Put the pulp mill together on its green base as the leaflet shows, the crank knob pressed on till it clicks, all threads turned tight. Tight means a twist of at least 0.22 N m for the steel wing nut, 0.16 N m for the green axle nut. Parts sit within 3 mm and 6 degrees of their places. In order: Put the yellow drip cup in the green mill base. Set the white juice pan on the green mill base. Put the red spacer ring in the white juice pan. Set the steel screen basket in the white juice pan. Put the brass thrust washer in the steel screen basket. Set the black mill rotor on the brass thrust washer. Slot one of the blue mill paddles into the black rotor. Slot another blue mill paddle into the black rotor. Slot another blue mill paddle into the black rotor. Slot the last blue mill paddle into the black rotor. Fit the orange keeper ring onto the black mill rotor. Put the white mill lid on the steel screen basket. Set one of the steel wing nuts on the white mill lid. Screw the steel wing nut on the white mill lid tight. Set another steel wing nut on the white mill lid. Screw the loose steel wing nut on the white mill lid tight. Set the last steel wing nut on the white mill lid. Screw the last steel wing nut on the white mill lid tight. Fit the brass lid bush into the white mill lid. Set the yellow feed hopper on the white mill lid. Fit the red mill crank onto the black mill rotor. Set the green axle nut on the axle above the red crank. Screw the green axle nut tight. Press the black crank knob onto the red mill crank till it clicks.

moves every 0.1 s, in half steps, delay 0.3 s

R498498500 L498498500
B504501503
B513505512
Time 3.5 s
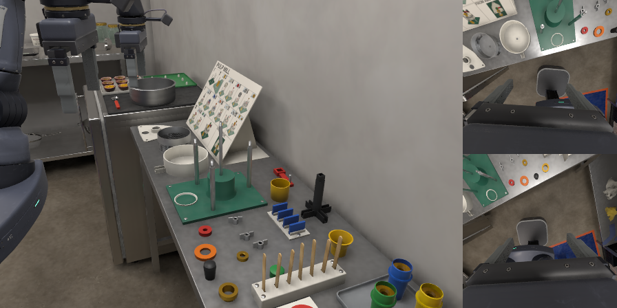C526 R438547398500600500505500400110e373504358 L438565493500600500505500400110e361503508

B525510523
B537515534
B547519542
B554521548
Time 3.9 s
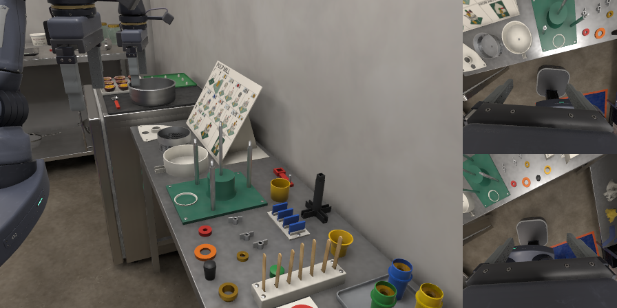C526 R442547402500600500507500400110e376504360 L439564497500600500507500400110e362503509

B557523551
R498500500 B556523551
B553522548
B548519544
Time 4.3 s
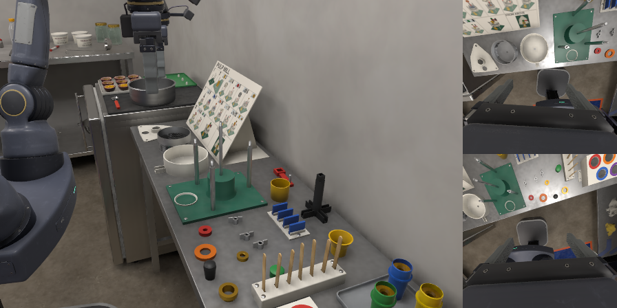C526 R466547427500600500520500402110e403504375 L451565521500600500520500402110e371503522

B540516537
B529512527
B518507516
hold
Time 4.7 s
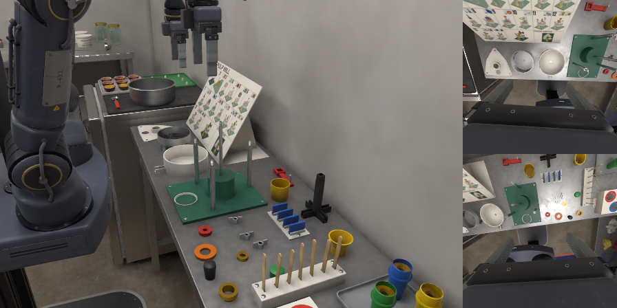C526 R487548457500600500534500406110e433504397 L459565548500600500534500406110e380502538

hold
hold
hold
L502502502
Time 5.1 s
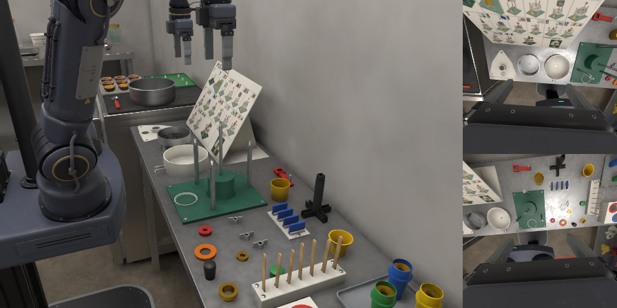C526 R492547466500600500537500407110e443504406 L460565556500600500538500407110e382502544

hold
hold
hold
hold
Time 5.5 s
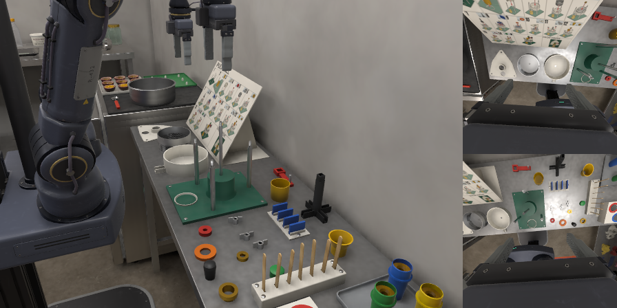C526 R492547466500600500537500407110e443504406 L460565555500600500537500407110e382503544

hold
hold
hold
L496498498
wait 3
R517492506500500500460
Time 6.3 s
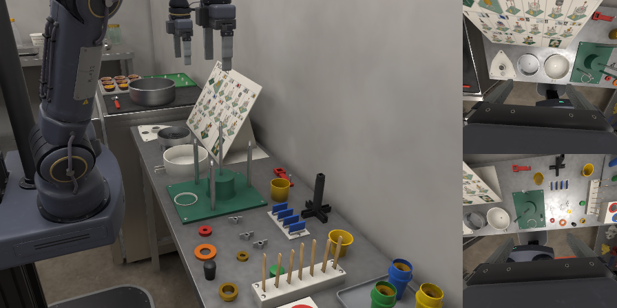C526 R492547466500600500537500407110e443504406 L460565555500600500537500407110e382502544

R538492514500500500460
R561524521500500500460
R580558527
R584578529500500500471
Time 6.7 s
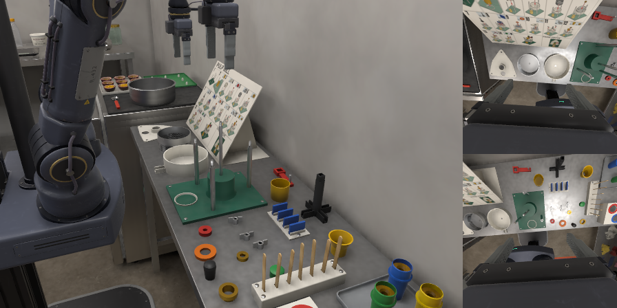C526 R493547466500600500537500407110e444504407 L459565555500600500537500407110e382502544

R580586527
R573592526
R569600525
R561608521
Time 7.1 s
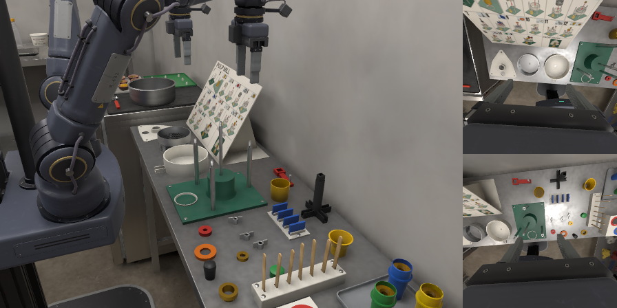C526 R512560473499600499537500407068e457509416 L460565555500600500537500407110e382502544

R552610518502500498500
R544612515
R536616512e546550517
R527618509e544552513
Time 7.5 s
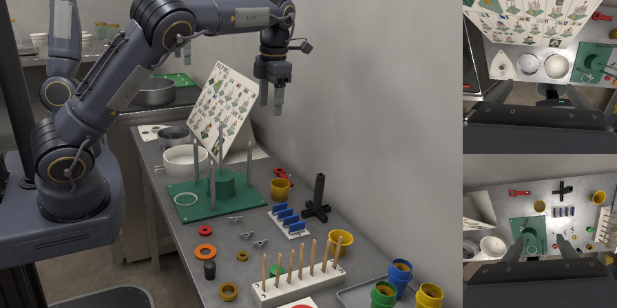C526 R526583478499600500537500407068e469518423 L460565555500600500537500407110e382502544

R521620506
R513614505
R508608503
R504580500
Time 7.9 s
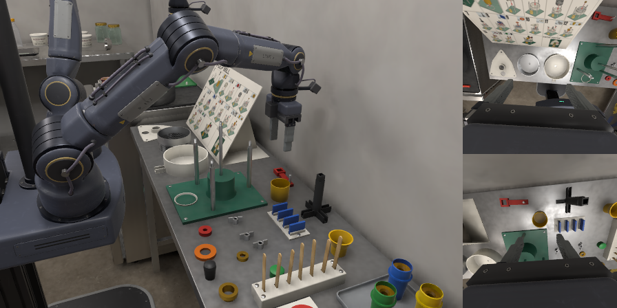C526 R534609480499600500537500407068e479529427 L460565555500600500537500407110e382502544

R500550500
R498522498
R498506498
hold
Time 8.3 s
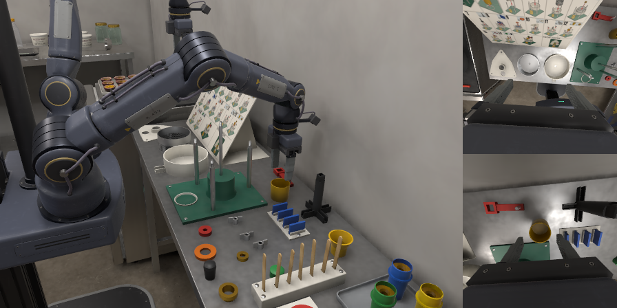C526 R536629481500600500537500407068e485538430 L460565555500600500537500407110e382502544

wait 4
R498496498
hold
hold
hold
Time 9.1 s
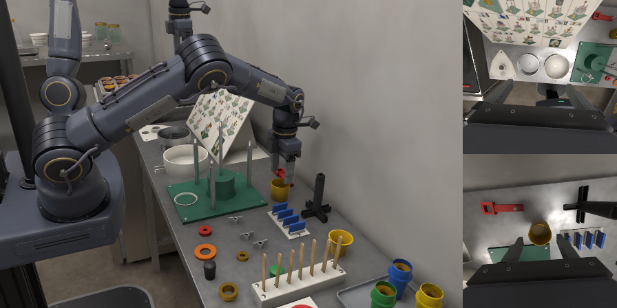C526 R536631481500600500537500407068e486539431 L460565555500600500537500407110e382502544

R498512498
R498528498
R498544498
R498548498
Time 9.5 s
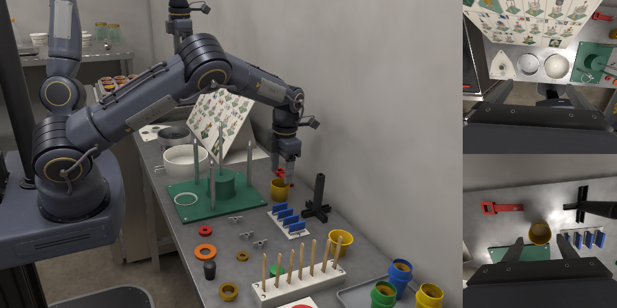C526 R536631481500600500537500407068e486539431 L460565555500600500537500407110e382502544

R496540498
R498524498
hold
R500502500
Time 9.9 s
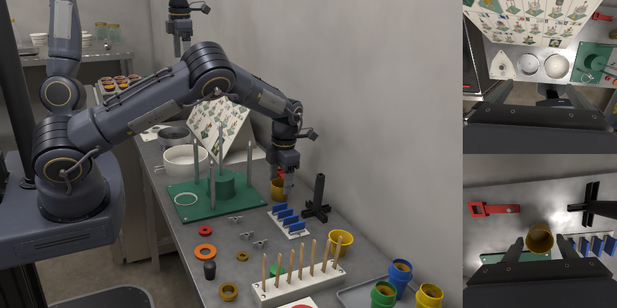C526 R536641481500600500537500407068e488543432 L460565555500600500537500407110e382502544

hold
hold
R498498498
hold
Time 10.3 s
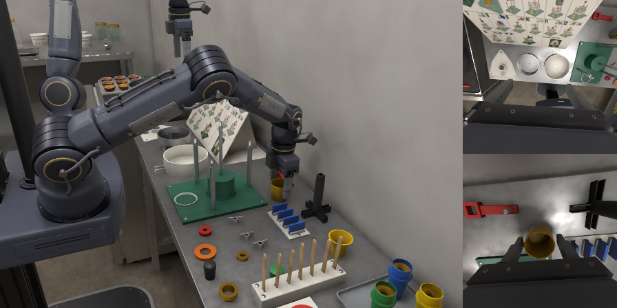C526 R536643481500600500537500407068e488545432 L459565555500600500537500407110e382502544

hold
R498498498500498500482
hold
R500498500500500500500
R500498500
R498494498
R498470498
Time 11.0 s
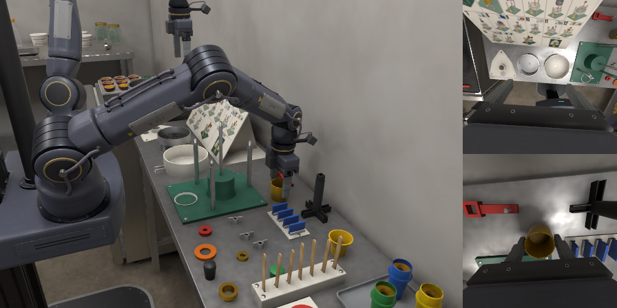C526 R536643481500600500538500408054e488545432 L460565555500600500537500407110e382502544

R496438498500500500496
R494406499e480460484
R490388499e476454481
R486378498
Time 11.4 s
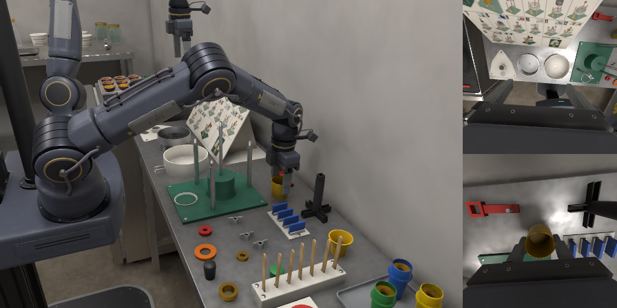C526 R536639481500600500538500407054e488543432 L460565555500600500537500407110e382502544

R480376498
R469382495
R461384494
R447388492
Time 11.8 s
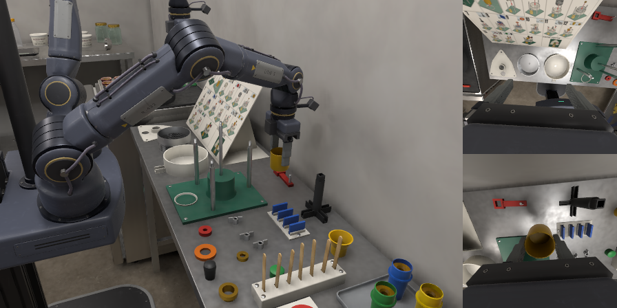C526 R534618481500600500538500408054e482533428 L460565555500600500537500407110e382502544

R433396491
R416416489
R398434487
R386460485
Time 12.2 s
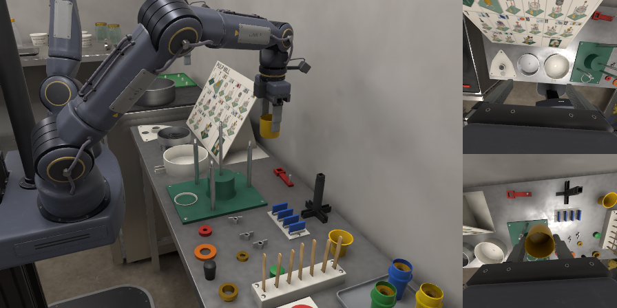C526 R526592480500600500538500407054e472520424 L460565555500600500537500407110e382502544

R381484483
R382514485
R386542485e454482463
R400568487
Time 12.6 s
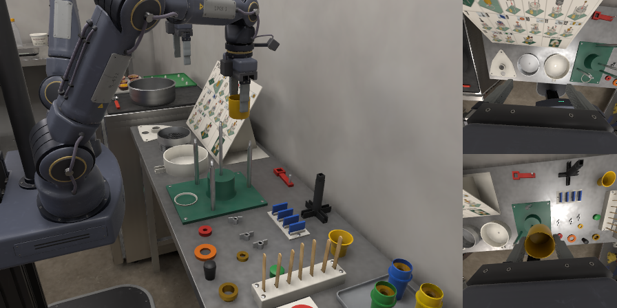C526 R505578477500600500538500408054e457509416 L459565555500600500537500407110e382502544

R420586489
R439602493
R453612493
R465616494
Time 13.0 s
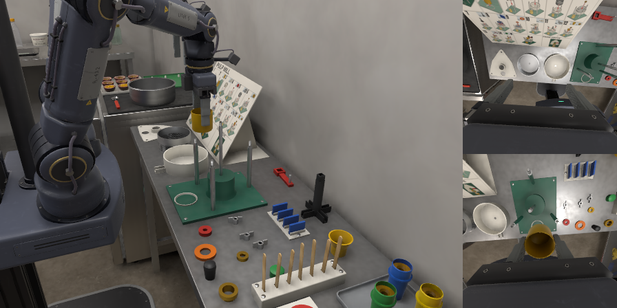C526 R481586475500600500538500407054e446505408 L459565555500600500537500407110e382503544

R475618495
R484616498
R490602499
R494578499
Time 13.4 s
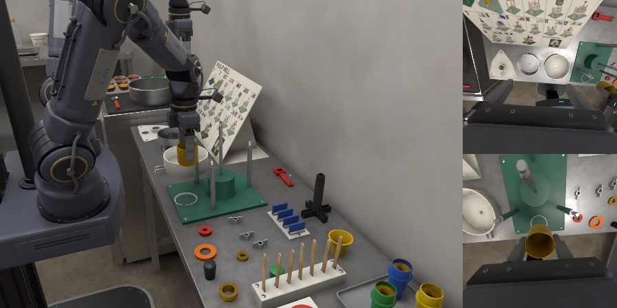C526 R469614473499600500538500407054e451506413 L460565555500600500537500407110e382502544

R496548498
R498522498e515512512
hold
hold
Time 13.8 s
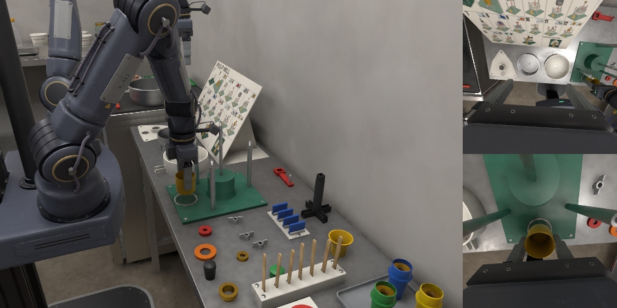C526 R468634473499600500538500408054e462513425 L460565555500600500537500407110e382502544

hold
hold
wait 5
R498506498
R498514498
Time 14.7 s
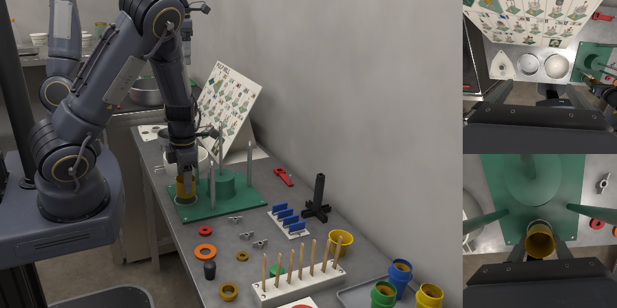C526 R468636473500600500538500408054e464514426 L459565555500600500537500407110e382502544

R498518500
R498518500
R498516498
R498510498
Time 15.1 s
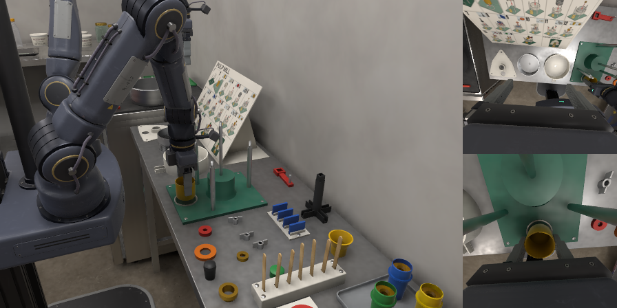C526 R468637473500600500538500408054e465515428 L459565555500600500537500407110e382502544

R500504498
hold
hold
hold
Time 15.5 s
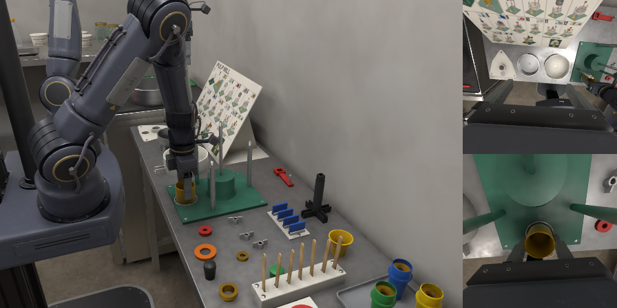C526 R467641473499600500538500408054e466516431 L460565555500600500537500407110e382502544

R498502498500500500514
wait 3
R500498500
hold
R500482500 L493500513
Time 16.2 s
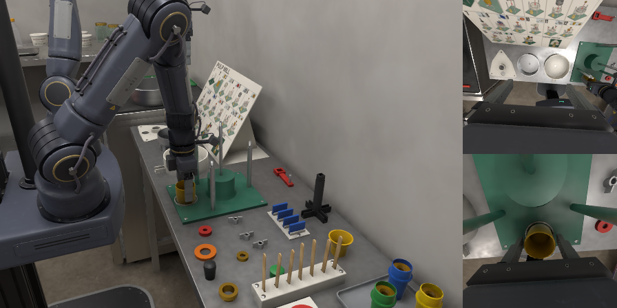C526 R468641473499600500538500408068e466517431 L460565555500600500537500407110e382503544

R498452500 L484502540
R498420504 L473502569
R499394512500498500500 L466504588
R503380526500494500500 L467504586
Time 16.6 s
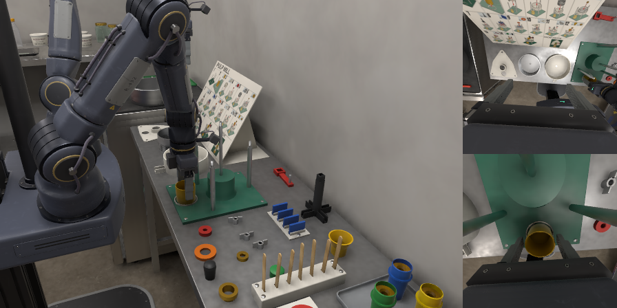C526 R468638473499600500538500408068e466516430 L459565558500600500537500407110e382503544

R505382542500492500500 L477504561
R507392564500488500500 L486502536
R509414585500482500500 L493500513
R511450603500478500500e535522565
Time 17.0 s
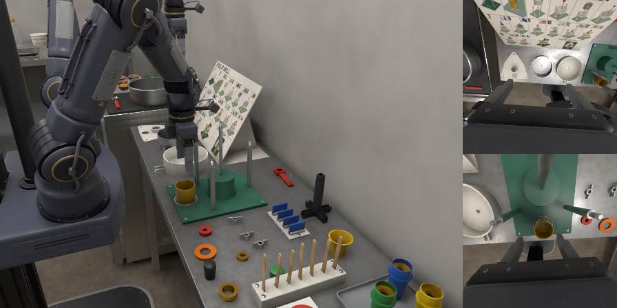C526 R468615478500600500541500409068e456508418 L453566575500600500537500407110e380503546

R513490615500478500500
R511536603500480500500
R509582582500484500500
R506608552502490500500
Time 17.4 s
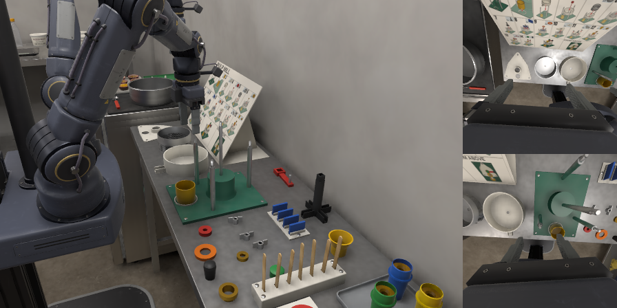C526 R471600497500600500553500415068e456509424 L452567578500600500537500407110e380503546

R503618528502494498500
R501600510
R498572502502498500500
R500538498e515522510
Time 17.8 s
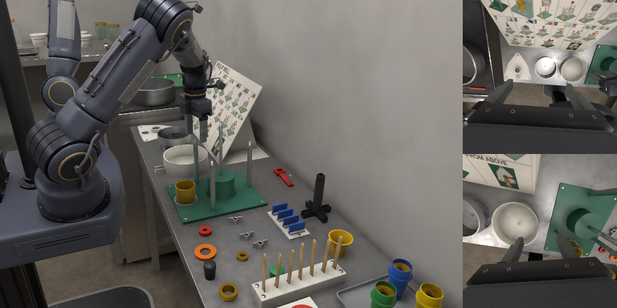C526 R473615513499600499561500421068e466520444 L452567578500600500537500407110e380503546

R500516496
hold
hold
hold
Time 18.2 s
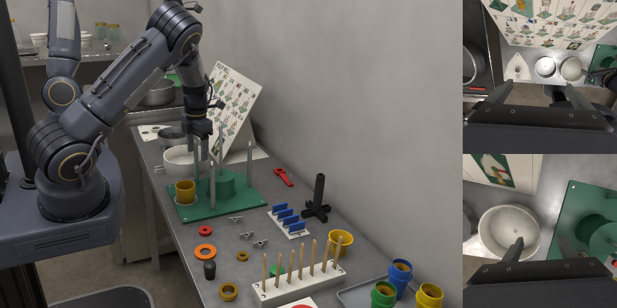C526 R473631514500600500562500422068e470527451 L452567578500600500537500407110e380503546

hold
hold
hold
R500500496 L500498496
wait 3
R500512498500500500460
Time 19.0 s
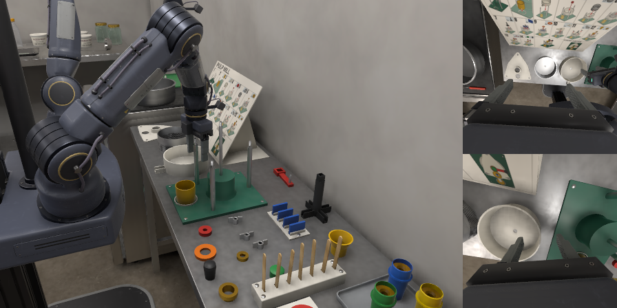C526 R473632514500600500562500422068e470527451 L452567578500600500537500407110e380503546

R500526496500498500460
R500540496500498500460
R500544498
R500536498500500500460
R500522498500500500466
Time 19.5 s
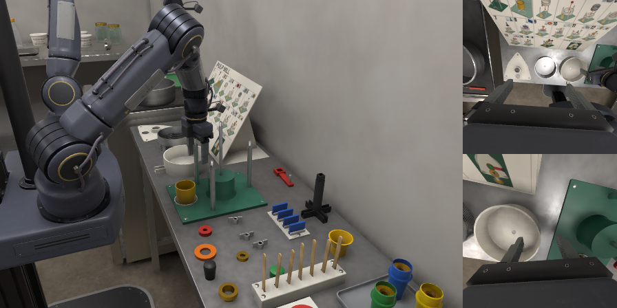C526 R473635514500600500563500422068e471528452 L452567578500600500537500407110e380503546

R498510498
hold
R500498498
hold
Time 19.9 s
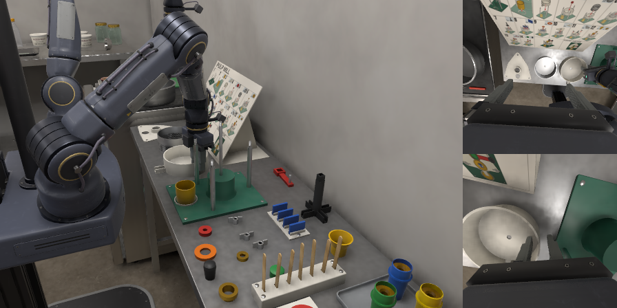C526 R474642514499600500563500422030e472532455 L452567578500600500537500407110e380503546

hold
hold
R498500498500500498483
hold
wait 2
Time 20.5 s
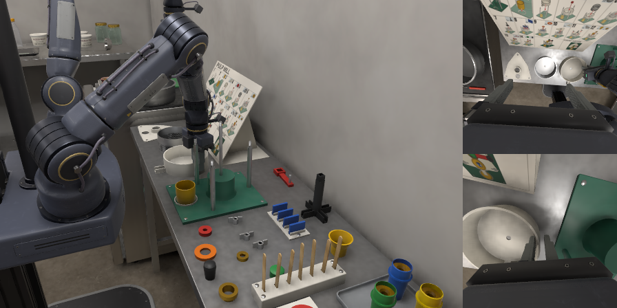C526 R474643514499600500563500422017e472532455 L452567578500600500537500407110e380503546

hold
hold
hold
hold
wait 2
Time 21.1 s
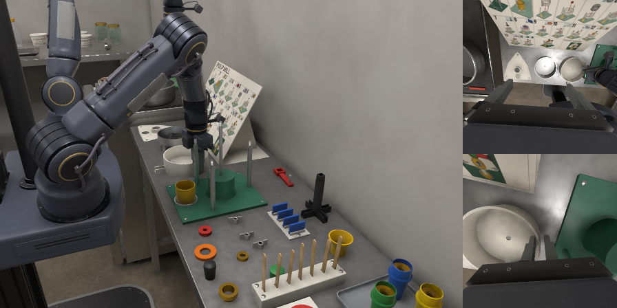C526 R473643514500600500563499422010e472532456 L452567578500600500537500407110e380503546

R500482496
R500456496
R500426496
R503400494
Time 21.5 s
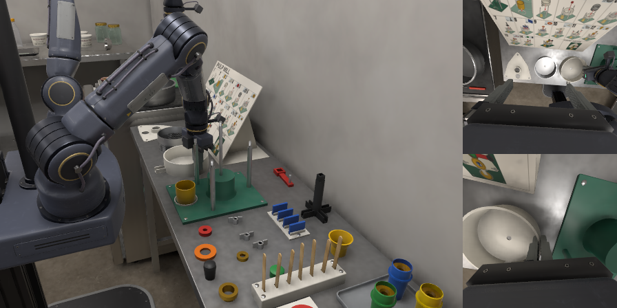C526 R474643514500600499563500422004e472532456 L452567578500600500537500407110e380503546

R507384487e486456443
R510382481
R517384474500502502500
R523388467
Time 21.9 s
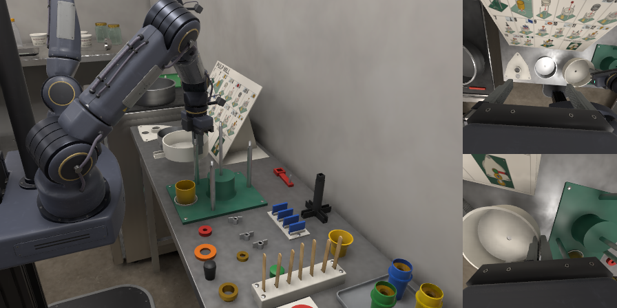C526 R474625513501600500563499422004e469525449 L452567578500600500537500407110e380503546

R527392457
R534400446
R543412435500502500500
R552424424
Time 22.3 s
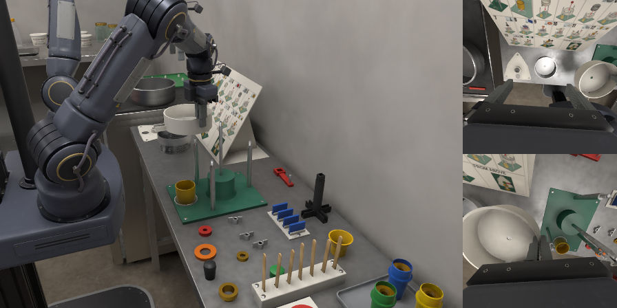C526 R478600507500600500563500422004e464516436 L452567578500600500537500407110e380503546

R557442415500502500500
R562458409 L500498498
R562474407500502500500
R559490411502504500500
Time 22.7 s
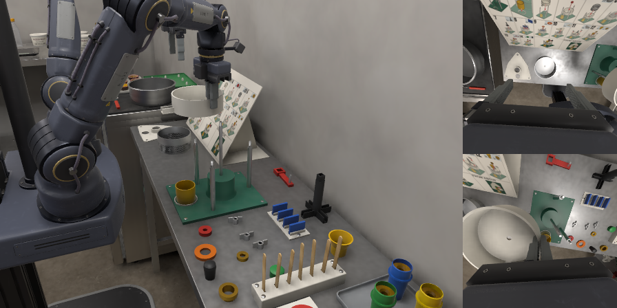C526 R488582492500600500562500422004e459510423 L452567578500600500537500407110e380503546

R548504426
R524518461
R509520487
R502512496
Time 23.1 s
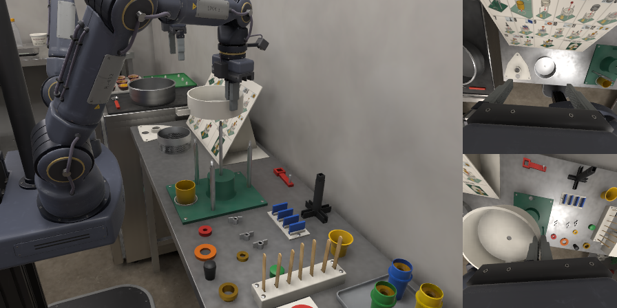C526 R502578472500600501560501420004e455508411 L452566578500600500537500407110e380503546

hold
hold
hold
hold
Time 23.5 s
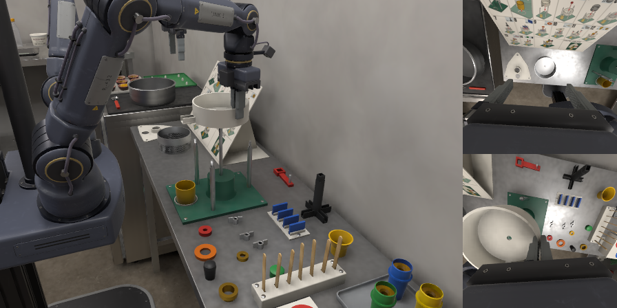C526 R504582469500600500560500420004e455509409 L452567578500600500537500407110e380503546

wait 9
R498504498
R498510498e510506497
R498518498
R498526498
R498536498
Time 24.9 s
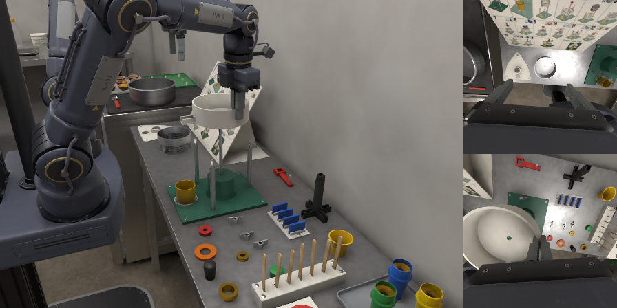C526 R504582469500600500560500420004e455509409 L452566578500600500537500407110e380503546

R498544498500500500500
R498562498
R498582498
R498590498
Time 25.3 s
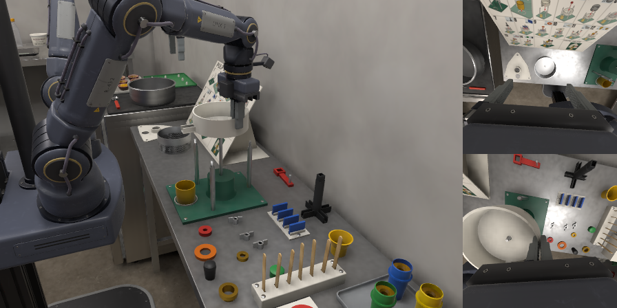C526 R504589469500600500560500420004e457510409 L452566578500600500537500407110e380503546

R498590500
R498590498
R498584498
R498562498
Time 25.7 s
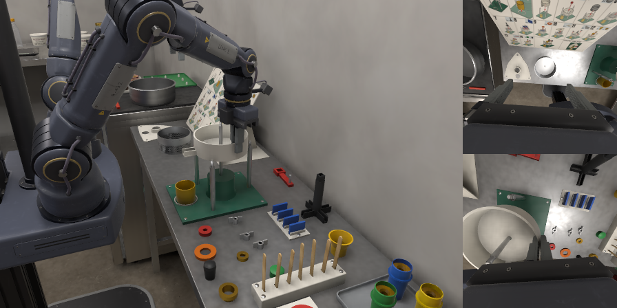C526 R504608469500600500560500420004e462513411 L452566578500600500537500407110e380503546

R498534500
R498518500
R498508498
R498502498
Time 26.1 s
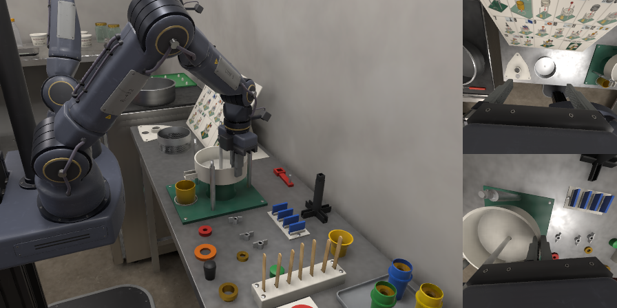C526 R504623469500600500560500420004e469519415 L452567578500600500537500407110e380503546

hold
hold
R498500500500500500540
hold
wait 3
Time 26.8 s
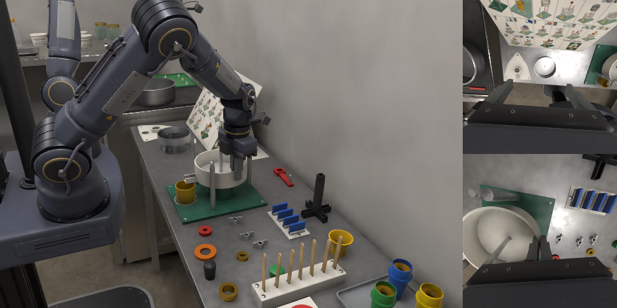C526 R504626469500600500560500420004e471520416 L452566578500600500537500407110e380503546

hold
hold
hold
R498482498500502500500
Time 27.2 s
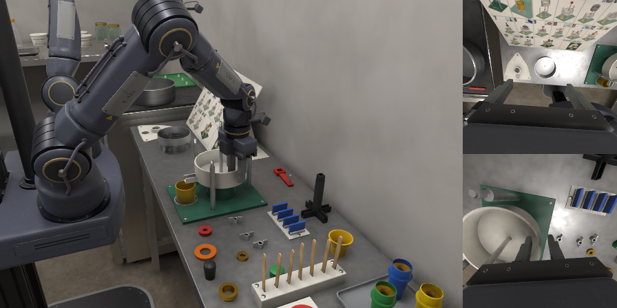C526 R504626469500600500560500420032e471520416 L452567578500600500537500407110e380503546

R498454496e484488484
R493422489498508502500
R487398475495520507500
R475404460493536513500
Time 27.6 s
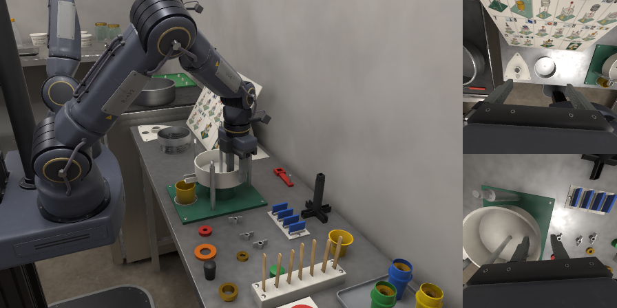C526 R504623469500600500560500420044e470519415 L452567578500600500537500407110e380503546

R464430444492554519500
R457466434490564523500
R454496431493568525500
R454528433497566525500
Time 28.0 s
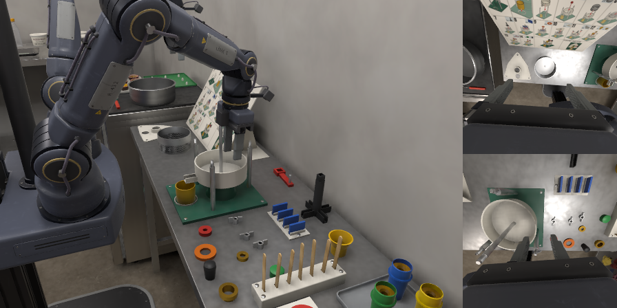C526 R500604463493600497542501409044e461512409 L452566578500600500537500407110e380503546

R455556435501566526500
R462582444503556524500
R471604457502544518500
R479612472501530510500
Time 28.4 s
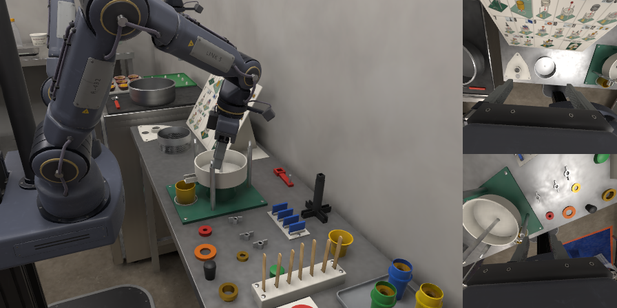C526 R490605448474597502493500400044e454509403 L452566578500600500537500407110e380503546

R488610483503516506500e564548495
R493592491502508502500e558548498
R495566494
R498534498
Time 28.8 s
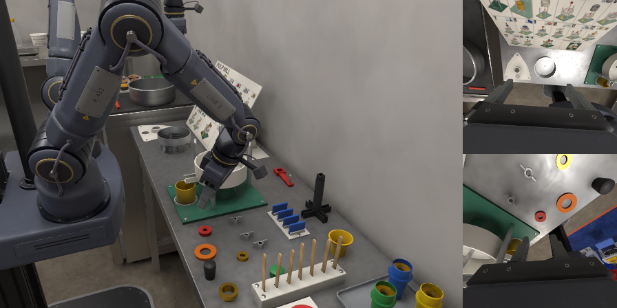C526 R484628440465593513464499407044e461515401 L452566578500600500537500407110e381503546

R500512500
R500502500500500500500
hold
hold
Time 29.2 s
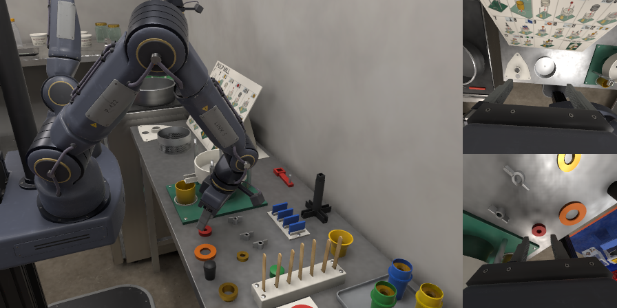C526 R484641439464592515461500408044e470523400 L452566578500600500537500407110e380503546

hold
R498512500
R498526500
R498528500
R500524500
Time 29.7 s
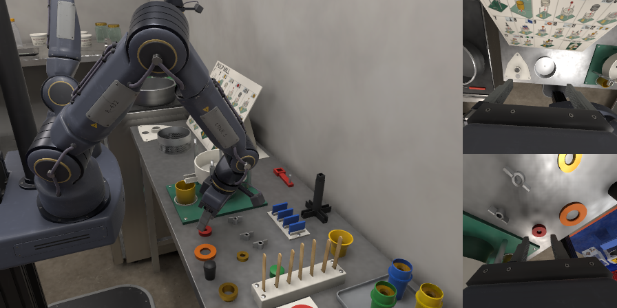C526 R484641439464592515461500408044e471523401 L452566578500600500537500407110e380503546

hold
R498504498
hold
hold
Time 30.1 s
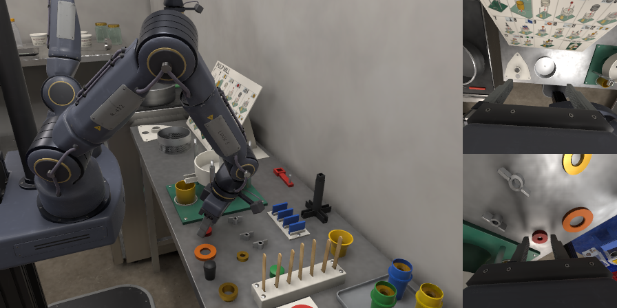C526 R484647439464592515461500408044e474527401 L452566578500600500537500407110e380503546

hold
R498498500500500498460
R498498500500500498460
R498498500500500500460
hold
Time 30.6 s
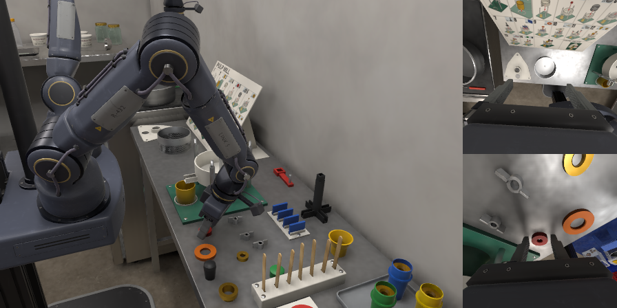C526 R484647439464592515461500408044e475527402 L452566578500600500537500407110e380503546

R500500500500500500460
hold
R500484500
R498458500
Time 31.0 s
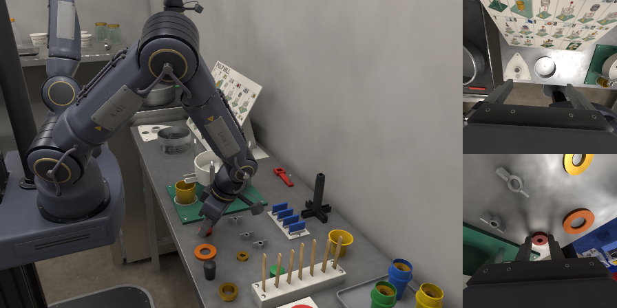C526 R484647439465592515461500408033e475527402 L452566578500600500537500407110e380503546

R498428504
R499404510500502500500
R502392520
R505386530
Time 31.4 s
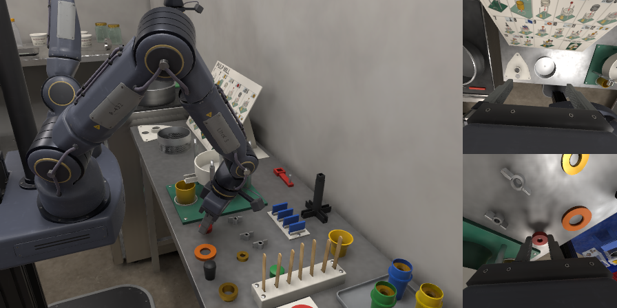C526 R484643440465593515461500408032e472524401 L452567578500600500537500407110e380503546

R506390540500502502500
R508392551500504502500
R509400563500504500500
R512410573502504500500
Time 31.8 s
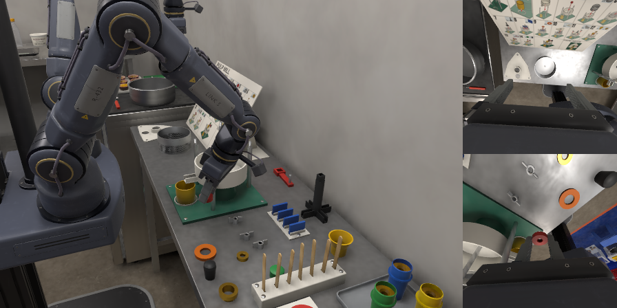C526 R485624443466593515460500408032e459513401 L452566578500600500537500407110e380503546

R515416583502506500500e512502521
R516428589500506502500
R516440593500506500500
R517448597500506500500
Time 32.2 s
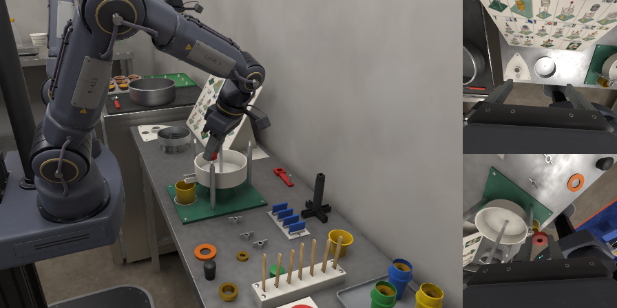C526 R488599457466593516458500409032e453509404 L452566578500600500537500407110e381503546

R513470577
R507500544502504500500
R502514518
hold
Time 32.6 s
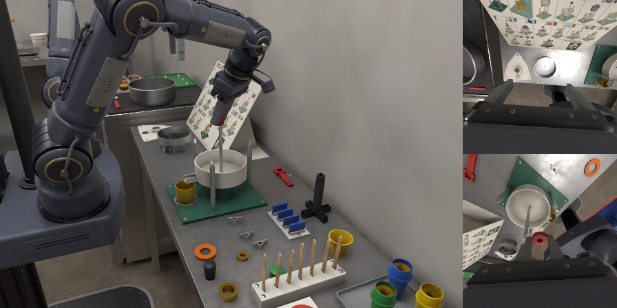C526 R491586475466593517454500411032e459511412 L452566578500600500537500407110e380503546

R498502500
hold
hold
hold
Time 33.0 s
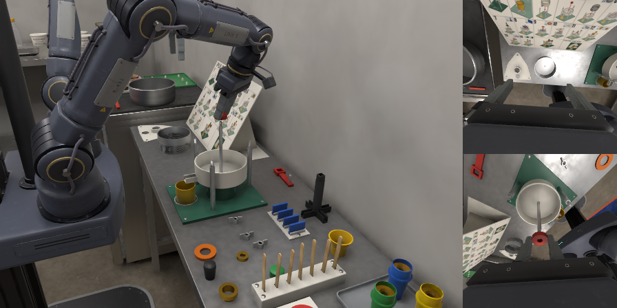C526 R493586483466592518452500412032e462512416 L452566578500600500537500407110e380503546

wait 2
R500506498
R498514498500498500500
R498524498
R498532498
R498550496
R500568496
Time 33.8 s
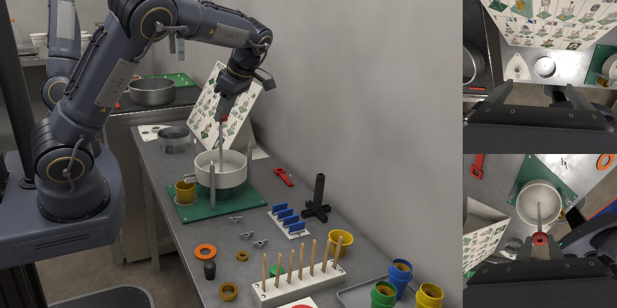C526 R493587484466592518452500412032e462513416 L452566578500600500537500407110e380503546

R500588498
R498596500
R498602498
R500598498
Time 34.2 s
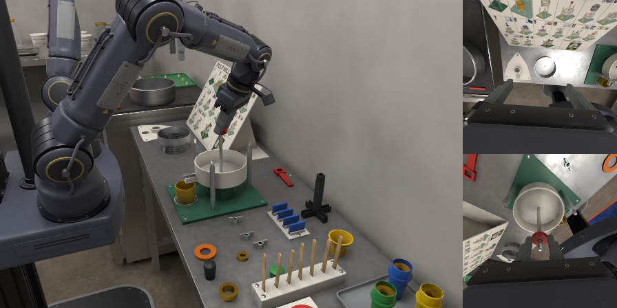C526 R493599483466592518453500412032e466515417 L452566578500600500537500407110e380503546

R498580498
R498556498
R498532498
R500514498
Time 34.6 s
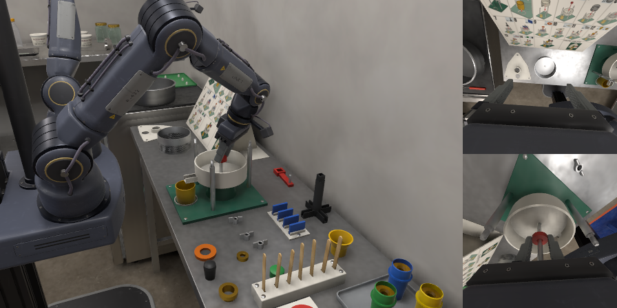C526 R493618483466592518453500412032e473522421 L452566578500600500537500407110e380503546

R500504498
hold
hold
hold
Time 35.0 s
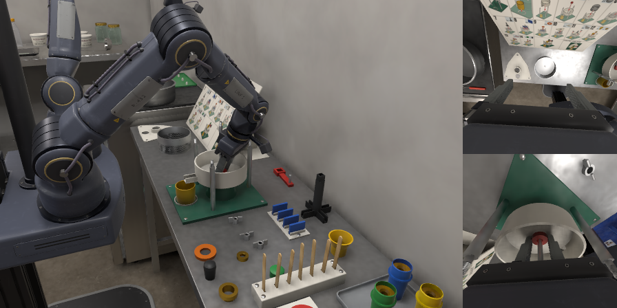C526 R493629483466592518453500412032e477526423 L452566578500600500537500407110e380503546

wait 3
R500500498500500500512 L498498498500500500460
L498498498500500500460
L498498498500500500460
R498498498
L498498498500500500460
L498498498500500500460
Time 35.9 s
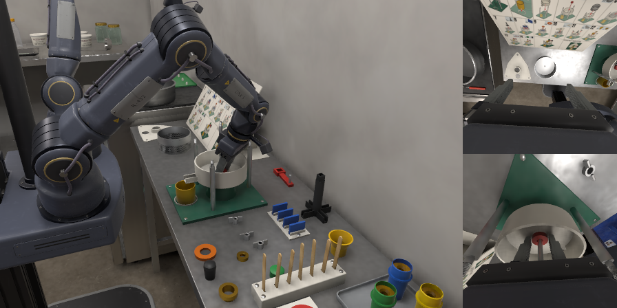C526 R493629483466592518453500412036e477526423 L452566578500600500537500407110e380503546

L500500498500500500460
L500500498500500500460
L498498498502500500468
hold
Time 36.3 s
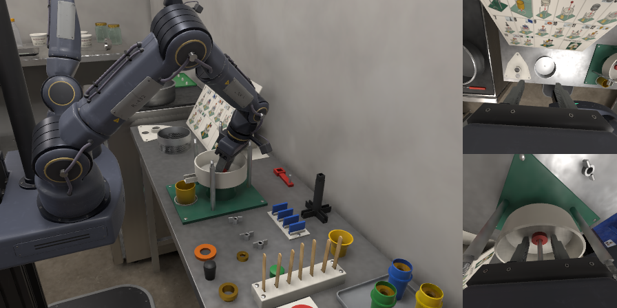C526 R493629483466592518453500412044e477526423 L452566578500600500537500407055e380503546

hold
hold
R498488500 L492500499
R498460500 L476498503
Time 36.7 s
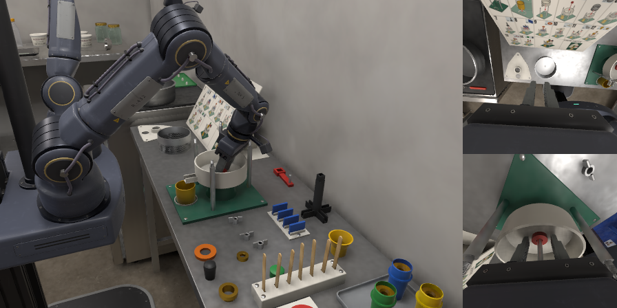C526 R493629483466592518453500412044e477526423 L452566578500600500537501407016e380503546

R498428500 L462516506
R498396498 L460568504
R498376498 L466612504
R500370498 L474630503
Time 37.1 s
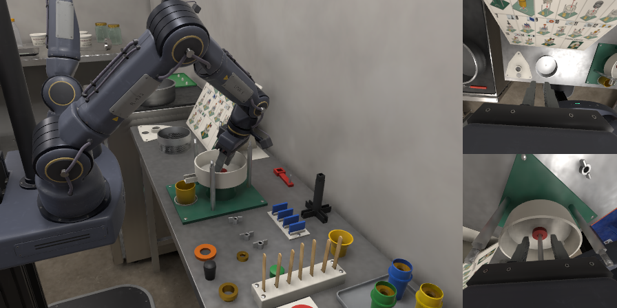C526 R493623483466592518453500412044e475524422 L449567579500600501537501407016e379503546

R503376490498494498500 L484630502
R510380465495482494500 L488634501
R519400436495470489500 L492628499
R530426406494454481500 L494624499
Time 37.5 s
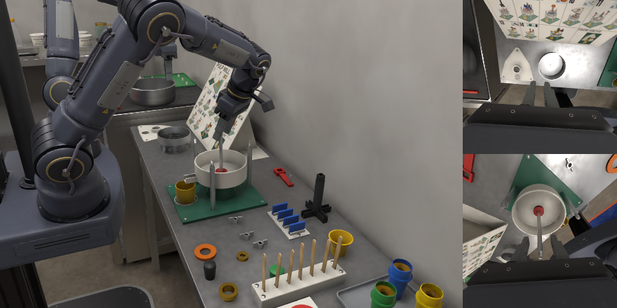C526 R493600483467592519453501412044e465515418 L443587580500600500537501407016e377503546

R538446385493442475500 L496610498
R543458379497440474500 L498576498
R545460376499438472500 L498548498
R540464385501440474500 L500516498
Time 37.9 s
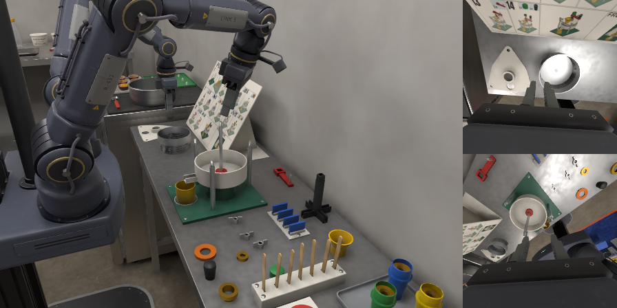C526 R497578470473596508474501404044e457509412 L441617580499600500537500407016e388507553

R535468402502448478500 L500502500
R525480431502464484500
R516490460503478490500
R506496481502490496500
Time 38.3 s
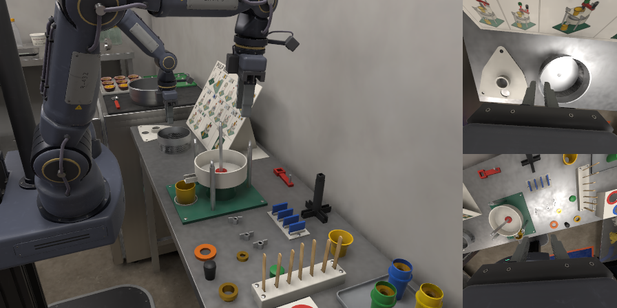C526 R507568442494600499524501403044e446506402 L441629580500600500537501407016e395511557

hold
hold
hold
hold
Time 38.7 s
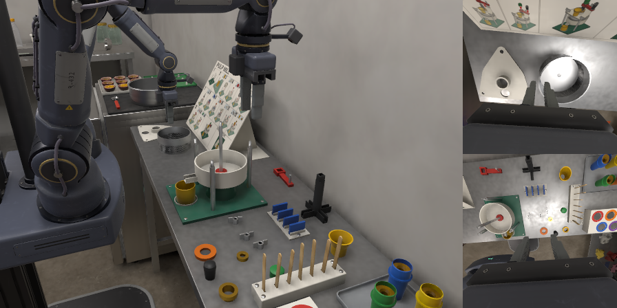C526 R510566434500600500538500408044e441505398 L441629580500600500537501407016e395511557

hold
L496500500
hold
L498498500
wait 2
L498510500
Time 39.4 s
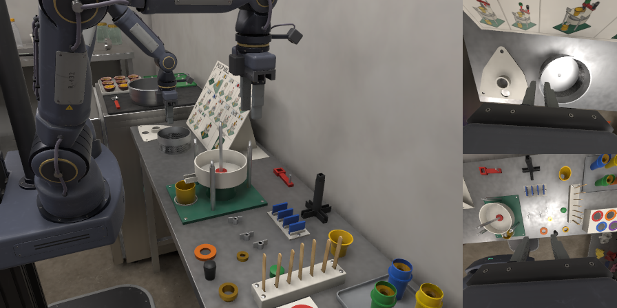C526 R510566434500600500538500407044e441505398 L441629580500600500537501407016e395511557

L498522500498500500500
L498532500
L498534500500500498500
L498528498
L498518498
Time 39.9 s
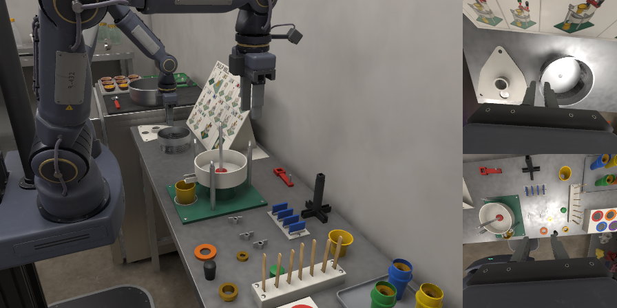C526 R510566434500600500538500407044e441505398 L441632580499600500537500407016e397512558

hold
L498500500
hold
hold
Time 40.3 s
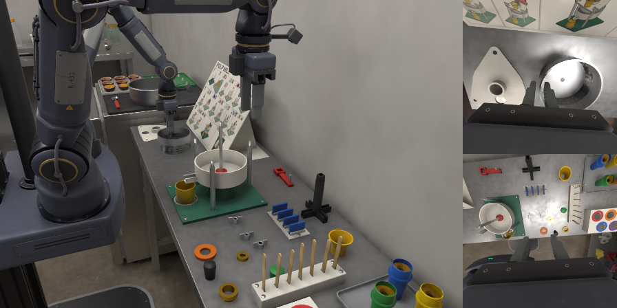C526 R510566434500600500538500407044e441505398 L441637580500600500537500407016e400515560

hold
L500500498500500500484
hold
hold
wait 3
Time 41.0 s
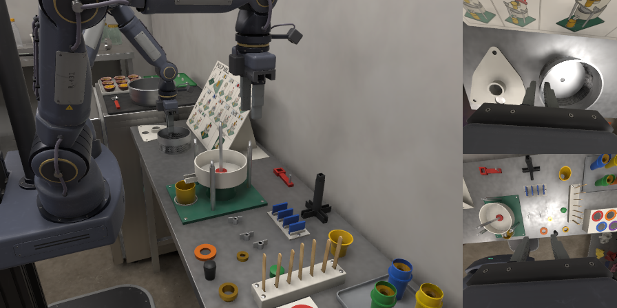C526 R510566434500600500538500407044e441505398 L441638580500600500537500407016e401515560

L498482498
L498456498
L501424492
L506396485
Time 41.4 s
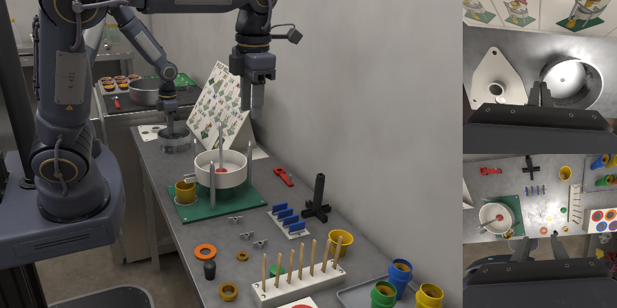C526 R510566434500600500538500407044e441505398 L441638580500600500537500407003e401515560

L513384476
L518384466
L527390451
L534402440
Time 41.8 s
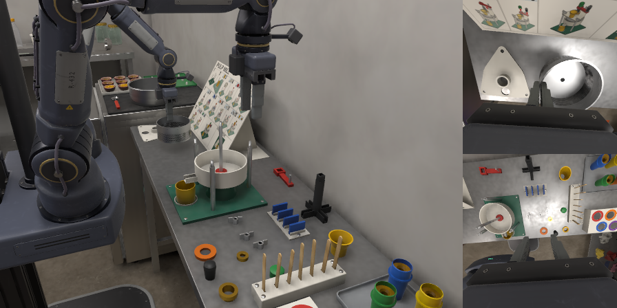C526 R510566434500600500538500407044e441505398 L441626579500600500537500407003e392509554

L538414429498500498500
L545422417496500498500
L550436410
L556448403
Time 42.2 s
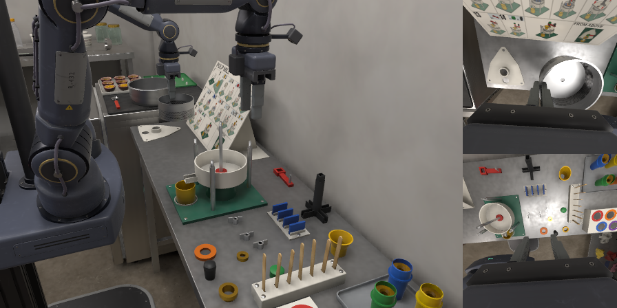C526 R510566434500600500538500407044e441505398 L446602571500600500537500407003e382504547

L555462399498500498500
L557470395496500498500
L557474395496500498500
L559476393
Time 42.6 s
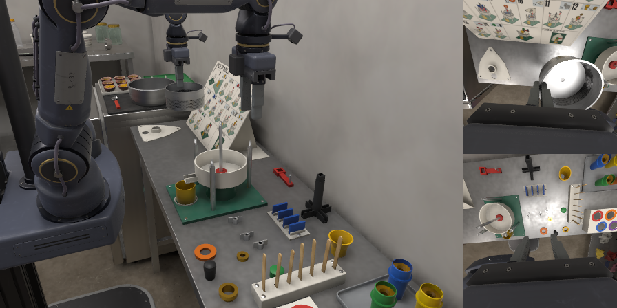C526 R510566434500600500538500407044e441505398 L458585550500600499537499407003e384503544

L557476393498500498500
L557476395496500498500
L557478397
L554480405
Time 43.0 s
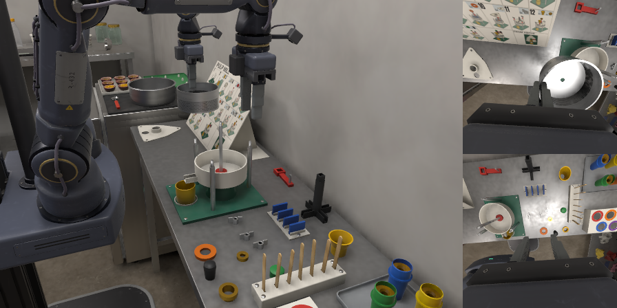C526 R510566434500600500538500407044e441505398 L471579527501600497538497407003e395503540

L542492423498500496500
L521510455
L508514483498500498500
R496498502 L500508498
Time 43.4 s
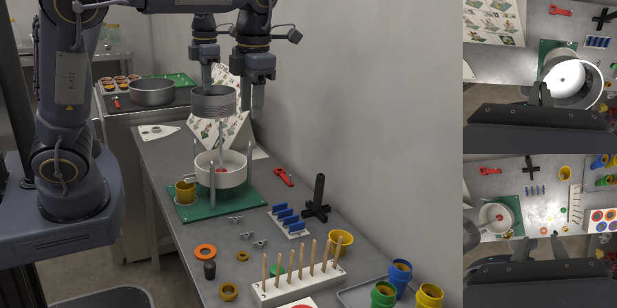C526 R510566434500600500538500407044e441505398 L484575504501600496538496407003e410506531

hold
hold
L498498500
hold
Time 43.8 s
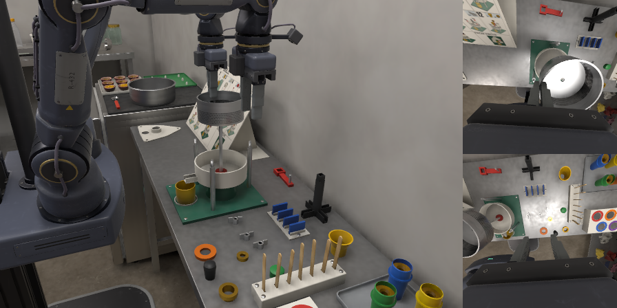C526 R510566434500600500538500407044e440505398 L487577497502600496538495407003e414507528

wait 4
L496496502
L496496502498500498500
hold
hold
hold
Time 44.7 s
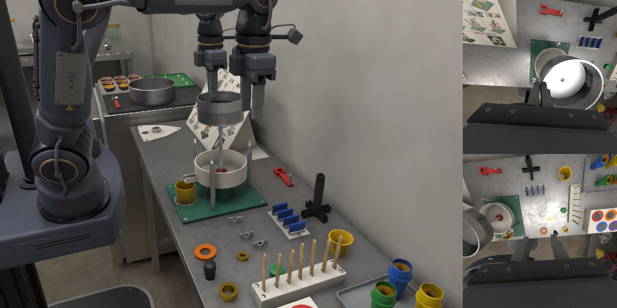C526 R510566434500600500538500407044e441505398 L487577498502600495538495407003e413507529

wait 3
L496500500
L496504500
L496510502
L496516502
L496522500
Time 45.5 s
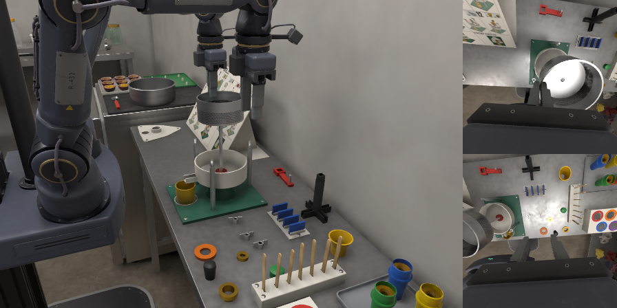C526 R510566434500600500538500407044e441505398 L487577498502600495538495408003e413507529

L498530500498500500500
L498552500
L498572500
L496586500500500500500
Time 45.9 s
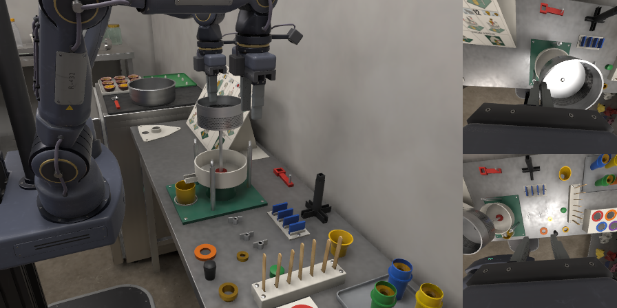C526 R510566434500600500538500407044e441505398 L487581498502600495538495408003e414507529

L496588500
L498590500
L498586500
L496564500
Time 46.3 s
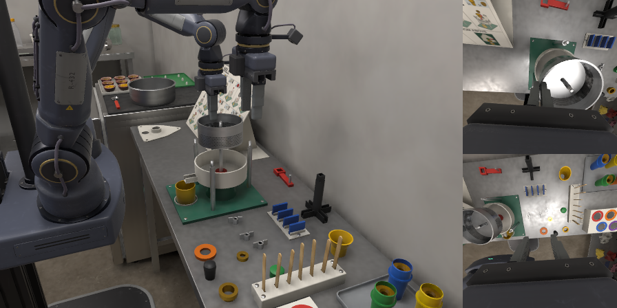C526 R510566434500600500538500407044e441505398 L487594498502600495538494408003e418510529

L496536502
L498518502
L498510500
hold
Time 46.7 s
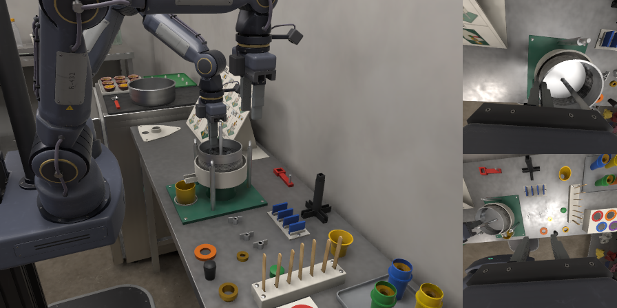C526 R510566434500600500538500407044e441505398 L487615498502600495538495408003e425514528

hold
L498498500
hold
hold
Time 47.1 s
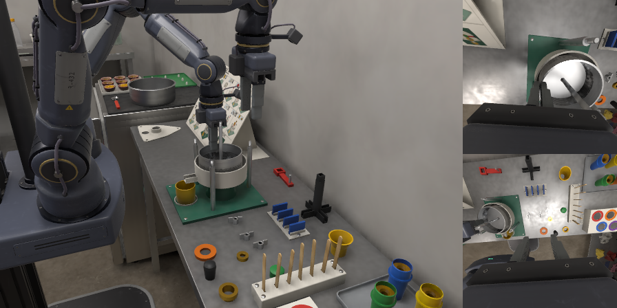C526 R510566434500600500538500407044e440505398 L487618498502600494538494408003e426515528

hold
R498498500500500500494 L498498500500500500540
L498498500500500500540
L498500500500500500540
L498500500500500498540
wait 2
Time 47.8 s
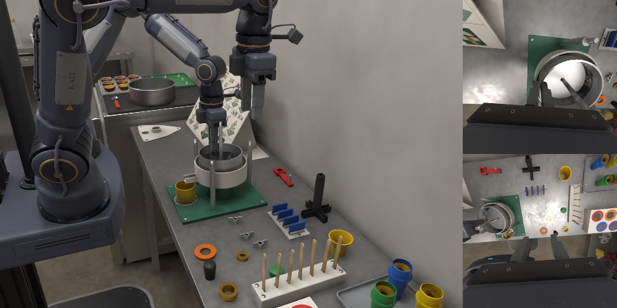C526 R510566434500600500538500407044e441505398 L487617498501600495538495408013e426515528

hold
hold
R495500494498502502500 L496486504
R494502481495508513500 L493458509500500502500
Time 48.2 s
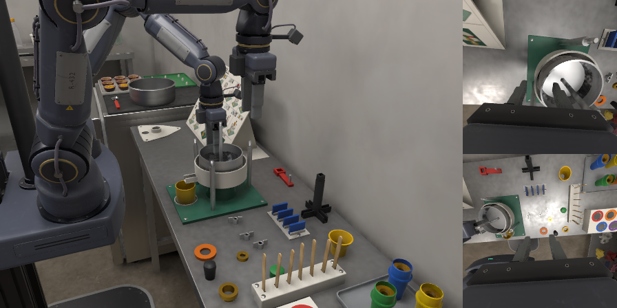C526 R510566434500600500538500407038e441505398 L487618498502600495538494408053e426515528

R492520465492516521500 L485434524
R491566451489520529500 L472420555
R490606449489520531500 L459420585502500500500
R491620459493518527500 L453430602
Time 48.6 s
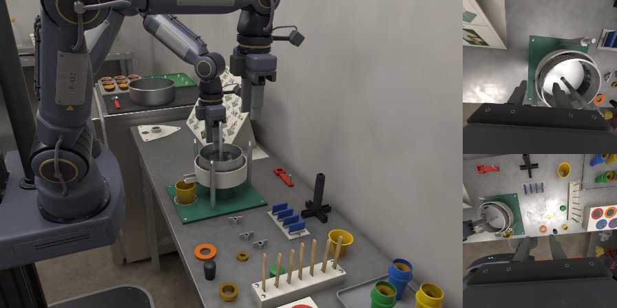C526 R510566433498600499536500407038e442505398 L487615499502600495538494408053e424514529

R491626469496516521500 L450436608502500502500
R493624477498512514500 L448442608
R494630481497508510500 L448440612504500502500
R496630486497506508500 L448440612
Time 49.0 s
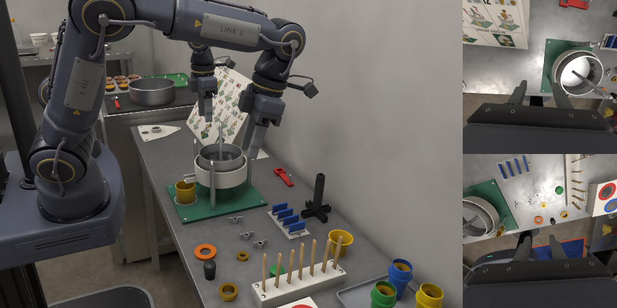C526 R509587422473596495521500402038e453510399 L479597516502600496538495408053e408507537

R497630490499504506500 L448440612502500502500
R497624494500502502500 L448440610502500502500
R498608496e550554498 L450440608504500502500
R498578498500500500500 L451442604
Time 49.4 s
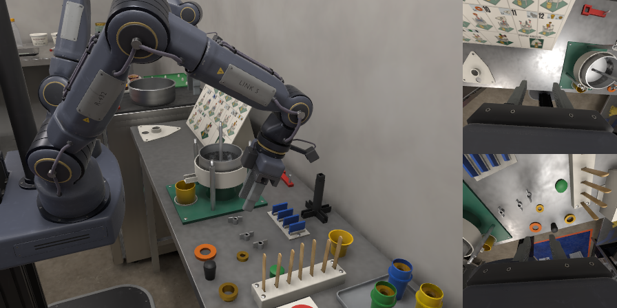C526 R508615417463593495514500401038e466519400 L469584540501600497538497407053e392504543

R498544498 L458452591502500502500
R498518500 L467466568502500502500
L480482538
R500498500
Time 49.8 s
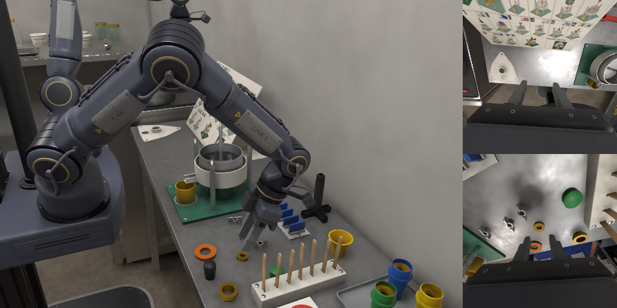C526 R507639416461592495513500401038e477530400 L458571563500600499538499407053e382503545

L496498502
hold
hold
hold
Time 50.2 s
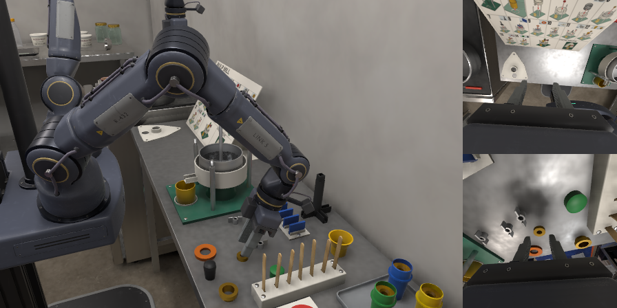C526 R507642417462592495513500401038e478532400 L454566573500600500538500407053e381503545

hold
L500500498
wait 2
L498498498
hold
R498500498
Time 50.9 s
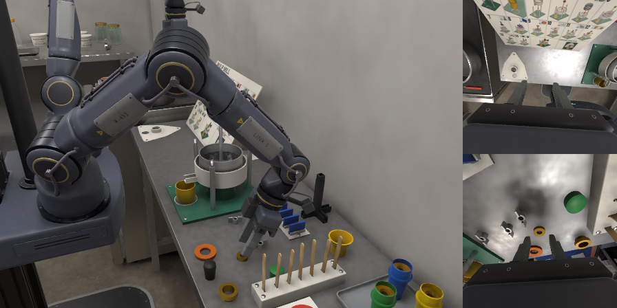C526 R508641417462592495513500401038e478532400 L454567573500600500538500407053e381503545

R496510498
R496522500
R496526500
R498522500500502498500
R498514498
R498504498500500500500
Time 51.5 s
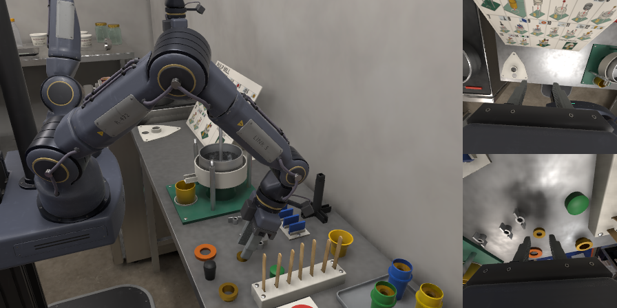C526 R507644416462592495513500401038e479533400 L454567573500600500538500407053e381503545

R498500500
hold
hold
hold
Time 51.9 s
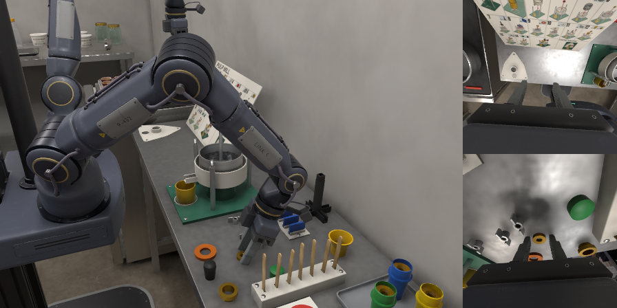C526 R507647416462592495512500401038e481535400 L454567573500600500538500407053e381503545

R498498500500500500462
hold
hold
hold
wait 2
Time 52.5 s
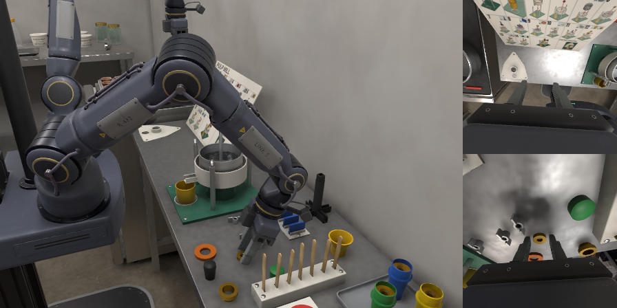C526 R507647417462592495512500401032e481535400 L454567573500600500538500407053e381503545

R498488500
R498462500
R497432506500502500500
R496404515500504500500
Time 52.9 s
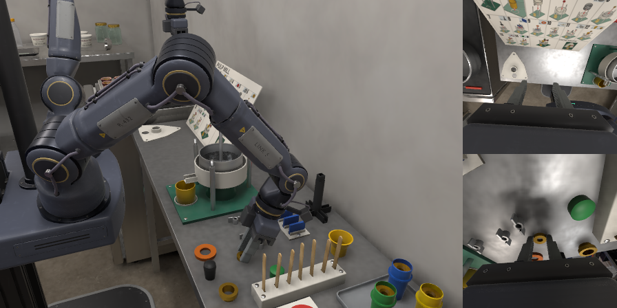C526 R507647417462592495512500401026e481535400 L454567573500600500538500407053e381503545

R493390527500506500500
R489384542500510500500
R484394554500516502500
R483402568500518502500
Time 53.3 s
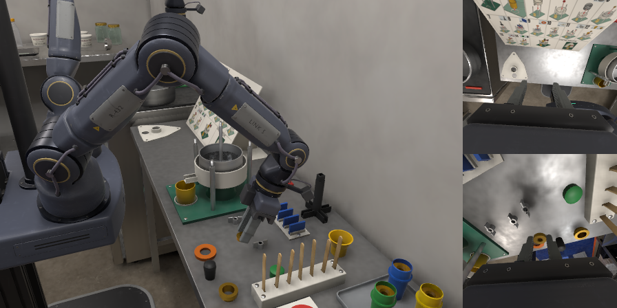C526 R507631419462592496510500401026e475527400 L454567573500600500538500407053e381503545

R481410581500522500500
R476422591500524500500
R475432599500526500500
R474442608500528500500e492490523
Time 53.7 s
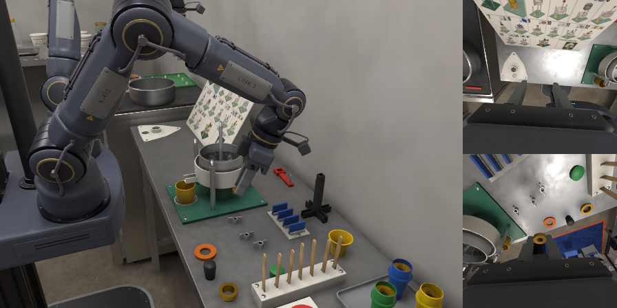C526 R504611430462592500500500400026e465517403 L454567573500600500538500407053e381503545

R474450610500530502500
R474454610502530502500
R474454610502530500500
R473456604500528500500
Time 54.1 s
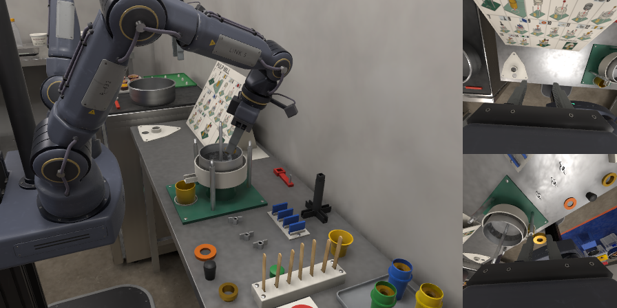C526 R500595452463593507481499402026e460512408 L454567573500600500538500407053e381503545

R479470585500524500500
R486494556502516500500
R493512525502508500500
R497510506
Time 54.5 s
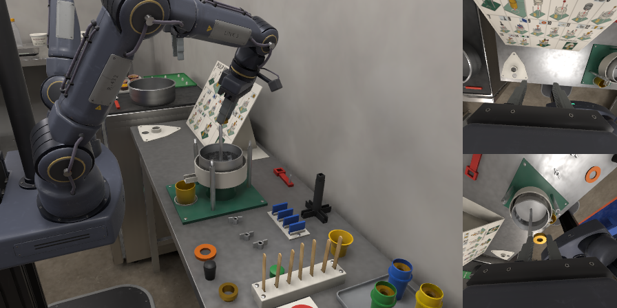C526 R494585478465592515458499409026e459511415 L454567573500600500538500407053e381503545

hold
hold
hold
hold
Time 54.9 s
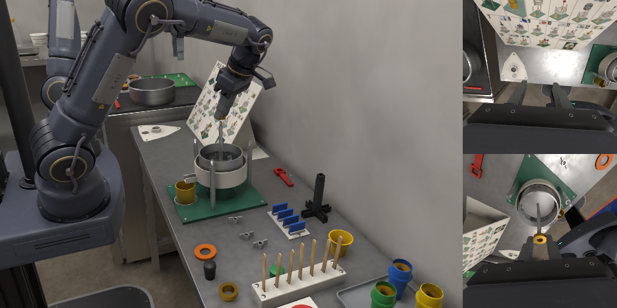C526 R493586484466592518453500412026e460511419 L454567573500600500538500407053e381503545

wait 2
R500506498
R500514498
R498522498
R498530498
R498544498
R498560498
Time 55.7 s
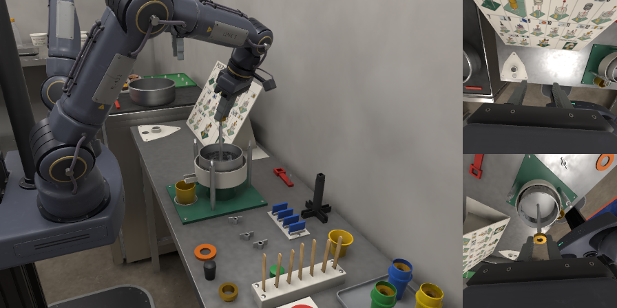C526 R493587483466592518453500412026e460511419 L454567573500600500538500407053e381503545

R498578498
R500590500
R500596500
R498594498
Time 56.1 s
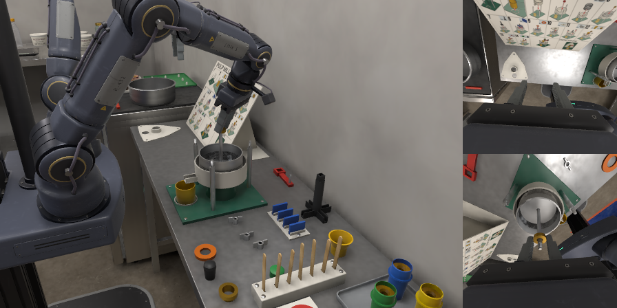C526 R493598483466592518453500412026e463513420 L454567573500600500538500407053e381503545

R498570498
R500546498
R500524498
R498514498
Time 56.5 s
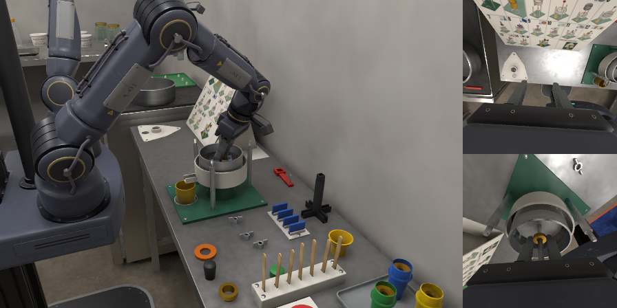C526 R493618484466592518453500412026e471520424 L454567573500600500538500407053e381503545

Re506506495
hold
hold
hold
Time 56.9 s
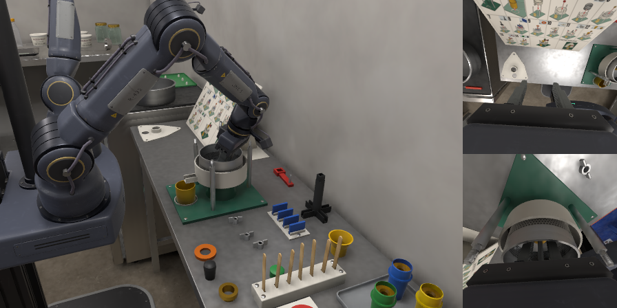C526 R493625484466592518453500412026e474522425 L454567573500600500538500407053e381503545

R498498498
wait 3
R500498500500500500512
hold
R498500498
hold
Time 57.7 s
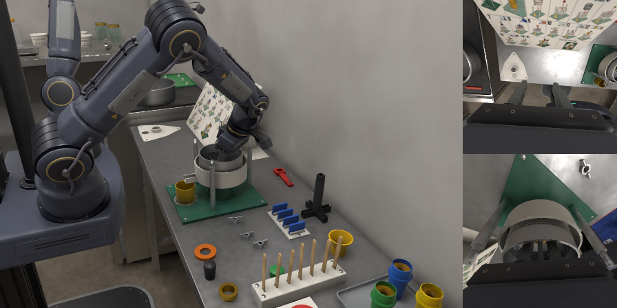C526 R493625484466592518453500412026e474523425 L454567573500600500538500407053e381503545

hold
hold
R500486498
R502458498500500498500
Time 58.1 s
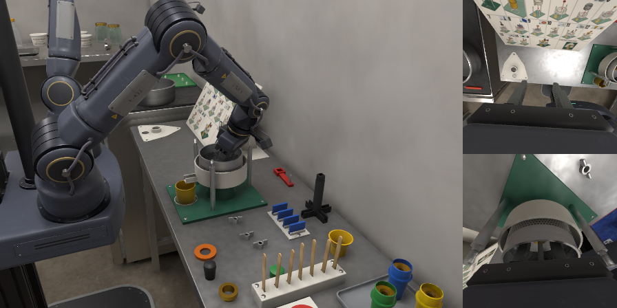C526 R493625484466592518453500412038e474523425 L454567573500600500538500407053e381503545

R513428494500494496500
R536406484497484492500
R566408475494474487500
R597434463494464481500
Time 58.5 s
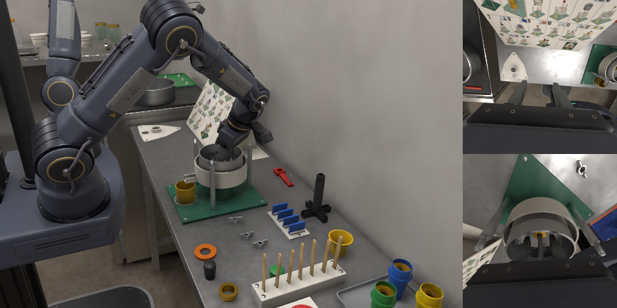C526 R493621483467593518453500412038e472521424 L454567573500600500538500407053e381503545

R616470457493456477500
R628498454493452473500
R630514453497450470500
R632522455501448470500
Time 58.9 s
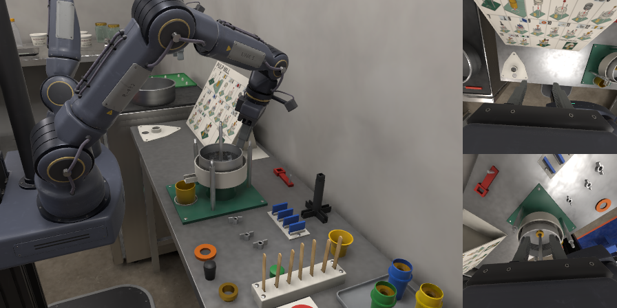C526 R511603477475597508474501403038e469518423 L454567573500600500538500407053e381503545

R634522455503448470500
R628522458505452471500
R607524466505458475500
R568532478504474483500
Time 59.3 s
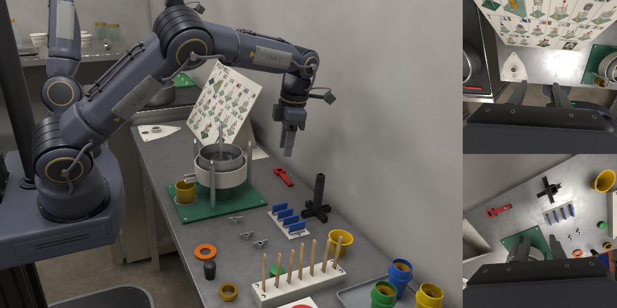C526 R535605468492600500507501400038e477526425 L454567573500600500538500407053e381503545

R531530491503488492500
R512518497
R502504500500498498500
hold
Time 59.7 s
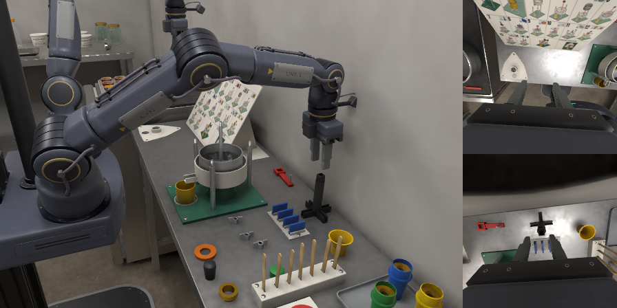C526 R558611461509600504536501407038e484536424 L454567573500600500538500407053e381503545

hold
hold
R496512496500500500497
R496526496
R498542496
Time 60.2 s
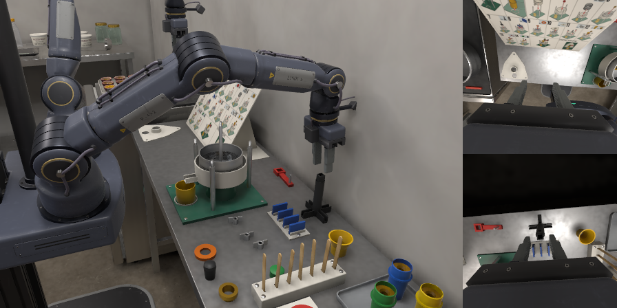C526 R559612461510599504538500407038e485537423 L454567573500600500538500407053e381503545

R498552498
R498554500
R498550500
R498536500
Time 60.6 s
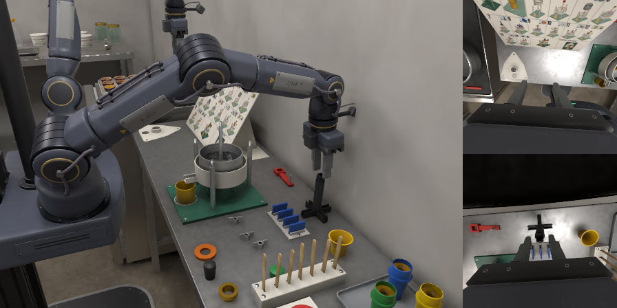C526 R559618460509599504538500407035e486539423 L454567573500600500538500407053e381503545

R498522498
R498510498
hold
hold
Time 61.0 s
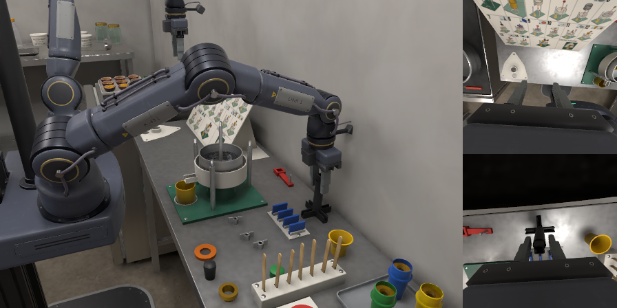C526 R559628460509599504538500407035e488543424 L454567573500600500538500407053e381503545

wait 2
R498498500500498500465
hold
R498498498500500500500
hold
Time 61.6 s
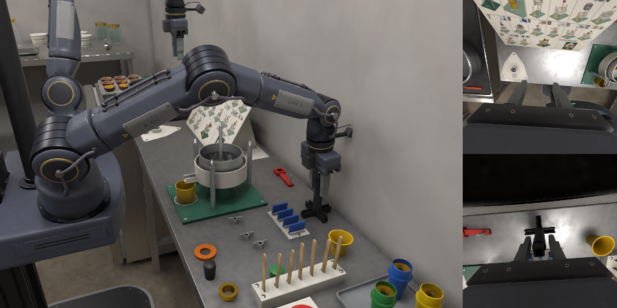C526 R559630460509599504538500408035e488543424 L454567573500600500538500407053e381503545

hold
hold
R498482500e499500494
R496454500
R490422501
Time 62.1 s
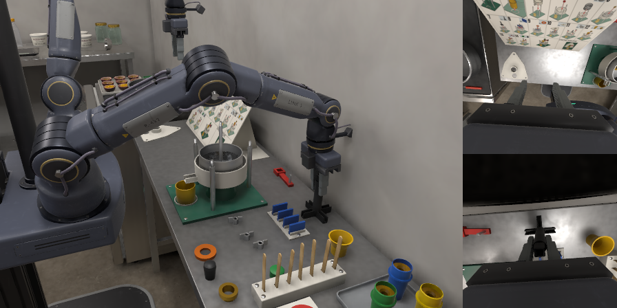C526 R559630460509599504538500408023e488543424 L454567573500600500538500407053e381503545

R481394506
R469382509
R455384515
R440396519
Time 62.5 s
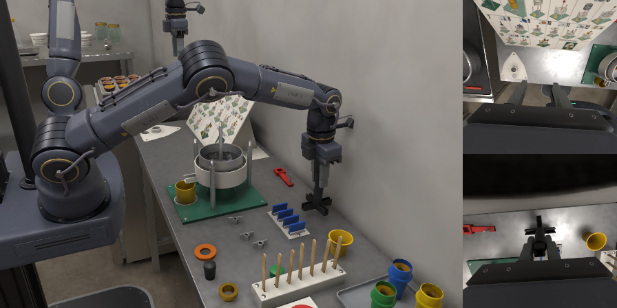C526 R558621460509599504538500408023e486539422 L454567573500600500538500407053e380503545

R426402524
R415414528
R405426531
R397436534
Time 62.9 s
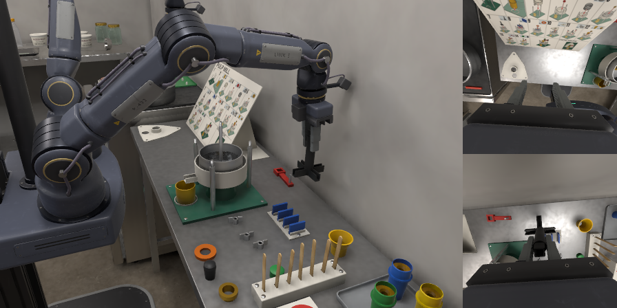C526 R549597464510599504538500408023e477526421 L454567573500600500538500407053e381503545

R395446534
R391452534
R389454534
R389454536
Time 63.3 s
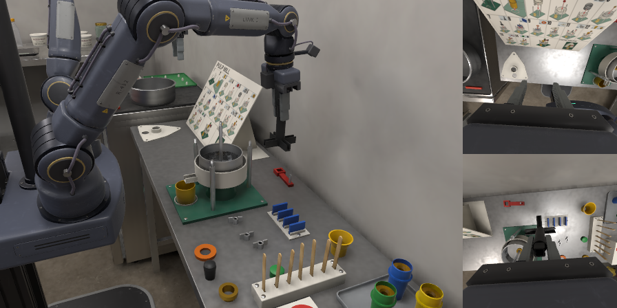C526 R529580471510599504538500408023e463513418 L454567573500600500538500407053e381503545

R395456534
R420474525
R451500515
R477512507
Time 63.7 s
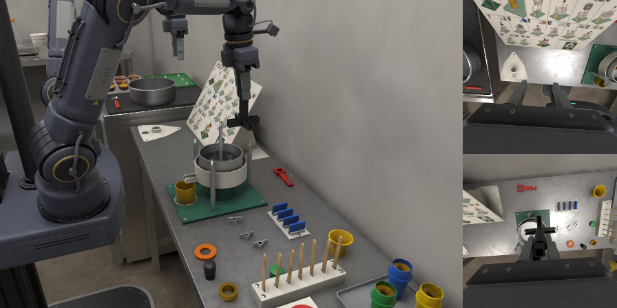C526 R508571478510599504538500408023e451506415 L454567573500600500538500407053e381503545

hold
R496500498
hold
hold
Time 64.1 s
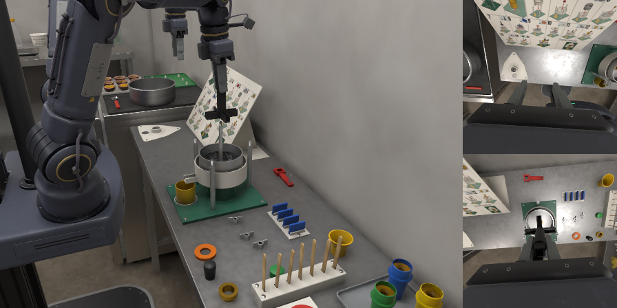C526 R493568483509599504538500408023e446504415 L454567573500600500538500407053e381503545

hold
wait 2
R498506498
R498514498
R500520498
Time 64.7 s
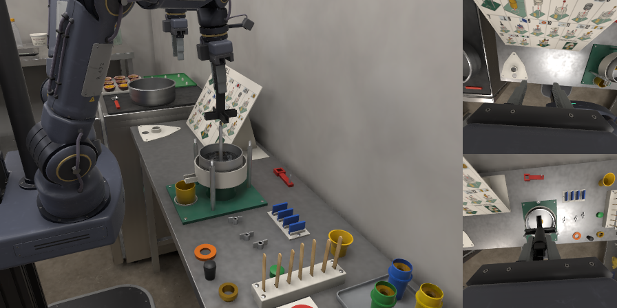C526 R493568483509599504538500408023e446504414 L454567573500600500538500407053e381503545

R500528498
R498540498
R498552498e516506502
R498570498
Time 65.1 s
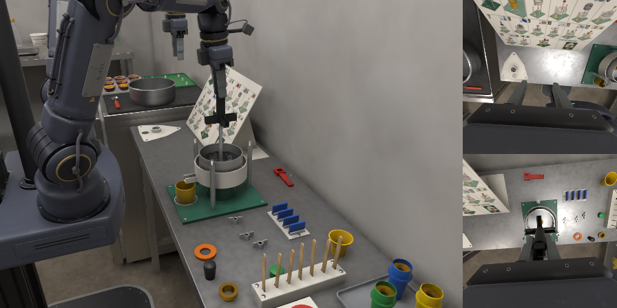C526 R493572483509599504538500408023e447504415 L454567573500600500538500407053e381503545

R498590498
R498596498
R498592498
R500568498
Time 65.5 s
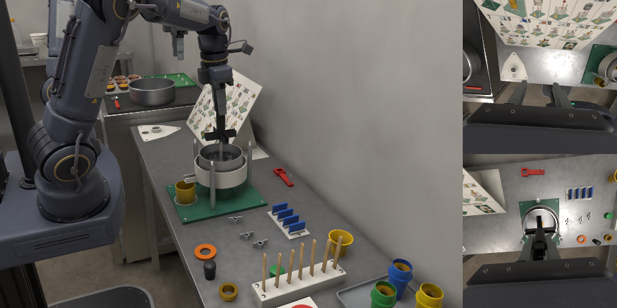C526 R493586483509599504538500408023e450505415 L454567573500600500538500407053e381503545

R498544498
R498522498
R498512498
hold
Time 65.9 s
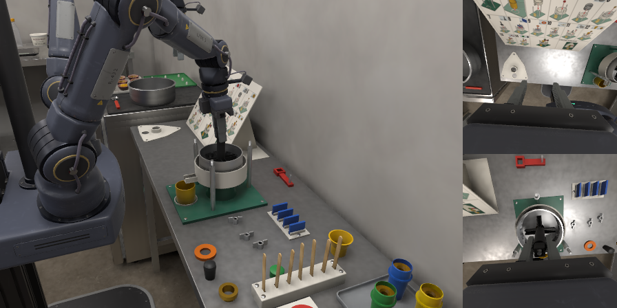C526 R493604484509599504538500408023e455508419 L454567573500600500538500407053e381503545

hold
R500500498500500500513
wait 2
R498500498
hold
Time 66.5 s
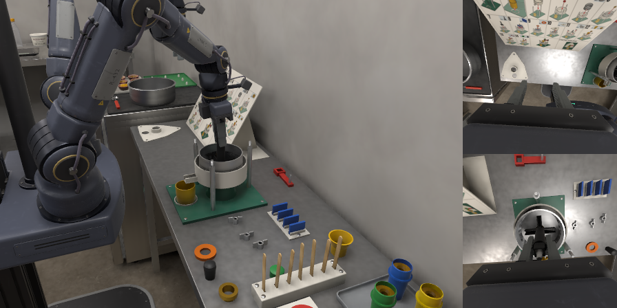C526 R493606484509599504538500408023e456509421 L454567573500600500538500407053e381503545

hold
R498494498
R498466498
R500432498
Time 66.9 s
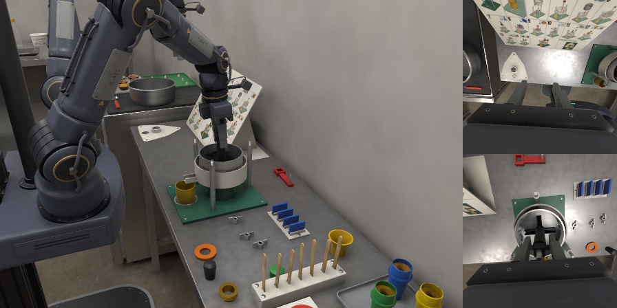C526 R493606483509599504538500408036e456509421 L454567573500600500538500407053e381503545

R500398498
R503390494
R531440470498500504500
R564498445497500506500
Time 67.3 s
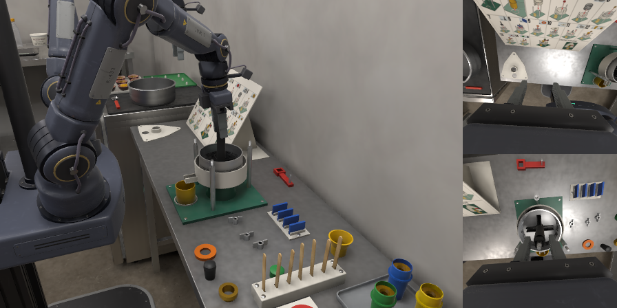C526 R493596483509599504538500408036e454507418 L454567573500600500538500407053e381503545

R583546430495500509500
R585566428497502508500
R584574426497502508500
R581570429497500506500
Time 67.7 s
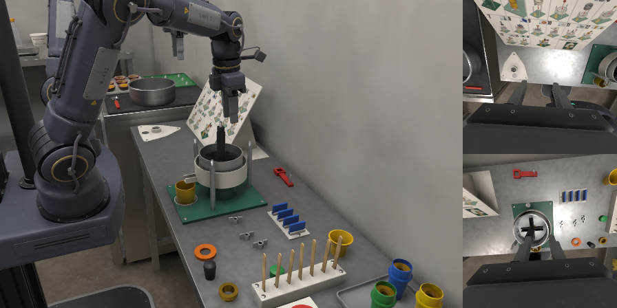C526 R502587476506600503538500408036e452506414 L454567573500600500538500407053e381503545

R582572426497500506500e564550495
R582572426497500506500e566556493
R582574426497502506500
R577572433497502506500
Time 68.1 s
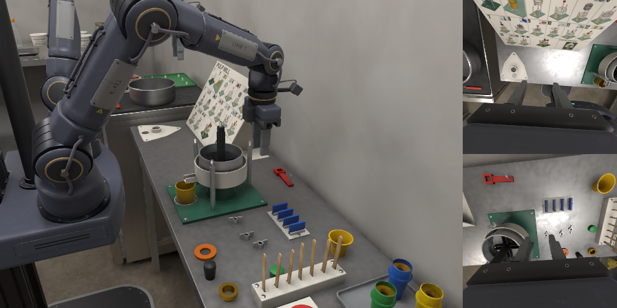C526 R521603460499600500538500407036e463513414 L454567573500600500538500407053e381503545

R566582444497500506500
R551592456496500504500
R529578475
R511550491
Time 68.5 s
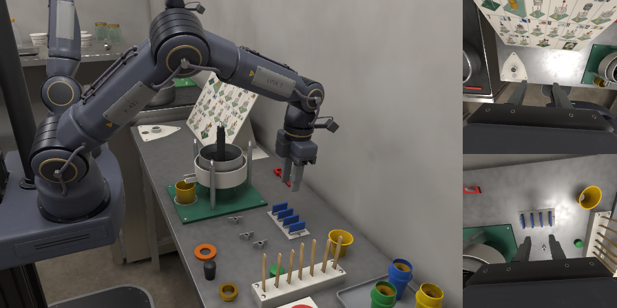C526 R538620444493600498537500407036e477527413 L454567573500600500538500407053e381503545

R500524498
R498506500
hold
hold
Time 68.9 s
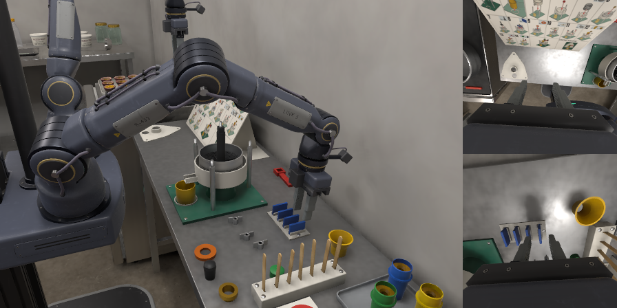C526 R544634439491600497537500407036e485538413 L454567573500600500538500407053e381503545

hold
hold
R498498500500500500479
hold
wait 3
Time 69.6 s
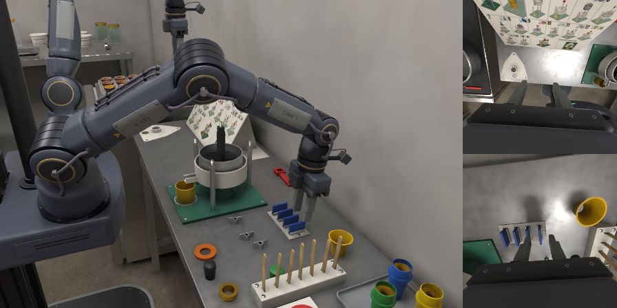C526 R544635440492600497537500407036e486539413 L454567573500600500538500407053e381503545

hold
R498500498
R498508498
R498518498
R498528500
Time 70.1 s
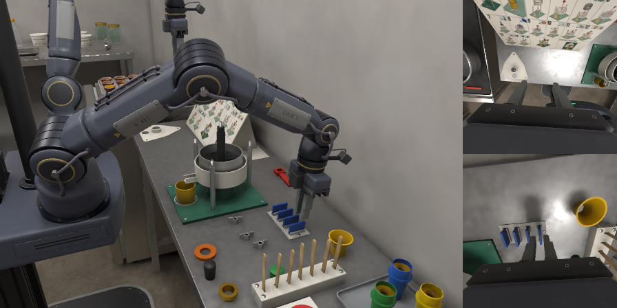C526 R544635440492600497537500407015e486539414 L454567573500600500538500407053e381503545

R498530500
R500524498
R500514498
R498506500
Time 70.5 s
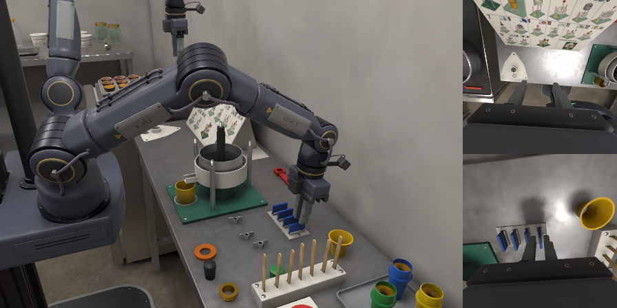C526 R544640440492600497537500407015e487541414 L454567573500600500538500407053e381503545

hold
hold
hold
hold
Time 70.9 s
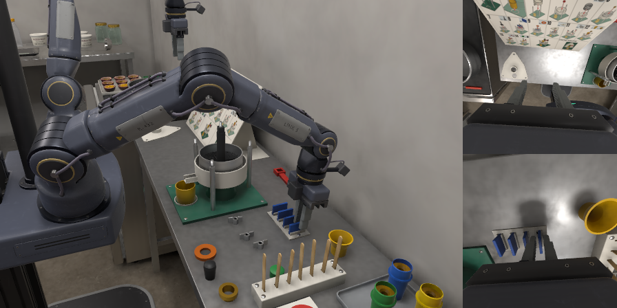C526 R544643440492600497537500407015e488543414 L454567573500600500538500407053e381503545

R498498498500500500485
hold
hold
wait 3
R498484500500498500500
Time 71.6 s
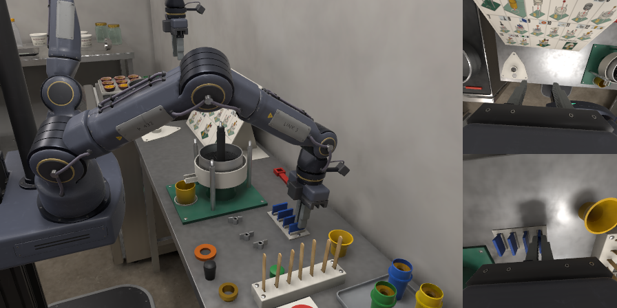C526 R544643439492600496537500407005e488543414 L454567573500600500538500407053e381503545

R498454500
R487432508502484500500
R468426518500458500500
R454432525500438500500
R449444528500430502500
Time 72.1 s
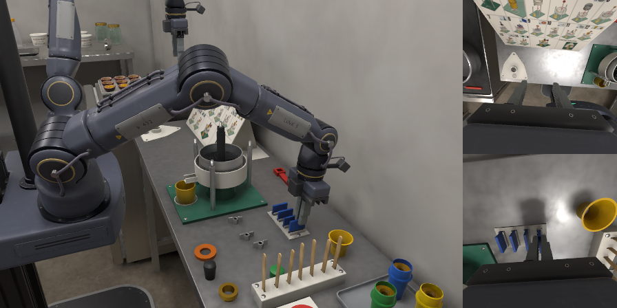C526 R544640439492600496538500407005e487540414 L454567573500600500538500407053e381503545

R451454528500430502500e474470487
R451456528500428500500
R451458528500428500500
R449456530500428500500
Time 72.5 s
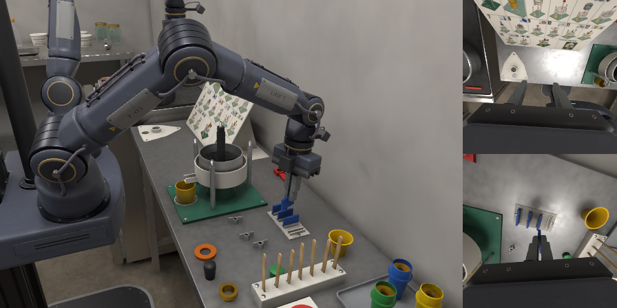C526 R537626444494600494567500426005e479530412 L454567573500600500538500407053e381503545

R447456530500428500500
R449456530500428500500
R451456530500428502500
R451456530500430502500
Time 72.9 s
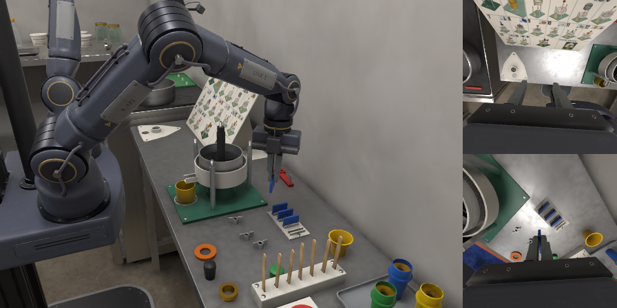C526 R525615451498600491598500478005e473523410 L454567573500600500538500407053e381503545

R449456530500430500500
R449458530500430500500
R449456530500428500500
R449456530500428500500
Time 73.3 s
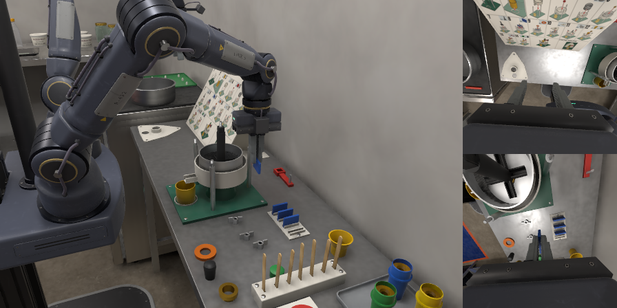C526 R514605458502600491595501532005e466517407 L454567573500600500538500407053e381503545

R449456530500430500500
R449456530500428502500
R449458530500428502500e489494489
R451458530500430500500
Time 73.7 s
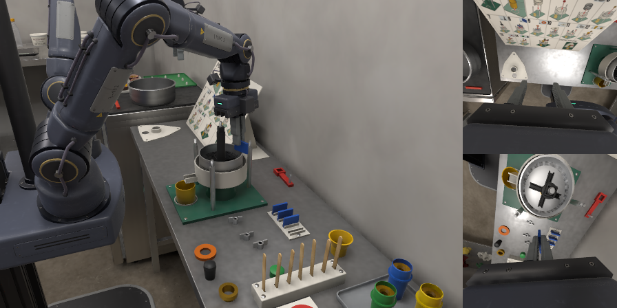C526 R504596465507600494564500576005e460513405 L454567573500600500538500407053e381503545

R449458530500430500500
R447456532500428500500
R453484527500436500500
R462530520500448502500
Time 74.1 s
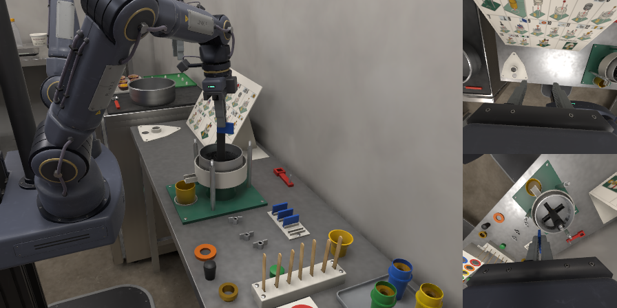C526 R493587472509600498516501599005e456511403 L454567573500600500538500407053e381503545

R477572513500468502500
R491596505502486500500
R496592500
R498564498
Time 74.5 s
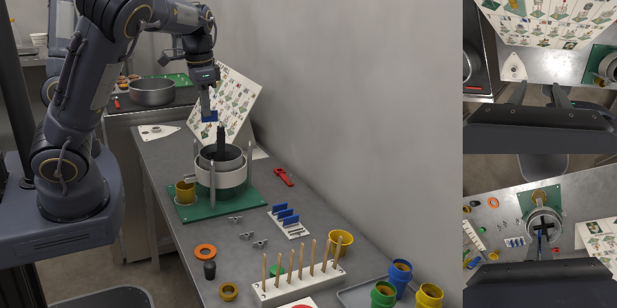C526 R483585478509600502468501595005e456510403 L454567573500600500538500407053e381503545

R498536498
hold
hold
R500498498
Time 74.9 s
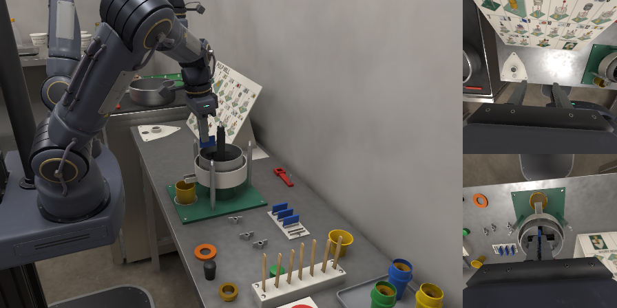C526 R482602479508600503462500592005e463514406 L454567573500600500538500407053e381503545

hold
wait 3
R500508502
R502520504500502500500
R502532502
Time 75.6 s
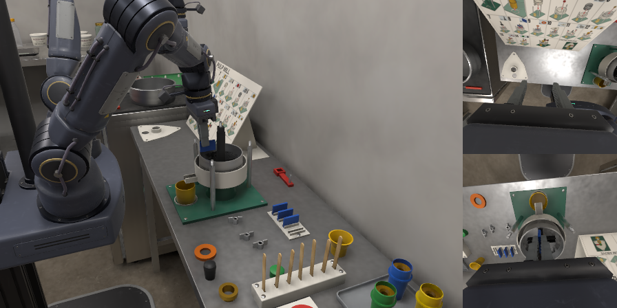C526 R482605479509600503462500592005e463515407 L454567573500600500538500407053e381503545

R500540500
R500540498
R500534498
R498524498
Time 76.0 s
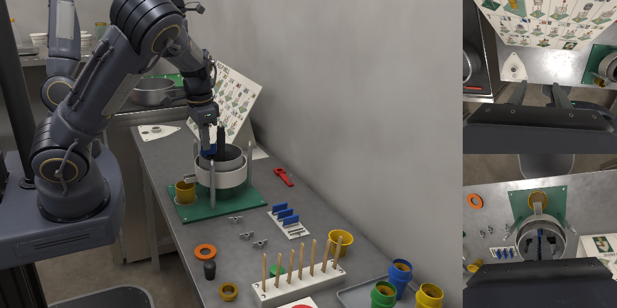C526 R483609479508600503463501593005e466516408 L454567573500600500538500407053e381503545

R498520498
R498514498
R498508498
hold
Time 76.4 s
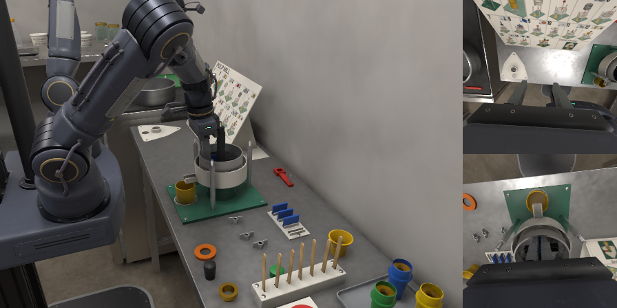C526 R483617479508600503463500593005e469519411 L454567573500600500538500407053e381503545

hold
R500502500500500502510
hold
hold
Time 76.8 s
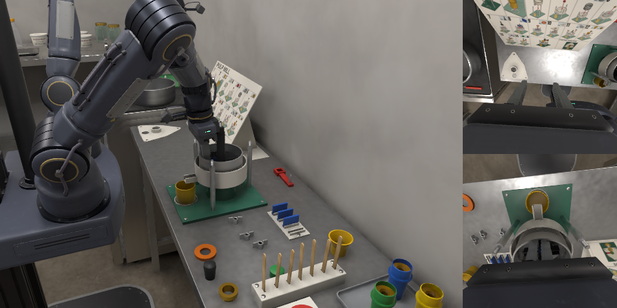C526 R483619479509600503463500593005e470520411 L454567573500600500538500407053e381503545

hold
R498494498
R498468498e492494487
R498436498
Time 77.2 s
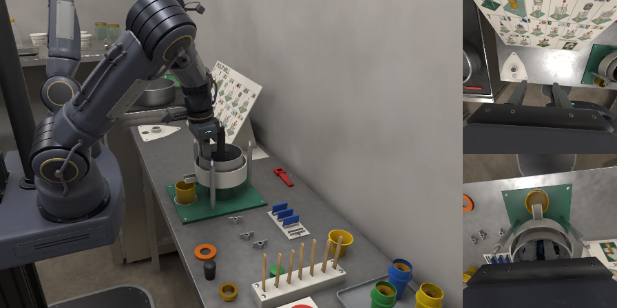C526 R483619479508600503463500593014e470520411 L454567573500600500538500407053e381503545

R500402498
R500380498500502500500
R511388491500518500500
R524408483498540500500
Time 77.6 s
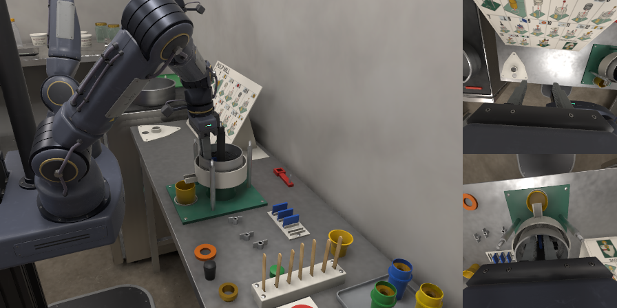C526 R483613479508600503463500593015e468518409 L454567573500600500538500407053e381503545

R538454478498558500500
R547498473500572500500
R549526470500576500500
R547536471500574500500
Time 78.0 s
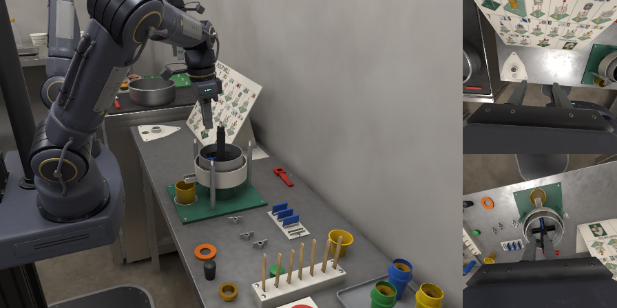C526 R486590478509600502477500597015e458511404 L454567573500600500538500407053e381503545

R547540471500576500500
R549542470500576498500
R549540472500576498500
R547540471500578500500
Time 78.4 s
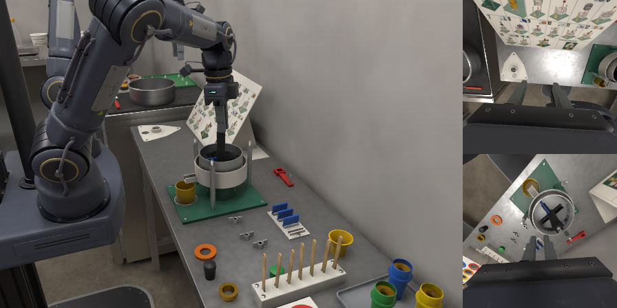C526 R495592473508600498525500597015e459512406 L454567573500600500538500407053e381503545

R545538473500574500500e529522509
R547540471500576498500
R547542471500576498500
R545540473500574500500
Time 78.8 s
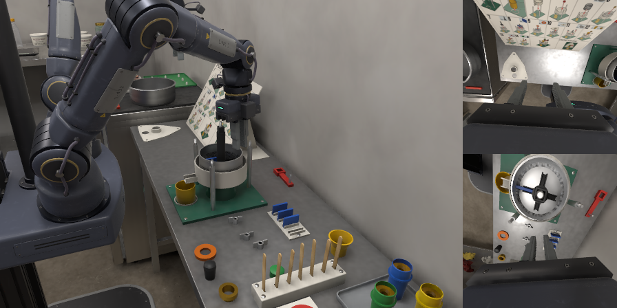C526 R507602465505600493579501561015e464515408 L454567573500600500538500407053e381503545

R547538473500576500500
R547538473500576498500
R545540473500576498500
R546540475500576500500
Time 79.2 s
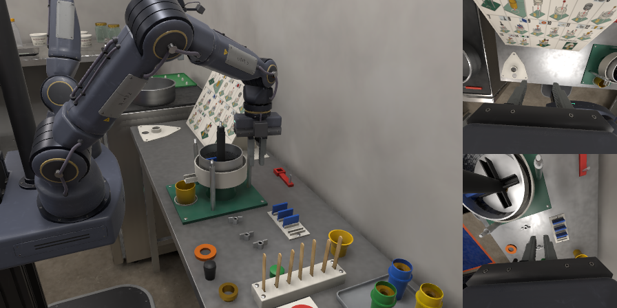C526 R518611459500600491600501508015e470520411 L454567573500600500538500407053e381503545

R547540475500574500500
R547540475500574500500
R546540475500574498500
R544540475500570498500
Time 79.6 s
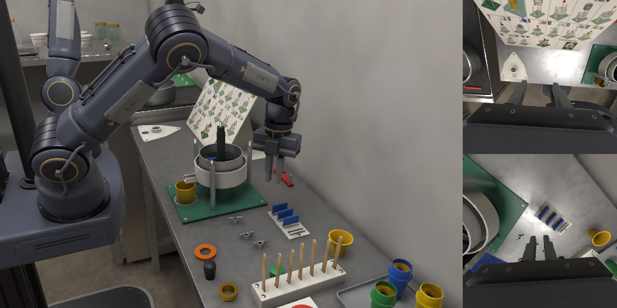C526 R528620454495600492588500452015e477526414 L454567573500600500538500407053e381503545

R530540483500552500500
R515536490500528500500
R506520495500512498500
R500506498
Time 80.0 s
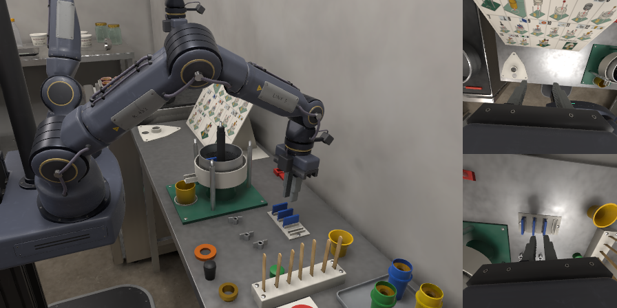C526 R539630448492600496549500413015e483534417 L454567573500600500538500407053e381503545

hold
R498498500
hold
hold
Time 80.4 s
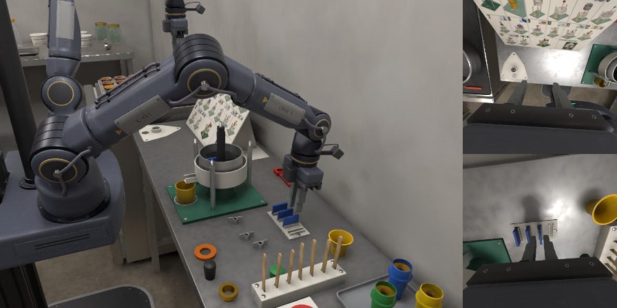C526 R541635447492600497536500407015e485537417 L454567573500600500538500407053e381503545

R500508498
R500520498500498500500
R500528498
R498530498
R498524498e509518495
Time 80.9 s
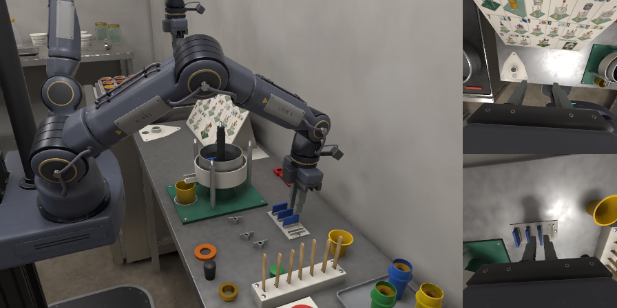C526 R541636447492600497537500407015e485538417 L454567573500600500538500407053e381503545

R498516498
hold
hold
R498498500
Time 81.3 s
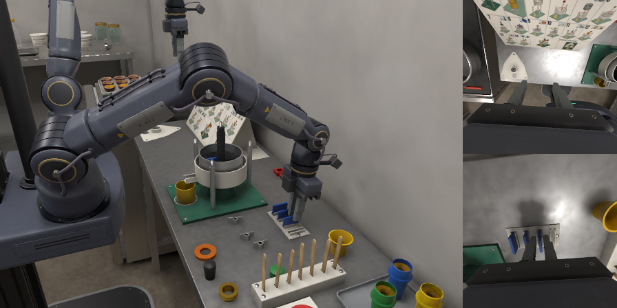C526 R541642447492600497538500407015e487541417 L454567573500600500538500407053e381503545

hold
hold
R498498500502500500485
hold
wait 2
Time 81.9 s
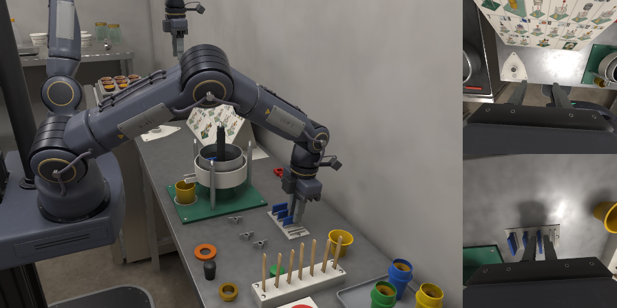C526 R541643446492600497538500407015e488542417 L454567573500600500538500407053e381503545

hold
hold
hold
hold
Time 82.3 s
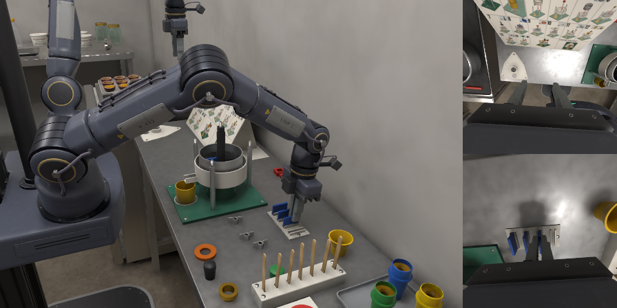C526 R541643446492600497538501407005e488542417 L454567573500600500538500407053e381503545

R498482500500498500500
R496452500
R489420507500494500500
R482396516500486500500
R469384526498474500500
R456388535498464500500
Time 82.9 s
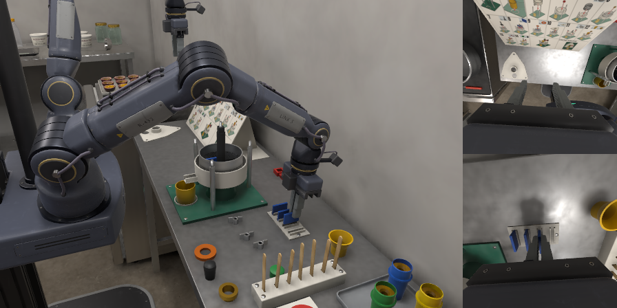C526 R541640447492600497538501408005e486539416 L454567573500600500538500407053e381503545

R443394547500454500500
R434406556500446502500
R426416562500440502500
R421424567500436500500
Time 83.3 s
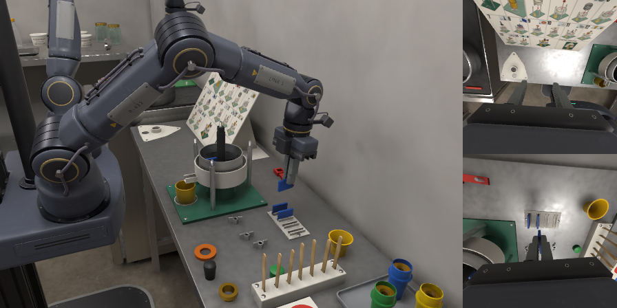C526 R535615452493600495555500416005e477527416 L454567573500600500538500407053e381503545

R421428567500434500500
R419428569500432502500
R419430569500432502500
R419430569500434500500
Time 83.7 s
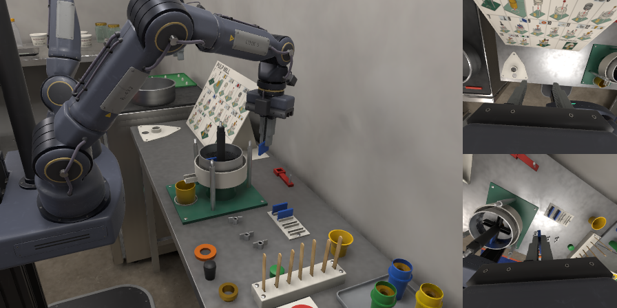C526 R522598464495600493582500443005e468517417 L454567573500600500538500407053e381503545

R419438569500434500500
R417454572500432500500e495498529
R432502560500444500500
R463568532500468500500
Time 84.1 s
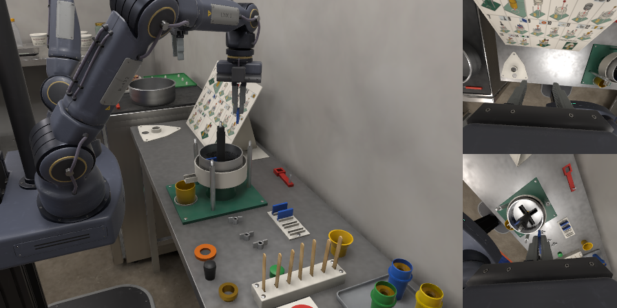C526 R505582480499600491600500491005e461512421 L454567573500600500538500407053e381503545

R485612512500486502500
R496622500
R498600498502500500500
R498570498
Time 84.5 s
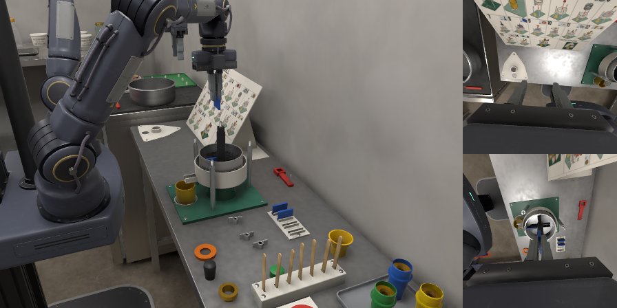C526 R489581494503600491593500537005e462513426 L454567573500600500538500407053e381503545

R498538498
R500514498
hold
hold
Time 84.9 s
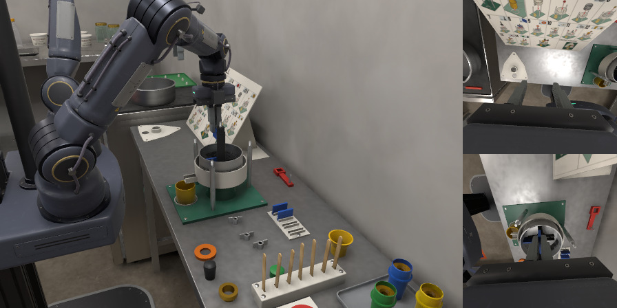C526 R488603495503600491592501538005e467517429 L454567573500600500538500407053e381503545

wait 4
R499508494
R499518490
R499532492500502500500
R500540498
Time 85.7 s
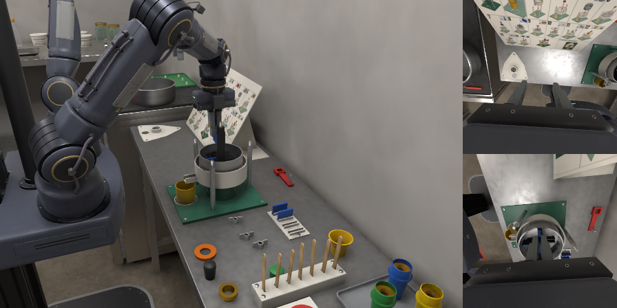C526 R489605495503600492592501538005e468517429 L454567573500600500538500407053e381503545

R500540498
R498532498
R498524498
R500518498
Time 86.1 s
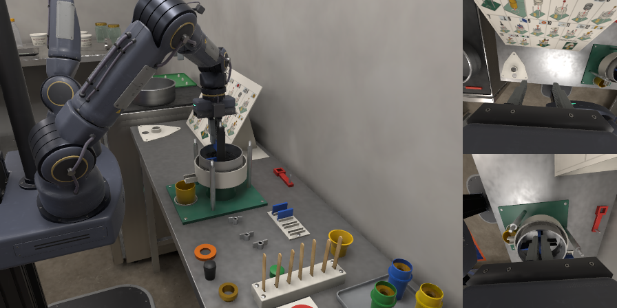C526 R489612494503600491593501537005e469519430 L454567573500600500538500407053e381503545

R500514498
R498508498
hold
hold
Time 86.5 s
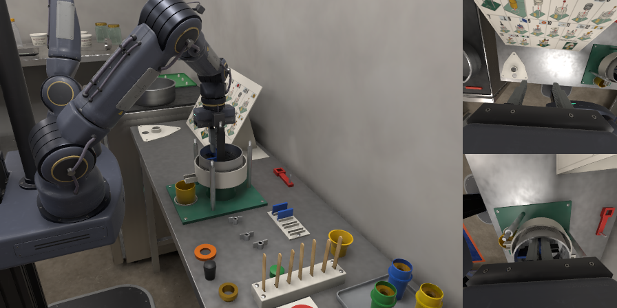C526 R489617494503600491593501537005e471521432 L454567573500600500538500407053e381503545

R498498498502500500510
hold
hold
hold
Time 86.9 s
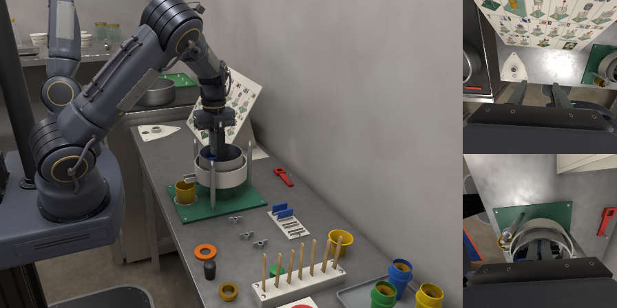C526 R489619494503600491593501537005e471521432 L454567573500600500538500407053e381503545

R500494498
R500470498
R500440498
R498410500
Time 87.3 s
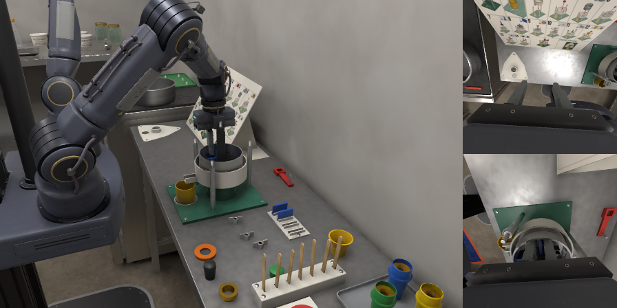C526 R489619494503600492593500537015e471521432 L454567573500600500538500407053e381503545

R498388500
R498378498e474476479
R501380494498502500500
R520402482498518500500
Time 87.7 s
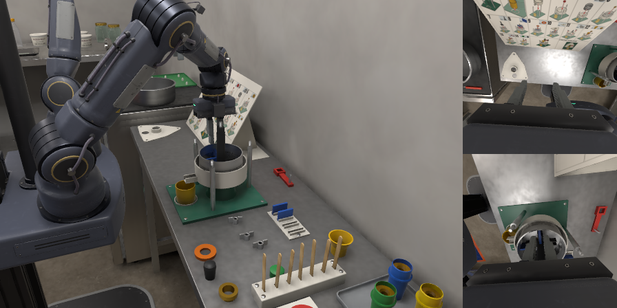C526 R489610494503600492593500537015e468517429 L454567573500600500538500407053e381503545

R539432468500536500500
R557492451500552500500
R570546440500564500500
R574572438500568500500
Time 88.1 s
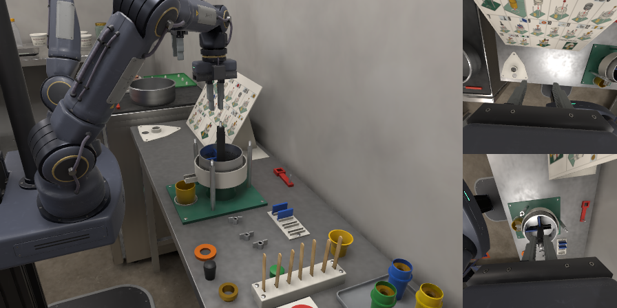C526 R489585493503600492594500535015e462512424 L454567573500600500538500407053e381503545

R572576440500568500500
R574578440500568498500
R574578440500568498500
R572574440500566500500
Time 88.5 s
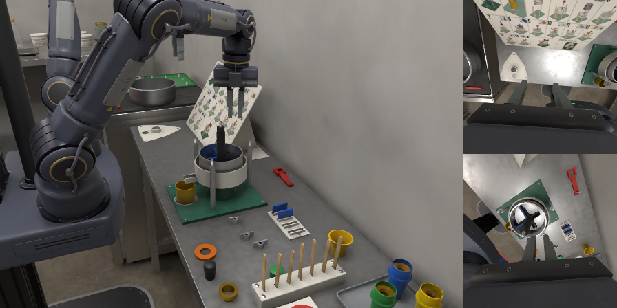C526 R503586482499600492600500495015e464514421 L454567573500600500538500407053e381503545

R572576440500566500500
R572576442500566498500
R568576444500562498500
R555586454500552500500e546556497
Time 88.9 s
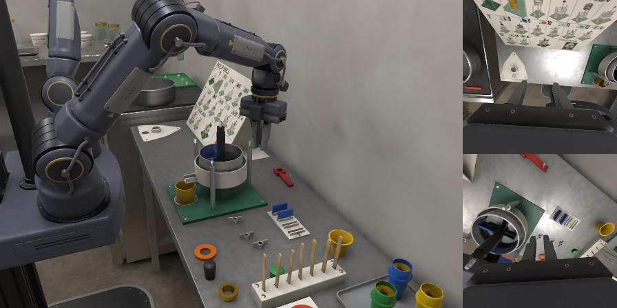C526 R521605468494600493580500441015e471520420 L454567573500600500538500407053e381503545

R539588470500536500500
R520572482500520498500
R507546493
R500520498
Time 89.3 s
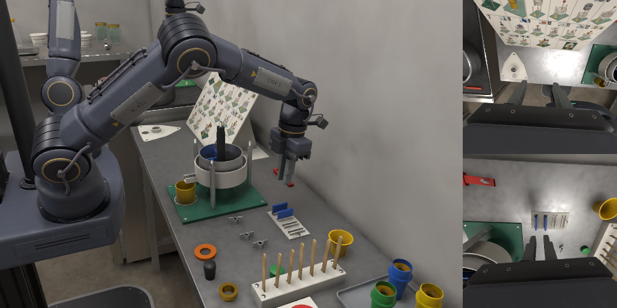C526 R535623456492600496546500411015e481531419 L454567573500600500538500407053e381503545

R498504500
R498498500500500500500
R498498500
hold
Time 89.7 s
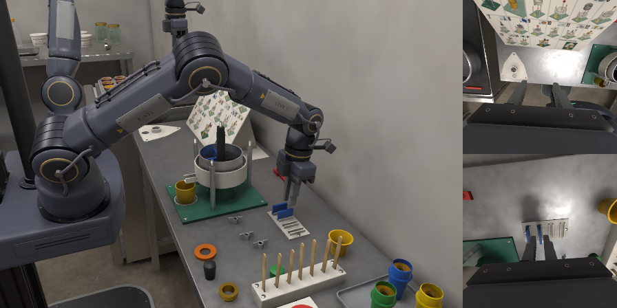C526 R538635453492600497537500407015e485537420 L454567573500600500538500407053e381503545

hold
R498508498
R498520498
R498530498
R498530498
R498524498
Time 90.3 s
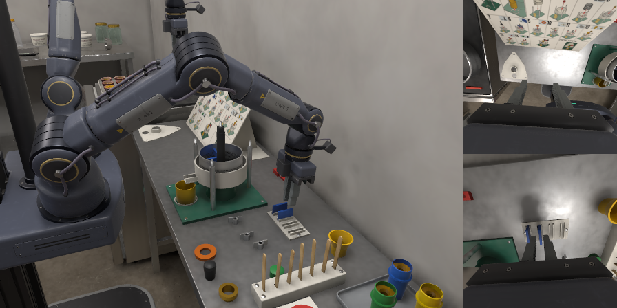C526 R538635454492600497537500407015e485537420 L454567573500600500538500407053e381503545

R498514498
R498506500
hold
hold
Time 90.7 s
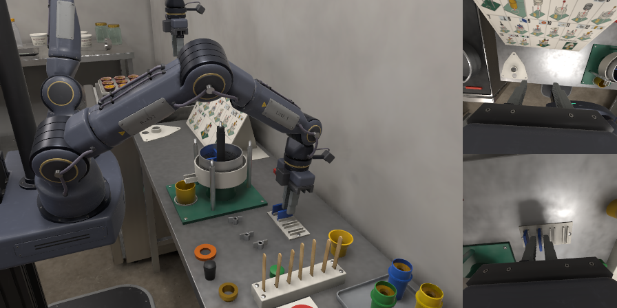C526 R538642453492600497537500407015e487540421 L454567573500600500538500407053e381503545

hold
hold
R500498498502500500485
hold
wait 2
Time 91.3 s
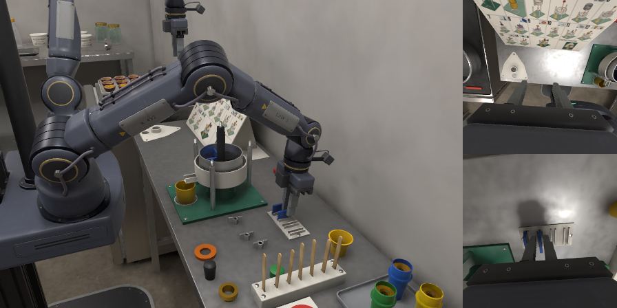C526 R538643453492600497537500407015e487541421 L454567573500600500538500407053e381503545

hold
hold
R496482500500502500500
R494454501500504500500
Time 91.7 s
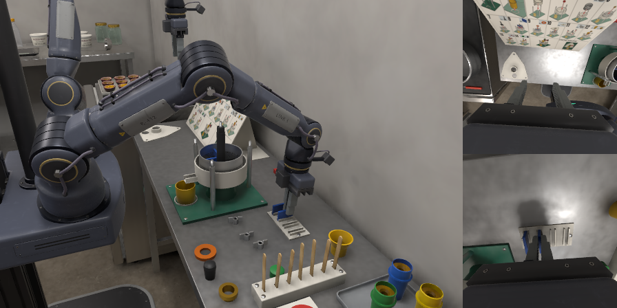C526 R538643453492600497537501407005e487541421 L454567573500600500538500407053e381503545

R485424506500516500500
R467400514500534500500
R450398522500550500500
R439410527500564500500
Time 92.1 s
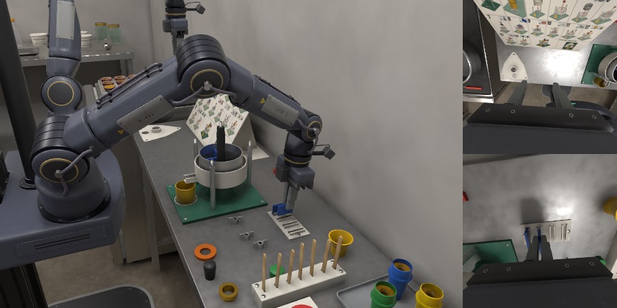C526 R538638453492600498536501407005e486538420 L454567573500600500538500407053e381503545

R433430530500570502500
R433442530500572502500
R435450527500572502500
R435452529500572500500e449460496
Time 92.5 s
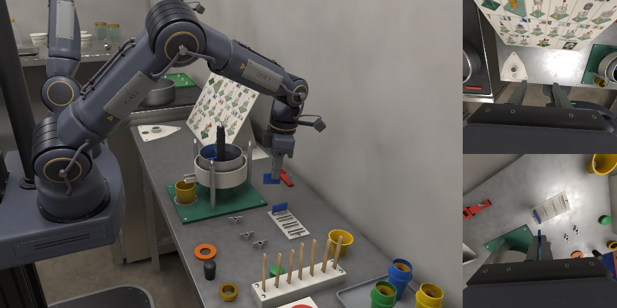C526 R527616459492600501494501400005e475523420 L454567573500600500538500407053e381503545

R433450530500572500500
R433452528500572500500
R435466527500570500500
R439490527500568502500
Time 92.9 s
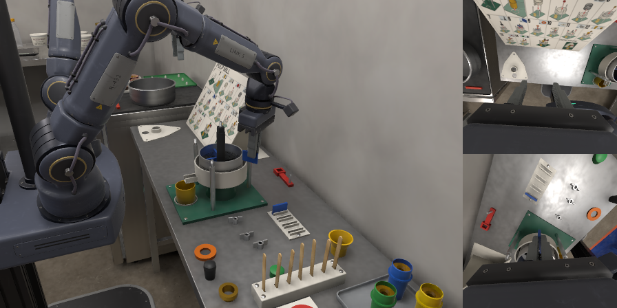C526 R512605466494600505443501418005e462513419 L454567573500600500538500407053e381503545

R456514519500552502500
R477530509500526500500
R492528501500508500500
R498514498500502500500
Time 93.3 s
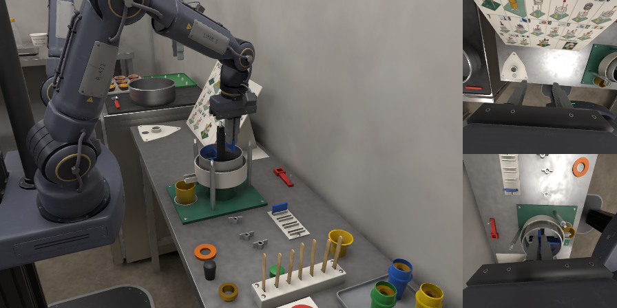C526 R499600472497600508410500456005e451506419 L454567573500600500538500407053e381503545

hold
R498500500
hold
hold
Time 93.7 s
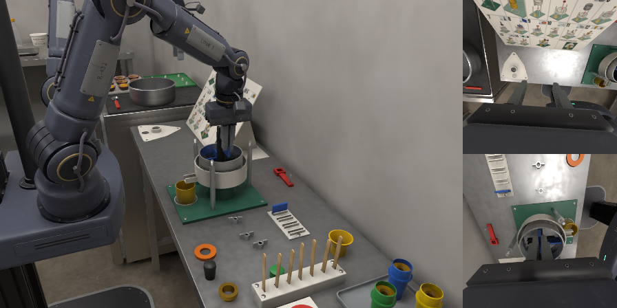C526 R497605473497600508407500463005e451506421 L454567573500600500538500407053e381503545

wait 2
R496508500
R496518504502498500500
R496532502
R498540500
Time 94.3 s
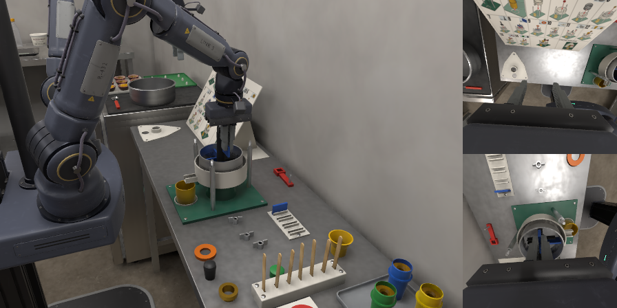C526 R497605473497600508407500463005e451506421 L454567573500600500538500407053e381503545

R498540498
R500532498
R498526498
R498520498
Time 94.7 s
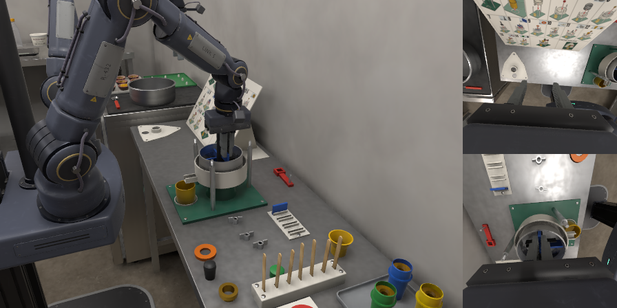C526 R497612474497600508408501462005e454507423 L454567573500600500538500407053e381503545

R498514498
R500508498
hold
hold
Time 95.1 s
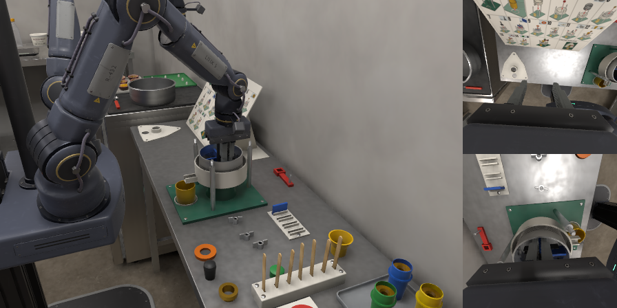C526 R497618474497600509408501462005e457509425 L454567573500600500538500407053e381503545

hold
hold
R498500498500500500510
hold
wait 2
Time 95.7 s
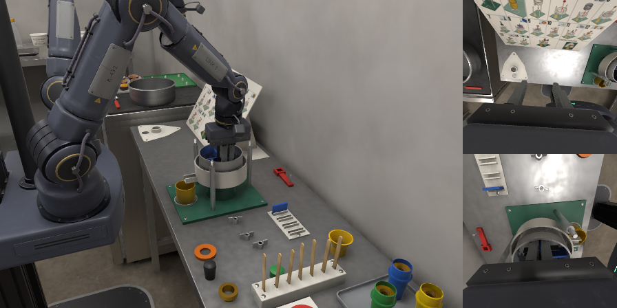C526 R497619474497600509408501462005e457509426 L454567573500600500538500407053e381503545

R500486500
R498456500
R502426498500496500500
R509400495500488500500
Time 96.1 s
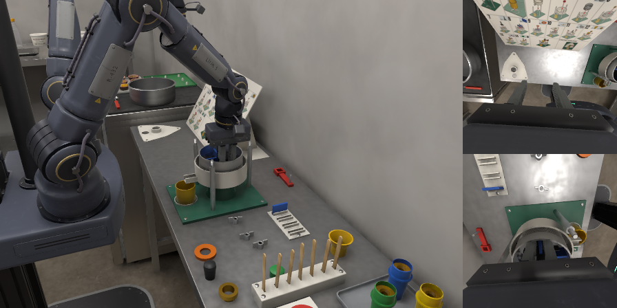C526 R497619473497600509408500462015e457509426 L454567573500600500538500407053e381503545

R521408492500472500500
R541464485500448500500
R558520479498432500500
R566552479498424500500
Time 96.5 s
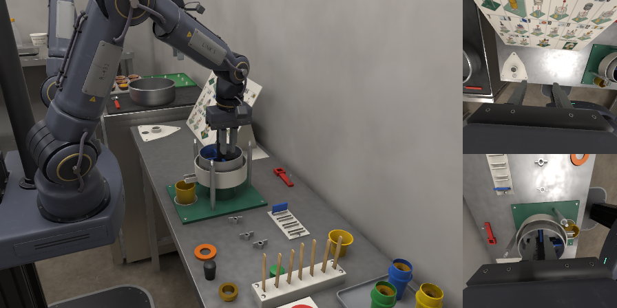C526 R498604473497600508409501458015e452506421 L454567573500600500538500407053e381503545

R564562477500424500500
R562566475500424500500e571554504
R562564477500424500500
R562564479500424500500
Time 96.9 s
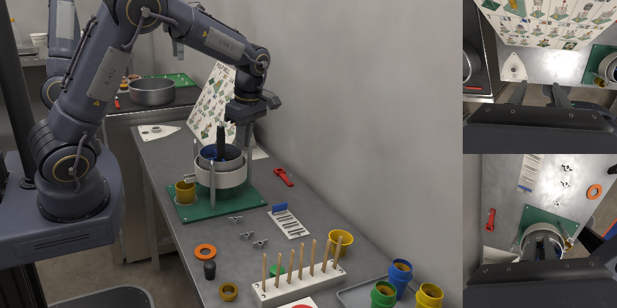C526 R508603470494600506432500427015e460511421 L454567573500600500538500407053e381503545

R562564479502426500500
R560564479502428500500
R552560480500436498500
R533550488500460498500
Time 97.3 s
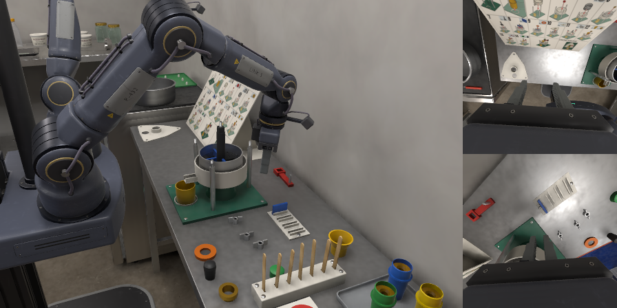C526 R522617465491600501484500401015e474523422 L454567573500600500538500407053e381503545

R515536494500482498500
R504518498500494498500
hold
hold
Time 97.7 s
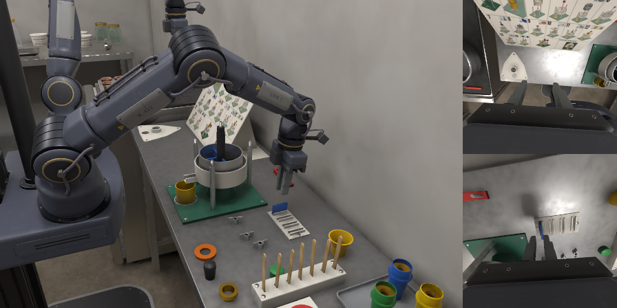C526 R534631461491600497532500405015e484535423 L454567573500600500538500407053e381503545

hold
hold
R498510498
R498520498502498500500
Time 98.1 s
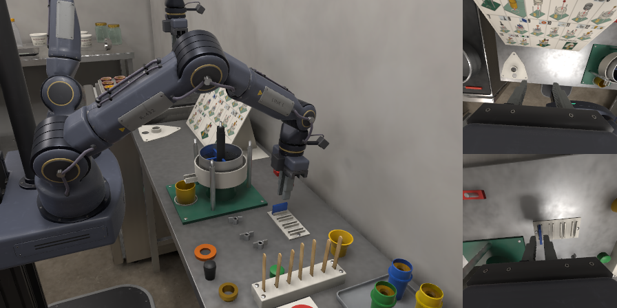C526 R535635461492600496537500407015e485537424 L454567573500600500538500407053e381503545

R500528496
R500530498
R498524498
R498514500
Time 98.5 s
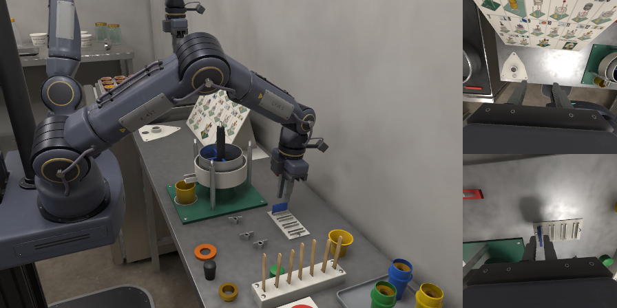C526 R535637460492600497537500407015e485538424 L454567573500600500538500407053e381503545

R498506500
hold
hold
hold
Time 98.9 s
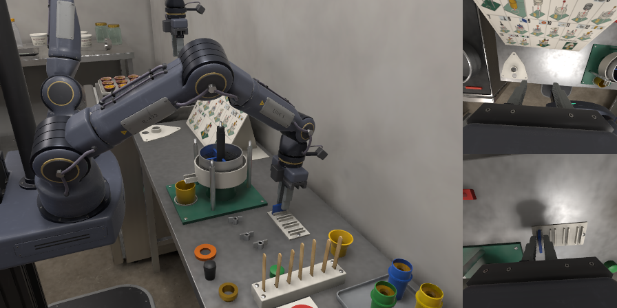C526 R535643460492600497538501407015e487540424 L454567573500600500538500407053e381503545

hold
R498498498500500500485
hold
hold
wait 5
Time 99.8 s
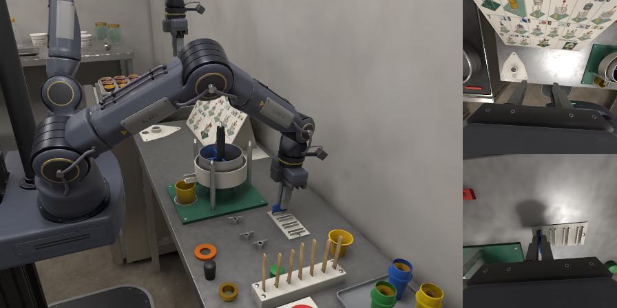C526 R535643460492600497538500407005e487541424 L454567573500600500538500407053e381503545

R498482500
R496452500
R491418507
R480392516
R465386528
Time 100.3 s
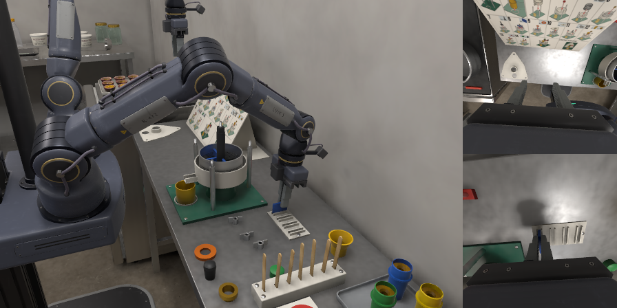C526 R535642460492600497538500407005e487540424 L454567573500600500538500407053e381503545

R448390542
R432406556
R417426568e461462514
R410448574e468470518
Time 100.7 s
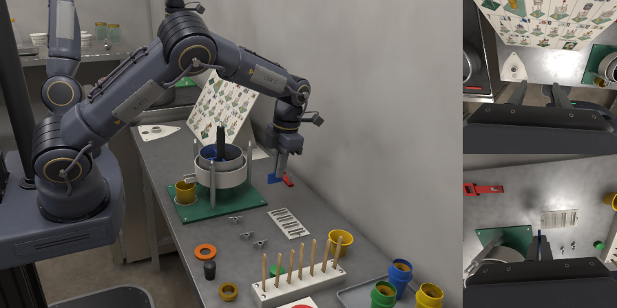C526 R531621464492600497538501407005e479529423 L454567573500600500538500407053e381503545

R408466577498498502500
R426488560
R456512535500500500500
R479520514
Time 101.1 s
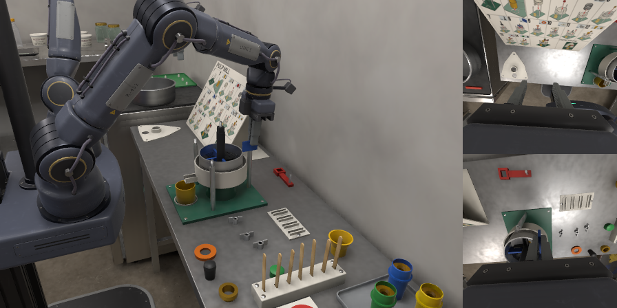C526 R512603481492600497538500407005e469519426 L454566573500600500538500407053e381503545

R492512503
hold
hold
hold
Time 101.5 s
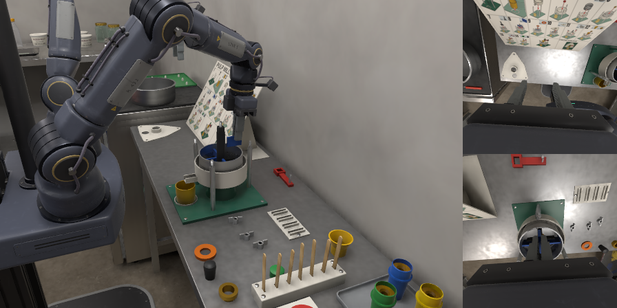C526 R504605488492600496538500408005e467517430 L454567573500600500538500407053e381503545

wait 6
R496508496
R493518495
R494532497
R498542498
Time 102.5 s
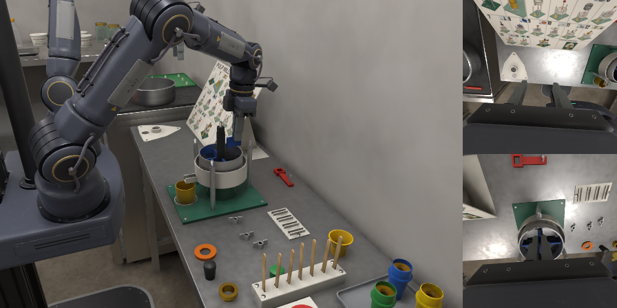C526 R504605488492600496538500408005e467517430 L454567573500600500538500407053e381503545

R500540498
R498532498502498500500
R498524498
R498518498
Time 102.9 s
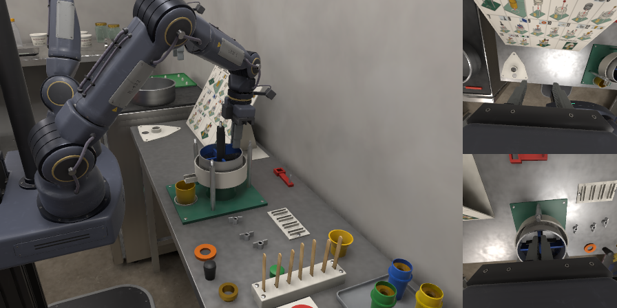C526 R503612488492600496538500408005e469519431 L454567573500600500538500407053e381503545

R500514498
R500508498
R498502498
hold
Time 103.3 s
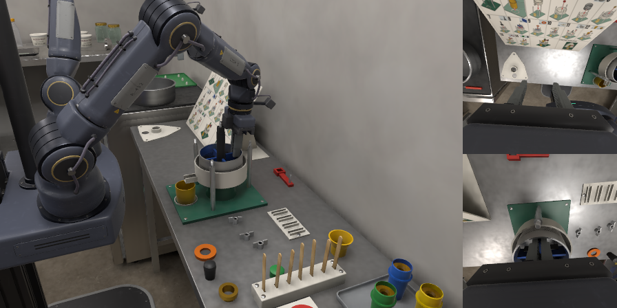C526 R503618488492600497539500408005e471521432 L454567573500600500538500407053e381503545

hold
hold
hold
R498500498500500500510
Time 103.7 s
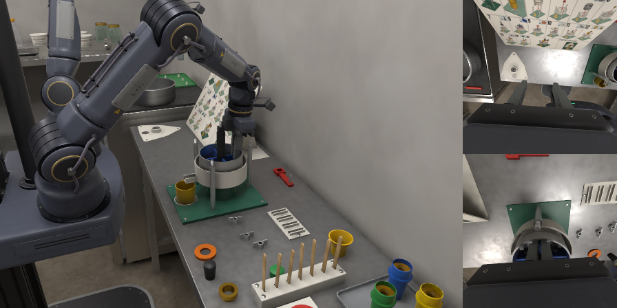C526 R503619488492600497539500408005e471521433 L454567573500600500538500407053e381503545

hold
hold
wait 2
R498476500
R498446500
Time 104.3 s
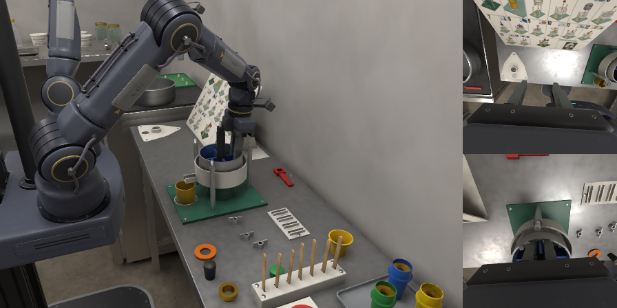C526 R503619488491600497539500408015e471521433 L454567573500600500538500407053e381503545

R498410498
R500386496
R496384482498506502500
R490398461496514504500
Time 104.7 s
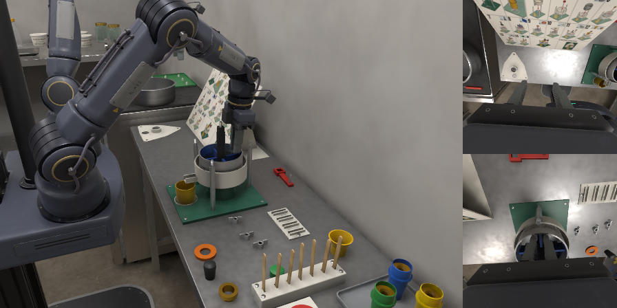C526 R503612488492600497539500408015e469519432 L454567573500600500538500407053e381503545

R482450432497522508500
R476520406497530512500
R474562394496534517500
R474572394496536517500
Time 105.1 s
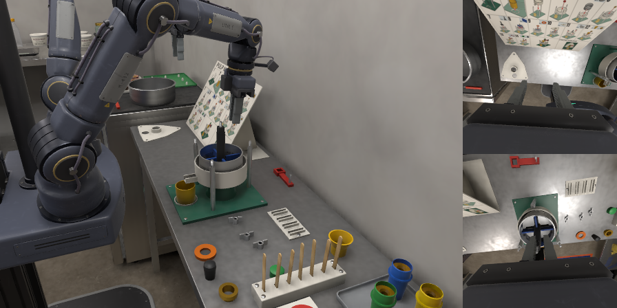C526 R501589482490599497532500405015e461512425 L454567573500600500538500407053e381503545

R474572394498534516500
R472572394500534514500
R473570398502534514500
R473570398502534514500
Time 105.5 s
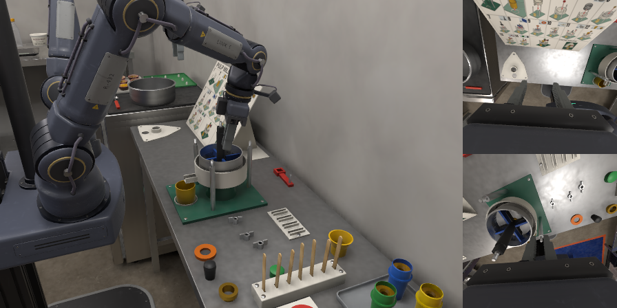C526 R496602460477597498507500400015e458510414 L454567573500600500538500407053e381503545

R475570402502534514500e514518460
R475572400502534516500
R478578414503528512500
R483588434503522508500
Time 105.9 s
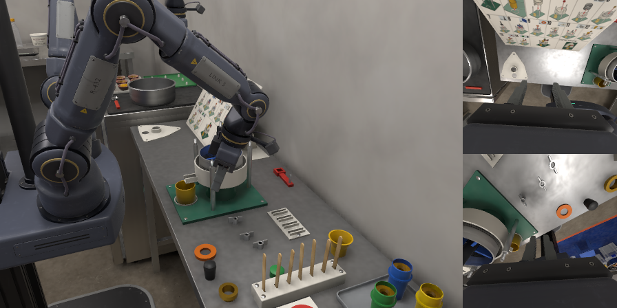C526 R490617438467594507481501402015e457511405 L454567573500600500538500407053e381503545

R489580459501514506500
R496556484
R498530496
R498510498
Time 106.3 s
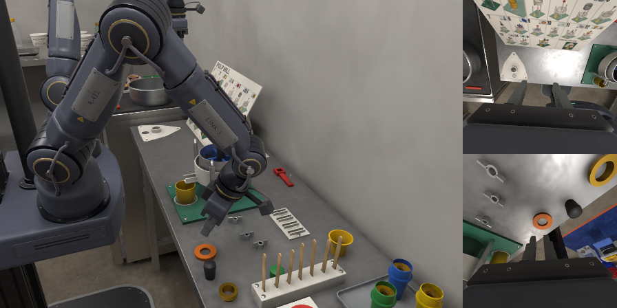C526 R486633422462591516463501407015e463517398 L454566573500600500538500407053e381503545

hold
hold
hold
hold
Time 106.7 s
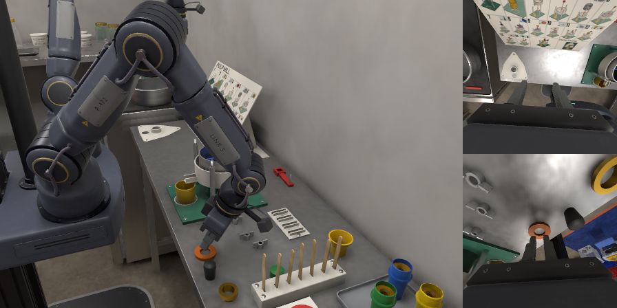C526 R485642420461591516461500408015e469522397 L454567573500600500538500407053e381503545

R498498500500500500540
R498498500500500500540
R498498500500500500540
R498500500500500500540
R498500500500500500540
R500498500500500500533
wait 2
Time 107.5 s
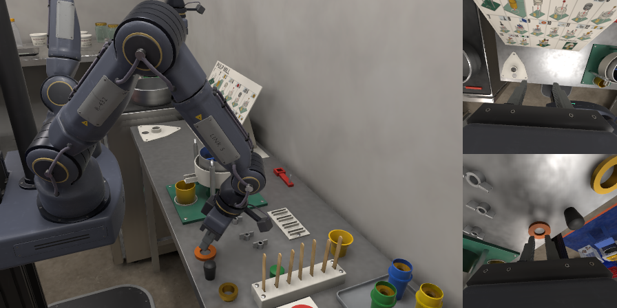C526 R485642420461591516461500408027e469522397 L454567573500600500538500407053e381503545

hold
hold
R498500498
R498508498
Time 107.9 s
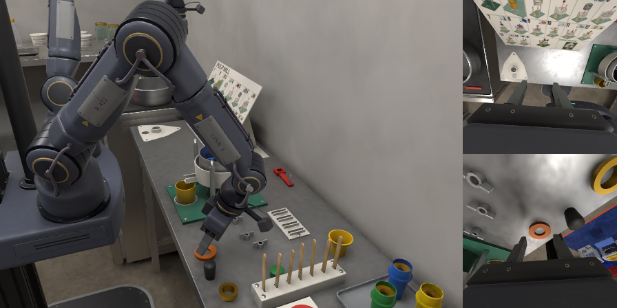C526 R486641420461591516461500408055e469522397 L454567573500600500538500407053e381503545

R496520500
R498526500
R498524500
R498514500
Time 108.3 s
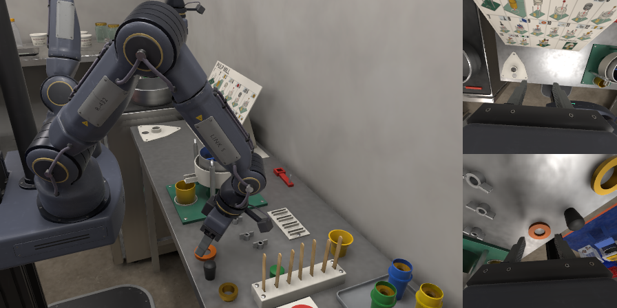C526 R486642420461591516461500408060e469523397 L454567573500600500538500407053e381503545

R498504500
hold
hold
hold
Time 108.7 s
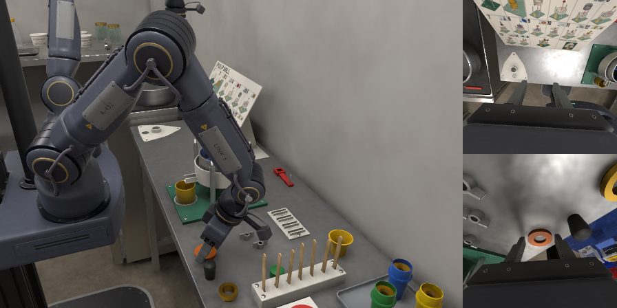C526 R485647420461591516461500408060e472526397 L454567573500600500538500407053e381503545

R498498500500500500460
R498498500500500500460
R500498500500500500460
hold
R498500500
R498500500500500500490
R498492500502500500490
R498466500502500500490
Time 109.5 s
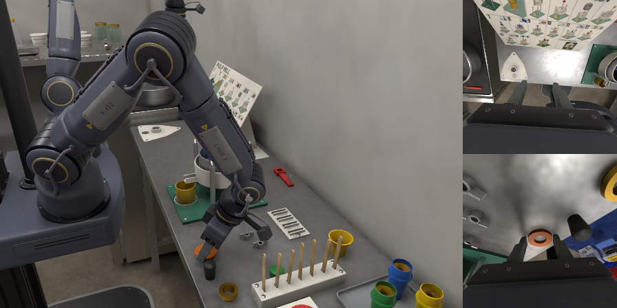C526 R486647420461591516461500408050e472526398 L454567573500600500538500407053e381503545

R498434504
R499408512
R500390520500502500500
R500384532
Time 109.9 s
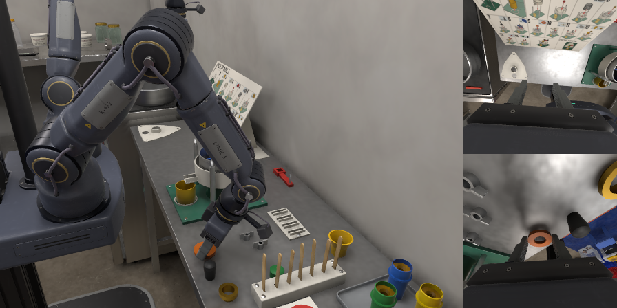C526 R486644420461590517461501408050e470524397 L454567573500600500538500407053e381503545

R501386544500502500500
R504394558
R508402572500504502500
R509410583
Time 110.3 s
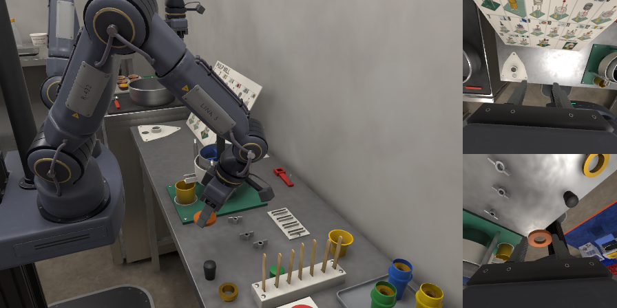C526 R486622424462591517460501408050e456512398 L454567573500600500538500407053e381503545

R508422592500504500500
R507436600500506500500
R508446606
R511454614502504500500
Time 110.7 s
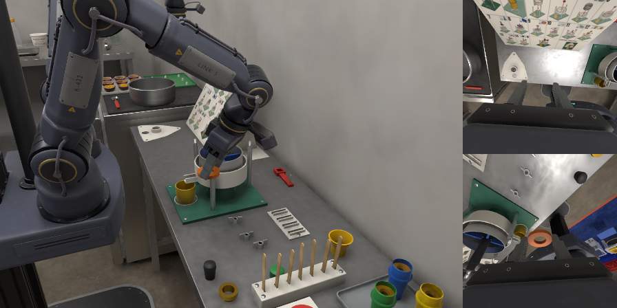C526 R488600440461591518459500409050e449507401 L454567573500600500538500407053e381503545

R511462614502506500500
R510468610500506500500
R508478594
R503498560502502500500
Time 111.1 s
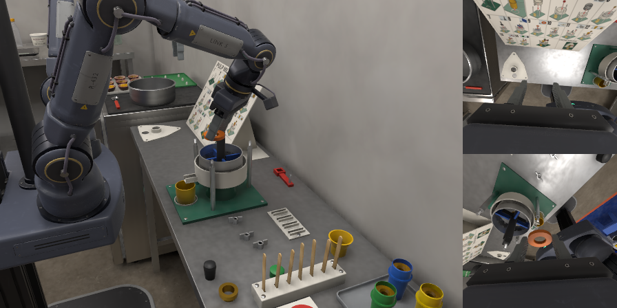C526 R491588463462591519455500411050e453508408 L454567573500600500538500407053e381503545

R501514526
R499512508502502500500
hold
R500500498
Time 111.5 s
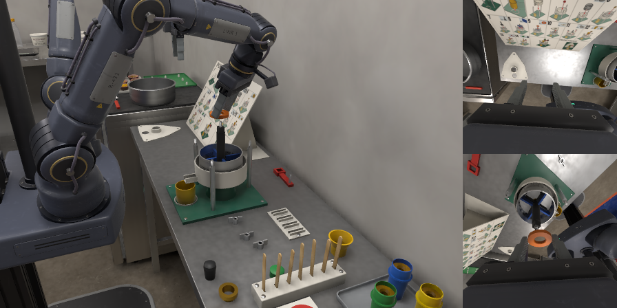C526 R493584482463591520453500412050e459511419 L454567573500600500538500407053e381503545

hold
hold
hold
hold
R498502496
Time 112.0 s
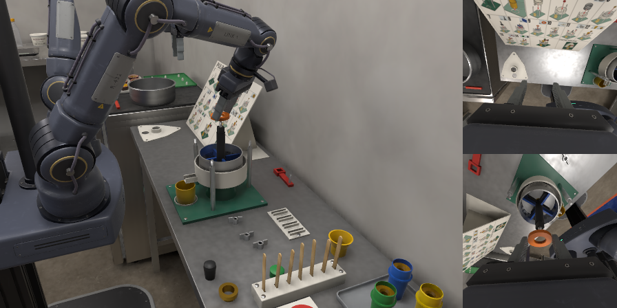C526 R493586484463590521452500412050e460511419 L454567573500600500538500407053e381503545

R500506496
R502514496
R502524496
R500532496e514510498
R498534498
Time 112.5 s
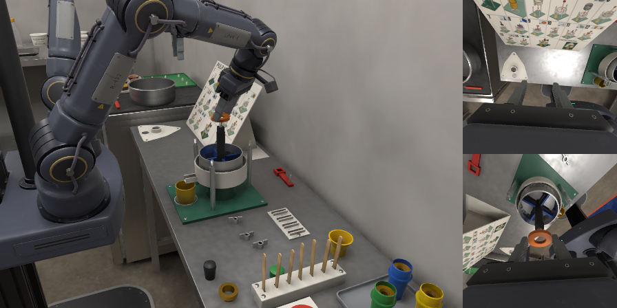C526 R493586483463590521452500412050e460511419 L454567573500600500538500407053e381503545

R498534498
R498540498
R500560498
R500578498
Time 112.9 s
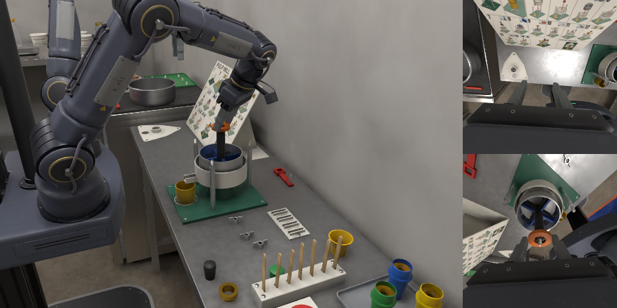C526 R493594483463590521452500412050e463513419 L454567573500600500538500407053e381503545

R498572498
R498556498
R498534498
R500516498
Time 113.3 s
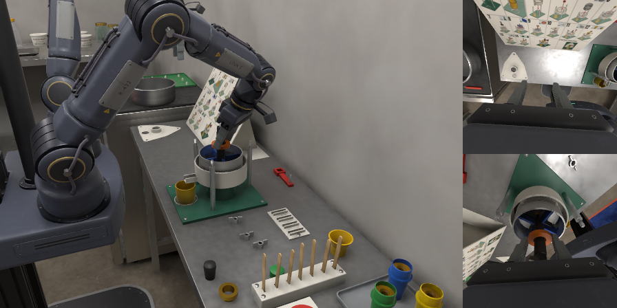C526 R493608483462590520452500412050e467516421 L454567573500600500538500407053e381503545

hold
hold
hold
R498500500500498498511
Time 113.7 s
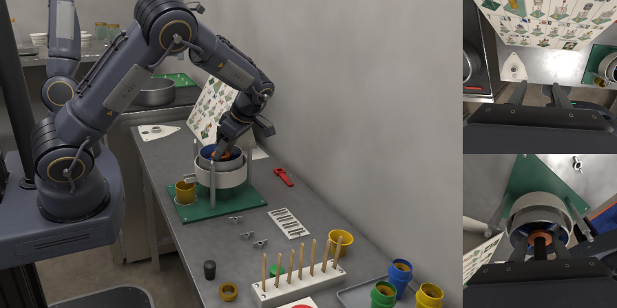C526 R493615483462590521452500412050e470519423 L454567573500600500538500407053e381503545

hold
R498500498500500500500
hold
hold
R498498500
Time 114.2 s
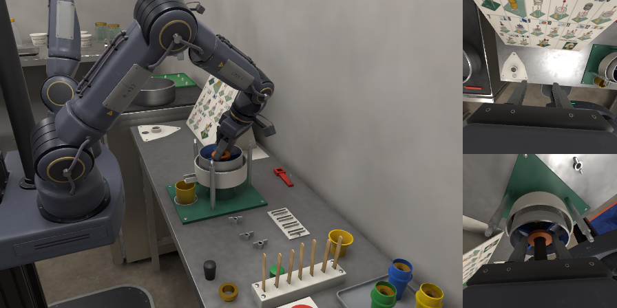C526 R493615483463591520453500412050e470519423 L454567573500600500538500407053e381503545

R498482500 L491496505
R500454500 L476490519
R500422496 L458506535
R499396492500498498500 L439542551
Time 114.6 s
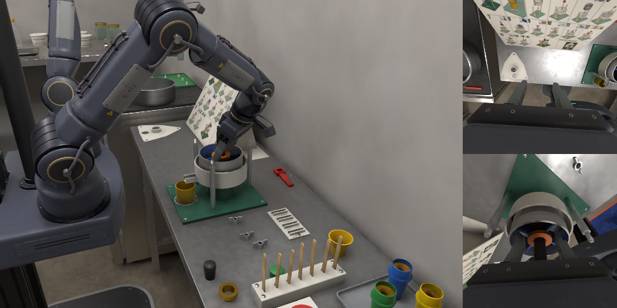C526 R493615483463590520453500412061e470519423 L454567573500600500538500407053e381503545

R507390473497490494500 L430574558
R518398444495478491500 L430586560
R529418414494466485500 L436594555
R535444396494458481500 L443596547
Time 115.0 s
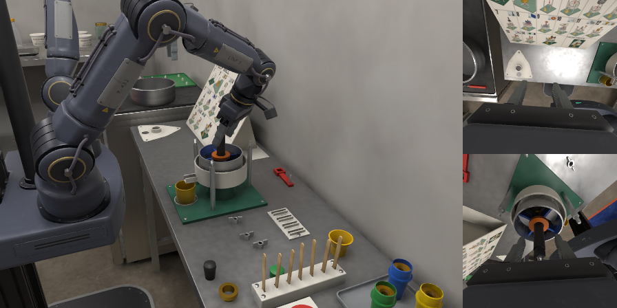C526 R494600482463591520453501412061e464514420 L446570581500600500538500407053e376503545

R539456383494454479500 L448604542
R539462383496454478500 L456608535
R543462381498454478500 L461616530
R543460381500452478500 L468620524
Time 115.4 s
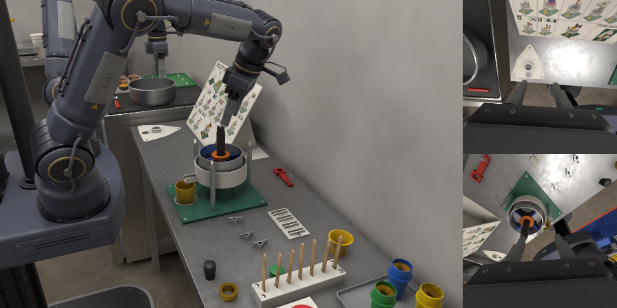C526 R498583469469594511471501404061e456509413 L433588592500600499538500407053e376504547

R542460387502454478500 L478618519
R539464395504458477500 L487612511
R531472414502464482500 L492594505
R519480439503474488500 L494566501
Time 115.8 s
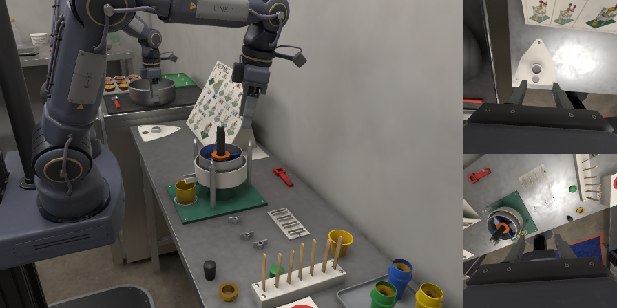C526 R508573440486599499510501401061e448506404 L424617601499600499538500407053e384508555

R511490469501486494500 L498534500
R504496485
L500500498
hold
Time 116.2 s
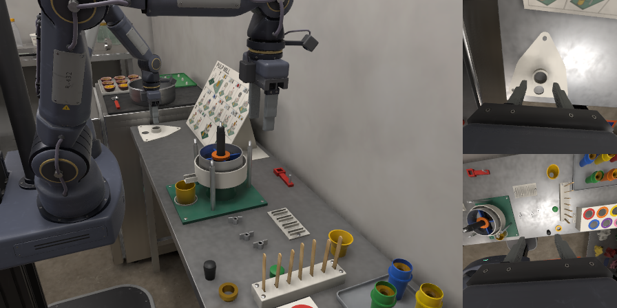C526 R515567422499600500536500407061e441505398 L422637602500600500538500407053e392516565

hold
hold
L502508500
L504518498
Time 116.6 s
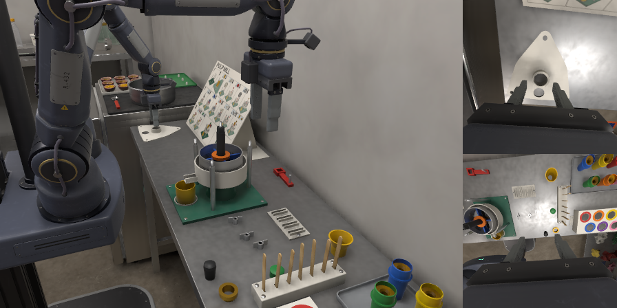C526 R516566420500600500538500407061e441505398 L422639602500600500538500407053e393517566

L504524498
L502526498
L500520500
L498512500
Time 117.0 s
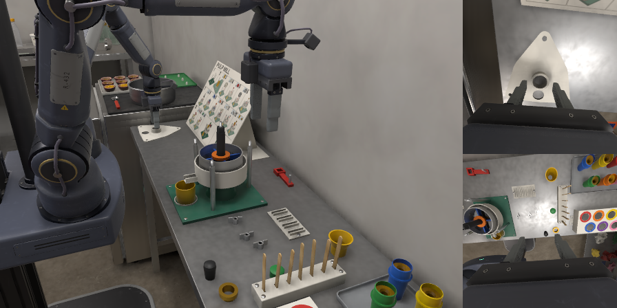C526 R516566420500600500538500407061e441505398 L422641602500600500538500407053e394518567

L498506498
hold
hold
hold
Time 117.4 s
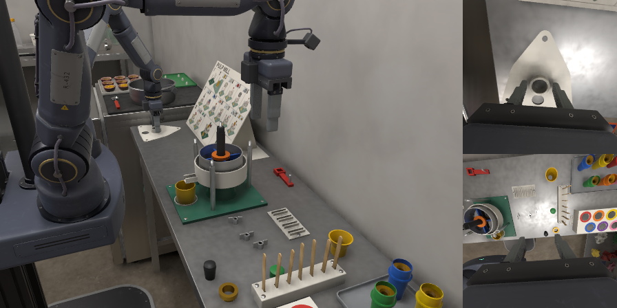C526 R516566420500600500538500407061e441505398 L423646602500600500538500407053e397521569

hold
L500498500502500500460
L500498500502500500460
L498498498500500500460
L498500498
L500500500500500500460
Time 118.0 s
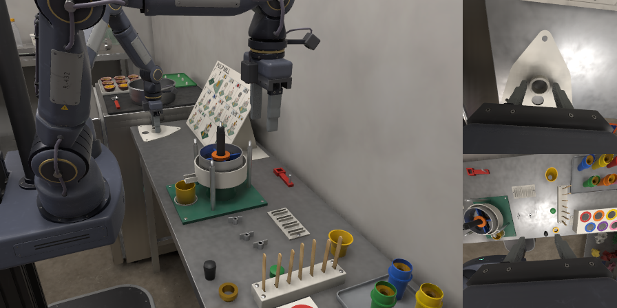C526 R516566420500600500538500407061e441505398 L423646602500600501538501407053e397521569

L500500500500500500490
L503486494500500500490
L508462481500500500490
L521444457
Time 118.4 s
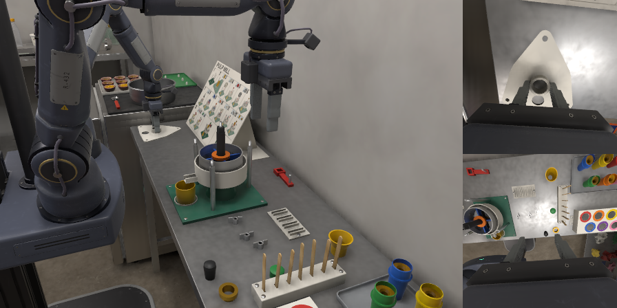C526 R516566420500600500538500407061e441505398 L423646602500600500538501407041e397521569

L540440429
L553442412
L558442403
L557444401
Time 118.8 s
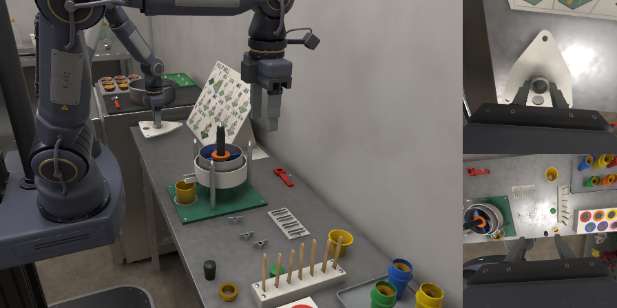C526 R516566420500600500538500407061e441505398 L425639598500600501538501407041e395516564

L557444401
L556444405
L558442403
L558444405
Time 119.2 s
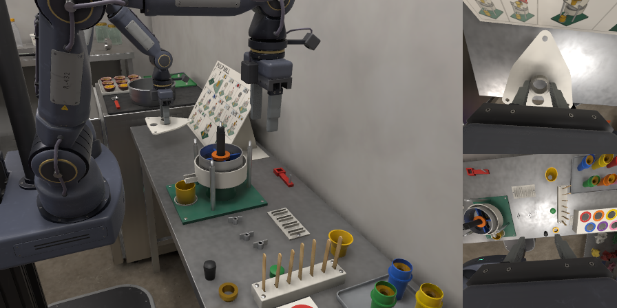C526 R516566420500600500538500407061e441505398 L438627577499600501538501407041e394508552

L558444403
L556446405498498500500
L556444405
L556446405
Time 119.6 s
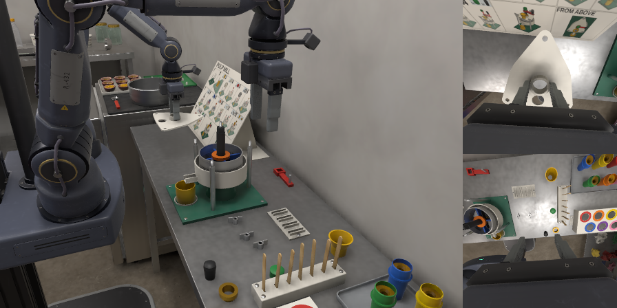C526 R516566420500600500538500407061e441505398 L452613553499600501538501407041e392504544

L556446405
L557442401
L556442403
L556444405500500498500
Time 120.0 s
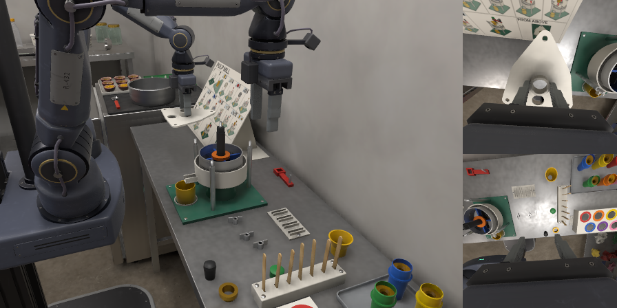C526 R516566420500600500538500407061e441505398 L464601532499600500539501408041e396503538

L558444403
L556446407
L556444403
L554460407
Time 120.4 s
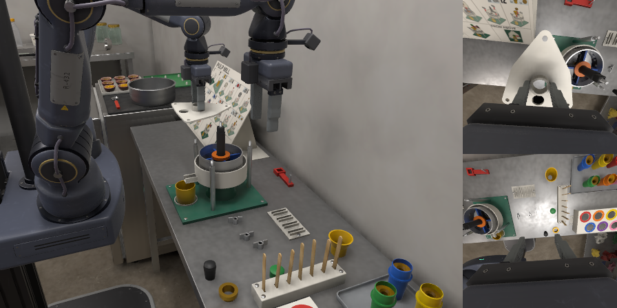C526 R516566420500600500538500407061e441505398 L477589511499600501539501408041e404503530

L551486414
L537512436
L519528468
L503526494
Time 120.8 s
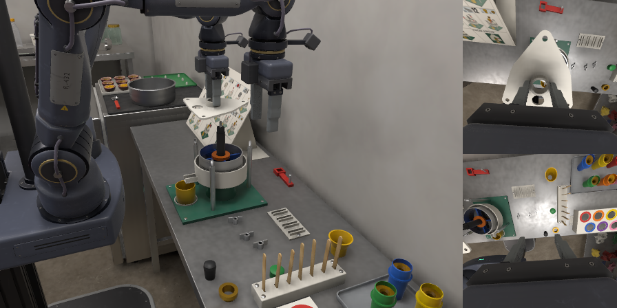C526 R516566420500600500538500407061e441505398 L489579490499600501539501408041e415507519

L496514502
hold
L498498502
hold
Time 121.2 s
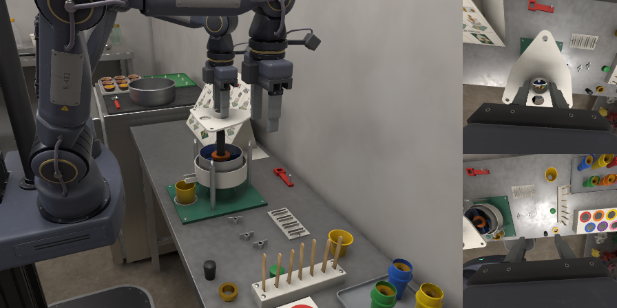C526 R516566420500600500538500407061e441505398 L493584483500600500539501408041e422511513

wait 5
L496498502
hold
L496498502
hold
hold
L496508502
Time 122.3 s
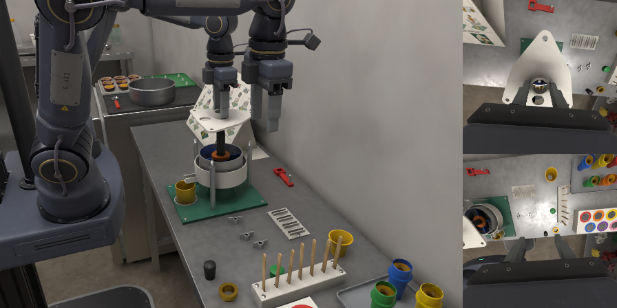C526 R516566420500600500538500407061e441505398 L493585483500600500539500408041e422511513

L494522503
L496548502
L498568502
L496576502
L496570500
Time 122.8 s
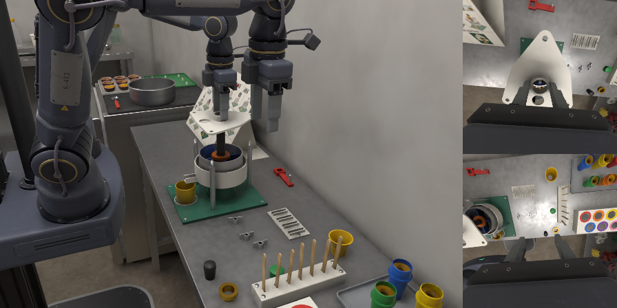C526 R516566420500600500538500407061e441505398 L493587484500600500539500408041e422511513

L496548500
L496530500
L498520502
L498520502
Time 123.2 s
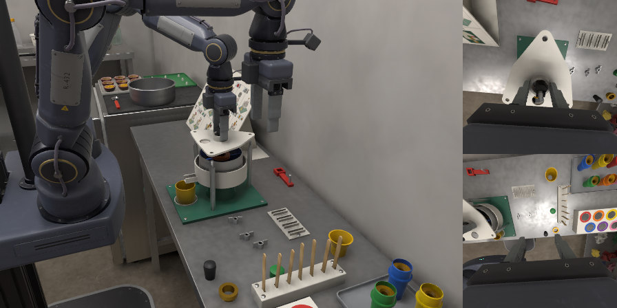C526 R516566420500600500538500407061e441505398 L493601484499600500539501408041e426514512

L498514500
L496512500
hold
hold
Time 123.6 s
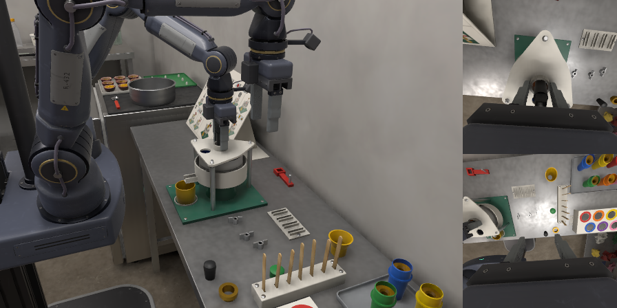C526 R516566420500600500538500407061e441505398 L493608484500600500539500408041e428515512

L496514500
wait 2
L496506500
L496500500
L498494500
L498492500
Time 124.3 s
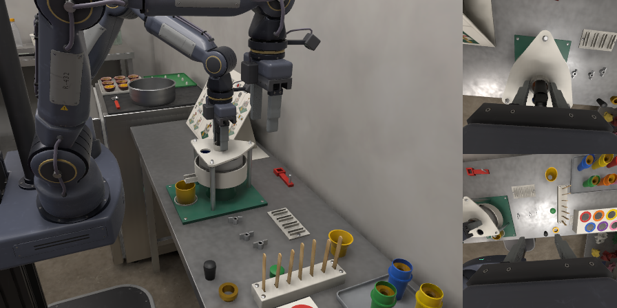C526 R516566420500600500538500407061e441505398 L493608484500600500539500408041e428515512

hold
L496500500
L496506500
L498510500
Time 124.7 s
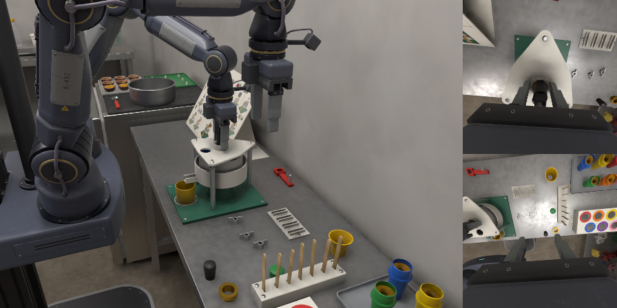C526 R516566420500600500538500407061e441505398 L493608484500600500539500408041e428515512

L498508502
L498506502
hold
hold
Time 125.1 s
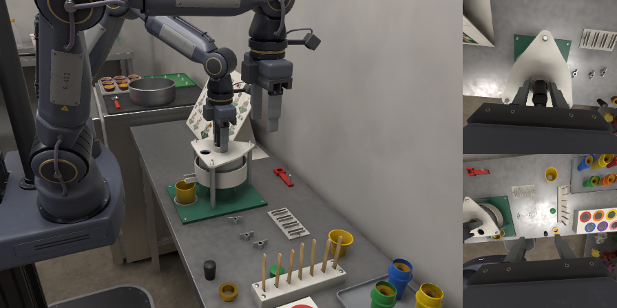C526 R516566420500600500538500407061e441505398 L493610484500600500539500408041e428516512

hold
hold
hold
L498498500
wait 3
R496498500500500500466 L496498502500500500512
hold
hold
R498498502
hold
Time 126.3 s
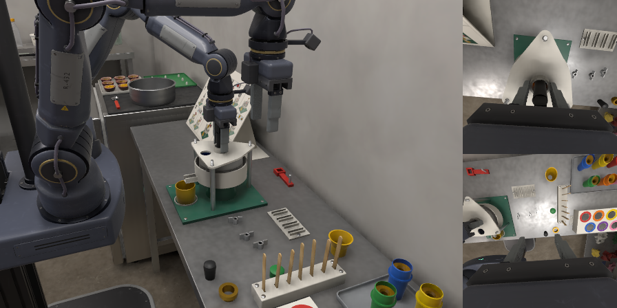C526 R516566419500600500538500407061e441505398 L493610484500600500539500408041e429516512

L498500500
hold
hold
R493496507 L498488500
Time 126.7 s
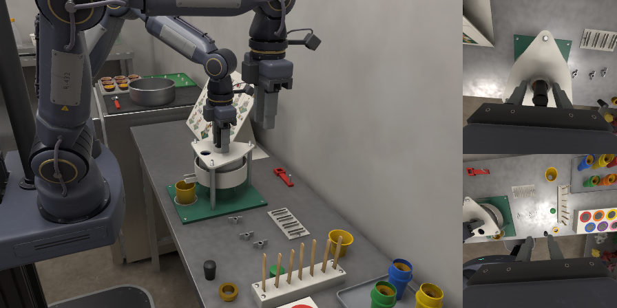C526 R516566420500600500538500407027e441505398 L493610484500600500539500408053e429516512

R486488522498504502500 L496460500
R479496543497508506500 L496430502
R469532564495514513500 L495400509
R464568574496516515500 L487390524
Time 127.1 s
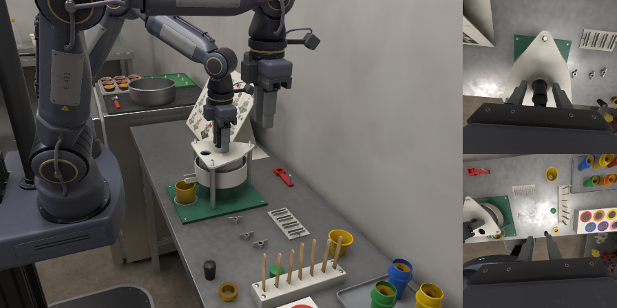C526 R515566421499600500537500407027e441505398 L493608484499600500539501408053e428516512

R466588574496514515500 L472402553
R469596564497512512500 L459428585
R474604553499510508500 L451456604
R479610543499510506500 L448472612
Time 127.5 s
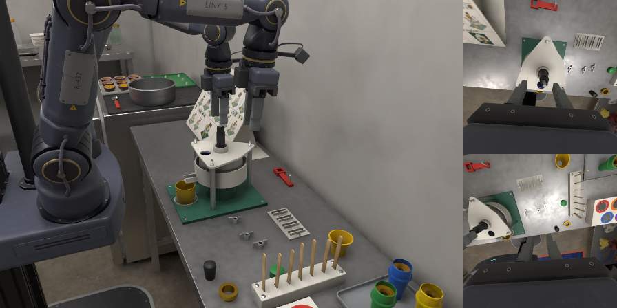C526 R510575434490599497528500404027e445505401 L491587487500600500539500408053e421510514

R483610532499508506500 L448478612
R487618526501506506500 L447478617
R490616519500504502500 L446480615
R491618513500502502500 L445478617
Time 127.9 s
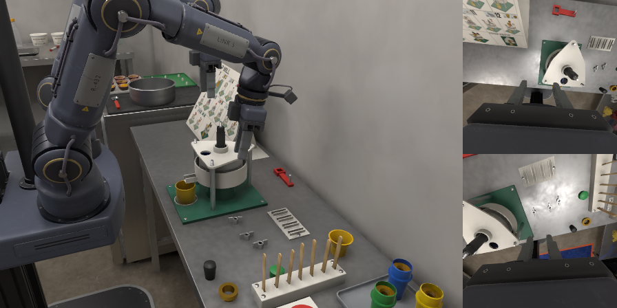C526 R505599445483598496520500402027e454509407 L481578510500600500539500408053e408504526

R493608509 L446478613
R494594505 L448478612
R498564502 L448478610
R500538500 L448478610
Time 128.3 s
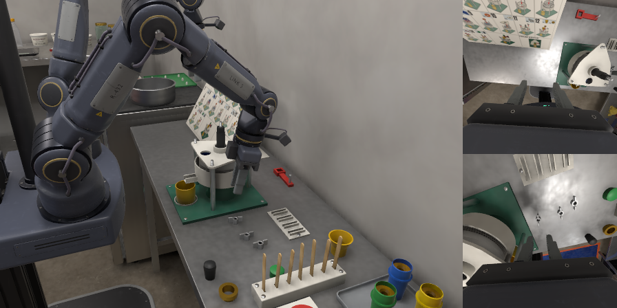C526 R503626449479598496518500402027e467516413 L470573536500600500539500408053e394502536

R498516500 L449480606
R498504498500502500500 L456482595
L467488568
L482496538
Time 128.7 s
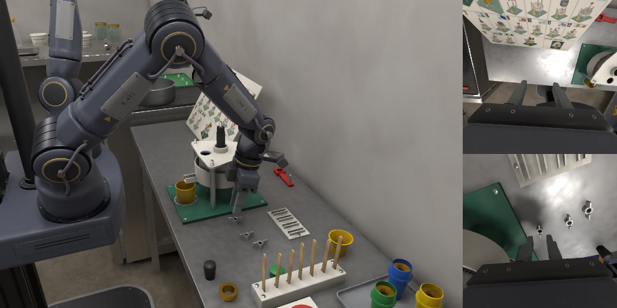C526 R503638450479598497518500402027e474523417 L461569557500600500539500408053e384502541

L491498513
hold
hold
hold
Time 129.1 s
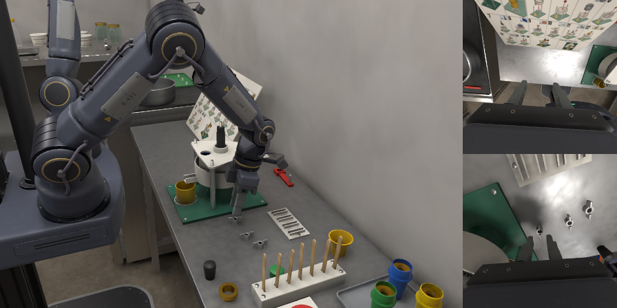C526 R503639450479598497517500401027e475524417 L454567574500600500539500408053e382502543

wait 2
L500500496
hold
L500498498500502500500
hold
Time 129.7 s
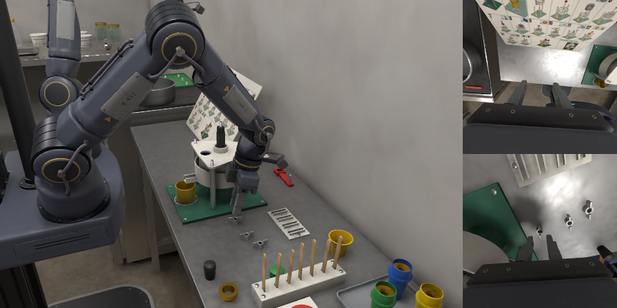C526 R503639450479598497517500401027e475524417 L453567574500600500539500408053e381502543

hold
R498510500 L498500498
R498522498500502500500
R500530498
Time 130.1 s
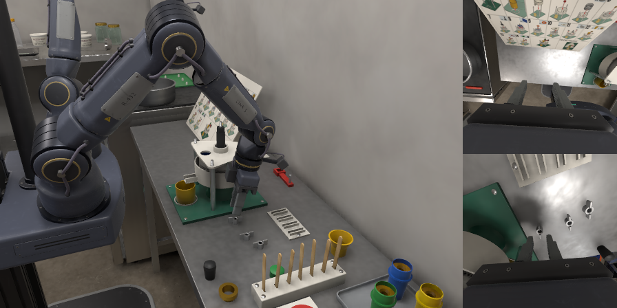C526 R503639450479598497517500401027e475524417 L454567573500600500538500407053e382502543

R498532498
R498526500
R498516500
R500508498
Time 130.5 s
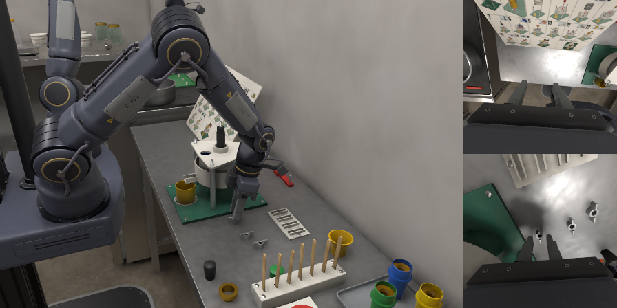C526 R503644450479598497516500401027e477526418 L454567573499600500538500407053e382502543

hold
hold
hold
hold
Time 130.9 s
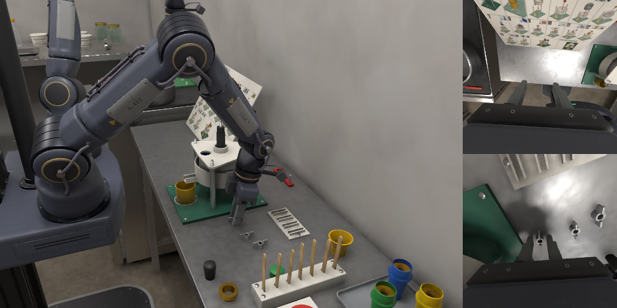C526 R503647450479598497516500401027e479528419 L454567573500600500538500407053e382502543

R498498500500500498473
hold
R498498500500500500500
hold
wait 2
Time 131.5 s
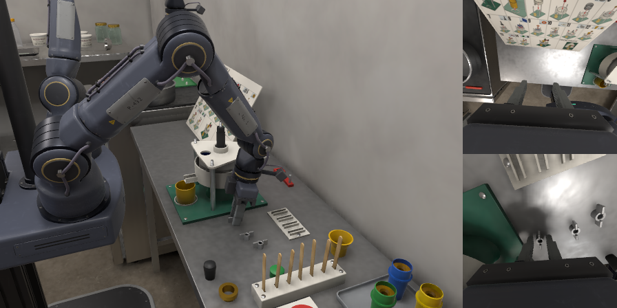C526 R503647450480598497516500401018e479528419 L454567573500600500538500407053e382502543

R498484498e497496490
R498456500
R498422502
R494396505500498500500
R489382511500496500500
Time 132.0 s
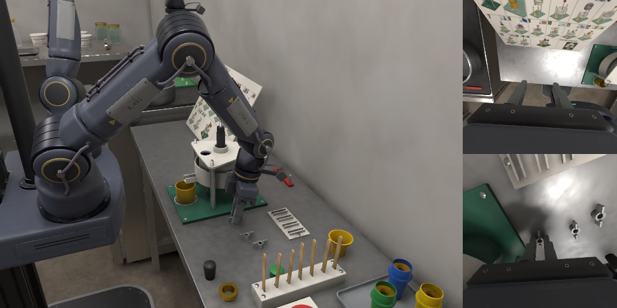C526 R503646450480598497516500401015e478528418 L454567573499600500538500407053e382502543

R486380518500494502500
R481382526498492502500
R476386537500490500500
R465396550500484500500
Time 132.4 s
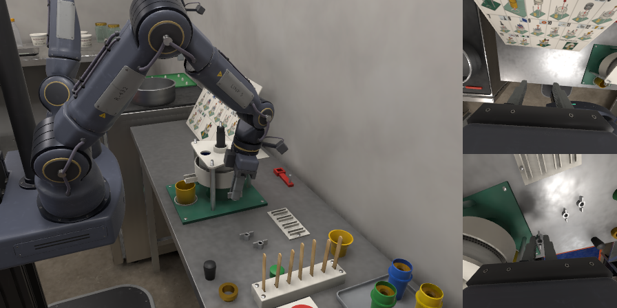C526 R502628451480598497517500401015e468517414 L454567573499600500538500407053e382502543

R457410563500480500500
R448430578500476500500
R439456589498472502500
R434480598500470502500
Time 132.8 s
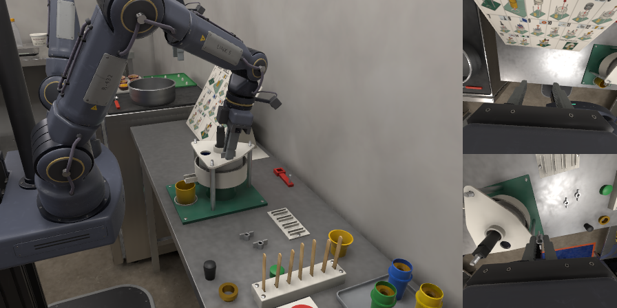C526 R498603458481598495524500403015e457510413 L454567573499600500538500407053e382502543

R434502598500470500500
R441528587500472500500
R450558574502476500500
R467566548502486500500e525524546
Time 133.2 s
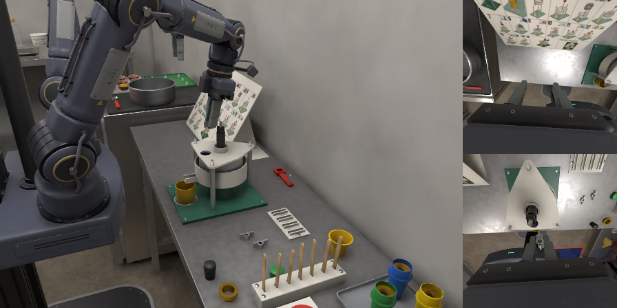C526 R484590479481598490545500411015e456508421 L454567573499600500538500407053e382502543

R486552518502494500500
R496532502
R500514498
hold
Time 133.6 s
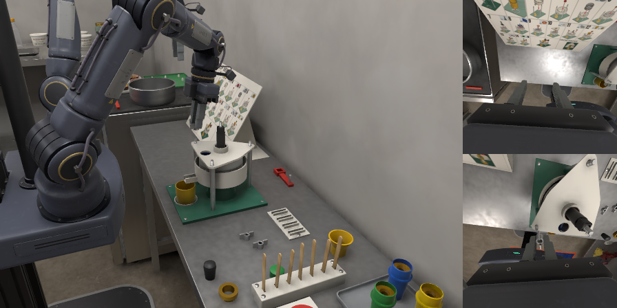C526 R475598494483598487559499419015e460512434 L454567573500600500538500407053e382502543

hold
hold
hold
hold
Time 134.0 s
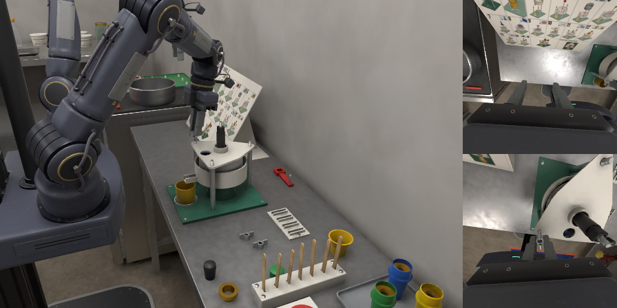C526 R474605496484598487560500420015e462514435 L454567573500600500538500407053e382502543

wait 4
R498504498
R496510498
R498514498
R498516498500504500500
R498514498500520500500
R498512498500542500500
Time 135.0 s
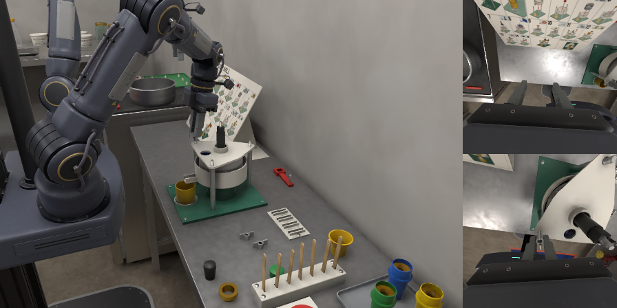C526 R474606496484598487560500420015e462514436 L454567573500600500538500407053e382502543

R498504498500564500500
R500504500500584500500
R500504500500592500500
R500504500500594500500
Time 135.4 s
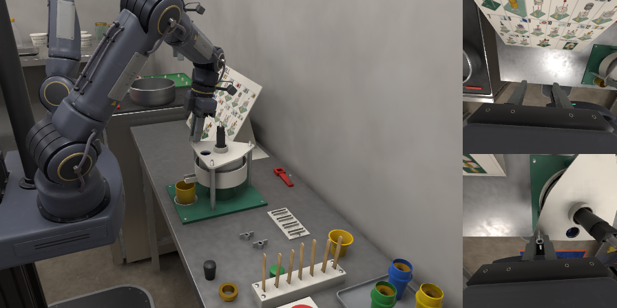C526 R474609496481598491541500409015e462514436 L454567573500600500538500407053e382502543

R500504498500590498500
R500504498500580498500
R500502498500562500500
R500502498500538500500
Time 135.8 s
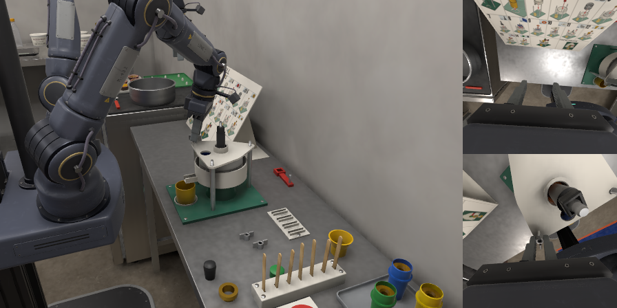C526 R473609496479598503483500401015e458511433 L454567573500600500538500407053e382502543

R500502498500520500500
hold
hold
R500498498
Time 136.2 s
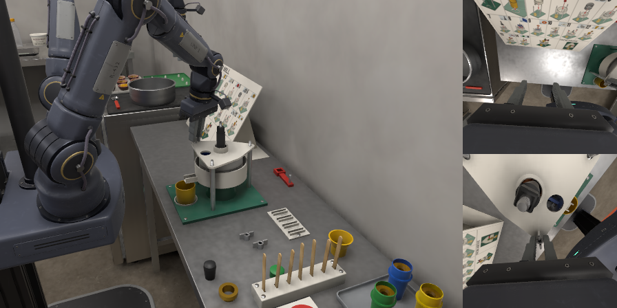C526 R474609496483598513440500420015e453508431 L454567573499600500538500407053e382502543

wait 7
R498498498500500500521
hold
hold
hold
hold
hold
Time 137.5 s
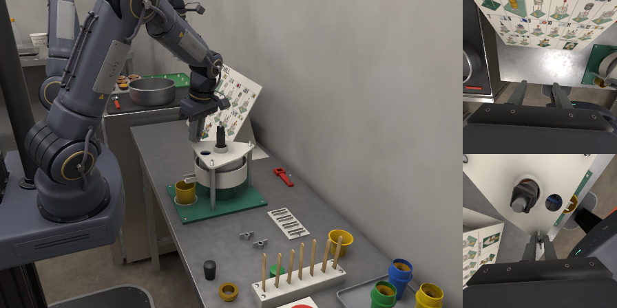C526 R474609496483598513438500421015e453507431 L454567573500600500538500407053e382502543

R500500498
R500502498493500493500
R500504498484500480500
R495502494483500476500
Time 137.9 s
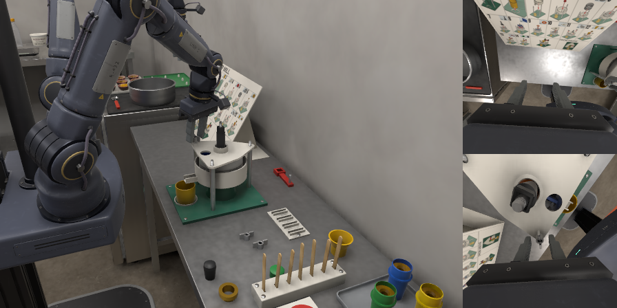C526 R474609496483598513438500421036e453507431 L454567573500600500538500407053e382502543

R493500491486500479500
R506500483491498487500
R522500477495494494500
R521498470500492500500
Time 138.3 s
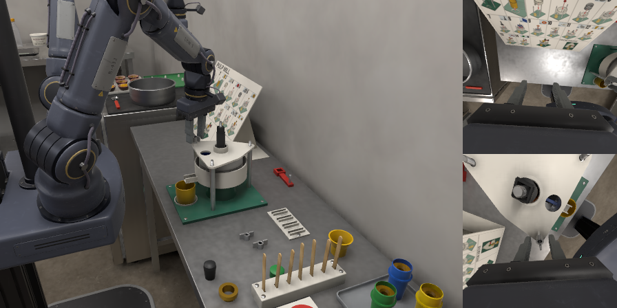C526 R474609496492600505439500421036e449506435 L454567573499600500538500407053e382502543

R504498463502492500500
R486498463500490500500
R474498467500490500500
R468500479500492500500
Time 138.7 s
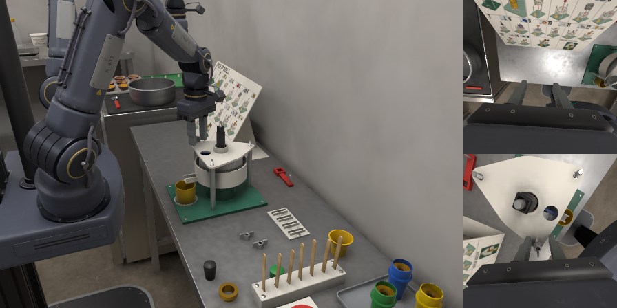C526 R476609491500600500441500419036e448505434 L454567573499600500538500407053e382502543

R464500500500492500500
R464498516500490500500
R462498520500490500500
R473498525500492500500
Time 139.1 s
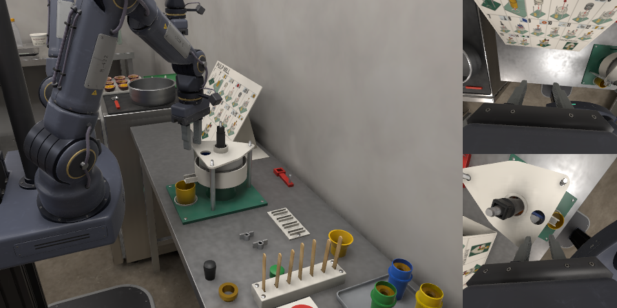C526 R472609485500600500447500415036e445503428 L454567573500600500538500407053e382502543

R493500531500492500500
R510500535500490500500
R522500532500492500500
R530498519500492500500
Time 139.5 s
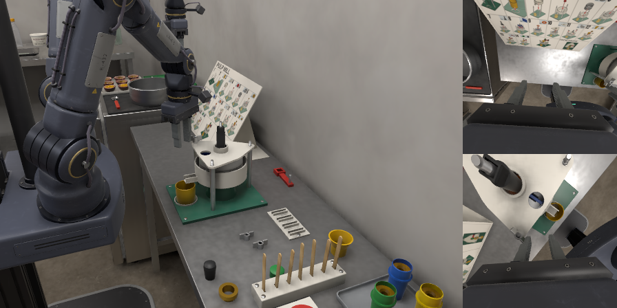C526 R465609489500600500452500412036e444503431 L454567573500600500538500407053e382502543

R536498500502490500500
R541498485502490500500
R542498479500492500500
R531500472500492500500
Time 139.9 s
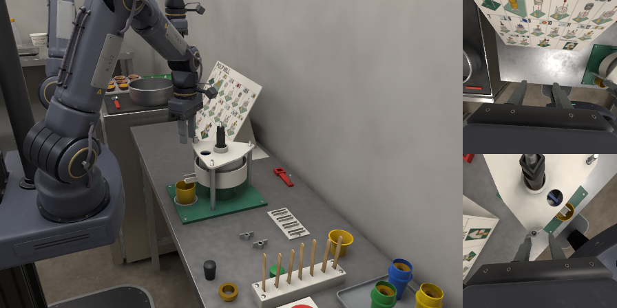C526 R469609496500600499457500410036e447505436 L454567573500600500538500407053e382502543

R512500464500492500500
R494498460500492498500
R483498460500492498500
R475500473500492500500
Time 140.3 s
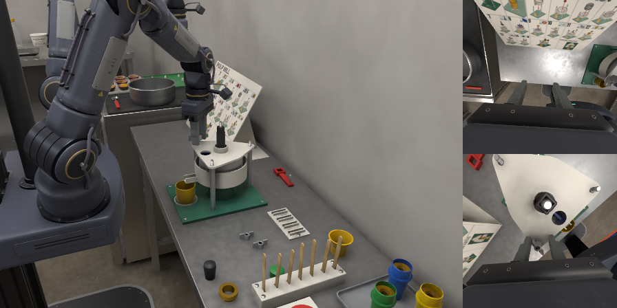C526 R477609493500600500464500407036e450506434 L454567573500600500538500407053e382502543

R467500492500492500500
R460498506500492500500
R457498509498490500500
R466498518500490500500
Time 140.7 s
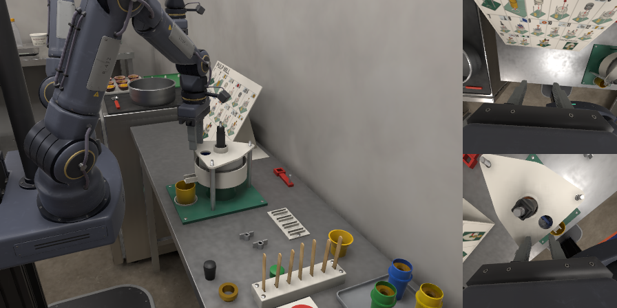C526 R475609485500600500471500404036e447504428 L454567573500600500538500407053e382502543

R485500528500492500500
R502500536500492502500
R512500539500492502500
R523500528502490500500
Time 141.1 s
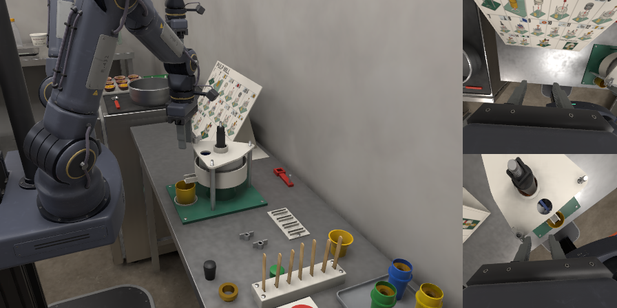C526 R467609488501600500477500403036e445504429 L454567573500600500538500407053e382502543

R533498508502490500500
R542498495500492500500
R545498491500492498500
R536498482500492498500
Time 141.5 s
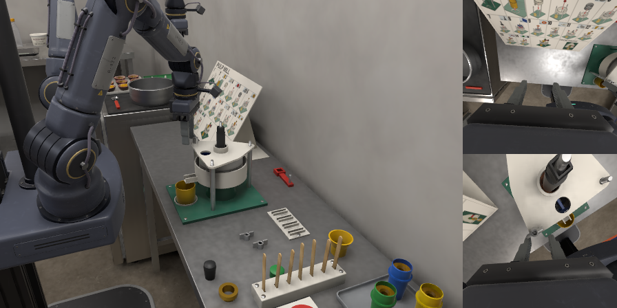C526 R470609495500600500484500401035e448506434 L454567573500600500538500407053e382502543

R521498470500492500500
R506498461500492500500
R493500458500492500500
R480500466500492500500
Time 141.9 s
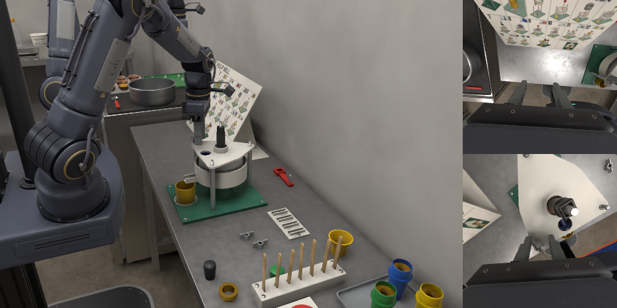C526 R478609493500600500490500400036e452507434 L454567573500600500538500407053e382502543

R468500481500492500500
R459498494500490500500
R458498499500490500500
R463498510500490500500
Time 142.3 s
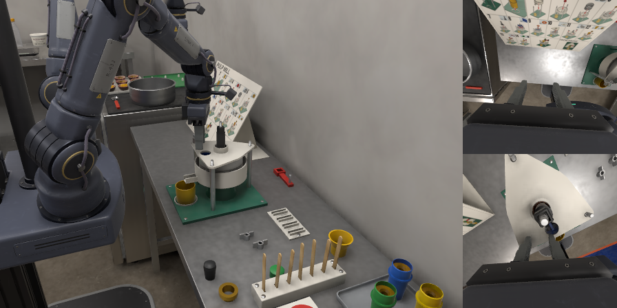C526 R478609486500600500496500400036e450506428 L454567573500600500538500407053e382502543

R477500525500492500500
R492500535500492500500
R502498538500492500500
R514498533500490500500
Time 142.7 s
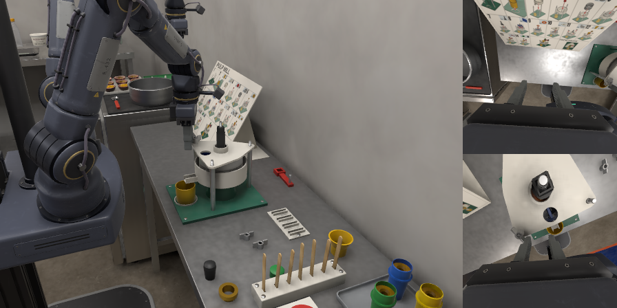C526 R470609486500600500503500400036e447504427 L454567573500600500538500407053e382502543

R530498519502490500500
R541500508502492500500
R545500503500492500500
R537498492500492500500
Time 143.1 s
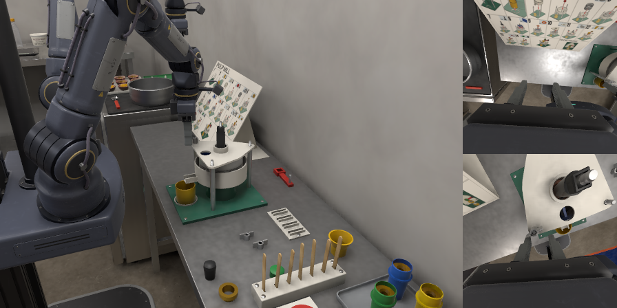C526 R470609494500600499510499401036e450506433 L454567573500600500538500407053e382502543

R526498477500492500500e514504480
R514498464500492498500
R505500457500492498500
R490500463500492500500
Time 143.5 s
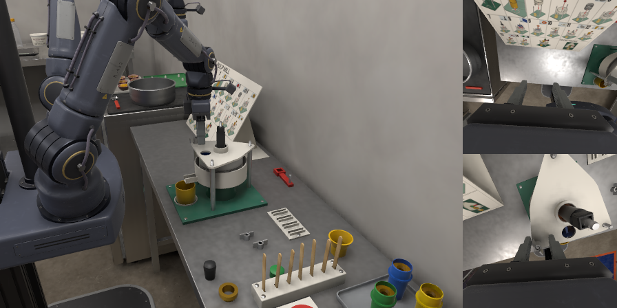C526 R479609494499600500517500401036e454508433 L454567573500600500538500407053e382502543

R473498475500492500500
R462498484500492500500
R458498489500490500500
R460498498500490500500
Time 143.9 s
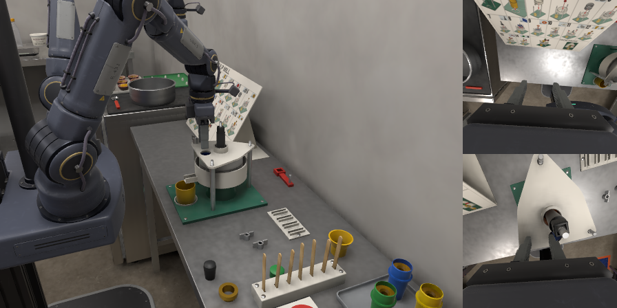C526 R480609487500600500523500403036e453507427 L454567573500600500538500407053e382502543

R470498517500492500500
R481500532500492500500
R492500539500492502500
R506500536500490502500
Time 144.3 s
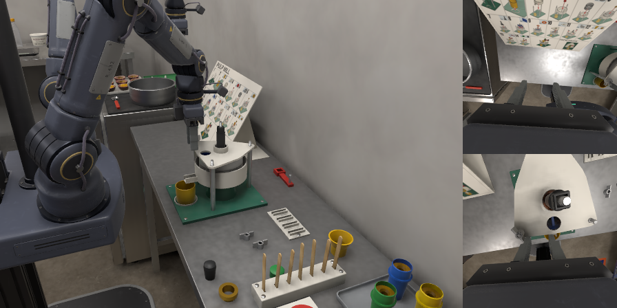C526 R473609485500600500528500404036e450505425 L454567573499600500538500407053e382502543

R525498523500490500500
R526500515
R511504513
R499504508
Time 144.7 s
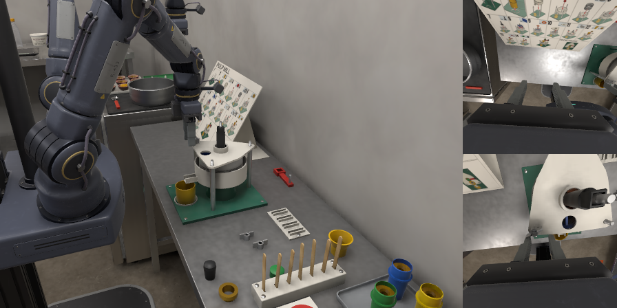C526 R471609493500600500535500406036e452507431 L454567573500600500538500407053e382502543

hold
hold
hold
hold
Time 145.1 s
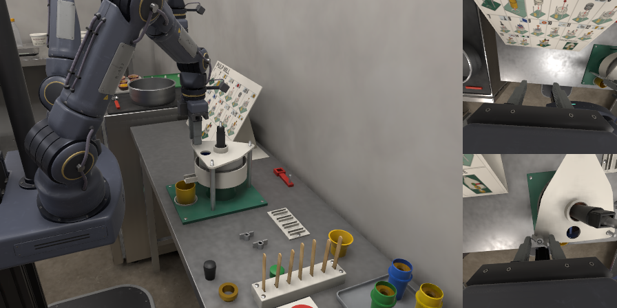C526 R474610496500600500537500407036e454509433 L454567573499600500538500407053e382502543

hold
hold
R500500496
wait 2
R500498498500498500464
hold
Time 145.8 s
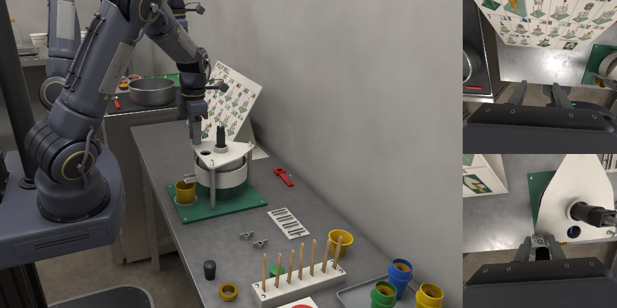C526 R474610496500600500537500407036e454509433 L454567573500600500538500407053e382502543

hold
hold
hold
hold
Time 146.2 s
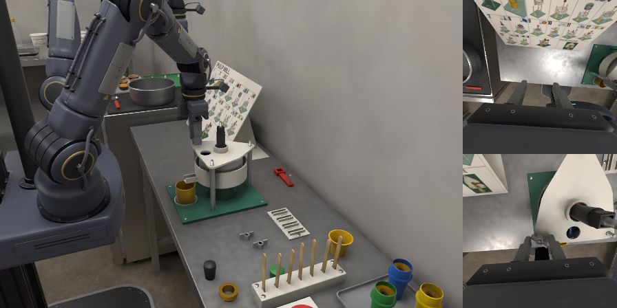C526 R474610496500600500538500408036e454509433 L454567573500600500538500407053e382502543

hold
R500500496500512500500
R500500496500528500500
R500500496500538500500
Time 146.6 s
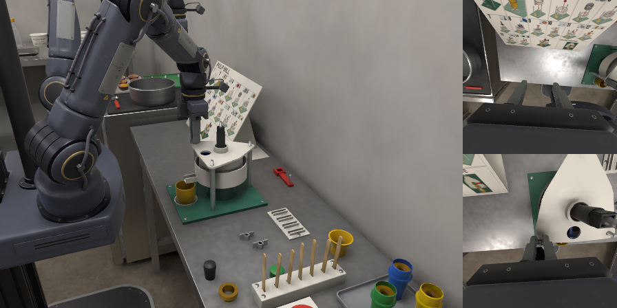C526 R474610496500600500538500408014e454509433 L454567573500600500538500407053e382502543

R500500496500542500500
R500500496500544500500
R500500496500544500500
R500500496500536500500
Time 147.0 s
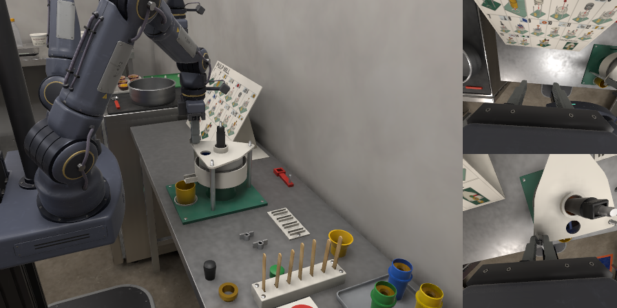C526 R474610496500600500522500402014e453508434 L454567573500600500538500407053e382502543

R500498498500484500500
hold
hold
hold
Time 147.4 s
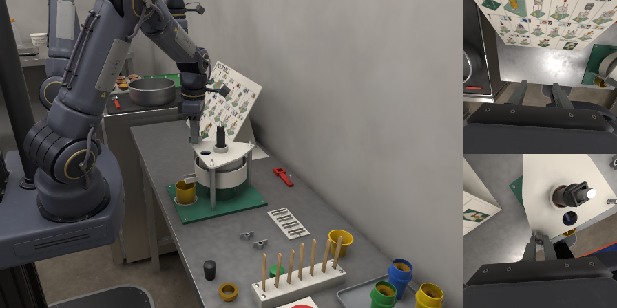C526 R474610496500600500495500400014e451507435 L454567573500600500538500407053e382502543

hold
R498498498500498500513
hold
hold
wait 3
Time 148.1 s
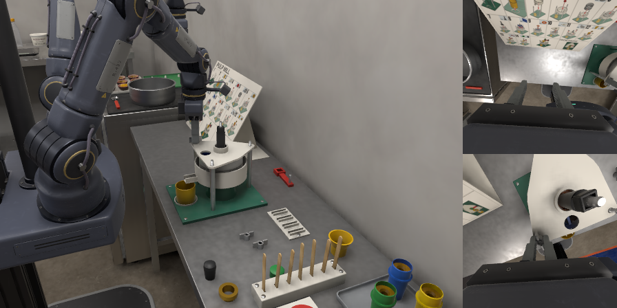C526 R474610496499600500505500400014e452508435 L454567573500600500538500407053e382502543

R500484496
R501456492
R513432474500498500500
R528422447500492500500
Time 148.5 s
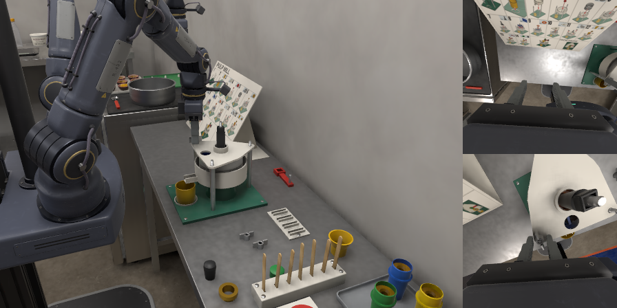C526 R474610496499600500506500400027e452508435 L454567573500600500538500407053e382502543

R545440419500488500500
R555476401500488500500
R563504392500486500500
R563514392500486498500
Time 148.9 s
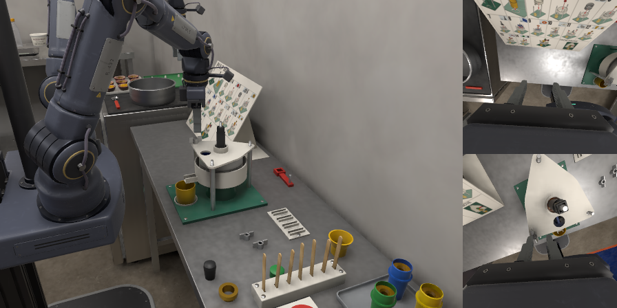C526 R477597490499600500509500400027e448505426 L454567573500600500538500407053e382502543

R562522390500486498500
R561532393500486500500
R557546399500486500500
R552560410498488498500
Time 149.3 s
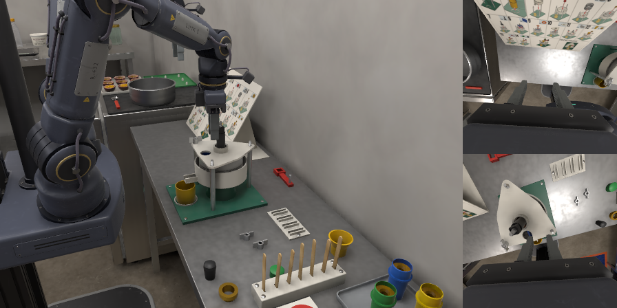C526 R489595471499600500518500402027e446504412 L454567573500600500538500407053e382502543

R545580419498488498500
R537598434500490500500
R527608453500494500500
R515608472500496498500
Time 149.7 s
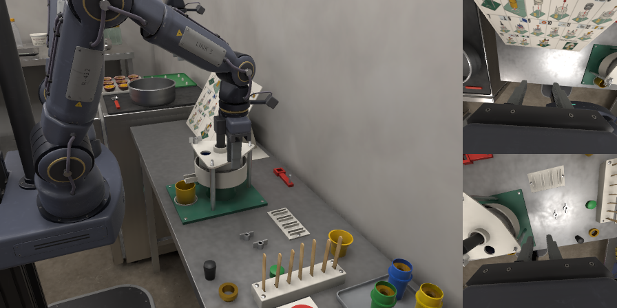C526 R502604448500600501528501404027e449506407 L454567573500600500538500407053e382502543

R506592485
R501566492
R500536498
R498514500
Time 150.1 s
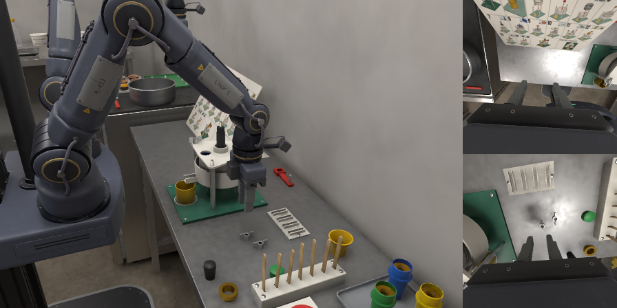C526 R509626435499600500534500406027e462513408 L454567573500600500538500407053e382502543

hold
hold
hold
hold
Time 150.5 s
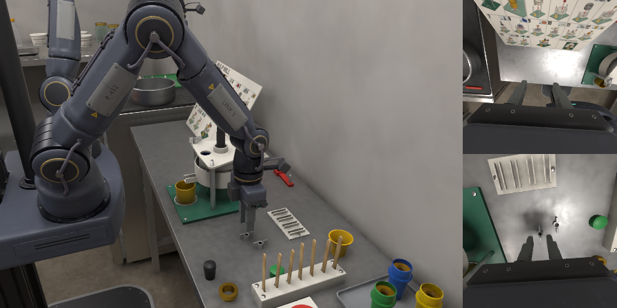C526 R510639434500600500534500406027e468518410 L454567573500600500538500407053e382502543

hold
hold
hold
R498498500
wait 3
R500510500
R502522500
R502532498
R498534498
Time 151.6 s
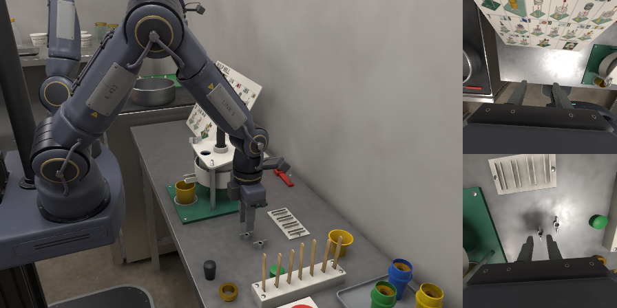C526 R510639434500600500534500406027e468518410 L454567573499600500538500407053e382502543

R498526498
R498516498
R498508500500500500500
R498502500
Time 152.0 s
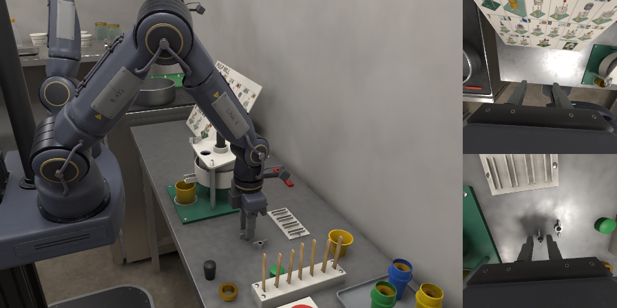C526 R510645434500600500534500406027e472521412 L454567573499600500538500407053e382502543

hold
hold
hold
R500498500500500500473
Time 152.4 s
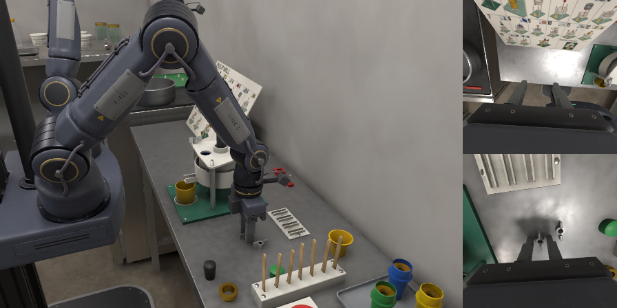C526 R510648434500600500534500406027e473523413 L454567573499600500538500407053e382502543

hold
hold
hold
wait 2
R498484500
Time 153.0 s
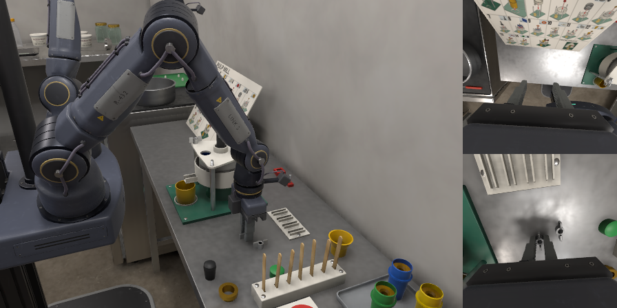C526 R510648434500600500534500406015e474523413 L454567573499600500538500407053e382502543

R498458502
R499430508
R498406516
R500392532
R501394548500498500500
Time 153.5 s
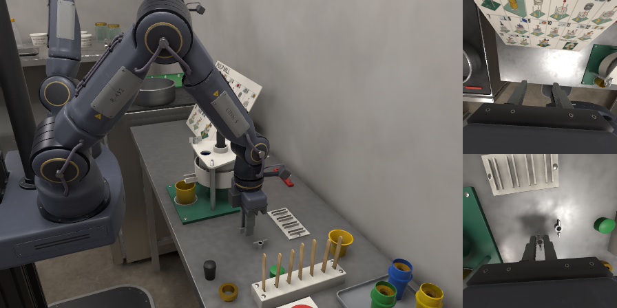C526 R510642434500600500534500406015e471520412 L454567573499600500538500407053e382502543

R503406566
R503418582
R503432596500498500500
R504448604
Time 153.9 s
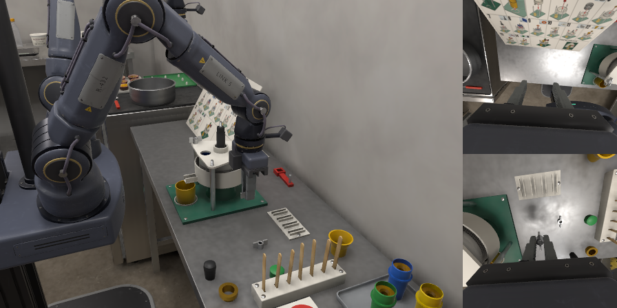C526 R511622441500600500535500406015e460512410 L454567573499600500538500407053e382502543

R504464608500498500500
R505474614
R504482612502498500500e531526563
R504486604502498500500
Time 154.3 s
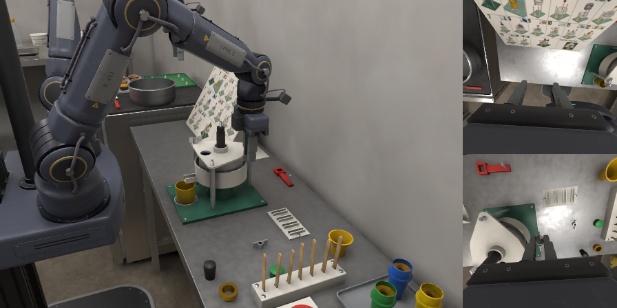C526 R512606464500600500536500407015e459510418 L454567573499600500538500407053e382502543

R503496580
R501512544
R500516518
R500510502
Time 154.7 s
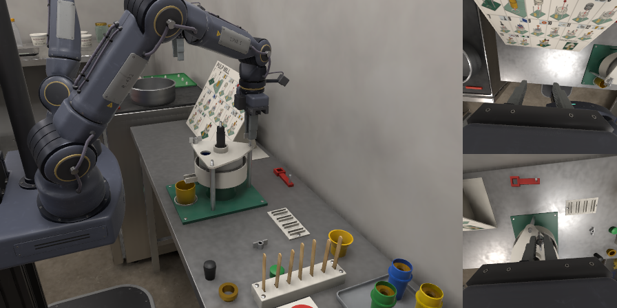C526 R513602486500600500537500407015e464515431 L454567573499600500538500407053e382502543

hold
hold
R498498498
hold
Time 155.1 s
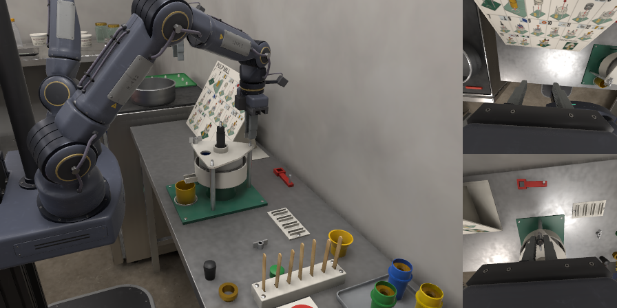C526 R514605492500600500537500407015e466518436 L454567573500600500538500407053e382502543

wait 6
R500504496500498500500
R500510496
R500514496
R500516498500504500500
R500514498500520500500
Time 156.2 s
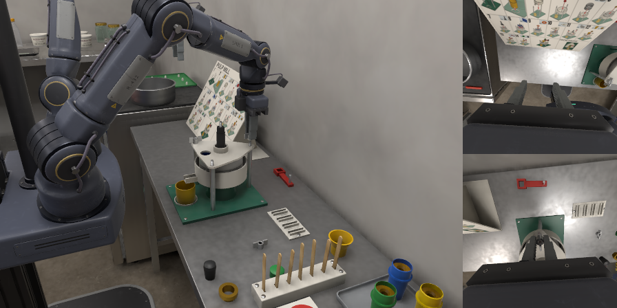C526 R514606492500600500538500408015e466518436 L454567573500600500538500407053e382502543

R500512498500540500500
R500506496500566498500
R500502496500586500500
R500502496500594500500
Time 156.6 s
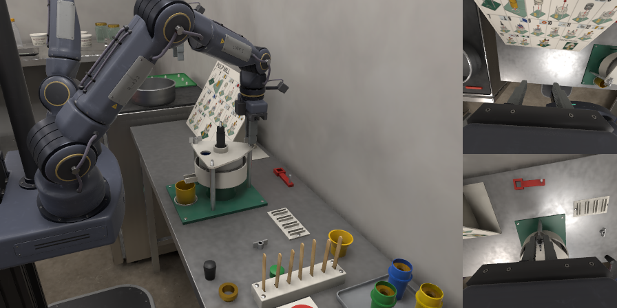C526 R514609492500600500528500404015e467519437 L454567573500600500538500407053e382502543

R500502496500592500500
R500502496500590500500
R500502496500580500500
R500502496500562500500
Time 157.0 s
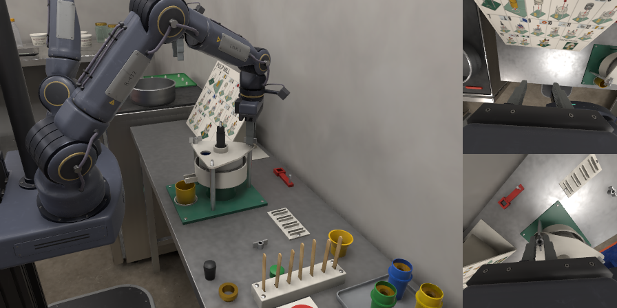C526 R514609492500600500467500406015e464517441 L454567573500600500538500407053e382502543

R500502496500540500500
R500502496500520500500
hold
hold
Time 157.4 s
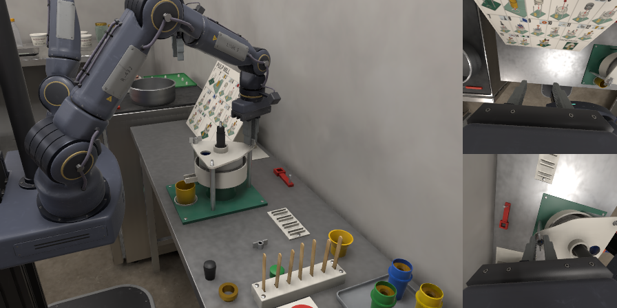C526 R514609492500600501426500433015e461516444 L454567573500600500538500407053e382502543

R500498498
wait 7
R498498498500500500521
hold
hold
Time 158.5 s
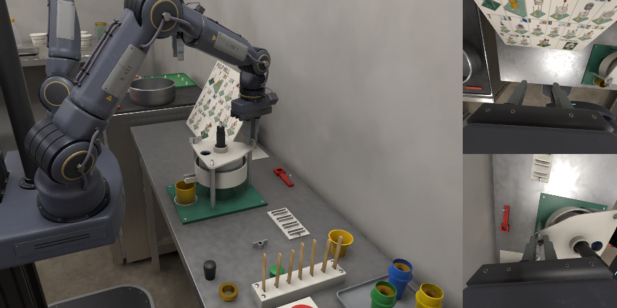C526 R514609492500600501420500440015e461516445 L454567573500600500538500407053e382502543

hold
hold
hold
hold
R502500500
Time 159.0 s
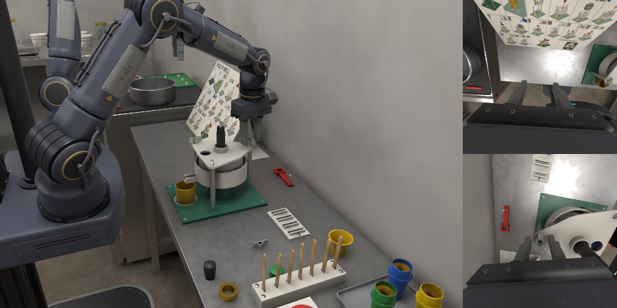C526 R514609492500600501420500440036e461516445 L454567573500600500538500407053e382502543

R506502503
R499502512500498500500
R483500524500494500500
R485498532500492500500
R502498532500492498500
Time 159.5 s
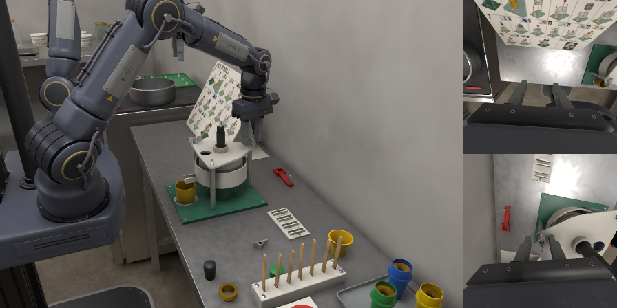C526 R515609493500600500420500439036e461517445 L454567573500600500538500407053e382502543

R521498528500492500500
R530500521500492500500
R533500506500492500500
R531498487500492500500
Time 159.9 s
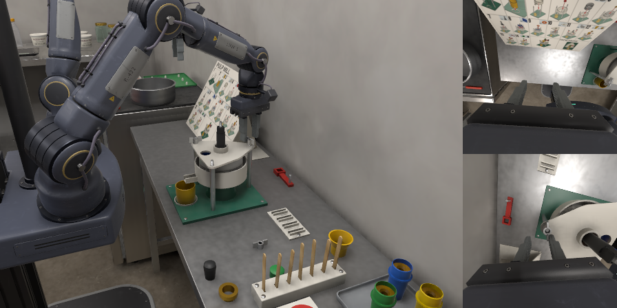C526 R513609499500600500424500436036e461518449 L454567573500600500538500407053e382502543

R529498473502492498500
R529498467502492498500
R516498464500490500500
R496498464500490500500
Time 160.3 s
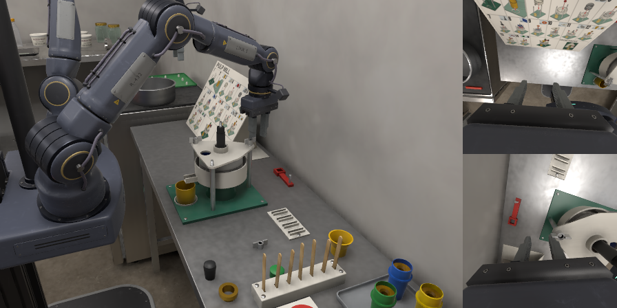C526 R521610500499600500428499430036e465523452 L454567573500600500538500407053e382502543

R476498468500492500500
R467498471500492500500
R464498486498492500500
R465498508498492500500
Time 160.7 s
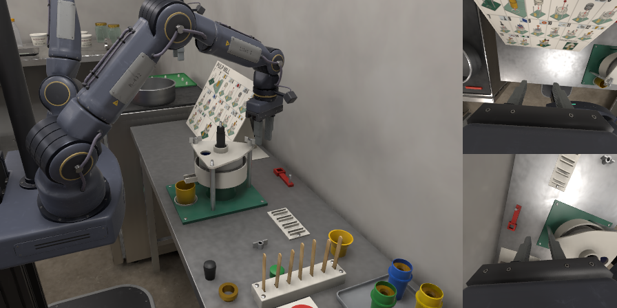C526 R522609493500600501433500426035e467521447 L454567573499600500538500407053e382502543

R462498524500492500500
R463498526500492500500
R473498531500492502500
R494500535500492500500
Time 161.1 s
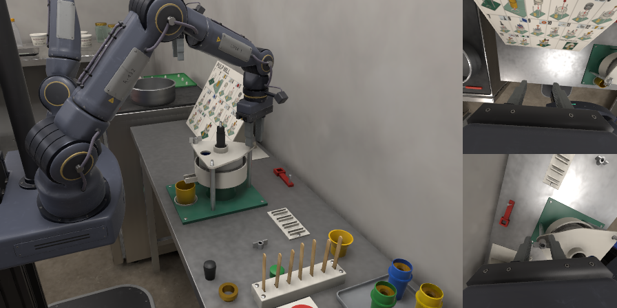C526 R516609492500600500438500422036e463517444 L454567573499600500538500407053e382502543

R512500535502492500500
R523498530502492500500
R530498517500492500500
R534500496500492500500
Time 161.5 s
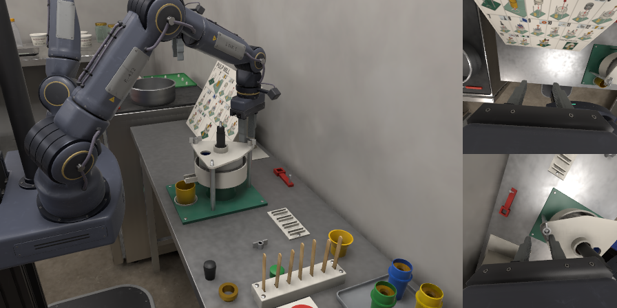C526 R512609499500600499443500418036e462518448 L454567573500600500538500407053e382502543

R534500480502492500500
R535498474502492500500
R525498469500492498500
R504500463500492498500
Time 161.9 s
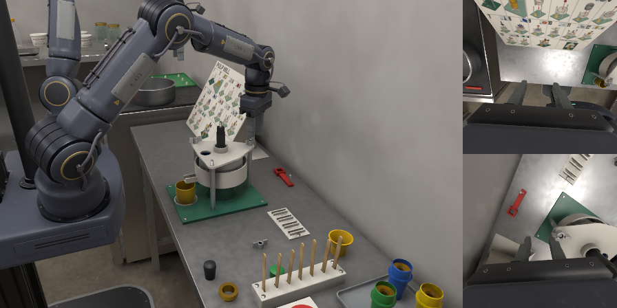C526 R518609501499600500448499415036e465522451 L454567574500600500538500407053e382502543

R486498461500492500500
R476498464500492500500
R467498477500492500500
R462498498500492500500
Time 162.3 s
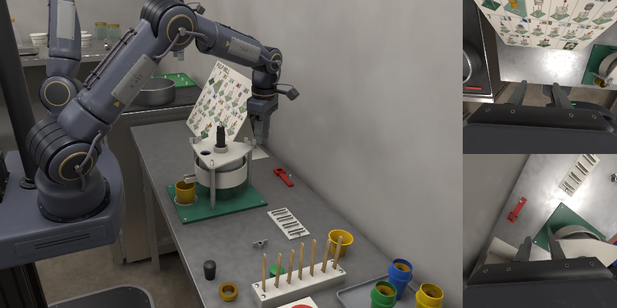C526 R522609495500600500453500412035e467522447 L454567573500600500538500407053e382502543

R459498515498492500500
R456498519498492500500
R464498524500492502500
R485498532500492502500
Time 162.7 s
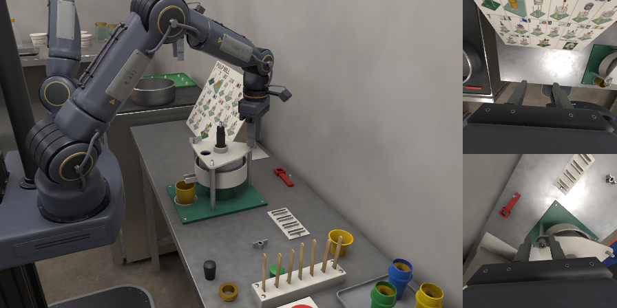C526 R516609492500600500458500409036e464518443 L454567573499600500538500407053e382502543

R504500538500492500500
R514500537500492500500
R525498523502492500500
R532498502502492500500
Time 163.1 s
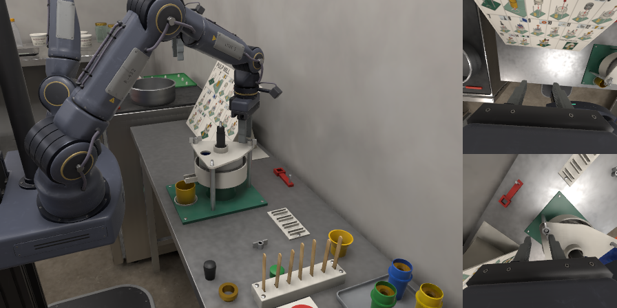C526 R510609497500600500463500407036e462517445 L454567573500600500538500407053e382502543

R537500488500492500500
R540500483500492498500
R530498479502492498500
R510498467500490500500
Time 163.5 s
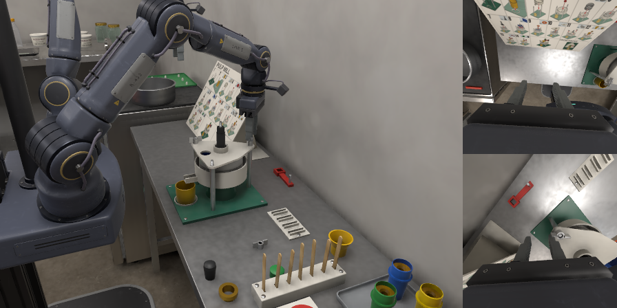C526 R516609502499600500470500405036e465521449 L454567573500600500538500407053e382502543

R495498458500490500500
R485498459500492500500
R475498471500492500500
R462498488500492500500
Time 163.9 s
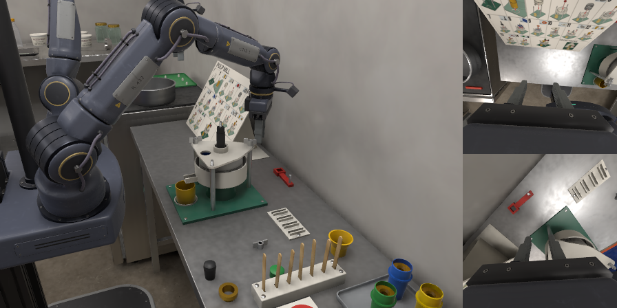C526 R521610498500600500476500403036e468523447 L454567573499600500538500407053e382502543

R456498503498492500500
R453498507498492500500
R462498516500492500500
R477498529500492500500
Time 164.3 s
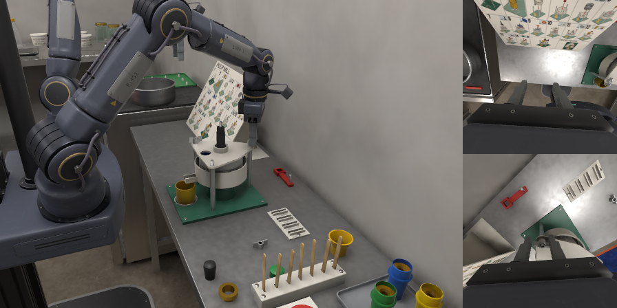C526 R515609493500600500482500402036e465518442 L454567573499600500538500407053e382502543

R492500537500492502500
R504500538500492502500
R517500528502492500500
R530498513502492500500
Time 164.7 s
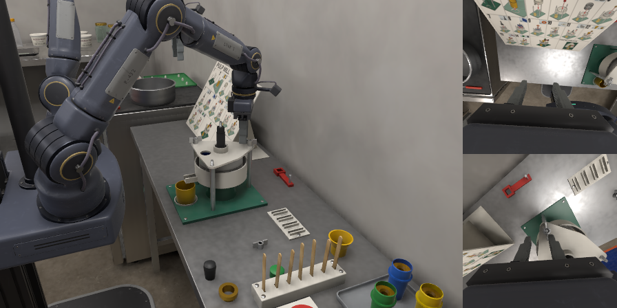C526 R509609497500600499489499401036e462517443 L454567573500600500538500407053e382502543

R538498500500492500500
R542498497500492500500
R535500486502492498500
R519500470502492500500
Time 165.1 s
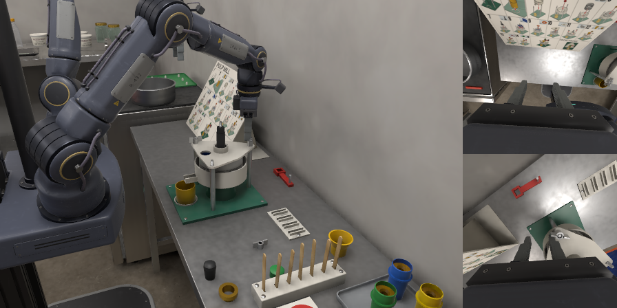C526 R513610502499600500494500400036e465521447 L454567573500600500538500407053e382502543

R504498459500492500500
R493498458500492498500
R482498466500492498500
R466498480500492500500
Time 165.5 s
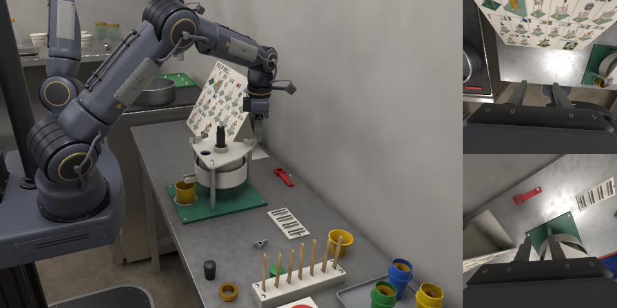C526 R519610499499600500501500400035e469523446 L454567573500600500538500407053e382502543

R469500489498494500500
R483502490498496500500
R495504491
hold
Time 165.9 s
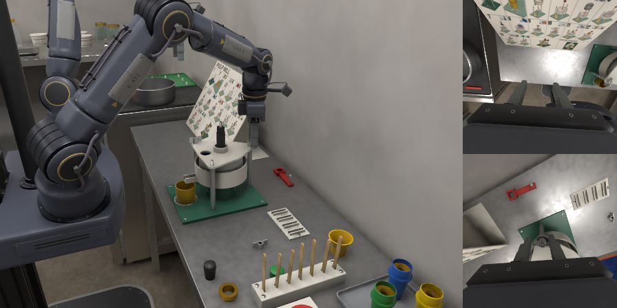C526 R515610493500600500507500400036e466519441 L454567573499600500538500407053e382502543

hold
hold
R498498498500500500464
hold
hold
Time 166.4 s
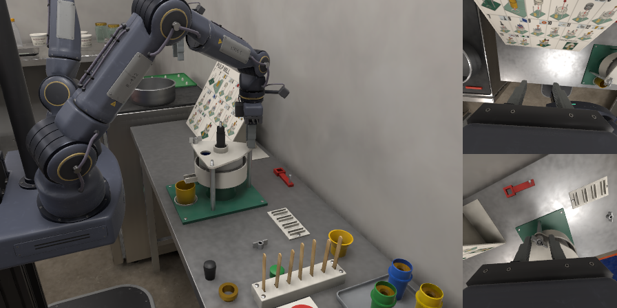C526 R514610492500600500508500400036e465518440 L454567573500600500538500407053e382502543

hold
hold
hold
R500498498500504500500
R500498498500520500500
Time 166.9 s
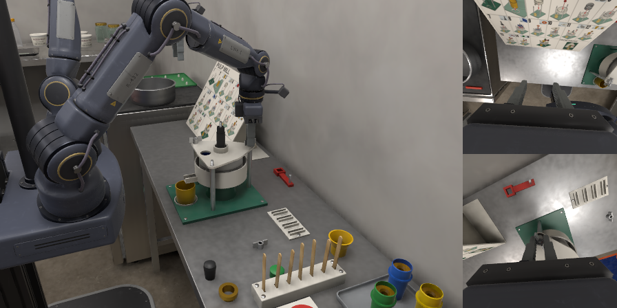C526 R514610492500600499508499400015e465518440 L454567573500600500538500407053e382502543

R500498498502536500500
R500498498500542500500e500500502
R500498498500540500500
R500498498500542500500
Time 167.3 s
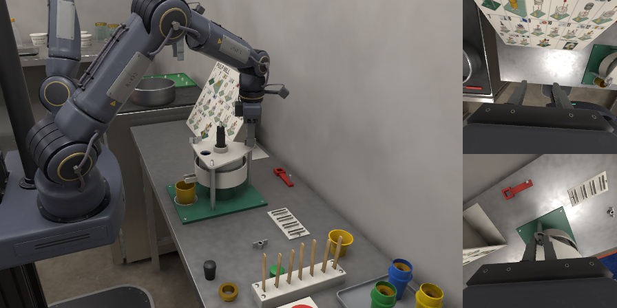C526 R514610492500600500498500400014e465518441 L454567573500600500538500407053e382502543

R500498498500540500500
R500498498500530500500
R498498498500500500500
hold
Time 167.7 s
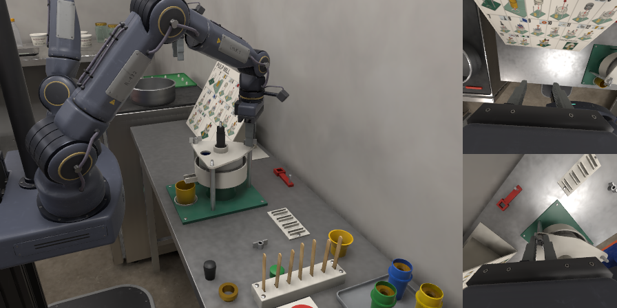C526 R514610492500600500471500404014e464517441 L454567573500600500538500407053e382502543

hold
hold
hold
R498498498500498500513
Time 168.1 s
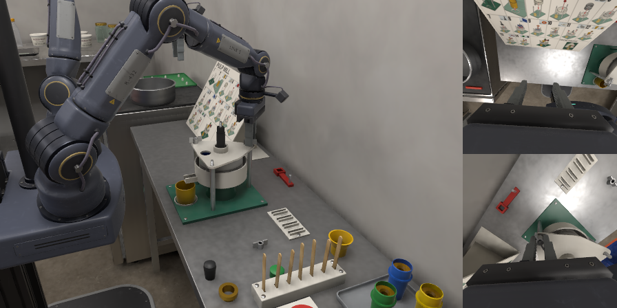C526 R514610492500600500464500407014e464517442 L454567573499600500538500407053e382502543

hold
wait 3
R500480498
R499452494
R500448466500490500500
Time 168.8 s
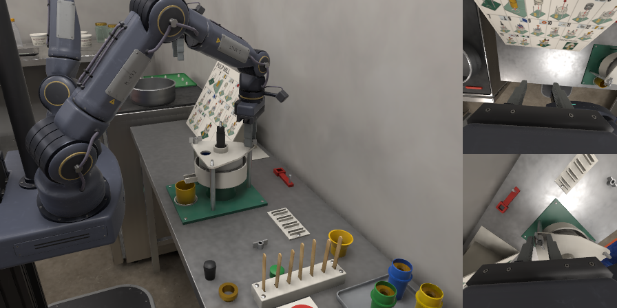C526 R514610492500600500465500406027e464517442 L454567573500600500538500407053e382502543

R503468421500476500500
R508494388500468500500
R508510376500464500500
R506520375500462500500
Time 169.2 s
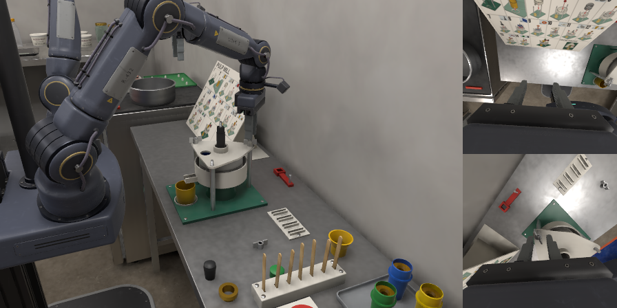C526 R514603489500600500468500405027e462514438 L454567573500600500538500407053e382502543

R506522373500462500500
R506528375500462500500
R507538381500464500500
R506556393500468500500
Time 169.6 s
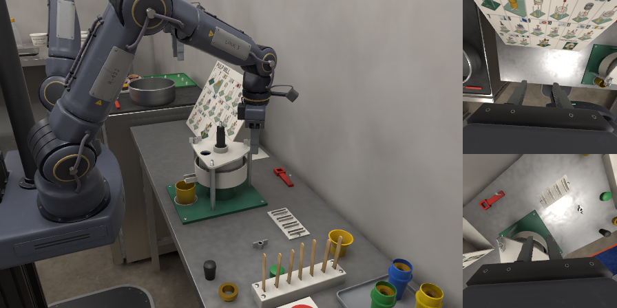C526 R515604467500600500490500401027e459510422 L454567573500600500538500407053e382502543

R504576409500472500500
R502592429498478500500
R501600454498486500500
R501588474500492500500
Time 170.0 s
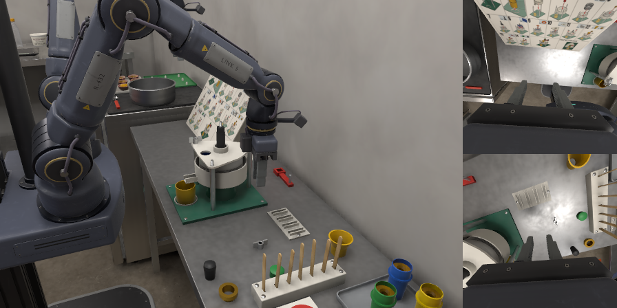C526 R517613438500600501520501402027e458511410 L454567573500600500538500407053e382502543

R499564488500496498500
R498532498
R498510500
hold
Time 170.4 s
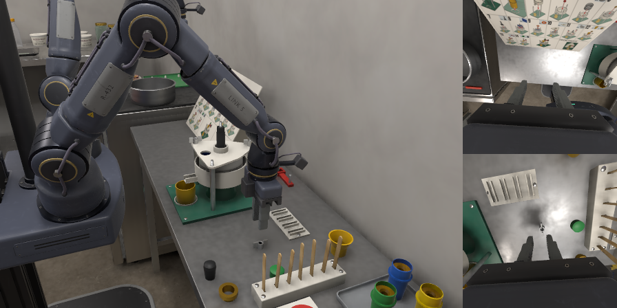C526 R517634427499600500532500405027e468518408 L454567573499600500538500407053e382502543

hold
hold
hold
hold
hold
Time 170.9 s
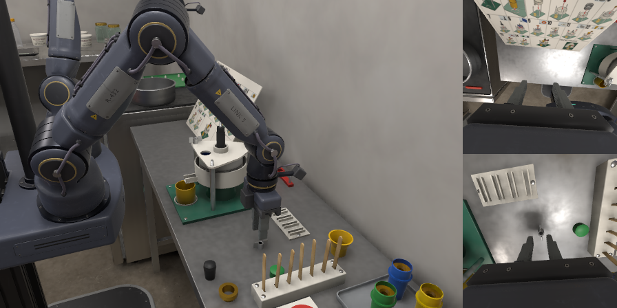C526 R517639426500600500533500405027e470520408 L454567573500600500538500407053e382502543

R498498502
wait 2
R500500498
R500506498500498500500
R500514498
R502528496500498500500
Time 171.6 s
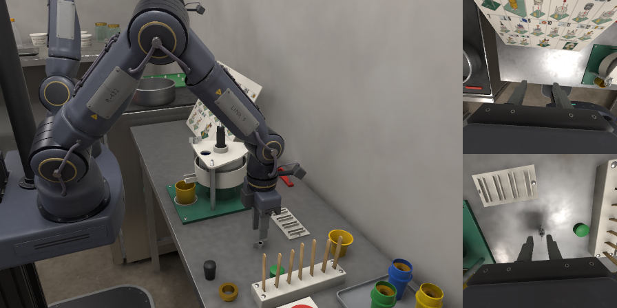C526 R517639427500600500533500405027e470520408 L454567573499600500538500407053e382502543

R502538496500498500500
R500532498
R498522498
R498510500
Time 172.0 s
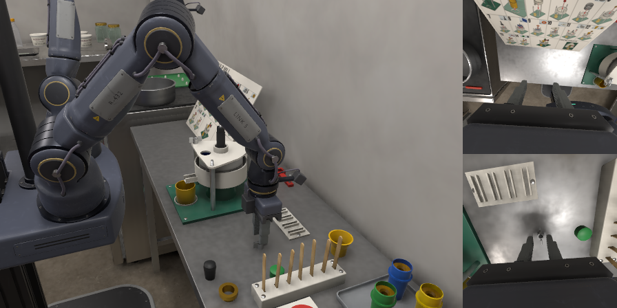C526 R518642426500600500534500406027e472522409 L454567573500600500538500407053e382502543

hold
hold
hold
hold
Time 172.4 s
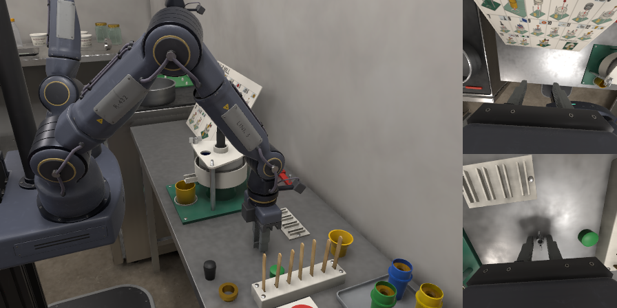C526 R518648426500600500534500406027e475525409 L454567573500600500538500407053e382502543

R500498498500498500473
hold
hold
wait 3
R496484500
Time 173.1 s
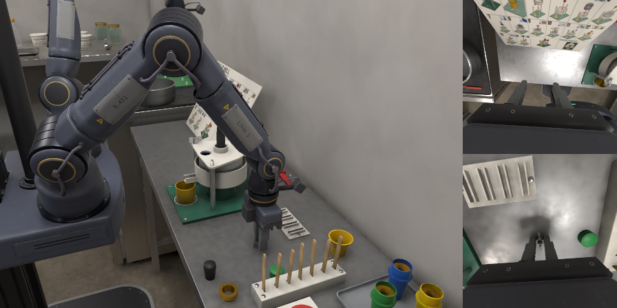C526 R518648426500600500535500406015e475525409 L454567573499600500538500407053e382502543

R496458502
R491428509
R484406516
R473396529
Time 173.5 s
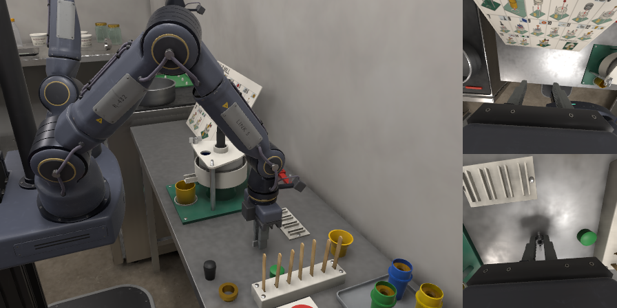C526 R518645426500600500535500406015e475524409 L454567573499600500538500407053e382502543

R462400542
R452412554500498502500
R441424565
R435438572500498500500
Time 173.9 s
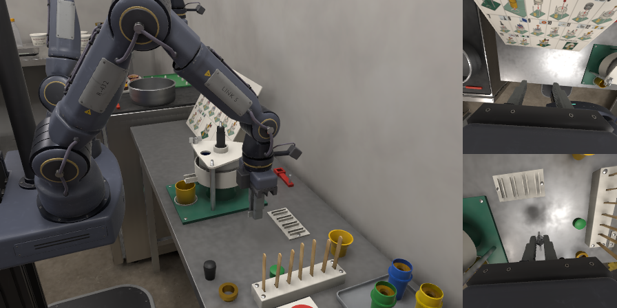C526 R514625431500600500535500406015e463514408 L454567573499600500538500407053e382502543

R432448576500498500500
R432456576502498502500
R434460574502498502500
R446476560500498500500
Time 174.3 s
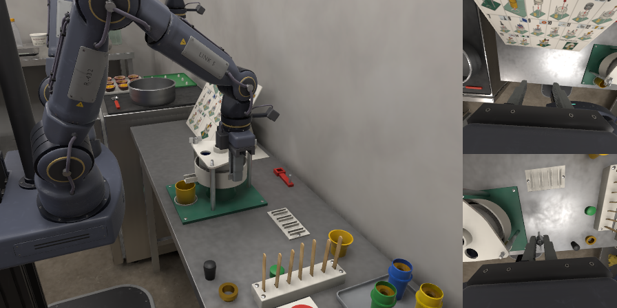C526 R501609446500600500537500407015e450506408 L454567573499600500538500407053e382502543

R468500536500498500500
R485514514
hold
hold
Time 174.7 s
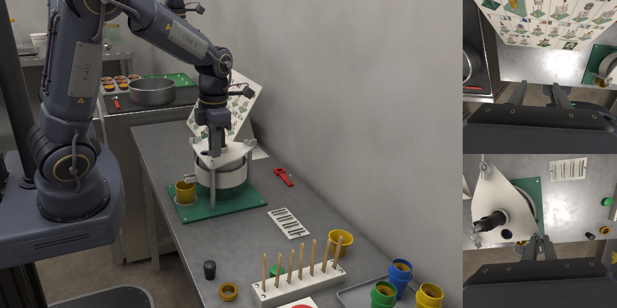C526 R489603460500600500538500407015e445503410 L454567573500600500538500407053e382502543

hold
R498500500
hold
hold
hold
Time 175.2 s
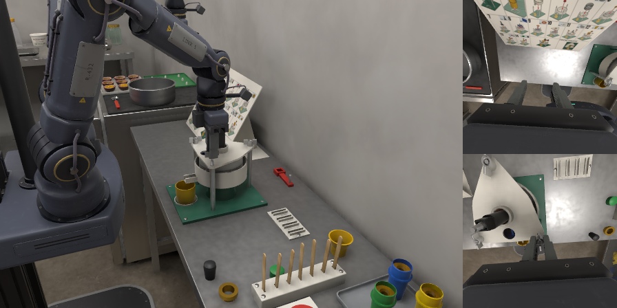C526 R488605461500600500538500408015e445504411 L454567573500600500538500407053e382502543

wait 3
R500500496
hold
R498498498
hold
hold
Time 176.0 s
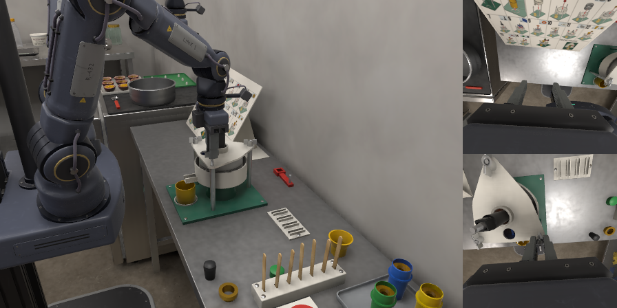C526 R488605461500600500538500408015e445504411 L454567573500600500538500407053e382502543

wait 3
R498502500
R498506500
R498510500
R498514498500504500500
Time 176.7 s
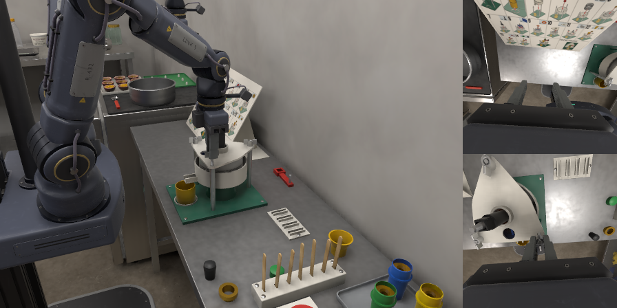C526 R488605461500600500538500408015e445504411 L454567573499600500538500407053e382502543

R498516498500514500500
R500514498500528500500
R500508498500556498500
R498502498500582498500
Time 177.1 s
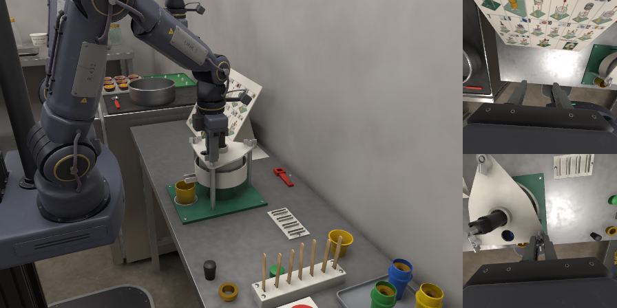C526 R488608462499600500536500407015e447504412 L454567573500600500538500407053e382502543

R498502498500596500500
R498502498500600500500
R498502498500596500500
R498502498500588500500
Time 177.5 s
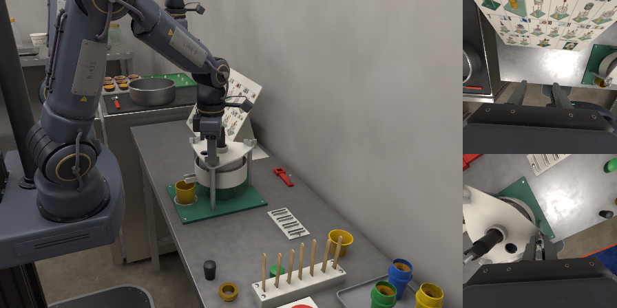C526 R488609462500600500489500401015e446504414 L454567573500600500538500407053e382502543

R498502498500566500500
R498502498500544500500e502500502
R500502498500522500500
hold
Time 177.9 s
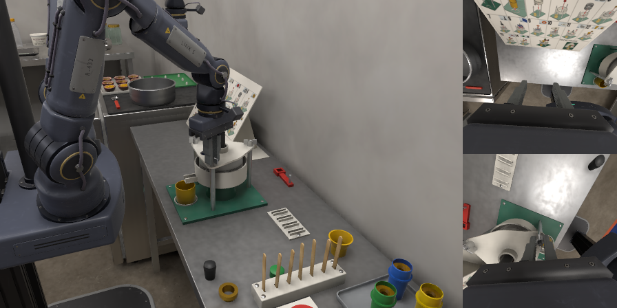C526 R488609461500600500429500429015e444503417 L454567573500600500538500407053e382502543

hold
R500498498
hold
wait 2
R498498498
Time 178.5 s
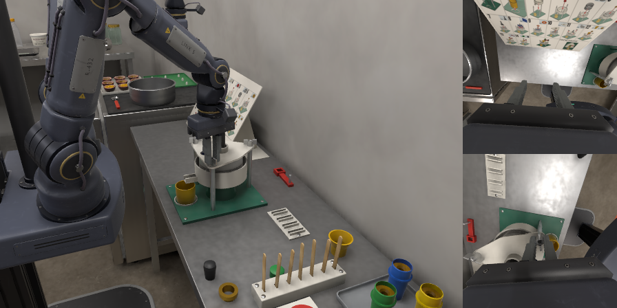C526 R488609461500600500420500440015e444503417 L454567573500600500538500407053e382502543

hold
hold
hold
R498498498500500500521
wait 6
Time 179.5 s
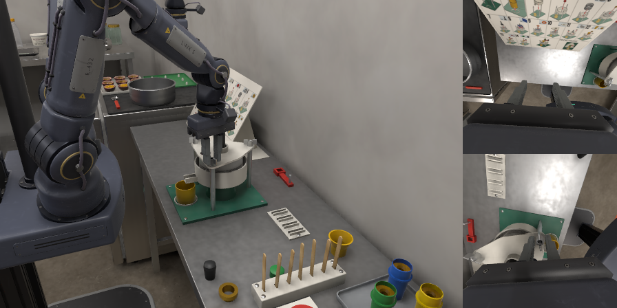C526 R488609461500600500420500440022e444503417 L454567573499600500538500407053e382502543

R496500496
R491500495
R498500486500498500500
R513500474500494500500
R510500465500492500500
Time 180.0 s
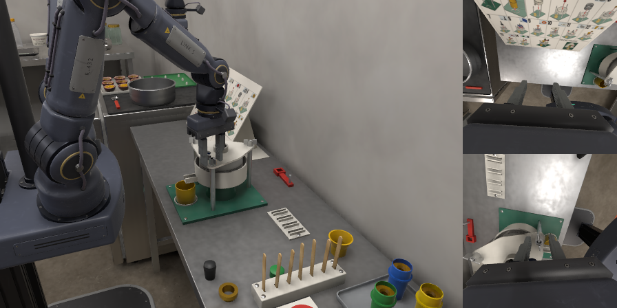C526 R487609461500600500420500440036e444503417 L454567573499600500538500407053e382502543

R494498464500492500500
R478498468500492500500
R467500475500492500500
R462500488500492500500
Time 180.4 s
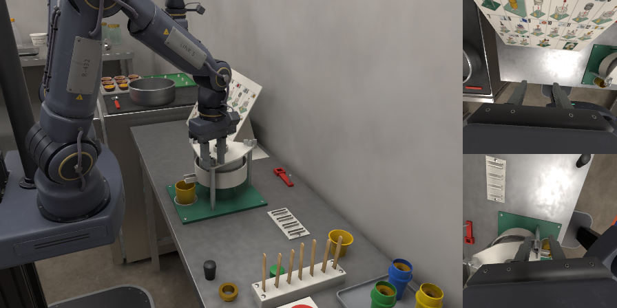C526 R489609456500600500423500436036e444502414 L454567573499600500538500407053e382502543

R467498510500492500500
R469498526500492500500
R469498530500492500500
R479498532500492500500
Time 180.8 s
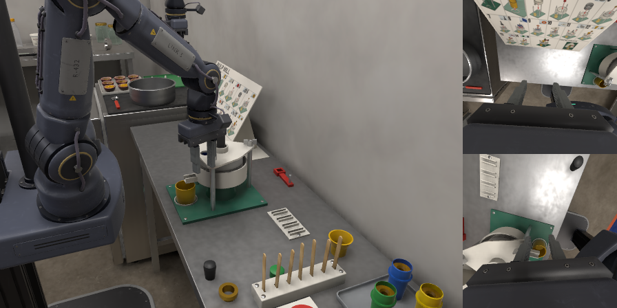C526 R482609452500600500427501432036e439501409 L454567573499600500538500407053e382502543

R502500534500492500500
R520500532500492502500
R529500527500492502500
R533500510502492500500
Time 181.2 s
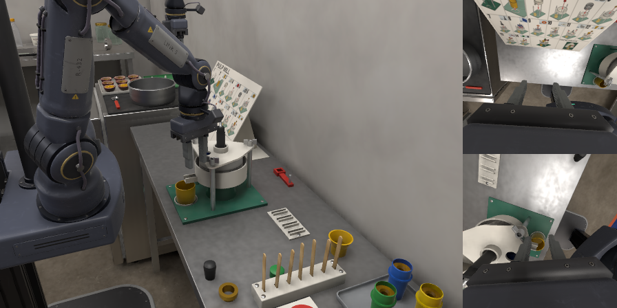C526 R478609459501600500431500428036e439501411 L454567573500600500538500407053e382502543

R535498488502492498500
R533498472500492498500
R535498470500492500500
R523500467500492500500
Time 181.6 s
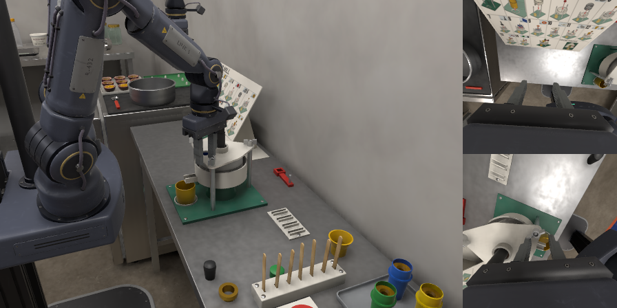C526 R484609463500600500436500423036e444502416 L454567573500600500538500407053e382502543

R502500464500492500500
R484498462500492500500
R474498467500492500500
R468498481500492500500
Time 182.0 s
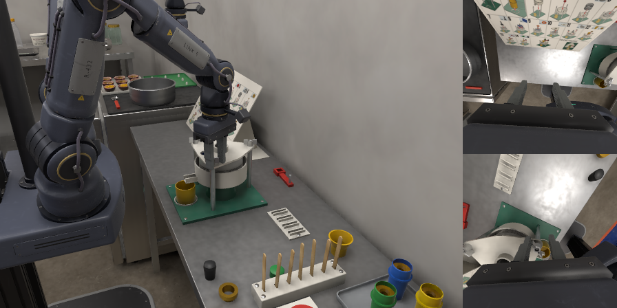C526 R490609456500600500441500420036e445503414 L454567573499600500538500407053e382502543

R464500502500492500500
R462500516500492500500
R462500522498492500500
R475498527500492500500
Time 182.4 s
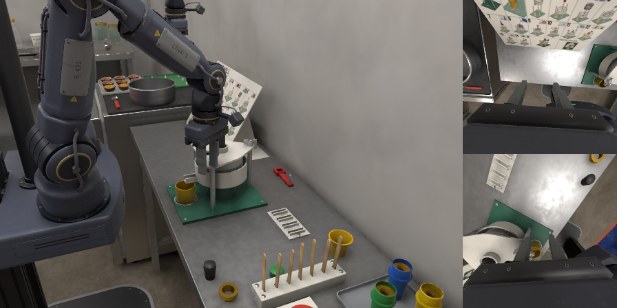C526 R485609451500600501446501416036e441502409 L454567573499600500538500407053e382502543

R494498533500492500500
R510498535500492500500
R522500532500492500500
R530500519502492500500
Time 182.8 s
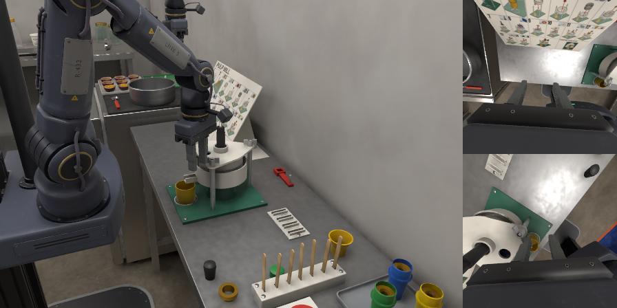C526 R479609456500600500451500413036e439501409 L454567573500600500538500407053e382502543

R536498498502492500500
R538498484500492500500
R540498479500492500500
R529498473500492500500
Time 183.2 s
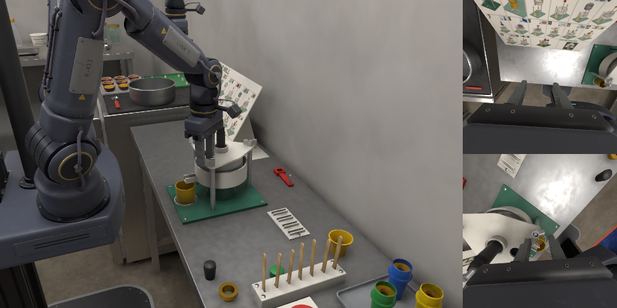C526 R484609462500600500456500410036e444503414 L454567573500600500538500407053e382502543

R510498465500492498500
R494498460500492498500
R482500462500492500500
R473500475500492500500
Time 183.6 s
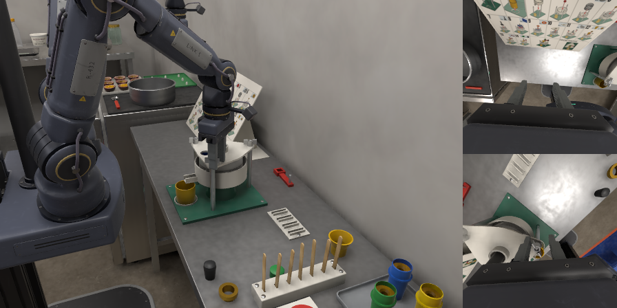C526 R492609457499600500462500408036e446504414 L454567573499600500538500407053e382502543

R465500494500492500500
R458498507500492500500
R459498511500492500500
R468498520500492500500
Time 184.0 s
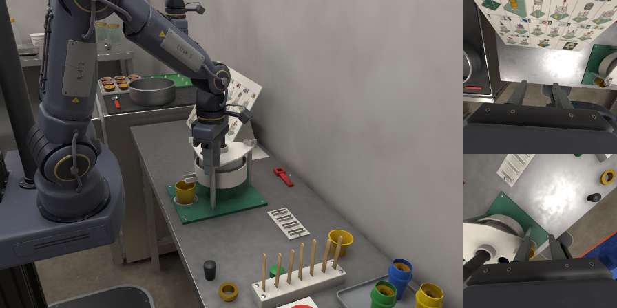C526 R488609451500600500468500405036e442503409 L454567573499600500538500407053e382502543

R485498532500492500500
R502500538500492502500
R514500539500492502500
R523500526500492500500
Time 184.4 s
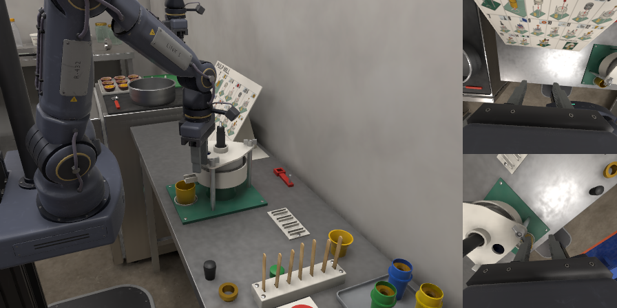C526 R481609454500600500473500404036e440502408 L454567573500600500538500407053e382502543

R533498506502492498500
R542498493502492500500
R545498491500492500500
R536500482500492500500
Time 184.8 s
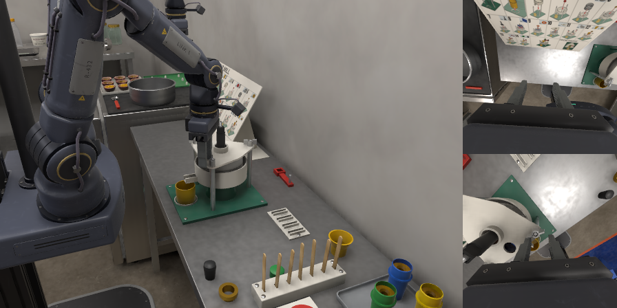C526 R484609461500600499479499402036e444503413 L454567573500600500538500407053e382502543

R517500468500492500500
R502498460500492498500
R491498459500492498500
R478498468500492500500
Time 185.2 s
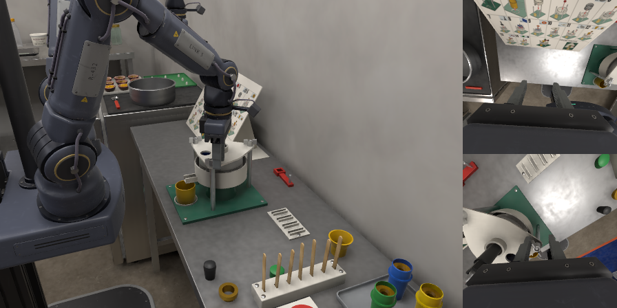C526 R493610458499600500485500401036e448504414 L454567573499600500538500407053e382502543

R466498486500492500500
R460500498500492500500
R458498503500492500500
R463498512500492500500
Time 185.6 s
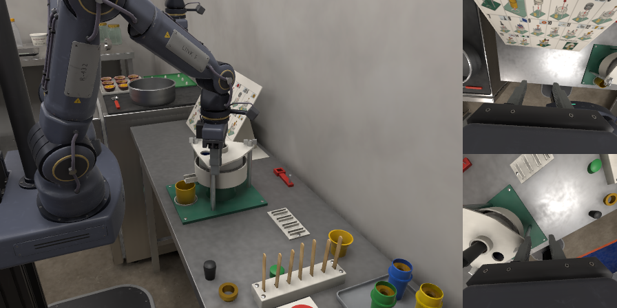C526 R491609451500600500491500400036e444503409 L454567573500600500538500407053e382502543

R477498527500492500500
R492500537500492502500
R504500540500492502500
R517500530500492500500
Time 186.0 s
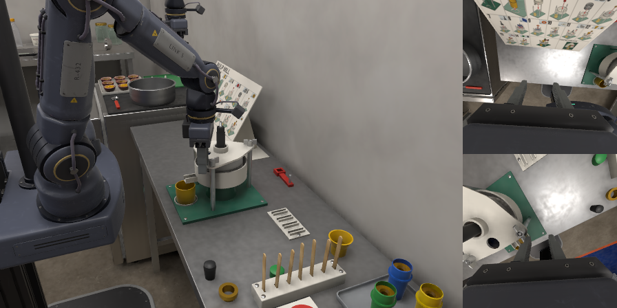C526 R483609452500600500496500400036e441502407 L454567573500600500538500407053e382502543

R532498515500492500500
R529500507500494500500
R515504508
R503504506
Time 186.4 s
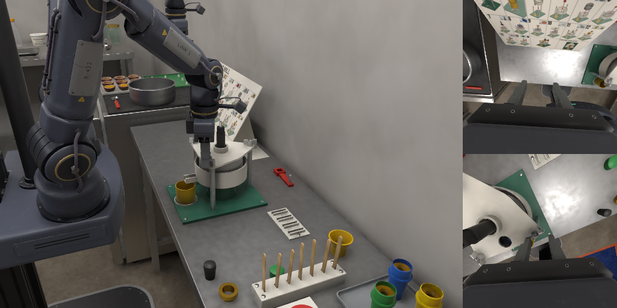C526 R484609460500600500502500400036e444503412 L454567573499600500538500407053e382502543

R498502502
hold
hold
R500498498502500500464
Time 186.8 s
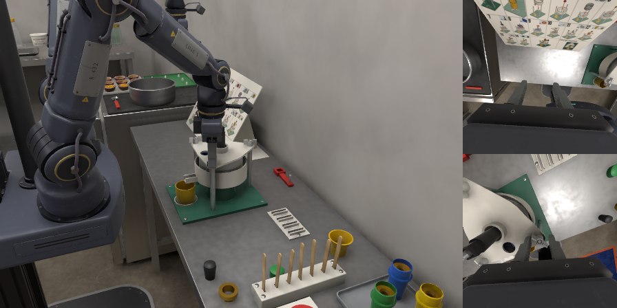C526 R488610462499600500505500400036e448504414 L454567573499600500538500407053e382502543

hold
R498498498
hold
hold
hold
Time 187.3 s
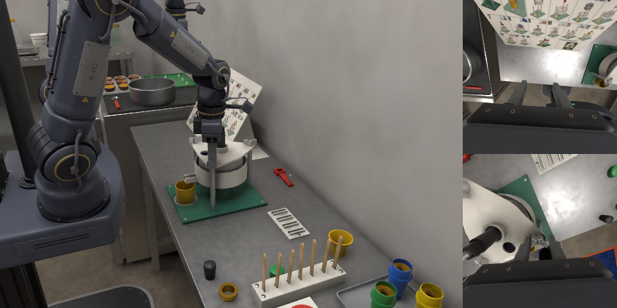C526 R488610461499600500505500400036e447504414 L454567573500600500538500407053e382502543

hold
hold
hold
R498500498500510498500
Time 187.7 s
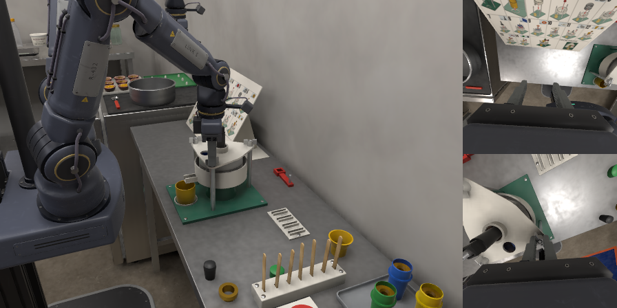C526 R488610462500600500505500400014e447504414 L454567573499600500538500407053e382502543

R498500498500528500500
R498500498500540500500
R498500498500542500500
R498500498500542500500
R498500498500542500500
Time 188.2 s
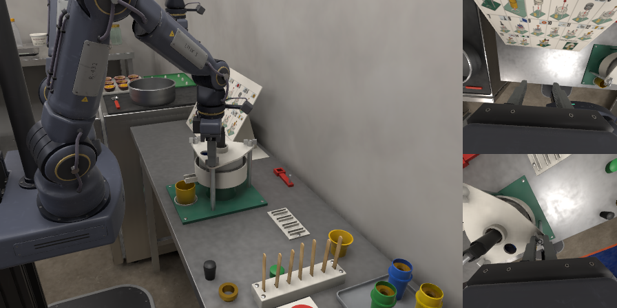C526 R488610462500600500496500400014e447504414 L454567573499600500538500407053e382502543

R498500498500536500500
R498500498500526500500
R498498498500490500500
hold
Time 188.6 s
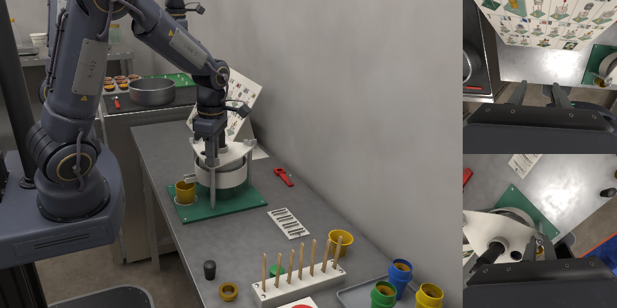C526 R488610462500600500466500406014e446503415 L454567573500600500538500407053e382502543

hold
hold
hold
R498498498500498500536
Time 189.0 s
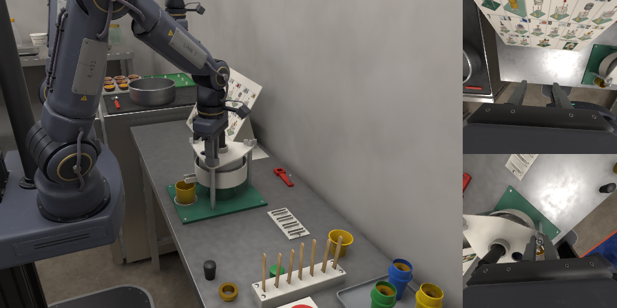C526 R488610462500600500464500407014e446503415 L454567573499600500538500407053e382502543

hold
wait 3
R500500500
hold
hold
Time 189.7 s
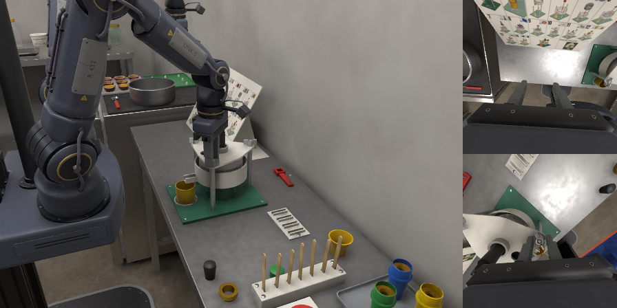C526 R488610461500600500465500406027e446503415 L454567573500600500538500407053e382502543

R498484498
R499454494
R503446472500492500500
R510472424500478500500
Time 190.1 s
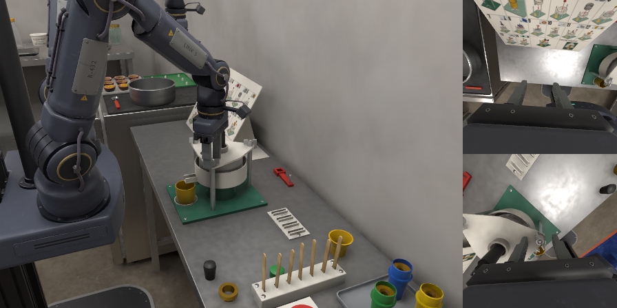C526 R488610462500600500465500406050e446503415 L454567573499600500538500407053e382502543

R518506387500468500500
R520526375500464500500
R518532373500464500500
R518534375500464500500
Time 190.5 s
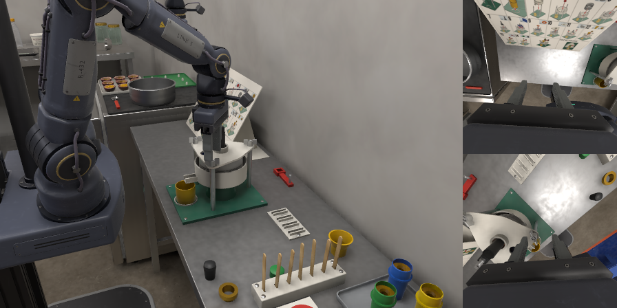C526 R489602454500600500472500404050e440502408 L454567573500600500538500407053e382502543

R518534375498462500500
R520536373498462498500
R520540375500464498500
R519550379500464500500
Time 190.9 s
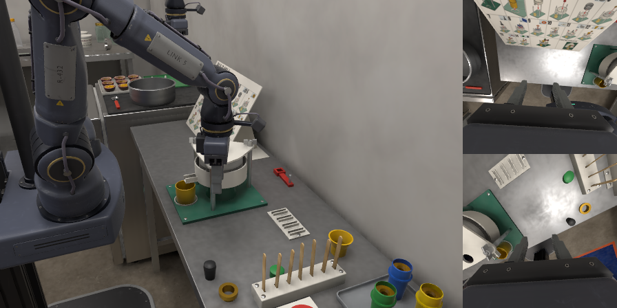C526 R493609427500600501499501400050e437503400 L454567573499600500538500407053e382502543

R515566400498468500500
R510590424498476498500
R507590453500486498500
R502568480
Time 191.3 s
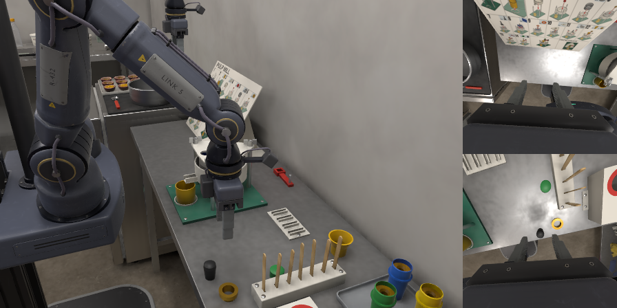C526 R498618399500600501526501403050e441505397 L454567573500600500538500407053e382502543

R499542494498498500500
R498518500
hold
hold
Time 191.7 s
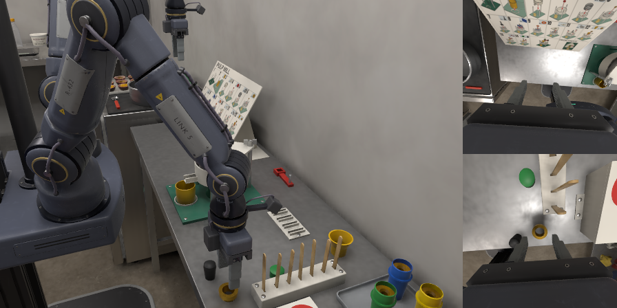C526 R499636387500600501537501407050e455513394 L454567573499600500538500407053e382502543

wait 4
R498498502
hold
hold
hold
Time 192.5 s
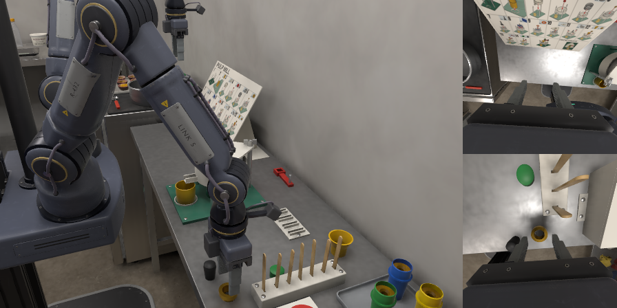C526 R499639387499600500538500407050e458514394 L454567573499600500538500407053e382502543

R498508500
R498518502502500498500
R498526502
R498526500
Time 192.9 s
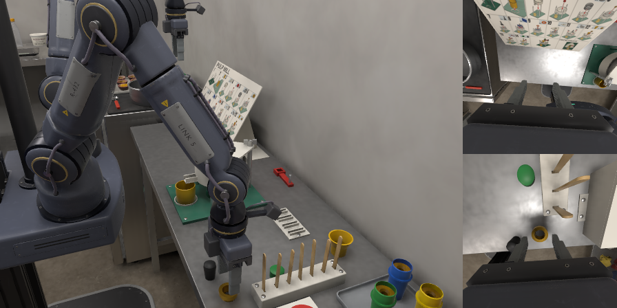C526 R499639388499600500538500407050e458514395 L454567573499600500538500407053e382502543

R498520500
R500512500
R498506500
hold
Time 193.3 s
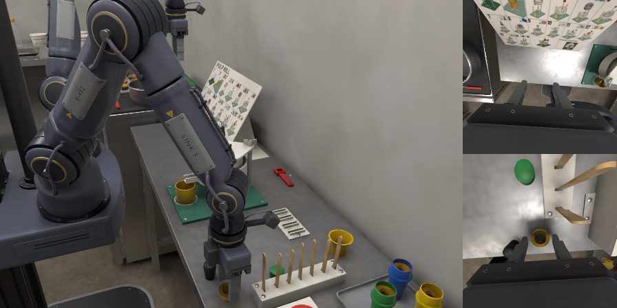C526 R499644388500600500538500407050e461517394 L454567573499600500538500407053e382502543

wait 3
R498498500500500500460
R498498500500500500460
R498498500500500500460
hold
R500500500500500500460
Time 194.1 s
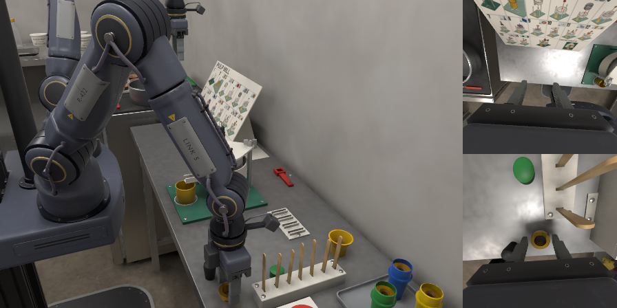C526 R499646388500600500538500407050e462518394 L454567573499600500538500407053e382502543

R500500500500500500490
R498482502500500500490
R498454504500500498490
R496424519
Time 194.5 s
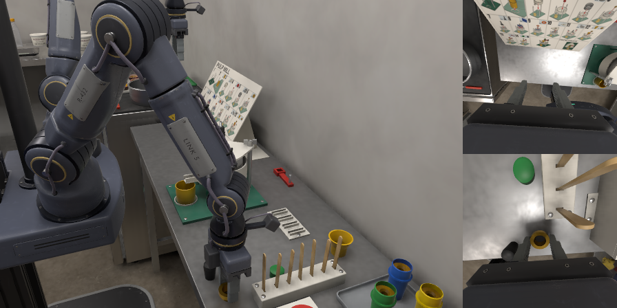C526 R499646388500600500538500407039e462518394 L454567573499600500538500407053e382502543

R494402539
R493400563
R492412587
R489428604500500502500
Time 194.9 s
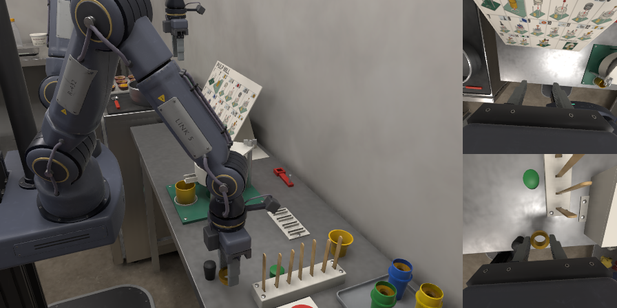C526 R499637390501600500538500407039e455512395 L454567573499600500538500407053e382502543

R490438610
R490444612
R490446614
R490446612
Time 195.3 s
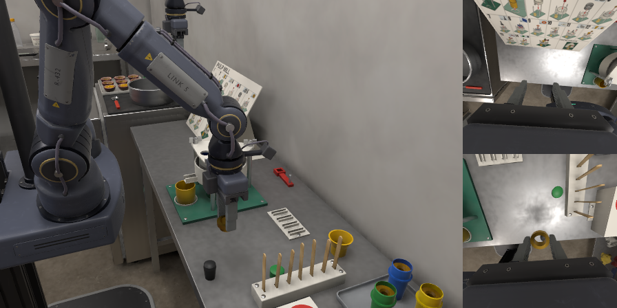C526 R498616411500600500538500407039e442505399 L454567573499600500538500407053e382502543

R490446612
R488444614
R488444614
R490442614500500500500
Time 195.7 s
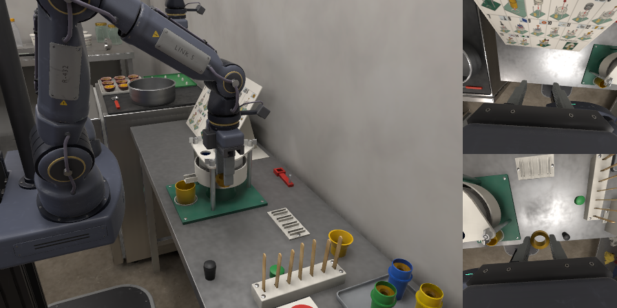C526 R496604436500600500538500407039e439503402 L454567573499600500538500407053e382502543

R490444612
R490446612
R491448604
R491466583
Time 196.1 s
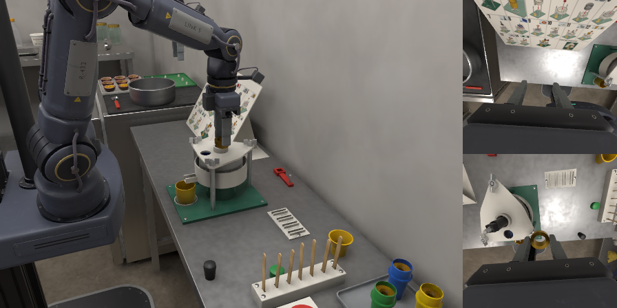C526 R495591461500600499538499407039e442502409 L454567573499600500538500407053e382502543

R494494553
R497510525
hold
hold
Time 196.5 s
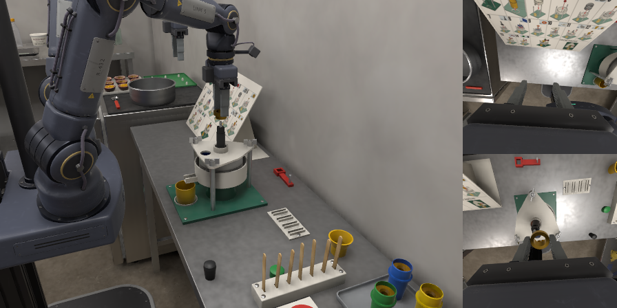C526 R493583480500600499538499407039e447504421 L454567573500600500538500407053e382502543

hold
hold
hold
hold
hold
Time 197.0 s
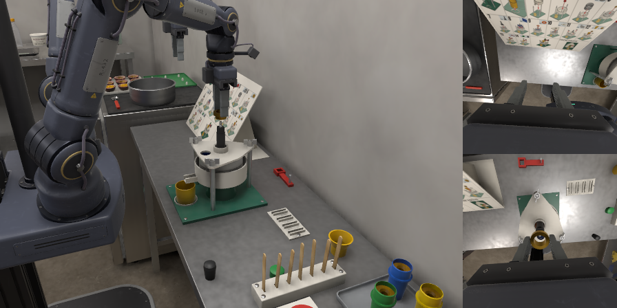C526 R493584484500600500538500407039e448504423 L454567573500600500538500407053e382502543

hold
hold
hold
R500500498
hold
hold
R498498498
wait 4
R498500498
R496506496
R496520496
R498530496
R498534498
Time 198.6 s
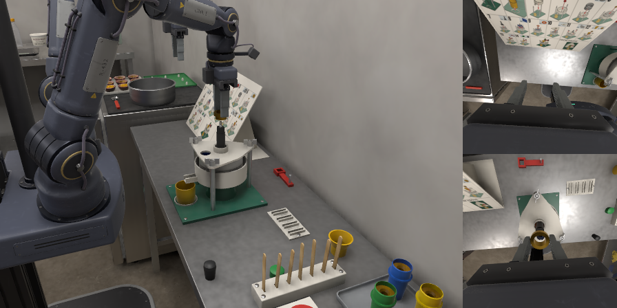C526 R493585484500600500538500407039e448504423 L454567573500600500538500407053e382502543

R498532498
R498530498
R500532498
R498544498
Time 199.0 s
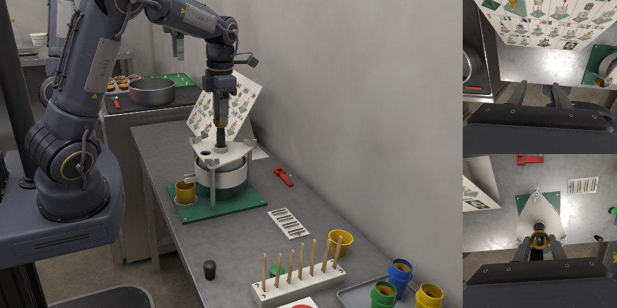C526 R493591483500600500538500407039e449505424 L454567573500600500538500407053e382502543

R498554498
R498546498
R500528498
R498516498
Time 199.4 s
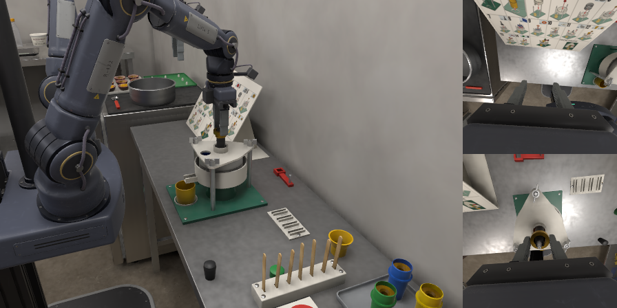C526 R493599483500600500538500407039e452506426 L454567573500600500538500407053e382502543

R498512496
hold
hold
R500500496498500502530
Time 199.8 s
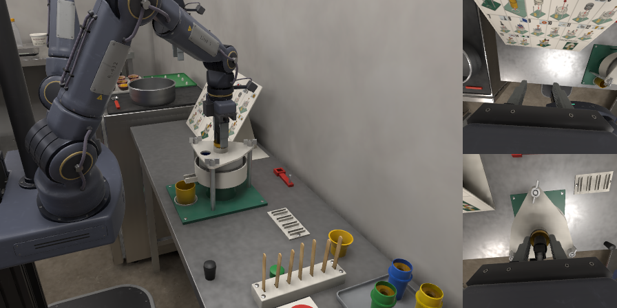C526 R493607484500600500538500407039e454507428 L454567573500600500538500407053e382502543

hold
R500500496500500500500
hold
hold
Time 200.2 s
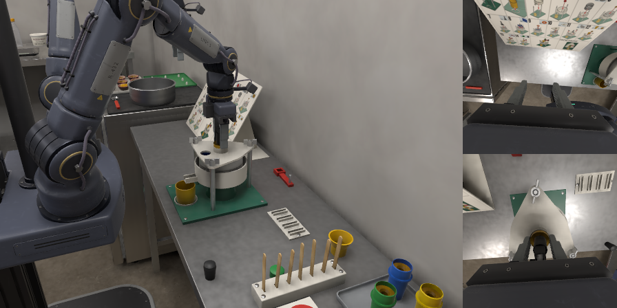C526 R493607484500600500538500407039e454508429 L454567573500600500538500407053e382502543

hold
R498492500
R498468498
R498438498
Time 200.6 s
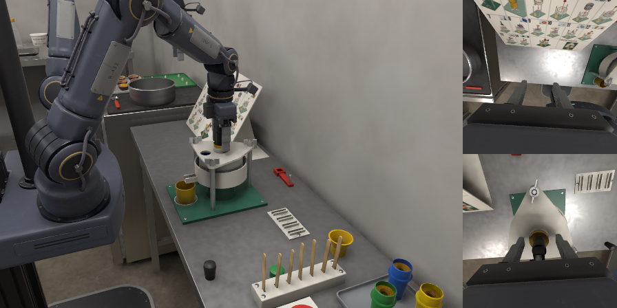C526 R493607483499600500538500407069e454508428 L454567573499600500538500407053e382502543

R502406496
R513396487
R542422461
R571466436
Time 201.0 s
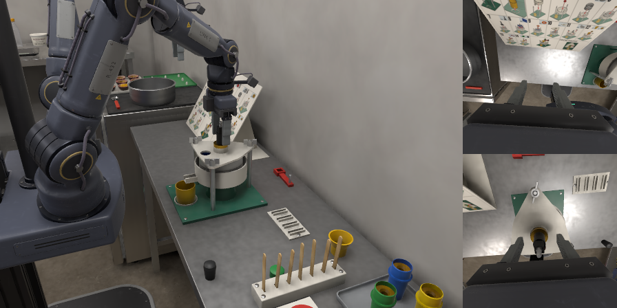C526 R493600483500600500538500407069e452506426 L454567573499600500538500407053e382502543

R588508422
R592532419
R590540420
R587540418
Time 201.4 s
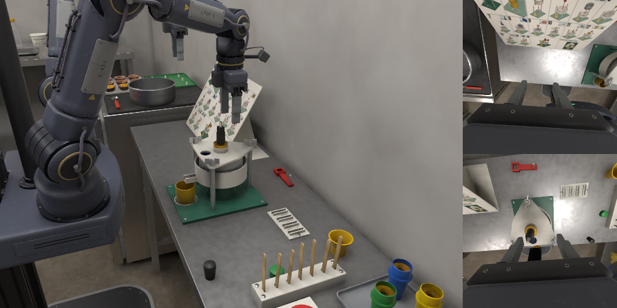C526 R499585478500600500538500407069e450505420 L454567573500600500538500407053e382502543

R587540418
R588538422
R592540419
R590540420
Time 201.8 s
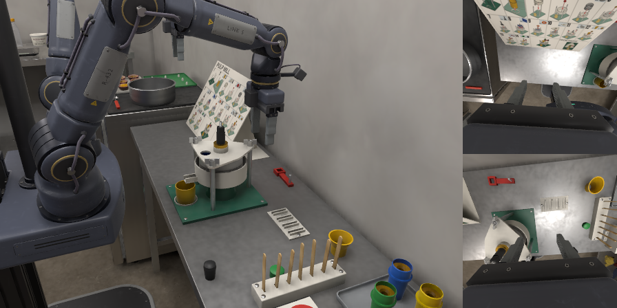C526 R522593458499600500538501407069e459510418 L454567573500600500538500407053e382502543

R590540420
R588540422
R581552429
R573566436
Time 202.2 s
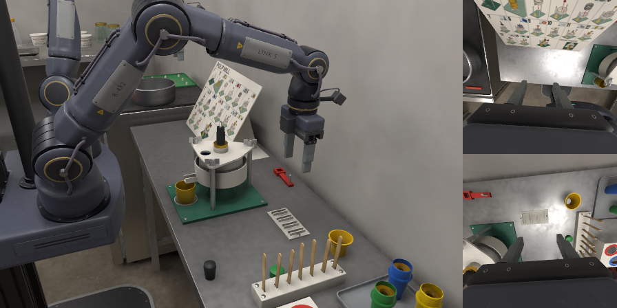C526 R541601440499600500538501407069e471519416 L454567573500600500538500407053e382502543

R557584451
R537594468
R517574486
R505550493
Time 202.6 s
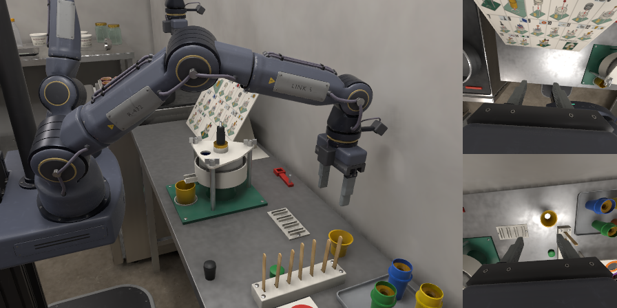C526 R559613424499600500538501407069e484536414 L454567573500600500538500407053e382502543

R500522500
hold
hold
hold
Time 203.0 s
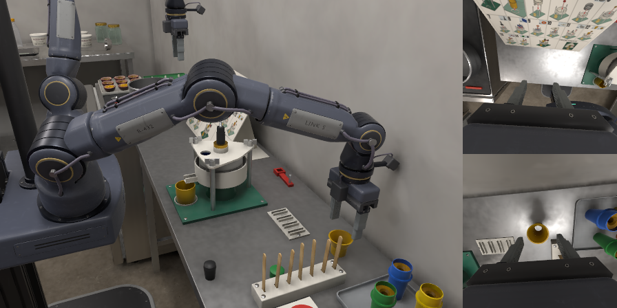C526 R565629419499600500538501407069e490548413 L454567573499600500538500407053e382502543

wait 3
R496498500
hold
hold
R498498500
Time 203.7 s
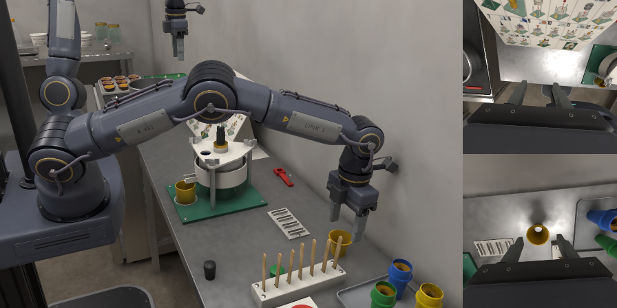C526 R565631420499600500538500407069e490548413 L454567573499600500538500407053e382502543

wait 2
R496504502
R494514503
R494526503
R496534502
R496530502
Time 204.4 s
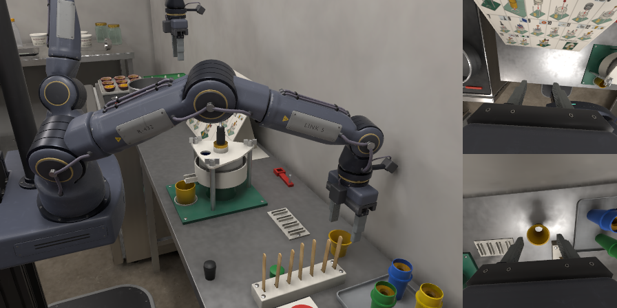C526 R565631420500600500538500407069e490548413 L454567573499600500538500407053e382502543

R496520500
R498510500
hold
hold
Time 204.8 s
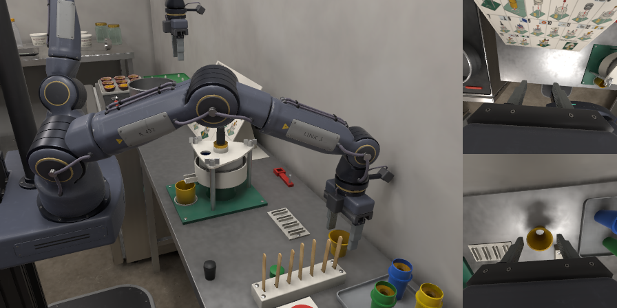C526 R564638421499600500538500407069e491550414 L454567573499600500538500407053e382502543

hold
hold
R498498500500500498481
hold
hold
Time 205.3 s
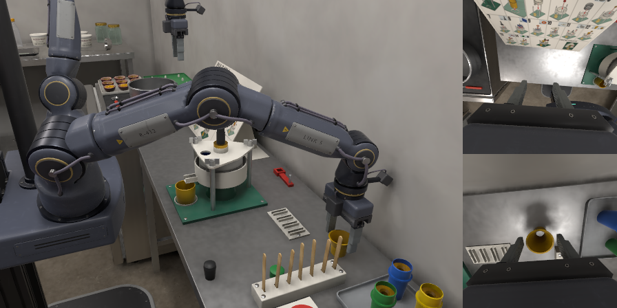C526 R564639421499600500538500407069e492551414 L454567573499600500538500407053e382502543

hold
hold
hold
R492482503500500500493
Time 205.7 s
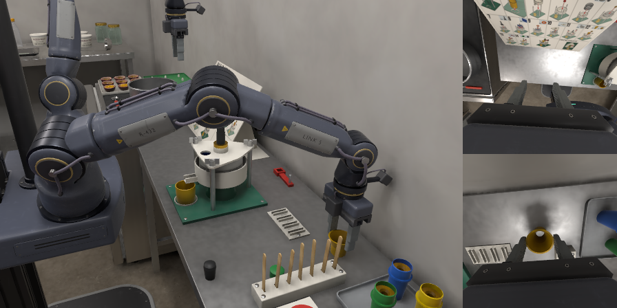C526 R564639421500600500538500407055e491550414 L454567573499600500538500407053e382502543

R481456510500500500504
R459436527
R431430548
R412430560
R408430562
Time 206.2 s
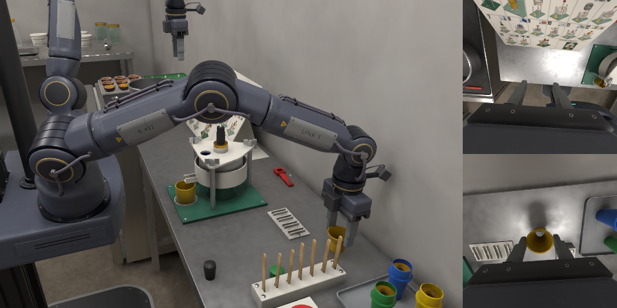C526 R562635422500600500538500407054e490546414 L454567573499600500538500407053e382502543

R408430562
R407428565
R405428565
R408430562
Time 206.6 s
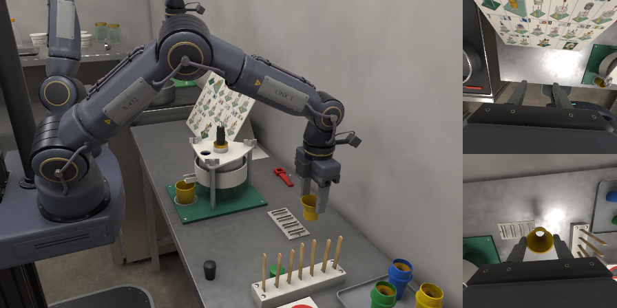C526 R546620434501600500538500407055e477526416 L454567573499600500538500407053e382502543

R407428565
R407428565
R406430563
R406430563
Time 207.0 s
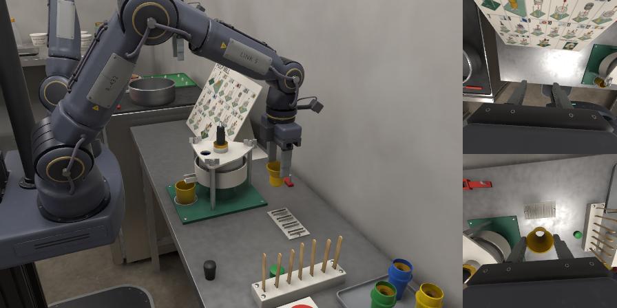C526 R526605448501600500538500407055e462512417 L454567573499600500538500407053e382502543

R406430563
R407428565
R408448562
R412486560
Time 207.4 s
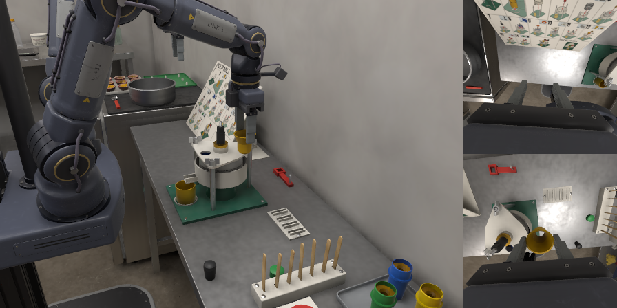C526 R508592460501600500538500407055e449505415 L454567573499600500538500407053e382502543

R435534545
R466582524
R491596505
R500572496
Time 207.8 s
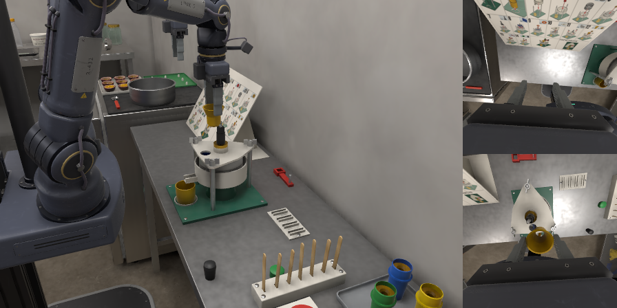C526 R486580476501600500538499407055e441502415 L454567573499600500538500407053e382502543

R500540496
R498514498
hold
hold
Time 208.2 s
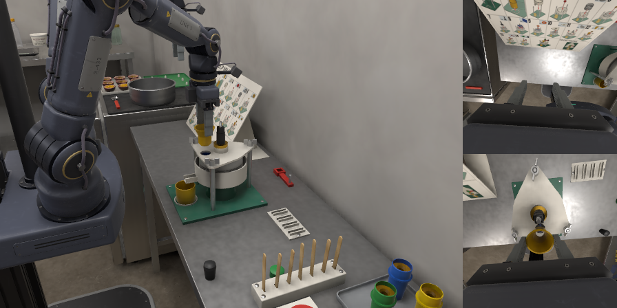C526 R482595480500600500538500407055e445503420 L454567573499600500538500407053e382502543

hold
R500500498
hold
hold
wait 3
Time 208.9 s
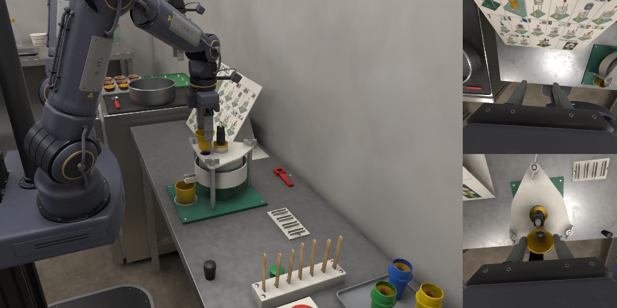C526 R482599480500600500538500407055e445503421 L454567573500600500538500407053e382502543

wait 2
R500502498
R500504498
R500506498
R500510498
R500514498
R500514498
R498510498
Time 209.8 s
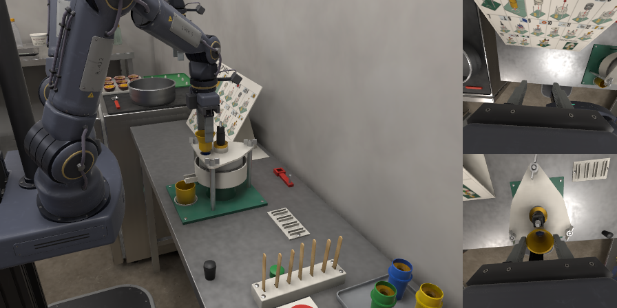C526 R482600480500600500538500407055e446503421 L454567573500600500538500407053e382502543

R498506498
hold
hold
R498500498500498500514
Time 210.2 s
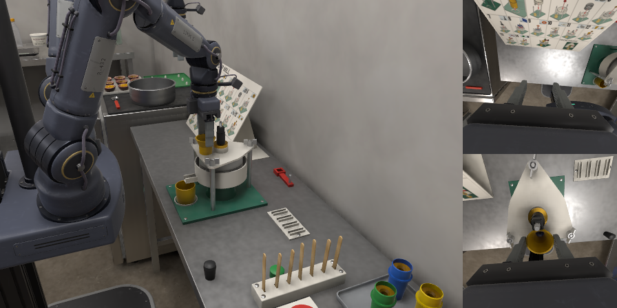C526 R483603479500600500538500407055e447504423 L454567573500600500538500407053e382502543

hold
hold
hold
hold
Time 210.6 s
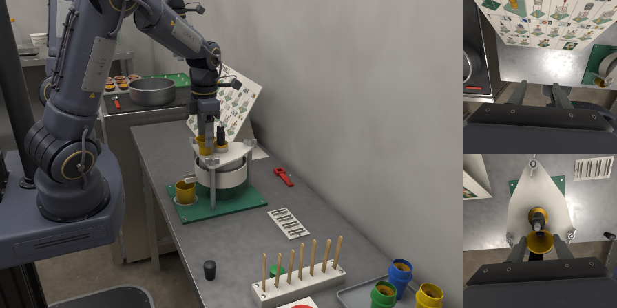C526 R483603479500600500538500408055e447504423 L454567573500600500538500407053e382502543

R500498498
R500492500
R506468503
R519446512502502498500
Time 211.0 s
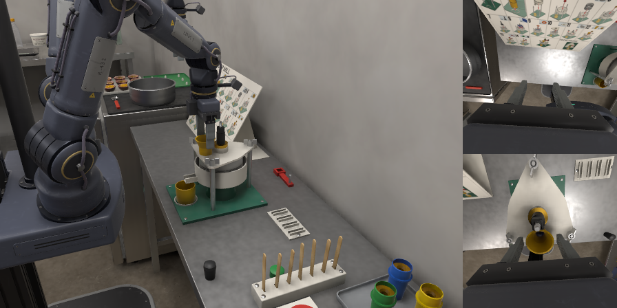C526 R483604479500600500538500408069e447504423 L454567573499600500538500407053e382502543

R554450536503502494500
R587468559503504492500
R604492569503504490500
R611504574505504487500
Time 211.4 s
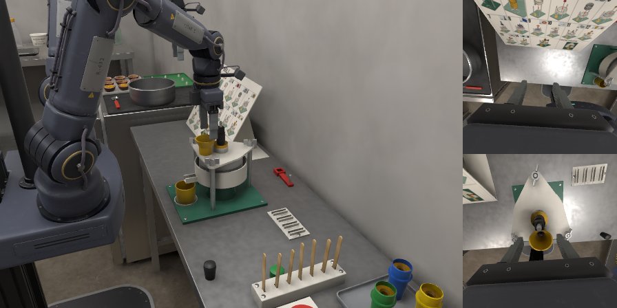C526 R485597481501600500538500407069e446503422 L454567573500600500538500407053e382502543

R611514574505504487500
R608524570505504487500
R602542565505504489500
R595560562505504489500
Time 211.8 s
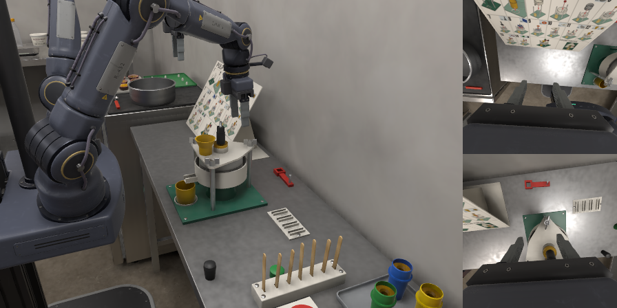C526 R510594497509600503535500406069e456510435 L454567573500600500538500407053e382502543

R582584551503502490500
R565604541503502492500
R543612527503502494500
R526610515
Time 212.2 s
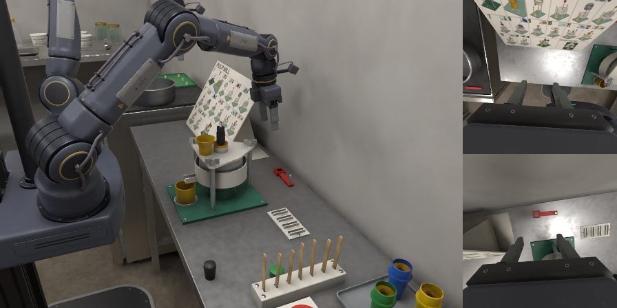C526 R529603510515599505532500405069e468525451 L454567573500600500538500407053e382502543

R513586507
R504556502502500498500
R500528498
hold
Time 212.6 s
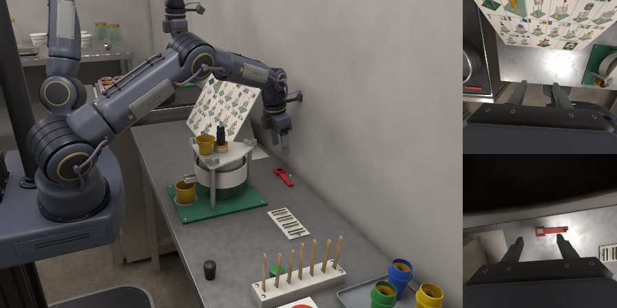C526 R540629517519598505531499405069e476542461 L454567573500600500538500407053e382502543

hold
hold
R498500498
hold
hold
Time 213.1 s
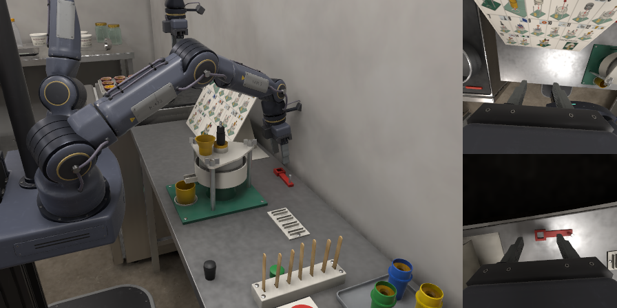C526 R541634517520598506531500405069e478546462 L454567573500600500538500407053e382502543

hold
R498512496500500500472
R498528496
R498542496
R498546496
R500536498
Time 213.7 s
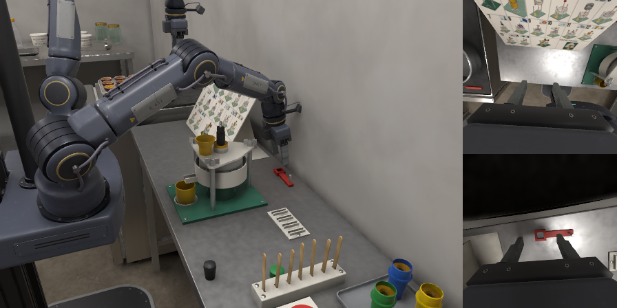C526 R540635517520598506531500405069e478546462 L454567573500600500538500407053e382502543

R500524498
hold
R498502498
hold
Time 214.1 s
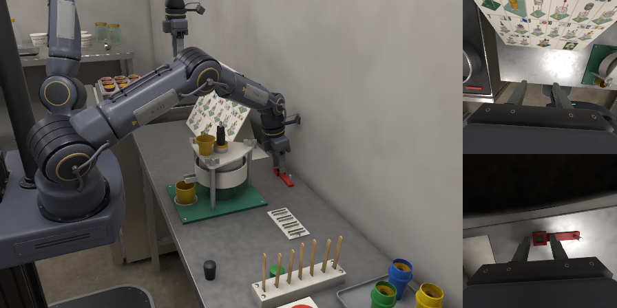C526 R540644517519598506531500405041e479551464 L454567573500600500538500407053e382502543

hold
hold
R498498498500500500460
hold
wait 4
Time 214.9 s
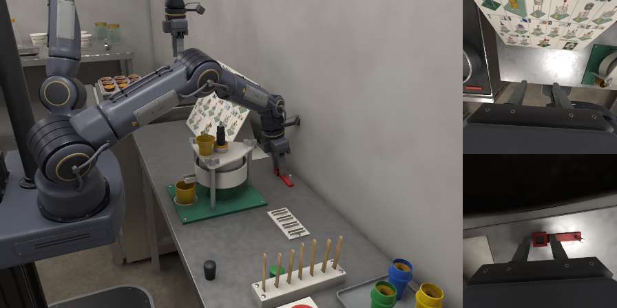C526 R540646517520598506531500405041e479552464 L454567573500600500538500407053e382502543

R498482498
R498454496
R491420493e491454477
R485390488
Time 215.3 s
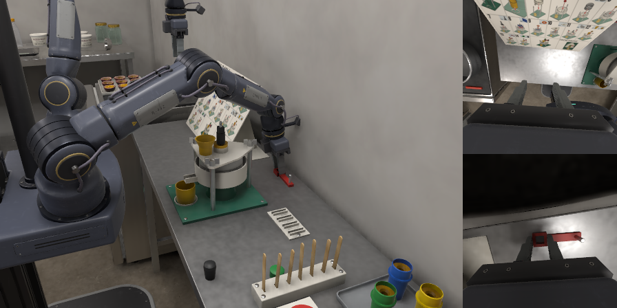C526 R540646517519598506531499405029e479552464 L454567573500600500538500407053e382502543

R474382479500498500500
R461382472
R448390464500498500500
R438398452500498500500
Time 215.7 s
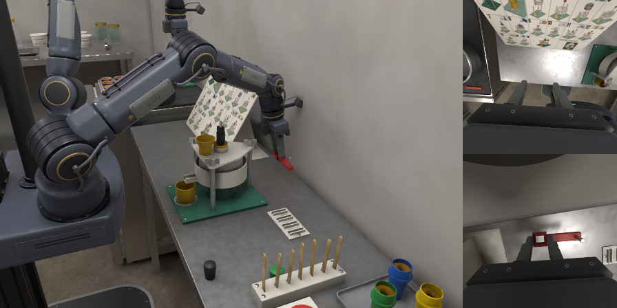C526 R538627515520598506532500405029e477542459 L454567573499600500538500407053e382502543

R427406444500496502500
R419420439500496502500
R413430437498496500500
R410438433498494500500
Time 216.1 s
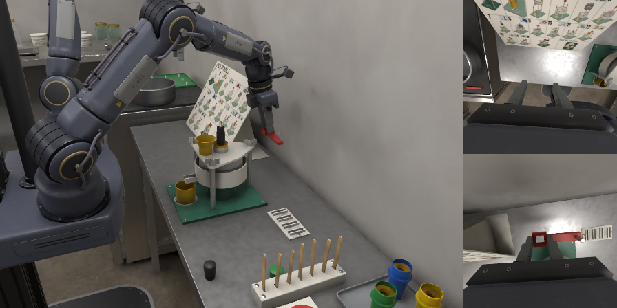C526 R528606508520598507533500406029e467522448 L454567573499600500538500407053e382502543

R408442432
R408446432500496502500
R428466446500496502500
R454496467
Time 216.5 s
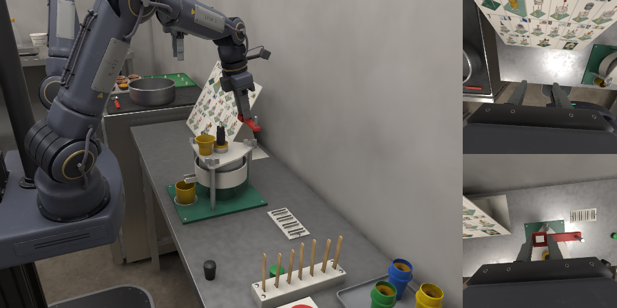C526 R507588493520598508537500407029e452507432 L454567573499600500538500407053e382502543

R478510484
R491506495
hold
R498500498
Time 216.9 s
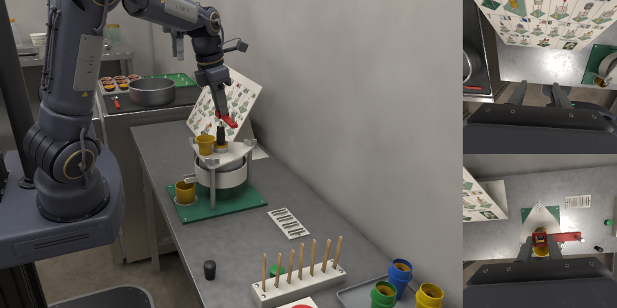C526 R494583484519598509539501408029e441501417 L454567573500600500538500407053e382502543

hold
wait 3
R498508498
R498518496498500500500
R500528496
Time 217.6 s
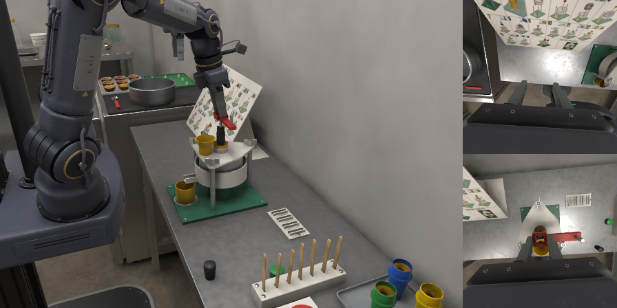C526 R493584484519598509539501408029e441501417 L454567573500600500538500407053e382502543

R498532498
R498532498
R498524498
R498518498
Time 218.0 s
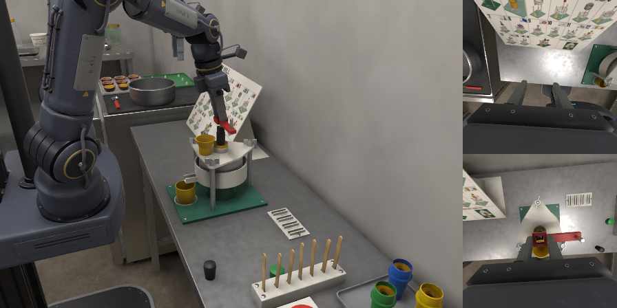C526 R493588483519598508539500408029e442502418 L454567573500600500538500407053e382502543

R500510498
R500504498
hold
hold
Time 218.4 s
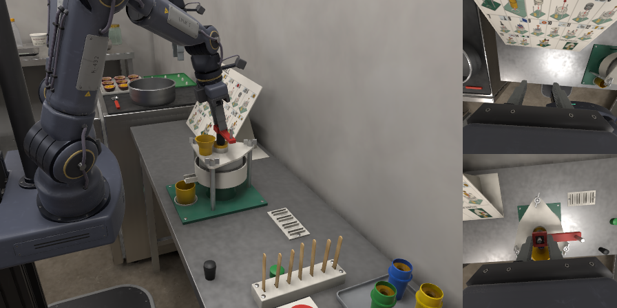C526 R493594483519598508539500408029e443502420 L454567573500600500538500407053e382502543

R498500498500500500514
hold
hold
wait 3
R500482496
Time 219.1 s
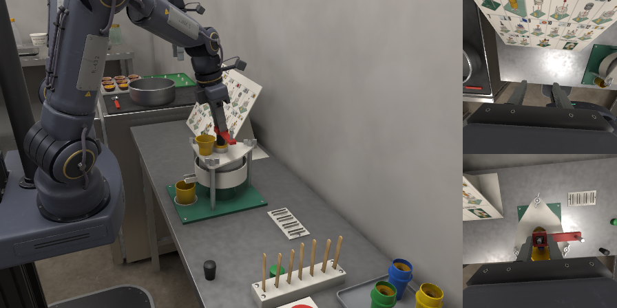C526 R493595483519598508539500408029e443502420 L454567573500600500538500407053e382502543

R501452492500496500500
R511432471500484500500
R525434435498464504500
R538458405497448506500
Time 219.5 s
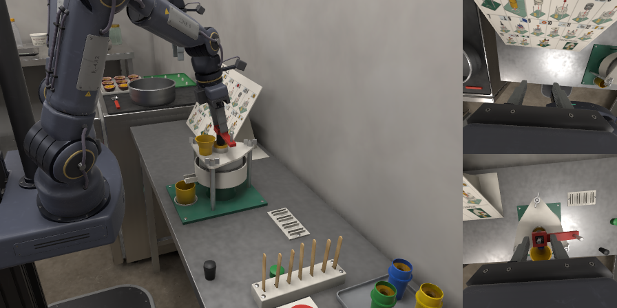C526 R493595483519598507539500408043e443502420 L454567573499600500538500407053e382502543

R544500390495438507500
R546526386493434507500
R548534384492434505500
R547536382492434503500
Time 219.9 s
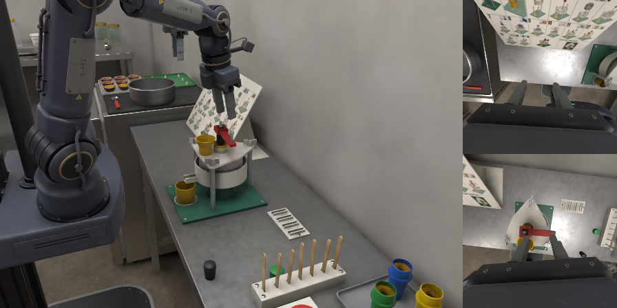C526 R497582474515598510556500417043e439501409 L454567573500600500538500407053e382502543

R547536382490434503500
R546540384490434501500
R546548388492436499500
R543560395492440499500
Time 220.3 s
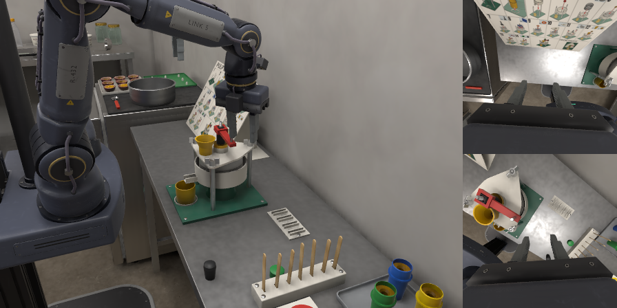C526 R509588445505599510591500458043e441503403 L454567573500600500538500407053e382502543

R540574403492446499500
R535592414492452499500
R529606430494460497500
R521612449496470496500
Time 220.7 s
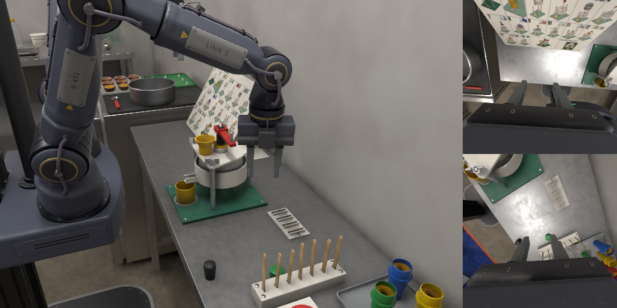C526 R518599421500600505600500504043e449507401 L454567573500600500538500407053e382502543

R513616468498482498500
R506600483498490498500
R501570494
R498538498500498498500
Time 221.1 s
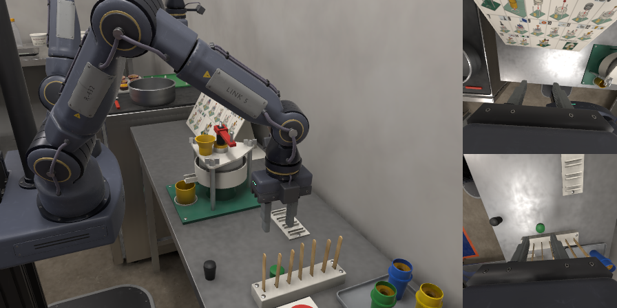C526 R525618406500600501595500531043e462516398 L454567573500600500538500407053e382502543

R498514500
hold
hold
hold
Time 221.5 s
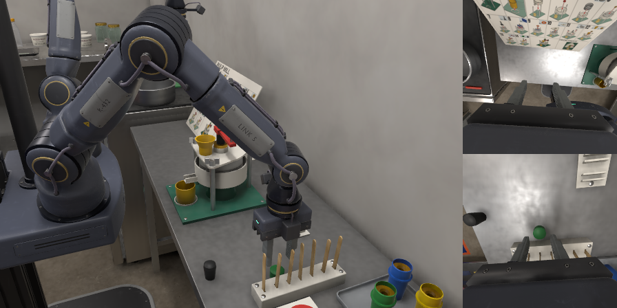C526 R526638402500600500592500538043e471524397 L454567573499600500538500407053e382502543

hold
hold
hold
R498498502
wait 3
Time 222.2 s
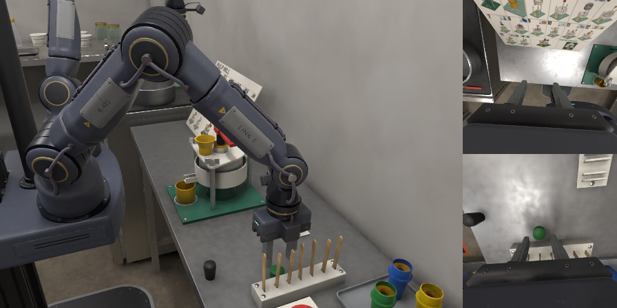C526 R526639402500600500592500538043e471524397 L454567573499600500538500407053e382502543

R498508500
R496522500
R496532500
R496536500
R498528498500502500500
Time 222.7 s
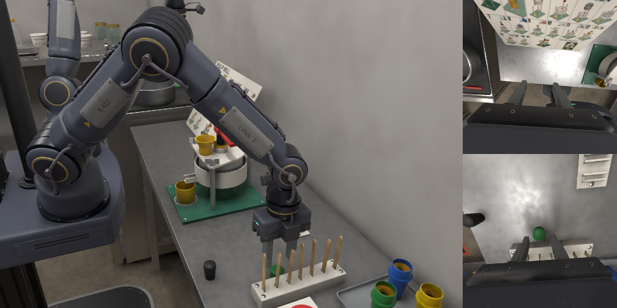C526 R526639403500600500592500538043e471524397 L454567573499600500538500407053e382502543

R498518498
R500508500500500500500
hold
hold
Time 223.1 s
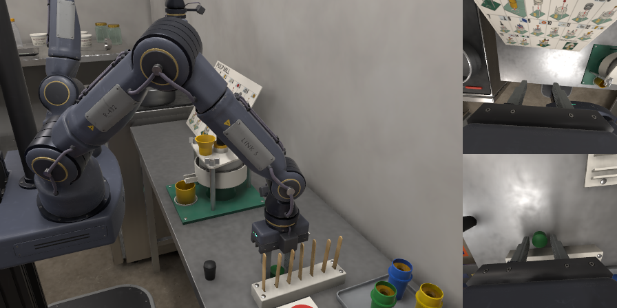C526 R526647403500600500593500538043e475528397 L454567573499600500538500407053e382502543

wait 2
R498498500500500500460
R498498500500500500460
R498498500500500500460
hold
R498500500500500500460
hold
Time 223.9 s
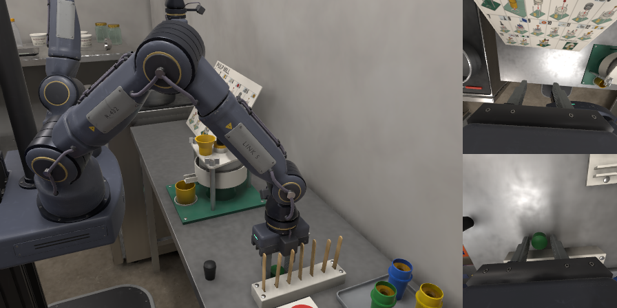C526 R526648403500600500593500538043e476529397 L454567573499600500538500407053e382502543

R498482500
R496450502
R495416509
R490390519
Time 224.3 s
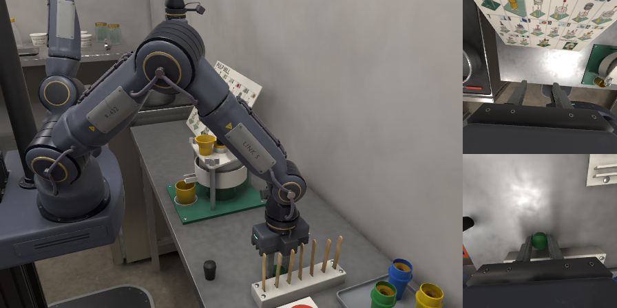C526 R526648403500600500593500538031e476529397 L454567573499600500538500407053e382502543

R484378534
R477378551
R471390566
R464404578
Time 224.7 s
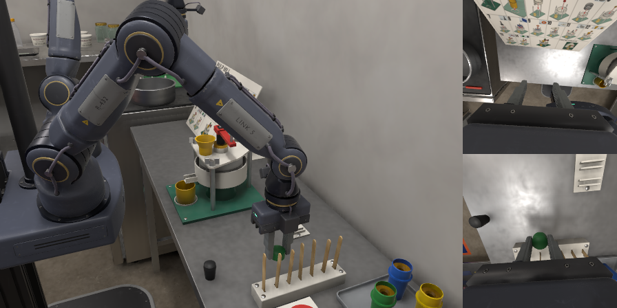C526 R525632405500600500593500538031e467520398 L454567573499600500538500407053e382502543

R460418589
R457428599
R453440606
R452446610
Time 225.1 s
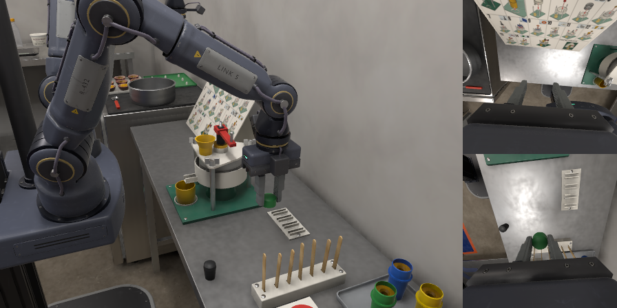C526 R520610416500600500593500538031e454510401 L454567573499600500538500407053e382502543

R452450610
R450450612
R450450612
R452452610
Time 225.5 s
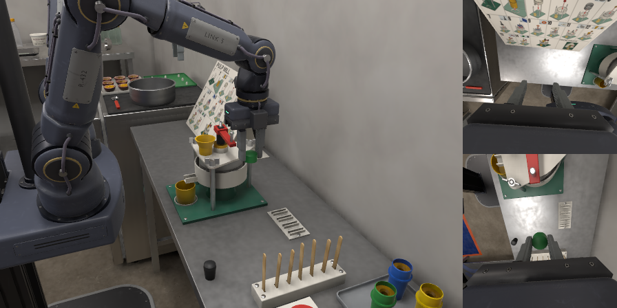C526 R510593442500600500593500538031e447505404 L454567573499600500538500407053e382502543

R452466608
R455490600
R466514576
R482532540
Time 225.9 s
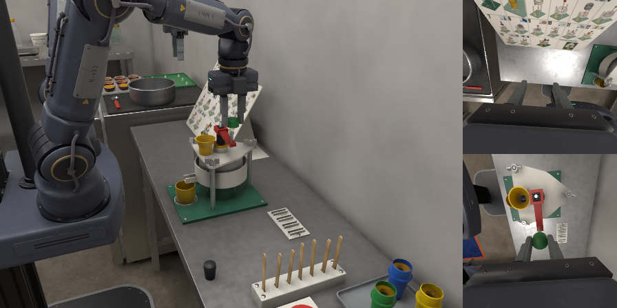C526 R501584464500600500593500538031e448504412 L454567573499600500538500407053e382502543

R495530509
R498516498
hold
hold
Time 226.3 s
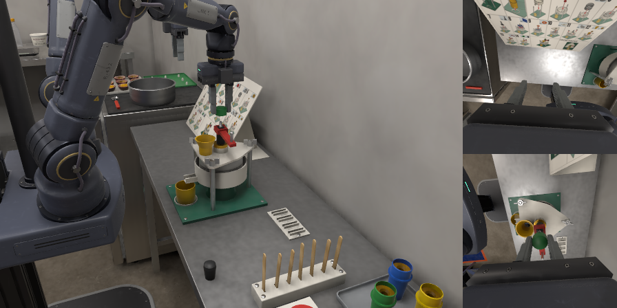C526 R493584484500600499593501538031e451506420 L454567573499600500538500407053e382502543

R500500498
hold
hold
hold
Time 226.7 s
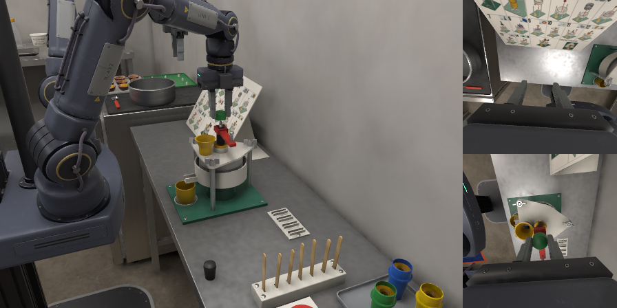C526 R493587484500600500593500538031e452506421 L454567573500600500538500407053e382502543

hold
hold
R498498496
hold
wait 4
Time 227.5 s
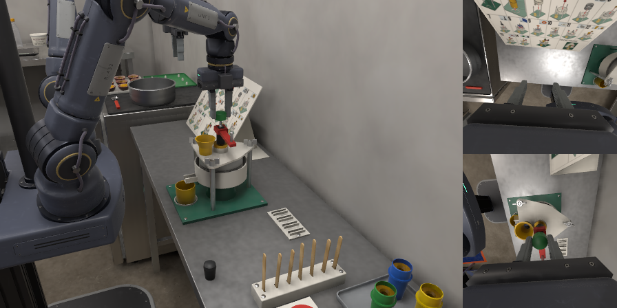C526 R493587484500600500593500538031e452506421 L454567573500600500538500407053e382502543

hold
R500506498500500498500
R500512500
R498516500
R498518498500506500500
R500512498500542500500
R500504498500582500500
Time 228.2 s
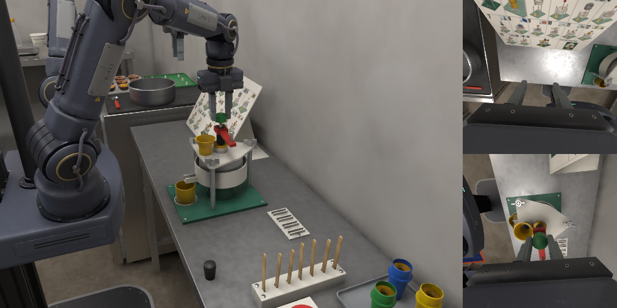C526 R493589484500600500593500538031e452506421 L454567573500600500538500407053e382502543

R500502498500600498500
R500504498500606500500
R500502498500604500500
R500502498500598498500
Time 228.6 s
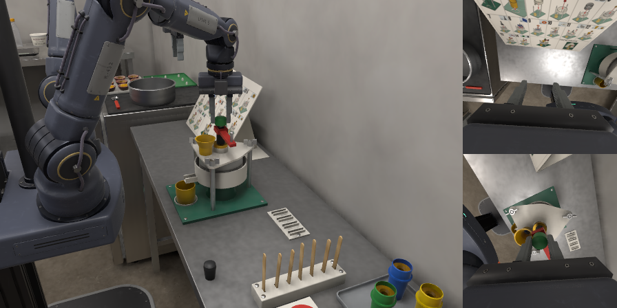C526 R493590484500600500600500497031e452506422 L454567573500600500538500407053e382502543

R500502498500574498500
R500502498500550500500
R500502498500526500500
hold
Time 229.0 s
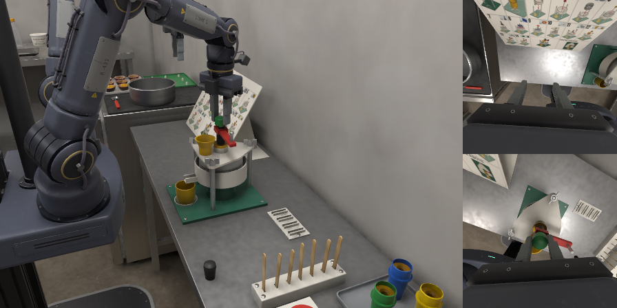C526 R493590484500600500573500431031e449505425 L454567573500600500538500407053e382502543

hold
R500498498
hold
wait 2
R498498498
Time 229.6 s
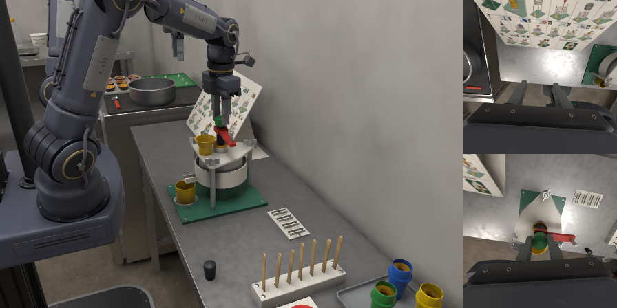C526 R493590484500600500560500420031e448504426 L454567573500600500538500407053e382502543

hold
hold
hold
R498498498500500500513
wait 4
R500500498
hold
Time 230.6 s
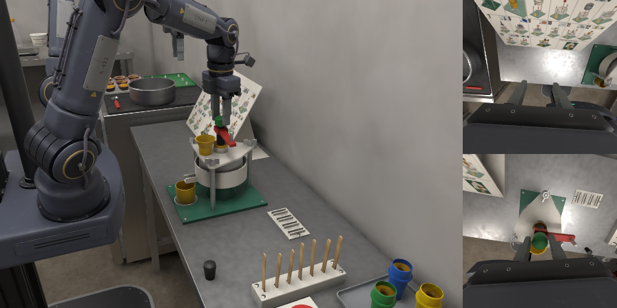C526 R493590484500600500560500420043e448504426 L454567573500600500538500407053e382502543

R501500494
R506498485
R513498491500496498500
R517500506500490498500
R527500511500486500500
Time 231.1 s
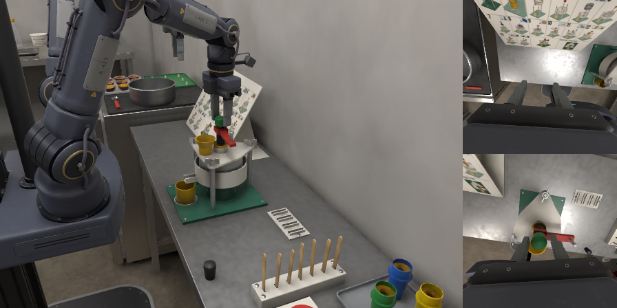C526 R493591483500600500560500420044e448504426 L454567573500600500538500407053e382502543

R533500506500486500500
R534500494500486498500
R528500481500486498500
R521500475500486498500
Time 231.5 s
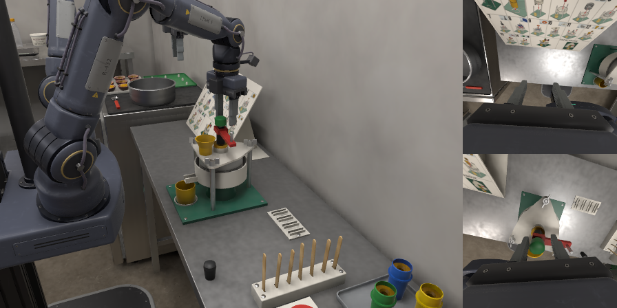C526 R496591484499600500566500425044e450505427 L454567573500600500538500407053e382502543

R515498474498484500500
R507498473498484500500
R495498472500484500500
R485498473500484500500
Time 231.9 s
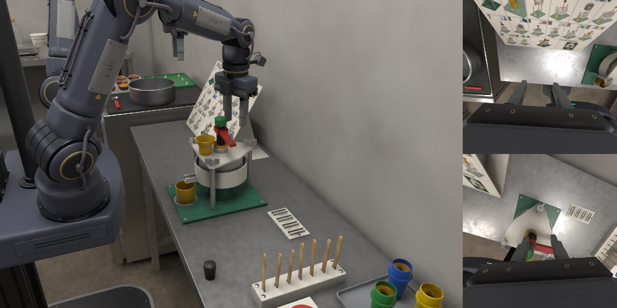C526 R503591482500600500574500433044e453507427 L454567573500600500538500407053e382502543

R481498478500484500500
R482500480500484500500
R480500480500484500500
R476500487498484502500
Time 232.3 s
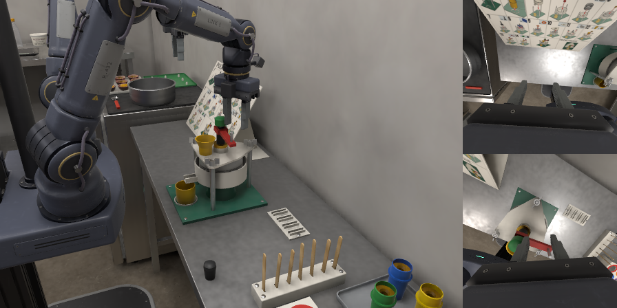C526 R503591477501600500581499441043e452506423 L454567573500600500538500407053e382502543

R474500499498484502500
R471500509500486500500
R472500515502486500500
R476500521500484500500
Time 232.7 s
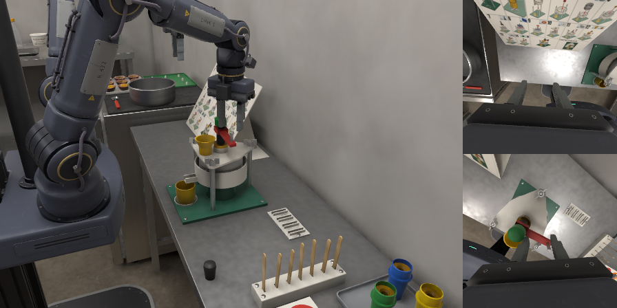C526 R500591474501600499586499450043e450505420 L454567573499600500538500407053e382502543

R485498528500484500500
R496498535502486500500
R508498535502486500500
R514498533502486500500
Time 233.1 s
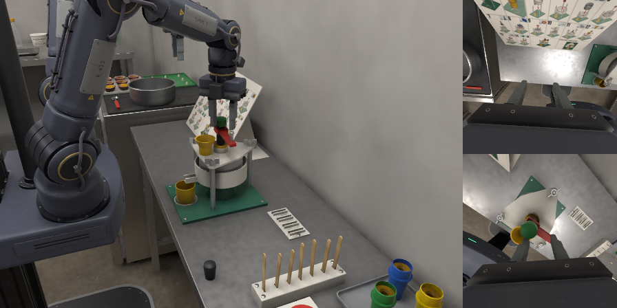C526 R495591476500600499592499460043e448504419 L454567573500600500538500407053e382502543

R513498531502486498500
R515498527502488498500
R521498522502488498500
R530498515500486498500
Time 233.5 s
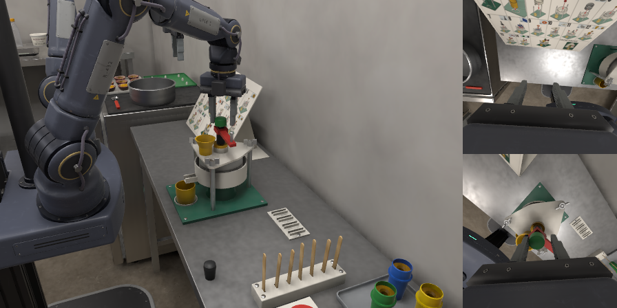C526 R495591484499600499596501472044e451506424 L454567573499600500538500407053e382502543

R532498502500486498500
R531498492500486498500
R527498487500484498500
R520498482500484500500
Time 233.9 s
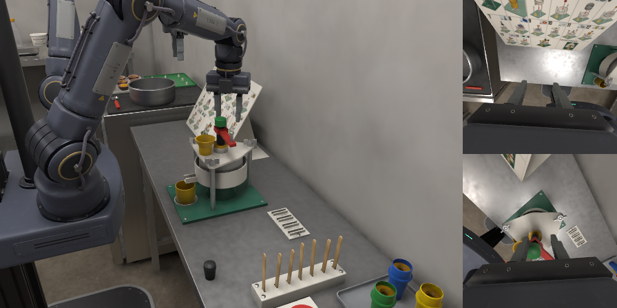C526 R498591489500600500598500481044e455508428 L454567574500600500538500407053e382502543

R511500475500486500500
R503498470500484500500
R497500470498484500500
R495500472498484500500
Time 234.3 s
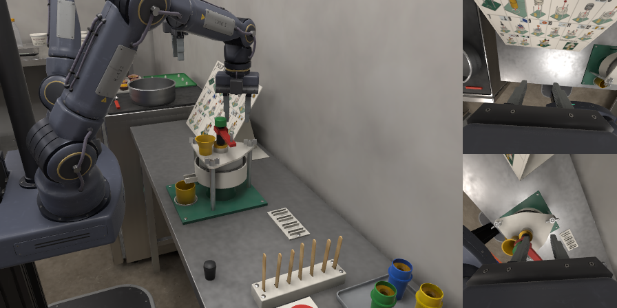C526 R504591487500600500600500493043e457509428 L454567574500600500538500407053e382502543

R493498473500484500500
R487500475500486500500
R476500483500484502500
R469500491498484502500
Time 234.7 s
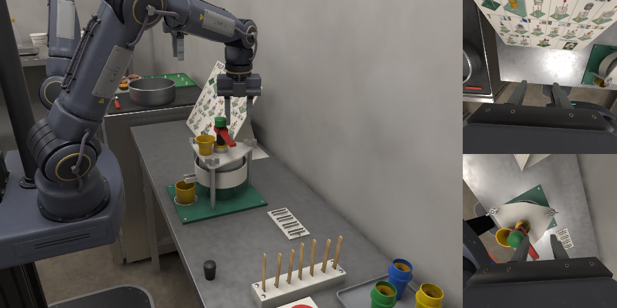C526 R505591481501600500600499504043e457509424 L454567573500600500538500407053e382502543

R470498497500486500500
R470498505500486500500
R472498515500484500500
R477498525500484500500
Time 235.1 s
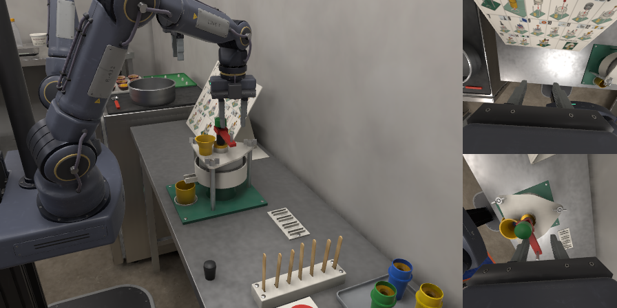C526 R500591478501600499599499515043e454507420 L454567573500600500538500407053e382502543

R486498534502486500500
R492498535502488500500
R492498533502486500500
R496498533502486500500
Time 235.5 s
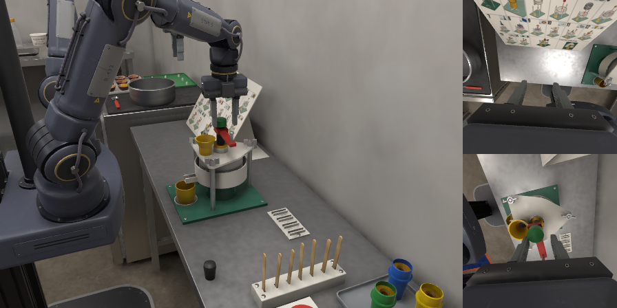C526 R495591481501600499596500527044e453506420 L454567573500600500538500407053e382502543

R504498532502486500500
R513498527502486498500
R524498519502486498500
R529498511502486498500
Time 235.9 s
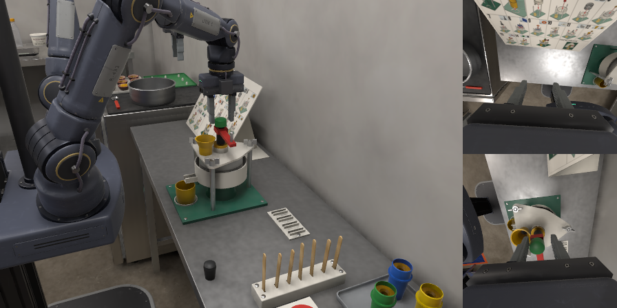C526 R493591488500600499593501537045e455508424 L454567573500600500538500407053e382502543

R529498507500484498500
R526500497500484500500
R523498485500486500500
R517498476500486498500
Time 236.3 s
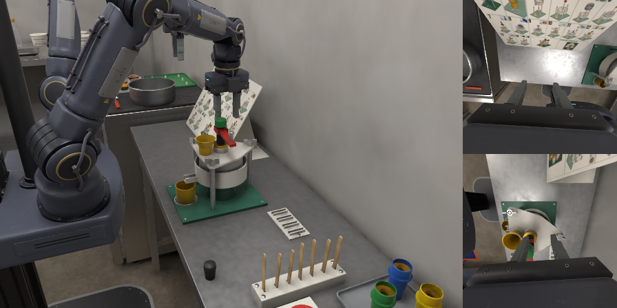C526 R498591493500600500588500547044e458510428 L454567574499600500538500407053e382502543

R515498472500484498500
R511500471498484500500
R511500473498486500500
R507500469498486500500
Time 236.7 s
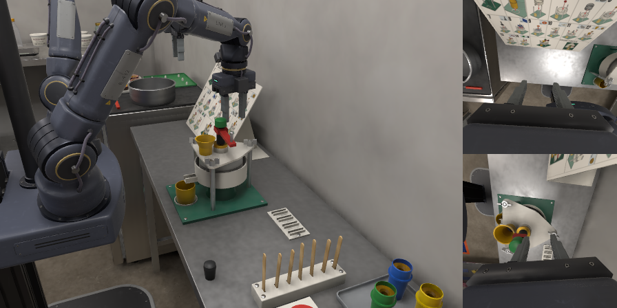C526 R502591492501600500584499555043e460511428 L454567574499600500538500407053e382502543

R500500464498484500500
R488500465500484500500
R479498472500486500500
R470498481500486500500
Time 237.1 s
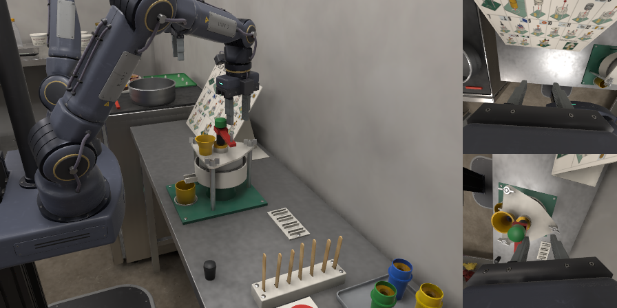C526 R504591487501600500577499564043e461511424 L454567573500600500538500407053e382502543

R463498492500484500500
R462500504500486500500
R464502516500486500500
R473502515500490502500
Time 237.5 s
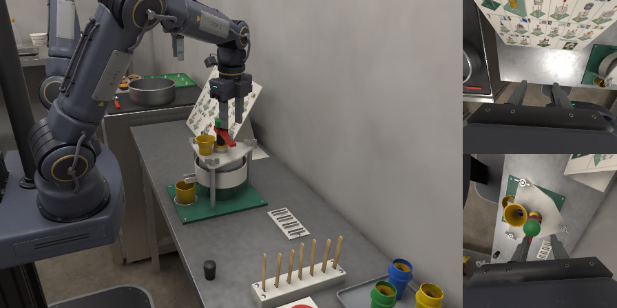C526 R499592481501600500568499573044e457509419 L454567573499600500538500407053e382502543

R487500508
R496498500500498500500
hold
R498498498500500500460
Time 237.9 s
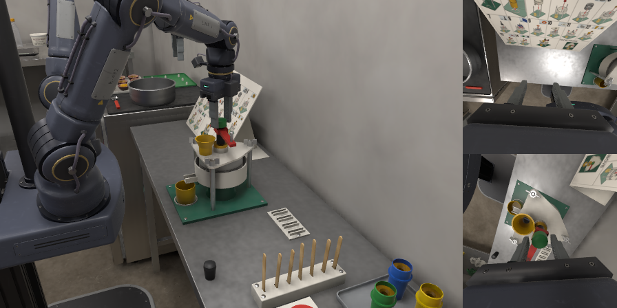C526 R493592483501600500562500579044e456508419 L454567573500600500538500407053e382502543

R500500498500500500460
R500500498500500500460
hold
R498498498500500500463
hold
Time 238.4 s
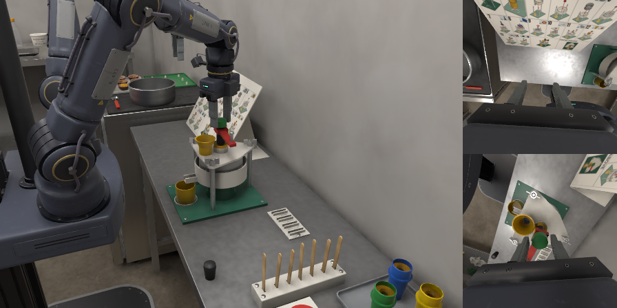C526 R493592483500600500561500579044e456508419 L454567573500600500538500407053e382502543

hold
R498498498500518500500
R498498498500542500500
R498498498500558500500
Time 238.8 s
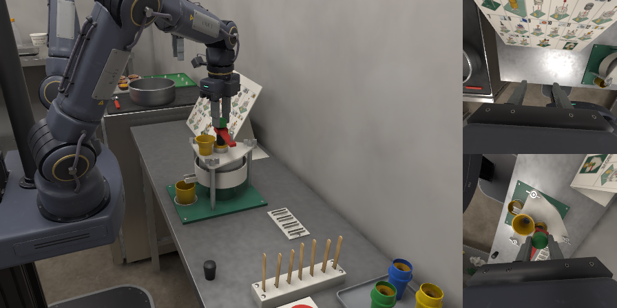C526 R493592483500600500561500579031e456508419 L454567573499600500538500407053e382502543

R498498498500562500500
R498498498500554500500
R500498498500536500500
R500498498500484500500
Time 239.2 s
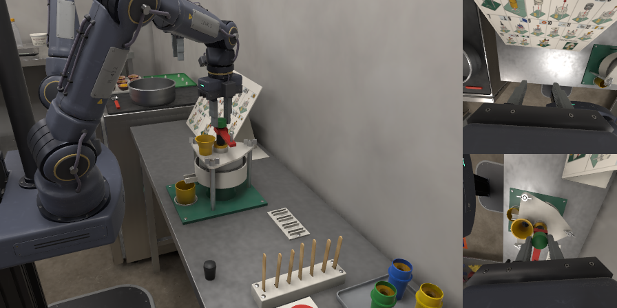C526 R493592483500600500583500556031e455507420 L454567573499600500538500407053e382502543

hold
hold
hold
hold
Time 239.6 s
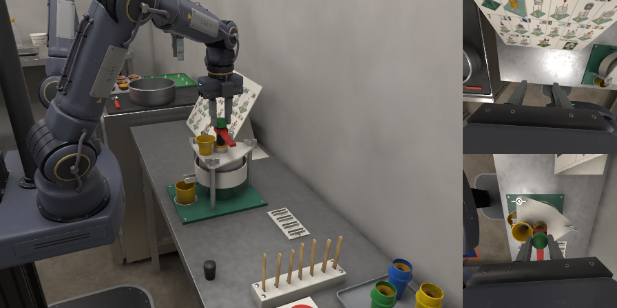C526 R493592483500600500587500549031e454507421 L454567573500600500538500407053e382502543

R498498498500498500513
hold
hold
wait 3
R498484498
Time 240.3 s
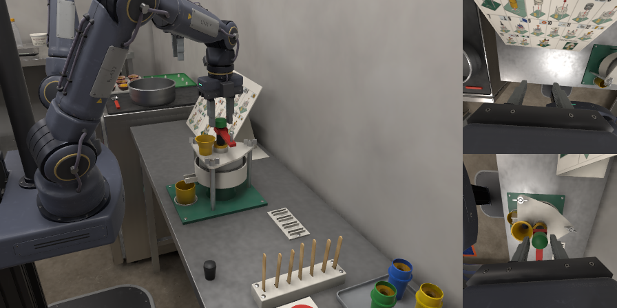C526 R493592483500600500587500550044e454507420 L454567573499600500538500407053e382502543

R498456496
R497448472
R496466430500502500500
R496490396500504500500
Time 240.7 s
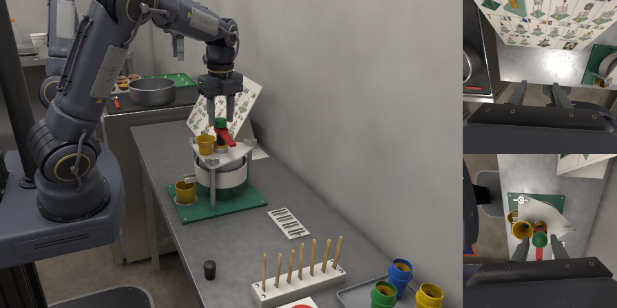C526 R493589483500600500587500550044e454507420 L454567573499600500538500407053e382502543

R495508382500506500500
R495518378500506500500
R495520378500506500500
R494522376500506500500
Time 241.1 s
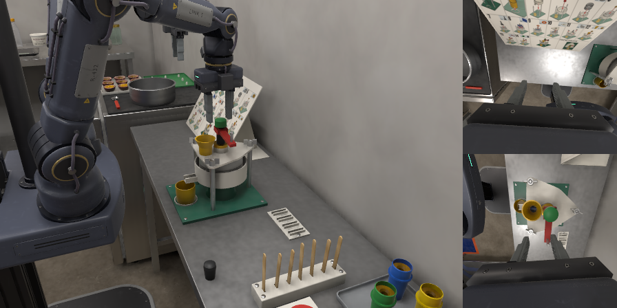C526 R492584470500600500587500549044e446504410 L454567573500600500538500407053e382502543

R495522380498504500500
R495528382498504500500
R495538386500506500500
R494554394500506500500
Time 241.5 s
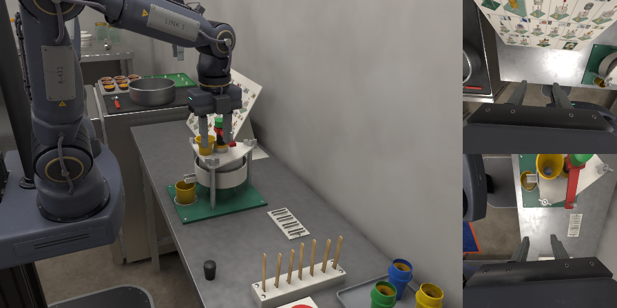C526 R491588443500600501589499545044e433502398 L454567573499600500538500407053e382502543

R495570400
R496584414498504500500
R497596434
R497606452500502498500
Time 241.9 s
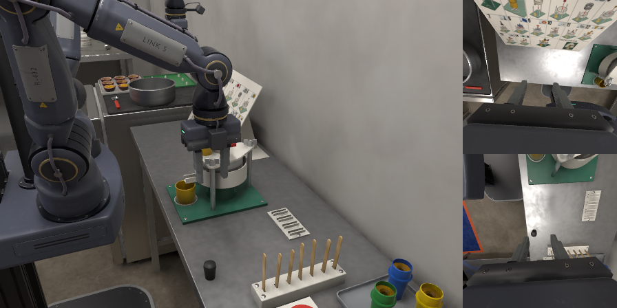C526 R490599416500600501591500541044e425502394 L454567573500600500538500407053e382502543

R496608468500502498500
R498588482
R497562492
R498534498
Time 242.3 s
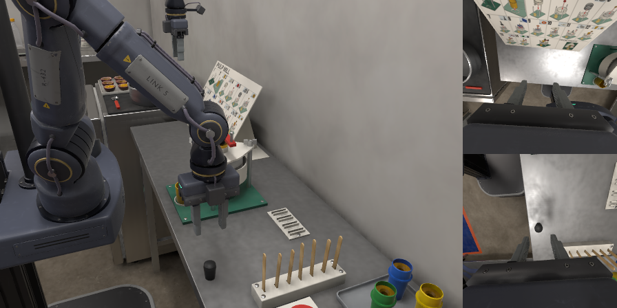C526 R489618403500600500592500539044e435504395 L454567573500600500538500407053e382502543

R498512500
hold
hold
hold
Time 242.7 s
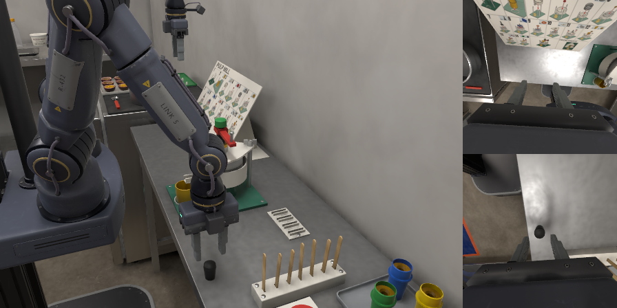C526 R489633401500600500592500539044e448508395 L454567573500600500538500407053e382502543

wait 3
R498500502
hold
R498498500
hold
hold
R498512500500500500494
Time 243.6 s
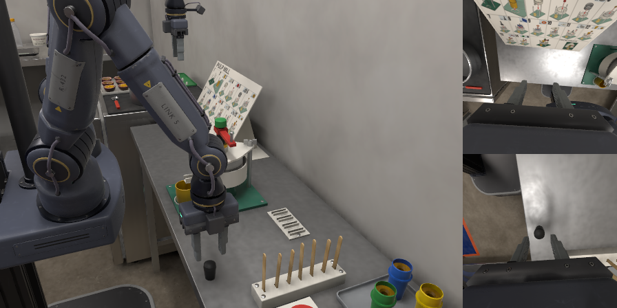C526 R489633401500600500592500539044e448508395 L454567573499600500538500407053e382502543

R498526498500502500500
R498538498
R496542498
R496534500
R498522500
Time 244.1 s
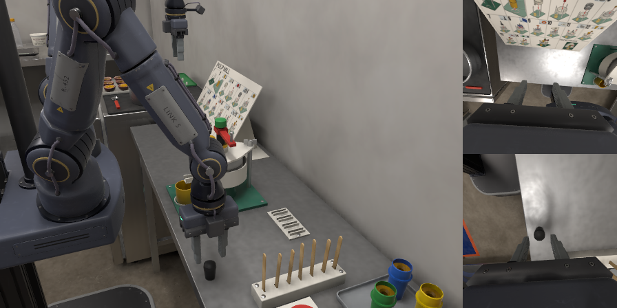C526 R489636401500600500592500538044e451510396 L454567573499600500538500407053e382502543

hold
R500502500
hold
hold
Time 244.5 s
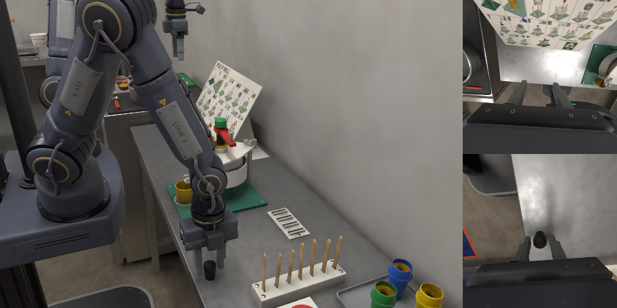C526 R489644401500600500592500538038e458513396 L454567573499600500538500407053e382502543

hold
R498498498500500500462
hold
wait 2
R498500500
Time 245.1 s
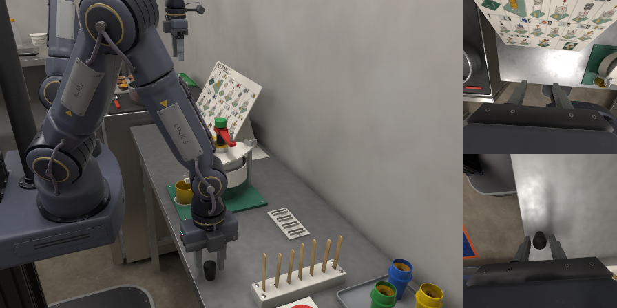C526 R489644401500600500592500538038e458514396 L454567573499600500538500407053e382502543

hold
R498482502
R498452504
R499418512
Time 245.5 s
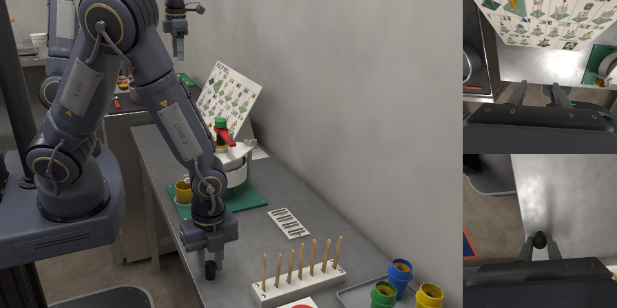C526 R489644401500600500593500538027e458514396 L454567573499600500538500407053e382502543

R501394526
R507384544502500502500
R509388561
R513398579504500502500
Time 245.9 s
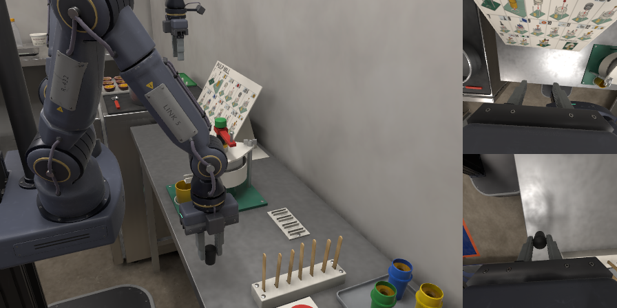C526 R489631403500600500593500538026e449509396 L454567573499600500538500407053e382502543

R514414593504500502500
R518422607504500504500
R518430611504500504500
R516434611506500501500
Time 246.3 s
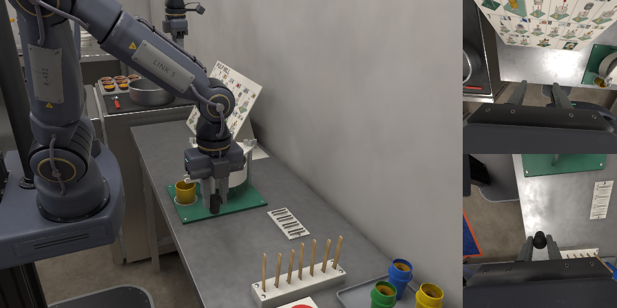C526 R492608418500600502593500538026e433503396 L454567573499600500538500407053e382502543

R517434613506500501500
R516434611506500501500
R516438605504500502500
R513456585504500502500
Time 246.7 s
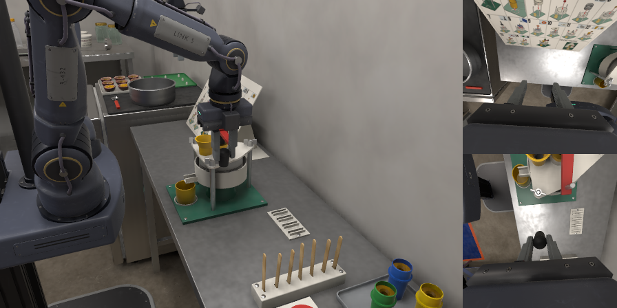C526 R496594439498600505593500538026e436503399 L454567573499600500538500407053e382502543

R508490553
R503508524
R501506506502500500500
R498502500
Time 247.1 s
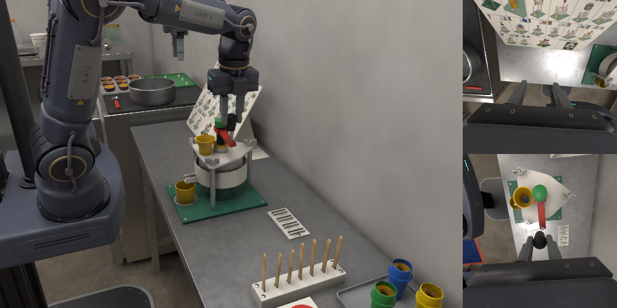C526 R500582461496600507593500538026e445504407 L454567573500600500538500407053e382502543

hold
hold
hold
hold
hold
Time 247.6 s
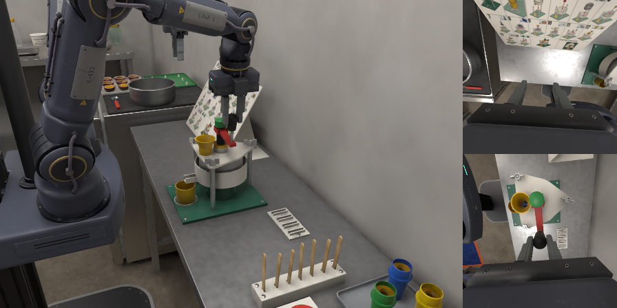C526 R500583465496600509593500538026e447504408 L454567573500600500538500407053e382502543

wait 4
R500502498
R500506498
R500512498500498500500
R498518500
R498524500
R498524500
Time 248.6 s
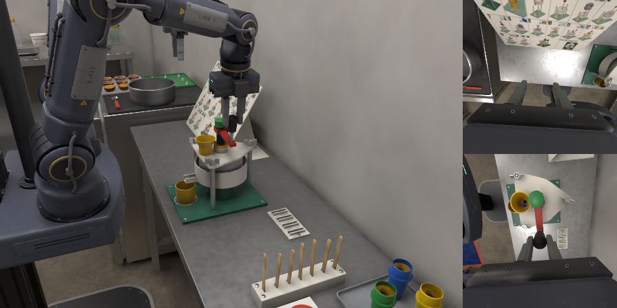C526 R501584465496600509592500538026e447505408 L454567573499600500538500407053e382502543

R498518500
R498510500
hold
hold
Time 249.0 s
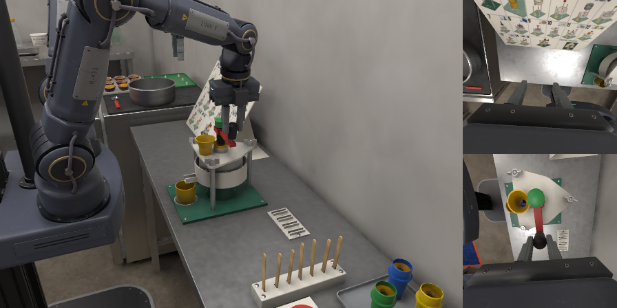C526 R501590465496600508592500539026e449505409 L454567573499600500538500407053e382502543

hold
R498508500502500500500
R496516500506500501500
R496522498511500505500
R498524500515500506500
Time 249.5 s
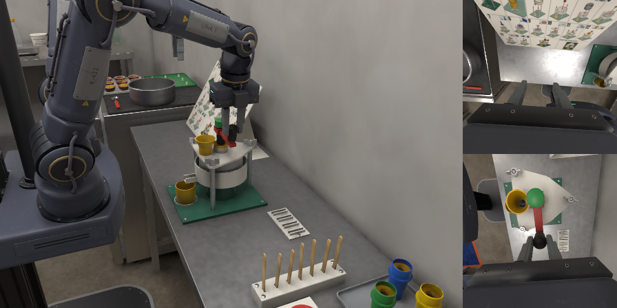C526 R501590465496600509592500539026e449505409 L454567573499600500538500407053e382502543

R498526502513500507500
R496530502509500505500
R494534505
R494536505
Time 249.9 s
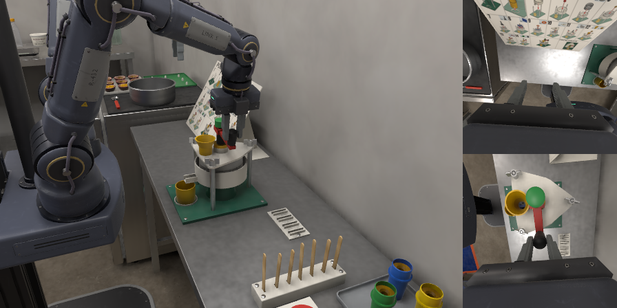C526 R501594465494599515592500539026e450506408 L454567573500600500538500407053e382502543

hold
R494530503
R494518501496500502500
R494508499494500501500
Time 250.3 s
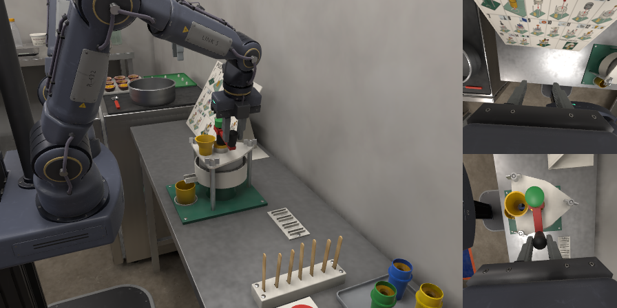C526 R501595465493598521592499538027e451506407 L454567573500600500538500407053e382502543

R496498498490500499500
R496490498485498496500
R496490498487498495500
R496490498492500497500
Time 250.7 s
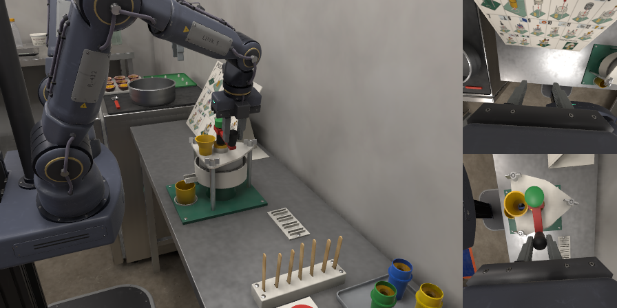C526 R501595465493598519592499538026e450506407 L454567573499600500538500407053e382502543

hold
hold
hold
R498490498492500497500
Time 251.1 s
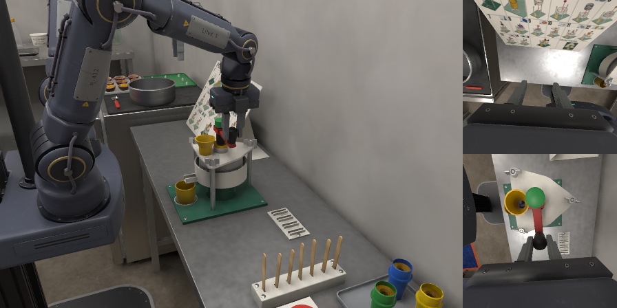C526 R501593465495599511592500539026e450506409 L454567573499600500538500407053e382502543

R498480498483500492500
R498478502479500490500
R498478502479500490500
R498480502481500492500
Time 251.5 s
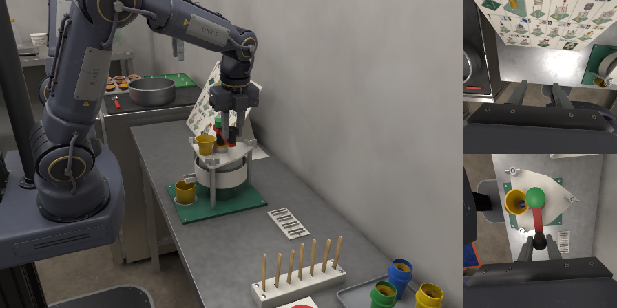C526 R501592465496600508592500539026e450506410 L454567573499600500538500407053e382502543

R498482500485500494500
R498488498491500495500
R500490496496500498500
hold
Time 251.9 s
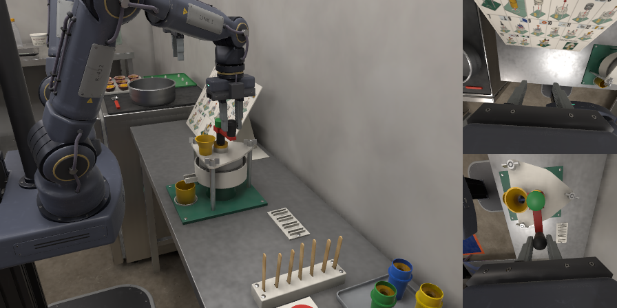C526 R500588466503600492592500539026e450505414 L454567573499600500538500407053e382502543

hold
R499500492508502503500
R501508490517502506500
R503516490521500510500
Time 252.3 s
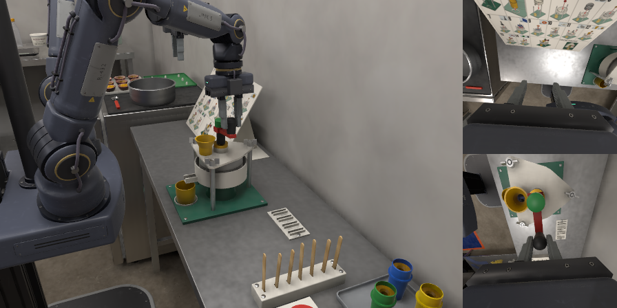C526 R500587467505599487592500539026e450505416 L454567573500600500538500407053e382502543

R503520490523500510500
R501518492519500508500
R499512494515500506500
hold
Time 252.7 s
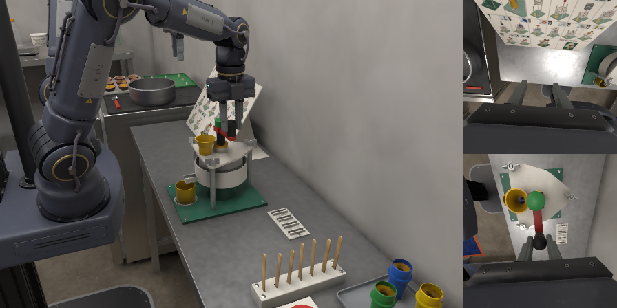C526 R500589466501600498592500538026e449505413 L454567573500600500538500407053e382502543

hold
hold
R500500496500500500512
hold
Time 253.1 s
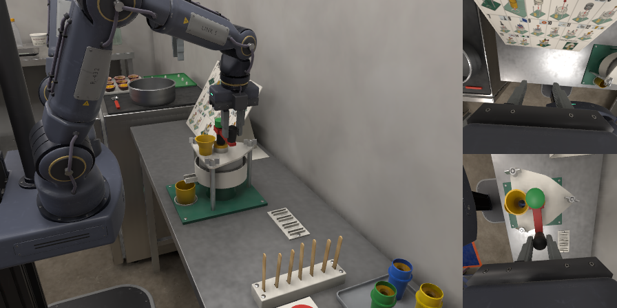C526 R501592465496600509592500538026e450506410 L454567573500600500538500407053e382502543

hold
hold
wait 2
R495502507
R490508517
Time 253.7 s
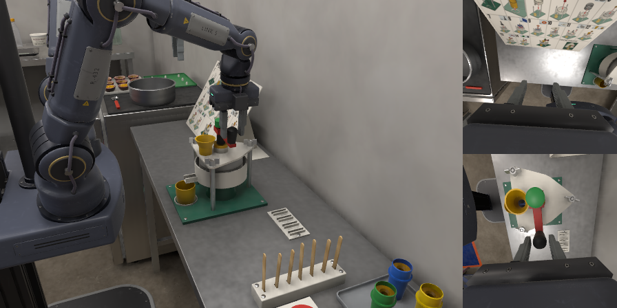C526 R501592465496600508592500538038e450506409 L454567573500600500538500407053e382502543

R485516528502500500500
R482520538
R482518534502500502500
R485514526
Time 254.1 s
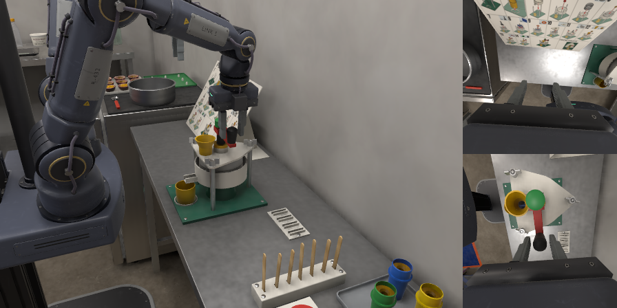C526 R500593466496600508592500538038e450506410 L454567573500600500538500407053e382502543

R491508513
R496502504
hold
hold
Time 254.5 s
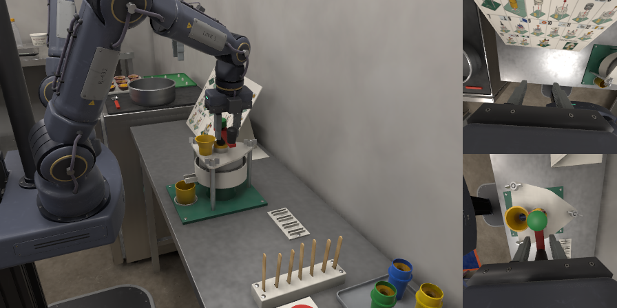C526 R497597473495599510592500538038e453507414 L454567573499600500538500407053e382502543

hold
R498500498500500500462
hold
hold
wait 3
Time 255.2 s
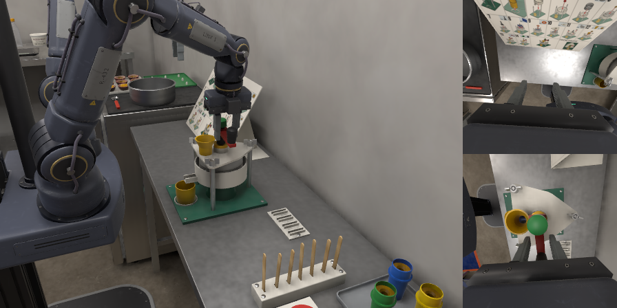C526 R496598475495599510592500539038e453507414 L454567573500600500538500407053e382502543

hold
hold
R500496498496500496500
R500496498487500493500
R500494496481500490500
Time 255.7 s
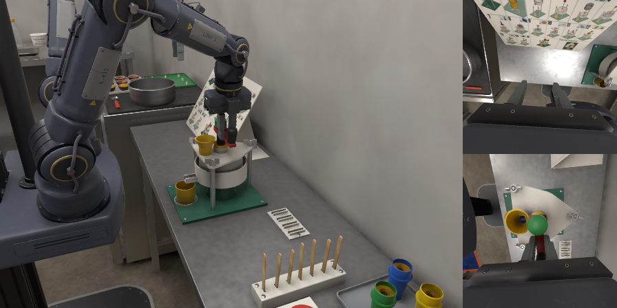C526 R496598475495599510592500539017e453507414 L454567573500600500538500407053e382502543

R500490496477502489500
R498490498477502490500
R498492498481500492500
R500494498489500495500
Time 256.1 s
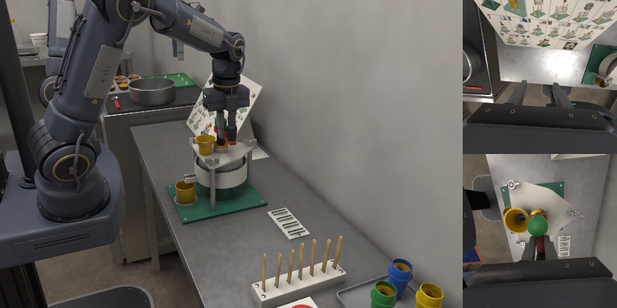C526 R497597474501600499592500538017e453506417 L454567573499600500538500407053e382502543

hold
R500500496502500502500
R500504496510500503500
R498506498517500506500
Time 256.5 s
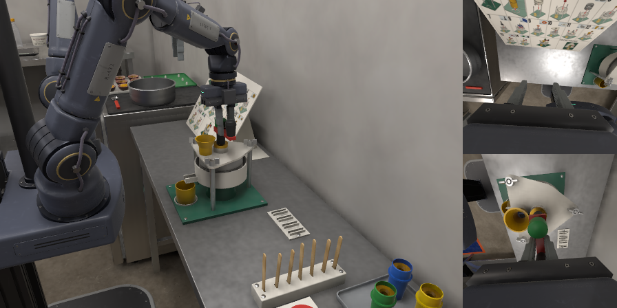C526 R496596475505599488593500538017e453506422 L454567573499600500538500407053e382502543

R498506498519500508500
R498504498517500506500
R498502500513500505500
hold
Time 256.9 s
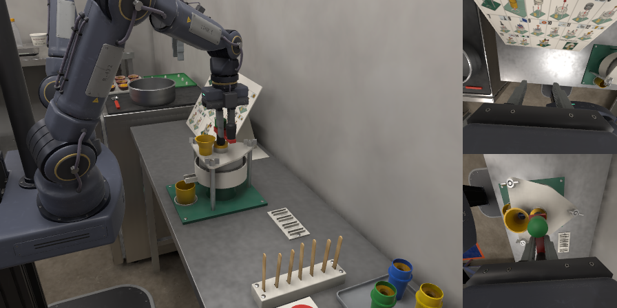C526 R496597474501600497593500538017e453506419 L454567573500600500538500407053e382502543

R498498498502500502500
hold
hold
R498498498500500500524
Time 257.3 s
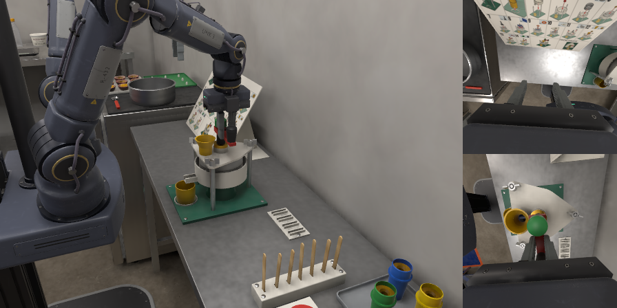C526 R497597475498600504593500538017e453507416 L454567573500600500538500407053e382502543

hold
hold
R500500498
hold
hold
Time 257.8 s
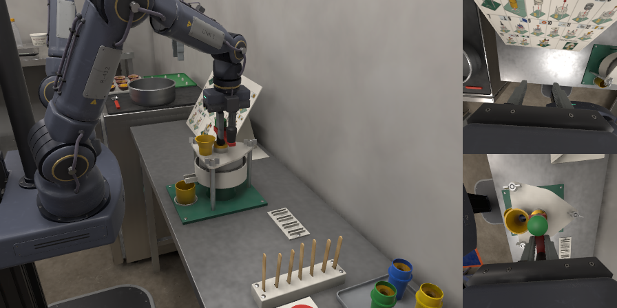C526 R496597475498600505593500538025e453507416 L454567573499600500538500407053e382502543

R498494498
R498472496500504500500
R501444492500510498500
R507422475500526498500
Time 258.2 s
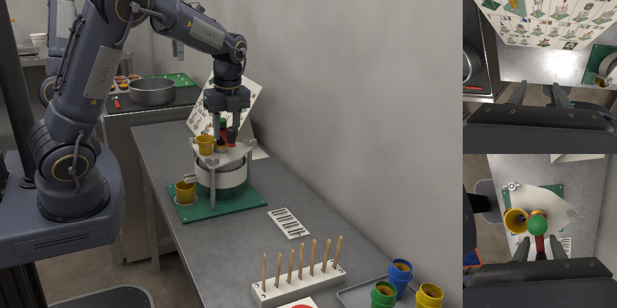C526 R497597475498600505593500538041e453507416 L454567573500600500538500407053e382502543

R513414458498544500500
R518426446498558500500
R520446441498564500500
R521462437498568500500
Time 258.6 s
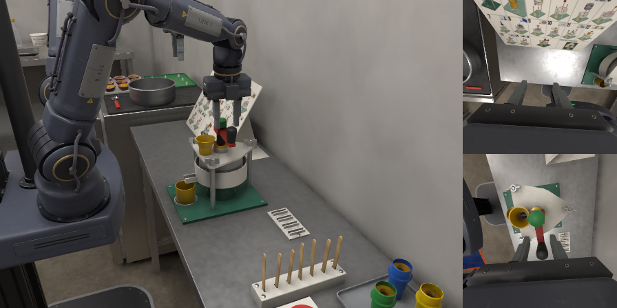C526 R497587472499600505596500528041e448505413 L454567573499600500538500407053e382502543

R521474437498568500500
R521478437498568500500
R519480438496568500500
R519480438496568502500
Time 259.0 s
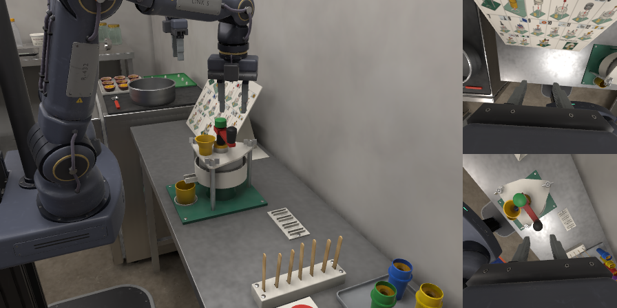C526 R502574460501600504598500482041e442503408 L454567573499600500538500407053e382502543

R519480439498568502500
R518482444498562500500
R516482446498558500500
R510488461500542502500
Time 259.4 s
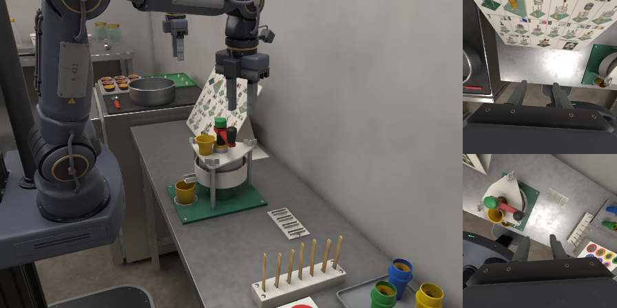C526 R506569446501600501576500435041e439502405 L454567573500600500538500407053e382502543

R506494477500526500500
R501498488500512500500
hold
hold
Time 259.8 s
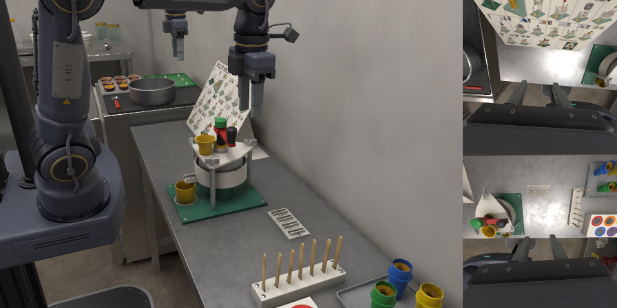C526 R510566435500600500543500410041e438502403 L454567573499600500538500407053e382502543

hold
hold
R500500500
hold
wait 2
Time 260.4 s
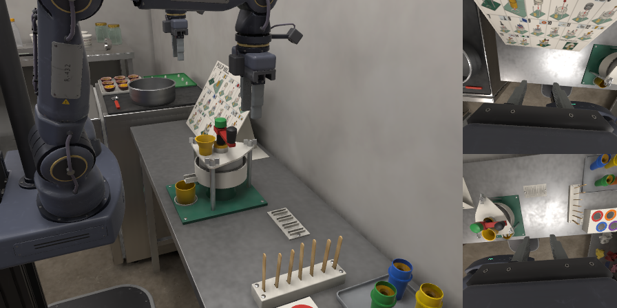C526 R510566434500600500538500407041e438502403 L454567573499600500538500407053e382502543

hold
hold
hold
hold
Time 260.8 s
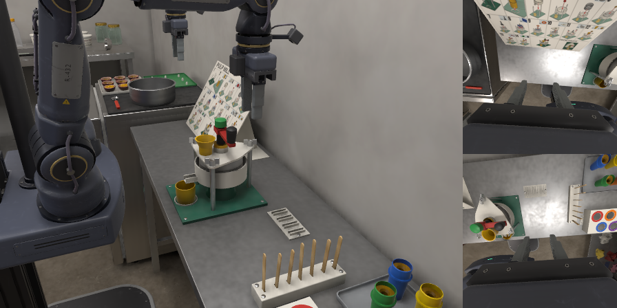C526 R511566434500600500538500407041e438502403 L454567573499600500538500407053e382502543

hold
hold
hold
hold
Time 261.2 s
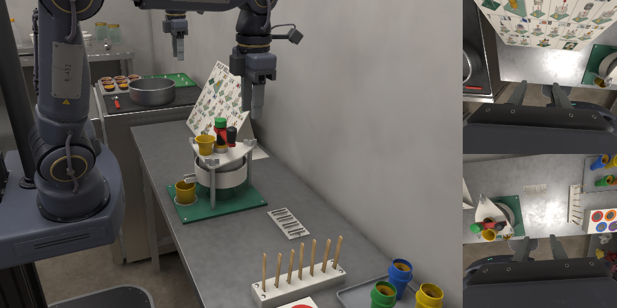C526 R511566434500600500538500407041e438502403 L454567573499600500538500407053e382502543

done
